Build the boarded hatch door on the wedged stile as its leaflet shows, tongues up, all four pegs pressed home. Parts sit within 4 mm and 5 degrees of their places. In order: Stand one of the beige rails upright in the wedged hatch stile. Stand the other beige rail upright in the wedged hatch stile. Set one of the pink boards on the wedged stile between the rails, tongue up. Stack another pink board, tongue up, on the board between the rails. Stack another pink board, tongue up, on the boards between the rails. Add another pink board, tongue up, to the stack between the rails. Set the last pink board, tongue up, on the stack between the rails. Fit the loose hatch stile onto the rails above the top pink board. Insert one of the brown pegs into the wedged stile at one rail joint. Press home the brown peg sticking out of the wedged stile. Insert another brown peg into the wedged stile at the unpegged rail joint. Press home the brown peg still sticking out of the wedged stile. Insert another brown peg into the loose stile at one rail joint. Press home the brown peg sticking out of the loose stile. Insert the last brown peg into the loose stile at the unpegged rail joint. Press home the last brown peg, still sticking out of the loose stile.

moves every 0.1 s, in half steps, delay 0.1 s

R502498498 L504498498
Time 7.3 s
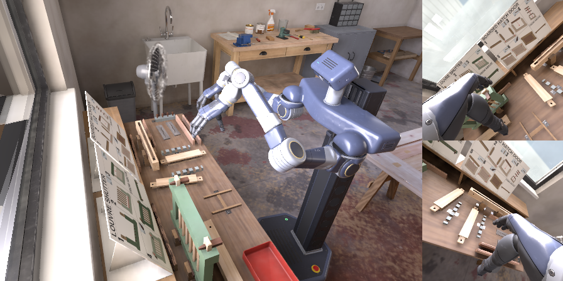C535 R505677579500600500404500474096t515488623i521606624m504606625r487607622l472604602e575675626 L502645476500600500597500526096t515512623i521394624m504394625r487393622l472396602e568635429

hold
Li501500500r500511501l500502501
L502500498i502500500m501500500r500542494l502524507
Li502500500m502500500r502564467l506554496
Lr503551448l507561468
Lr502524456l504538454
Li501500500r501504479l502512463
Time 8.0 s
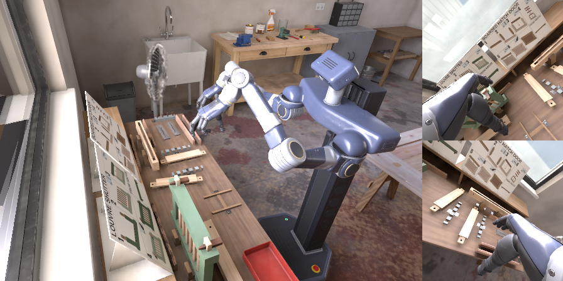C535 R505677579500600500404500474096t515488623i521606624m504606625r487607622l472604602e575675626 L502645476500600500597500526096t515512623i523394624m506394625r489457591l477450598e568635429

Ll500500483
Lr500499495l501500494
R504494500 L504494498
R504482500e500484500 L504482498r500500498e500484502
R504466498e498468500 L504466500r500500499e498468502
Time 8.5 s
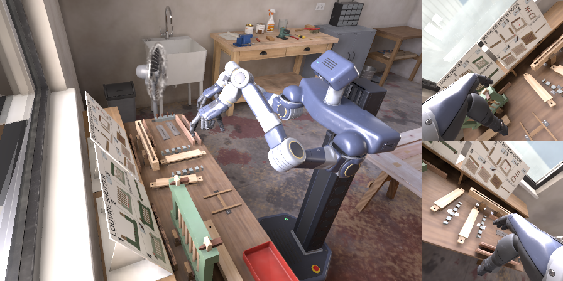C535 R505677579500600500404500474096t515488623i521606624m504606625r487607622l472604602e575675626 L502645476500600500597500526096t515512623i524395624m506394625r490460567l479461560e568635429

R504452498e496456498 L504454500e498458502
R502446498e494450498 L504446498e500452504
R502452498e496454498 L502452498e500456504
R502458498e498460498 L502458498e498462502
R502456498e498460498 L502458498e498460502
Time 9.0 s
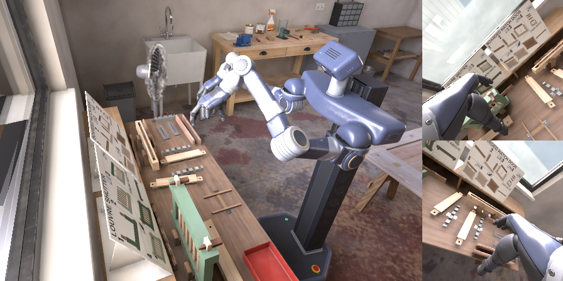C535 R505665579500600500404500474096t515488623i521606624m504606625r487607622l472604602e574663626 L502633476500600500597500526096t515512623i524395624m506394625r490460566l479461559e568624430

R502456498e498458500 L504456500e500458500
R504458498e500460500 L504458498e500460500
R504464500e502464500 L504466498e500464498
R504478500e504476500 L504480498e498476496
hold
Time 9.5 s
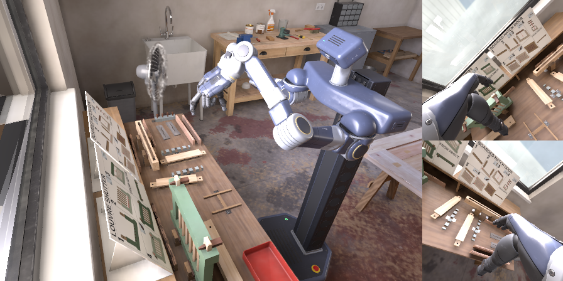C535 R505654579500600500404500474096t515488623i521606624m504606625r487607622l472604602e574652626 L502622476500600500597500526096t515512623i524395624m506394625r490460566l479461559e568612430

L502498498
hold
R502496498
hold
B500498501
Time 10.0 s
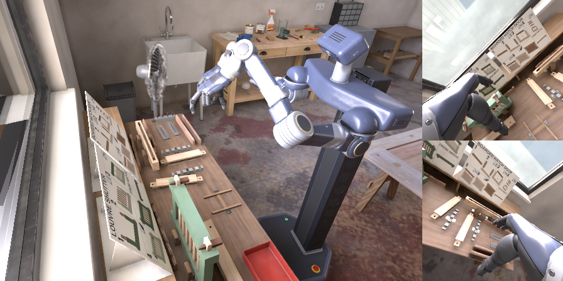C535 R505653579500600500404500474096t515488623i521606624m504606625r487607622l472604602e575651626 L502621476500600500597500526096t515512623i524395624m506394625r490460566l479461559e568611429

B502491503
B505482506
B507471509
B509462512
B511455514
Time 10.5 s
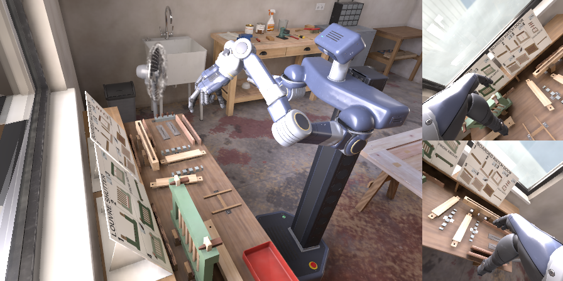C535 R501652582500600501404500472096t515488623i521606624m504606625r487607622l472604602e569651632 L500621479500600500596500528096t515512623i524395624m506394625r490460566l479461559e565611435

B512449516
B513445518
B514444519
B514443518
B514444518
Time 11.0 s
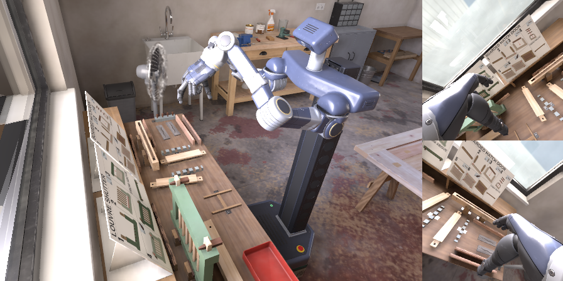C535 R481653600500600500406500466096t515488623i521606624m504606625r487607622l472604602e547651653 L487621497500600500594500534096t515512623i524395624m506394625r490460566l479461559e556611456

B513448517
B511453515
B509460513
B508468511
B506477507
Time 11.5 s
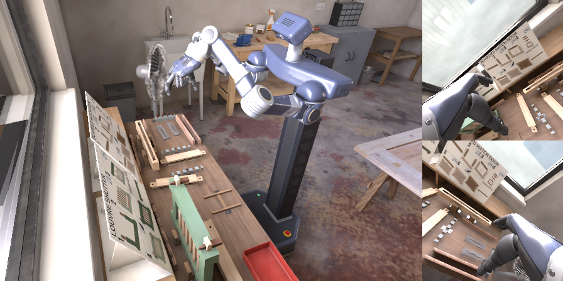C535 R462653615500600500408500460096t515488623i521606624m504606625r487607622l472604602e524651672 L474621513500600500592500540096t515512623i524395624m506394625r490460566l479461559e546611475

B503487504
hold
hold
hold
hold
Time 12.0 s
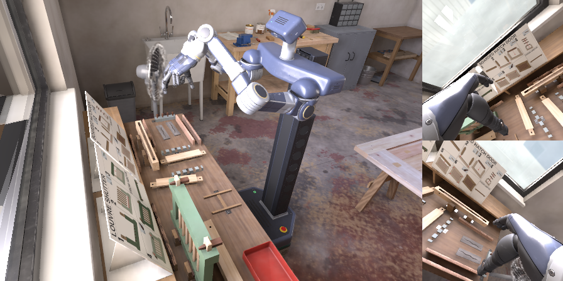C535 R457653618500600500409500459096t515488623i521606624m504606625r487607622l472604602e518651676 L471621516500600500591500541096t515512623i524395624m506394625r490460566l479461559e543611480

hold
hold
hold
hold
hold
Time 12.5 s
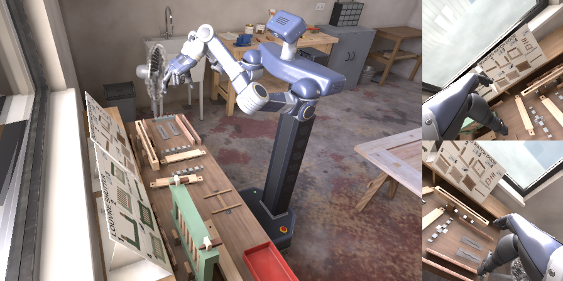C535 R457653618500600500409500459096t515488623i521606624m504606625r487607622l472604602e519651676 L471621517500600500591500541096t515512623i524395624m506394625r490460566l479461559e543611480

hold
L502522498500492502500t500494501i500510501m500507500
L502548496500482504500t500488501i500515501m500512500
L504570492502474506500t500488501i500514500m500512500
L504586490502468506500t500487500i500504500m500512500
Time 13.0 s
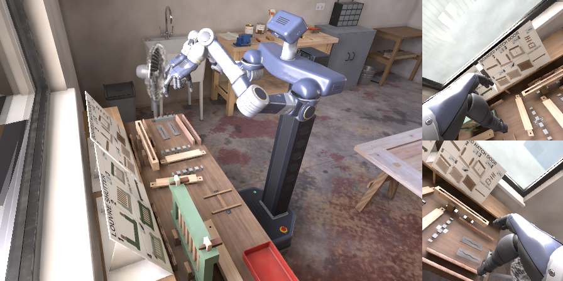C535 R457653618500600500409500459096t515488623i521606624m504606625r487607622l472604602e519651676 L471626516499600500588501547089t515506624i524404626m506400625r490460566l479461559e543614479

L504596488502466506500t500495500i500504500m500505500e495548486
L504596490502464508500t500495500m500505500e496548490
L504596490502464508500t500494500i500506500r500500499e494550496
L504598490502464508500t500498500i500501500e490552504
L502598490502464508500e492552504
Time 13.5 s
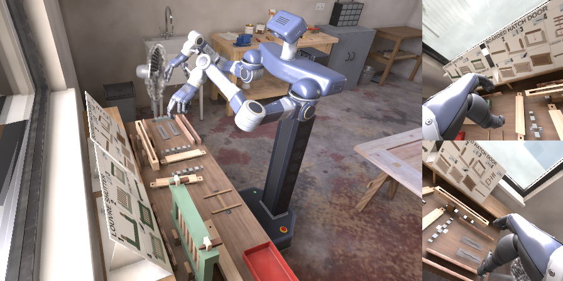C535 R457653618500600500409500459096t515488623i521606624m504606625r487607622l472604602e519651676 L471652513492600501568505573066t515494624i524413625m506412625r490460566l479461559e541628475

Re498500498 L502596490502464508500e490552510
L504596490502464506500e492554512
L504598490502464506500e493556516
L502598490502464508500e493556520
L504598490500464508500e495554522
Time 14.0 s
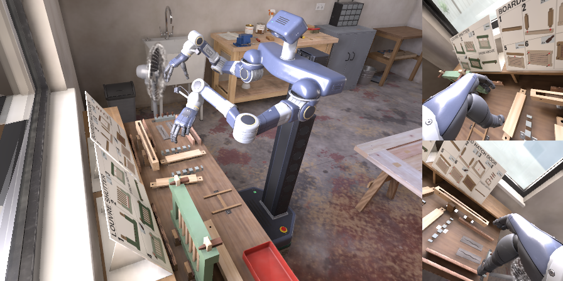C535 R457653618500600500409500459096t515488623i521606624m504606625r487607622l472604602e519651676 L470680511485599499538507592066t515493624i524413625m506412625r490460566l479461559e539643478

L504596492500464508500
L502596492502464508500
L502596492502464508500
L502596490502464508500e497546536
L502594490502466508500e497538536
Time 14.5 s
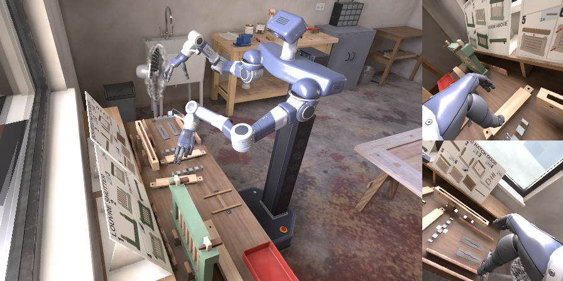C535 R457653618500600500409500459096t515488623i521606624m504606625r487607622l472604602e519651676 L470708508479598493504507600066t515493624i524413625m506412625r490460566l479461559e539659486

L504586492502468506500
L504564494502476506500
L502542496500484504500
L504522498500492502500
hold
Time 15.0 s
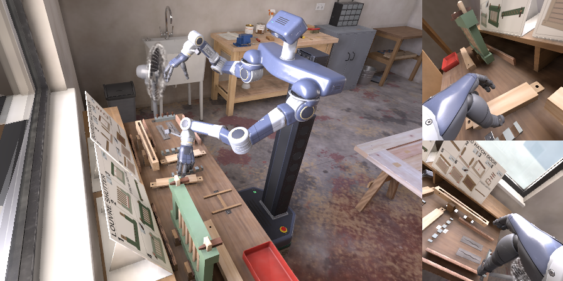C535 R457653618500600500409500459096t515488623i521606624m504606625r487607622l472604602e519651676 L470728506476597489477506597066t515493624i524413625m506412625r490460566l479461559e538668495

L502498498
hold
L502500498
L500514498
L498528496502498500500
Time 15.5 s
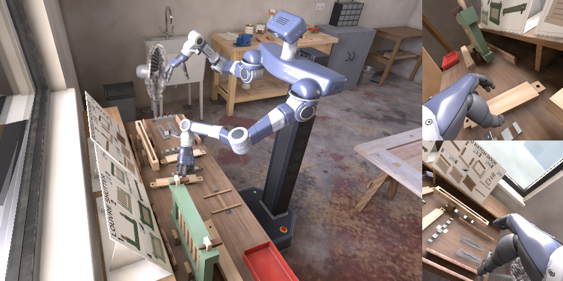C535 R457653618500600500409500459096t515488623i521606624m504606625r487607622l472604602e518651676 L470729506476596489476505597066t515493624i524413625m506412625r490460566l479461559e538669495

L496538494
L496540492500500500500
L496534494
L496526496
L498514498
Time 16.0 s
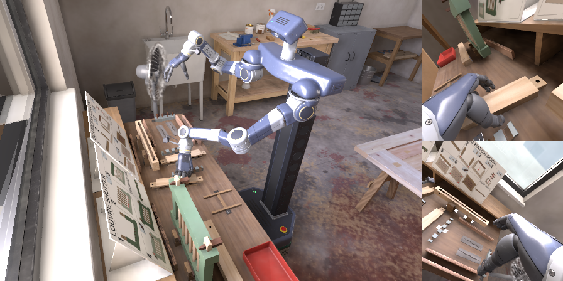C535 R457653618500600500409500459096t515488623i521606624m504606625r487607622l472604602e518651676 L468739505476597489476505597066t515493624i524413625m506412625r490460566l479461559e539672499

L502502498
hold
hold
hold
hold
hold
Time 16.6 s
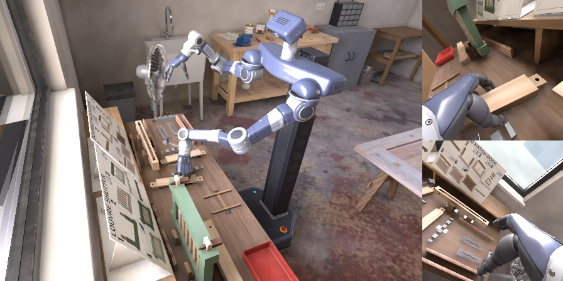C535 R457653618500600500409500459096t515488623i521606624m504606625r487607622l472604602e518651676 L467741504476597489476505597066t515493624i524413625m506412625r490460566l479461559e539672500

L504498500
hold
L504498500
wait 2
Lt500495500i500505500m500505500
hold
Lt500495500i500505500m500505500
Lt500496500i500505500m501505500
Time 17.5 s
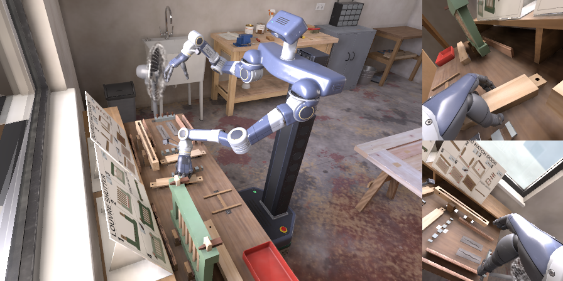C535 R457653618500600500409500459096t515488623i521606624m504606625r487607622l472604602e518651676 L468741504476597489476505597058t515490624i524417625m506417625r490460566l479461559e539672500

Lt500496500i500505500m501505500
Lt500496500i500505500m500505500
Lt500496500i500505500m500505500
Lt500501500i500505500m500505500
Li499500500m500505500
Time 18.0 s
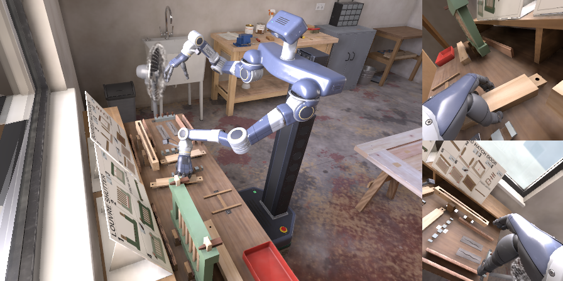C535 R457653618500600500409500459096t515488623i521606624m504606625r487607622l472604602e518651676 L468741504476597489476505597047t515485624i524423626m506424625r490460566l479461559e539672500

Lm500505500
L502498500t500498500i500501500m500501500
Lt500490499i500505499m500502499l500499499
Lr500499498l500499498
Lt500490499i500505499m500504499r500500497
Lt501490499i500506499r500500497l500500498
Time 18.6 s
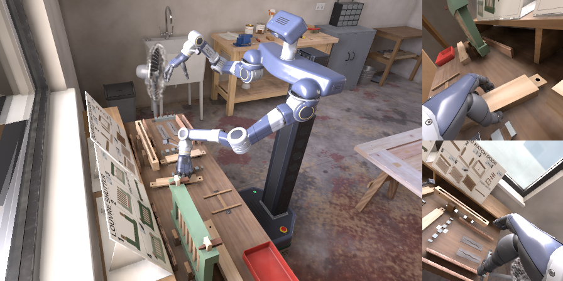C535 R457653618500600500409500459096t515488623i521606624m504606625r487607622l472604602e518651676 L468741504476597489476505597044t515485624i524425625m507427625r490459565l479461558e539672500

Lt501489499m499505499r500500497l500500498
Lt501487499i499507499l500499498
L502486498t501486498i499508499m499506499r500499498l500499498
L502462498t501485498r500499498e495482486
L502436500t502484498i499509499l500500498e493472476
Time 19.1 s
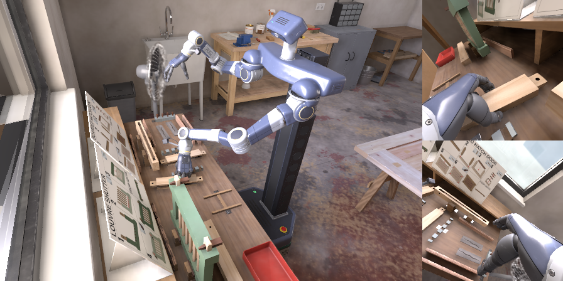C535 R457653618500600500409500459096t515488623i521606624m504606625r487607622l472604602e518651676 L468739504476597489476505597043t515485624i523425625m506428625r490459561l478460555e539672500

L504418500500502500500t502483498m500507498r500499498e493468472
L500412500502510498500t502481497i499510498m500508497e495466470
L496414500504522494500e495462468
L494420502506530490500t502479496i499511498m500509497r500499498l500499499
L492426502506534490500
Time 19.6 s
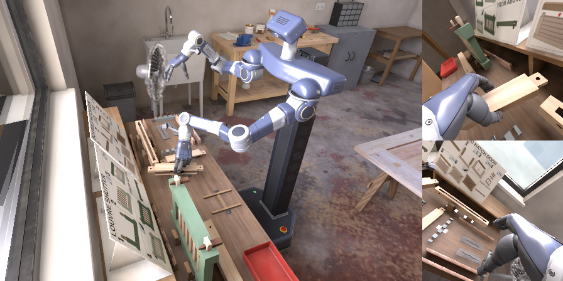C535 R457653618500600500409500459096t515488623i521606624m504606625r487607622l472604602e519651676 L467717505479597494487504599043t515485625i523426625m506428625r490458559l478460553e538663491

L492428502504536490500t503477495i499512498m500510497
L492430502506536490500t503476495m499511497l501500499
L490430502506534492500e501458476
L492430502506534492500e499456480
L492430504506536490500r499500499l500499499e501462484
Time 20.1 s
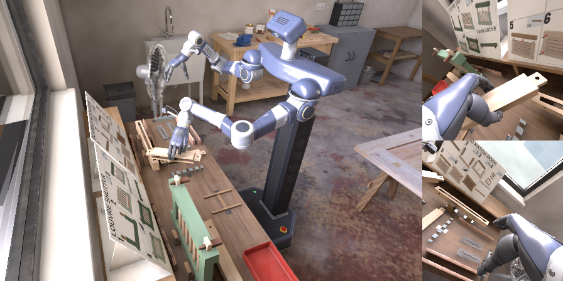C535 R457653618500600500409500459096t515488623i521606624m504606625r487607622l472604602e519651676 L464698506488599504521498598042t515484624i523426626m506428625r490457557l479459552e538653483

L490430504506536490500e500460488
L490430504506536490500
L492430502506534492500
L492432502506534492500
L492432502504536492500
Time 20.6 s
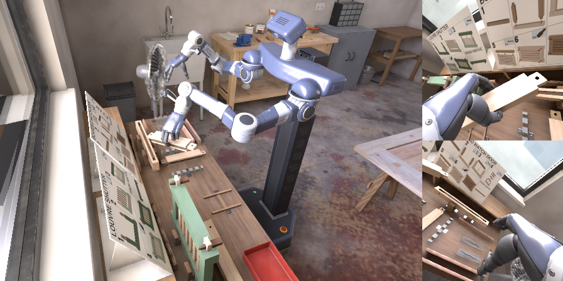C535 R457653618500600500409500459096t515488623i521606624m504606625r487607622l472604602e519651676 L461679508500599512552490585042t515484624i523426626m506428625r490457556l478458551e538642479

L492434504502536492500
L492438506502536494500e496462506
L490442506502536496500e500464504
L492446504500536498500
L492452506498538498500
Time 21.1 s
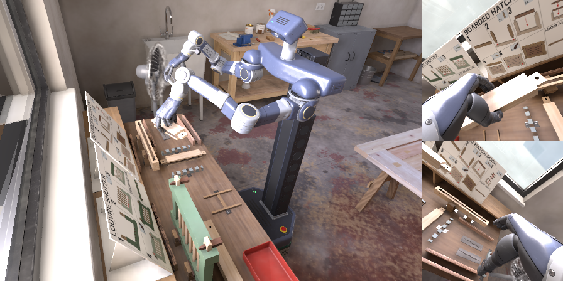C535 R457653618500600500409500459096t515488623i521606624m504606625r487607622l472604602e519651676 L458662509511599511577484561042t515484624i523426626m506428625r490457556l478458551e538632480

L492458506496538500500
L494462506494536504500
L494466508494536506500t501476495m500511496
L494470506494536506500
L494476506492534508500
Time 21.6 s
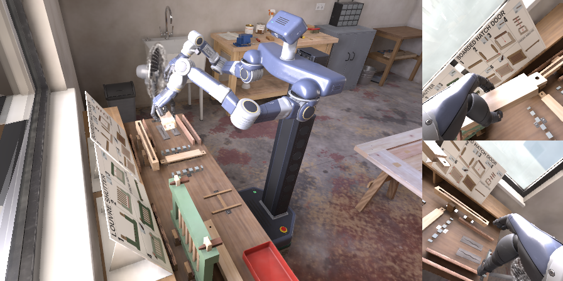C535 R457653618500600500409500459096t515488623i521606624m504606625r487607622l472604602e519651676 L455652511511599502594488531042t515484624i523426626m506428625r490457556l478458551e538628481

L494480506492534510500e508494490
L494482506492534510500
L496482504490534510500
L496484506490534510500
L496484508492534512500
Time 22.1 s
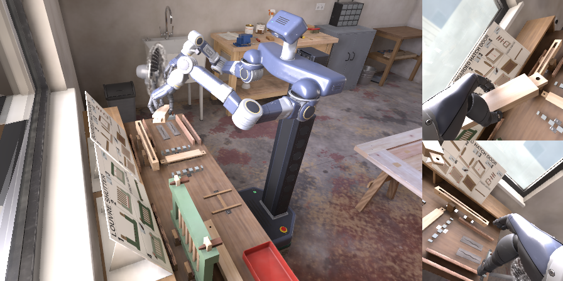C535 R457653618500600500409500459096t515488623i521606624m504606625r487607622l472604602e519651676 L453647513501600491600499498042t514484624i523426626m506428625r490457556l478458551e539627479

L496486506492534512500
L496488506490534512500
L496492506488532512500
L496498506486530513500
L496502506487530515500
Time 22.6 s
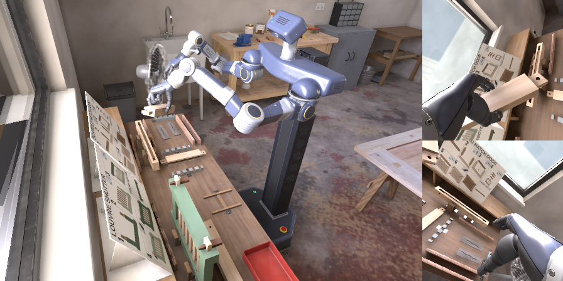C535 R457653618500600500409500459096t515488623i521606624m504606625r487607622l472604602e519651676 L450645514486598483594508466042t514484624i523426626m506428625r490457556l478458551e541630476

L496508508485528517500e508516488
L496514508483528519500e511516484
L496520506481526519500e509524486
L496524506481524519500e508528488
L496532506479522521500
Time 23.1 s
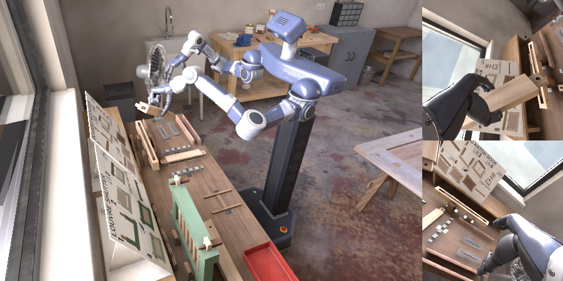C535 R457653618500600500409500459096t515488623i521606624m504606625r487607622l472604602e519651676 L447649516465590474579514441042t514484624i523426626m506428625r490457556l478458551e543635472

L496538506477520523500
L496540508477518523500
L498542506479516523500
L498544506479516523500
L496546504477516523500t503476495i499513497
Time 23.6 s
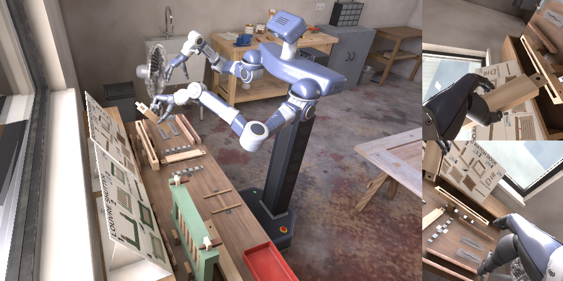C535 R457653618500600500409500459096t515488623i521606624m504606625r487607622l472604602e519651676 L444659518441573464564514425042t514484624i523426626m506428625r490457556l478458551e547644468

L496546506477516523500e516534491
L496546506477516525500e516534493
L496546504477516525500
L498546506477516523500
L496546504477516523500
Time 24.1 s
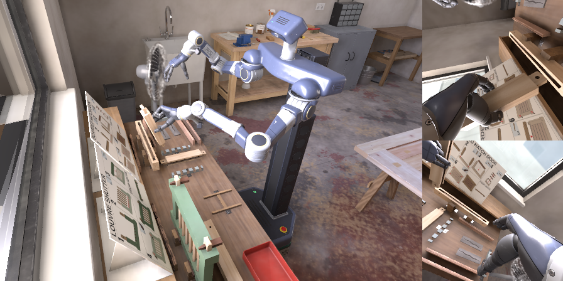C535 R457653618500600500409500459096t515488623i521606624m504606625r487607622l472604602e519651676 L441672520421548461549509413042t516484624i523426625m506428625r490457556l478458551e551655466

L496544504479516523500
L496538502481514519500
L498526502487510515500
L502514500492506508500
L504504500
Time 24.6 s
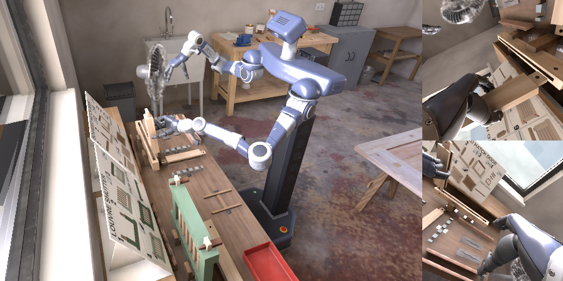C535 R457653618500600500409500459096t515488623i521606624m504606625r487607622l472604602e519651676 L439682521410527465537501407042t516484624i523426625m506428625r490457556l478458551e556668468

hold
hold
L502504500496500506500
L500512502492500510500
L502518502492498510500t500476495
L502520502494498508500
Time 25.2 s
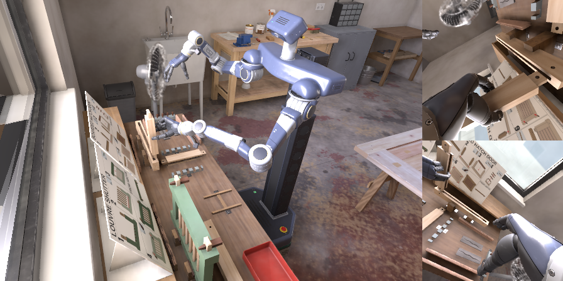C535 R457653618500600500409500459096t515488623i521606624m504606625r487607622l472604602e519651676 L439683521409522465536499407042t516484624i523426625m506428625r490457556l478458551e557672470

L504524502
L504524500
L502524498
L502524498
L504520498
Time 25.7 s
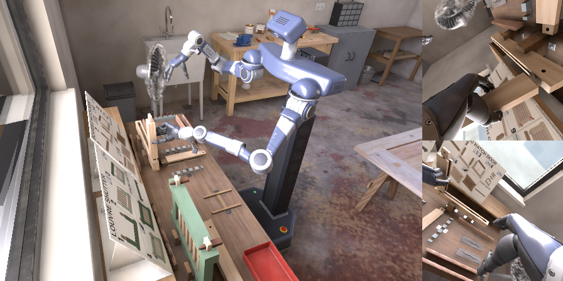C535 R457653618500600500409500459096t515488623i521606624m504606625r487607622l472604602e519651676 L438690522409518463537498407042t515484624i523426625m506428625r490457556l478458551e560681475

L504518498
hold
L504504500
hold
hold
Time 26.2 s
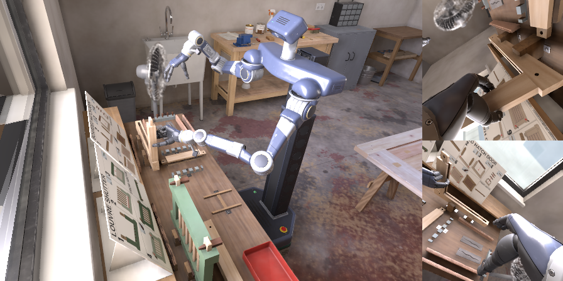C535 R457653618500600500409500459096t515488623i521606624m504606625r487607622l472604602e519651676 L439694521409517463537498407042t515484624i523426625m506428625r490457556l478458551e562684477

L502498498500500500500
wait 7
Lt500477495i500511498m500510497
Lt500489498i500505499m500505499
Lt500501500i499500500m500499500
Lt500502500i500499500m500498500
Lt500503500i500498500m500497500
Lt500503500i500497500m500496500
Lt500507500i500491500m500489500r500501502l500501502
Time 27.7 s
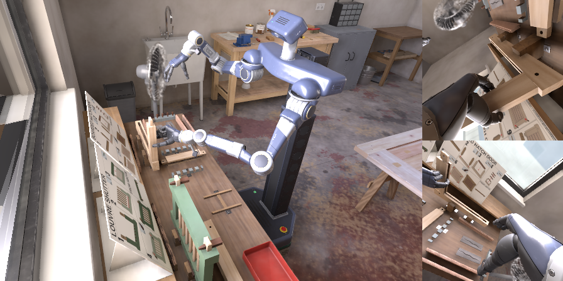C535 R457653618500600500409500459096t515488623i521606624m504606625r487607622l472604602e519651676 L439694521409517463537498407047t515487624i523424625m506426625r490457556l478458551e562684476

Lt500507500i500489500m500488500r501503504
Lt500505500i501492500r500502506l501502506
Lr500501504l501501503
Ll501502504
Lr500500502l501501503
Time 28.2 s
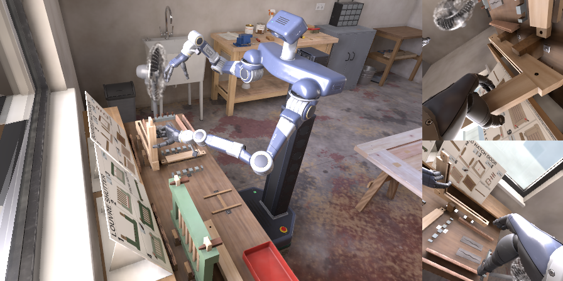C535 R457653618500600500409500459096t515488623i521606624m504606625r487607622l472604602e519651676 L439694521409517463537498407066t515494624i524413626m506413625r490460562l478460556e562684476

Lt500499500
Lr500500502l500500502
Lr500500502
L516498505r500500502l500500501
L534496513
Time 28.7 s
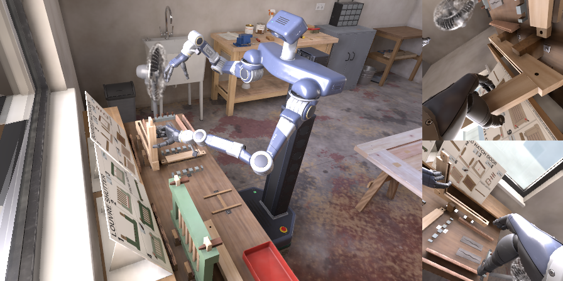C535 R457653618500600500409500459096t515488623i521606624m504606625r487607622l472604602e519651676 L439694521409517463537498407066t515494624i524413626m506413625r490460565l479461559e561684476

L551498514504498496500
L562504508510496492500
L560514498515492485500
L552524488521490481500
L545530482525488479500
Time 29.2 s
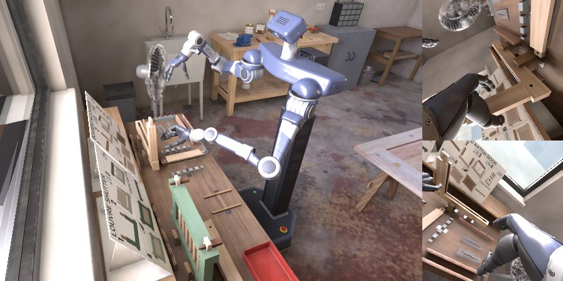C535 R457653618500600500409500459096t515488623i521606624m504606625r487607622l472604602e519651676 L452695524411526462540502408066t515494624i524413626m506413625r490460566l479461559e570689475

L541530480525488477500
L541530482523490475500
L543528480521492473500
L541528480519494471500
L539528481519494471500
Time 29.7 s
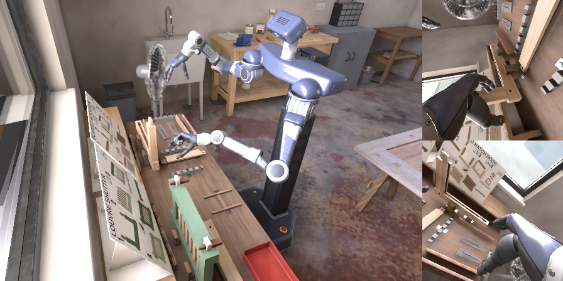C535 R457653618500600500409500459096t515488623i521606624m504606625r487607622l472604602e519651676 L465706518426556463551512415066t515494624i524413626m506413625r490460566l479461559e578690471

L537526481517496469500
L537526481517498467500
L535524481515500467500
L535524483515504469500
L533524483515506469500
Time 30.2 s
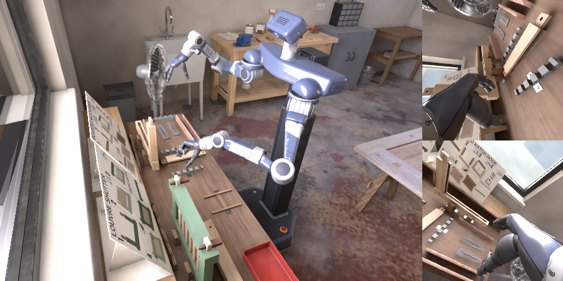C535 R457653618500600500409500459096t515488623i521606624m504606625r487607622l472604602e519651676 L476714514447580473556509417066t515494624i524413626m506413625r490460566l479461559e580682463

L531524481515506467500
L531524483515508469500e493464480
L531524483515510469500
L529522483517512469500
L530522487517512469500
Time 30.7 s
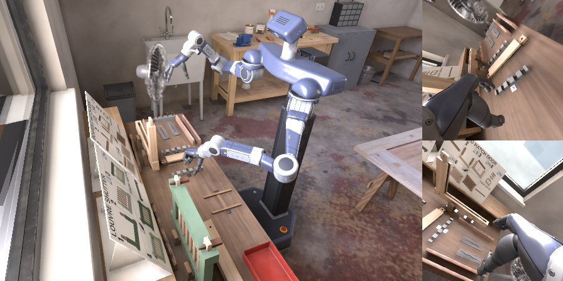C535 R457653618500600500409500459096t515488623i521606624m504606625r487607622l472604602e519651676 L485722509472595488551505414066t515494624i524413626m506413625r490460566l479461559e580672456

L528520487515512471500
L526520487513512474500
L522516489511512478500
L516512493509508484500
L510506496506504492500
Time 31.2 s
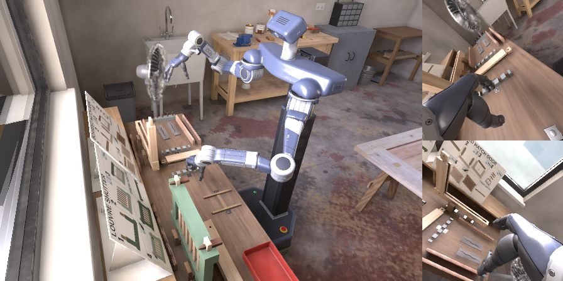C535 R457653618500600500409500459096t515488623i521606624m504606625r487607622l472604602e519651676 L492728506495600503542505409066t515494624i524413626m506413625r490460566l479461559e577673458

hold
hold
hold
B500496500
B500487500
B500474500
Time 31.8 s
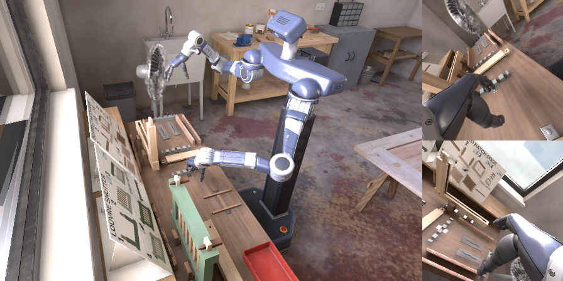C535 R457653618500600500409500459096t515488623i521606624m504606625r487607622l472604602e518651676 L493728506497600505541506409066t515494624i524413626m506413625r490460566l479461559e576673459

B500462500
B500453500
B499447500
B499444500
B500445500
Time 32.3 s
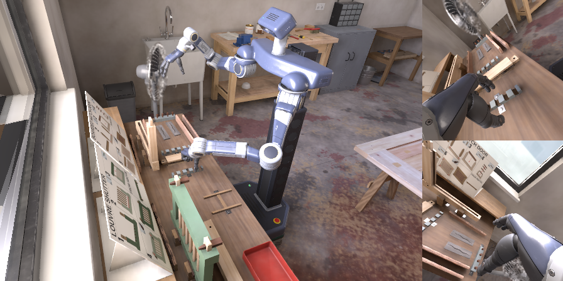C535 R448653638500600500409500459096t515488623i521606624m504606625r487607622l472604602e510651696 L484728527498600505541505409066t515494624i524413626m506413625r490460566l479461559e567673479

B500448500
B500454500
B500463500
B500474500
B500486500
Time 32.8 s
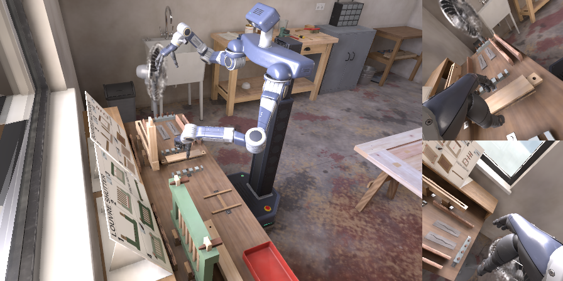C535 R437653664500600500409500459096t515488623i521606624m504606625r487607622l472604602e498651721 L473728552498600504541505409066t515494624i524413626m506413625r490460566l479461559e556673503

hold
hold
hold
hold
hold
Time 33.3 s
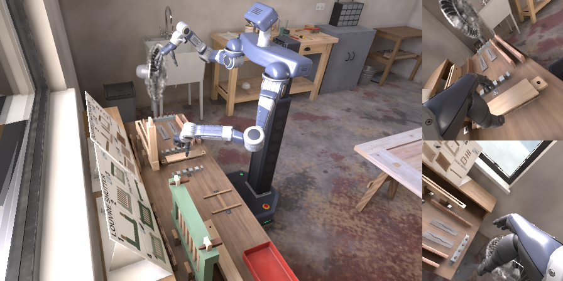C535 R436653665500600500409500459096t515488623i521606624m504606625r487607622l472604602e497651724 L472729554497600505541506409066t515494624i524413626m506413625r490460566l479461559e555673506

hold
hold
hold
hold
hold
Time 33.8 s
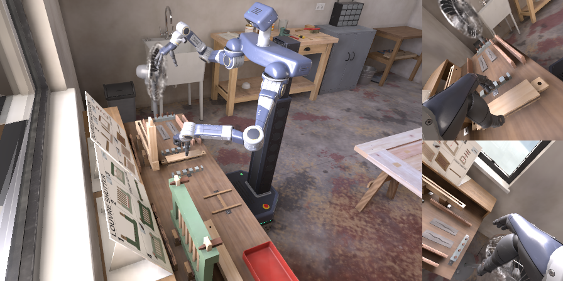C535 R436653666500600500409500459096t515488623i521606624m504606625r487607622l472604602e497651724 L471728555497600505541505409066t515494624i524413626m506413625r490460566l479461559e554673507

L502516498
L502534496
L502542496
L502544498
L502540500
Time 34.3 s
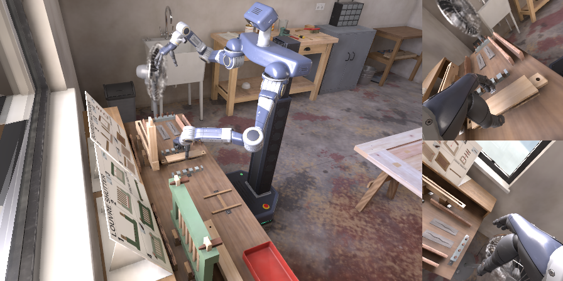C535 R436653666500600500409500459096t515488623i521606624m504606625r487607622l472604602e497651724 L471735554498600505541505409066t515494624i524413626m506413625r490460566l479461559e555676509

L502530502
L500514502
hold
hold
hold
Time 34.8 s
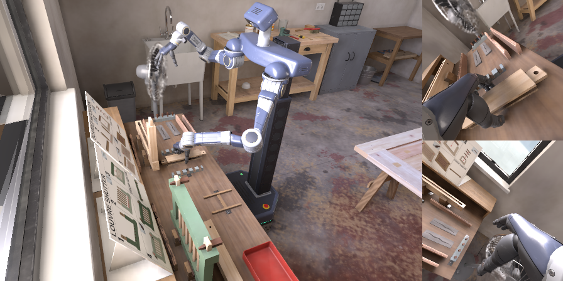C535 R436653666500600500409500459096t515488623i521606624m504606625r487607622l472604602e497651724 L471742554498600505541505409066t515494624i524413626m506413625r490460566l479461559e554679511

Lt500495500i500505500m500505500
hold
Lt500495500m500505500
Lt500496500i500505500m500505500
Lt500496500i500505500m500505500
Lt499496500i500505500m500505500
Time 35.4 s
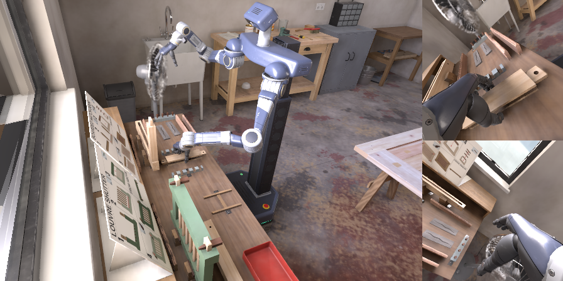C535 R436653666500600500409500459096t515488623i521606624m504606625r487607622l472604602e497651724 L471741554497600505541505409053t516488624i524420626m506420625r490460566l479461559e554679511

Lt499496500i500505500m500505500
Lt500496500i500505500m500499500
Lt500501500i500501500m500501500
Lt501492499i500503499m500504499r500500499l500500499
Lt501483497i499508498m500509498r500500497l500500497
Lt502476495i499511498m500511497l501500497
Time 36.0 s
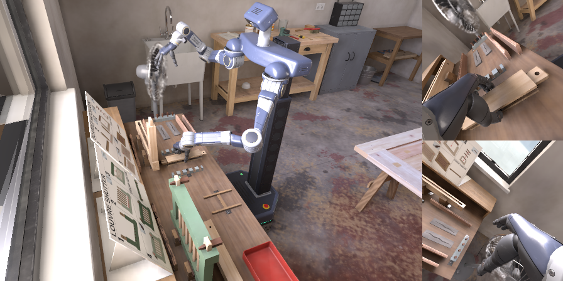C535 R436653666500600500409500459096t515488623i521606624m504606625r487607622l472604602e497651724 L471741554498600505541505409045t515484624i524424625m506424625r490460565l479461559e554679511

Li499511498r500500497
Lt502478496i499513498m500513497r500500497l501499497
hold
L504500498500500500500r500500497
Lr500499497l500500498
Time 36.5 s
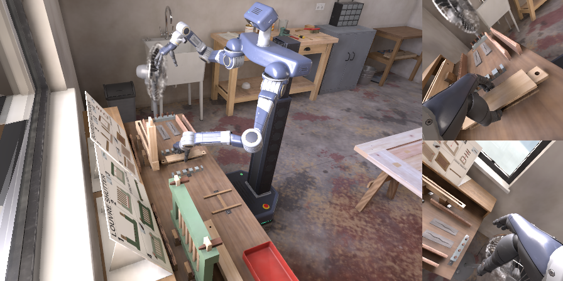C535 R436653666500600500409500459096t515488623i521606624m504606625r487607622l472604602e497651724 L471741554498600504541505409042t515481624i524425625m507425625r490460561l479460554e554679511

L502488500e496488494
L500468504498500502500r500499498l500499498
L496444512492498508500
L491424526485494515500
L487416538481492519500r500499499l500499499e489456476
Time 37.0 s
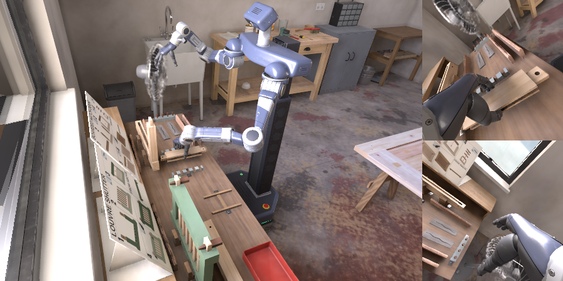C535 R436653666500600500409500459096t515488623i521606624m504606625r487607622l472604602e497651724 L470733556494600500542502409042t515482624i524425625m507425625r490459558l479459552e555676508

L486414543479492523500e479450481
L484416545477492525500e472448487
L482418545477492525500m499512496r499499499
L482420545477492525500
L480422543477492525500
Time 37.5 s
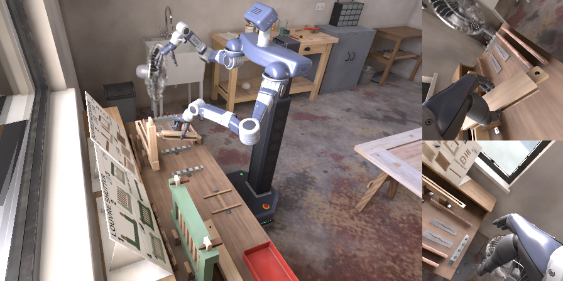C535 R436653666500600500409500459096t515488623i521606624m504606625r487607622l472604602e497651724 L464710567473593477550493413042t515482624i524425625m507425625r490458556l478458551e548662504

L475428541479494527500
L471434541479494529500
L467440539481496531500
L465446537483498531500
L463452535483498531500e457484534
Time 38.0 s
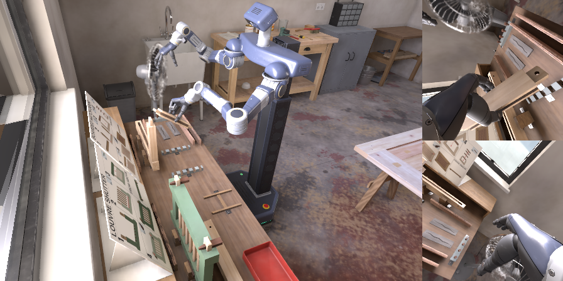C535 R436653666500600500409500459096t515488623i521606624m504606625r487607622l472604602e497651724 L455691578451577458556491418042t516482624i524425625m506425625r490458556l478458551e534654510

L459458536483500533500e459486536
L455464534485502533500
L451472532485504533500
L447478530485506533500
L443484530487508532500
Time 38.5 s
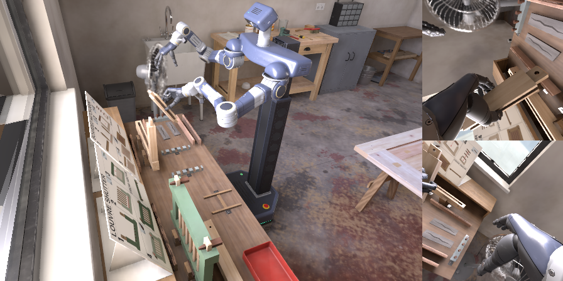C535 R436653666500600500409500459096t515488623i521606624m504606625r487607622l472604602e497651724 L440680587431552449557496418042t516482624i524425625m506425625r490458556l478458551e524652520

L437492528487510532500
L433500526487512530500e483516533
L429506525487514530500e485518535
L425512525487516530500t500478495
L425516523487518528500
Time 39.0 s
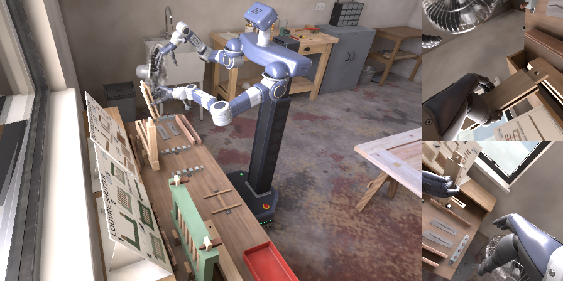C535 R436653666500600500409500459096t515488623i521606624m504606625r487607622l472604602e497651724 L420679596415522452549501413042t516482624i524425625m506425625r490458556l478458551e518656530

L427518519487518526500
L438516514489516522500
L458514510493512516500
L476508503496506508500
L492502498498502504500
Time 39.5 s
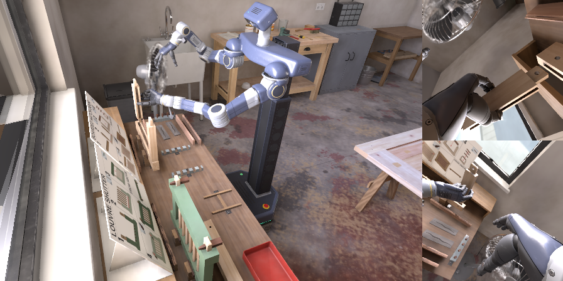C535 R436653666500600500409500459096t515488623i521606624m504606625r487607622l472604602e497651724 L403683601407500463537501407042t516482624i524425625m506425625r490458556l478458551e516666542

hold
hold
hold
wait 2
L506494498
hold
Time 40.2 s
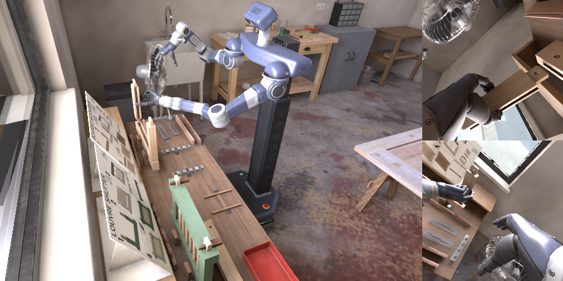C535 R436653666500600500409500459096t515488623i521606624m504606625r487607622l472604602e497651724 L402683601407499464536501407042t516482624i524425625m506425625r490458556l478458551e516667543

hold
hold
L502510500498500498500
L502522502
L504526502
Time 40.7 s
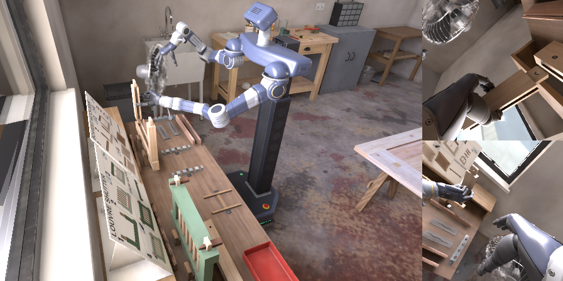C535 R436653666500600500409500459096t515488623i521606624m504606625r487607622l472604602e497651724 L402684601407500464536499407042t516482624i524425625m506425625r490458556l478458551e516667543

L504526500t499478495
L504526498
L504524500
L502522498e496504512
L502518500
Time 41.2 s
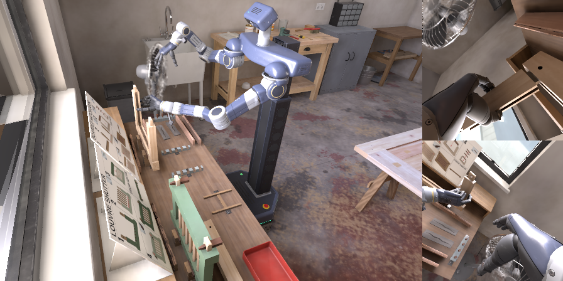C535 R436653666500600500409500459096t515488623i521606624m504606625r487607622l472604602e497651724 L402692601407500464536500407042t515482624i524425625m506425625r490458556l478458551e518671546

L504508498
hold
L504500498
hold
Lt500483497i499509499m500509498
Lt500494499i500503499m500503499
Lt500501500i500499500m500499500
Lt500502500i500498500m500498500
Lt500503500i500497500m500497500
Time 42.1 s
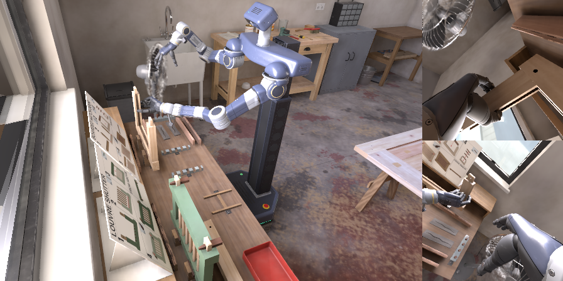C535 R436653666500600500409500459096t515488623i521606624m504606625r487607622l472604602e497651724 L402694601407500464536500407045t514483624i524424625m506424625r490458556l478458551e517671547

Lt500504500i500496500m500496500
Lt501509500i500492500m500492500r500501502l501502502
Lt501507500r500502506l501503503
Lr500500505l501502506
Lt500501500r500501503l500501505
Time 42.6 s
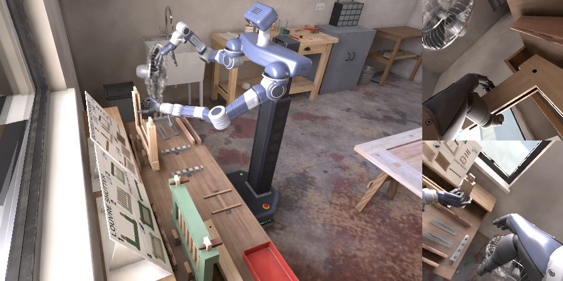C535 R436653666500600500409500459096t515488623i521606624m504606625r487607622l472604602e497651724 L402694601407500464536499407062t515492624i524415626m506415625r490459560l479461554e517672547

Lr500500502
Lr500500502l500500502
Lr500500502l501500502
Lr500500502
L506498502r500500502
L524498507500498500500r500500502
L543498514
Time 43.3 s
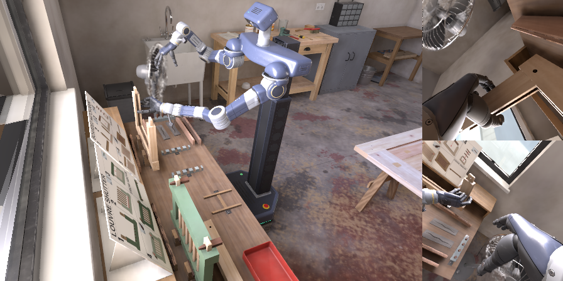C535 R436653666500600500409500459096t515488623i521606624m504606625r487607622l472604602e497651724 L403694601407500464536499407063t515492624i524415625m506415625r490459565l479461559e518672547

L547498516r500501501
L540500513
L524498507
hold
hold
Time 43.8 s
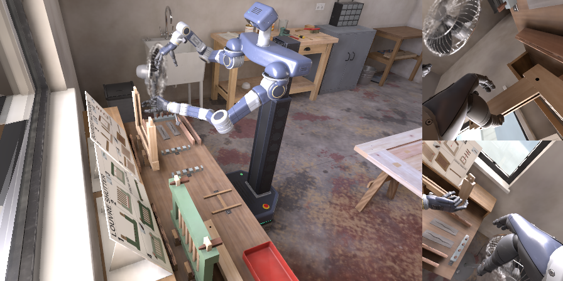C535 R436653666500600500409500459096t515488623i521606624m504606625r487607622l472604602e497651724 L412694605407500463537499407063t515492624i524415625m506415625r490460566l479461559e521675543

hold
L504498500
Rr500499500
Ri501500500m501500500r500480501l501492504
Ri502500500m502500500r501448487l503463506
Ri502500500r502437457l507439486
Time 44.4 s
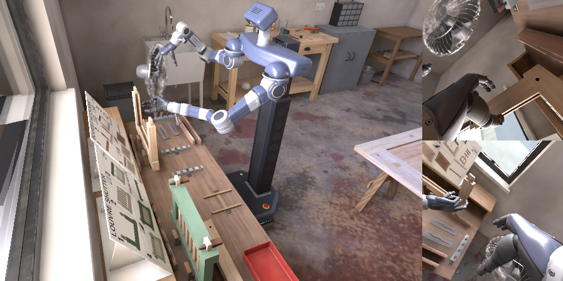C535 R436653666500600500409500459096t515488623i521606624m504606625r487602622l472603603e497651724 L412694605407500463537499407063t515492624i524415625m506415625r490460566l479461559e521675543

Rr502458447l506446460
Rr502486460l505473455
Rr501499487l501496473
Rr500500498l500500491
R504502498t500504501i501493501m500496500r500500497l500501495 L504498496
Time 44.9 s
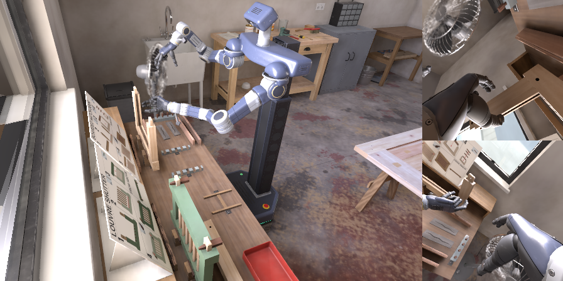C535 R436653666500600500409500459096t515488623i523606624m506606625r490540569l479539565e497651724 L412695605407500463537499407063t515492624i524415625m506415625r490460566l479461559e521675543

R512516488t500512501i501485501m500488500 L515498483506496500500
R519536475t500511501i500486501m500488500 L531500469514492497500e519512473
R529556463502500498500t500513500i500489500m500488500 L546500454522488495500
R534570455t500512500i500489500m500488500 L558500442528482493500
R536578451500498498500t500513500i500489500m500488500 L562500436530480493500
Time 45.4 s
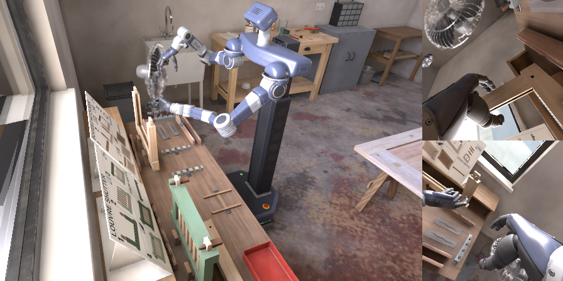C535 R439661662501600501409501459076t515500624i524590626m506593625r490540566l479539560e498656723 L418695599409506458542507410063t515492624i524415625m506415625r490460566l479461559e526678538

R538580451502498498500t500513500i500489500m501488500e514546487 L564502434530480493500e559536462
R538580453502500498500t500511500i500488500m501488500e512542488 L564502434530480495500e563534466
R536580453500500496500t500510500i500488500m500488500e513546483 L564502434532480495500e567534472
R536580451t500509500i500489500m500488500e513548480 L562502434532480493500
R536580451502498498500t500509500i500494500m500495500e513546478 L562502434530480493500
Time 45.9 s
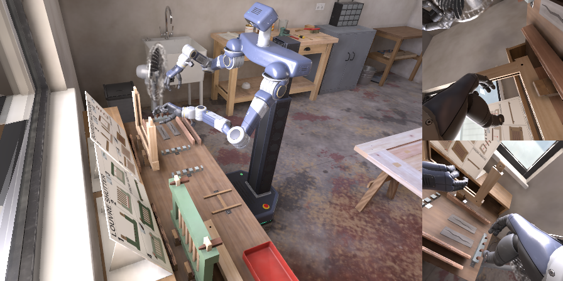C535 R449684648504600501409504458039t515519624i524571626m507574625r490540566l479539560e502670719 L436696580419525447559529425063t515492624i524415625m506415625r490460566l479461559e543688527

R538580451t500505500i500496500m500495500e513544476 L562504432530480493500
R538580451502500498500t500503500m500496500 L562502432530482493500
R536580451502500498500t500500499m500499500 L564502432530480493500
R536580451502498498500t500507499i499497499m500497499r500500499l500500499 L564502432530480493500
R534576455t500503500i500500499m500499500r499500500l500499500 L562504432530480491500e572506489
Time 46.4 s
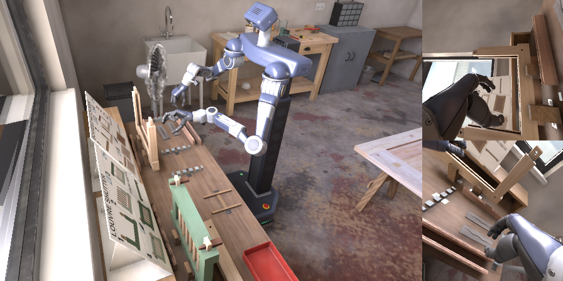C535 R459707634506600503410507458023t515527624i524564626m506565625r490540566l479539560e506683713 L453698561432547444573544447063t515492624i524415625m506415625r490460566l479461559e565696524

R533570459500500498500t500503499i500498499m500497499r500500499 L562504432532480491500e568498488
R525556467t501507498i500496499m500495498r500500498l501500498 L562504432532480493500e570496487
R517538477500500498500t500499500i500501500m500501500r500500501l501500500 L562502432530480493500
R510518490i500503501m500502501r500500501 L562502432530482493500
Rl500500501 L562504432530482491500
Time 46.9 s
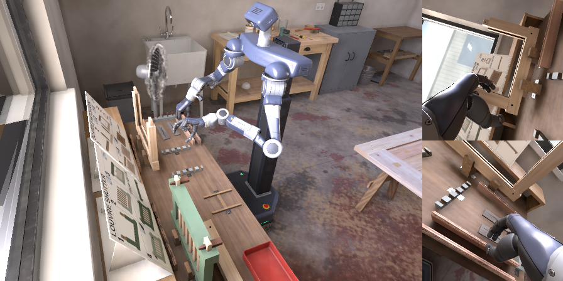C535 R466724624508600504410509457012t516534623i523561624m506562624r490540565l479539558e510691706 L470700542446567450583550476063t515492624i524415625m506415625r490460566l479461559e585696521

L561502430530480491500
Rt500499501 L562502432530480493500
L562502432530480493500
L561504430530482491500
L561504430530482493500e563446482
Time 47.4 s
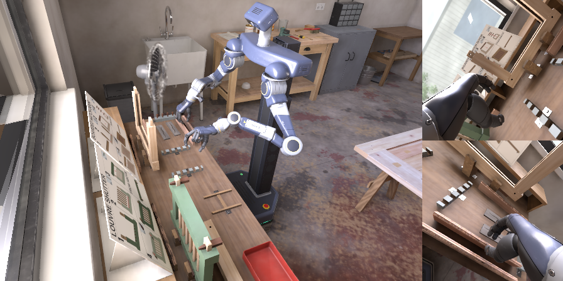C535 R466725624508600503410509457020t515529624i524564625m506564625r490540566l479539559e510691706 L488701524459583463588546506063t515492624i524415625m506415625r490460566l479461559e604689518

L562504432530480493500e562442486
L560502434530482493500e556442490
L556502438528484493500e550444494
L544504452522486493500e536454495
L529502469514490495500e522466495
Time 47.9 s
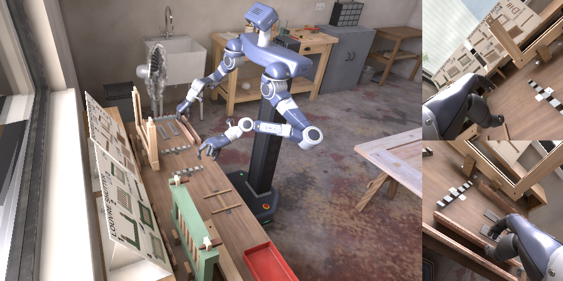C535 R466725624508600504410509457020t515529625i524564625m506564625r490540566l479539559e510691706 L505703505470594482588535533063t515492624i524415625m506415625r490460566l479461559e621673515

L513500485
L504498498
L502498502500500500500
hold
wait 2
R502498502 L500500504
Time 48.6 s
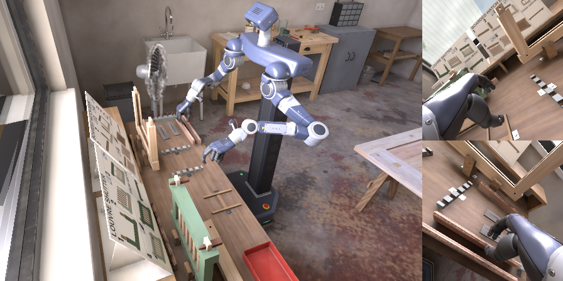C535 R466725624508600504410509457020t515529625i524564625m506564625r490540566l479539559e510691706 L509703501472595487587531539063t515492624i524415625m506415625r490460566l479461559e625668515

R502498504 L498502504
hold
hold
hold
R500516502
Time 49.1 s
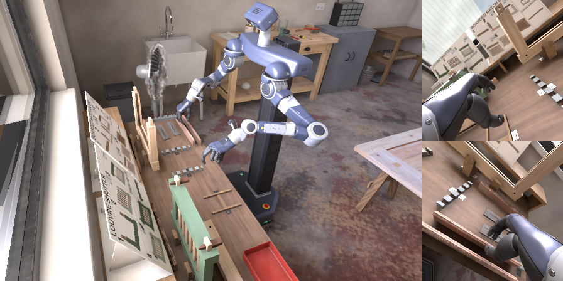C535 R467725624508600504410509457020t515529625i524564625m506564625r490540566l479539559e510691707 L508704501472595487587531539063t515492624i524415625m506415625r490460566l479461559e624669515

R500534502
R500540502500500502500e508502506
R500542504e508500506
R500538504
R500528502500500500500 L502498502
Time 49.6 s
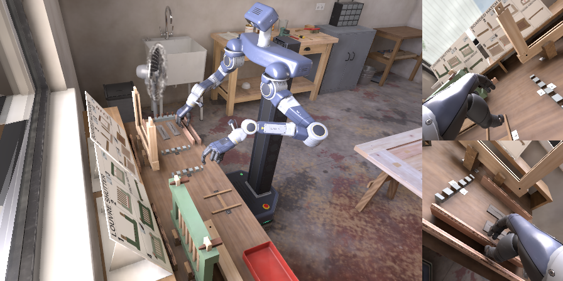C535 R466734625507600504410508457020t515529625i524564625m506564625r490540566l479539559e513691708 L508704501472595487587531539063t515492624i524415625m506415625r490460566l479461559e624669514

R502514500
R502504500
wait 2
Rt500506500i500495500m500495500
hold
Rt500506500i500494500m500495500
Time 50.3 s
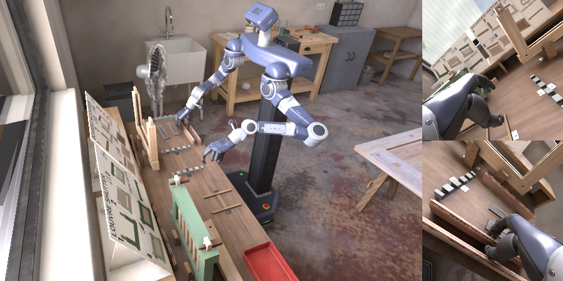C535 R466737624508600504410509457019t515530625i524564626m506564625r490540566l479539559e514692708 L508704501472595487587531539063t515492624i524415625m506415625r490460566l479461559e624669515

Rt500506500i500494500m500495500
Rt500501500i500496500m500495500
Rt500505498i499498499m500498499
Rt501511496i499497498m499497498r500500498l500500498
Rt501516494i499495497m499496497r500500497l501500497
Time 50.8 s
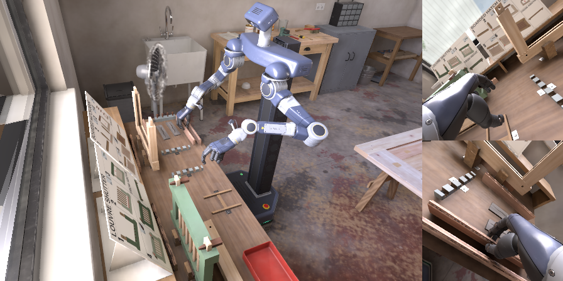C535 R466737624508600504410509457009t515533625i524558626m507558626r490540566l479539559e514692708 L508704501472595487587531539063t515492624i524415625m506415625r490460566l479461559e624669515

Rt501514495
Rt501513496i499493498m500493497r500500497l501501497
Ri499492498r500500497
Rl500500498
Rr500500497l500500498
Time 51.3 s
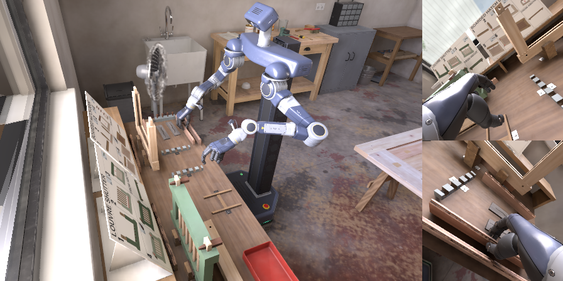C535 R466737624508600504410509457007t515536624i524559626m506559625r490540561l479540555e514692708 L508704501472595487587531539063t515492624i524415625m506415625r490460566l479461559e624669515

R500488500
R498466498r500501497l500501498
R491444486500500502500
R481428471498500504500
R470420459498500504500t502513496r500501499l500501499e434496454
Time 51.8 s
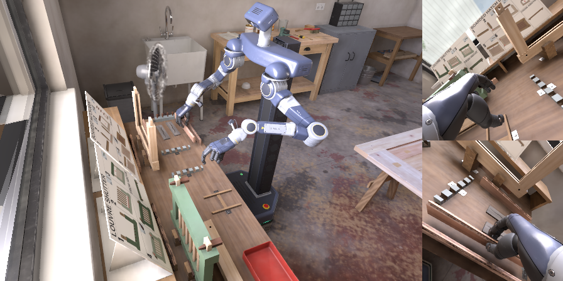C535 R465730623507600504410508457007t515536624i524558626m507559625r490541558l479540552e511692706 L508704502472595487587531539063t515492624i524415625m506415625r490460566l479461559e624669515

R466418453498500504500e420482451
R466418451498500506500e416472449
R466418453498502506500r499501499l500501499e418464449
R466418453496502506500e424458449
R466416451496500506500e430452449
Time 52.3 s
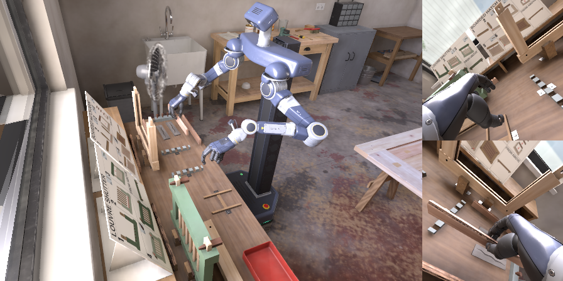C535 R456708610503600502410503457007t515536624i524558626m507559625r490542557l478542551e490686692 L508704501472595487587531539063t515492624i524415625m506415625r490460566l479461559e624669515

R466416451496500504500e436446446
R466416451496500504500e442444446
R466418453498500506500e450444446
R466418453498500506500e458442445
R466416453496500506500e464440447
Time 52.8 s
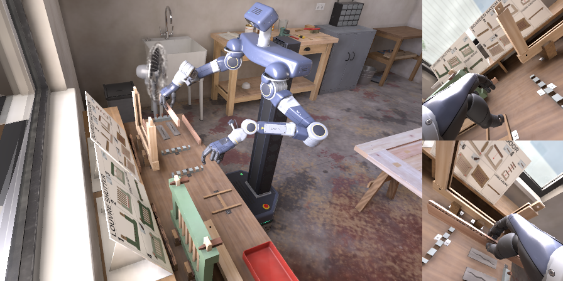C535 R446685596498600500409498458007t515536624i524558626m507559625r490542556l478542551e472671677 L508704501472595487587531539063t515492624i524415625m506415625r490460566l479461559e624669515

R466418453496502506500e468438447
R466420453496502506500e474436449
R464420451496500506500
R462422449496500506500
R460428445496500506500
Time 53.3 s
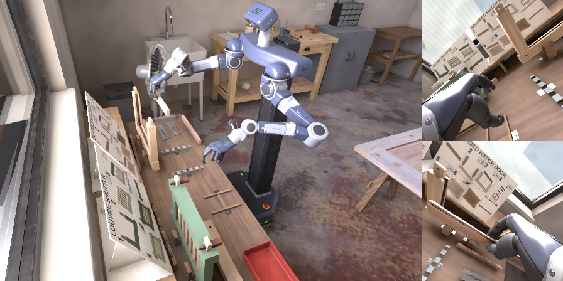C535 R435662582493600497409493458007t515536624i524558626m507559625r490542556l478542551e464654662 L508704501472595487587531539063t515492624i524415625m506415625r490460566l479461559e624669515

R458438440496500508500
R456452436496500508500
R458468444496502508500
R468482459
R481492479498500504500
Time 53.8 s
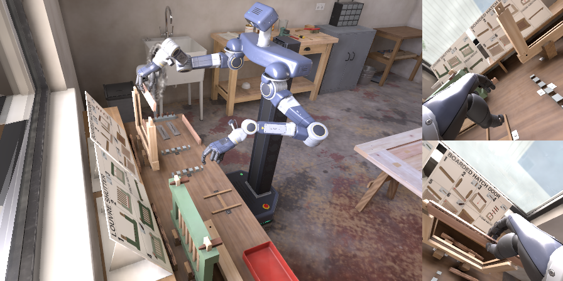C535 R423647564488599495410487459007t515536624i524558626m507559625r490542556l478542551e465640645 L508704501472595487587531539063t515492624i524415625m506415625r490460566l479461559e624669515

R492498494498500504500
hold
hold
R502500504
hold
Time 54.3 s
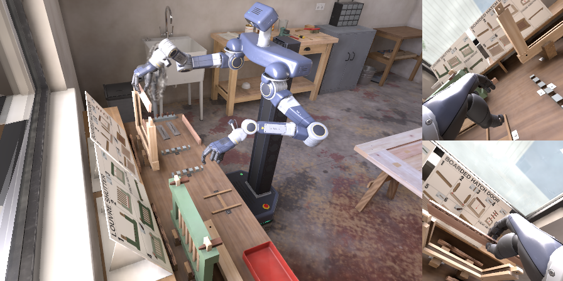C535 R421647561486599494410484459007t515536624i524558626m507558625r490542556l478542551e465639642 L508704501472595487587531539063t515492624i524415625m506415625r490460566l479461559e624669515

hold
hold
hold
R502504506498500506500
R502510506498502510500e497508514
R502510506498502510500
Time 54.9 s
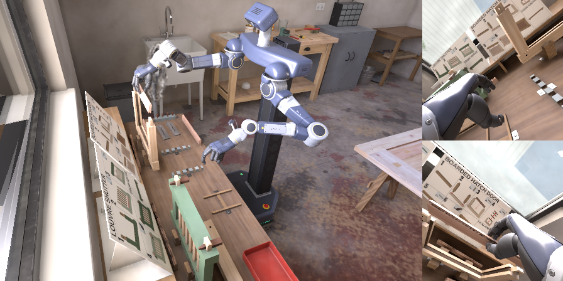C535 R421648561483598493410482459007t515536624i524558626m507559625r490542556l478542551e465640643 L508704501472595487587531539063t515492624i524415625m506415625r490460566l479461559e624669515

R504508504498502510500
R504520502500502506500
R502532502504500504500
R500532502504500502500
R500526502
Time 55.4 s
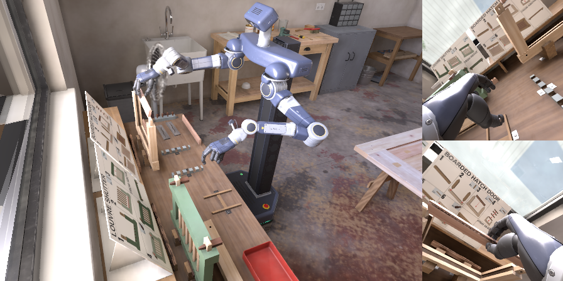C535 R421654561476597495411476460007t515536624i524558626m507558625r490542556l478542551e465644646 L508704501472595487587531539063t515492624i524415625m506415625r490460566l479461559e624669515

R502522504502500500500
R502516506
R508508508502500498500
R510502508504500492500
R500500502507502482500
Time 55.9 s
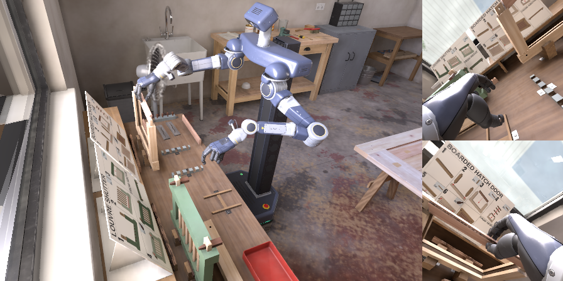C535 R422659562478597497411479460007t516536624i524558626m507558625r490542556l478542551e465647646 L508704501472595487587531539063t515492624i524415625m506415625r490460566l479461559e624669515

R488500496511502472500
R482504493507500474500
R482506495503500480500
R490506500500500488500
R500506504
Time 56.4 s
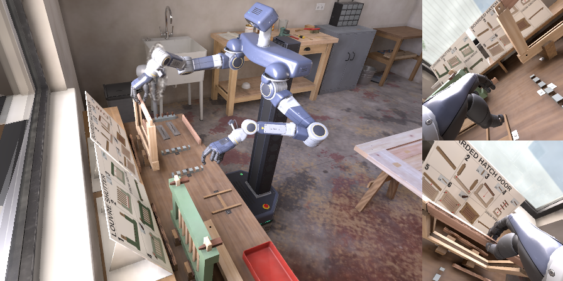C535 R419661560499600504408501460007t515536624i524558626m507558625r490542556l478542551e467641638 L508704501472595487587531539063t515492624i524415625m506415625r490460566l479461559e624669515

R510504510498502500500
R516502511
R510502508498500500500t502513496i498492497r500501500
R500502502496500500500e498500506
R490502498
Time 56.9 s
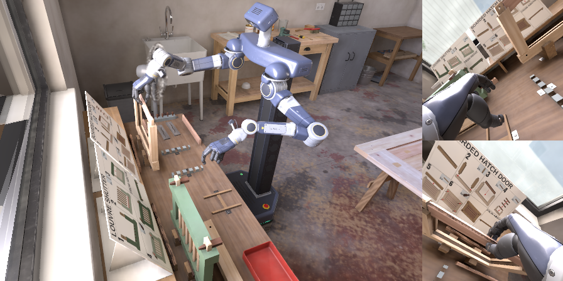C535 R420662561500600501408501461007t515536624i524558626m507558625r490542556l478542551e466643640 L508704501472595487587531539063t515492624i524415625m506415625r490460566l479461559e624669515

R484502497498500498500
R494502500
R508500506
R510500508
hold
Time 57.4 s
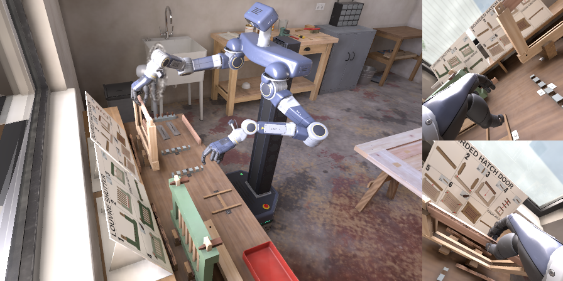C535 R419663561501600500408501461007t515535625i524558625m507558625r490543556l478542551e466643640 L508704501472595487587531539063t515492624i524415625m506415625r490460566l479461559e624669515

hold
hold
R502520502
R502544504
R500562504
R498572504498500498500
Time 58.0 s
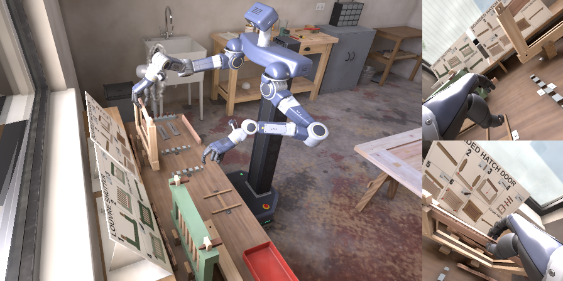C535 R419668561501600500408501461007t516535625i524558625m507558625r490543556l478542551e466647641 L508704501472595487587531539063t515492624i524415625m506415625r490460566l479461559e624669515

R500578504e505540516
R500580504498500500500
R502578504
R502578504498500498500
R500578504
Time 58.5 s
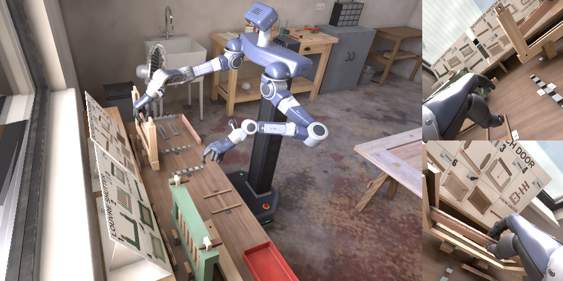C535 R419690561502600499408501460007t516535625i524558625m507558625r490543556l478542551e468658644 L508704501472595487587531539063t515492624i524415625m506415625r490460566l479461559e624669515

R500576504498500498500
R500564504e510526506
R500550506e506516506
R500536506
R502526506
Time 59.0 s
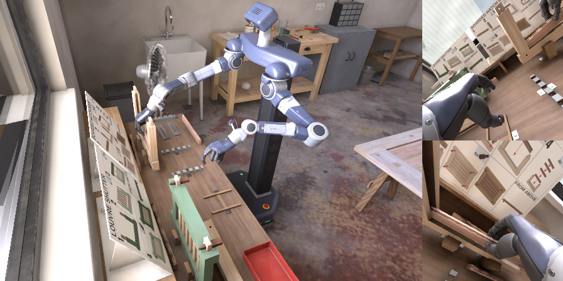C535 R419709561503600498408502460007t516535625i524557625m507558625r490543556l478542551e471667646 L508704501472595487587531539063t515492624i524415625m506415625r490460566l479461559e624669515

R502514504
hold
hold
R500498502500500500500
hold
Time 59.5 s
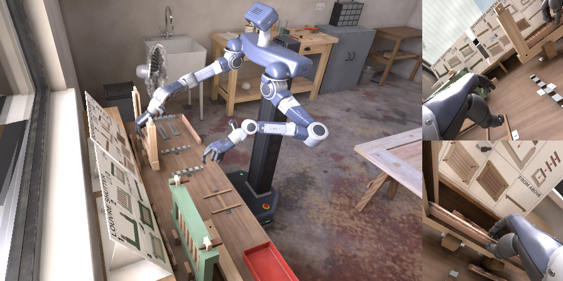C535 R419712561503600498408502460007t516536625i524557625m507558625r490543556l478542551e472668646 L508704501472595487587531539063t515492624i524415625m506415625r490460566l479461559e624669515

hold
hold
Rt500513496i499493498m499493497
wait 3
Rt500509497i499495498m500495497 L495500524t500494500i500505500m500505500
Rt500503499i500499499m500499499 L490502550500500498500t500487500i500512500m500512500
Rt500499500i500501500m500501500 L485504573502500496500i500512500m500512500
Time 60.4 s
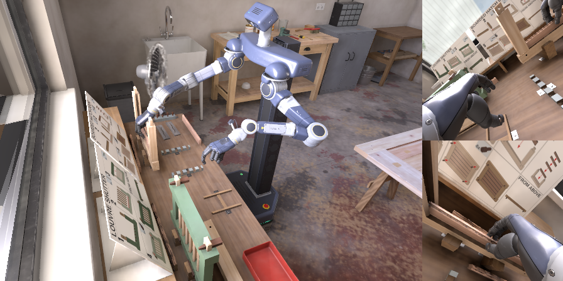C535 R419712561503600498408502460008t516535625i524557625m506558625r490543556l478542551e472668646 L508704503472595487587531539061t515491624i524416626m506415625r490460566l479461559e624670515

Rt500498500i500503500m500503500 L479506589502500496500t500489500i500512500m500512500
Rt500497500i500504500m500504500 L478506597502500496500t500491500i500506500m500505500
R500496502t500496500i500505500m500504500 L476506599502500496500t500496500i500506500m500505500e426552501
R502478504t500494500i500507500m500506500r500498504l500500503 L476506599502500494500t500497500m500504500
R504458510r500499504l500499504 L478508599502500494500t500500499i500502500m500502500
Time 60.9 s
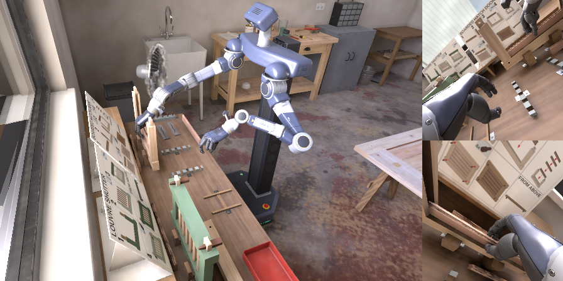C535 R419712561503600498408502460016t515531625i524562625m506562625r490543556l478542551e472668646 L502706527475596489588527540030t515475624i524431626m506430626r490460566l479461559e610685517

R509458538498500504500r500498507l501497506 L478508599502500496500t501492498i499505498m500504498r500500498l500500499
R518468567498498506500l501498503 L478508599502500496500t500498500i500502500m500502500r500499500l500499500
R523484589496498508500r500499505 L478510599502500496500t500493499i500504499m500504499r500500498l500500499
R526494599496500510500r500500502l500500502e518538599 L478512599502500496500t501490497i499505499m500506498r500500497l501500497
R528500603498500508500r500500502e528536599 L478516597502500496500t500502501i500498500m500498500r500500501l500500501e422534561
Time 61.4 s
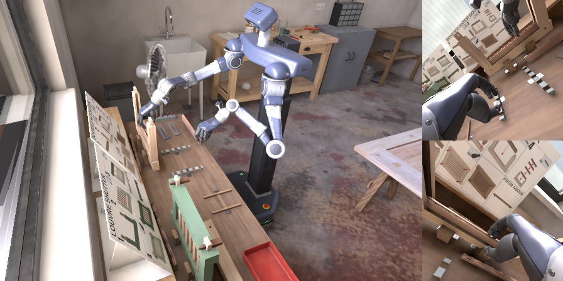C535 R422703574498600496409497460025t515527625i524567625m506567625r490540564l478540556e471672660 L495708554480598491589522540020t515471624i524436625m506435625r490460565l479461559e585699526

R530500601498500508500e539538593 L478520597502502496500e428524559
R530500599498500510500l501500501e549540590 L478522597502502496500i501495501r500500502l500500502e430514555
R530500599496500510500e559538586 L480524597502500496500e428504545
R528502601496500508500e569536582 L480526597502500496500e423494537
R528502601498498508500l500499501e579534577 L477526595504502496500e423488535
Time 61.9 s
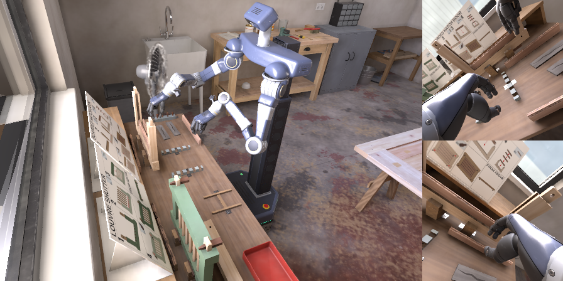C535 R429703602488599493409486460025t515527625i524567625m506567625r490540566l479540559e484683686 L489714580485599493589517541023t515472624i524434625m506434625r490460566l479461559e564705541

R528500599498498510500e587530569 L477528595e425484539
R528498599498500510500e596526563 L479528595502502498500e430482545
R528498599498500508500e604522556 L481528595504502496500e434478550
R530500599496500508500e608514550 L481528593504502496500
R528500597496500508500 L481526587502500496500
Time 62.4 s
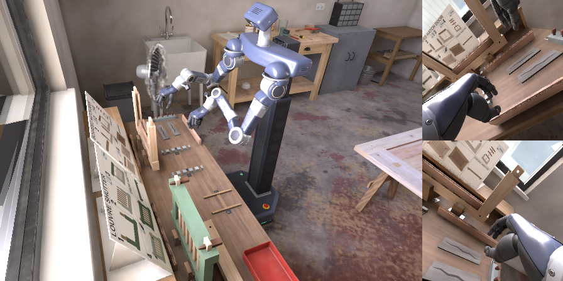C535 R436703630479597490411477460025t515527625i524567625m506567625r490540566l479539560e510692705 L482722607489599495590512541024t515473624i524434625m506433625r490460566l479461559e544700553

R525500589498500508500 L483524581502500498500
R521500569498502506500 L486518563504502498500
R514500548500502504500 L491512540
R507498522500500502500 L497504518
R502498506
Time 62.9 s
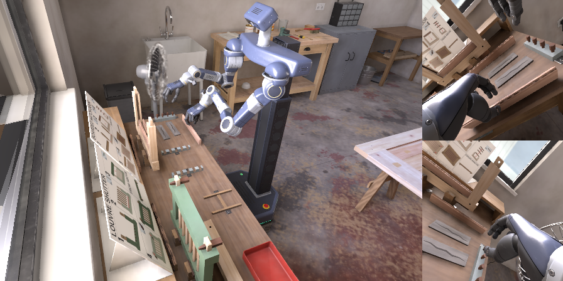C535 R441703651472595488413469461025t515527625i524567625m506567625r490540566l479539560e534692713 L477729626492600496591509541024t515473624i524434625m506433625r490460566l479461559e534695567

L502498500
hold
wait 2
R504498498 L504498498
R504498496 L504498496
hold
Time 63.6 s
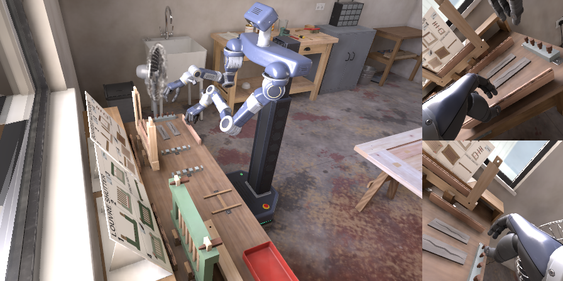C535 R441703652472595487413469461025t515527625i524567625m506567625r490540566l479539560e535691714 L477729627492600497591509541024t515473624i524434625m506433625r490460566l479461559e534695567

hold
hold
L500514496
L500528494498498500500
L500536496
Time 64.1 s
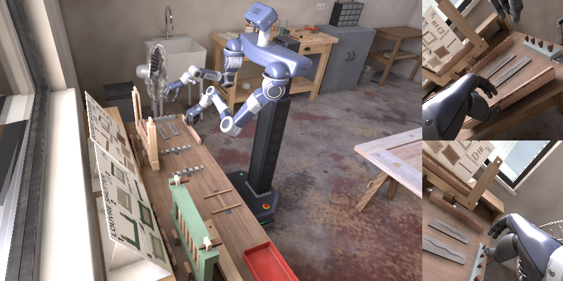C535 R441703652472595487413469461025t515527625i524567625m506567625r490540566l479539560e535691714 L477731626492600496591509541024t515473624i524434625m506433625r490460566l479461559e534696567

L500536498500500500500
L500532498
L500524498
L502512498
L502502498
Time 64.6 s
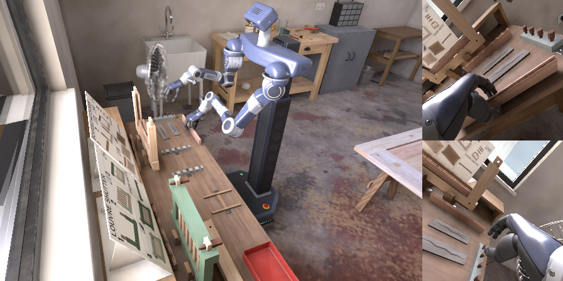C535 R441703652472595487413469461025t515527625i524567625m506567625r490540566l479539560e535691714 L477739626492600496591509541024t515473624i524434625m506433625r490460566l479461559e537698567

hold
hold
L502498500t500495500i500503500m500503500
Lt500494500i500504500m500504500
Li500504500m500504500
Lt500495500i500504500m500504500
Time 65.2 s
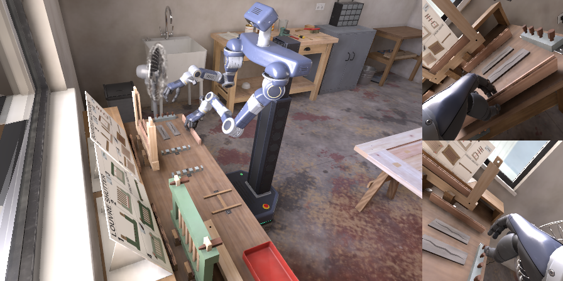C535 R441703652472595487413469461025t515527625i524567625m506567625r490540566l479539560e535691714 L477740626492600496591509541016t515468625i524437625m506436625r490460566l479461559e537698567

Lt500496500i500504500m500504500
Lt500495500i500504500m500504500
Lt500499500i500505500m500504500
Lt500496499i499501500m500501500
Lt500491497i499503499m500502499r500500498l500500499
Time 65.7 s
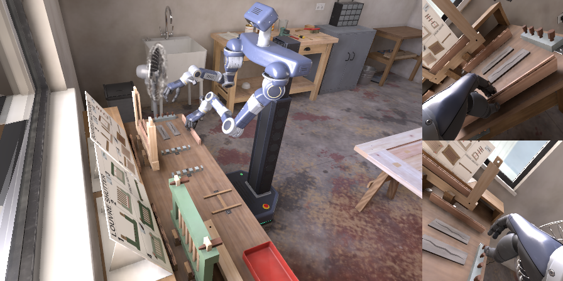C535 R441703652472595487413469461025t515527625i524567625m506567625r490540566l479539560e535691714 L477739625492600496591509541009t515465625i524441626m506440625r490460566l479461559e537698567

Lt501486495i499504498m500504498r500500497l501500497
Li499505498m500505497
Lt501487496i499507498m500507497r500500497l501499497
Lr500500497
Ll500500498
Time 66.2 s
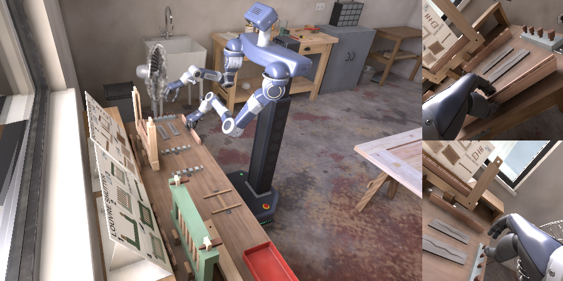C535 R441703652472595487413469461025t515527625i524567625m506567625r490540566l479539560e535691714 L477740626492600496591509541007t515463624i524441625m507441625r490460562l479460556e537698567

Lr500500497l500500498
L502494498
L502476496r500499497l500499498e490490496
L500452492500500502500e484488493
L497428476498500504500e485490485
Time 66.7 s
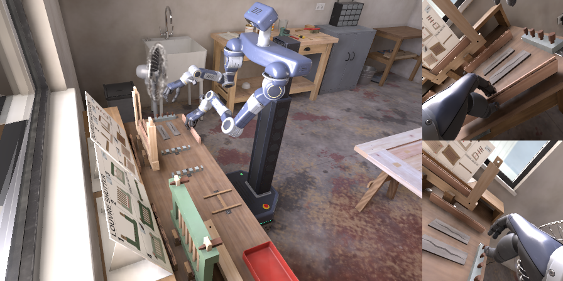C535 R441703652472595487413469461025t515527625i524567625m506567625r490540566l479539560e535691714 L476736625492600496591509541007t515464624i524441626m507441625r490460558l479460553e536697566

L497414462498500506500r500499499l500499498e487490478
L494406452496500506500
L494406450496500506500
L494406450496500508500t502487496r499499499
L494408450496500508500
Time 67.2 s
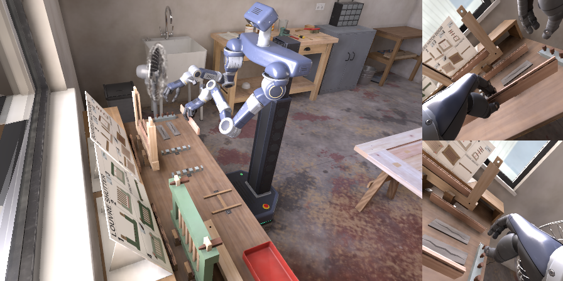C535 R441703651472595487413469461025t515527625i524567625m506567625r490540566l479539560e535691714 L474712614486599494590515541007t515464624i524441626m507441625r490458557l478459551e533694560

L494406450496500506500e473470475
L494408452496500506500e469464477
L494422458498500506500e475470481
L495434464498500506500
L493436468498500506500e499504518
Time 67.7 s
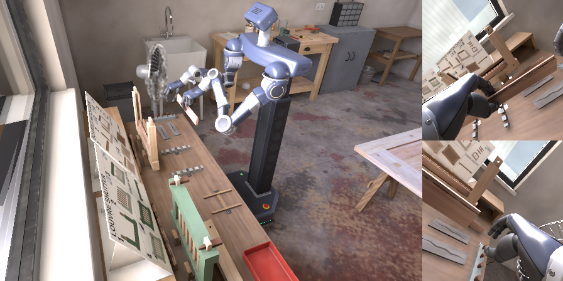C535 R441703651472595487413469461025t515527625i524567625m506567625r490540566l479539560e535691714 L472688601480598491589522540007t516464625i524441626m507441625r490458556l478459551e526687554

L486430458496500504500e507516538
L476424449496500504500e497502530
L462424443496500506500e484484511
R502498498 L448432442498500506500
L436444442498500506500
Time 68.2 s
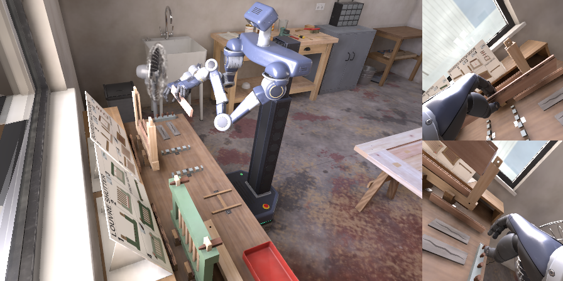C535 R441703652472595487413469461025t515527625i524567625m506567625r490540566l479539560e535691714 L464668588476596489588527539007t516464625i524441626m507441625r490458556l478459551e524685559

L428454443498500506500
L422462445
L420466445498500504500
L418468447
L418470447500500504500
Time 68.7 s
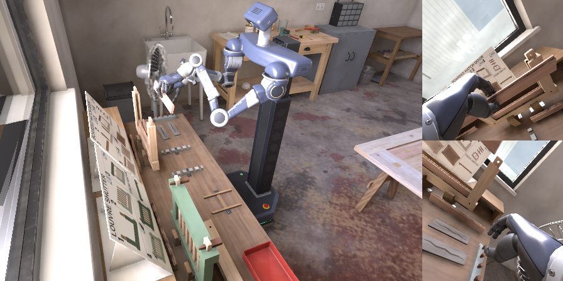C535 R441703651472595487413469461025t515527625i524567625m506567625r490540566l479539560e535691714 L442657572473595487587530539007t516464625i524441626m507441625r490458556l478459551e518675554

L420472449500500504500
L424472451498500504500
L441476460
L459484473500498504500
L480492487
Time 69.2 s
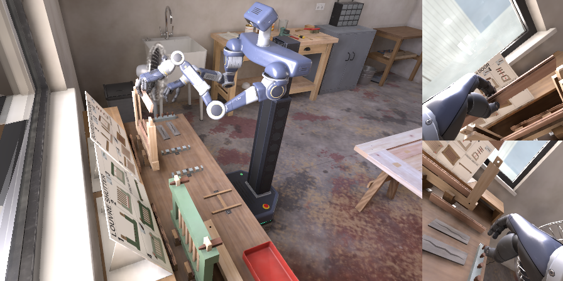C535 R441703651472595487413469461025t515527625i524567625m506567625r490540566l479539560e535691714 L422650559472595487587531539007t516464625i524441626m507441625r490458556l478459551e512663551

Le500494492
hold
hold
L506506504498502500500
L506516510498504498500
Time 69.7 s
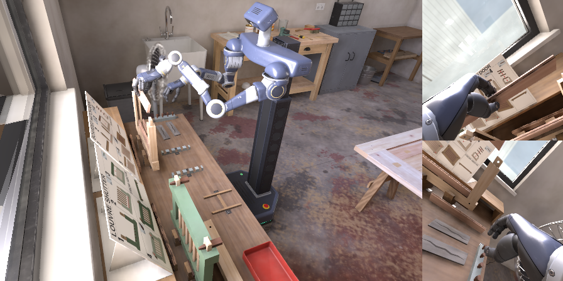C535 R441703651472595487413469461025t515527625i524567625m506567625r490540566l479539560e535691714 L420650559471595487586532539007t516464625i524441626m507441625r490458556l478459551e512661550

L506526508496504498500
L504532504496502498500
L502532498496500498500
L502528498
L504522500
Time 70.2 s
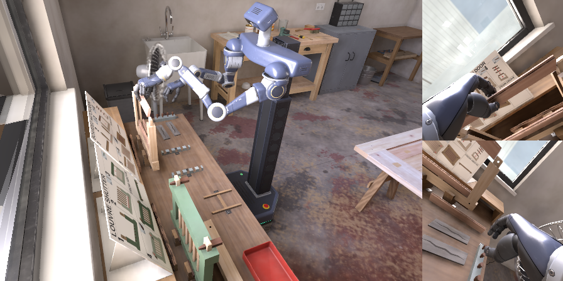C535 R441703651472595487413469461025t515527625i524567625m506567625r490540566l479539560e535691714 L420658560472595484588532536007t516464625i524441626m507441625r490458556l478459551e513666550

L506514500
L510506502502500496500
L514502503504500490500
L504500500507498482500
L492502494513498474500
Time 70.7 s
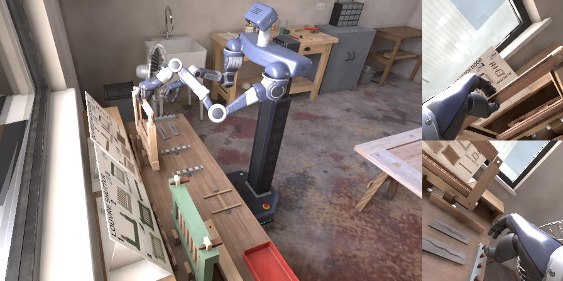C535 R441703651472595487413469461025t515527625i524567625m506567625r490540566l479539560e535691714 L422661561478596486589526537007t516464625i524441626m507442625r490458556l478459551e514667551

L484502491515500475500
L484504491513500483500
L494506492508498494500
L504506498504500500500
L514504503502500502500
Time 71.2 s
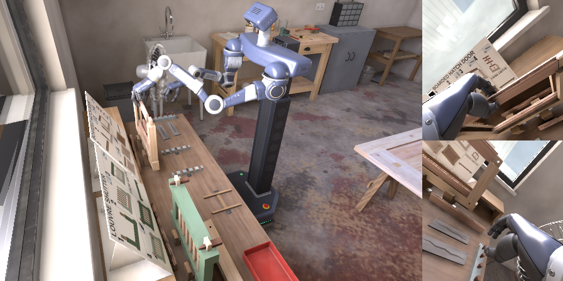C535 R441703651472595487413469461025t515527625i524567625m506567625r490540566l479539560e535691714 L419663559494600496591508540007t516464625i524441626m507441625r490458556l478459551e510657554

L520502505
L514502501502500502500
L502502498
L490502492502500502500
L486500491502500502500
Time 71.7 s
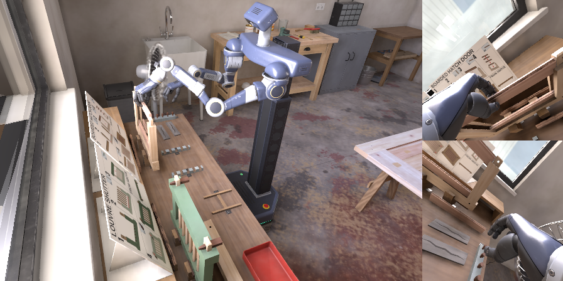C535 R441703651472595487413469461025t515527625i524567625m506567625r490540566l479539560e535691714 L420665560492600498591508540007t516464625i524441626m507441625r490458556l478459551e511660553

L498502496
L510502504
hold
L506498500
hold
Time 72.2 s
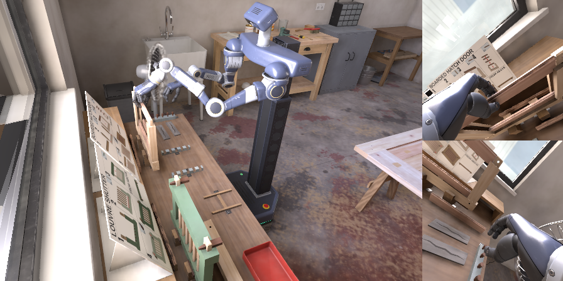C535 R441703651472595487413469461025t515527625i524567625m506567625r490540566l479539560e535691714 L420666560492600498591508540007t516464625i524441626m507441625r490458556l478459551e511660553

hold
L504518498
L504540498502500500500
L502560498
L502570500
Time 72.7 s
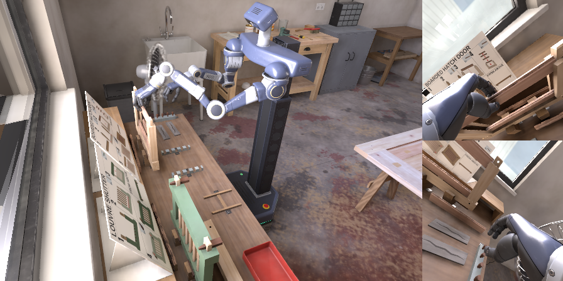C535 R441703651472595487413469461025t515527625i524567625m506567625r490540566l479539560e535691714 L420672560492600499591508540007t516464625i524441626m507441625r490458556l478459551e512664553

L504576500500500498500
L504576500
L502574500502500500500
L504572498
L504560498
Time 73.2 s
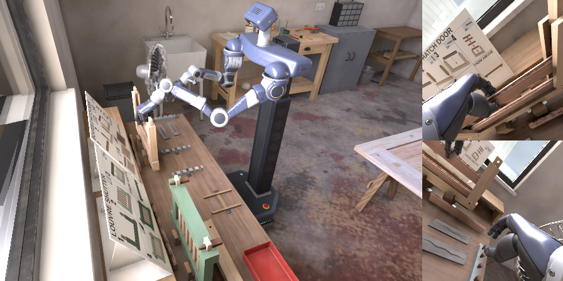C535 R441703651472595487413469461025t515527625i524567625m506567625r490540566l479539560e535691714 L420693560493600500591507540007t516464625i524441626m507441625r490458556l478459551e517674553

L502544500
L502530500
L504522500
L504512500
hold
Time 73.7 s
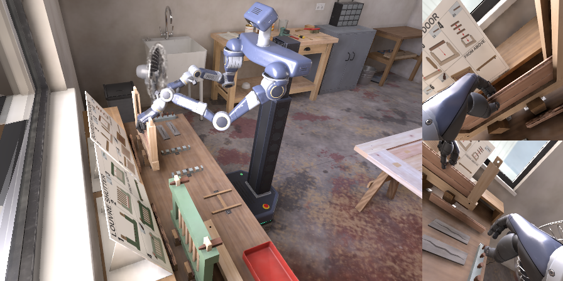C535 R441703651472595487413469461025t515527625i524567625m506567625r490540566l479539560e535691714 L420704560493600500591507540007t516464625i524441626m507441625r490458556l478459551e521680553

hold
hold
R493508480498500504500t500497500i500502500m500503500 Lt500493498i500503499m499503499
R482520459498500508500 Lt500499500i500500501m500500501
R472530439496500510500m500502500 L502502498t500502500i500499500m500499500
R465536425494500512500 Lt500503500i500497500m500497500
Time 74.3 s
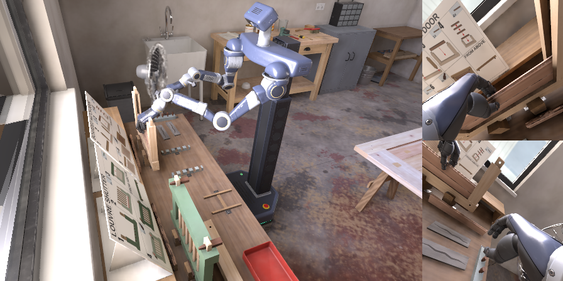C535 R439705647469594487414466461029t515525625i524568625m506569625r490540566l479539560e534694710 L420704560493600500591507540008t516464625i524441626m506441625r490458556l478459551e521680553

R463538419493500514500 Lt500504500i500496499m500496499
R463540417493500516500 L504494500t500508500i500493500m500492500r500501502l500501501
R463540417493500518500 L506474500m500495500r501503503l501502505e494488492
R463538417495500516500 L510454498t500504499r500501506l500501504
R463538421495500514500 L532444493r500501504l501502504
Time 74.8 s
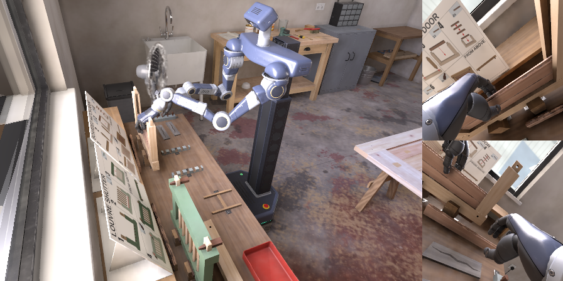C535 R429715627459589481419455463030t515524625i524569625m506569625r490540566l479539560e530705691 L420704560493600500592506540021t516471625i524435626m507434625r490459557l478459551e520679553

R465538427493500514500 L558444488500500502500r500500503l501501504
R474528443494500512500 L577450481498500502500r500500502l501501504
R485518461496500510500 L589456477498500502500t499500500i500501499r500500502l500499503
R493506482 L593466473498500504500r500500502l500500501
R500500496 L593476467498500504500r500500502l500500501
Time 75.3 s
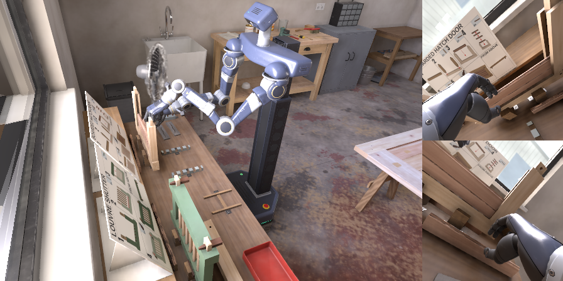C535 R419725607448582477425443465030t515524625i524569625m506569625r490540566l479539560e525709678 L436688556491600499591509540025t515473624i524433626m506433625r490460563l479461559e526684548

L592490457496500504500r500500502
L590500449496500504500
L586510443496498504500
L582518439496498504500
L578524437496500504500
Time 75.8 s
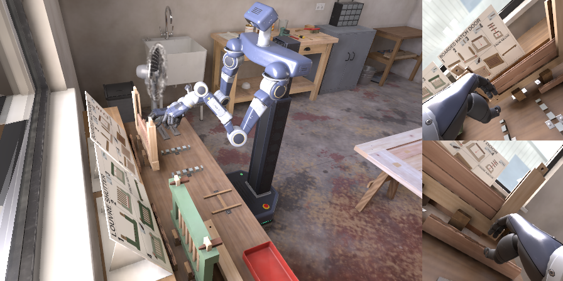C535 R418726607448582476426443466030t515524625i524569625m506569625r490540566l479539560e525709677 L460686544485599496590516540024t515473624i524434625m506433625r490460566l479461560e543697544

L576526437496500504500
L574526437496500506500
L574526437496500506500
L576526437496500506500
L576526437496498506500
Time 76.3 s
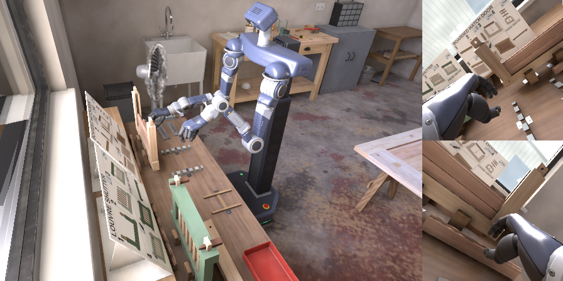C535 R418726607448582476426443466030t515524625i524569625m506569625r490540566l479539560e525709677 L480693526480598492589522539024t515473624i524434625m506433625r490460566l479461560e564707548

L574526437496498506500
L574526437496500504500
L572524439496500504500
L564524446496500506500
L551518458
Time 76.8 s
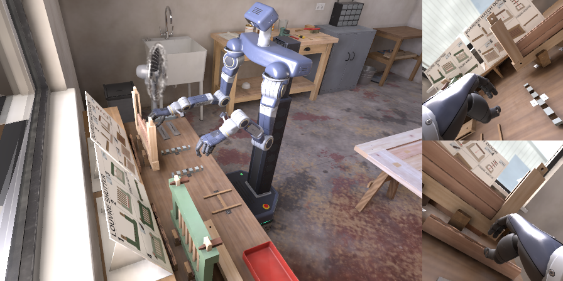C535 R418726607448582476426443466030t515524625i524569625m506569625r490540566l479539560e525709677 L501700508474596489588528539024t515473624i524434625m506433625r490460566l479461560e578711561

L535512473498498502500
L518506487
L506502498500500500500
L502498500
hold
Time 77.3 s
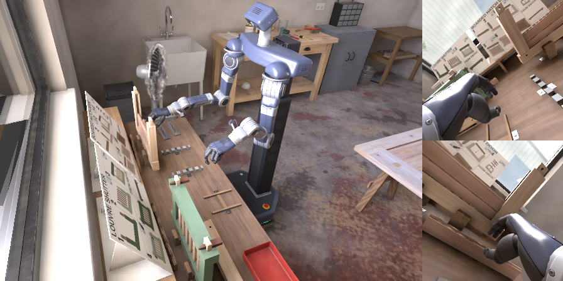C535 R418726607448582476426443466030t515524625i524569625m506569625r490540566l479539560e525709677 L509704501472595487587531539024t515473624i524434625m506433625r490460566l479461560e580711565

R500502500
R496514500
R492528500
R488538498
R488542496
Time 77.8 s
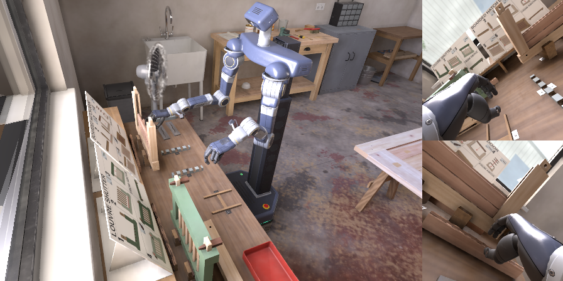C535 R417729606448582476426443466030t515524625i524569625m506569625r490540566l479539560e524709677 L509703501472595487587531539024t515473624i524434625m506433625r490460566l479461560e580711564

R492536496
R494526496
R498514500
hold
hold
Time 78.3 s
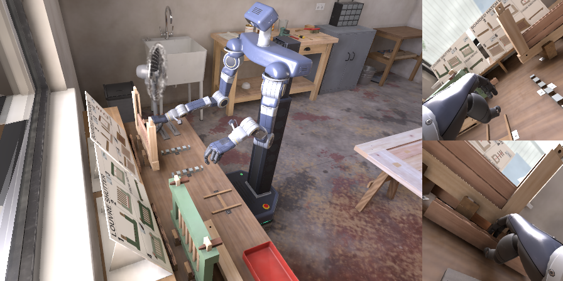C535 R414738605448582476426443466030t515524625i524569625m506569625r490540566l479539560e523709674 L508703501472595487587531539024t515473624i524434625m506433625r490460566l479461560e580711564

hold
hold
hold
R500498500
R500498502
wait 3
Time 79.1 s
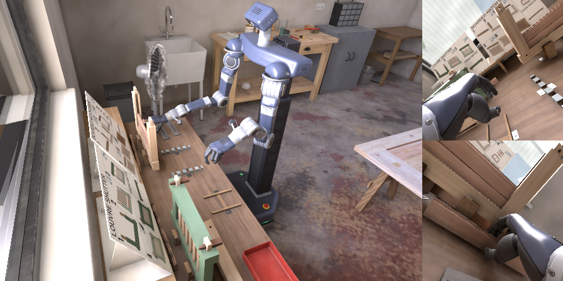C535 R414738606448582476426443466030t515524625i524569625m506569625r490540566l479539560e523709674 L509703501472595487587531539024t515473624i524434625m506433625r490460566l479461560e580711564

Rt500507500i500495500m500495500
hold
Ri500495500m500495500
Rt500505500i500495500m500495500
Rt500505500i500495500m500495500
Rt500505500i499495500m500495500
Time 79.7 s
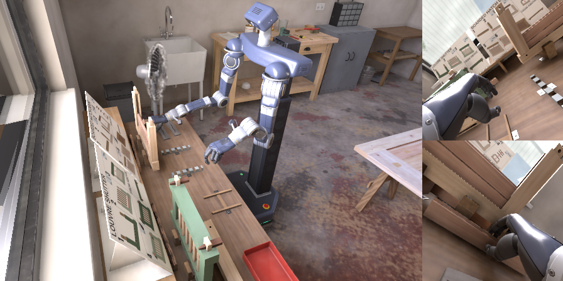C535 R414738606448582476426443466016t515532625i524562626m506563625r490540566l479539560e523709674 L509703501472595487587531539024t515473624i524434625m506433625r490460566l479461560e580711564

Rt500500499i499494500m500495500
Rt500505498i499498499m500499499
Rt501510496i499497498m500498498r500500498l500501498
Rt501516495i499497498m500497498r500500497l501500497
Rt501513496i499496498m500496498l501501497
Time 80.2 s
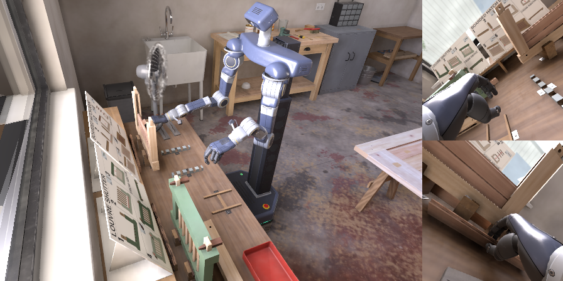C535 R414738606448582476425443466009t515535624i523559625m506559625r490540565l478539558e523709674 L508704501472595487587531539024t515473624i524434625m506433625r490460566l479461560e580711564

Rt501511497i500495498m500495498r500500497l501501497
Rr500500497
Rl500500498
Ri499495499r500500497l500500498
R506490504
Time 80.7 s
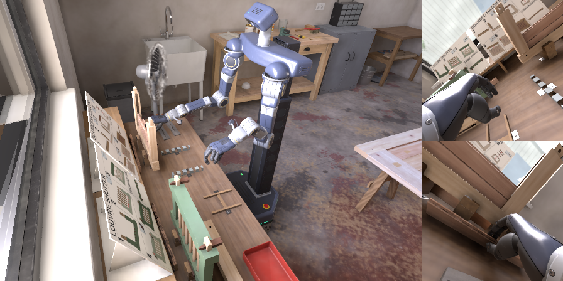C535 R414738606448582476426443466008t515536624i524559625m507559625r490540561l479540555e523709674 L509703501472595487587531539024t515473624i524434625m506433625r490460566l479461560e580711564

R516476507r500501497l500501498e508500512
R522456503e507500516
R522434491500502498500
R519420479502500496500m499495498r500501498l500501498
R517410469502500496500
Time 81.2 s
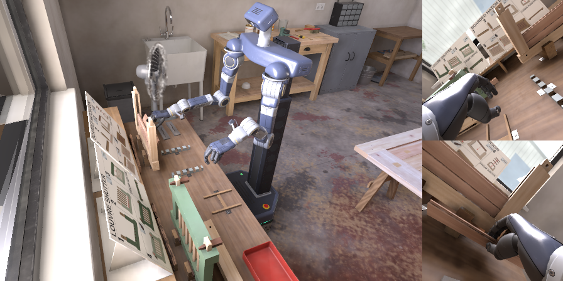C535 R419726605448582477425443466008t515536624i524559625m507559625r490541558l478541552e524709676 L509703501472595487587531539024t515473624i524434625m506433625r490460566l479461560e580712564

R517404465502500496500
R517402463502500496500r499502499e426474507
R517402463502500496500e418468501
R517404463502500496500e418464489
R517404465502500496500e415458481
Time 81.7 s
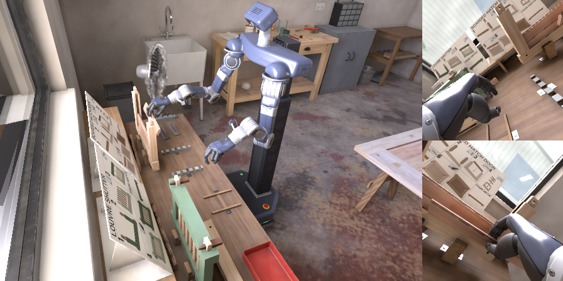C535 R423700595452585478422447465008t515536624i524559625m506559625r490543556l478542550e507704678 L508703501472595487587531539024t515473624i524434625m506433625r490460566l479461560e580712564

R517402465502500496500e415452473
R517404463502500496500e419446465
R517404463502500496500e424440457
R517404463502500496500e430434451
R515404463502500496500e436428446
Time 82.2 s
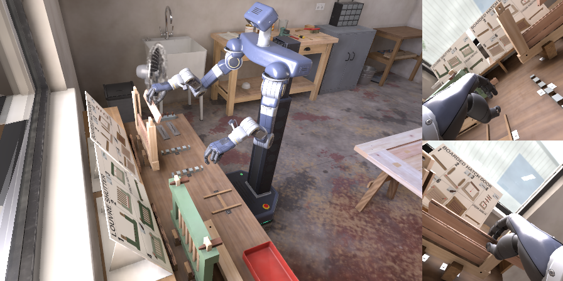C535 R427674585456587480420451464008t515536624i524559625m506559625r489543556l478542550e485690669 L508703501472595487587531539024t515473624i524434625m506433625r490460566l479461560e580712564

R506406458502500496500e444424440
R498412448502500496500e452420434
R486424438502500496500
R472442433502500496500
R468464441502500496500
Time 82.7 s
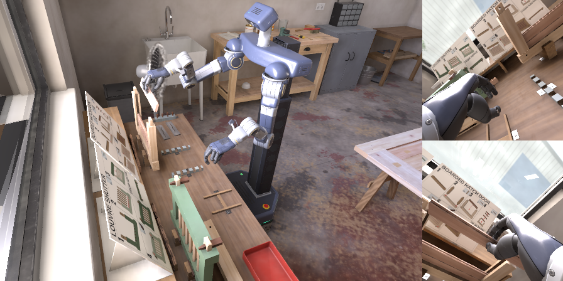C535 R426651570460590482418456463008t515536624i524559625m506559625r489543556l478542550e470668652 L509704501472595487587531539024t515473624i524434625m506433625r490460566l479461560e580712564

R470482457t500510497
R479492475500500500500
R492498492
hold
hold
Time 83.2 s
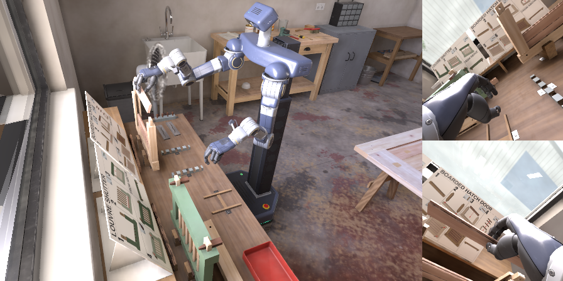C535 R421647561462591483417458463008t515536624i524559625m506559625r489543556l478542550e469659642 L509704501472595487587531539024t515473624i524434625m506433625r490460566l479461560e580712564

hold
hold
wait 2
R502504504502500496500
R500508504504502492500
R500508502506502492500
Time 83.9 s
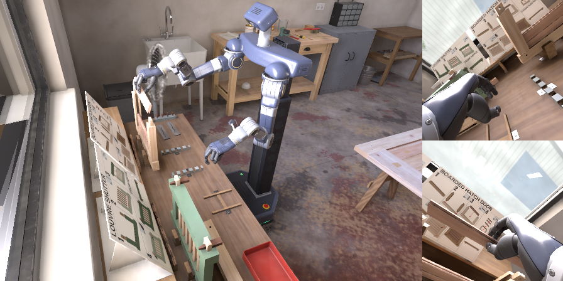C535 R421648561463591484417459462008t515536624i524559625m506559625r489543556l478542550e469660642 L509704501472595487587531539024t515473624i524434625m506433625r490460566l479461560e580712564

R500510500506502494500
R500520500504502498500
R502530502504500502500
R504532502504500502500
R502528502504500502500
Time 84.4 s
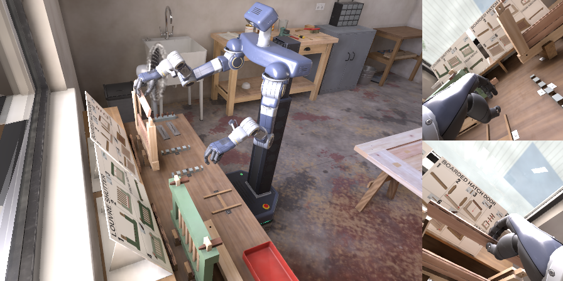C535 R420654561466593489415464462008t515536624i524558625m506559625r489543556l478542550e470661641 L509704501472595487587531539024t515473624i524434625m506433625r490460566l479461560e580712564

R502520502
R502514502500500500500
R508508504500500496500e498500504
R512502508504500492500
R502500504509502482500
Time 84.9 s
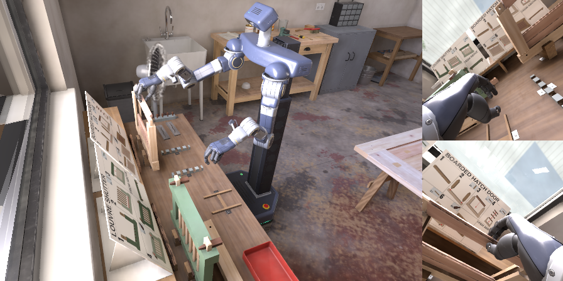C535 R421659561467594490414466461008t515536624i524558625m506559625r489543556l478542550e470663642 L509704501472595487587531539024t515473624i524434625m506433625r490460566l479461560e580712564

R488502496511502472500
R482502493507500474500
R482504493503500480500
R490506498500502488500
R500506504
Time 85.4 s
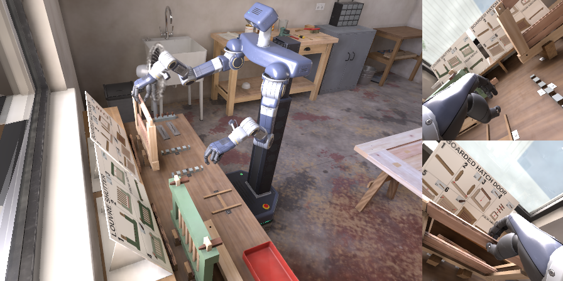C535 R419661560487599498409487460008t515536624i524558625m506559625r489543556l478542550e470655636 L509704501472595487587531539024t515473624i524434625m506433625r490460566l479461560e580712564

R512504508498500500500
R518502511
R512502508498500500500
R500502502
R488502496498500498500
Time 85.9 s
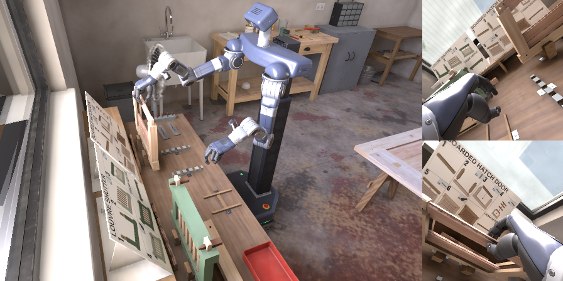C535 R421662561489599496409488461008t515536624i524558625m506559625r489543556l478542550e470658637 L509704501472595487587531539024t515473624i524434625m506433625r490460566l479461560e580712564

R484502495496500498500
R496502500
R508502506
R508500506
R504498504
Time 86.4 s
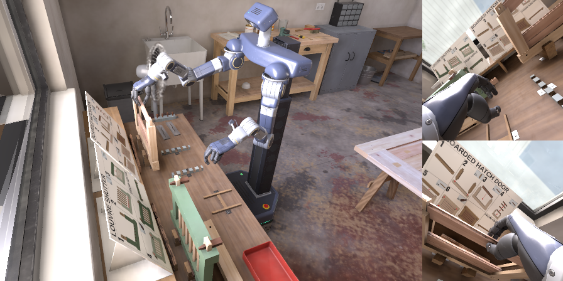C535 R419664560490599494409489461008t515536624i524558625m506559625r489543556l478542550e470658637 L509704501472595487587531539024t515473624i524434625m506433625r490460566l479461560e580712564

hold
hold
R502516502
R502538504
R502556504
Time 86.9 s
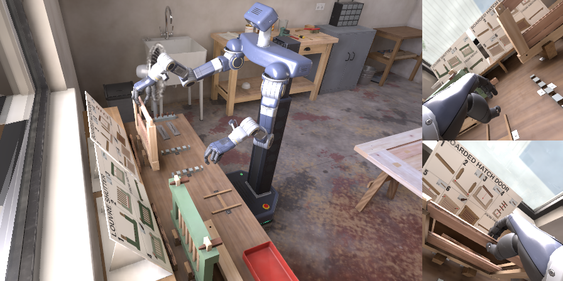C535 R419665561490599494409488461008t515536624i524558625m506559625r489543556l478542550e470659637 L509704501472595487587531539024t515473624i524434625m506433625r490460566l479461560e580712564

R502566502498500498500e509536518
R502570502
R502568504
R502556504498500498500
R500540504
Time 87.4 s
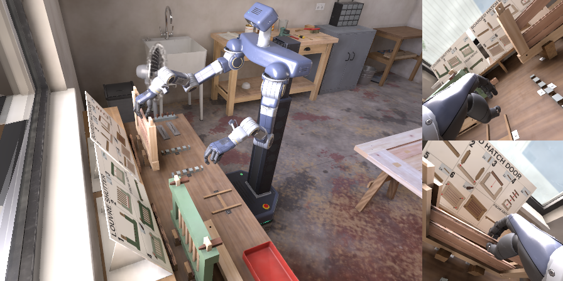C535 R419683561491599494409489461008t515536624i524558625m506559625r489543556l478542550e473669641 L509704501472595487587531539024t515473624i524434625m506433625r490460566l479461560e580712564

R500528502
R502522502
R502510502
R502502502
hold
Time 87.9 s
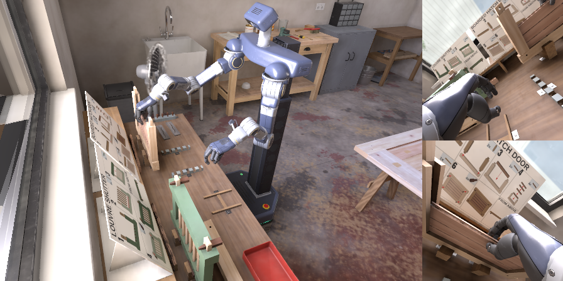C535 R419691561492599493408489461008t515536624i524558625m506559625r489543556l478542550e475674643 L509703501472595487587531539024t515473624i524434625m506433625r490460566l479461560e580712564

hold
Rt501505499i500497499m500497499 L510504490506500504500t500503500i500497500m500497500
Rt501500500i500500501m500499500 L521508475514500507500
Rt500498500i500502500m500502500 L531514463520500513500
Rt500497500i500503500m500503500 L536516455525500517500
Rt500497500i500504500m500504500 L542518448527500517500
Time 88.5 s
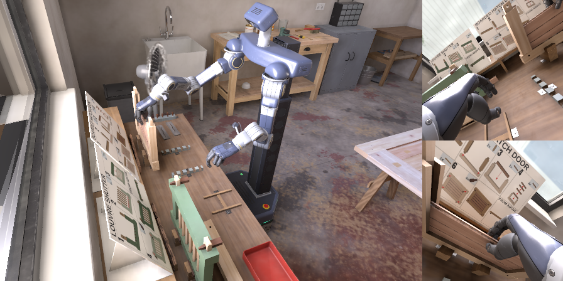C535 R419691561492599493408489461010t515534624i524559626m506560625r489543556l478542550e475674643 L512706496466594497585532542030t515476624i524431625m506431625r490460566l479461560e579712562

R502494502t500494500i500506500m500506500r500499502l500499501 L544518446529500517500
R504474504m500504500r501496503l501498505 L542518448529500517500
R506452512t500496500m500503500r500499505l500499504 L542520448529500517500e502490452
R513450540500500502500r500499503l501498504 L542520448529500517500
R521458571498500504500r500501505l501499504 L544520448529500517500
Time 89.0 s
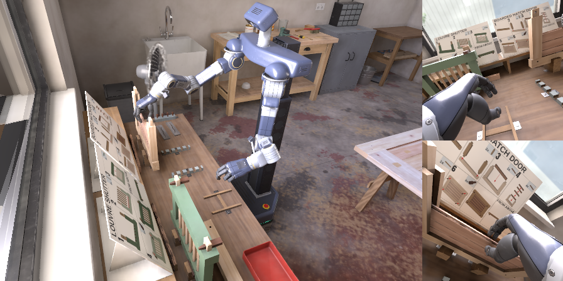C535 R420686562492599493408490461023t515528624i524566625m506566625r490540559l478540554e474672642 L523711482451584522579533551030t515476624i524431625m506430625r490460566l479461560e578710551

R523478593498498506500t500499500l501499504e505532570 L542518450529500517500
R524496603498498506500r500501503e515542580 L540520452529498517500
R526512605498500506500r500500502l500500502e529552579 L538520453527498517500
R526522603500500506500e541556577 L536518457525500515500
R526528603500500504500e553556572 L529514467518500511500
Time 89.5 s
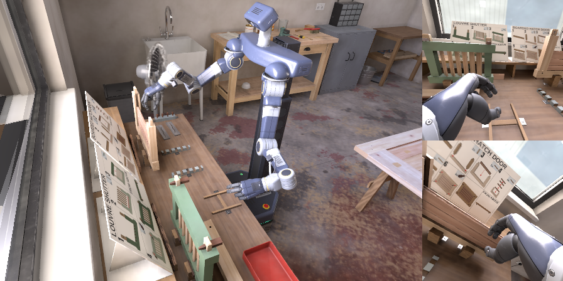C535 R426682586486599491409483461024t515527624i524566625m506567625r490541564l479539559e478682661 L534716469438566543574531560030t515476624i524431625m506430625r490460566l479461560e579705535

R526532603498500504500r500499501e567558568 L517510479512500508500
R526534601498500506500e578558561 L510504492
R526532601498498506500
R526532601498498506500
R524534599500500506500
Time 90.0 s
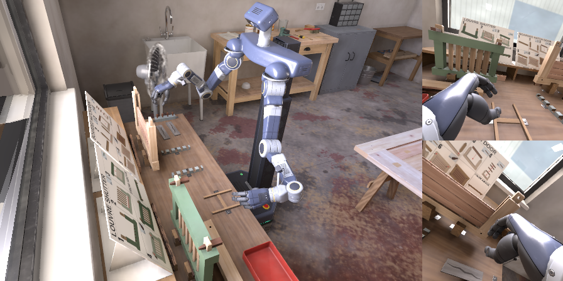C535 R432691613480597490411477461024t515527624i524566625m506567625r490540566l479539560e498698679 L538718463434557549572529563030t515476624i524431625m506430625r490460566l479461560e581701528

R524534597500500504500
R524532597498500504500
R523530595498500506500
R523530589500500506500
R519524571500500504500
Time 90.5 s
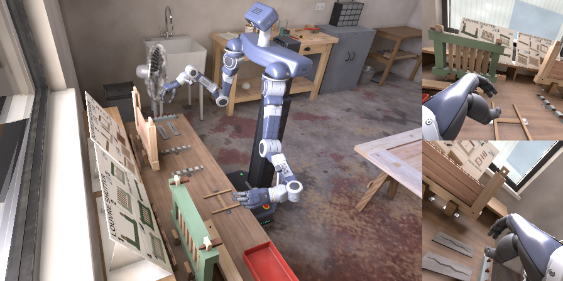C535 R438700640474596488412472461024t515527624i524566625m506567625r490540566l479539560e528710677 L538718464434557549572529563030t515476624i524431625m506430625r490460566l479461560e581701528

R512516550500498504500
R505508526
hold
hold
R502500502
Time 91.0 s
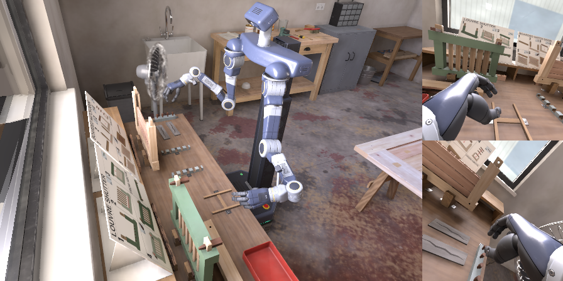C535 R441703651472595488414469461024t515527624i524566625m506567625r490540566l479539560e537711670 L538718463434557549572529563030t515476624i524431625m506430625r490460566l479461560e581701528

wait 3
L500498504
hold
hold
L500498502
hold
hold
B500501497
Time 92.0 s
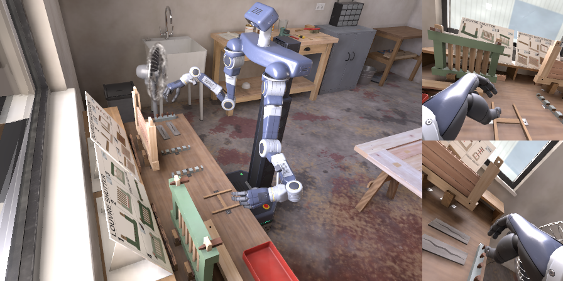C535 R441704651472595488413469460024t515527624i524566625m506567625r490540566l479539560e537711670 L538718464434557549572529563030t515476624i524431625m506430625r490460566l479461560e581701528

B499503488
B498505475
R502498502 B498508463
B497511452
B496513443
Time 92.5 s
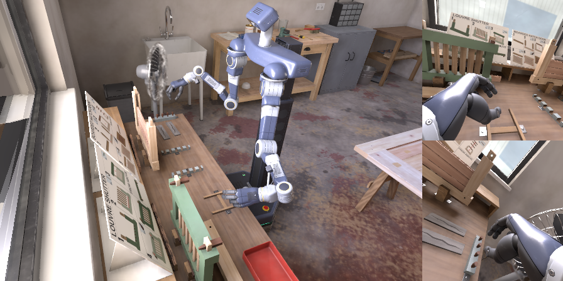C535 R446703662471595490410469468024t515527624i524566625m506567625r490540566l479539560e541711671 L526718466439557555577529556030t515476624i524431625m506430625r490460566l479461560e576701527

B496515436
B496516430
B496517427
B496517426
B496516428
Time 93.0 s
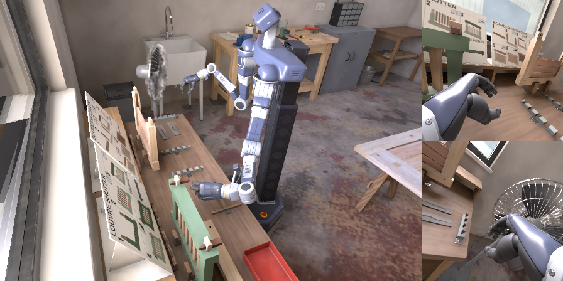C535 R466703687469595498405469493024t515527624i524566625m506567625r490540566l479539560e560711671 L492718477455557569589529534030t515476624i524431625m506430625r490460566l479461560e557701523

B496515432
B496514438
L502498502 B497513446
B497510456
B498507467
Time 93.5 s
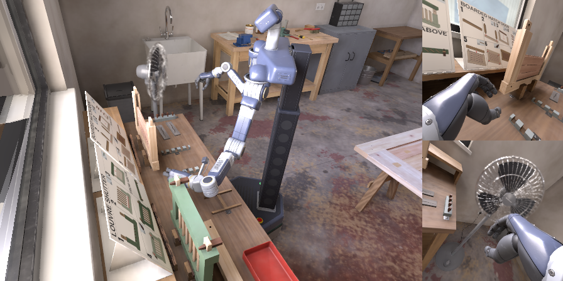C535 R489703705470595506406469516024t515527624i524566625m506567625r490540566l479539560e577711667 L464718495473557578595529512030t515476624i524431625m506430625r490460566l479461560e537701525

B499504480
B499502492
hold
hold
hold
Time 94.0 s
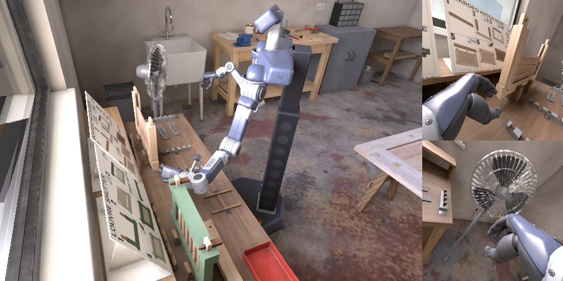C535 R495703708470595507407469521024t515527624i524566625m506567625r490540566l479539560e582711665 L459718500477557579595529507030t515476624i524431625m506430625r490460566l479461560e532701526

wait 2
R502504502 L502502502
R502516502e500516500 L502514500e500516500
R502532500e500534500 L502532500e500534500
R502546500e500542496 L502544500e500542500
R502548500e500542492 L502548502e500542500
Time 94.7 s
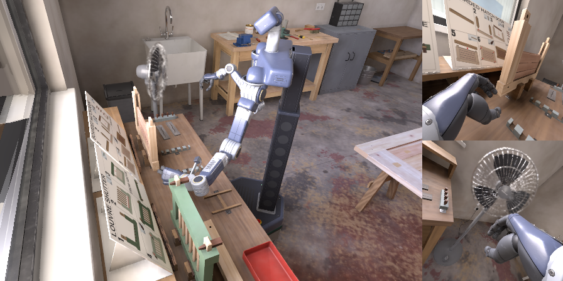C535 R495708708470595507407469521024t515527624i524566625m506567625r490540566l479539560e582715665 L459722500477557579595529507030t515476624i524431625m506430625r490460566l479461560e532705526

R502544500e500542496 L502544502e500540500
R504540502e500540500 L502540500e500540500
R504536502e500540504 L502534500e500540500
R502526502e501538516 L502522502e498538500
hold
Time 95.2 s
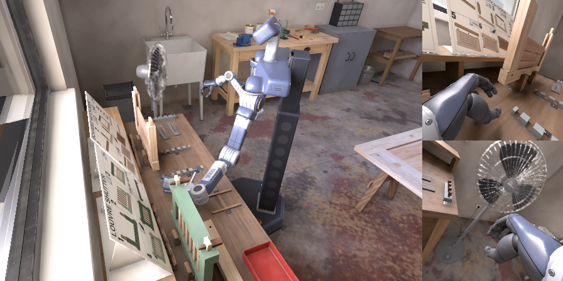C535 R495719708470595507407469521024t515527624i524566625m506567625r490540566l479539560e582726664 L459734500477557579595529507030t515476624i524431625m506430625r490460566l479461560e532716526

hold
R502498500 L502498500
hold
hold
L484500509
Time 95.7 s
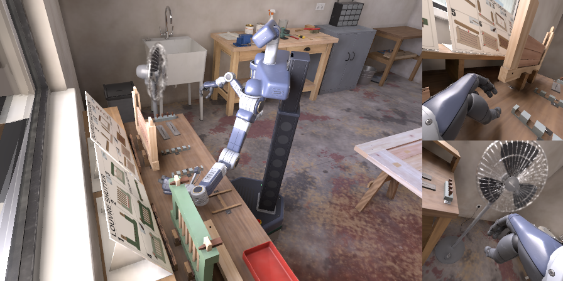C535 R495721708470595507407469521024t515527624i524566625m506567625r490540566l479539560e582729665 L459736500477557579595529507030t515476624i524431625m506430625r490460566l479461560e532719526

L465502519
L457502524
L453502524
L453504524
L453504524
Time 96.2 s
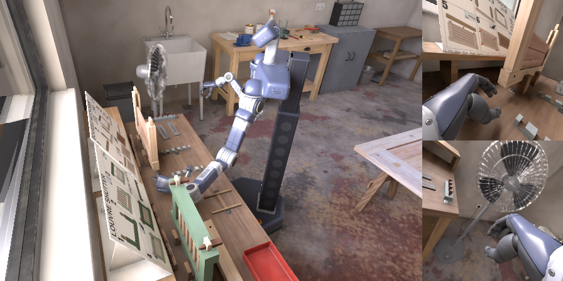C535 R495721708470595507407469521024t515527624i524566625m506567625r490540566l479539560e582729665 L449737505477557579596529507030t515476624i524431625m506430625r490460566l479461560e529718527

L453502524
L453502522
L453502522
L453502522500498500500
L451502518
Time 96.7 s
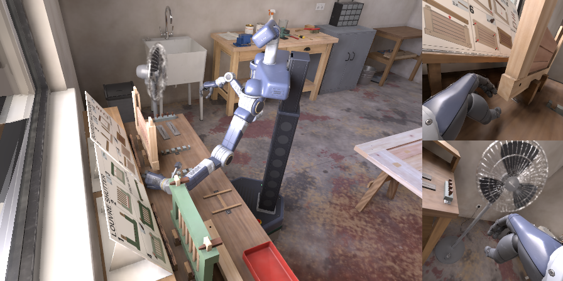C535 R495721708470595507407469521024t515527624i524566625m506567625r490540566l479539560e582729665 L436738511477557579596529507030t515476624i524431625m506430625r490460566l479461560e522715527

L451502516
L450502514
L453502516
L463500529
L476498543
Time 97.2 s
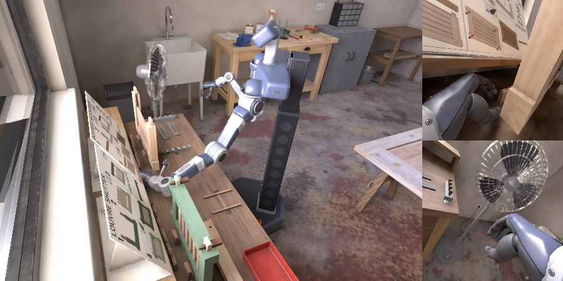C535 R495721708470595507407469521024t515527624i524566625m506567625r490540566l479539560e582729665 L421739515477557579596529507030t515476624i524431625m506430625r490460566l479461560e514709525

L486498545
L489498536
L495498522
hold
hold
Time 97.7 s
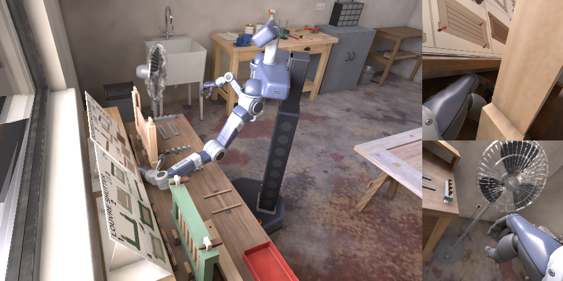C535 R495721708470595507407469521024t515527624i524566625m506567625r490540566l479539560e582729665 L416739525477557579596529507030t515476624i524431625m506430625r490460566l479461560e513711531

hold
Lt500495500i500504500m500505500
hold
Li500504500m500505500
Lt500497500i500504500m500505500
Lt500497500i500504500m500505500
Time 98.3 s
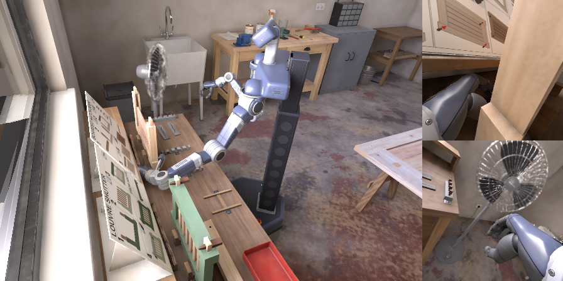C535 R495721708470595507407469521024t515527624i524566625m506567625r490540566l479539560e582729665 L416739525477557579595529508022t515471624i524435625m506435625r490460566l479461560e513711531

Lt500497500i500504500m500505500
Lt500497500i500504500m500505500
Lt500501500i499500500m500505500
Lm500505500
Lm500505500
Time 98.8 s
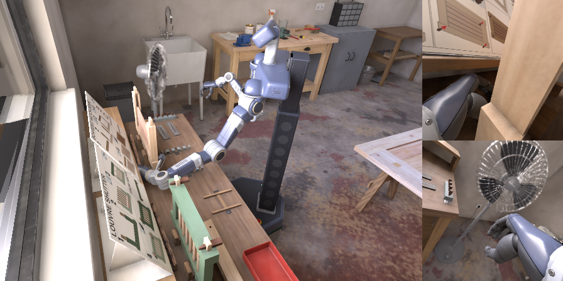C535 R495721708470595507407469521024t515527624i524566625m506567625r490540566l479539560e582729665 L416739525477557579595529508013t515469624i524439625m506443625r490460566l479461560e513711531

Li500499500m500506500
Lt501495499i500502499m500502498
Lt501489498i500505499m499502498r500500498l501499498
Lt501485496i499506498m499503496r500500497
Lt500488497m499505497l501500497
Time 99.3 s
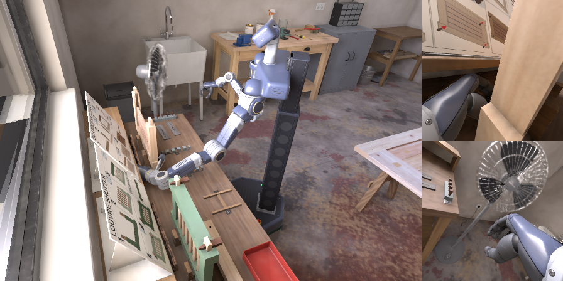C535 R495721708470595507407469521024t515527624i524566625m506567625r490540566l479539560e582729665 L416739525477557579595529508011t516469624i523439625m507446625r490460565l479461559e513711531

Li499506499m500507497r500500497l501500497
Lr500500497
Lr500500497l500500498
Lm499506497r500500497l500500498
L508496490
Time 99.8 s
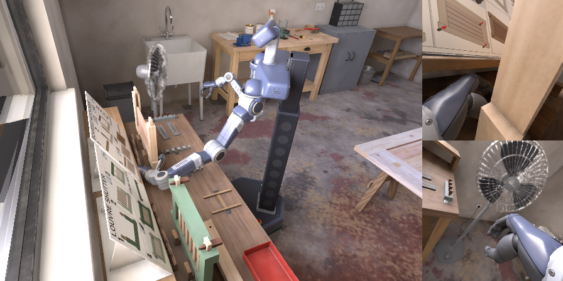C535 R495721708470595507407469521024t515527624i524566625m506567625r490540566l479539560e582729665 L416739525477557579595529508009t515468624i523441625m507446625r490460561l479460555e513711531

L519494471498498500500t501488496r500499497l500499498
L531494459498496502500
L540496456500494502500
L545496460496490498500r500499499l500499498
L543496466490486494500
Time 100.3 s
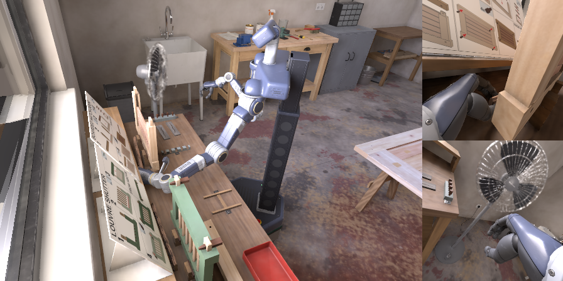C535 R495721708470595507407469521024t515527624i524566625m506567625r490540566l479539560e582729665 L422738517474557578595530510009t515467624i523441625m506446625r490459557l479460553e517712529

L537496473484484491500
L533494477478482487500t500489497r499499499
L529494477473480485500
L525494479473480485500
L523494479473480483500
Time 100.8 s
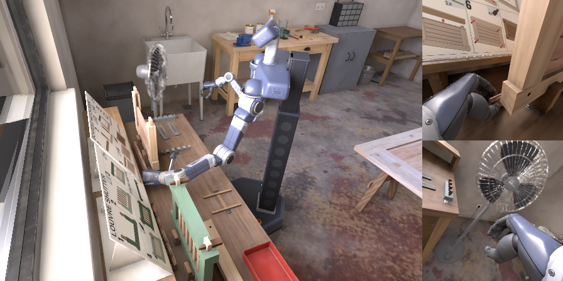C535 R495721708470595507407469521024t515527624i524566625m506567625r490540566l479539560e582729665 L432738508468572561595523522008t515467624i523441625m506446625r490458556l478459551e526720534

L523496479471480483500
L521496481471482483500
L517496481473482483500
L515496479473482483500
L513496480471482483500e506504500
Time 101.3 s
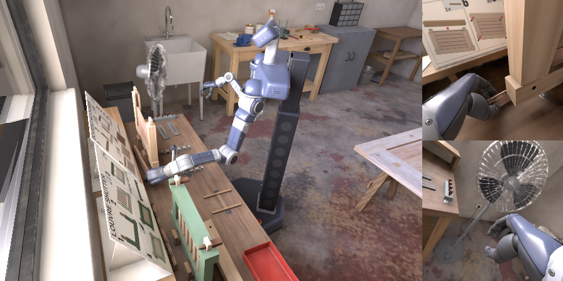C535 R495721708470595507407469521024t515527624i524566625m506567625r490540566l479539560e582729665 L437738501473590534592515535008t515467624i523442625m506446625r490458556l478459551e531723538

L513496480471482481500
L517496477473482481500
L521496475473482483500
L525500471475482483500
L533500467482482487500
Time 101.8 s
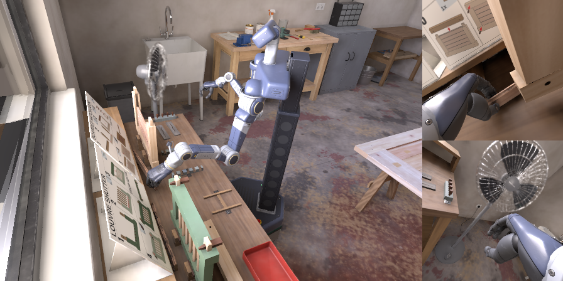C535 R495721708470595507407469521024t515527624i524566625m506567625r490540566l479539560e582729666 L442738494485599505587510548008t515467624i523443625m506445626r490458556l478459551e532724539

L541498462488484492500
L547498458494488496500
L546498454498492500500
L542500452500494500500
L540498452500494500500
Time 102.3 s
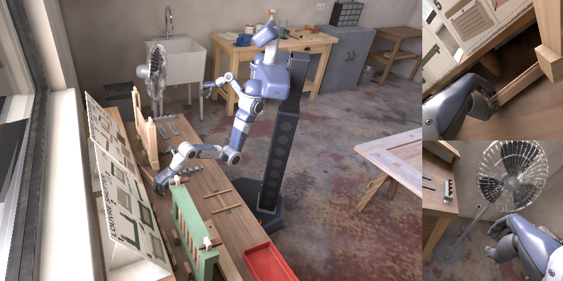C535 R495721708470595507407469521024t515527624i524566625m506567625r490540566l479539560e582729666 L453738482492600494581510558008t515467624i523443625m506445626r490458556l478459551e535725539

L540498454500494500500
L540498454500496500500
L531498463500496500500
L515498475
L504498488
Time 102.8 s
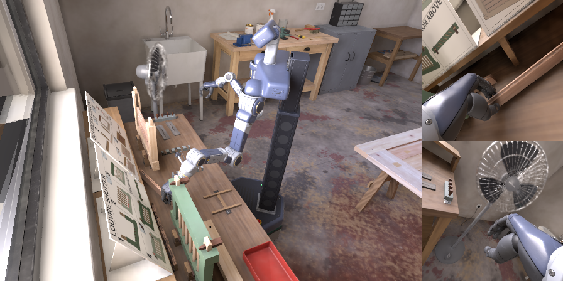C535 R495721708470595507407469521024t515527624i524566625m506567625r490540566l479539560e582729666 L463738470493600494578510562008t515467624i523443625m506445626r490458556l478459551e536724537

L502498496
hold
Lt499490497i500502499r500499500
hold
Lt500495498i500501499m500504498
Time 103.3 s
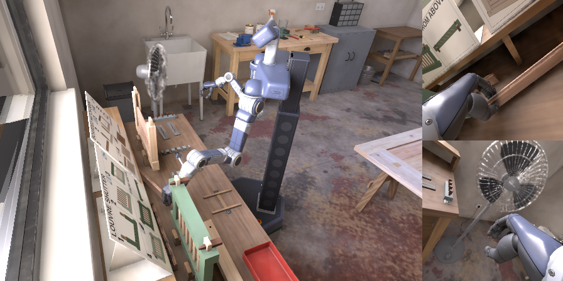C535 R495721708470595507407469521024t515527624i524566625m506567625r490540566l479539560e582729666 L464738468493600494578510562008t515467624i523443625m506445626r490458556l478459551e536724536

Lt501500500i499500500m500501500r500501500
Lt500502500i500499500m500498500
Lt500502500i500497500m500497500
Lt500503500i500496501m500496500
Lt500506500i500493501m500490500r500501502l500501501
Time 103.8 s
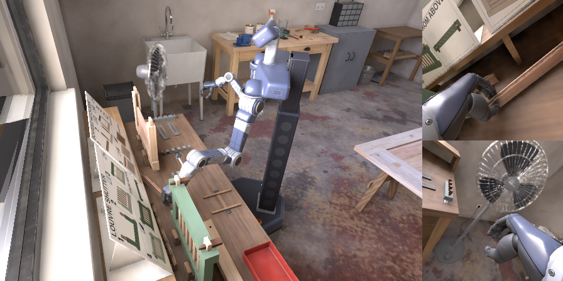C535 R495721708470595507407469521024t515527624i524566625m506567625r490540566l479539560e582729666 L464738468493600494578510562012t515469624i523441624m506443626r490458556l478459551e536724536

Lt500504501r500502503l500502505
Lt500502500i501496500r500501506
Li501498500r500500504
Lr500500503l501500502
Li500499500r500500502l501500502
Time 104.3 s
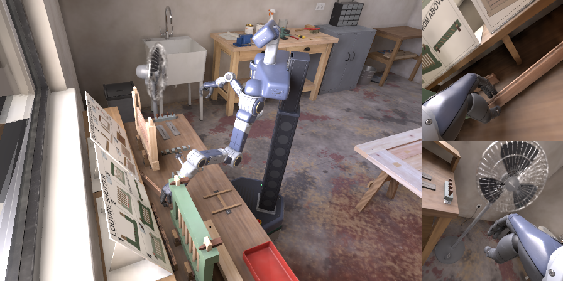C535 R495721708470595507407469521024t515527624i524566625m506567625r490540566l479539560e582729666 L463738468493600494578510562025t515473624i524434625m506433626r490460562l478461556e536724536

Lr500500502
Lr500500502l500500502
Lr500500502
L502488502r500500502l500500502
L504466502
L495454514498498502500
L473458537496496506500
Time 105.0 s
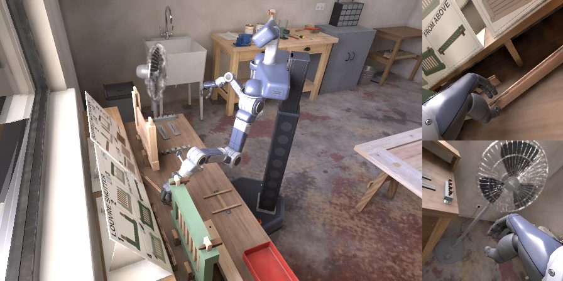C535 R495721708470595507407469521024t515527624i524566625m506567625r490540566l479539560e582729666 L464733469492599493578510562025t515473624i524433625m506433626r490460566l478461559e535724536

L452470558494496508500
L440482568490494510500
L439490570490494510500
L440492568492494510500
L448494556492494510500
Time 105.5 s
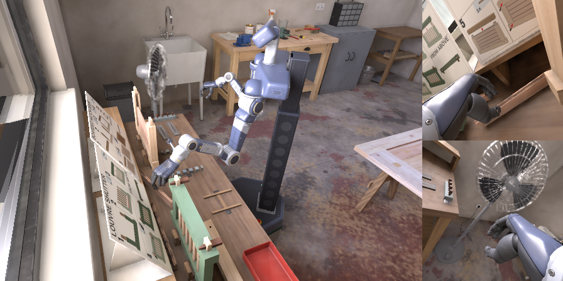C535 R495721708470595507407469521024t515527624i524566625m506567625r490540566l479539560e582729666 L449728485485598486573521565025t515473624i524433625m506433626r490460566l478461560e533724540

L463496541494496506500
L479496525498498504500
L492496510
hold
hold
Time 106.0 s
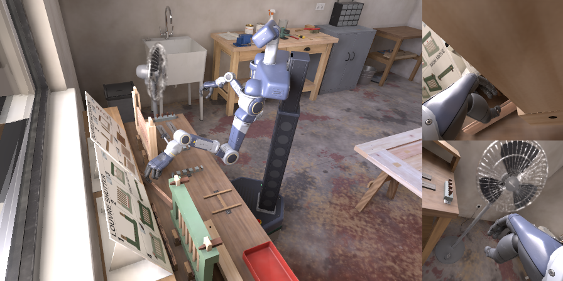C535 R495721708470595507407469521024t515527624i524566625m506567625r490540566l479539560e582729666 L441727493481597482570526566025t515473624i524433625m506433626r490460566l478461560e532725543

hold
hold
L502500498
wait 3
L500514502498498500500
L496532504
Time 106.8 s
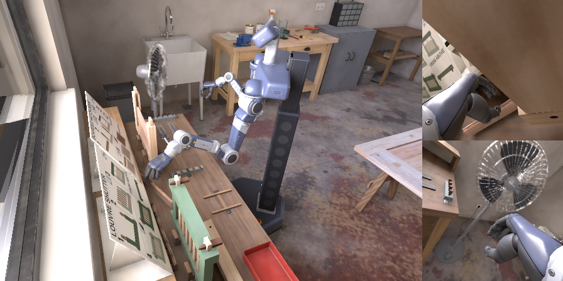C535 R495721708470595507407469521024t515527624i524566625m506567625r490540566l479539560e582729666 L441727493481596482570526566025t515473624i524433625m506433626r490460566l478461560e532725543

L496542506500498500500
L498546504500498500500
L500540500
L502530500
L502514500
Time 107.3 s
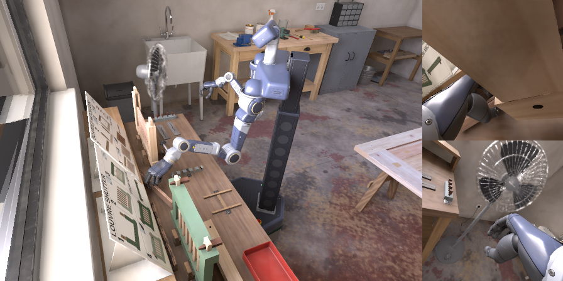C535 R495721708470595507407469521024t515527624i524566625m506567625r490540566l479539560e582729666 L440739493481596481569526567025t515473624i524433625m506433626r490460566l478461560e535726546

L502502500
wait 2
Lt500496500i500505500m500506499
hold
Li500505500m500506500
Lt500497500i500505500m500504500
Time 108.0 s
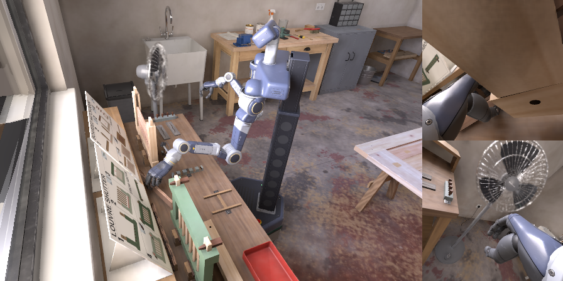C535 R495721708470595507407469521024t515527624i524566625m506567625r490540566l479539560e582729666 L440740493481596481569526567017t515470624i524437625m506438625r490460566l478461560e536726546

Lt500497500i500505500m500504500
Li500505500m500505500
Lt500497500i500505500m500505500
Lt500501500i500502500m500501500
Lt500495499i499502499m500501499
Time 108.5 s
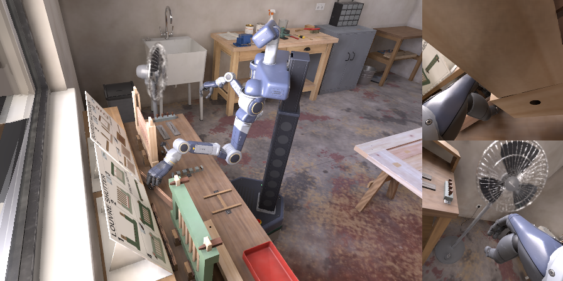C535 R495721708470595507407469521024t515527624i524566625m506567625r490540566l479539560e582729666 L440740493481596481569527567010t515468624i524443626m506443626r490460566l478461560e536726546

Lt501489497i499503498m500503498r500500497l501500497
Lt501486496i499505498m500505497
Lr500500497
Li499507498m499506497r500500497l501499498
Ll501499498
Lr500500497l500500498
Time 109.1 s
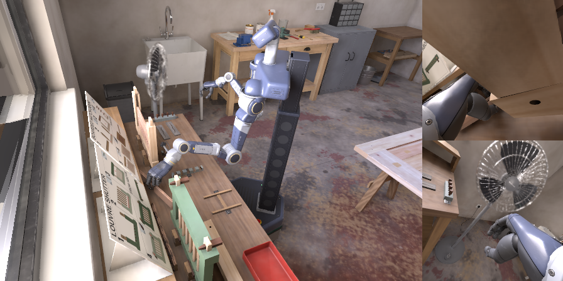C535 R495721708470595507407469521024t515527624i524566625m506567625r490540566l479539560e582729666 L440740493481596481569526567008t515466624i524444625m506443625r490460562l479460556e536726546

Lr500500497l500500498
hold
L508494496500504500500r500499497l500499498
L518484487500510500500
L525472479500516500500
L529466477500518500500r499499499l500499499
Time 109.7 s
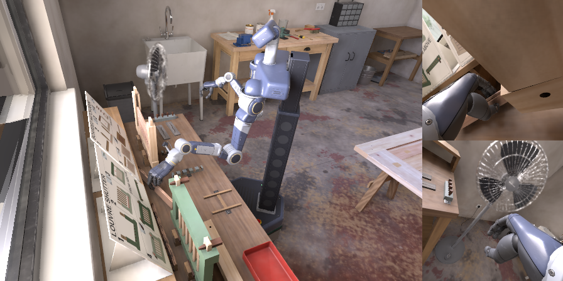C535 R495721708470595507407469521024t515527624i524566625m506567625r490540566l479539560e582729666 L442738492480596482573526564008t515467624i524444625m506444625r490459557l478459552e537727546

L525452481500516500500
L514430489500510500500e485490473
L506416496t501487496r500498499
L504414498
L502412500
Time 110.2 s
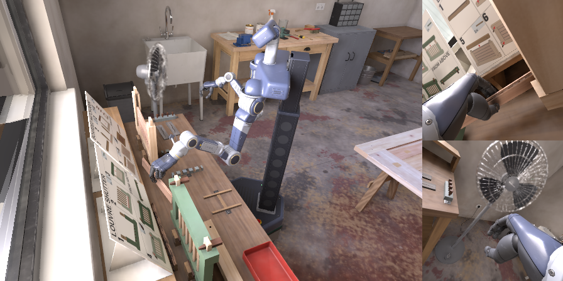C535 R495721708470595507407469521024t515527624i524566625m506567625r490540566l479539560e582729665 L446721488479596484579526556007t515466624i524444625m506444625r490458556l478458552e534724540

L502412502
L502412502
L502412500
L502410500
L500412502
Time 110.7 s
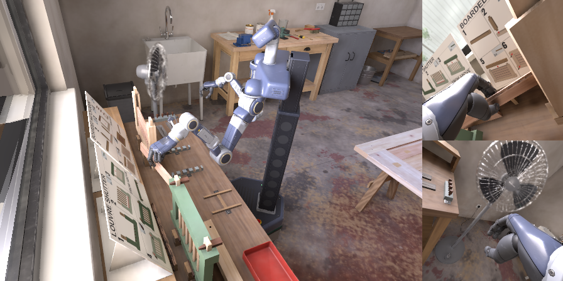C535 R495721708470595507407469521024t515527624i524566625m506567625r490540566l479539560e582729665 L446697488479596484578526556007t515466624i524444625m506444625r490457556l478458551e521716531

L493414514498502502500
L479416531498504502500
L468418545498504502500
L462422553498504504500
L460422557498504504500e452444500
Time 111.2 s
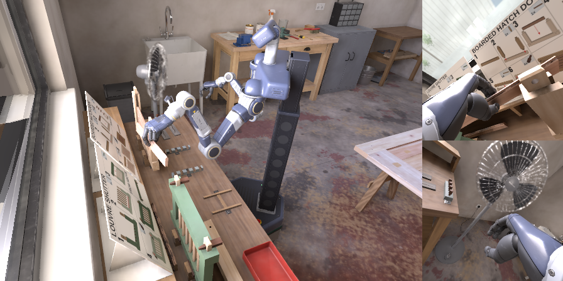C535 R495721708470595507407469521024t515527624i524566625m506567625r490540566l479539560e582729665 L441676494477596484579528554007t515466624i524444625m506444625r490457556l478458551e507702526

L460422555498504504500
L460424557498506506500
L460428561498506506500
L463434569498506504500
L467444579496506506500
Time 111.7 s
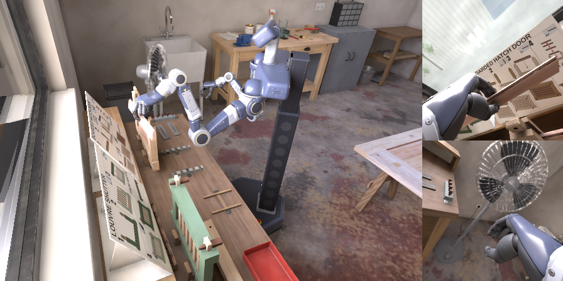C535 R495721708470595507407469521024t515527624i524566625m506567625r490540566l479539560e582729665 L428653512472595483581532549007t515466624i524444625m506444625r490457556l478458551e493686528

L473460587496506506500
L481476595498508506500
L488490601498508506500
L494504600496506506500t502487496m500505498l500500499
L496514598496506506500
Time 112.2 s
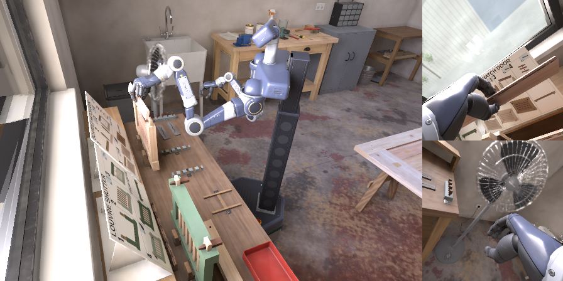C535 R495721708470595507407469521024t515527624i524566625m506567625r490540566l479539560e582729665 L421646538466592482582538543007t515466624i524444625m506444625r490457556l478458551e486679539

L498518596498508506500e499516538
L501514580498506504500
L502510558498504502500
L501506534500504502500
L502502512
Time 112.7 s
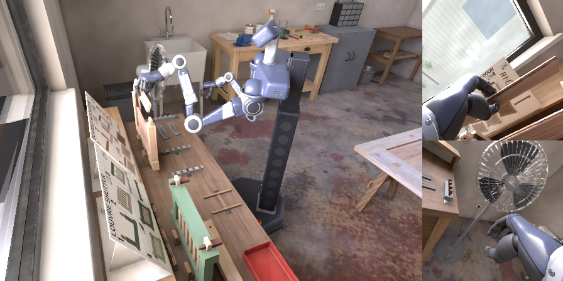C535 R495721708470595507407469521024t515527624i524566625m506567625r490540566l479539560e582729665 L420650559462591482582542538008t515466624i524444625m506444625r490457556l478458551e486682549

hold
L502498498
hold
L502498498500498498500
L500502498500498496500
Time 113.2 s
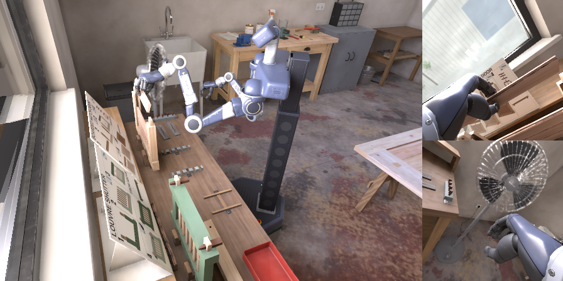C535 R495721708470595507407469521024t515527624i524566625m506567625r490540566l479539560e582729665 L420650560462591483583542537008t515466624i524444625m506444625r490457556l478458551e486683550

L500506500502498496500
L500506498502498496500
L500512498500500496500
L502524500496500496500
L502532500
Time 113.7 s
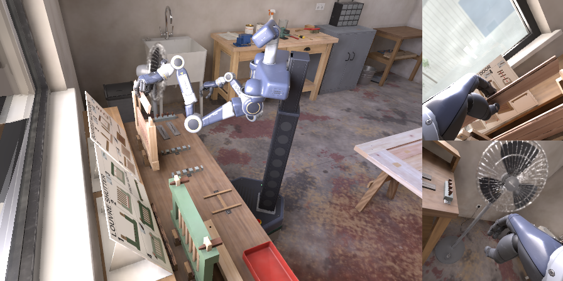C535 R495721708470595507407469521024t515527624i524566625m506567625r490540566l479539560e582729665 L420653560466592482584539539008t515466624i524444625m506444625r490457556l478458551e486683551

L502530500498500498500
L502524500498500498500
L502518500
L506510500
L512504504502500496500
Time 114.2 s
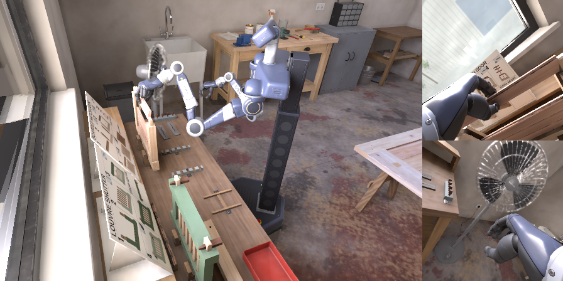C535 R495721708470595507407469521024t515527624i524566625m506567625r490540566l479539560e582729665 L420661560467592480584538538008t515466624i524444625m506444625r490457556l478458551e488688550

L510502502507500486500
L498502498511498476500
L488502492513498474500
L482504491513500480500
L486506493512500490500
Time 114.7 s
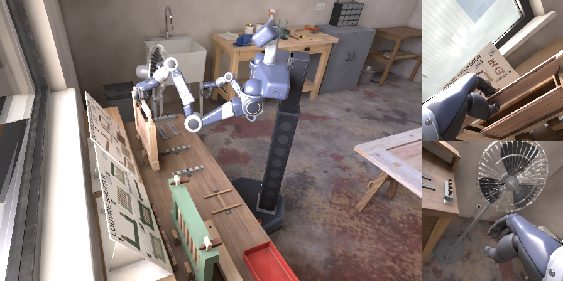C535 R495721709470595507407469521024t515527624i524566625m506567625r490540566l479539560e582729665 L419662560484598488589519541008t515467624i524444625m506444625r490457556l478458551e486683552

L496508496
L508506500504500502500
L518504505
L518502505
L508500502
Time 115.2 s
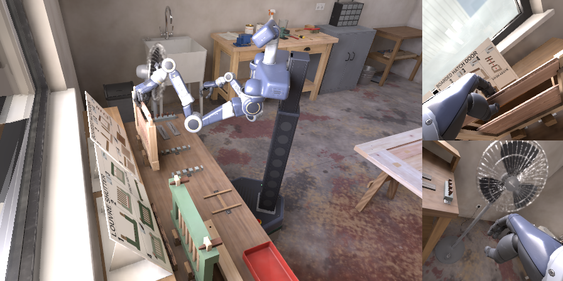C535 R495721708470595507407469521024t515527624i524566625m506567625r490540566l479539560e582729665 L419665560486599493589515542007t515466624i524444625m506444625r490457556l478458551e486683552

L496500496502500500500
L486502491
L490502492502500502500
L502502500502500502500
L510502504
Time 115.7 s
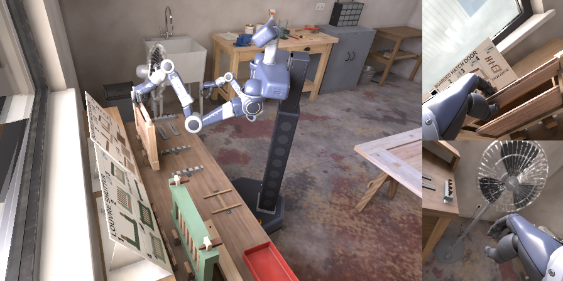C535 R495721708470595507407469521024t515527624i524566625m506567625r490540566l479539560e582729665 L418665559486599495589515542007t515467624i524444625m506444625r490457556l478458551e486683552

hold
hold
hold
L502516500t502487496m500504499
L504534500
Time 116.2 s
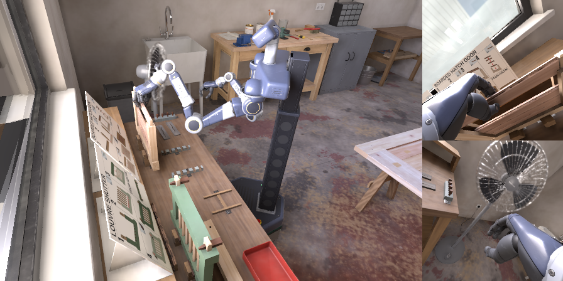C535 R495721708470595507407469521024t515527624i524566625m506567625r490540566l479539560e582729665 L419666560486599495589515542007t515467624i524444625m506444625r490457556l478458551e486684552

L504548500502498500500
L502554500502498502500
L502548498e522536491
L504536498
L504526500502500500500
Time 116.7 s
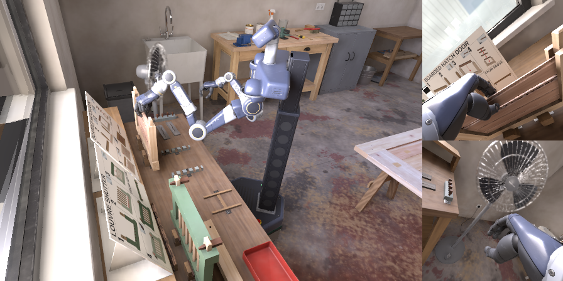C535 R495721708470595507407469521024t515527624i524566625m506567625r490540566l479539560e582729665 L419680560485599496589515543008t515466624i524444625m506443626r490457556l478458551e492694551

L502520500
L502510500
hold
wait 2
Lt501493498i499503499m500503499
Lt500501500i500501500m500501500
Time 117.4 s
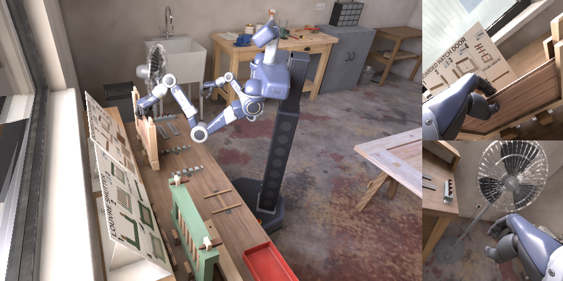C535 R495721708470595507407469521024t515527624i524566625m506567625r490540566l479539560e582729665 L419683560485599497589515543008t515466624i524444626m506443626r490457556l478458551e494697551

Lt500502500i500499500m500498500
Lt500503500i500497500m500497500
Lt500503500i500496500m500496500
Lt500507500i500490500m500490500r500501502l500501501
L502498500t500507500i500489499m500490499r500504504l501502505
Lt500505500r500501505l501501504
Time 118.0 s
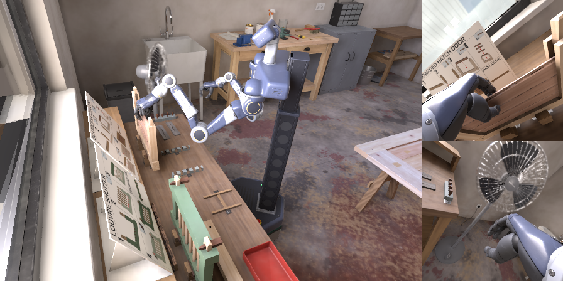C535 R495721708470595507407469521024t515527624i524566625m506567625r490540566l479539560e582729665 L419683560485599497589515543022t515473624i524436626m506436626r490458557l478459551e494697551

Li500496500r500501503l501502504
Lm500499500r500499504l501501504
Ll500501504
Lr500499503l500499503
Lr500500502l500500502
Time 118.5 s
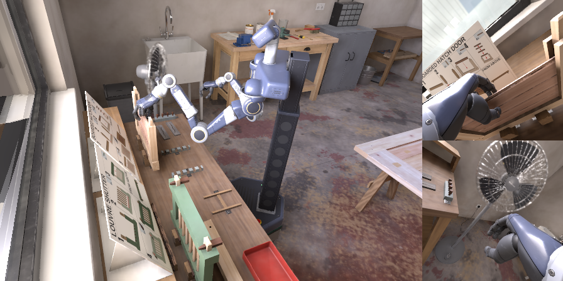C535 R495721708470595507407469521024t515527624i524566625m506567625r490540566l479539560e582729665 L419683560485599497589515543031t515476624i524430625m506430625r490459563l478461558e494697551

hold
L504486500r500501501
L508462500r500501501
L522444491498500502500
L543438474494498504500
L560442458490498506500
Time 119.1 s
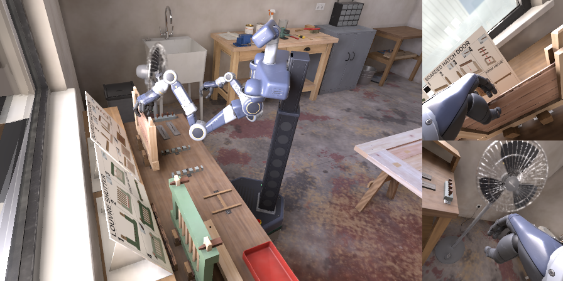C535 R495721708470595507407469521024t515527624i524566625m506567625r490540566l479539560e582729665 L421676559485599496589516543031t515476624i524430625m506430625r490460566l478461560e491694551

L568444449488498506500e498498502
L570446445488498508500e498504568
L572450443488496506500e498498600
L576456441486496505500e497486584
L578460437486496507500e496482552
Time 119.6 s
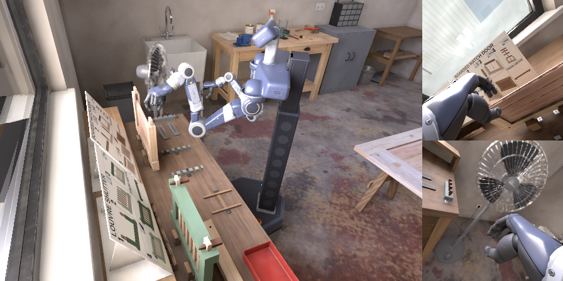C535 R495721708470595507407469521024t515527624i524566625m506567625r490540566l479539560e582729665 L439661545478596486586526543031t515476624i524430625m506430625r490460566l478461560e490692560

L571476429486496509500e499490530
L561502420484496509500e509510524
L545530418484496509500e525532525
L525560423486496507500e542560508
L510578432488496504500e558582490
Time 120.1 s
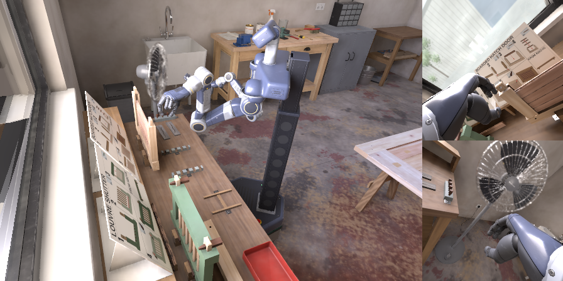C535 R495721708470595507407469521024t515527624i524566625m506567625r490540566l479539560e582729665 L456658525470592473582539542031t515476624i524430625m506430625r490460566l478461560e492693570

L500586438492496504500
L496588442492498504500
L494590444492498506500e595582473
L494590444492498506500e599570474
L494590444494498504500
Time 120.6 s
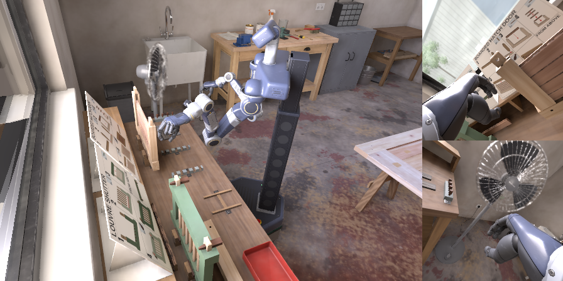C535 R495721708470595507407469521024t515527624i524566625m506567625r490540566l479539560e582729666 L456679509468588465580545540031t515476624i524430625m506430625r490460566l478461560e512716565

L494590444494498504500
L494590444492498506500
L494590444492498506500
L494588444492498506500
L494586446492498506500
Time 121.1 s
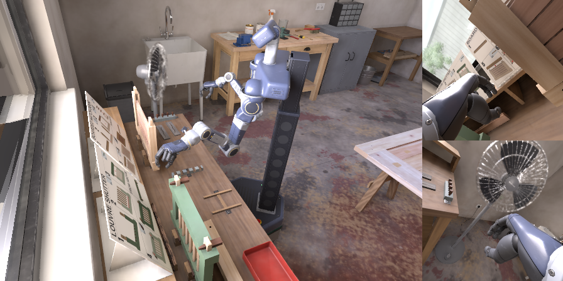C535 R495721708470595507407469521024t515527624i524566625m506567625r490540566l479539560e582729666 L453707491464584458576552538031t515476624i524430625m506430625r490460566l478461560e536727561

L494584446492498504500
L494574454492500504500
L497554466494500504500
L499532480
L500512492
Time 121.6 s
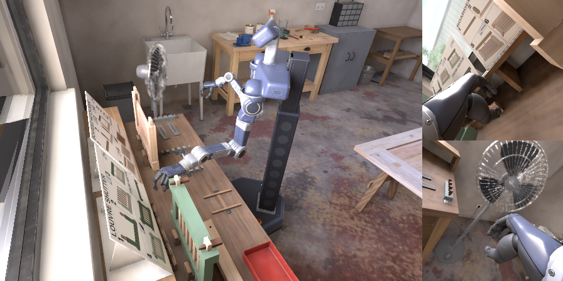C535 R495721708470595507407469521024t515527624i524566625m506567625r490540566l479539560e582729666 L451729478461579453574557536031t515476624i524430625m506430625r490460566l478461560e544729560

hold
hold
hold
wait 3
L500498502
hold
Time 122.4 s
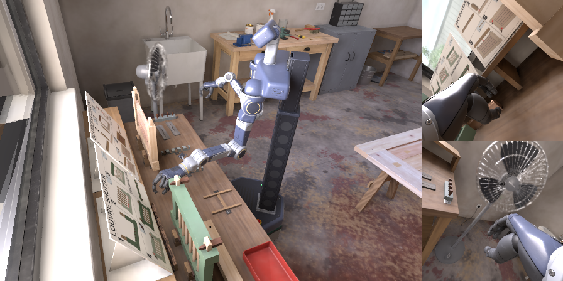C535 R495721708470595507407469521024t515527624i524566625m506567625r490540566l479539560e582729666 L451730477461579453574557535031t515476624i524430625m506430625r490460566l478461560e544729560

hold
hold
L492508488
L479516475
L473520469500498502500
L475522467
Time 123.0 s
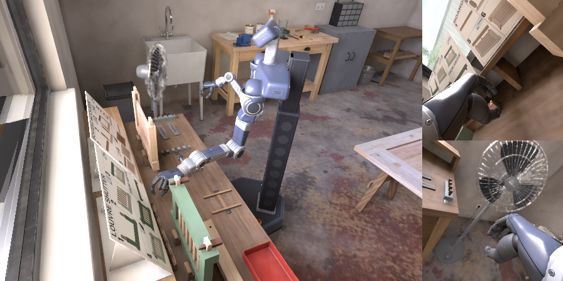C535 R495721708470595507407469521024t515527624i524566625m506567625r490540566l479539560e582729666 L449732474461579453574557535031t515476624i524430625m506430625r490460566l478461560e540728559

L483520465498500500500
L493514462
L507508460
L518502457
L524502455
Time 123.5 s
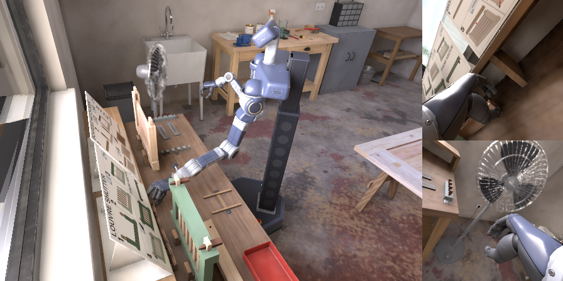C535 R495721708470595507407469521024t515527624i524566625m506567625r490540566l479539560e582729666 L445737464461579452573558535031t515476624i524430625m506430625r490460566l478461560e533726554

L522502457
L519500463
L517500469
L511500482
hold
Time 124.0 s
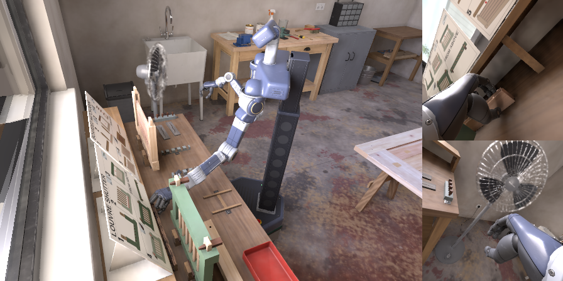C535 R495721708470595507407469521024t515527624i524566625m506567625r490540566l479539560e582729666 L450738453461579452573558535031t515476624i524430625m506430625r490460566l478461560e531725548

hold
hold
Lt500496500i500505500m500505500
hold
Lt500496500i500505500m500505500
Lt500496500i500505500m500505500
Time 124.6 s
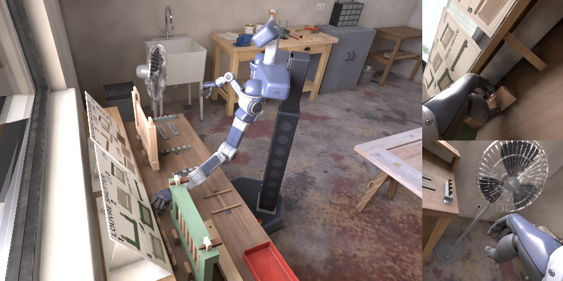C535 R495721708470595507407469521024t515527624i524566625m506567625r490540566l479539560e582729666 L450738452461579452573558535023t515473624i524435625m506435625r490460566l478461560e531725548

Li500505500m500505500
Lt500496500i500505500m500505500
Lt500496500i500506500m500505500
Lt500501500i500506500m500503500
Li500506500m500499500
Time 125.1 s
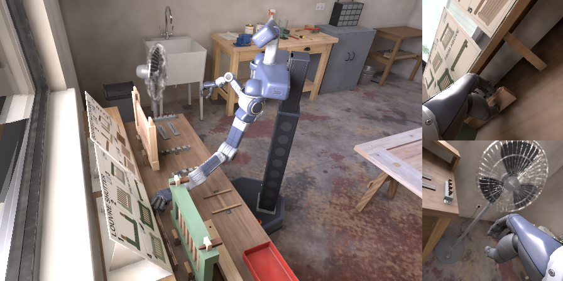C535 R495721708470595507407469521024t515527624i524566625m506567625r490540566l479539560e582729666 L450738452461579452573558535014t515469624i524441626m506440626r490460566l478461560e531725548

Li500506500
Lt500495499i499502499m500502499
Lt501490498i499503498m500506498r500500498l501499498
Lt501485496i498504497m499508497r500500497
Li499506497l501499497
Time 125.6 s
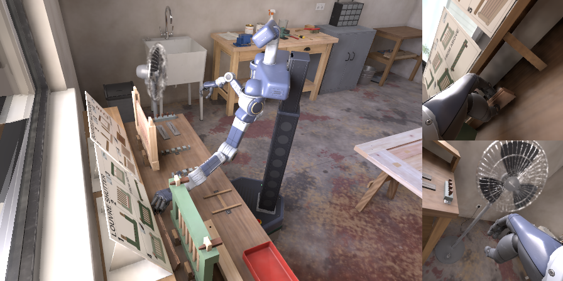C535 R495721708470595507407469521024t515527624i524566625m506567625r490540566l479539560e582729666 L450738452461579452573558536009t515469624i524445626m507444624r490460565l479461559e531725548

Li498507497r500500497
Lr500500497l500500498
Ll500500498
Lr500500497l500500498
hold
L502496512502502500500r500499497l500499498
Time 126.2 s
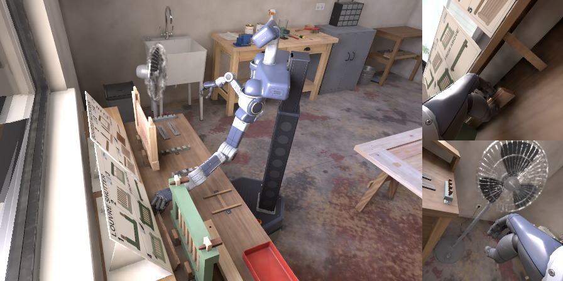C535 R495721708470595507407469521024t515527624i524566625m506567625r490540566l479539560e582729666 L450738452461579452573558536008t515468624i523445625m506444624r490460560l479460555e531725548

L503496530502506498500
L504498544504508496500
L504498552504510496500r500499498l500499498
L504498554506512496500
L502498554510514492500
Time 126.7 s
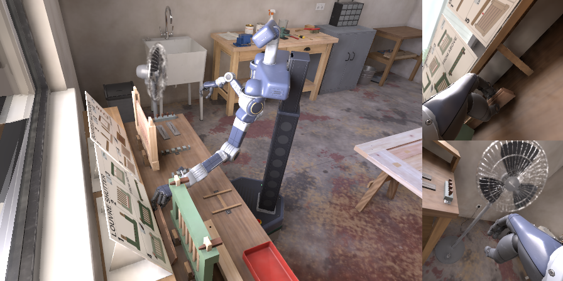C535 R495721708470595507407469521024t515527624i524566625m506567625r490540566l479539560e582729666 L451738461461581456577555533008t515468624i523446625m506444624r490459557l478459552e535727551

L500498554512514490500t501488497r499498499
L500498552512512490500
L500500552513514485500
L500500552515516483500
L498498552517514481500
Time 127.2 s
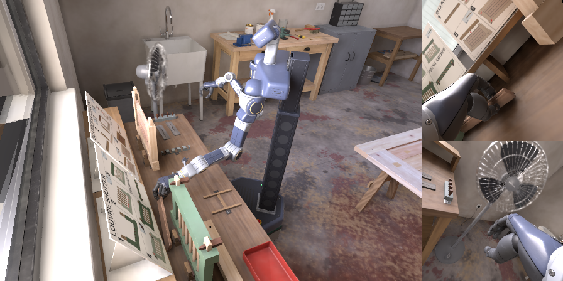C535 R495721708470595507407469521024t515527624i524566625m506567625r490540566l479539560e582729666 L451738476465588470586544527008t514468624i523446625m506444624r490457555l478458551e538727553

L498500550517514479500
L498500548517516477500
L498500546519516475500
L497502540517512477500
L499502532513510482500
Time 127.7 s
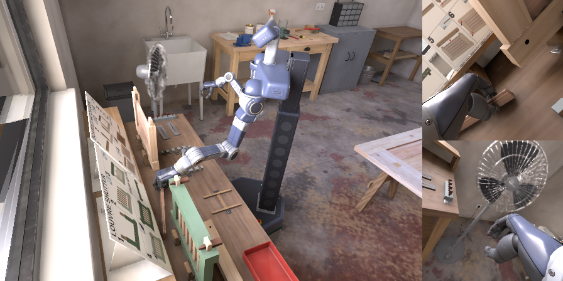C535 R495721708470595507407469521024t515527624i524566625m506567625r490540566l479539560e582729666 L450739491481598489596521520007t514468624i523445625m506444624r490457555l478458551e531725551

L497502522510508488500
L494502510506504492500
L496502504504502496500
hold
hold
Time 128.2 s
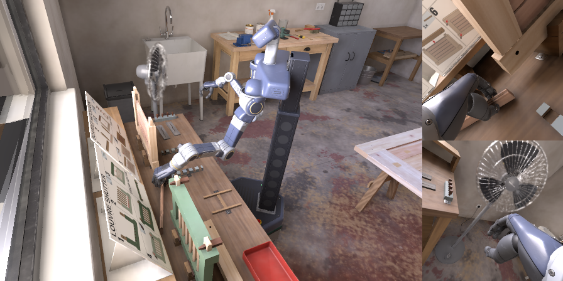C535 R495721708470595507407469521024t515527624i524566625m506567625r490540566l479539560e582729665 L449739496491600498598509516007t514467624i523445625m506445624r490457555l478458551e526723549

hold
Lt500494498i500503499m500502499
Lt500501500i500501500m500501500
Lt500502500i500499500m500498500
L500500500t500503500i500497500m500497500
Lt500503500i500496500m500496500
Lt501505500i500490500m500492501r500501502l500501501
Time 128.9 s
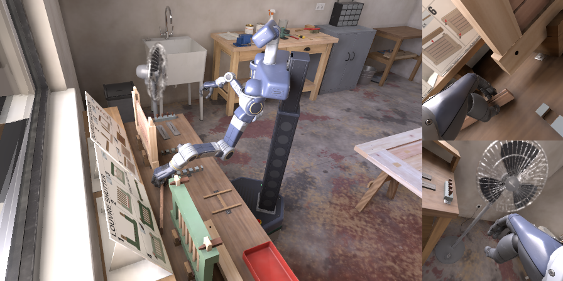C535 R495721708470595507407469521024t515527624i524566625m506567625r490540566l479539560e582729666 L449739496492600498598509515013t513470624i523443625m506442624r490457555l478458551e526723549

Lt501503500m500493501r501504504l500500503
Lt501501500m500494501r500501505l500501503
Lr500501503l501502506
Lr500500506
Ll500500503
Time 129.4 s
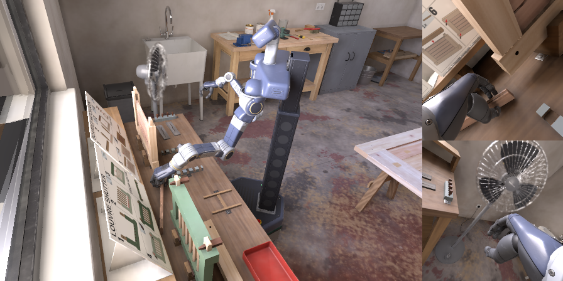C535 R495721708470595507407469521024t515527624i524566625m506567625r490540566l479539560e582729666 L449739496491600498598509515024t514474624i523434625m506434625r490459561l478460556e526723549

Lr500500504l500500502
Lr500500502
hold
L502490500l501500501e490496504
L504470500
L508458490
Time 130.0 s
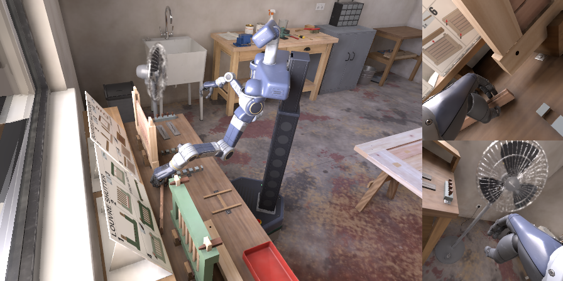C535 R495721708470595507407469521024t515527624i524566625m506567625r490540566l479539560e582729665 L449738496491600498598509515024t514473624i523434625m506434625r490460566l478461559e525723550

L513456468
L514464443
L515476423500502500500
L517486417
L517490421
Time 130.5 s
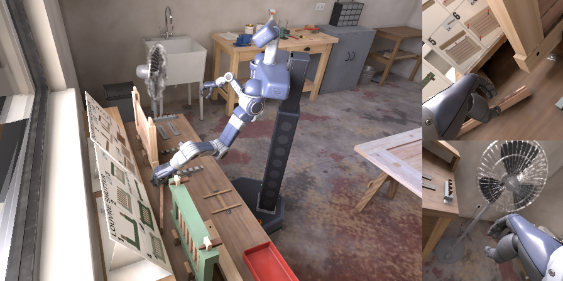C535 R495721708470595507407469521024t515527624i524566625m506567625r490540566l479539560e582729665 L452729485491600498598509515024t514473624i523434625m506434625r490460566l479461560e518718542

L516490435
L510492454
L507494474
L504496490500500500500
hold
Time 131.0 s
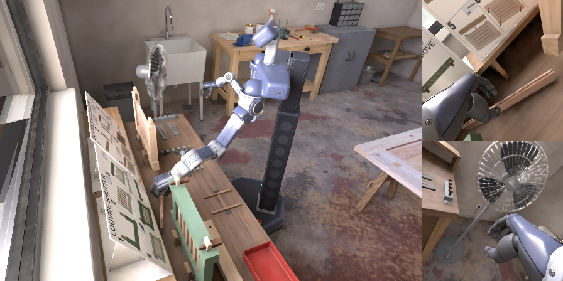C535 R495721708470595507407469521024t515527624i524566625m506567625r490540566l479539560e582729665 L455727469491600498599509514024t514473624i523434625m506434625r490460566l479461560e514712532

hold
hold
L500516502
L500532502
L498540502
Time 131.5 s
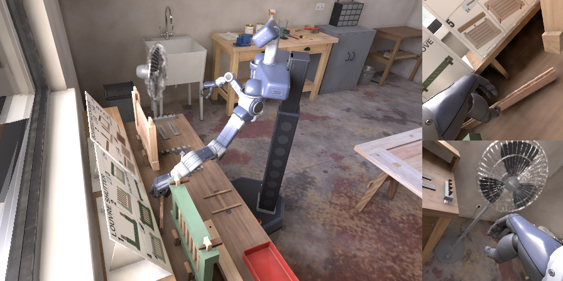C535 R495721708470595507407469521024t515527624i524566625m506567625r490540566l479539560e582729665 L455730469492600499599509514024t514473624i523434625m506434625r490460566l479461560e514712532

L498542502
L500538502
L500528500
L500514500
hold
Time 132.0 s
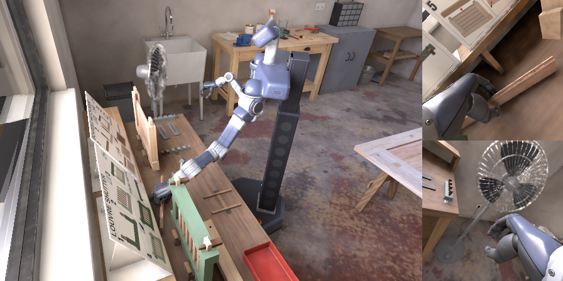C535 R495721708470595507407469521024t515527624i524566625m506567625r490540566l479539560e582729665 L454740469492600499599509514024t514473624i523434625m506434625r490460566l479461560e517715534

L502498502
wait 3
Lt501495500i501505500m501505500
hold
Li500505500m500505500
Lt500496500i500505500m500505500
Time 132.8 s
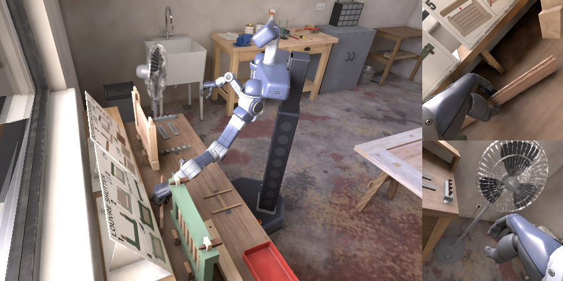C535 R495721708470595507407469521024t515527624i524566625m506567625r490540566l479539560e582729665 L454740469491600499599509514016t515469624i524438625m507438625r490460566l479461560e517715535

Li500505500m500505500
Lt500497500i500505500m500505500
Lt500501500i500506500m500506500
Lt500497499i499502499m500501499
Lt501491497i499503498m500502498r500500498l500500498
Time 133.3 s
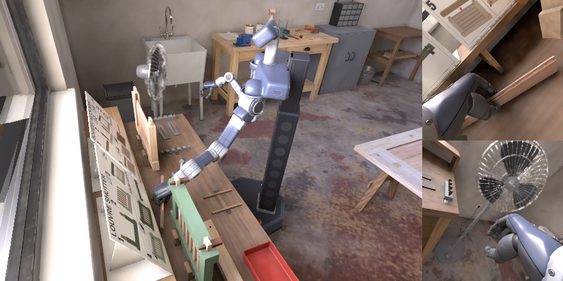C535 R495721708470595507407469521024t515527624i524566625m506567625r490540566l479539560e582729665 L454740469491600499599509514009t515469625i524444626m507444626r490460566l479461560e517715535

Lt501484495i499503498m499503497r500500497
Lt501486496l501500497
Li499506498m499506498r500500497
Lt501489497r500500497l501499498
Ll500500498
Lm500506497r500500497l500500498
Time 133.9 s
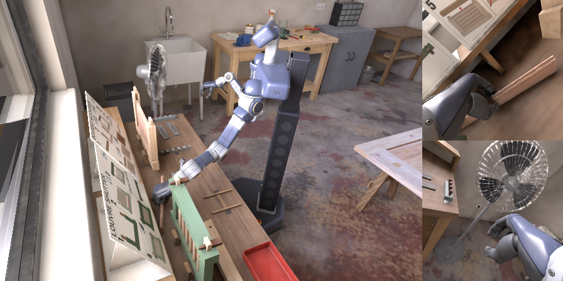C535 R495721708470595507407469521024t515527624i524566625m506567625r490540566l479539560e582729665 L454740469491600499599509514007t515466624i524443625m506443625r490460562l479460556e517715535

L502488506
L503470516r500499497l500499498
L503448522
L503432520
L502420512r499499498l500499498
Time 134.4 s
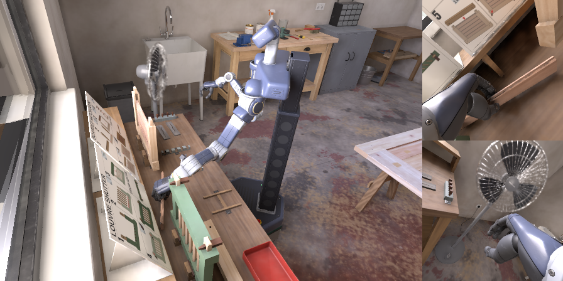C535 R495721708470595507407469521024t515527624i524566625m506567625r490540566l479539560e582729665 L454734472491600498599509514007t515466624i524443625m506443625r491459558l479460553e516715535

L502414506
L504410500
L504410500t501488496r500498499
L502408502500500502500
L502404502
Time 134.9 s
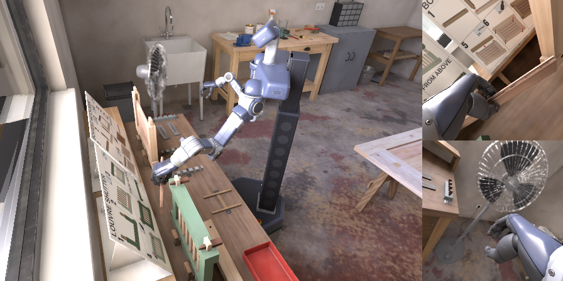C535 R495721708470595507407469521024t515527624i524566625m506567625r490540566l479539560e582729665 L454710473491600498599509514007t515466624i524443625m506443625r490458556l478459551e509708530

L502400504e461444475
L500396506
L498392508
L500392508500498500500
L500396508
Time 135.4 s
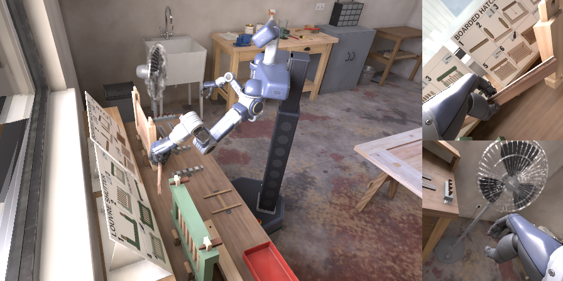C535 R495721708470595507407469521024t515527624i524566625m506567625r490540566l479539560e582729665 L454683474490600498598510515007t515466624i524443625m506443625r490457556l478459551e500692522

L500398508e496438458
L499402514498500502500e531452427
L495406526500498502500e545452420
L488414544500496504500e530448445
L477430569500494506500e507464480
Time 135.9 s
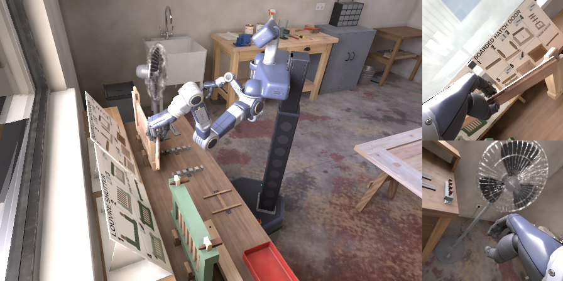C535 R495721708470595507407469521024t515527624i524566625m506567625r490540566l479539560e582729665 L453655478490599497598510516007t515466624i524443625m506443625r490457556l478459551e502675507

L467452587498492508500e488482506
L464478597498492508500e475502527
L464494599498492510500
L464504599498492510500
L466506599498492508500
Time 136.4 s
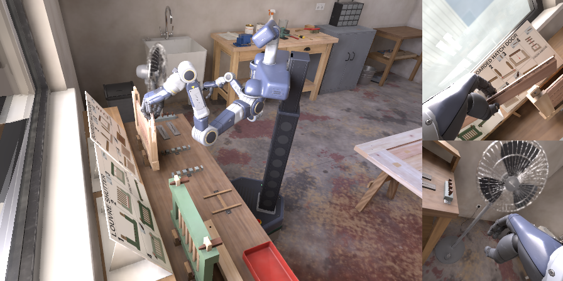C535 R495721708470595507407469521024t515527624i524566625m506567625r490540566l479539560e582729666 L443645501484599495596517523007t515466624i524443625m506443625r490457556l478459551e499671509

L466506601498492508500
L464508601498490508500
L464508599498490508500
L466506599498492508500
L466506599498492508500
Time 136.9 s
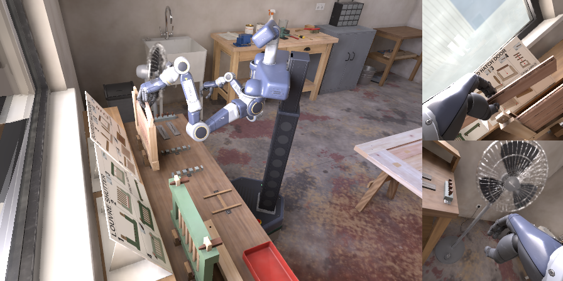C535 R495721708470595507407469521024t515527624i524566625m506567625r490540566l479539560e582729665 L432647529477597491592525531007t515466624i524443625m506443625r490457556l478459551e491675524

L464506597498492508500e480496551
L465508595498492508500e482494549
L469506585498492506500
L478504565498494504500
L488500542500496504500
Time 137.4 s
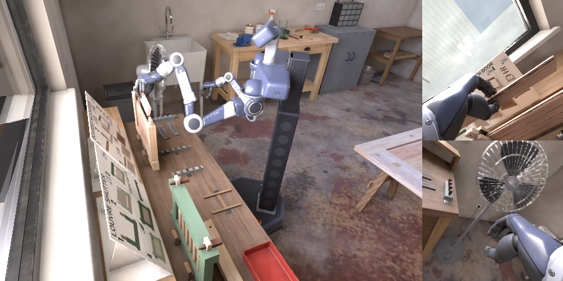C535 R495721708470595507407469521024t515527624i524566625m506567625r490540566l479539560e582729665 L421650555471595487587532538007t515466624i524443625m506443625r490457556l478459551e485675538

L495500518
L500498502500500502500
hold
hold
hold
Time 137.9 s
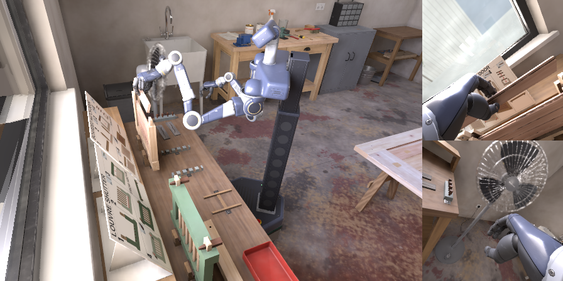C535 R495721708470595507407469521024t515527624i524566625m506567625r490540566l479539560e582729665 L419650561469594486586534539007t515466624i524443625m506443625r490457556l478459551e484674542

hold
L504500498
hold
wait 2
L504506500498500496500
L502514502496500492500
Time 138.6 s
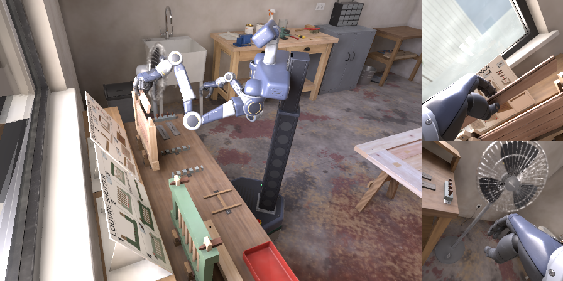C535 R495721708470595507407469521024t515527624i524566625m506567625r490540566l479539560e582729665 L419650560470594486586533539007t515466624i524443625m506443625r490457556l478459551e484674542

L502524502496500494500
L502532502496500496500
L502532500496500498500
L502528500
L502522500498500500500
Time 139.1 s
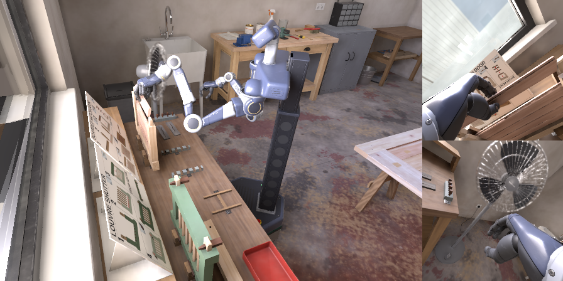C535 R495721708470595507407469521024t515527624i524566625m506567625r490540566l479539560e582729665 L419658561474595482587531538007t515466624i524443625m506443625r490457556l478459551e485678542

L504514500
L510506502502500496500
L512502504504498492500
L504500500509498482500
L492502494513498474500
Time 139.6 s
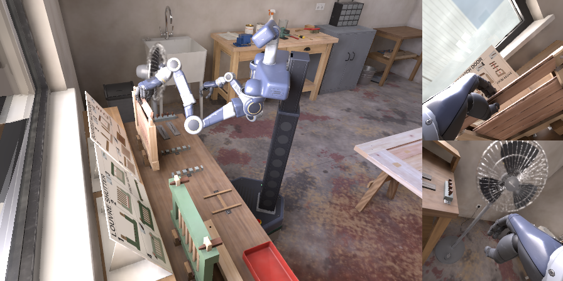C535 R495721708470595507407469521024t515527624i524566625m506567625r490540566l479539560e582729665 L421662561479596484588526539007t515466624i524443625m506443625r490457556l478459551e486681542

L484504491513500476500
L484506491513500483500
L492506494510500494500
L502506498
L514504503
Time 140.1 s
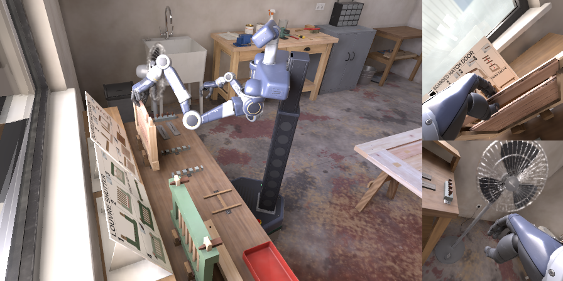C535 R495721708470595507407469521024t515527624i524566625m506567625r490540566l479539560e582729665 L418664560495600494591507541007t515466624i524444625m506443625r490457556l478459551e484675544

L520504507502498502500
L512502504
L500500498502500500500
L490500492
L486502491502500502500
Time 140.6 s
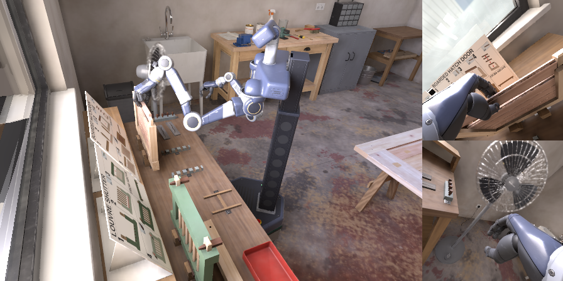C535 R495721708470595507407469521024t515527624i524566625m506567625r490540566l479539560e582729665 L419665560494600496591507541007t515466624i524443625m506443625r490457556l478459551e484677544

L496502496
L508502502
L510500504m500505498
L506500502
hold
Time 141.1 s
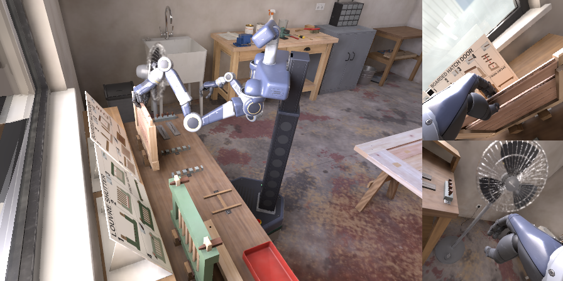C535 R495721708470595507407469521024t515527624i524566625m506567625r490540566l479539560e582729665 L419666560493600497591507542007t515466624i524443625m506443625r490457556l478459551e485678544

hold
hold
hold
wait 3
L502512500
L502528500
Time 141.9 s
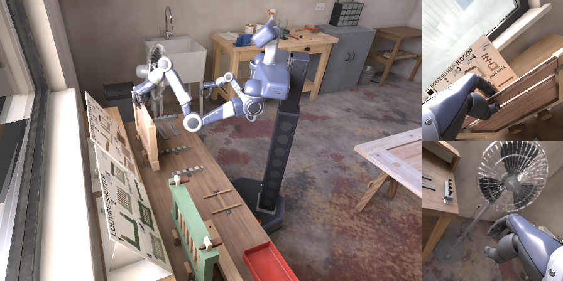C535 R495721708470595507407469521024t515527624i524566625m506567625r490540566l479539560e582729665 L419666560493600497591507542007t515466624i524443625m507443625r490457556l478459551e485678544

L502530500500502502500e512524490
L504524498
L504512498
L502502500
hold
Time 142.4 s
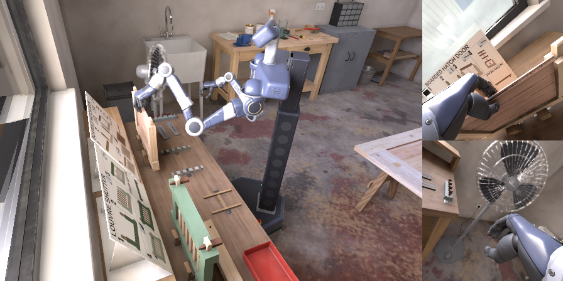C535 R495721708470595507407469521024t515527624i524566625m506567625r490540566l479539560e582729665 L419672560492600497591508541007t515466624i524443625m507443625r490457556l478459551e487683542

hold
Lt501491497i498505498m499504498
Lt500497499i499502499m500501499
Lt500501500i500499500m500499500
Lt500502500i501498500m500498500
Lt500503500i501497500m500497500
Lt500504500i500496500m500496500
Lt500512500i500487500m500487500r500502503l500500503
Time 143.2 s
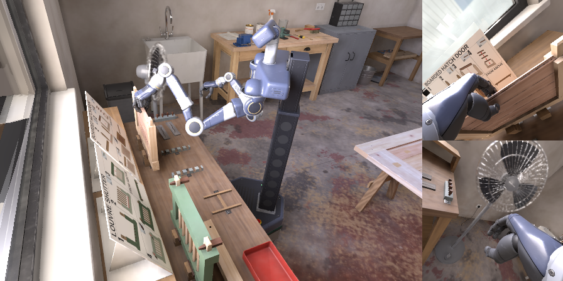C535 R495721708470595507407469521024t515527624i524566625m506567625r490540566l479539560e582729665 L419673560493600497591508541012t515468624i524441625m506441625r490457556l478459551e487683543

Lt500519500i500480500m500480500r500501503l500501503
Lt500523500i500476500m500476500r500502506l501502506
Lt500515500r500501503l500501503
Ll500500503
Lr500500502l500500502
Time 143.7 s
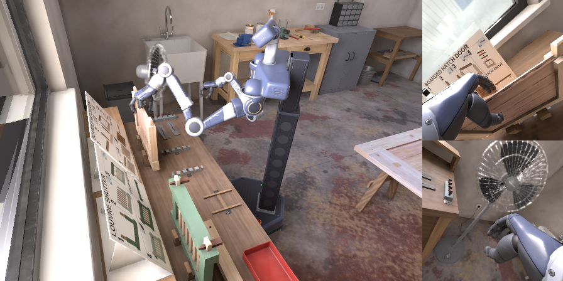C535 R495721708470595507407469521024t515527624i524566625m506567625r490540566l479539560e582729665 L419673560493600497591508541061t515492624i524415625m507415625r490459561l478460556e487683543

hold
Lr500500502
Lr500500502l501500501
Lr500500502
hold
Lr500501501l500501501
L502496500r500501501
L504474500
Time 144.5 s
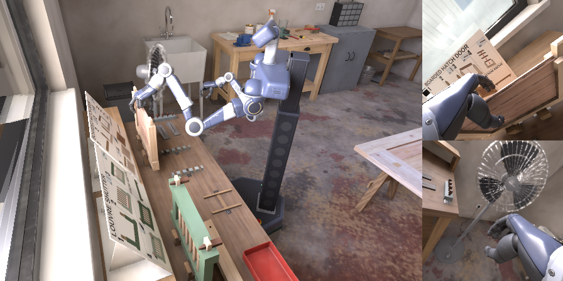C535 R495721708470595507407469521024t515527624i524566625m506567625r490540566l479539560e582729665 L419673560493600497591508541066t515494624i524413625m507413625r490460565l479461559e487683543

L508454502
L518458503
L526470505502502500500e496484494
L528470507502504502500e498468458
L528474505e507436410
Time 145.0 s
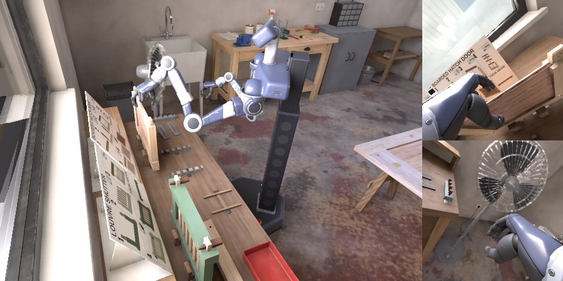C535 R495721709470595507407469521024t515527624i524566625m506567625r490540566l479539560e582729665 L423663561492600498591508540066t515494624i524413625m507413625r490460566l479461560e485678543

L532482501502502498500e513438413
L552494496504506498500e523460423
L578508497506514500500e537478417
L582536487508518500500e555504408
L569566475508520500500e571530407
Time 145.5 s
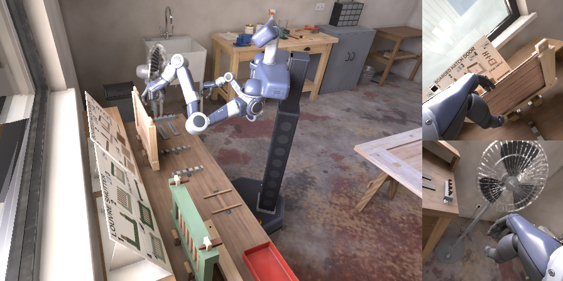C535 R495721708470595507407469521024t515527624i524566625m506567625r490540566l479539560e582729665 L437662561492600500594508533066t515494624i524413625m507413625r490460566l479461560e490665520

L555586470508520498500e583540413
L545594468510518498500e593546423
L541592468510518498500e594564445
L539588471508518500500e593580469
L531570477506514500500
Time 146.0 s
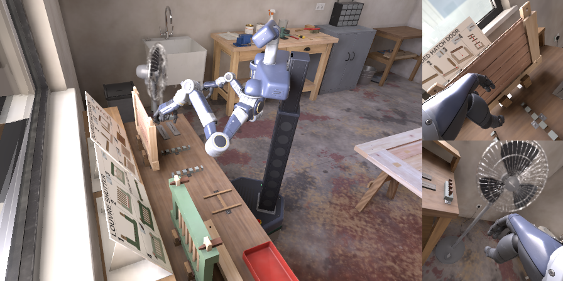C535 R495721708470595507407469521024t515527624i524566625m506567625r490540566l479539560e582729666 L451687553494599510599505516066t515494624i524413625m507413625r490460566l479461560e514677498

L521548485504510500500
L512528492
L506510498500502500500
hold
hold
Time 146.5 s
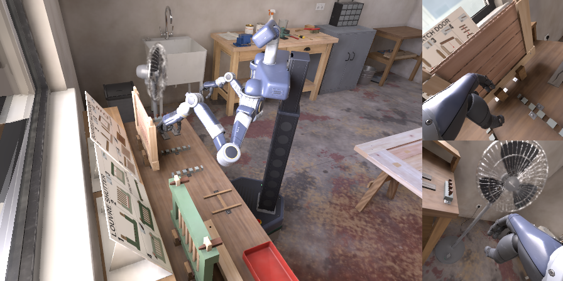C535 R495721708470595507407469521024t515527624i524566625m506567625r490540566l479539560e582729665 L454697550495599512599504509066t515494624i524413625m507413625r490460566l479461560e527690496

hold
B499502504
B498507514
L502498498 B495514527
B493521540
B491526550
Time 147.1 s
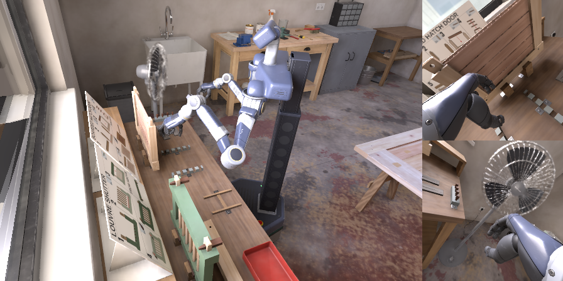C535 R489722699470595505406469515024t515527624i524566625m506567625r490540566l479539560e580729662 L458696539494599512599504515066t515494624i524413625m507413625r490460566l479461560e532689491

B489530559
B487534566
B486536570
B485537573
B485537574
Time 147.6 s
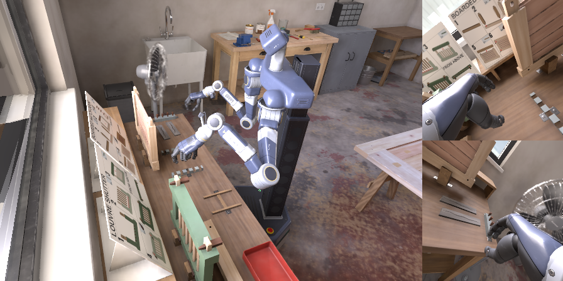C535 R473721653469595498405469492024t515527624i524566625m506567625r490540566l479539560e570729641 L482696490491599510592504539066t515494624i524413625m507413625r490460566l479461560e563689463

B486536572
B487534567
B488531561
B490527553
B492522543
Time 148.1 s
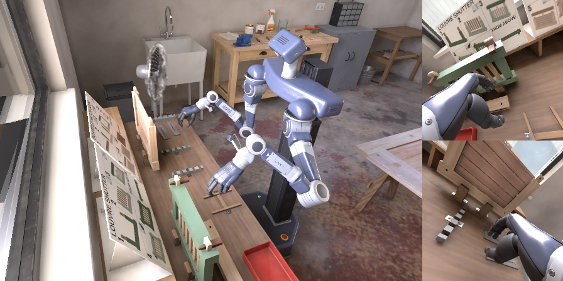C535 R468721601471595490411469467024t515527624i524566625m506567625r490540566l479539560e565729615 L519697446489599508579504562066t515494624i524413625m507413625r490460566l479461560e606689442

B495516531
B497510519
hold
hold
hold
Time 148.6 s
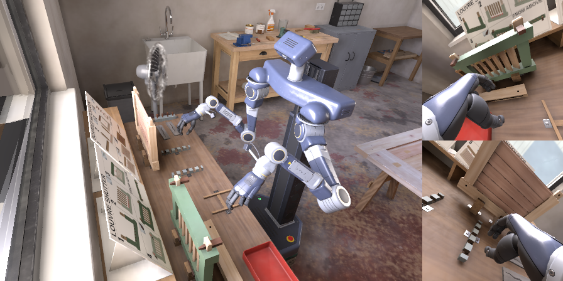C535 R470721585472595488414469460024t515527624i524566625m506567625r490540566l479539560e565729604 L533697435488599507573504568066t515494624i524413625m507413625r490460566l479461560e624689436

hold
hold
hold
hold
hold
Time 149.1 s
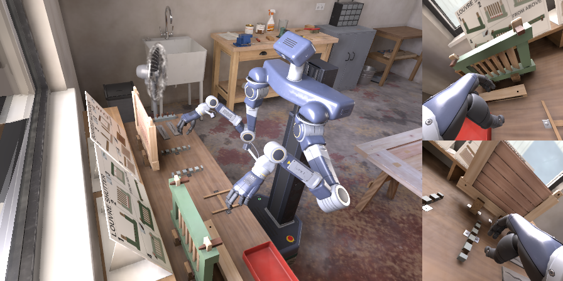C535 R470721585472595488414469460024t515527624i524566625m506567625r490540566l479539560e565729604 L533696435488599507573504568066t515494624i524413625m507413625r490460566l479461560e624689436

L499510484500504502500
L499522462502508502500
L498534444504510502500
L497542430504514504500
L497548422504516504500
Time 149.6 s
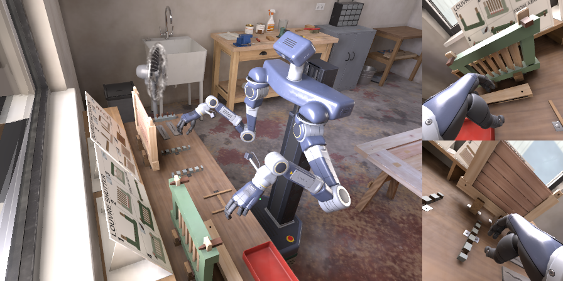C535 R469721586472595488414469460024t515527624i524566625m506567625r490540566l479539560e565729604 L533701428488599509577504564066t515494624i524413625m507413625r490460566l479461560e626693439

L497550420504516504500e506508508
L495548420504516506500e500502502
L495548420502514506500
L495548420502514504500
L495548422504516504500
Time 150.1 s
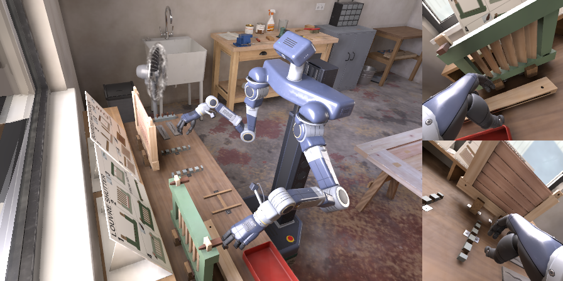C535 R470721585472595488414469460024t515527624i524566625m506567625r490540566l479539560e565729604 L531717403486598516586504551066t515494624i524413625m507413625r490460566l479461560e627695441

L497546426504516504500
L498542432502514504500
L498532448500510504500
L499520466500506502500
L501510484
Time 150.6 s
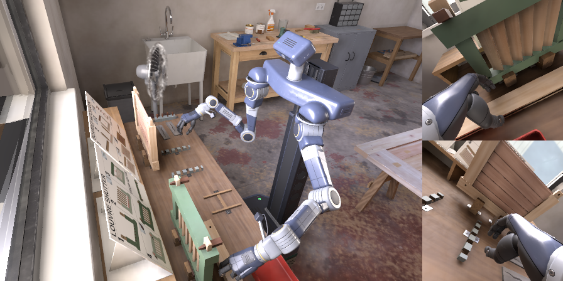C535 R469721585472595488414469460024t515527624i524566625m506567625r490540566l479539560e565729604 L530728385485596522592505539066t515494624i524413625m507413625r490460566l479461560e616692437

hold
hold
hold
L506514500
L510530498500498500500
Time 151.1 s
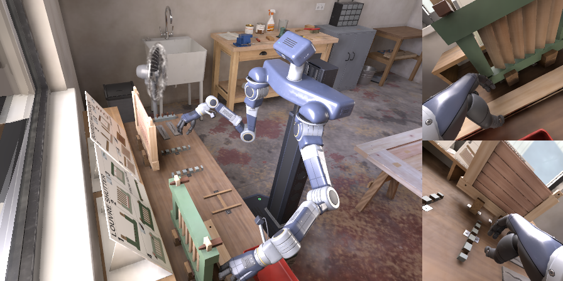C535 R470721585472595488414469460024t515527624i524566625m506567625r490540566l479539560e565729604 L530729384485596522592506539066t515494624i524413625m507413625r490460566l479461560e615691436

L508538502e504512508
L502540506498498500500
L498534508
L496526508
L498514506
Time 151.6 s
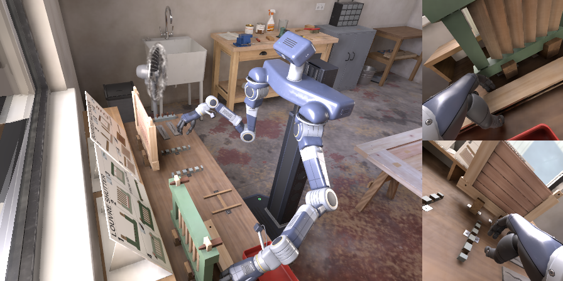C535 R470721585472595488414469460024t515527624i524566625m506567625r490540566l479539560e565729604 L531740384485597521591506540066t515494624i524413625m507413625r490460566l479461560e615695438

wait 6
L500496502
hold
hold
hold
Lt500494500i499505500m500505500
hold
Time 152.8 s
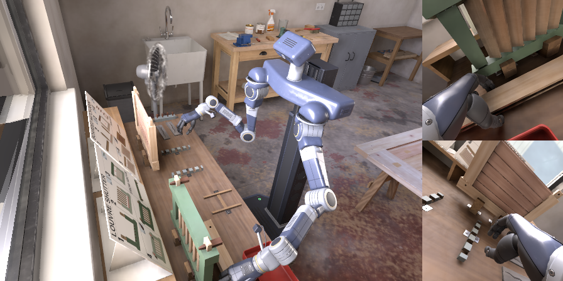C535 R469721585472595488414469460024t515527624i524566625m506567625r490540566l479539560e565729604 L530741384485597521591506540066t515494624i524413625m507413625r490460566l479461560e615696439

Lt500494500i500505500m500505500
Lt500495500i500505500m500505500
Lt500496500i500505500m500505500
Lt500496500i500505500m500505500
Lt500496500i500505500m500505500
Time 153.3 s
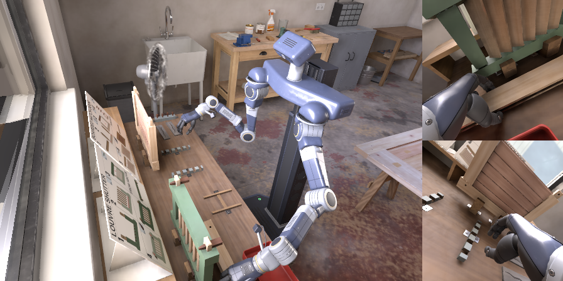C535 R469721585472595488414469460024t515527624i524566625m506567625r490540566l479539560e565729604 L530741384485597521591506540050t515486624i524421625m507421625r490460566l479461560e615696439

Lt500496500i500505500m500505500
Lt500500501i500501500m500501500
Lt501488498i499505499m500505498r500500499l500499499
Lt502476495i499510498m499510497r500500497l501500497
Lt503468491i499515497m499514496
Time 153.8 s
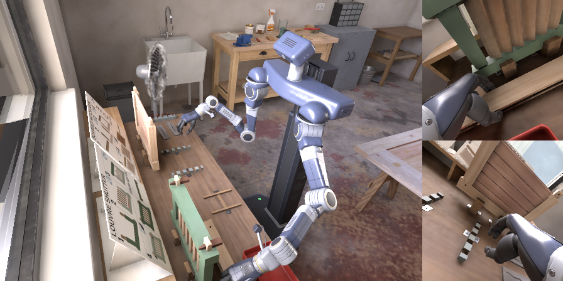C535 R470721585472595488414469460024t515527624i524566625m506567625r490540566l479539560e565729604 L530741384485597521591506540043t515483624i523424625m507424625r490460565l478461559e615696439

L500498502r500500497l501499497
Lt503470491i499517496m500516495r500500497l501500497
hold
Lt502471492r500500497l500500498
hold
R502494490502500498500t500491500i500509500m500509500 L500486504r500499497l500500498
R499484468504500492500t500488500i500512500m500512500 L498466508
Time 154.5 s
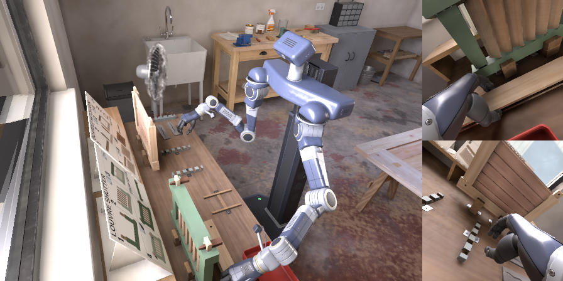C535 R470721585472595488414469460024t515527624i524566625m506567625r490540566l479539560e565729604 L530741384485597521591506540041t515481624i524425625m507424625r491460559l479460554e615696439

R498472444506500488500 L495442518498500504500l500499498
R497464424507500484500 L487422534496500510500
R497460412507500480500 L482416549495500514500t504470492r499499499e528502505
R497458406507500478500 L480416555495500514500e526502505
R496456404509502478500 L478422561495500516500r499499499l500499499e520510509
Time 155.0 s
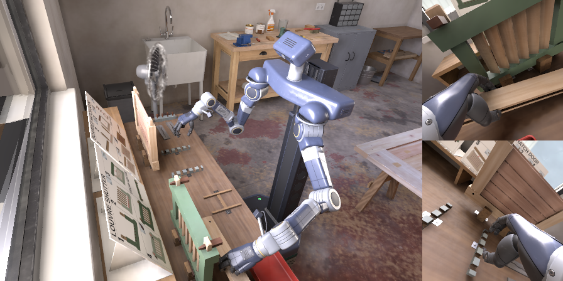C535 R469714568485599494411483458048t515515624i524578625m506579625r490540566l479539560e542722617 L527726391479596518591513540041t514480624i524425625m507424625r490459557l479460552e620696440

R496454402509502480500 L474428567495500518500e515516515
R498454402507500480500 L473440575493500520500e511524522
R498456404507500480500 L469452583491502522500t505470491r500498499e507534530
R498456404509500480500 L467466587491502524500e503542538
R496456404509500480500 L463478591491500524500e498548546
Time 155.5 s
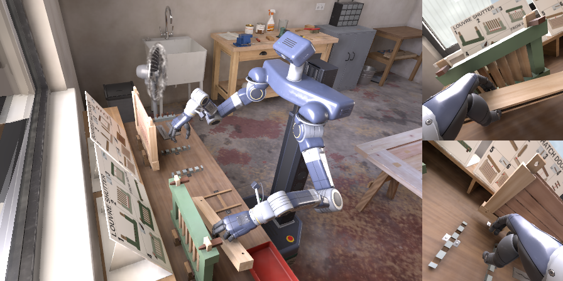C535 R469702541506600503409506459048t515515624i524578625m506579625r490540566l479539560e508702605 L519709410462592510587531538041t514480624i524425625m507425625r490458556l478459551e624702445

R496458404509500480500 L463490593491500526500e494556556
R496462404509500478500 L463498595491500526500e490558566
R498468402507500478500 L463500595491500526500
R498476400507500480500 L463500595491500526500
R498496404509500480500 L463502593491500526500
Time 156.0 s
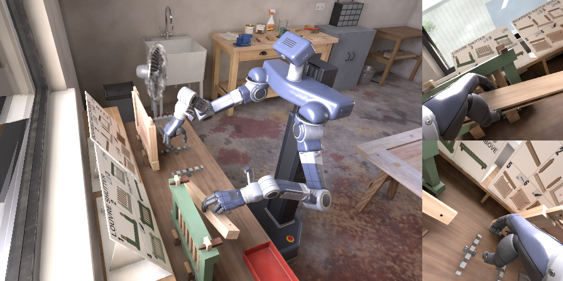C535 R468691516525596512412528460048t515515624i524578625m506579625r490540566l479539560e498679577 L508706432443582502578553535041t514480624i524425625m507425625r490457556l478459551e622717463

R505520414507500480500 L463504593491502526500
R512536442505500486500 L463504595489502524500
R515540479 L463504595489500524500e482524603
R510532504 L465502589491500524500t506470491i497517496
R504516508 L469500577493500522500e476506609
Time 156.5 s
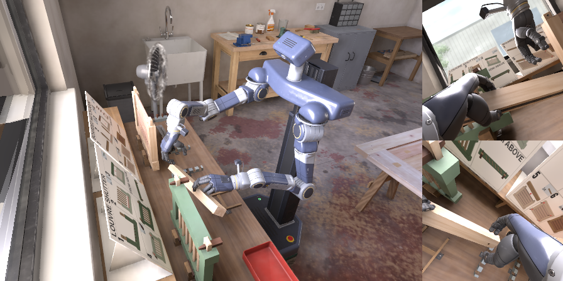C535 R472695494541589520419546463048t515515624i524578625m506579625r490540566l479539560e503669559 L496707460424565494561574527041t514480624i524425625m507425625r490457556l478459551e617728492

L474500567495500520500
L475504571493500518500
L473506577491500520500
L477504569493500520500
L482500549495500516500
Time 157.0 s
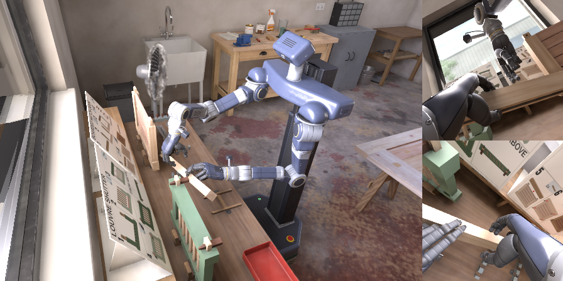C535 R472697494541589519419545463048t515515624i524578625m506579625r490540566l479539560e503671560 L486708480413548489545587520041t515481624i523425625m507425625r490457556l478459551e614729510

L491498528
L498498510500500504500
hold
L506498500
hold
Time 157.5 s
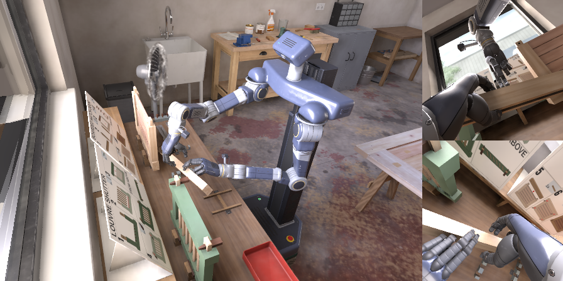C535 R472697494541589519419545463048t515515624i524578625m506579625r490540566l479539560e503671560 L483708487410541487539590518041t515481624i523425625m507425625r490457556l478459551e614729506

hold
hold
hold
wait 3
R502502500496494496500
R498508500492488492500
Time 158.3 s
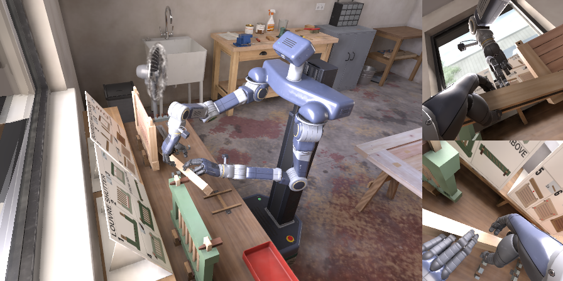C535 R472698494541589519419545462048t515515624i524578625m506579625r490540566l479539560e503671560 L483708487410541488539590518041t515481624i523425625m507425625r490457556l478459551e614729505

R494516502490482490500
R496522502488478488500
R504530504488480490500
R510536508490486494500
R516536509496492496500
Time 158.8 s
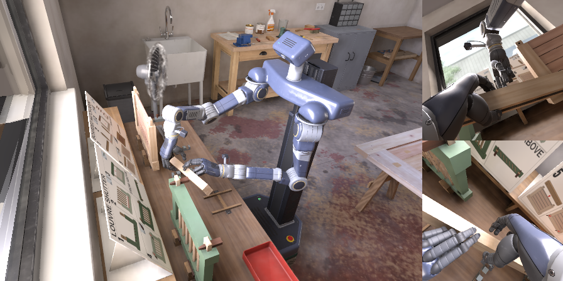C535 R471704494546587517431547444048t515515624i524578625m506579625r490540566l479539560e502675562 L483709487410541488539590518041t515481624i523425625m507425625r490457556l478459551e614729505

R518530507
R512516504
hold
hold
R504506504
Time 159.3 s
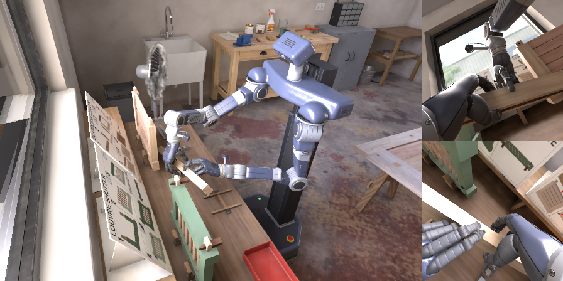C535 R474709496546587518433547443048t515515624i524578625m506579625r490540566l479539560e503681565 L483708487410541488539590518041t515481624i523425625m507425625r490457556l478459551e614729505

R508510506498500502500
R506508506
hold
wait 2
Rt500505500i500495500m500496500
hold
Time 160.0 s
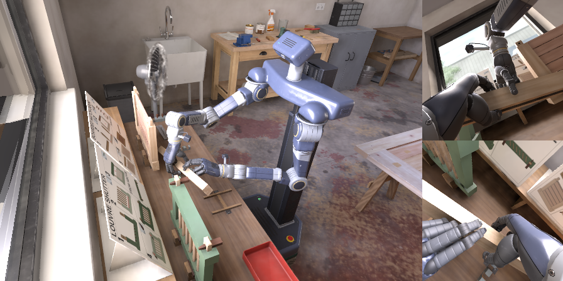C535 R474711496546587517433546442048t515515624i524578625m506579625r490540566l479539560e504683566 L483708487410541488539590518041t515481624i523425625m507425625r490457556l478459551e614729505

Rt500505500i500495500m500496500
Rt500504500i500495500m500496500
Rt500504500i500495500m500496500
Ri500495500m500496500
Rt500503500i500495500m500496500
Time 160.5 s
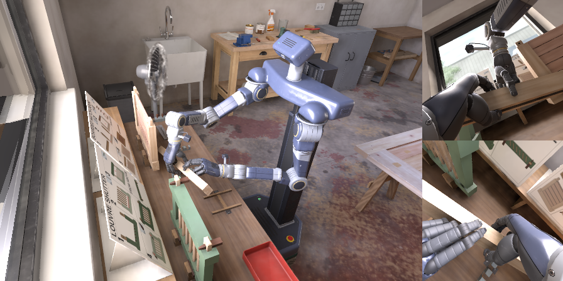C535 R474711496546587517433546442035t515522624i524570625m506572625r490540566l479539560e504683566 L483708487410541488539590518041t515481624i523425625m507425625r490457556l478459551e614729505

Rt500504500i500499500m500496500
Rm500496500
Rt500499500m500496500
Rt500505499i499495499m500498499
Rt501512497i499491498m500496498r500500497l501500498
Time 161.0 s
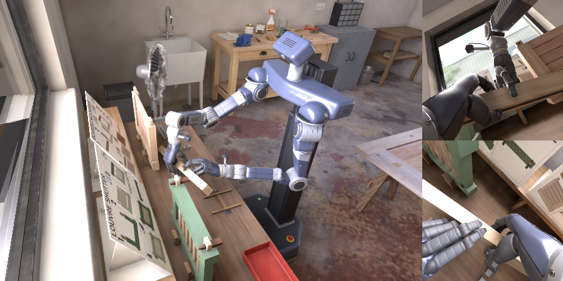C535 R474711496546587517433546442030t515523624i524569626m506568625r490540566l479539560e504683566 L483708487410541488539590518041t515481624i523425625m507425625r490457556l478459551e614729505

Rt502519495i499490497m500494497
Rt502517496m500493498r500500497l501500497
Ri499490498m500493498r500500497l501500497 Lt504470492i499516497
Rr500500497
Rr500500497l500500498
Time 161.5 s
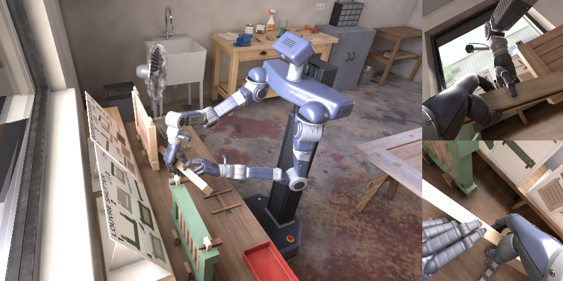C535 R474711496546587517433546442027t515525624i524567625m506568625r490540562l479539556e504683566 L483708487410541488539590518041t515481624i524425625m507425625r490457556l478459551e614729505

Rr500500497l500500498
hold
Rr500501498l500501498 L504498502500500500500t502484497i499508498m499508498
Lt500499500i500500501m500501500
Lt500501500i500498500m500499500
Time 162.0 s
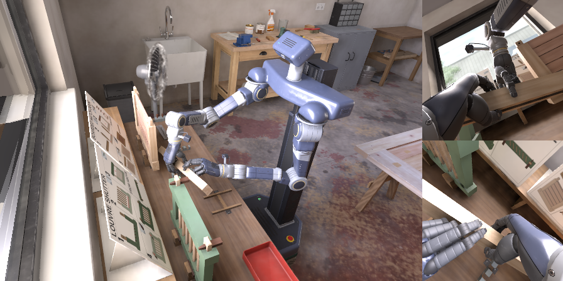C535 R474711496546587517433546442027t515525624i524567626m506568625r491540558l479540553e504683566 L483708487410542488539590518041t515481624i524425625m507425625r490457556l478459551e614729506

Rt501516496r499501499l500501499 Lt500502500i500497500m500497500
Lt500503500i500496500m500496500
Lt500508500i500493500m500492500r500501502l500501501
Rm499492497r500501499l500501499 Lt500511500i500493500m500493500r500504503l501503503
Lt500508500r500501505l501502505
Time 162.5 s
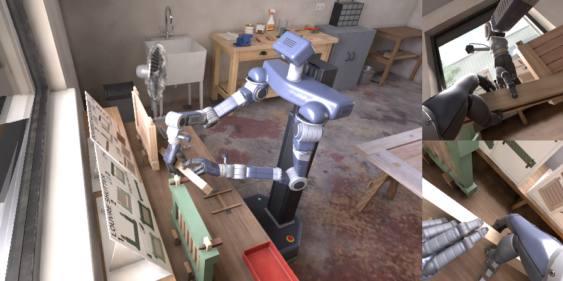C535 R474712496546587517433547442027t515526624i524567626m506568625r490541557l478541552e504683566 L483708487410541488539590518055t515488624i524418626m507418625r490458557l478459551e614729506

Lt500503500r500501504
Lt500499500r500499505
Lr500501505l500499503
hold
Lr500500502l500500502
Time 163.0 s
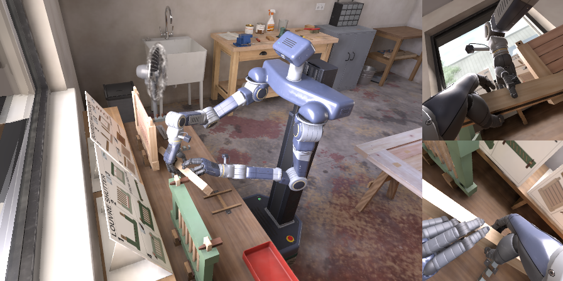C535 R475712496546587517433547442027t515526624i524567626m506568625r490542556l478542551e504683566 L483708487410541488539590518063t515492624i524415626m507415625r490460564l478460557e614729506

Lr500500501l500500501
L508496502l500500501
L516490503l501500501
L522490505
L524492505
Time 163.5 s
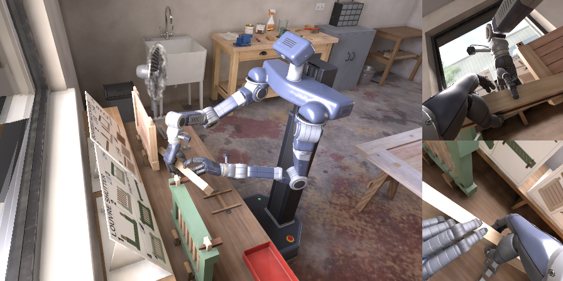C535 R474712496546587517433547442027t514526624i524567626m506568625r490542556l478542551e504683566 L484707488410541488539590518062t515492624i524415626m507415625r490460566l479460559e615729507

L526490503
L536486505
L550478506
L562476502500500498500
L570478491500498494500
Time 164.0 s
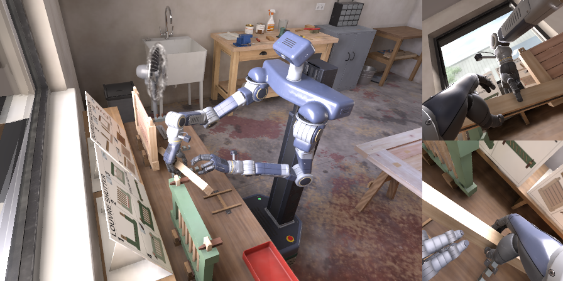C535 R474712496546587517433547442027t514526624i524567626m506568625r490542556l478542551e504683566 L494703489410542488539590518062t515492624i524415626m507415625r490460566l479460559e623727511

R500488506e492492506 L567486470501496486500e543484520
R493470520498502504500 L558498438505494476500e519492515
R485450537498504508500 L551508418505492468500e492500508
R480430551496504510500t503516496i498489497r500501499 L549510414505492466500
R478418559496504512500 L549510412505492466500
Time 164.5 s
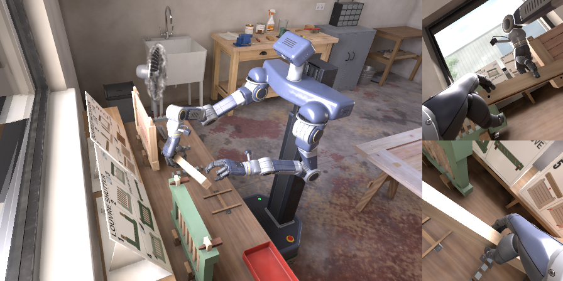C535 R472704502543589515430543443027t515526624i524567626m506568625r490542556l478542551e502682570 L511702474421560485556580523062t515492624i524415626m507415625r490460566l479460559e631725516

R478416561496506512500 L551512412505490466500
R478418561496506512500 L551512412507490466500
R478416563498506512500 L549514412507492464500
R476418563498504512500e477456539 L547514416505492464500
R474418561497504514500e474444559 L545512418505492466500
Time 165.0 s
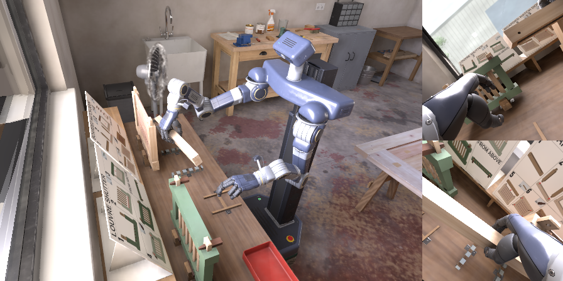C535 R465682518532594510422532446027t516525624i524568626m506567625r490543556l478542551e496676579 L525707449446583484576556532062t515492624i524415626m507415625r490460566l479460559e616729508

R470422563497506514500e477434573 L539510431505494472500
R464426563497506514500e483428575 L530508449503496478500
R456430564497506514500e490432566 L519504469501496486500
R448436562497508514500t500516496e498450550 L510502488
R440442560495508514500e499462538
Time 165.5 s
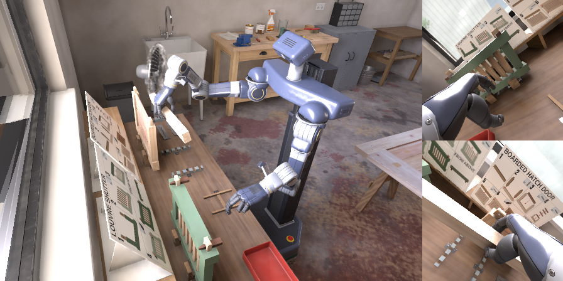C535 R453662536519598505416519450027t516525624i524567626m506567625r490543556l478542551e491659598 L534710434465592484584539538062t515492624i524415626m507415625r490460566l479460559e603729494

R434450558495506516500
R430454557497506516500
R428456557497508516500
R430458555497508516500
R434460552497506516500
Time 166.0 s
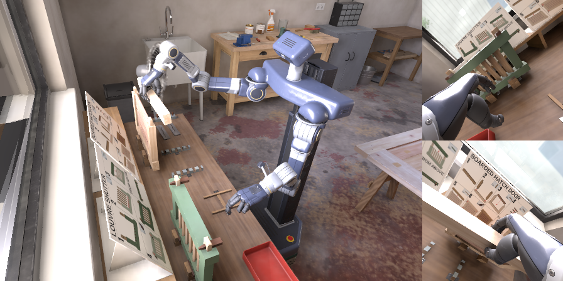C535 R433650551505600501411505455027t514525624i523567626m506567625r490543556l478542551e491650606 L534710434465592484584538538062t515492624i524415626m507415625r490460566l479460559e603729494

R442464544497504514500
R457474534496504512500
R477482521498504508500
hold
R502494500
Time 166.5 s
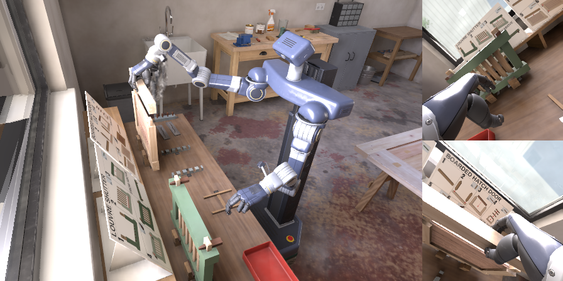C535 R420644561496600498409495459027t514525624i523567626m506567625r490543556l478542551e492645608 L534710434465592484584539538062t515492624i524415626m507415625r490460566l479460559e603729494

hold
hold
L502498500
hold
R506494498
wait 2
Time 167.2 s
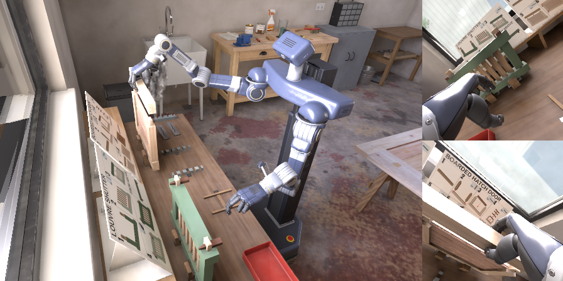C535 R420643560495600498409495459027t514525624i523567626m506567625r490543556l478542551e492645608 L534710434465592484584539538062t515492624i524415626m507415625r490460566l479460559e603729494

R504496500
hold
R504498500
R502514500498500500500
R498534500496500500500e501528514
R498542500496500500500
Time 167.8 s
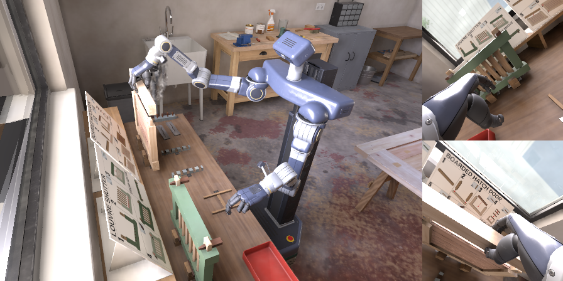C535 R420645560495600498409494459027t514525624i523567626m506567625r490543556l478542551e492646608 L534710434465592484584539538062t515492624i524415626m507415625r490460566l479460559e603729494

R500536502
R502520502498500500500
R504504500t503517496i499490497
hold
hold
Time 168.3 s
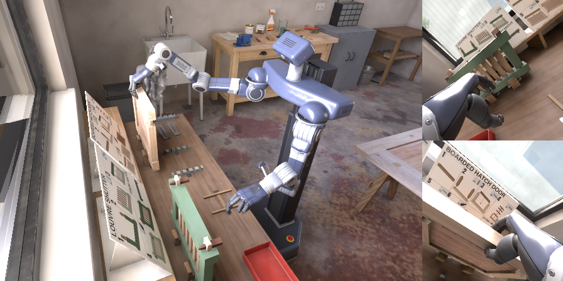C535 R419653560495600495409493459027t514525624i524567626m506567625r490543556l478542551e492653611 L534710434465592484584539538062t515492624i524415626m507415625r490460566l479460559e603729494

R502500500502502498500
R502506500
R504510500
R504510500
R504512500
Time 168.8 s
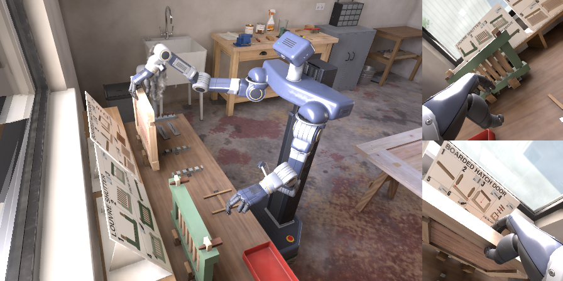C535 R419655560496600496409494460027t515525624i524566626m506567625r490543556l478542551e492654611 L534710434465592484584539538062t515492624i524415626m507415625r490460566l479460559e603729494

R502516500
R500516500
R500516500502500498500
hold
hold
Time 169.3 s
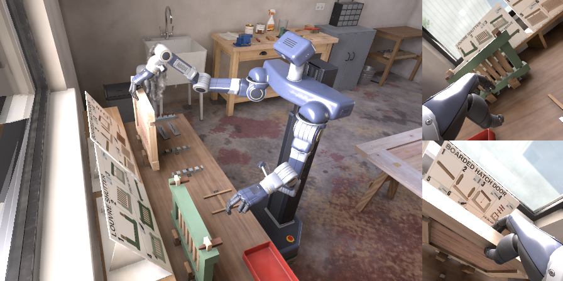C535 R419655560495600496409494460027t515525624i524566625m506566624r490543556l478542551e492654611 L534710434465592484584539538062t515492624i524415626m507415625r490460566l479460559e603729494

R502504502
R502494502
R502486500
R504480500
R506480500
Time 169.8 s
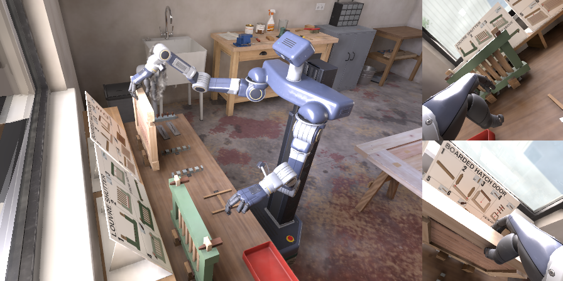C535 R419654560496600497409495460027t515524624i524566625m506567625r490543556l478542551e492653611 L534710434465592484584538538062t515492624i524415626m507415625r490460566l479460559e603729494

hold
hold
hold
Rt501518495i499491498m500494498
hold
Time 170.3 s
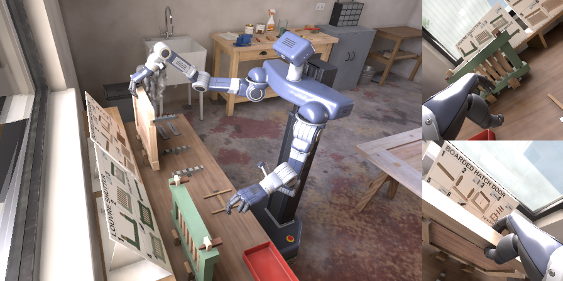C535 R419653560496600496409495460027t515524624i524566625m506567625r490543556l478542551e492652610 L534710434465592484584539538062t515492624i524415626m507415625r490460566l479460559e603729494

R502498502500498500500
R500500502500496498500
R500502502
R502498500502498500500
hold
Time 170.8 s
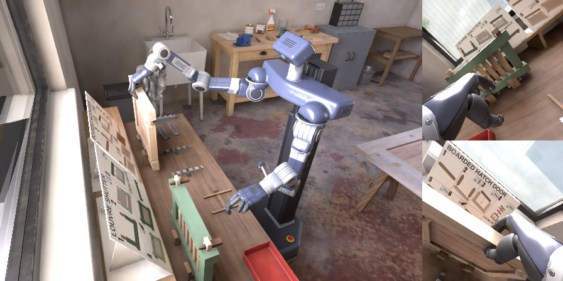C535 R418654560497600497409496458027t515525624i524567626m506567625r490543556l478542551e492652610 L534710434465592484584539538062t515492624i524415626m507415625r490460566l479460559e603729494

hold
hold
R506498500500502502500
R508502500498504504500
R506508500
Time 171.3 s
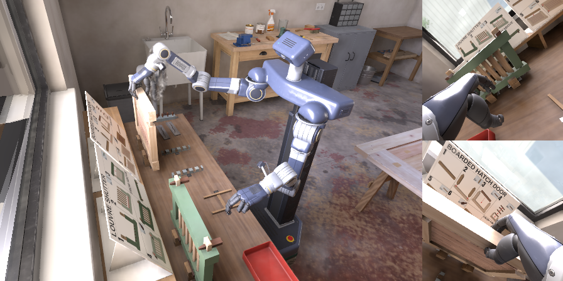C535 R419654560496600497409495458027t515525624i524567626m506567625r490543556l478542551e492652610 L534710434465592484584539538062t515492624i524415626m507415625r490460566l479460559e603729494

R504512500
R502512500
R502510500
R504504500
hold
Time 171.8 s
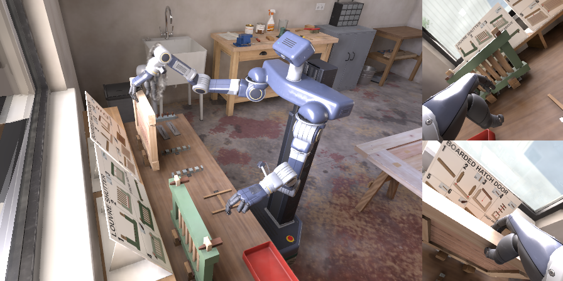C535 R419658560495600497409494459027t515525624i524567626m506567625r490543556l478542551e492656611 L534710434465592484584539538062t515492624i524415626m507415625r490460566l479460559e603729494

hold
R504508502
R504522502498500498500
R502526502e504516510
R502520502498500500500
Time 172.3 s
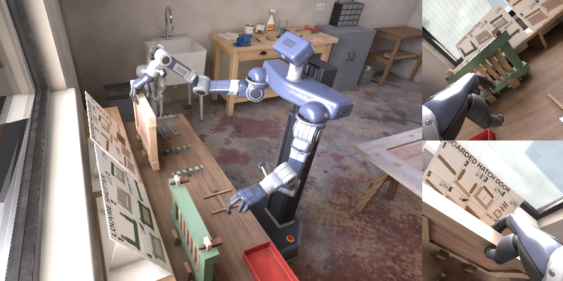C535 R419662560496600496409495459027t515525624i524567626m506567625r490543556l478542551e493659612 L534710434465592484584539538062t515492624i524415626m507415625r490460566l479460559e603729494

R504510500
hold
R502506500500500498500
hold
hold
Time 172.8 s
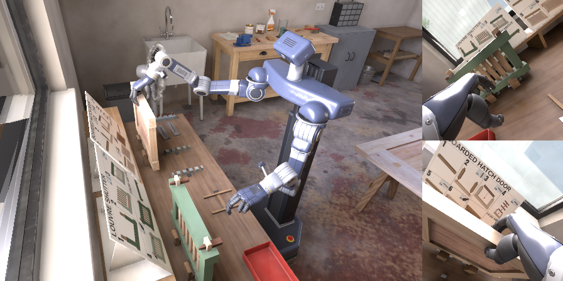C535 R419663560496600495409494459027t514525624i524567626m506567625r490543556l478542551e493660614 L534710434465592484584539538062t515492624i524415626m507415625r490460566l479460559e603728494

R502496500500500500500
hold
R502498500
hold
hold
R504496500
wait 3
R502498500t502512497i499492498m500495498
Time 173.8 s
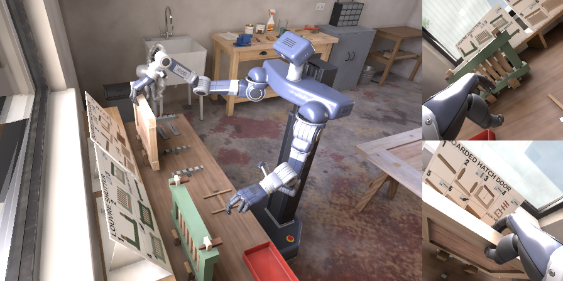C535 R419663560496600495409494459027t515525624i524567626m506567625r490543556l478542551e493660613 L534710434465592484584539538062t515492624i524415626m507415625r490460566l479460559e603729494

Rt501504499i500497499m500498499
Rt500499500i500501500m500501500
Rt500498500i500502500m500502500
Rt500497500i500503500m500503500
Rt500496500i500504500m500504500
Rt500494500i500509500m500507500r500498504l500498504
Ri500507499r500499503l500499503
Rr500498507l501498506
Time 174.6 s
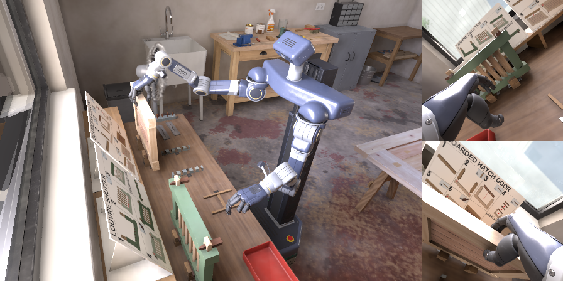C535 R419663560496600495409494459041t514518624i524575626m506574625r490542558l478540553e493660613 L534710434465592484584539538062t515492624i524415626m507415625r490460566l479460559e603729494

Rr500499504l501500503
Rl500500503
Ri499500500r500500502l500500502
Rr500500502
Rr500500502
R504496500r500500502l501500501
R504482502r500500502
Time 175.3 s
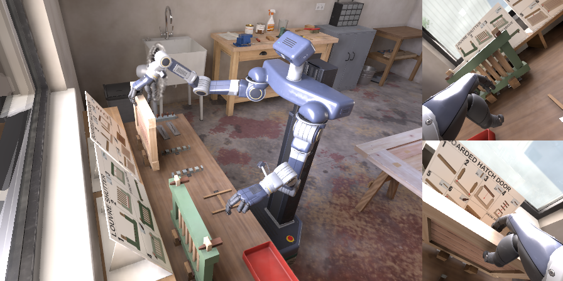C535 R419663560496600495409494459046t514516624i523577625m506576625r490540564l478539558e493660613 L534710434465592484584539538062t515492624i524415626m507415625r490460566l479460559e603729494

R506466504
R506458502
R504462502
R504476502
hold
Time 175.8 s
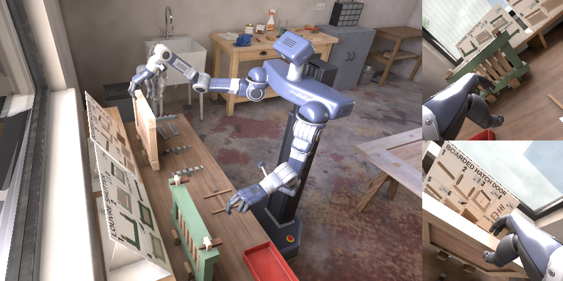C535 R419654561496600495409494459046t514516624i523577625m506576625r490540566l479540559e492655612 L534710434465592484584539538062t515492624i524415626m507415625r490460566l479460559e603729494

R502498500
hold
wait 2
R505480516500508498500t501509500i500493500m500492500
R505460534500516498500t501502500i500500501m500499500
R506444552500526500500t501508499i500497500m500497499r500500499l500500499
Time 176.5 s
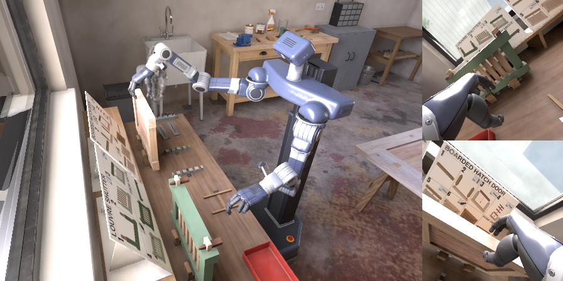C535 R420653562496600495408495461043t515518624i523576625m506575625r490540566l479540559e492653612 L534710434465592484584539538062t515492624i524415626m507415625r490460566l479460559e603729494

R508438564500532500500t500504500i500496500m500496500r499500500l500499500
R509450570500534498500t500503500m500496501
R509472572502536498500t499502501i500496500m500497501r500500501l500500501e511474528
R507498572502538498500t499500500
R507520572500536500500t500506499i500497500m500497499r500500499l500500499
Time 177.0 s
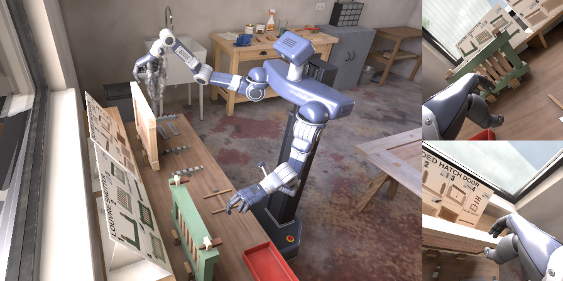C535 R421640578496600496401496487031t515524624i523570625m506569625r490540566l479539559e495643618 L534710434465592484584539538062t515492624i524415626m507415625r490460566l479460559e603729494

R507544572500536500500t500502500m500498500r500500499l501500500
R509562572500536498500t501505499m500497499
R508574568500534498500t500498500i501500500m500501500r500500501l500500501
R506578566502534498500t500499500i501500500m501500500
R506578566502534498500e521548535
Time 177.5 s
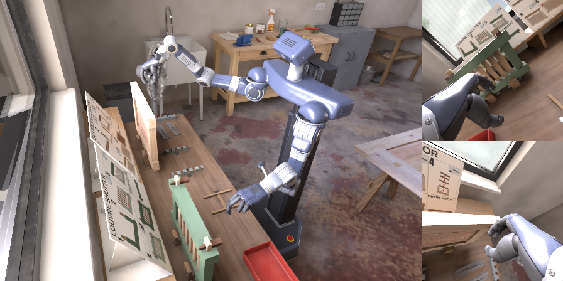C535 R422653600496600497403497525023t515529624i523567625m506566625r490540566l479539559e498654629 L534710434465592484584539538062t515492624i524415626m507415625r490460566l479460559e603728494

R508578566500534498500
R508578566500534498500
R506578566500532498500m499500500
R506578566502532498500
R506578566502534500500
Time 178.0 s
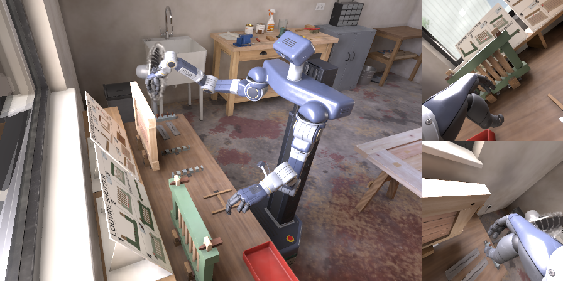C535 R423676618497600498417499555025t515527624i524567625m507567625r490540566l478539560e504669637 L534710434465592484584539538062t515492624i524415626m507415625r490460566l479460559e603728494

R506578566500534500500e523536515
R508578566500534498500
R506576566500534498500
R506578564502534500500
R506578564502534500500
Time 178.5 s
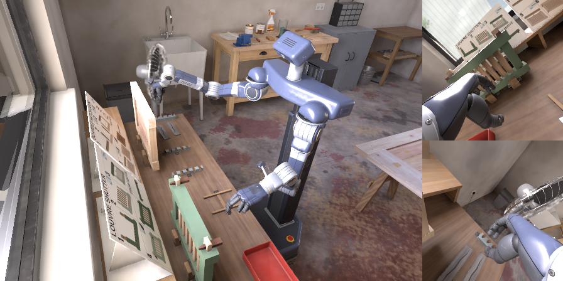C535 R425698637498600499439500579025t515527624i524567625m506567625r490540566l478539560e510679640 L534710434465592484584539538062t515492624i524415626m507415625r490460566l479460559e603728494

R508576564500532498500
R508574564500532498500e504514496
R506570560502530500500e500508496
R506554546502524500500
R505534528500516500500
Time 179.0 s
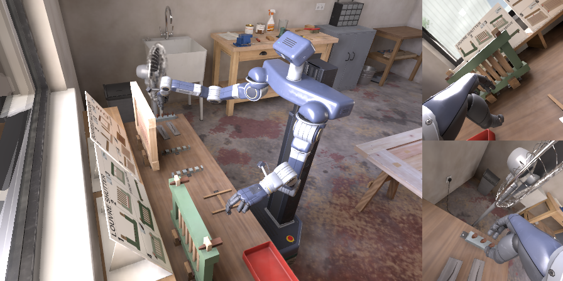C535 R426720655500600500466500594025t515527624i524567625m506567625r490540566l478539560e512685639 L534710434465592484584539538062t515492624i524415626m507415625r490460566l479460559e603729494

R503514514
hold
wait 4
R502496498
hold
hold
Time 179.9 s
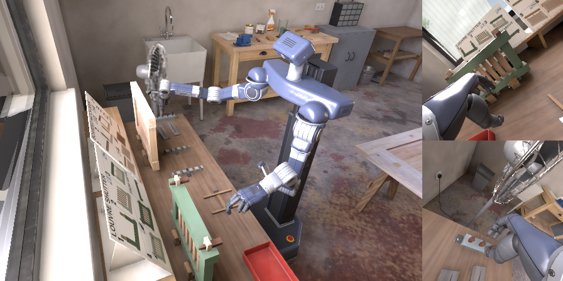C535 R426725659500600500473500596025t515527624i524567625m506567625r490540566l478539560e512686639 L534710434465592484584539538062t515492624i524415626m507415625r490460566l479460559e603729494

hold
R500518500500502500500
R498538500
R498544500
R500536500
R504520500
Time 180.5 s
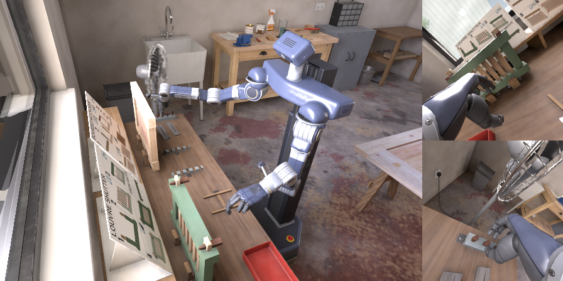C535 R425732659500600500474500597025t515527624i524567625m506567625r490540566l478539560e512687637 L534710434465592484584539538062t515492624i524415626m507415625r490460566l479460559e603729494

hold
hold
hold
R504500500
hold
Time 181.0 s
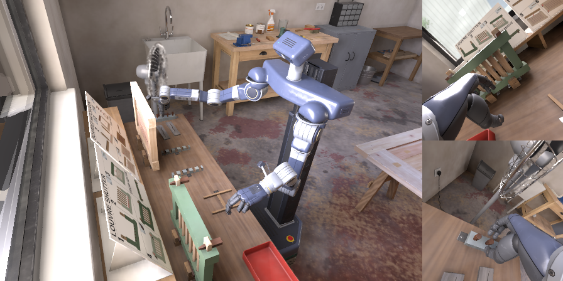C535 R425735659500600500474500596025t515527624i524567625m506567625r490540566l478539560e512689636 L534710434465592484584539538062t515492624i524415626m507415625r490460566l479460559e603729494

R504500500
hold
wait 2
Rt500504500i499495500m500496500
hold
Ri500495500m500495500
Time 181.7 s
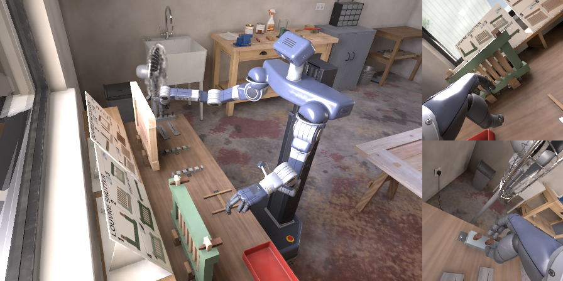C535 R426735660500600500474500597021t515529624i524565625m506565625r490540566l478539560e512689636 L534710434465592484584539538062t515492624i524415626m507415625r490460566l479460559e603729494

Rt500503500i500495500m500495500
Rt500503500i500495500m500495500
Rt500503500i500495500m500495500
Rt500503500i500495500m500495500
Rt500504500i500495500m500495500
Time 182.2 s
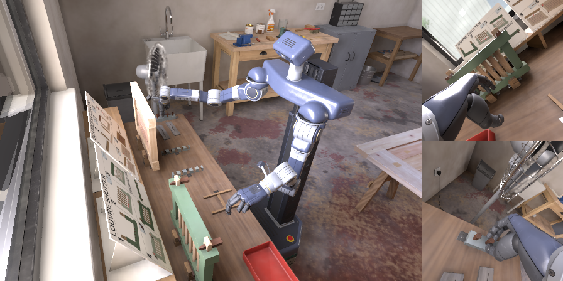C535 R426735660500600500474500597009t515533624i524557625m506558625r490540566l478539560e512689636 L534710434465592484584539538062t515492624i524415626m507415625r490460566l479460559e603729494

Rt500499500i500494500m500495500
Rt500502499i500499499m500499499
Rt500507498i499498498m500498498r500500498l501500499
Rt501513496i499498498m500498498r500500497l501500497
Ri499496498m500496498
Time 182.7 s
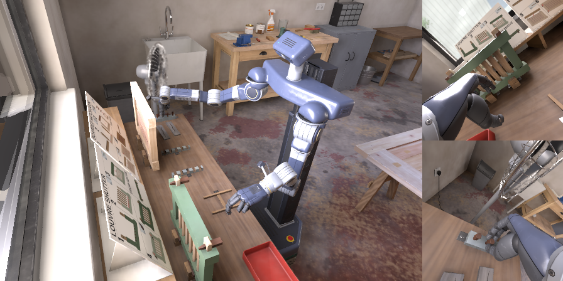C535 R426735660500600500474500597006t515534624i524555625m506555625r490540566l479539559e512689636 L534710434465592484584539538062t515492624i524415626m507415625r490460566l479460559e603729494

Rm500495498r500500497l501500497
Ri498494498r500500497l501500497
hold
Rr500500497l500500498
R502486498l500500498
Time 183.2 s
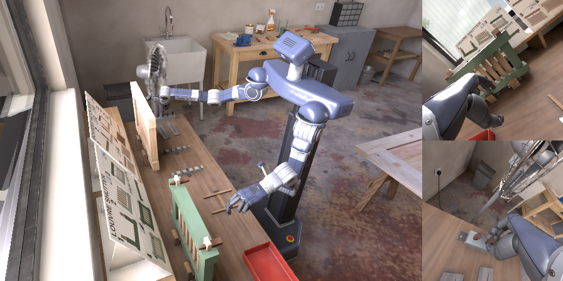C535 R426735660500600500474500597005t515535624i523555625m506555625r490540561l479539555e512689636 L534710434465592484584539538062t515492624i524415626m507415625r490460566l479460559e603729494

R502468498r500501497l500500498
R502460490496502506500
R501464478489506516500r500501498l500501498
R503476468485508525500
R503486462483506529500e530530509
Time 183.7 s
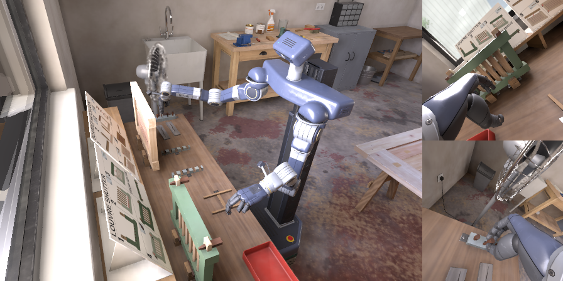C535 R425728656491599495476503597005t515535624i523555625m506555625r490541558l479540552e513689638 L534710434465592484584539538062t515492624i524415626m507415625r490460566l479460559e603729494

R501492460481506531500r499501499l500501499e530532505
R499496460479508531500e530536499
R499496460479508531500
R499496460481508529500r500502499l500501500
R501496460481508529500
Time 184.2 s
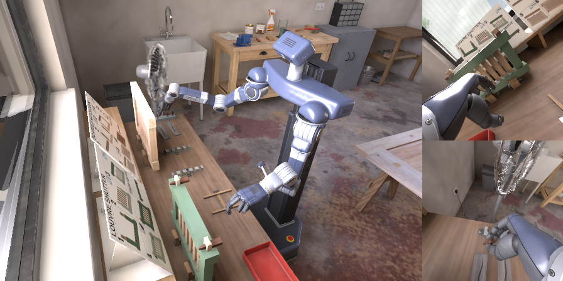C535 R424726644462590479481515597005t515535624i523555625m506555625r490542556l478541551e522699638 L534710434465592484584539538062t515492624i524415626m507415625r490460566l479460559e603729494

R500496458481508531500
R499496460481508531500
R499498460481506531500
R499498460481506531500e533534479
R498498458481508531500
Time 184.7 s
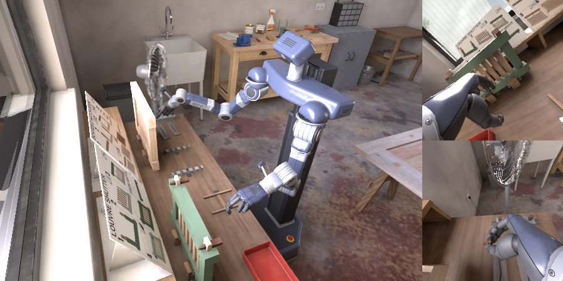C535 R422725633437570467482527594005t515535624i523555625m506555625r490543556l478542551e531710633 L534710434465592484584539538062t515492624i524415626m507415625r490460566l479460559e603729494

R498498458481508531500
R498500458481508529500
R498500458481508529500
R498500456481508531500
R496500458481508531500
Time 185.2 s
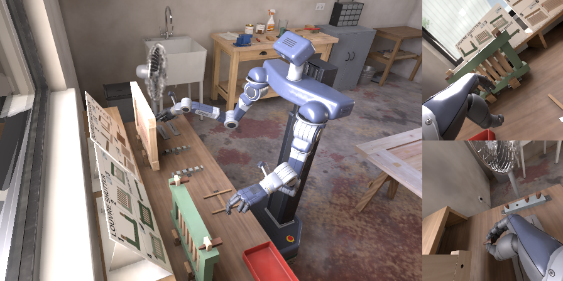C535 R420724621418543463479539590005t515535624i523555625m506555625r490543556l478542551e540719624 L534710434465592484584539538062t515492624i524415626m507415625r490460566l479460559e603729494

R496498458481506531500
R496498458481506531500
R497500460481508529500e519514471
R497500466485508523500
R499500476489504516500
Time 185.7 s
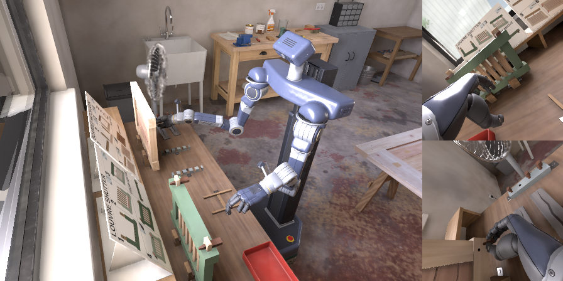C535 R418723609407512464473548584005t515535624i523555625m506555625r490543556l478542551e547724614 L534710434465592484584539538062t515492624i524415626m507415625r490460566l479460559e603729494

R501500486492502512500
Ri499495498m499494497
R502498500
hold
hold
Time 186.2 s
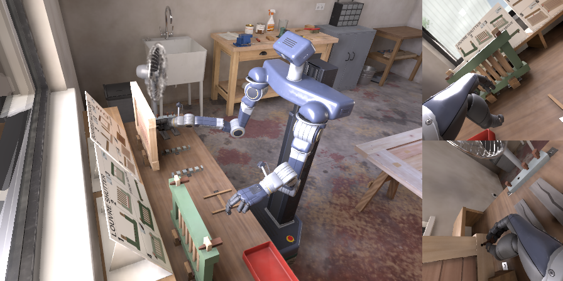C535 R418723607406503465471550582005t515535624i523555625m505555625r490543556l478542551e548726611 L534710434465592484584539538062t515492624i524415626m507415625r490460566l479460559e603729494

hold
hold
hold
R500500502
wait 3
R498500502500494502500t500509498m500495498
R494502502498486504500
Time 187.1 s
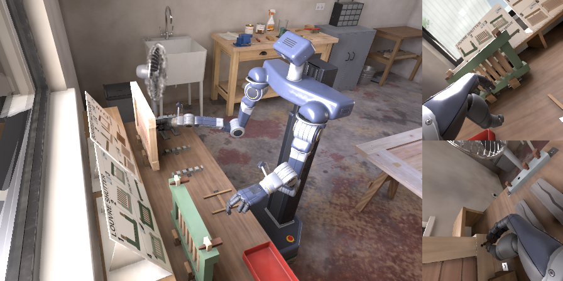C535 R418723607406504465471550582005t515535624i523555625m505555625r490543556l478542551e548726611 L534710434465592484584539538062t515492624i524415626m507415625r490460566l479460559e603729494

R494504504498484504500
R494502504498488504500
hold
hold
R502498500500498500500
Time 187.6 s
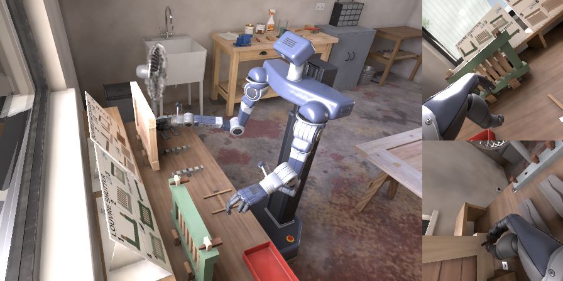C535 R416724607410500455461550578005t515535624i523555625m505555625r490543556l478542551e548725615 L534710434465592484584539538062t515492624i524415626m507415625r490460566l479460559e603729494

hold
hold
R498498496502502498500t500512496i499494498m500494497
R492496492504504494500t500515495i499493498m500493497
R488496490t500515494m500493496
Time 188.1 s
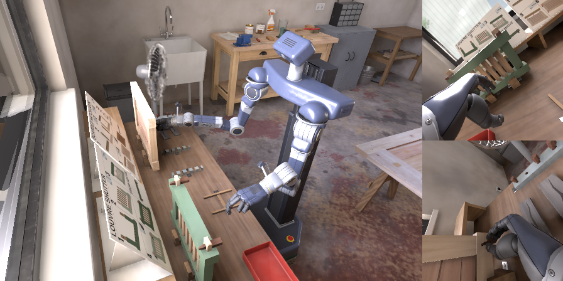C535 R416724607411501455461550578005t515535624i523555625m505555625r490543556l478542551e548725615 L534710434465592484584539538062t515492624i524415626m507415625r490460566l479460559e603729494

R486498493t501516494i498492497m500491496
Ri498492497
hold
R502498500
hold
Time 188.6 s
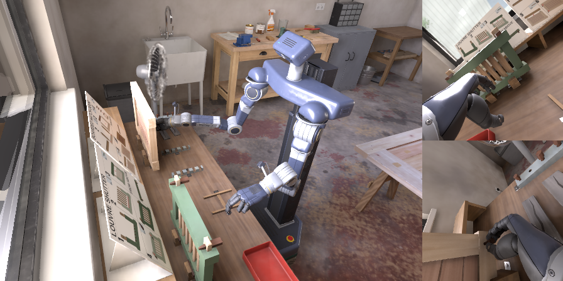C535 R413723605410503456463550579004t515536624i524555625m506555625r490543556l478542551e544724615 L534710434465592484584539538062t515492624i524415626m507415625r490460566l479460559e603729494

hold
R500498498494500496500
R498498498488500494500
R496498498480500491500
R496498496476498489500e483488521
R496498494474498489500
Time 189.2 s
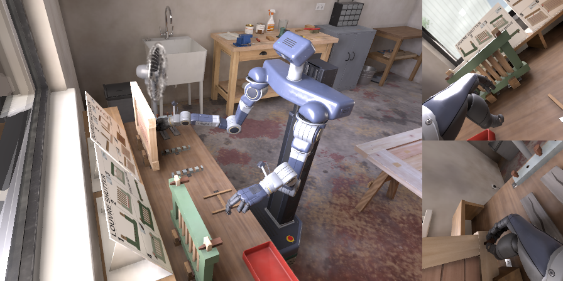C535 R412723605410503456466558574004t515536624i524554625m506555625r490543556l478542551e542723616 L534710434465592484584539538062t515492624i524415626m507415625r490460566l479460559e603729494

R494498496472500487500
R492498494472498487500
R492498492476498489500
R494498494482500491500
R496496496488500494500
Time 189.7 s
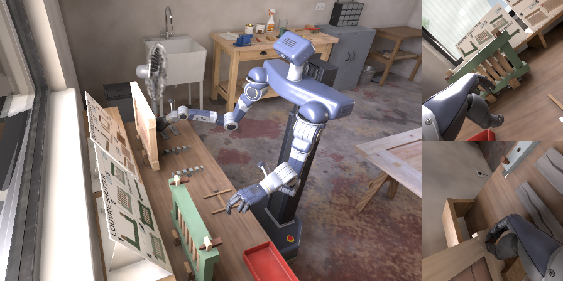C535 R410724604411502455474579556004t515536624i524554625m506555625r490543556l478542551e538720620 L534710434465592484584539538062t515492624i524415626m507415625r490460566l479460559e603729494

R498498496494498498500
R498498496
hold
R498498496500500500500
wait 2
R502498500500500500500
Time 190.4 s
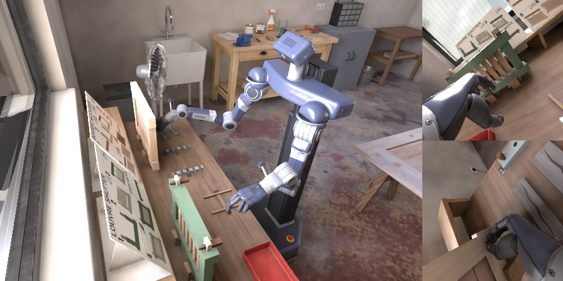C535 R410723604411502454476583551004t515536624i524554625m506555625r490543556l478542551e537719621 L534710434465592484584539538062t515492624i524415626m507415625r490460566l479460559e603729494

hold
hold
hold
R502498500
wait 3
Rt502515495
Rt501507498i499496499m500496498
Rt500499500i500501500m500501500
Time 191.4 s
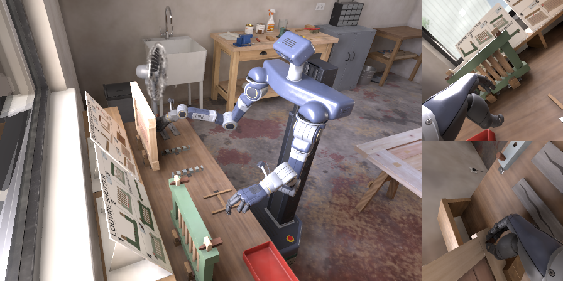C535 R410723604411503454476583551004t515536624i524554625m506555625r490543556l478542551e537719621 L534710434465592484584539538062t515492624i524415626m507415625r490460566l479460559e603729494

Rt500499500i500502500m500502500
Rt500498500i500503500m500503500
Rt500497500i500504500m500504500
Rt500491500i501511500m500511500r500498502l500499502
Rt500493500i500509500m500509500r500499504l501498503
Rt500496500m500506500r500497504l501498506
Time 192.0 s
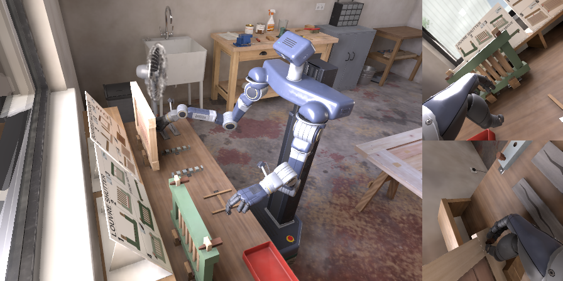C535 R410723604411502454476583551015t515531624i524560626m506561625r490543556l478542551e537719621 L534710434465592484584539538062t515492624i524415626m507415625r490460566l479460559e603729494

Rr500499506l500500504
Rr500500504l500500503
Rr500500504l500500502
hold
Rr500500502l500500501
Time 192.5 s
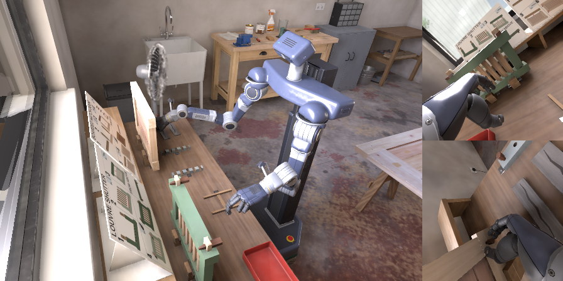C535 R410723604411503454476583551025t515527624i524567626m506567625r490540564l478540558e537719621 L534710434465592484584539538062t515492624i524415626m507415625r490460566l479460559e603729494

Rl501500501
R512498504r500500501
R528498511
R531506519l500499501
R519520525500500502500
R501522518
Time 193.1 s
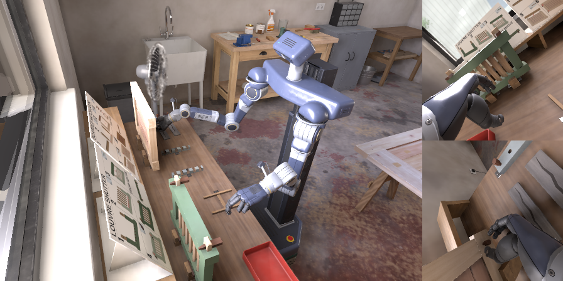C535 R414724607411503454476583551025t515527624i524567626m506567625r490540566l479540559e541721620 L534710434465592484584539538062t515492624i524415626m507415625r490460566l479460559e603729494

R482514503
R476504493
R478500491
R480500489
hold
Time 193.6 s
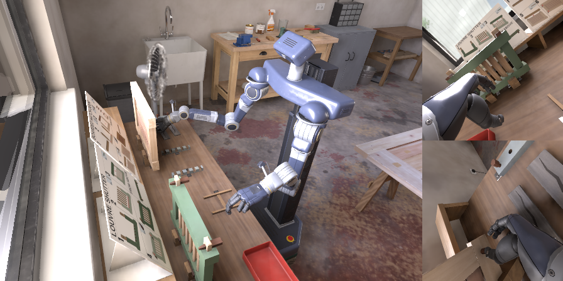C535 R412727609411501454475582551026t514526624i524567626m506567625r490540566l478539560e539720621 L534709435465592484584539538062t515492624i524415626m507415625r490460566l479460559e603729494

Rt501501501
R492498492t501502501
Rt502502501
R504500498
R526500509e522508503
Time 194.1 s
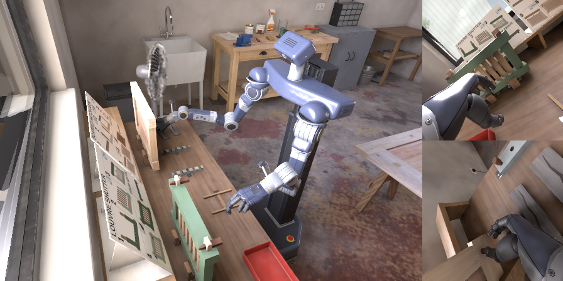C535 R411727608411501454475582551025t515527625i524567626m506567625r490540566l478539560e539720620 L534709434465592484584539538062t515492624i524415626m507415625r490460566l479460559e603729494

R543498526506498492500
R548492542513496483500t499500500
R540490549519494479500t499499499
R528490547523490475500
R520492545523490473500
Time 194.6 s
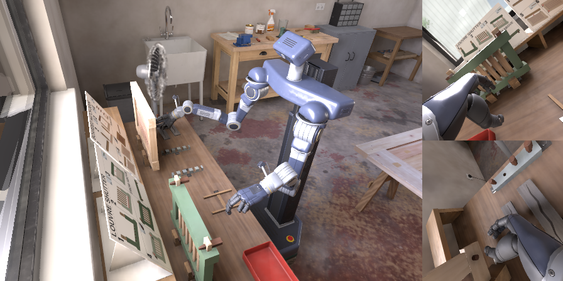C535 R421727617414518452483579559025t515527625i524567626m506567625r490540566l478539560e544721623 L534709434465592484584539538062t515492624i524415626m507415625r490460566l479460559e603729494

R518492545525492473500e476470543
R520492543525490473500
R520490545523490473500
R520490543523492473500
R520492543525492471500
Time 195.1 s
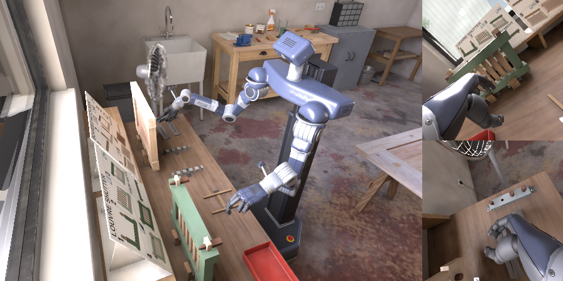C535 R426727630428550453496566575025t515527624i524567626m506567625r490540566l478539560e538713634 L534710434465592484584539538062t515492624i524415626m507415625r490460566l479460559e603729494

R518492543525490471500
R518492543523490473500
R518492543523490473500e477460529
R518492541525492473500e477458527
R520492541525492473500
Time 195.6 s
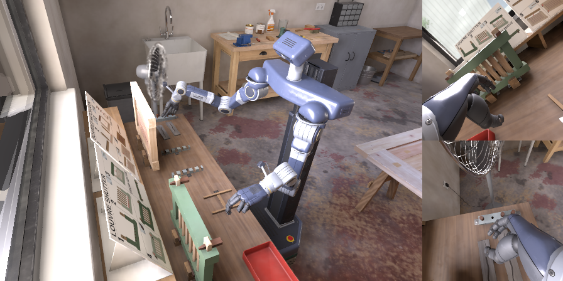C535 R431726643449577462504546588025t515527624i524567626m506567625r490540566l478539560e531703642 L534710434465592484584539538062t515492624i524415626m507415625r490460566l479460559e603729494

R518492541525490473500
R518494541523490473500
R517494539523492473500
R518494541525492475500
R518494541525490475500
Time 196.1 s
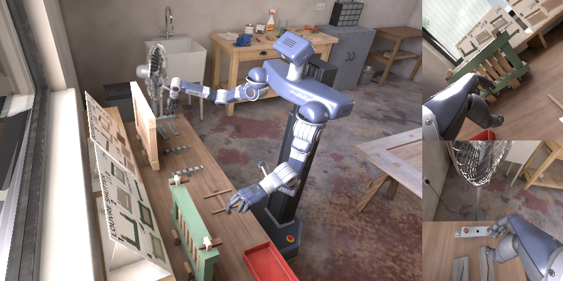C535 R437725655474594479505523597025t515527624i524567626m506567625r490540566l478539560e525693646 L534710434465592484584539538062t515492624i524415626m507415625r490460566l479460559e603729494

R517496539523490473500
R517496537523492475500e484470507
R515496531519494479500
R513496524513496485500
R506496512508496492500
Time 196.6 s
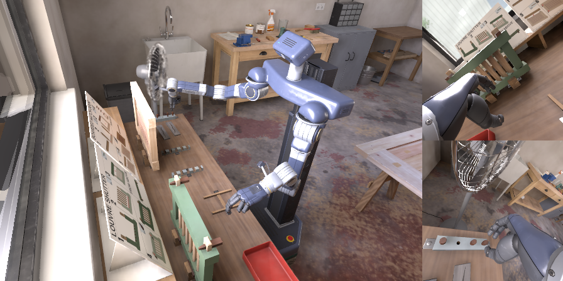C535 R442725666497600498501502600025t515527624i524567626m506567625r490540566l478539560e521686648 L534710434465592484584539538062t515492624i524415626m507415625r490460566l479460559e603729494

R504496504
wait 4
R502498498
R502498496
hold
hold
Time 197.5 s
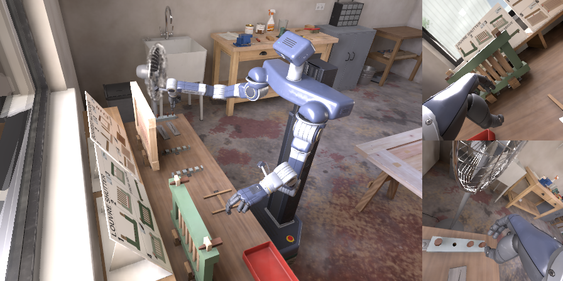C535 R442725667500600500499500600025t515527624i524567626m506567625r490540566l478539560e521685648 L534710434465592484584539538062t515492624i524415626m507415625r490460566l479460559e603729494

R502502500
R502520498
R500538498
R500544498
R502538498500502500500
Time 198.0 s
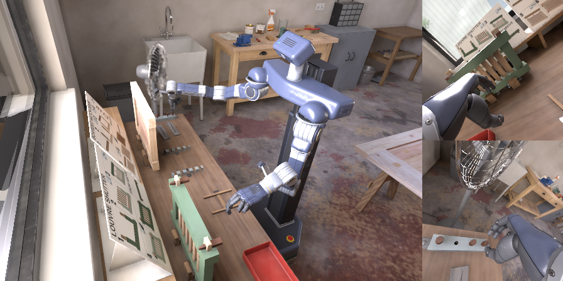C535 R442730667500600500499500600025t515527624i524567626m506567625r490540566l478539560e521687647 L534710434465592484584539538062t515492624i524415626m507415625r490460566l479460559e603729494

R502520498
R502504500
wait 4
R502496500
hold
hold
hold
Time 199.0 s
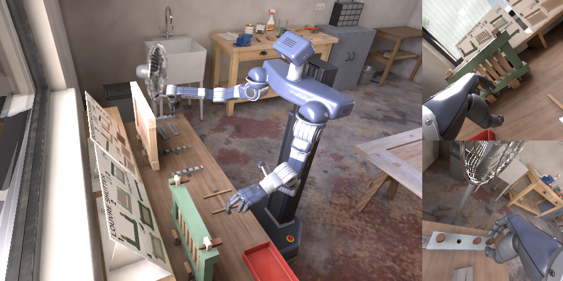C535 R442735667500600500500500600025t515527624i524567626m506567625r490540566l478539560e521689646 L534710434465592484584539538062t515492624i524415626m507415625r490460566l479460559e603729494

Rt500504500i500494500m500495500
hold
Rt500504500i500494500m500495500
Rt500504501i500494500m500495500
Rt500503500i500494500m500495500
Rt500504500i500494500m500495500
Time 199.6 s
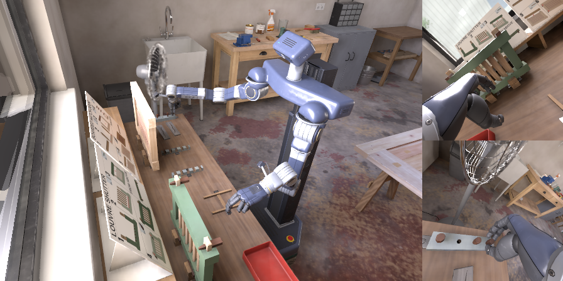C535 R442735667500600500500500600013t515532625i524559626m506560626r490540566l478539560e521689646 L534710434465592484584539538062t515492624i524415626m507415625r490460566l479460559e603729494

Rt500506500i500493500m500495500
Rt499500500m500494500
Rt500504498i499497498m500498498
Rt501509497i498497498m500497497r500500498l501501498
Rt502514496i498498498m500496497r500500497
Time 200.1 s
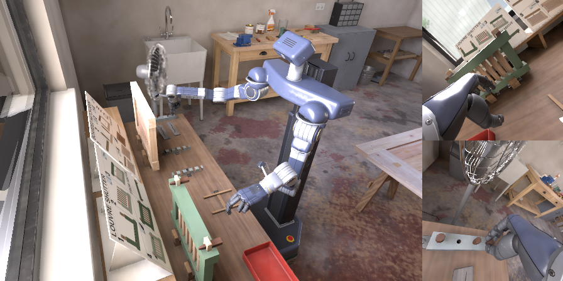C535 R442735667500600500500500600006t515533625i524552626m506556626r490540566l478539559e521689646 L534710434465592484584539538062t515492624i524415626m507415625r490460566l479460559e603729494

Rt501510497m500496498l501501497
Rt500507498i499497499r500500497
Rt500506498r500500497l500500498
Rl500500498
Rr500500497l500500498
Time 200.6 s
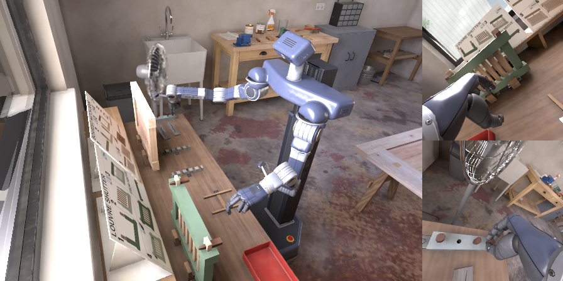C535 R442735667500600500500500600006t516535624i523554626m506557625r490540561l479540556e521689646 L534710434465592484584539538062t515492624i524415626m507415625r490460566l479460559e603729494

hold
R504486500r500501497l500501498
R504466498
R504454492496494504500e507486516
R505454484488488510500r500501499l500501498e523494523
R507458478483484517500
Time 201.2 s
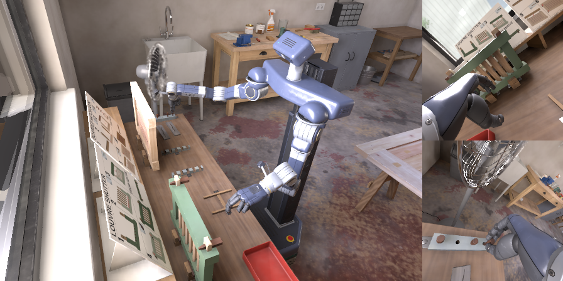C535 R442729666499600499498501600006t516535624i523554626m506557625r490541558l478541553e522687648 L534710434465592484584539538062t515492624i524415626m507415625r490460566l479460559e603729494

R507466474479480519500
R507472472477478521500t499507498r499501499
R507472472477480521500
R507472472477480521500
R507474472477478521500
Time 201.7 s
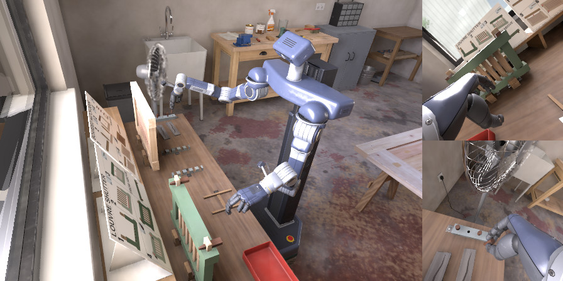C535 R443720658483596478478518596006t515535624i523553626m506557625r490542556l478542551e532692652 L534710434465592484584539538062t515492624i524415626m507415625r490460566l479460559e603729494

R507474472477478521500
R507472472477480519500e528516503
R505474472477480519500e526514501
R505474474477478521500
R505474472477478521500
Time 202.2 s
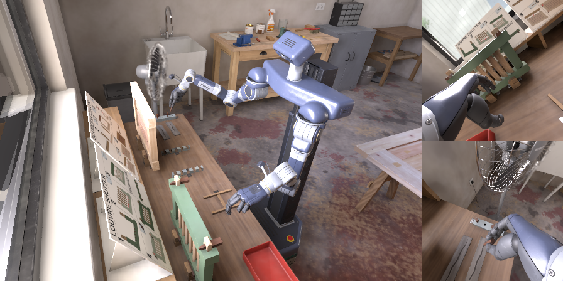C535 R444712650473584453455532583006t515535624i523553626m506557625r490542556l478542551e540697653 L534709434465592484584539538062t515492624i524415626m507415625r490460566l479460559e603729494

R505474472477480521500
R505476472477480521500
R505476472479480521500
R505474472479478521500
R505474470477478521500
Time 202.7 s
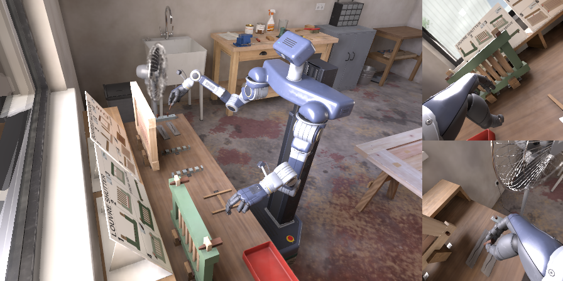C535 R444705641470565431433537564006t515535624i523553626m506557625r490542556l478542551e545703649 L534710434465592484584539538062t515492624i524415626m507415625r490460566l479460559e603729494

R505476472477480519500
R503476472477480519500
R503476470477480521500
R503476468477480521500e499512486
R505476464475482521500e499514484
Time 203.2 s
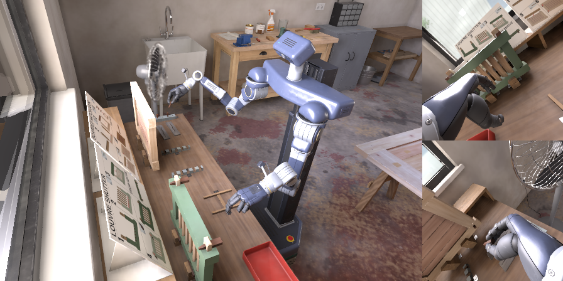C535 R445698632475542413415534541006t515535624i523553626m506557625r490542556l478542551e545708645 L534710434465592484584539538062t515492624i524415626m507415625r490460566l479460559e603729494

R505478462473484519500e499520478
R504482458471488519500e501524470
R504484454469492517500
R506486450467496515500
R506488448466500513500
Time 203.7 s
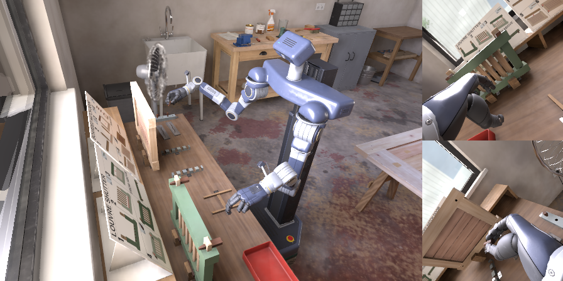C535 R446691621482513402406525521006t515535624i523553626m506557625r490542556l478542551e545713638 L534709434465592484584539538062t515492624i524415626m507415625r490460566l479460559e603729494

R508492446466504511500
R508494444464506507500
R508496444464508505500
R508500446464512503500
R508502446466514503500
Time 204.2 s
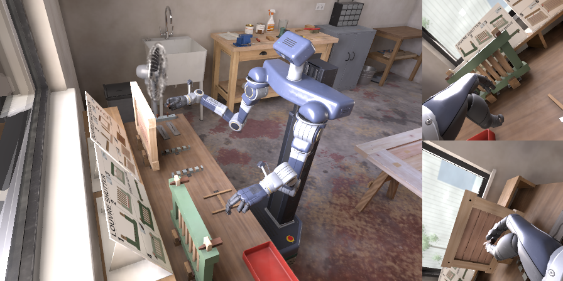C535 R447688606479479405404523516006t515535624i523553626m506557625r490542556l478542551e551723622 L534710434465592484584539538062t515492624i524415626m507415625r490460566l479460559e603729494

R508502444466514501500
R508502444466514501500
R508502442466514501500
R510504440466514497500
R510508436468514495500
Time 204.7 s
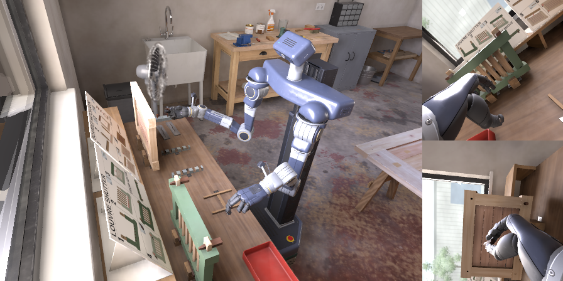C535 R448688591467449421406528521006t515535624i523553626m506557625r490542556l478542551e562729604 L534710434465592484584539538062t515492624i524415626m507415625r490460566l479460559e603729494

R510512432470516491500
R509516428471516485500
R509522428475516479500
R511528428479514473500
R510526444485510475500
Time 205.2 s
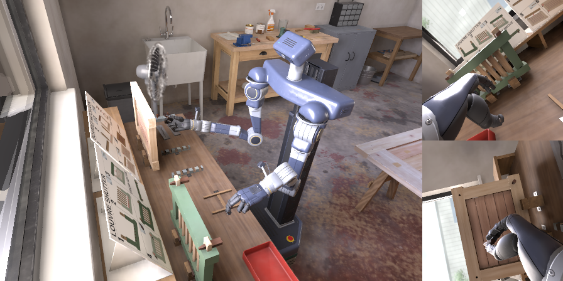C535 R450691572449435443414545525006t515535624i523553626m506557625r490542556l478542551e575729595 L534710434465592484584539538062t515492624i524415626m507415625r490460566l479460559e603729494

R507518468493506484500e504500512
R503510484498504490500e497502522
R502506488498502492500e493502520
R501504486498502492500e493500514
R503506484500500492500e494500510
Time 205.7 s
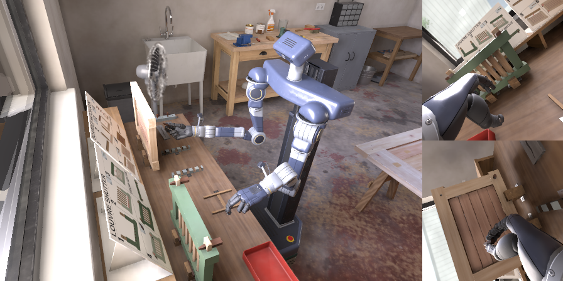C535 R451696563436440452424560526006t515535624i523553626m506557625r490542556l478542551e577729597 L534710434465592484584539538062t515492624i524415626m507415625r490460566l479460559e603729494

R503508484500500492500e494500506
R503508486498502492500
R503510482498502488500
R507520466497502478500
R508532454499504468500
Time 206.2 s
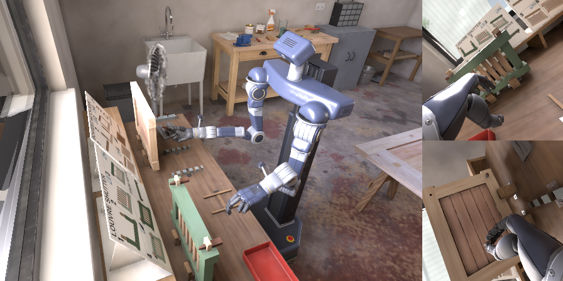C535 R451699559431444453429566526006t515535624i523553626m506557625r490542556l478542551e575729599 L534710434465592484584539538062t515492624i524415626m507415625r490460566l479460559e603729494

R508534448501504464500
R508534448499504462500t500508498i500497499
R508534448499504462500t500509497
R506534450499504464500m499495498
R506534450499504464500t500510497m499494498
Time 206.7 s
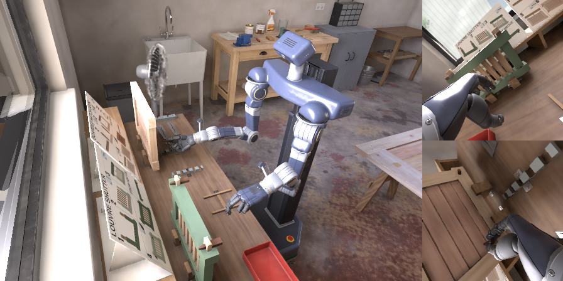C535 R452710544414471457457586527005t515535624i524553626m506557625r490542556l478542551e565729599 L534710434465592484584539538062t515492624i524415626m507415625r490460566l479460559e603729494

R506534450501504462500i499497498r500501499
R506532454501502464500t500510497i499496498m500493497
R504528458499502468500
R503520468499502476500
R503512482499502484500
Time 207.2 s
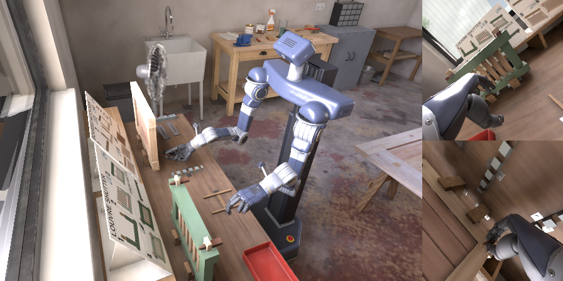C535 R453720530408501460489596527004t515536624i524553625m506557626r490543556l478542551e549727592 L534710434465592484584539538062t515492624i524415626m507415625r490460566l479460559e603729494

R502506492
hold
hold
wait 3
R500500504
hold
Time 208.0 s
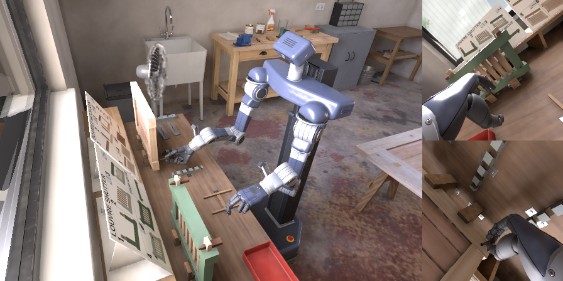C535 R453722527408508461496596527004t515536624i524553625m506557626r490543556l478542551e545726590 L534710434465592484584539538062t515492624i524415626m507415625r490460566l479460559e603729494

hold
R496502502498494500500i499497499m500492496
R490502502498488502500t500514495i498495498m500490495
R486502505498488504500t500515495i498494498m499489495
R486502501498490502500
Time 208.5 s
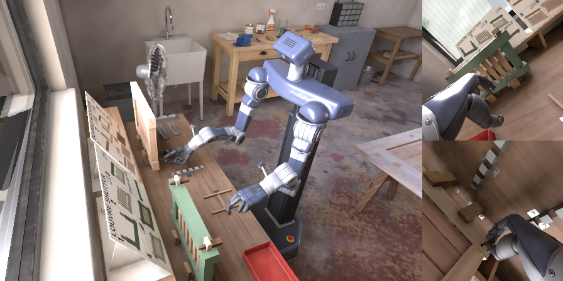C535 R452723528410507457494596526004t515536624i524553625m506557625r490543556l478542551e546726591 L534710434465592484584539538062t515492624i524415626m507415625r490460566l479460559e603729494

R486502499500494502500
R486498495
R492498496
hold
hold
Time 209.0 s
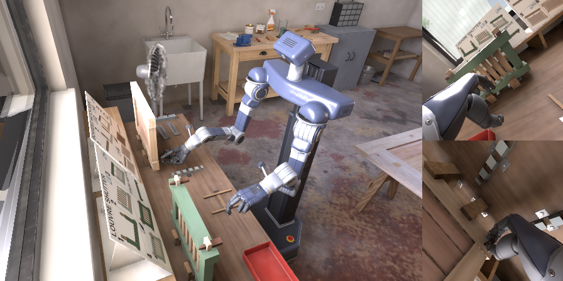C535 R448723527412505452491596526003t515536624i524552625m505557625r490543556l478542551e545726591 L534710434465592484584539538062t515492624i524415626m507415625r490460566l479460559e603729494

R500498500506500502500
R498498500512500506500
R496498498518500509500
R496498496524500511500
R494498496528500511500
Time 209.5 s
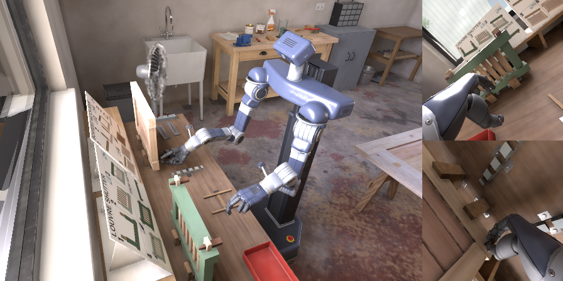C535 R448723526412506453488593534003t515536624i524552625m505556625r490543556l478542551e544726590 L534710434465592484584539538062t515492624i524415626m507415625r490460566l479460559e603729494

R492498496528500513500
R492498496526500513500
R492500496524500511500
R494500498518500507500
R496498498512500506500
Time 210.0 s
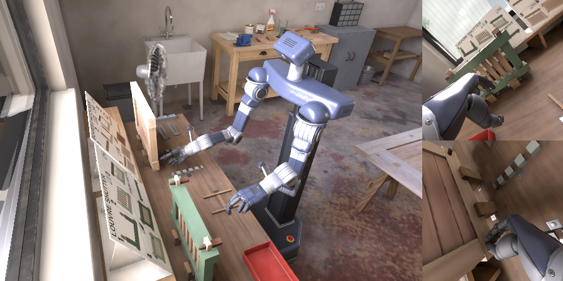C535 R446723525411508454478579556003t515536624i523552625m505556625r490543556l478542551e541724588 L534710434465592484584539538062t515492624i524415626m507415625r490460566l479460559e603729494

R496500498506500504500
hold
hold
R500500502t499515495m501490495
hold
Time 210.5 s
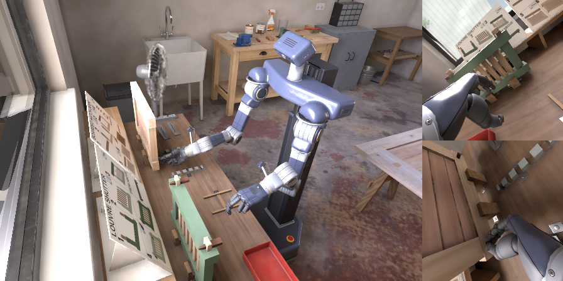C535 R446723525411508455475575561003t515536624i523552625m505556625r490543556l478542551e541724588 L534710434465592484584539538062t515492624i524415626m507415625r490460566l479460559e603729494

hold
hold
R502498502
Ri499496499
hold
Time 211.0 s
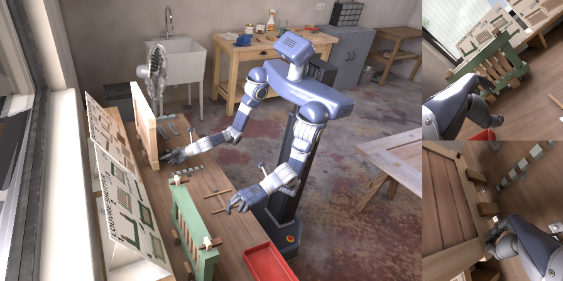C535 R446723525411508455476575561003t515536624i524552625m506557625r490543556l478542551e541724588 L534710434465592484584539538062t515492624i524415626m507415625r490460566l479460559e603729494

hold
R500500502t499514495
Rt499507498i500498499m500495497
Rt500499500i500501500m500501500
Rt500498500i500502500m500502500
Rt500497500i500503500m500503500
Rt500497500i500504500m500503500
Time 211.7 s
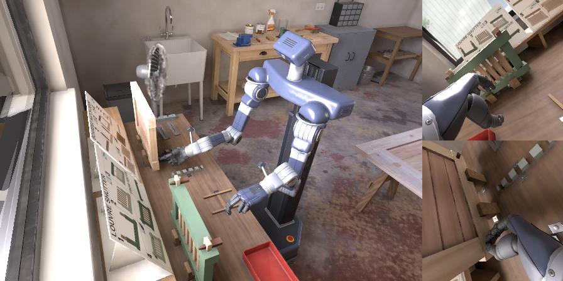C535 R446723525411508455476576561007t515534624i524553625m507558626r490543556l478542551e541724588 L534710434465592484584539538062t515492624i524415626m507415625r490460566l479460559e603729494

Rt500492500i500513500m500508500r500498502l500499502
Rt500492500r500499504l500499503
Rt500496500r500498507l501498506
Rl500499504
Rt500501500r500500504l500500503
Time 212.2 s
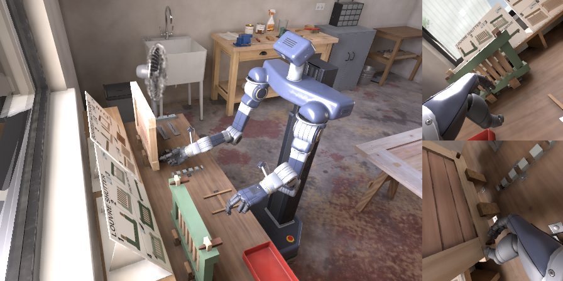C535 R446723525411508455476576561026t515526624i524566625m507567626r490541560l478540554e541724588 L534710434465592484584539538062t515492624i524415626m507415625r490460566l479460559e603729494

Rr500500502l500500502
Rr500500502
hold
Rr500500502l501500501
R512498506r500499501
R526498513
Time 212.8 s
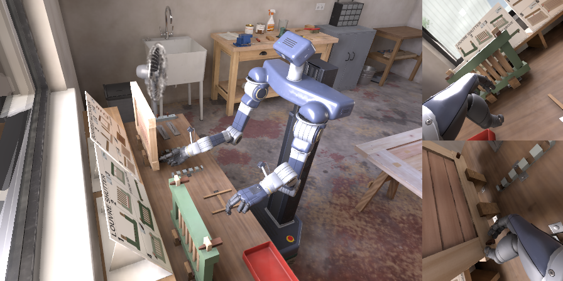C535 R446723525411508455476576561025t515527624i524567625m507567626r490541565l478540558e541724588 L534710434465592484584539538062t515492624i524415626m507415625r490460566l479460559e603729494

R529508521l500499501
R517520527
R499520520
R482512507
R476506495
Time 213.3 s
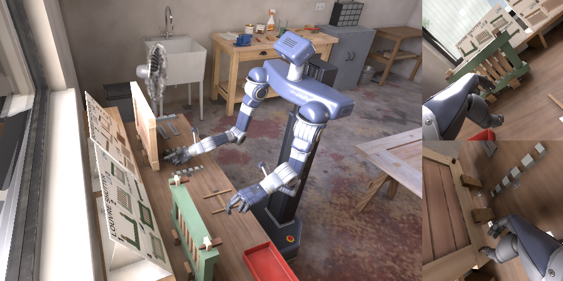C535 R450727530411508455476576561025t515527624i524567625m507567626r490540566l478539559e547727592 L534710434465592484584539538062t515492624i524415626m507415625r490460566l479460559e603729494

R476502491
R476500491
R484502493502500498500
hold
Rt499501501
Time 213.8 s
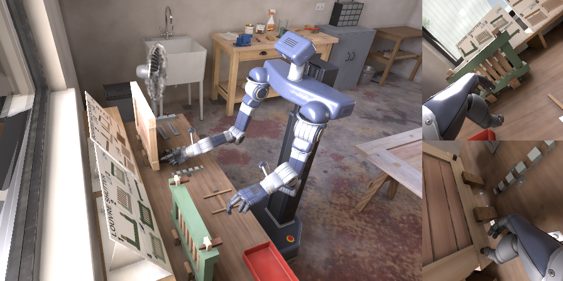C535 R447727529411507454475575561026t516526624i524567625m507567626r490540566l478539559e545726590 L534709434465592484584539538062t515492624i524415626m507415625r490460566l479460559e603729494

Rt499502501
R502502504
R522502513
R533496539506500492500
R529486571511498486500t500499499
R512482596515496479500
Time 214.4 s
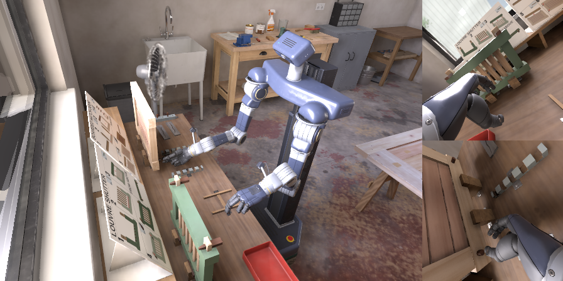C535 R450727533412511454477575562024t515528625i524567625m507567626r490540566l478539559e549727592 L534710434465592484584538538062t515492624i524415626m507415625r490460566l479460559e603729494

R494480604519494475500
R484482605521492473500
R482480605523492473500
R486482599521494475500
R485482589519494477500e468492487
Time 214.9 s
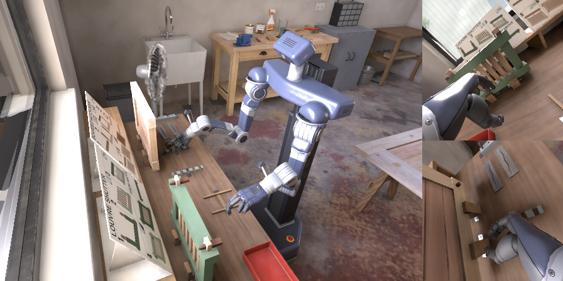C535 R449723561420539454489566574025t515527624i524567625m507567626r490540566l478539559e550727596 L534710434465592484584539538062t515492624i524415626m507415625r490460566l479460559e603729494

R485484585517494477500e467490471
R487486589519494475500e457486474
R486486599521494475500e447480486
R482488605523492473500e442476490
R482490607523492473500e439470484
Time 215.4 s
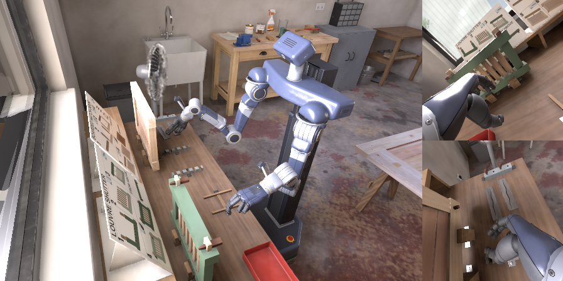C535 R446720587435564459498553585025t515527624i524567625m507567626r490540566l478539559e539724591 L534710434465592484584539538062t515492624i524415626m507415625r490460566l479460559e603729494

R484494607523494473500e439468482
R484498603523494473500e441464484
R482500603523494473500e442460488
R482504605523492473500e444456492
R482506605523492473500e448456500
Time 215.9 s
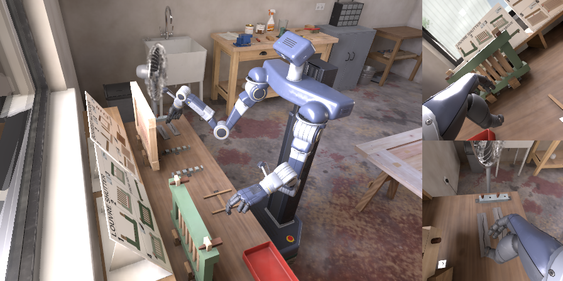C535 R441720616458586470504534594025t515527624i524567625m507567626r490540566l478539559e522714587 L534710434465592484584539538062t515492624i524415626m507415625r490460566l479460559e603729494

R482506603523494473500e453460522
R482508605525494473500
R482508605525492475500
R484506601523494475500
R483506595521494477500
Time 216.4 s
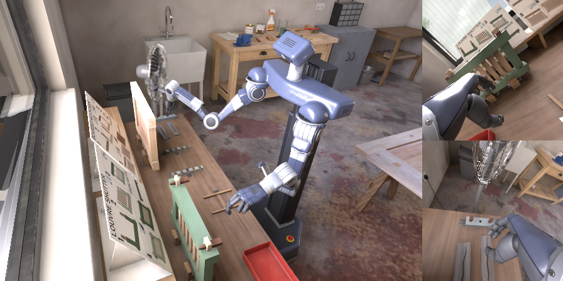C535 R437723645484598487502513599025t515527624i524567625m507567626r490540566l478539559e509703595 L534710434465592484584539538062t515492624i524415626m507415625r490460566l479460559e603729494

R487504575517494483500
R492502550514496489500
R497500526510498496500
hold
R502498500
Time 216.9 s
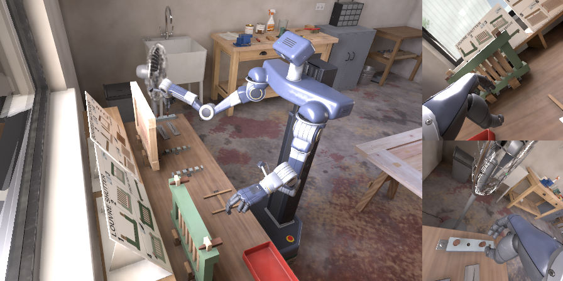C535 R434725663500600500499500600025t515527624i524567625m507567626r490540566l478539559e504695604 L534710434465592484584539538062t515492624i524415626m507415625r490460566l479460559e603729494

hold
R502498500500500500500
hold
R502510500
R500530498498502500500
R500544498
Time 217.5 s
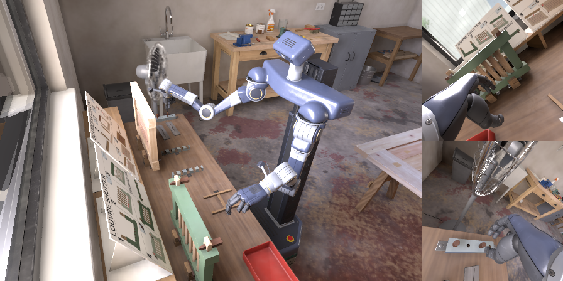C535 R434726664500600501499499600025t515527624i524567625m507567626r490540566l478539559e504696604 L534710434465592484584539538062t515492624i524415626m507415625r490460566l479460559e603729494

R502542500
R504530500
R502512500500500500500
hold
hold
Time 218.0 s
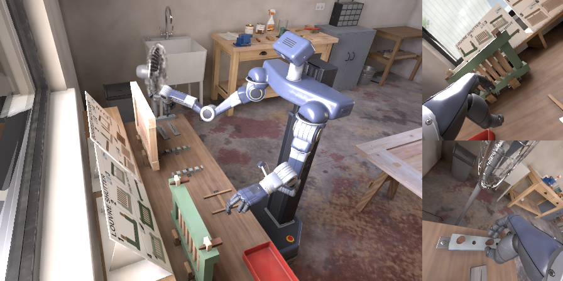C535 R434735663500600500500500600025t515527624i524567625m507567626r490540566l478539559e505698605 L534710434465592484584539538062t515492624i524415626m507415625r490460566l479460559e603729494

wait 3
R504496498
hold
hold
R502498498
hold
Rt500503500i500496500m500495499
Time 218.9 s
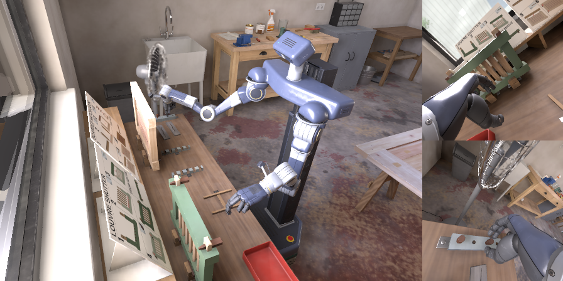C535 R434735663500600500500500600025t515527624i524567625m507567626r490540566l478539559e505698604 L534710434465592484584539538062t515492624i524415626m507415625r490460566l479460559e603729494

Rt500504500i500495500m500494499
Ri500495500m500494500
Rt500503500i500495500m500495500
Rt500503500i500495500m500495500
Rt500503500i500495500m500495500
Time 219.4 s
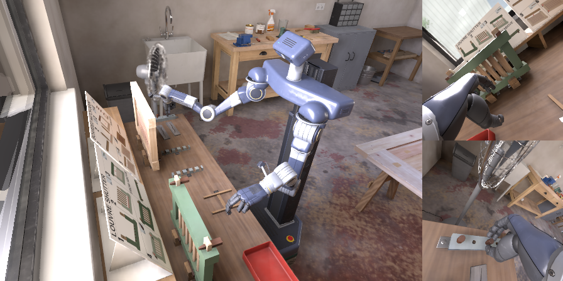C535 R434735663500600500500500600014t515531624i524560625m507560625r490540566l478539559e505698604 L534710434465592484584539538062t515492624i524415626m507415625r490460566l479460559e603729494

Rt500503500i500495500m500495500
Rt500504500i500495500m500495500
Rt500499500i500494500m500501500
Rt500503499i499498499m500498499
Rt501508498i498498498m499496498r500501499l501501499
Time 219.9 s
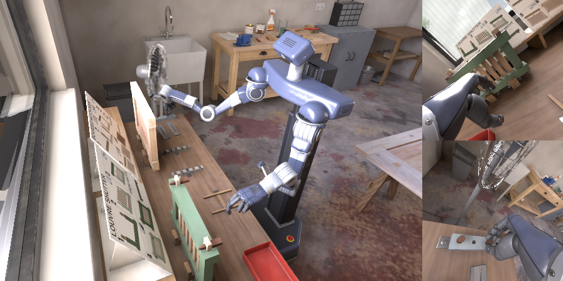C535 R434735663500600500500500600008t515532625i525554626m507556626r490540566l478539559e505698604 L534710434465592484584539538062t515492624i524415626m507415625r490460566l479460559e603729494

Rt501510497m499495498r500500497l501501497
Ri499497499
Ri500496499r500500497l501500497
Rt499506498i499495498m500495498r500500497l500500498
Rl500500498
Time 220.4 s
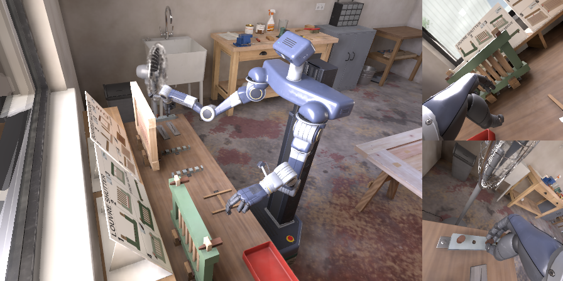C535 R434735663500600500500500600005t516535624i524555625m506555625r490540562l479540556e505698604 L534710434465592484584539538062t515492624i524415626m507415625r490460566l479460559e603729494

Rt499507498i499496499r500500497l500500498
R502494500
R502478498t499508498m500496498r500501497l500501498
R504460492500498502500l500501498
R509450470500496510500r500501498e513520482
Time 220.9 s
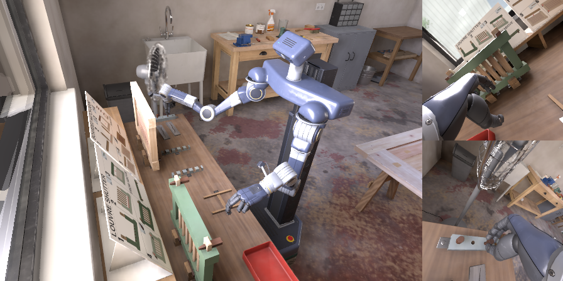C535 R434732663500600500500500600005t516534624i524554625m506554625r490540558l478540553e505697604 L534710434465592484584539538062t515492624i524415626m507415625r490460566l479460559e603729494

R514448443503492520500t499509498r500501498l500501498
R517450421503488526500i499496498
R521452409501488530500t499510497i499495498m500494497r500501499
R521456407503488532500r499502499
R521456407503486534500
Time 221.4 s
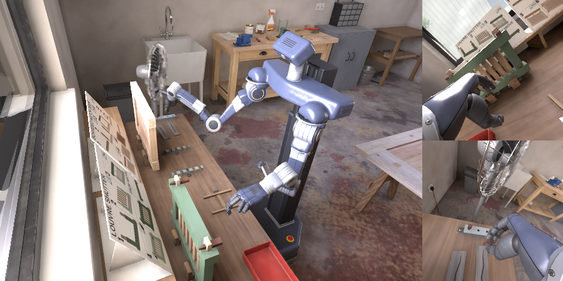C535 R437718644477597501491497600005t515534624i524554625m506555625r490542556l478542551e513708594 L534710434465592484584539538062t515492624i524415626m507415625r490460566l479460559e603729494

R519456409501486532500
R519458409501488532500e553532478
R519458407503488532500e556532486
R519458407503486532500
R519458409501486532500
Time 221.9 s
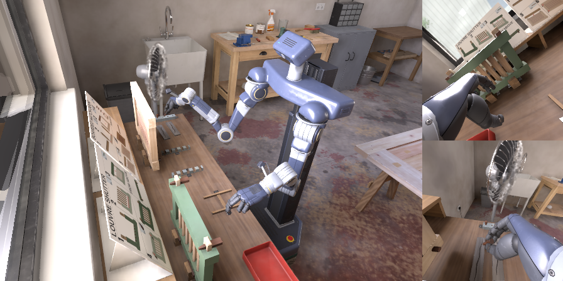C535 R441707620451587499481490598005t515534624i524554625m507555625r490543556l478542551e529718586 L534710434465592484584539538062t515492624i524415626m507415625r490460566l479460559e603728494

R519460409501486534500
R519460409503486532500
R517460409503486532500
R517460409501486532500
R517460409501486532500
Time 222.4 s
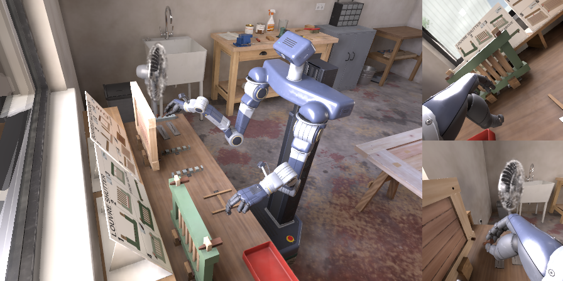C535 R445694592425565492472479594005t515534624i524554625m507555625r490543556l478542551e542724584 L534710434465592484584539538062t515492624i524415626m507415625r490460566l479460559e603729494

R517460409503488534500
R517462409503488534500t498510496
R517462411503486532500
R517460411503486532500
R515460411501486532500
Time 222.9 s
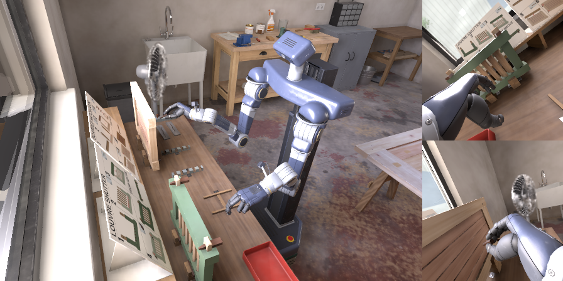C535 R449682566410539483469467589005t515534624i524554625m507555625r490543556l478542551e549726584 L534710434465592484584539538062t515492624i524415626m507415625r490460566l479460559e603729494

R515462411501486532500
R515460411503486534500
R515460411503486534500
R513462413503486532500
R513466419501488530500
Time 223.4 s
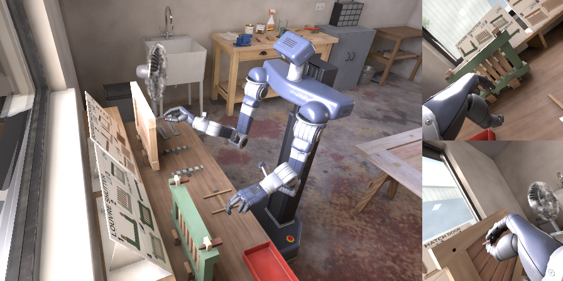C535 R452670540405510471470455584005t514534624i524554625m507555625r490543556l478542551e548725581 L534710434465592484584539538062t515492624i524415626m507415625r490460566l479460559e603729494

R510472440501490522500
R507480462501494514500
R505490482500496508500
hold
hold
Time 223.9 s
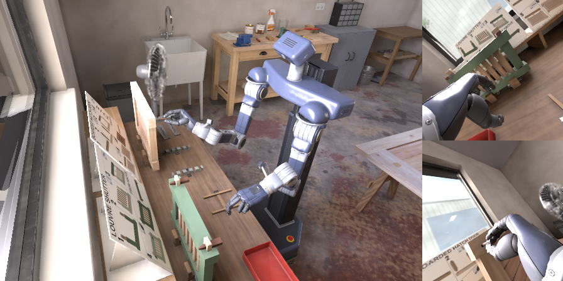C535 R454664527406496465472450582005t514534624i524554625m507555625r490543556l478542551e545723577 L534710434465592484584539538062t515492624i524415626m507415625r490460566l479460559e603729494

hold
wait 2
R500500504
R500500506
hold
hold
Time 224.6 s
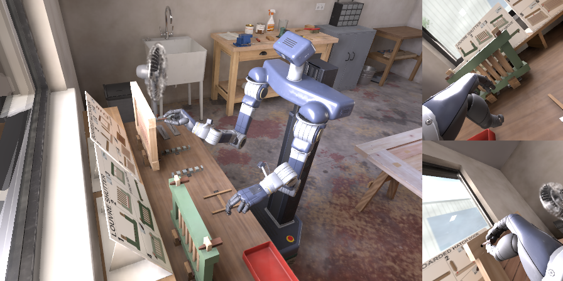C535 R454664527406496465472450582005t514534624i524554625m507555625r490543556l478542551e545724577 L534710434465592484584539538062t515492624i524415626m507415625r490460566l479460559e603729494

R500500502
hold
R496498502502498498500t500514496i498494498m499492496
R490498502504496494500t500515496m499491496
R484498503504496494500t500516495
R482496497502496496500t500515495i499493497
R482498495
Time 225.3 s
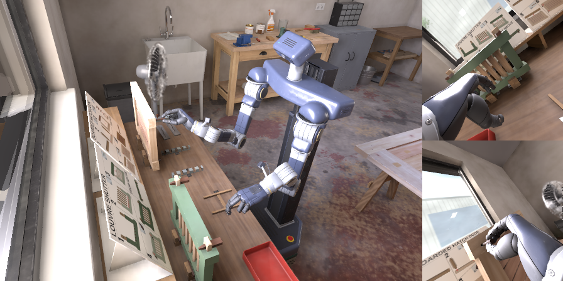C535 R452664527407500463468449580004t515535624i523554625m506555625r490543556l478542551e545723577 L534710434465592484584539538062t515492624i524415626m507415625r490460566l479460559e603729494

R482498495
R486496497
hold
hold
hold
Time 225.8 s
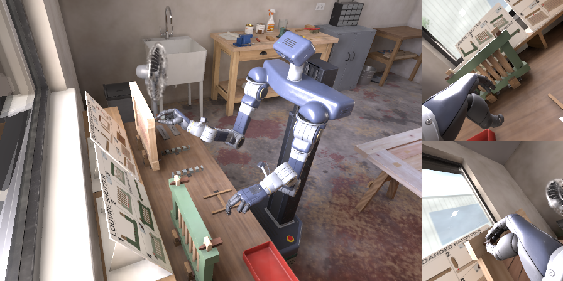C535 R447664525408501462467449580004t515535624i524553625m506555626r490543556l478542551e542722575 L534710434465592484584539538062t515492624i524415626m507415625r490460566l479460559e603729494

hold
R500500500506500502500
R498500500512500506500
R496498500518500509500
R494498498524500511500
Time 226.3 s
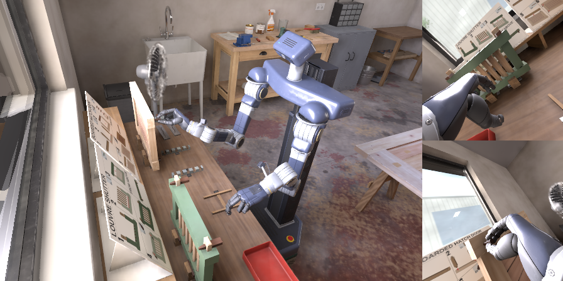C535 R447664525407500462469443576004t515535624i524553625m506555626r490543556l478542551e542722576 L534710434465592484584539538062t515492624i524415626m507415625r490460566l479460559e603729494

R492498498528500511500e493504520
R492500498528500513500
R492500498526500513500
R492500498524498511500
R492498498518498507500
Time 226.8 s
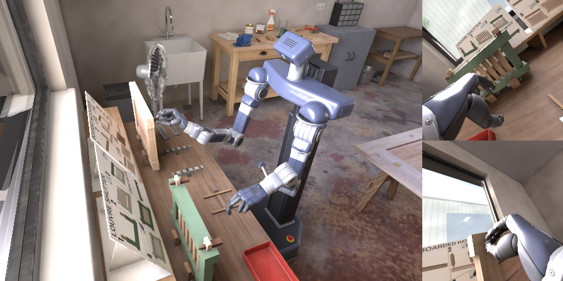C535 R445664525407500462476422558004t515535624i524553625m506555626r490543556l478542551e542723581 L534710434465592484584539538062t515492624i524415626m507415625r490460566l479460559e603729494

R494498500512500506500
hold
hold
R500500502500500500500
hold
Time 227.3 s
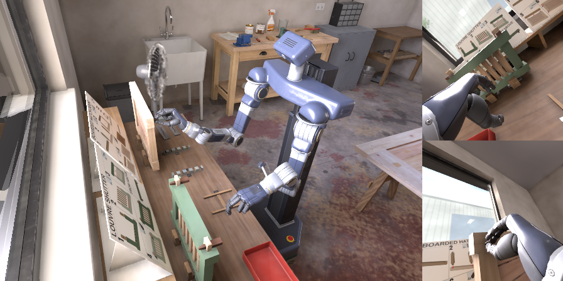C535 R445664524408500462479417552004t515535624i524553625m506554625r490543556l478542551e542724583 L534710434465592484584539538062t515492624i524415626m507415625r490460566l479460559e603729494

hold
hold
R502498502
Ri498495498m499490495
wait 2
Rm500491495
Rt500507498i499497499m500496498
Rt500499500i501500500m500501500
Rt500498500i500502500m500502500
Rt500497500i500503500m500503500
Rt500497500i500504500m500504500
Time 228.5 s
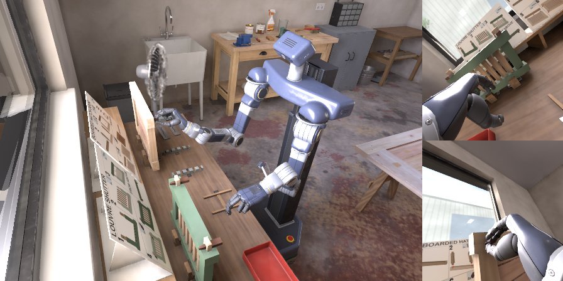C535 R445664524408500462479417552008t514533624i524555625m506556626r490543556l478542551e542724583 L534710434465592484584539538062t515492624i524415626m507415625r490460566l479460559e603729494

Rt500492500i501511500m500510500r500498502l500499502
Rt501494500i500510500r500499504l500499503
Rt501497500r500498507l501497504
Rl501499505
Rr500500503
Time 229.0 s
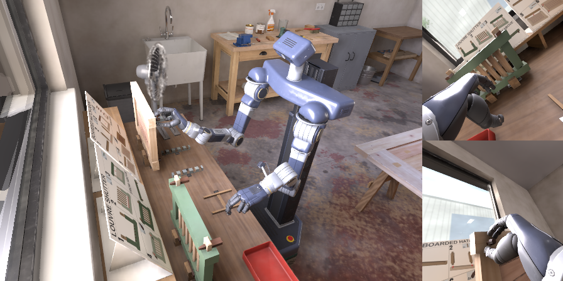C535 R445664524408500462479417552025t515526624i524566625m506566626r490541561l478539554e542724583 L534710434465592484584539538062t515492624i524415626m507415625r490460566l479460559e603729494

Rr500500502l501500503
Rr500500502l500500502
hold
Rr500500502l500500502
R510500506
R524498513r500499501
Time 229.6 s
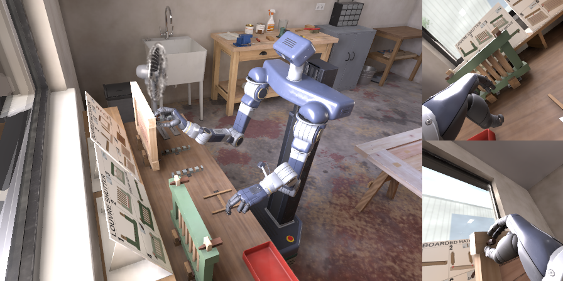C535 R445664524408500462479417552025t515527624i524567625m506567626r490541565l478539559e542724583 L534710434465592484584539538062t515492624i524415626m507415625r490460566l479460559e603729494

R535492521
R533486527
R517484521
R492482510
R478486499
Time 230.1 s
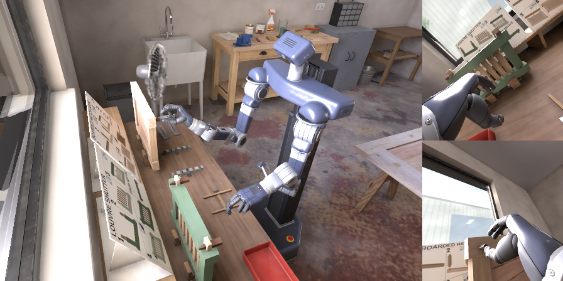C535 R452662529408500462479417552025t515527624i524567625m506567626r490540566l478539560e547726586 L534710434465592484584539538062t515492624i524415626m507415625r490460566l479460559e603729494

R474494493
R476498491
R478500493
R478502495t499499501
hold
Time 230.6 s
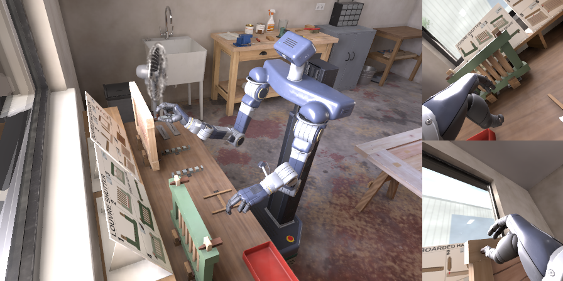C535 R447660528408500461479417552024t515527624i524567625m506567626r490540566l478539560e543724583 L534709434465592484584539538062t515492624i524415626m507415625r490460566l479460559e603729494

hold
hold
hold
R512502510t499498501
R531502521
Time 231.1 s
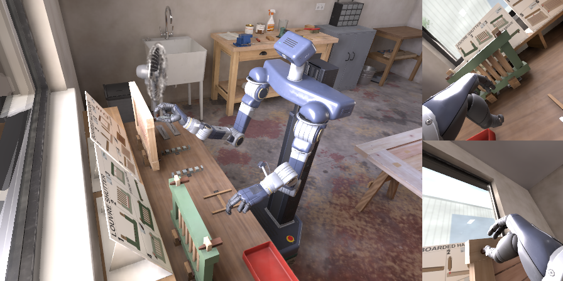C535 R445660527408500461478417552024t515528624i524567625m506567626r490540566l478539560e542724583 L534710434465592484584539538062t515492624i524415626m507415625r490460566l479460559e603729494

R532498541500498506500
R520492563500496510500t500501499
R489490580502494512500
R459492588505492514500
R445494590505490516500
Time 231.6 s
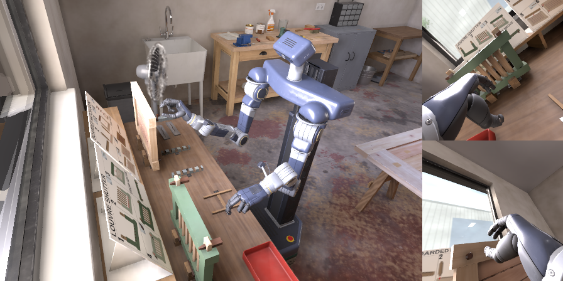C535 R449659540409495459482415550025t515527624i524567625m506567626r490540566l478539560e550727590 L534710434465592484584539538062t515492624i524415626m507415625r490460566l479460559e603729494

R445496588507490514500
R451500588508492506500
R457506592510494500500
R461512593512496496500
R461518595516498487500
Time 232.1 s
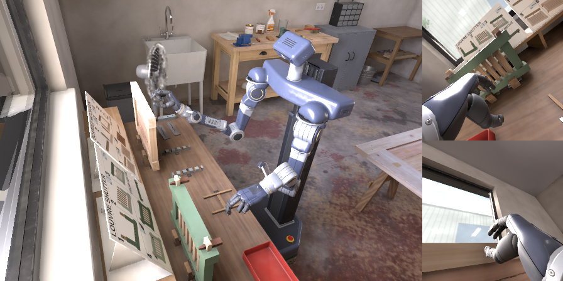C535 R434659564413492451485410542025t515527624i524567625m506567626r490540566l478539560e544726602 L534710434465592484584539538062t515492624i524415626m507415625r490460566l479460559e603729494

R467524593517500479500
R471530591519502475500
R477530585521504473500
R481532579523504471500
R483534575521506469500
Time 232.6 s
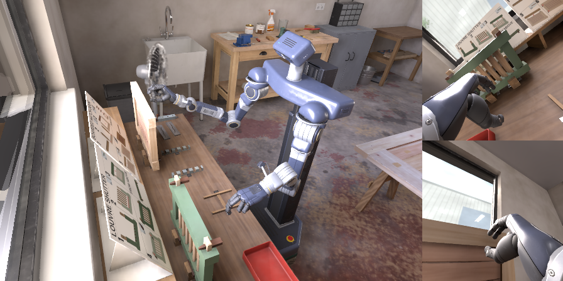C535 R425667588414517452468409525025t515527624i524567625m506567626r490540566l478539560e543718628 L534710434465592484584539538062t515492624i524415626m507415625r490460566l479460559e603729494

R485536573517508469500
R488536566515508469500e504458554
R488536562515510467500
R490538558513510468500
R492540556511512468500
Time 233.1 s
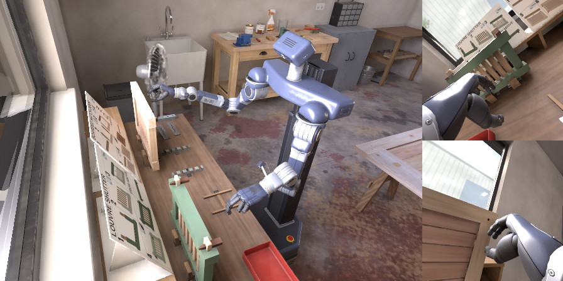C535 R420680608421549464443419514025t515527624i524567625m506567626r490540566l478539560e544706647 L534710434465592484584539538062t515492624i524415626m507415625r490460566l479460559e603729494

R494540554509514468500
R496540552507516470500
R498540548507516470500e488480510
R498540546505516468500e484474513
R498542544505518468500e480478509
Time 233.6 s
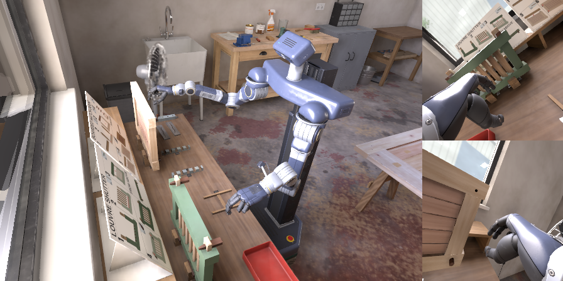C535 R419691623434572477425437517025t515527624i524567625m506567626r490540566l478539560e542699652 L534710434465592484584539538062t515492624i524415626m507415625r490460566l479460559e603729494

R498542544505518470500e476478507
R498542546505518470500
R498544544505516468500
R498544546505516468500
R498542544505518470500
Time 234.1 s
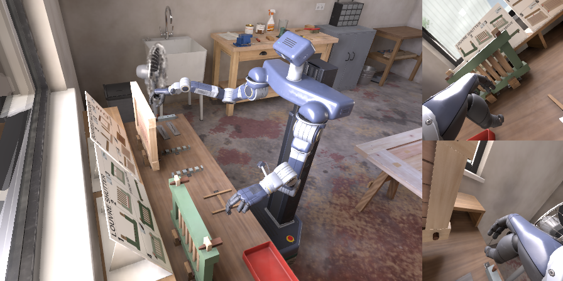C535 R418706638459591490412464529025t515527624i524567625m506567626r490540566l478539560e536692654 L534710434465592484584539538062t515492624i524415626m507415625r490460566l479460559e603729494

R498542544505518470500
R498542546505518470500
R498542544503516470500e460466491
R499540540503516472500
R499530532503512478500
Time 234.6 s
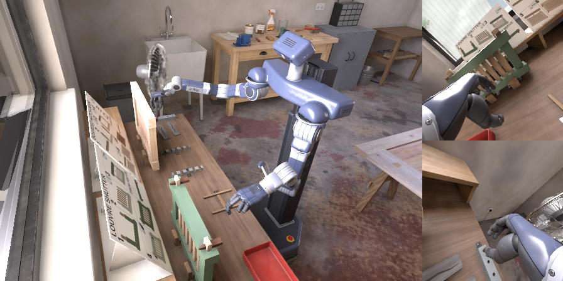C535 R418719651487599498411489543025t515527624i524567625m506567626r490540566l478539560e526684652 L534710434465592484584539538062t515492624i524415626m507415625r490460566l479460559e603729494

R499520522503508486500
R500508512504504494500
R504500502502502498500
hold
hold
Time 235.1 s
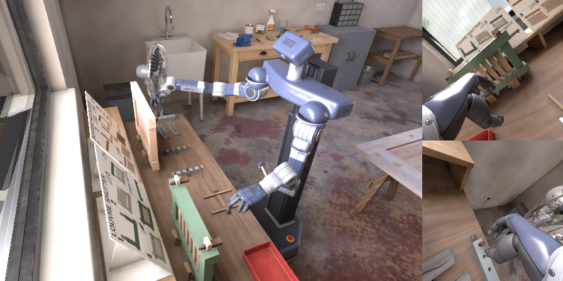C535 R418725656500600501413499550025t515527624i524567625m506567626r490540566l478539560e520681650 L534710434465592484584539538062t515492624i524415626m507415625r490460566l479460559e603729494

hold
hold
R502498498
R504496496
R504496496
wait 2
R500520498498500500500
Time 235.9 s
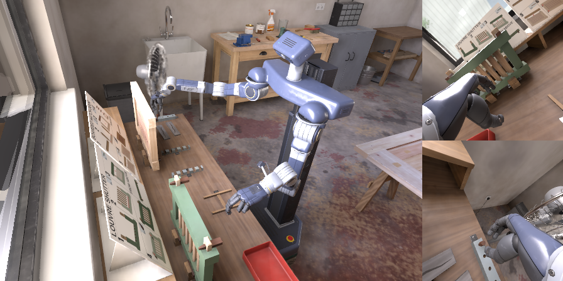C535 R418724656500600501413499550025t515527624i524567625m506567626r490540566l478539560e520681650 L534710434465592484584539538062t515492624i524415626m507415625r490460566l479460559e603729494

R498542496
R498548496
R500540498
R502522500
hold
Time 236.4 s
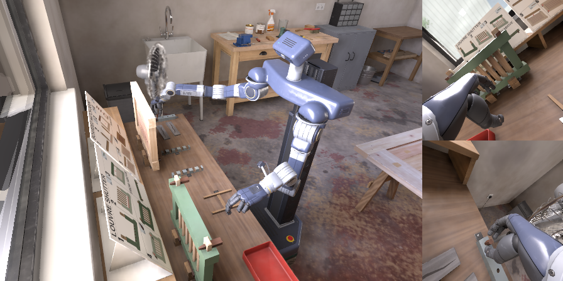C535 R417734655500600500413500550025t515527624i524567625m506567626r490540566l478539560e520685647 L534710434465592484584539538062t515492624i524415626m507415625r490460566l479460559e603729494

hold
hold
Rt500503500i500496500m500495500
Rt500504500
Ri500496500m500494499
Rt500504500i500495500m500494499
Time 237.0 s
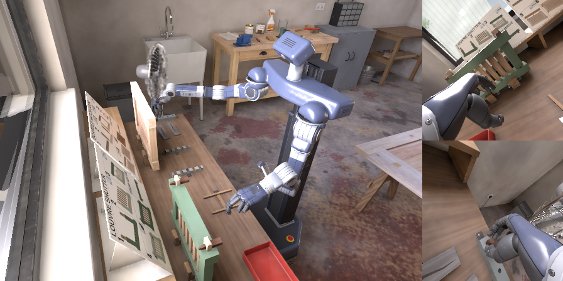C535 R417735655500600500413500550019t515529624i524564625m506563626r490540566l478539560e520685647 L534710434465592484584539538062t515492624i524415626m507415625r490460566l479460559e603729494

Rt500503500m500495500
Rt500503500i500495500m500496500
Rt500504500i500495500m500496500
Ri500495500m500495500
Rt500499500i499495500
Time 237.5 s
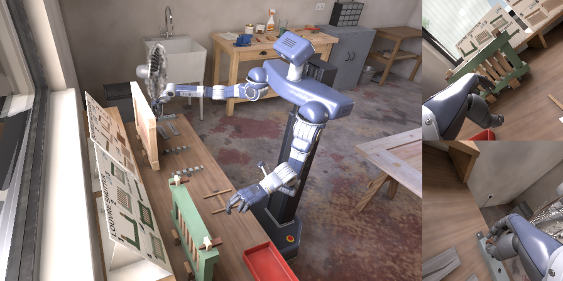C535 R417735655500600500413500550008t515534624i524557625m506556625r490540566l478539560e520685647 L534710434465592484584539538062t515492624i524415626m507415625r490460566l479460559e603729494

Rt500503499i499499499m500500499
Rt501508498i499498499m500499498r500501499l501500498
Rt501513496i499497498m500497498r500500497
Ri499495498m500496498l501500497
Ri499494498m500495498r500500497
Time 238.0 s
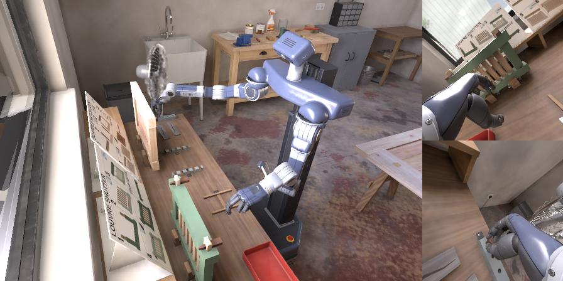C535 R417735655500600500413500550005t515535624i524556626m506555625r490540565l479539558e520685647 L534710434465592484584539538062t515492624i524415626m507415625r490460566l479460559e603729494

Rm500494497r500500497l501500497
hold
Rr500500497l500500498
R504494498m499495498r500501497l500500498
R504476498
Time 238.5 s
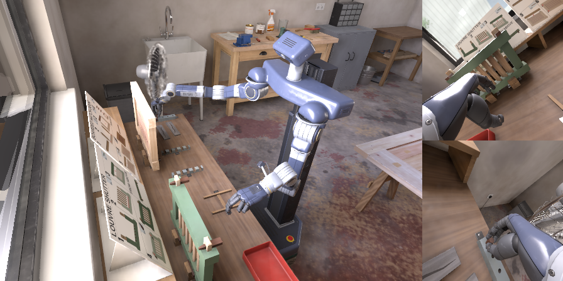C535 R417735655500600500413500550005t515536624i524556625m507555625r490540561l479539555e520685647 L534710434465592484584539538062t515492624i524415626m507415625r490460566l479460559e603729494

R502458496498500504500r500501498l500501498e502482512
R503444486494500512500
R507438474489502520500
R509442468485502529500r500501498l500501499
R507446464485502533500
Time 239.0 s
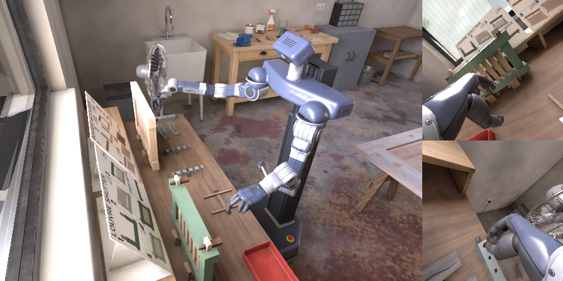C535 R418724652491599495414494550004t515536624i524556625m506555625r490541558l478540552e523684651 L534710434465592484584539538062t515492624i524415626m507415625r490460566l479460559e603729494

R507448462485504535500
R507448462483504535500r500502499l500501499
R507448464483502533500e532532497
R507450464485502533500e528532493
R507450462483504535500e525538485
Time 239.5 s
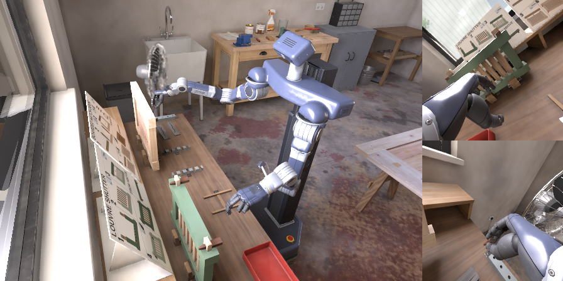C535 R418709641460590482420475555004t515536624i524556625m506555625r490543556l478542551e534694652 L534710434465592484584539538062t515492624i524415626m507415625r490460566l479460559e603729494

R505450462483504535500
R505452462485502535500
R507452462485502535500
R507452460483502533500
R505452460483502533500
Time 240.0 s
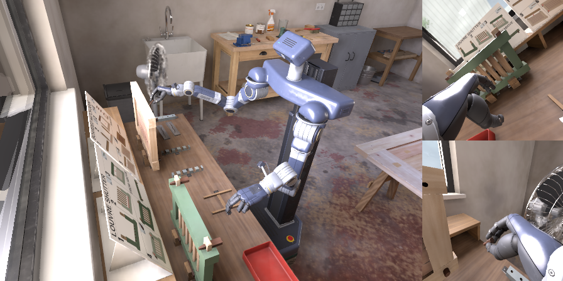C535 R418695631433568471433460562004t515536624i524556625m506555625r490543555l478542551e540705645 L534710434465592484584539538062t515492624i524415626m507415625r490460566l479460559e603729494

R505452460485504535500
R503452462483504535500
R503452460483502535500e498534446
R505454460485504535500e498532442
R505454460485504535500e494530432
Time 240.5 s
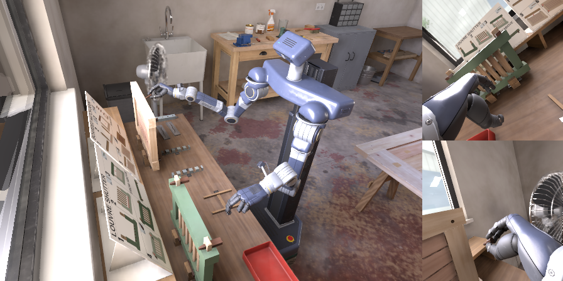C535 R418680619414538465449451571004t515536624i524556625m506555625r490543555l478542551e541716631 L534710434465592484584539538062t515492624i524415626m507415625r490460566l479460559e603729494

R503454462483502535500
R503454464483502533500
R503458466485504531500
R503466472489504524500
R501478480493502516500
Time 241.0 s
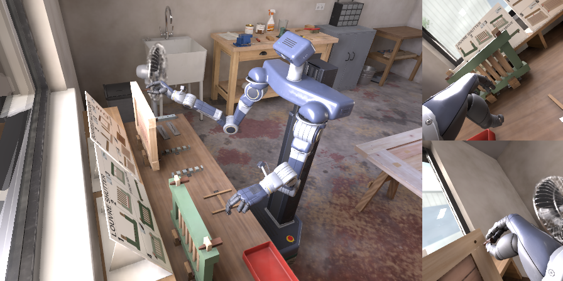C535 R418667609407504464467450580004t515536624i524556625m506555625r490543555l478542551e538723611 L534710434465592484584539538062t515492624i524415626m507415625r490460566l479460559e603729494

R502488492
hold
R504498504500500502500
hold
R502498500t500509498i498494498
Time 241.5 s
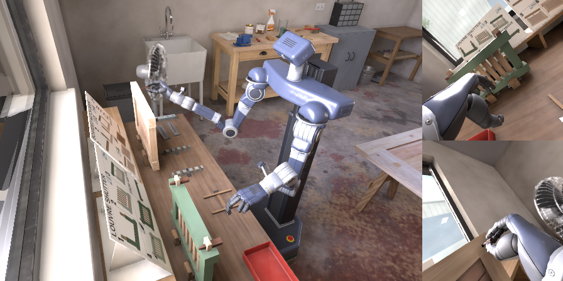C535 R418664606406496465472450582004t515536624i524556625m506555625r490543555l478542551e538723605 L534710434465592484584539538062t515492624i524415626m507415625r490460566l479460559e603729494

R500498500t500511496i498493497m500494497
R494500502500496500500t500515495i498492496m500493496
R486502505500490500500i498492497
R482500501500492500500t501515495
R482498495500496502500m500492497
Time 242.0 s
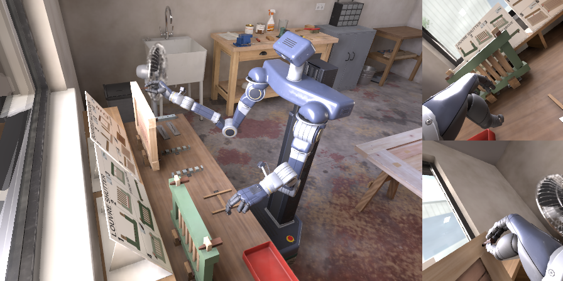C535 R416664606408496461469450581004t514536624i524555625m506555625r490543555l478542551e536723607 L534710434465592484584539538062t515492624i524415626m507415625r490460566l479460559e603729494

R484498491
R488496490500500500500
R494496496
hold
hold
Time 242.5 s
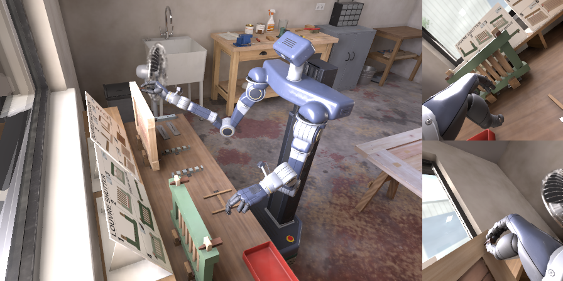C535 R411664605408495460468450580004t515536624i524555625m507555625r490543555l478542551e533721605 L534710434465592484584539538062t515492624i524415626m507415625r490460566l479460559e603729494

hold
hold
R500496498494500498500
R500496498488500494500
R498496498480500491500
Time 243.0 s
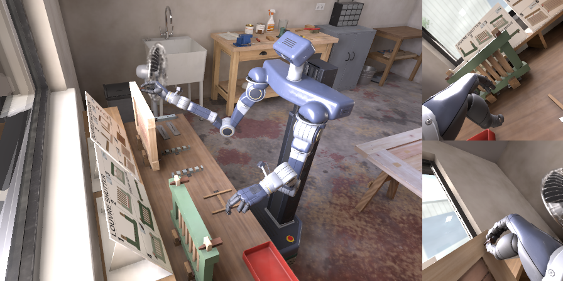C535 R411664605408495460467452581004t515536624i524555625m507555625r490543555l478542551e533721605 L534710434465592484584539538062t515492624i524415626m507415625r490460566l479460559e603729494

R496496496476500489500
R496496494474500489500e484490509
R494498492472500487500
R494498492472498487500
R494498492476498489500
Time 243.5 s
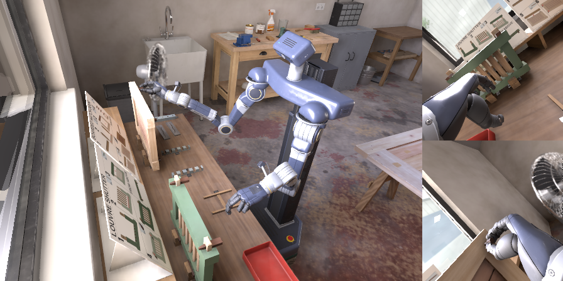C535 R410664604408496462464475590004t515536624i523555625m507555625r490543555l478542551e529719608 L534709434465592484584539538062t515492624i524415626m507415625r490460566l479460559e603729494

R492498492482500493500t502515495m499491495
R494498492488500494500
R498498494
R500498496498500500500
hold
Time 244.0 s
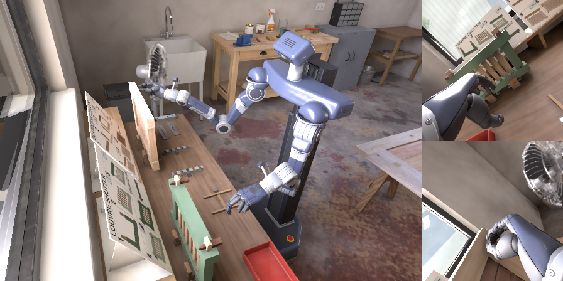C535 R409664603408497462462492592004t515536624i523555625m506555625r490543555l478542551e526717607 L534710434465592484584539538062t515492624i524415626m507415625r490460566l479460559e603729494

hold
R502498500500500500500
hold
hold
hold
R502498500
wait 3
Rt502514495i499493497
Rt501507498i499497499m500496498
Rt500499500i500501500m500501500
Rt500498500i500502500m500502500
Rt500497500i500503500m500503500
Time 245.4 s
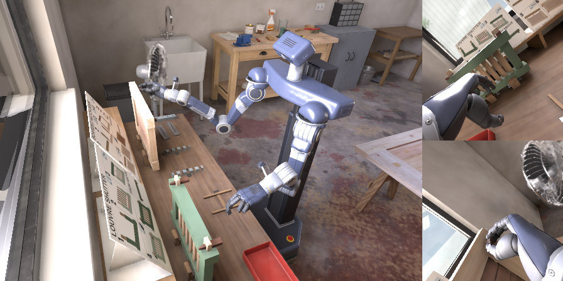C535 R409664604408496462462493592006t515535624i524556625m506556625r490543555l478542551e527717607 L534710434465592484584539538062t515492624i524415626m507415625r490460566l479460559e603729494

Rt500497500i500504500m500504500
Rt500492500i500509500m500510500r500498502l500499502
Rt500495500r500499504l500499503
Rt500496500r500498507l501498506
Rl501499504
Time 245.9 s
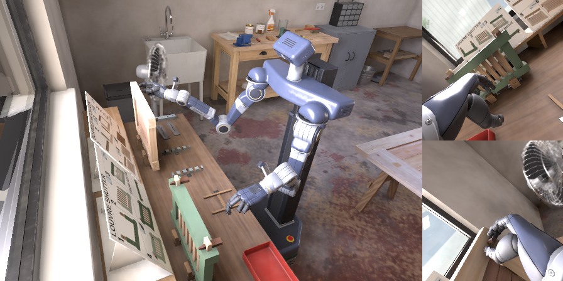C535 R409664603408496462462493592023t514528624i524565625m506566625r490542558l478541553e526717607 L534710434465592484584539538062t515492624i524415626m507415625r490460566l479460559e603729494

Rr500499503
Rr500500502l500500502
Rr500500502
R514498505
R530498511r500500502l500500501
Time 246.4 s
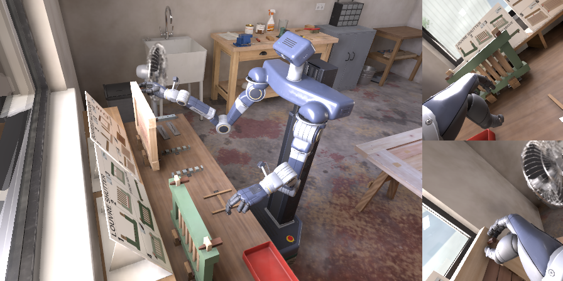C535 R409664604408496462462493592025t515527624i524566625m506567625r490541564l478540558e527717607 L534710434465592484584539538062t515492624i524415626m507415625r490460566l479460559e603729494

R535498521500498500500
R529498531r500499501l501500501
R511498530
R489496520
R474498507l500499501
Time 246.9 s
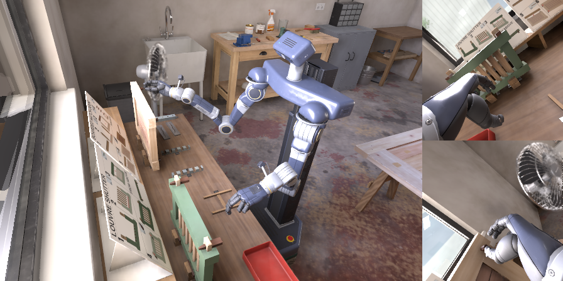C535 R415664610408496461461493592025t515527624i524566625m506567625r490540566l479540559e531720609 L534710434465592484584539538062t515492624i524415626m507415625r490460566l479460559e603729494

R474498497
R478498489
R478498487
R478502487t501500501
R480504489
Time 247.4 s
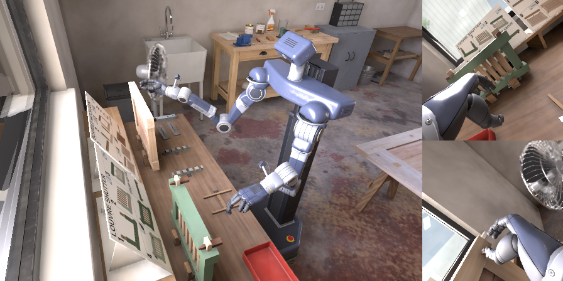C535 R410663610408496461461492592026t513526624i524566625m506567625r490540566l479539560e527717609 L535709435465592484584539538062t515492624i524415626m507415625r490460566l479460559e603729494

Rt502501501
hold
Rt502501501
hold
R492502492500502500500t502501501
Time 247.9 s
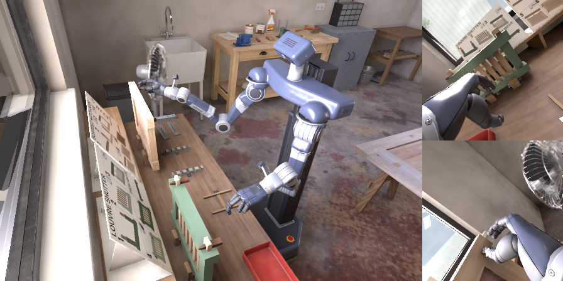C535 R408664609408496460461492592025t514527625i524566625m506567625r490540566l479539560e526717609 L534710434465592484584539538062t515492624i524415626m507415625r490460566l479460559e603729494

R486500491
R478502487
R478502487t503501500
hold
hold
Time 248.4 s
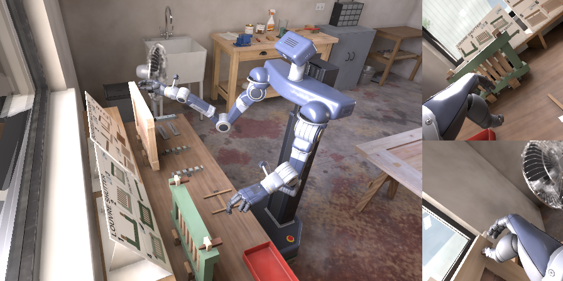C535 R408663609408496460461492592026t514526625i524566625m506567625r490540566l479539560e526717609 L535709435464592484584539538062t515492624i524415626m507415625r490460566l479460559e603729494

Rt504502499
R480504487
R473504485t505502500
R467502483e480488495
R467504481
R467504481t506502501
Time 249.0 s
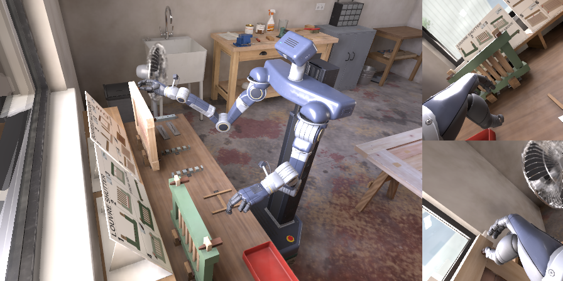C535 R408663609408496460460492592026t513526623i524566625m506567625r490540566l479539560e525716609 L535709435464592484584539538062t515492624i524415626m507415625r490460566l479460559e603729494

hold
Rt507503501
hold
R461504479t508503501
R455504476
R453506474t509504502
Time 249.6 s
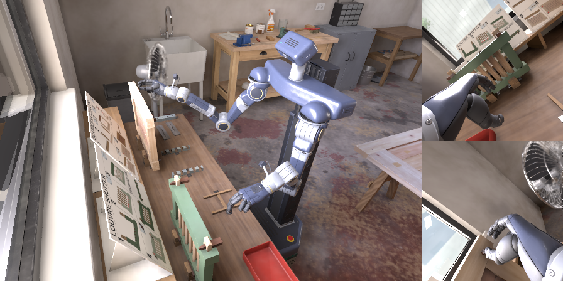C535 R408663609409496460460492591026t513525624i524566625m506567625r490540566l479539560e525716610 L535709435464592484584539538062t515492624i524415626m507415625r490460566l479460559e603729493

hold
Rt510505502
Rt510506501
R455506472t511506500
R465506475t511507500
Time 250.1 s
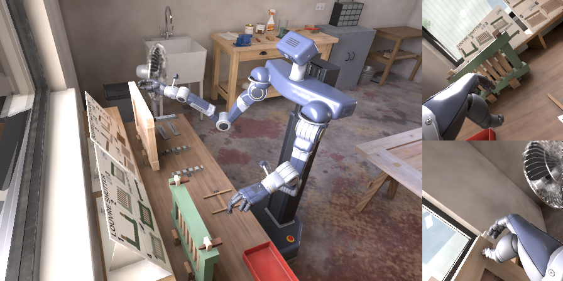C535 R408663610409496459459492591027t513525625i524566625m506567625r490540566l479539560e525716610 L535709435464592484584539538062t515492624i524415626m507415625r490460566l479460559e602729493

R479506483
R494504492t511505500
R506500498
R518496497t507502499
R528492495t504500499
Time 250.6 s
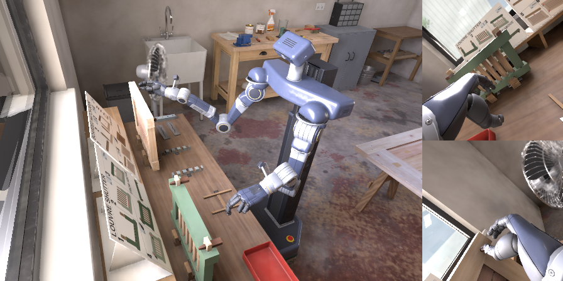C535 R409664608409497459460492591021t522531625i524566625m506567625r490540566l479539560e527717610 L534710434465592484584538538062t515492624i524415626m507415625r490460566l479460559e603729493

R532494489t498498499
R525494481t493496500
R513496483t492496500
hold
R502500500
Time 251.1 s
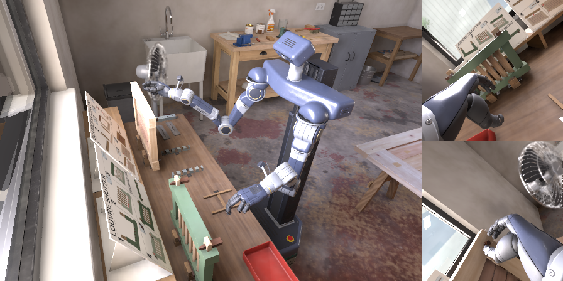C535 R414663605408496461462492592024t517528624i524566625m506567625r490540566l479539560e530720607 L534710434465592484584539538062t515492624i524415626m507415625r490460566l479460559e603729494

hold
hold
hold
hold
hold
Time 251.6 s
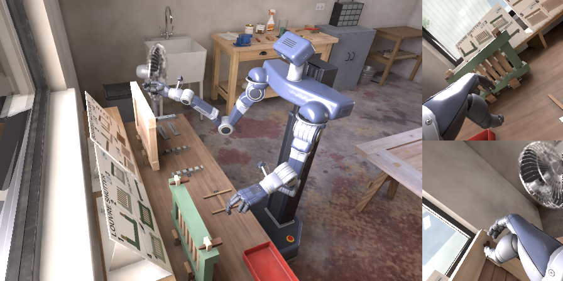C535 R414664606408496461462493592025t515527624i524566625m506567625r490540566l479539560e530720607 L534710434465592484584539538062t515492624i524415626m507415625r490460566l479460559e603729494

hold
R490498496
R478500493
R476500491e482488501
R480502493e484490503
R490500496
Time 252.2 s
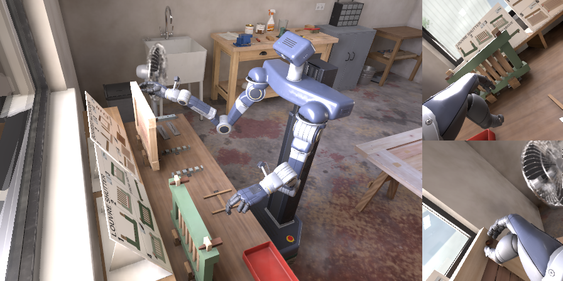C535 R410664604408496461462492592025t515527624i524566625m506567625r490540566l479539560e528718607 L534710434465592484584539538062t515492624i524415626m507415625r490460566l479460559e603729494

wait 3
R502498500
Rt500504500i500496500m500496500
Ri500495500m500495500
Rt500504500i500495500
Rt500504500i500495500m500495500
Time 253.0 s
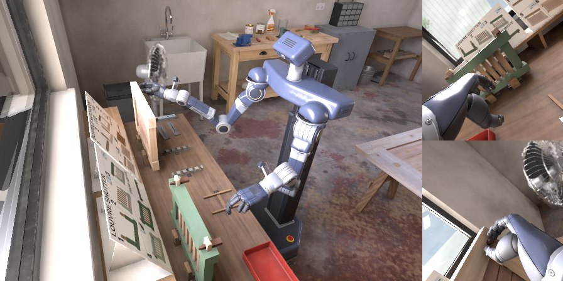C535 R409664603408496461462493592019t515530624i524563625m506564625r490540566l479539560e526717607 L534710434465592484584539538062t515492624i524415626m507415625r490460566l479460559e603729494

Ri500495500m500495500
Rt500503500i500495500m500495500
Rt500504500i500494500m500495500
Ri500494500m500495500
Rt500499500i500494500m500500499
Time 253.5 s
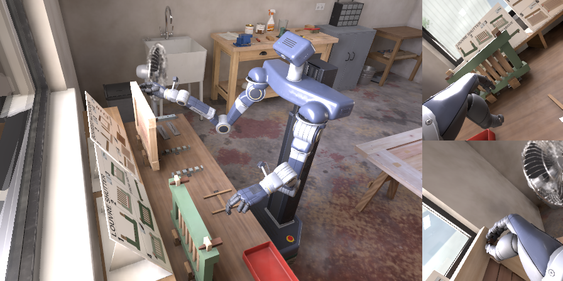C535 R409664603408496461462493592008t515534624i524556626m506557626r490540566l479539560e526717607 L534710434465592484584539538062t515492624i524415626m507415625r490460566l479460559e603729494

Rt500506498i499497498m500497498l500500499
Rt501513496i498496497m499494497r500500497l501500497
Rt501513496
Rt501512496i498495498r500500497
Rr500500497l501500497
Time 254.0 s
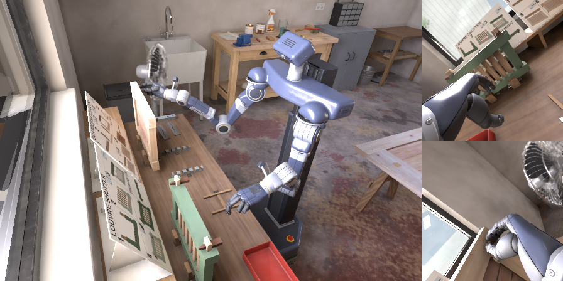C535 R409664603408496461462492592005t515536624i524554625m506556625r491540563l479539557e526717607 L534710434465592484584539538062t515492624i524415626m507415625r490460566l479460559e603729494

hold
Rr500500497
Rr499500497l500500498
hold
hold
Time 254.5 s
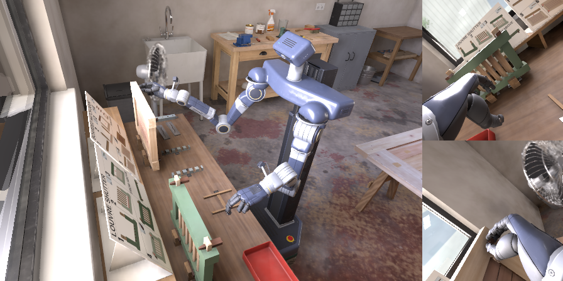C535 R409664603408496461462492592004t515536624i523554625m506556625r490539559l479539554e526717607 L534710434465592484584539538062t515492624i524415626m507415625r490460566l479460559e603729494

R502498504r500501498l500501499
R502500504
hold
Rr500502499l500501499
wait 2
R504498504
R508498506t501512496m500494497r499501499l500501499
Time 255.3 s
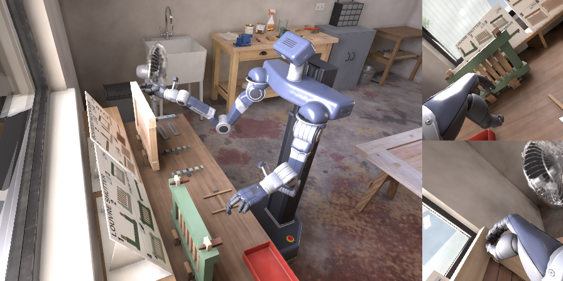C535 R409664604408496461462492592004t515536624i523554625m506556625r490542556l478541552e526717607 L534710434465592484584539538062t515492624i524415626m507415625r490460566l479460559e603729494

R510500506t501511497
R512498506
R512498506m500495498r500501500
R512498506
Rt501512496m500494497
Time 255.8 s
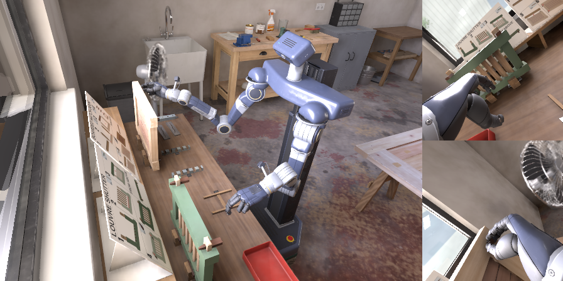C535 R411664605408496461462493592005t515535624i523554625m506556625r490543556l478542551e528718607 L534710434465592484584539538062t515492624i524415626m507415625r490460566l479460559e603729494

R508498506t501514495i499493497m500493496
Rt501515495i499492497m500492496
Rt501516494i498492497
hold
hold
R510496506
R512496508
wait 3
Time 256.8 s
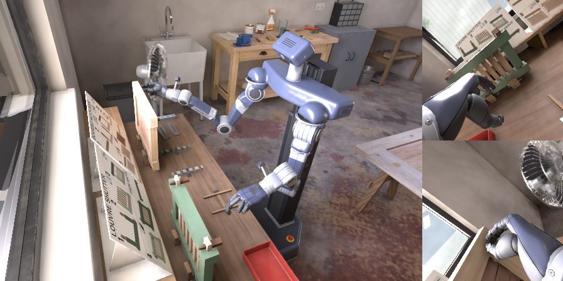C535 R411665605408497461461493592004t515536624i524554626m507556625r490543556l478542551e529719607 L534710434465592484584538538062t515492624i524415626m507415625r490460566l479460559e603729494

hold
hold
R504496504
R498496500
R494496498
R492498496
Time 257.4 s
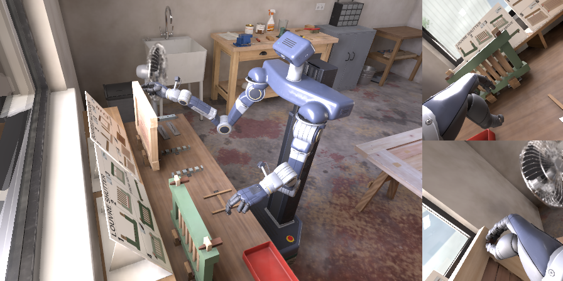C535 R411665605408497461462493592004t515536624i524554626m507556625r490543556l478542551e528718607 L534710434465592484584539538062t515492624i524415626m507415625r490460566l479460559e603729494

R494498498t500511497i499495498m499494498
hold
hold
Rm500495497
Rt501509498i499496499m500496498
Rt500503499i500499499m500499499
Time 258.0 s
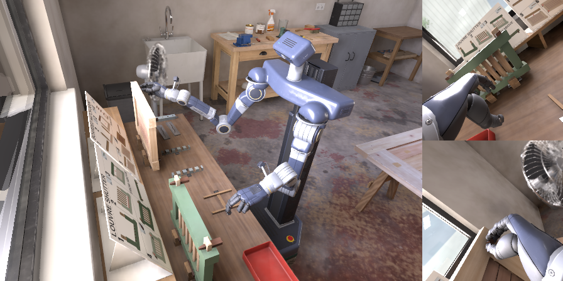C535 R409664604408496461462492592005t515535625i524554626m506556625r490543556l478542551e527718607 L534710434465592484584539538062t515492624i524415626m507415625r490460566l479460559e603729494

Rt500499500i500501500m500501500
Rt500498500i500502500m500502500
R502498500t500497500i500503500m500503500
Rt500496500i500505500m500504500
Rt500491499i500512500m500510500r500498503l501498504
Rt500494500r500497504l500499503
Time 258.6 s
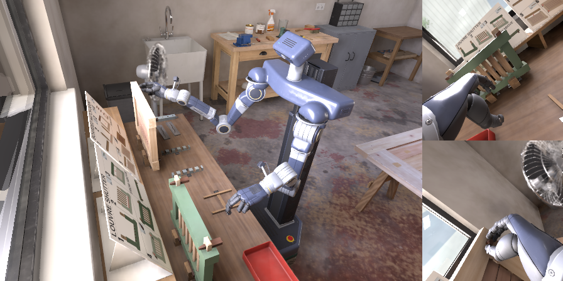C535 R409664604408496461462493592014t515531625i524559625m506560625r490543556l478542551e527718607 L534710434465592484584539538062t515492624i524415626m507415625r490460566l479460559e603729494

Rr500498507l501498506
Rr500500504
Rr500500503l500500503
Rr500500502l500500502
Rr500500502
Rr500500502
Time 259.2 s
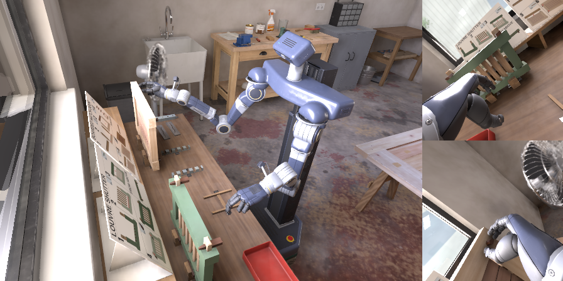C535 R409664604408496461462493592028t515525625i524568625m506568625r490541564l478539558e527718607 L534710434465592484584539538062t515492624i524415626m507415625r490460566l479460559e603729494

R506498502r500500502l501500501
R520498507
R537498517
R555498524l500500501
R569498529
R577498533e554522512
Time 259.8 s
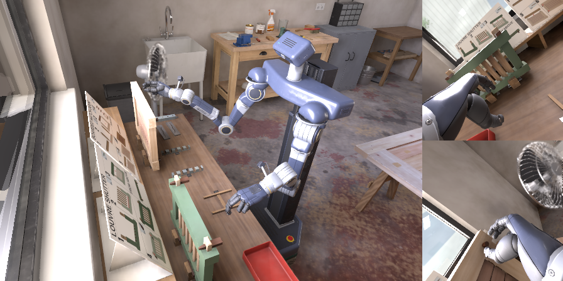C535 R415664607408496461462493592028t515525625i524568625m506568625r490541566l479539559e532721608 L534710434465592484584539538062t515492624i524415626m507415625r490460566l479460559e603729494

R579498535
R573498533
R565498530
R551500522
R535500515
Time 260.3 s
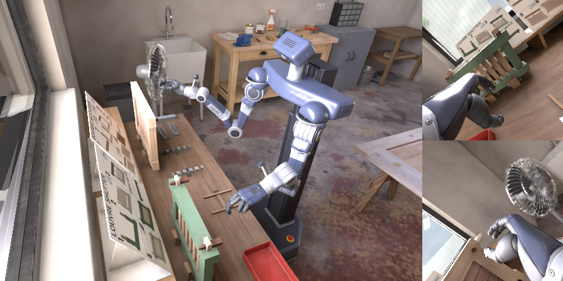C535 R437664617408496461462493592028t515525625i524568625m506568625r490541566l479539560e547726609 L534710434465592484584539538062t515492624i524415626m507415625r490460566l479460559e603729494

R518498507
hold
R502500502
hold
hold
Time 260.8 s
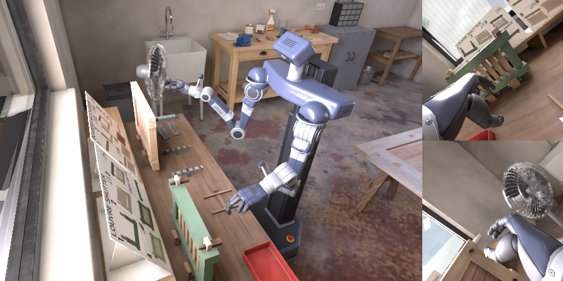C535 R441664618408496461462492592028t515525625i524568625m506568625r490541566l479539560e551727608 L534710434465592484584539538062t515492624i524415626m507415625r490460566l479460559e603729494

hold
hold
hold
hold
hold
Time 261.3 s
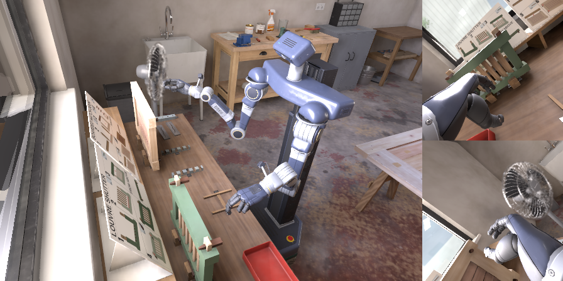C535 R441664619408496461462492592028t515525625i524568625m506568625r490541566l479539560e551727608 L534710434465592484584539538062t515492624i524415626m507415625r490460566l479460559e603729494

done
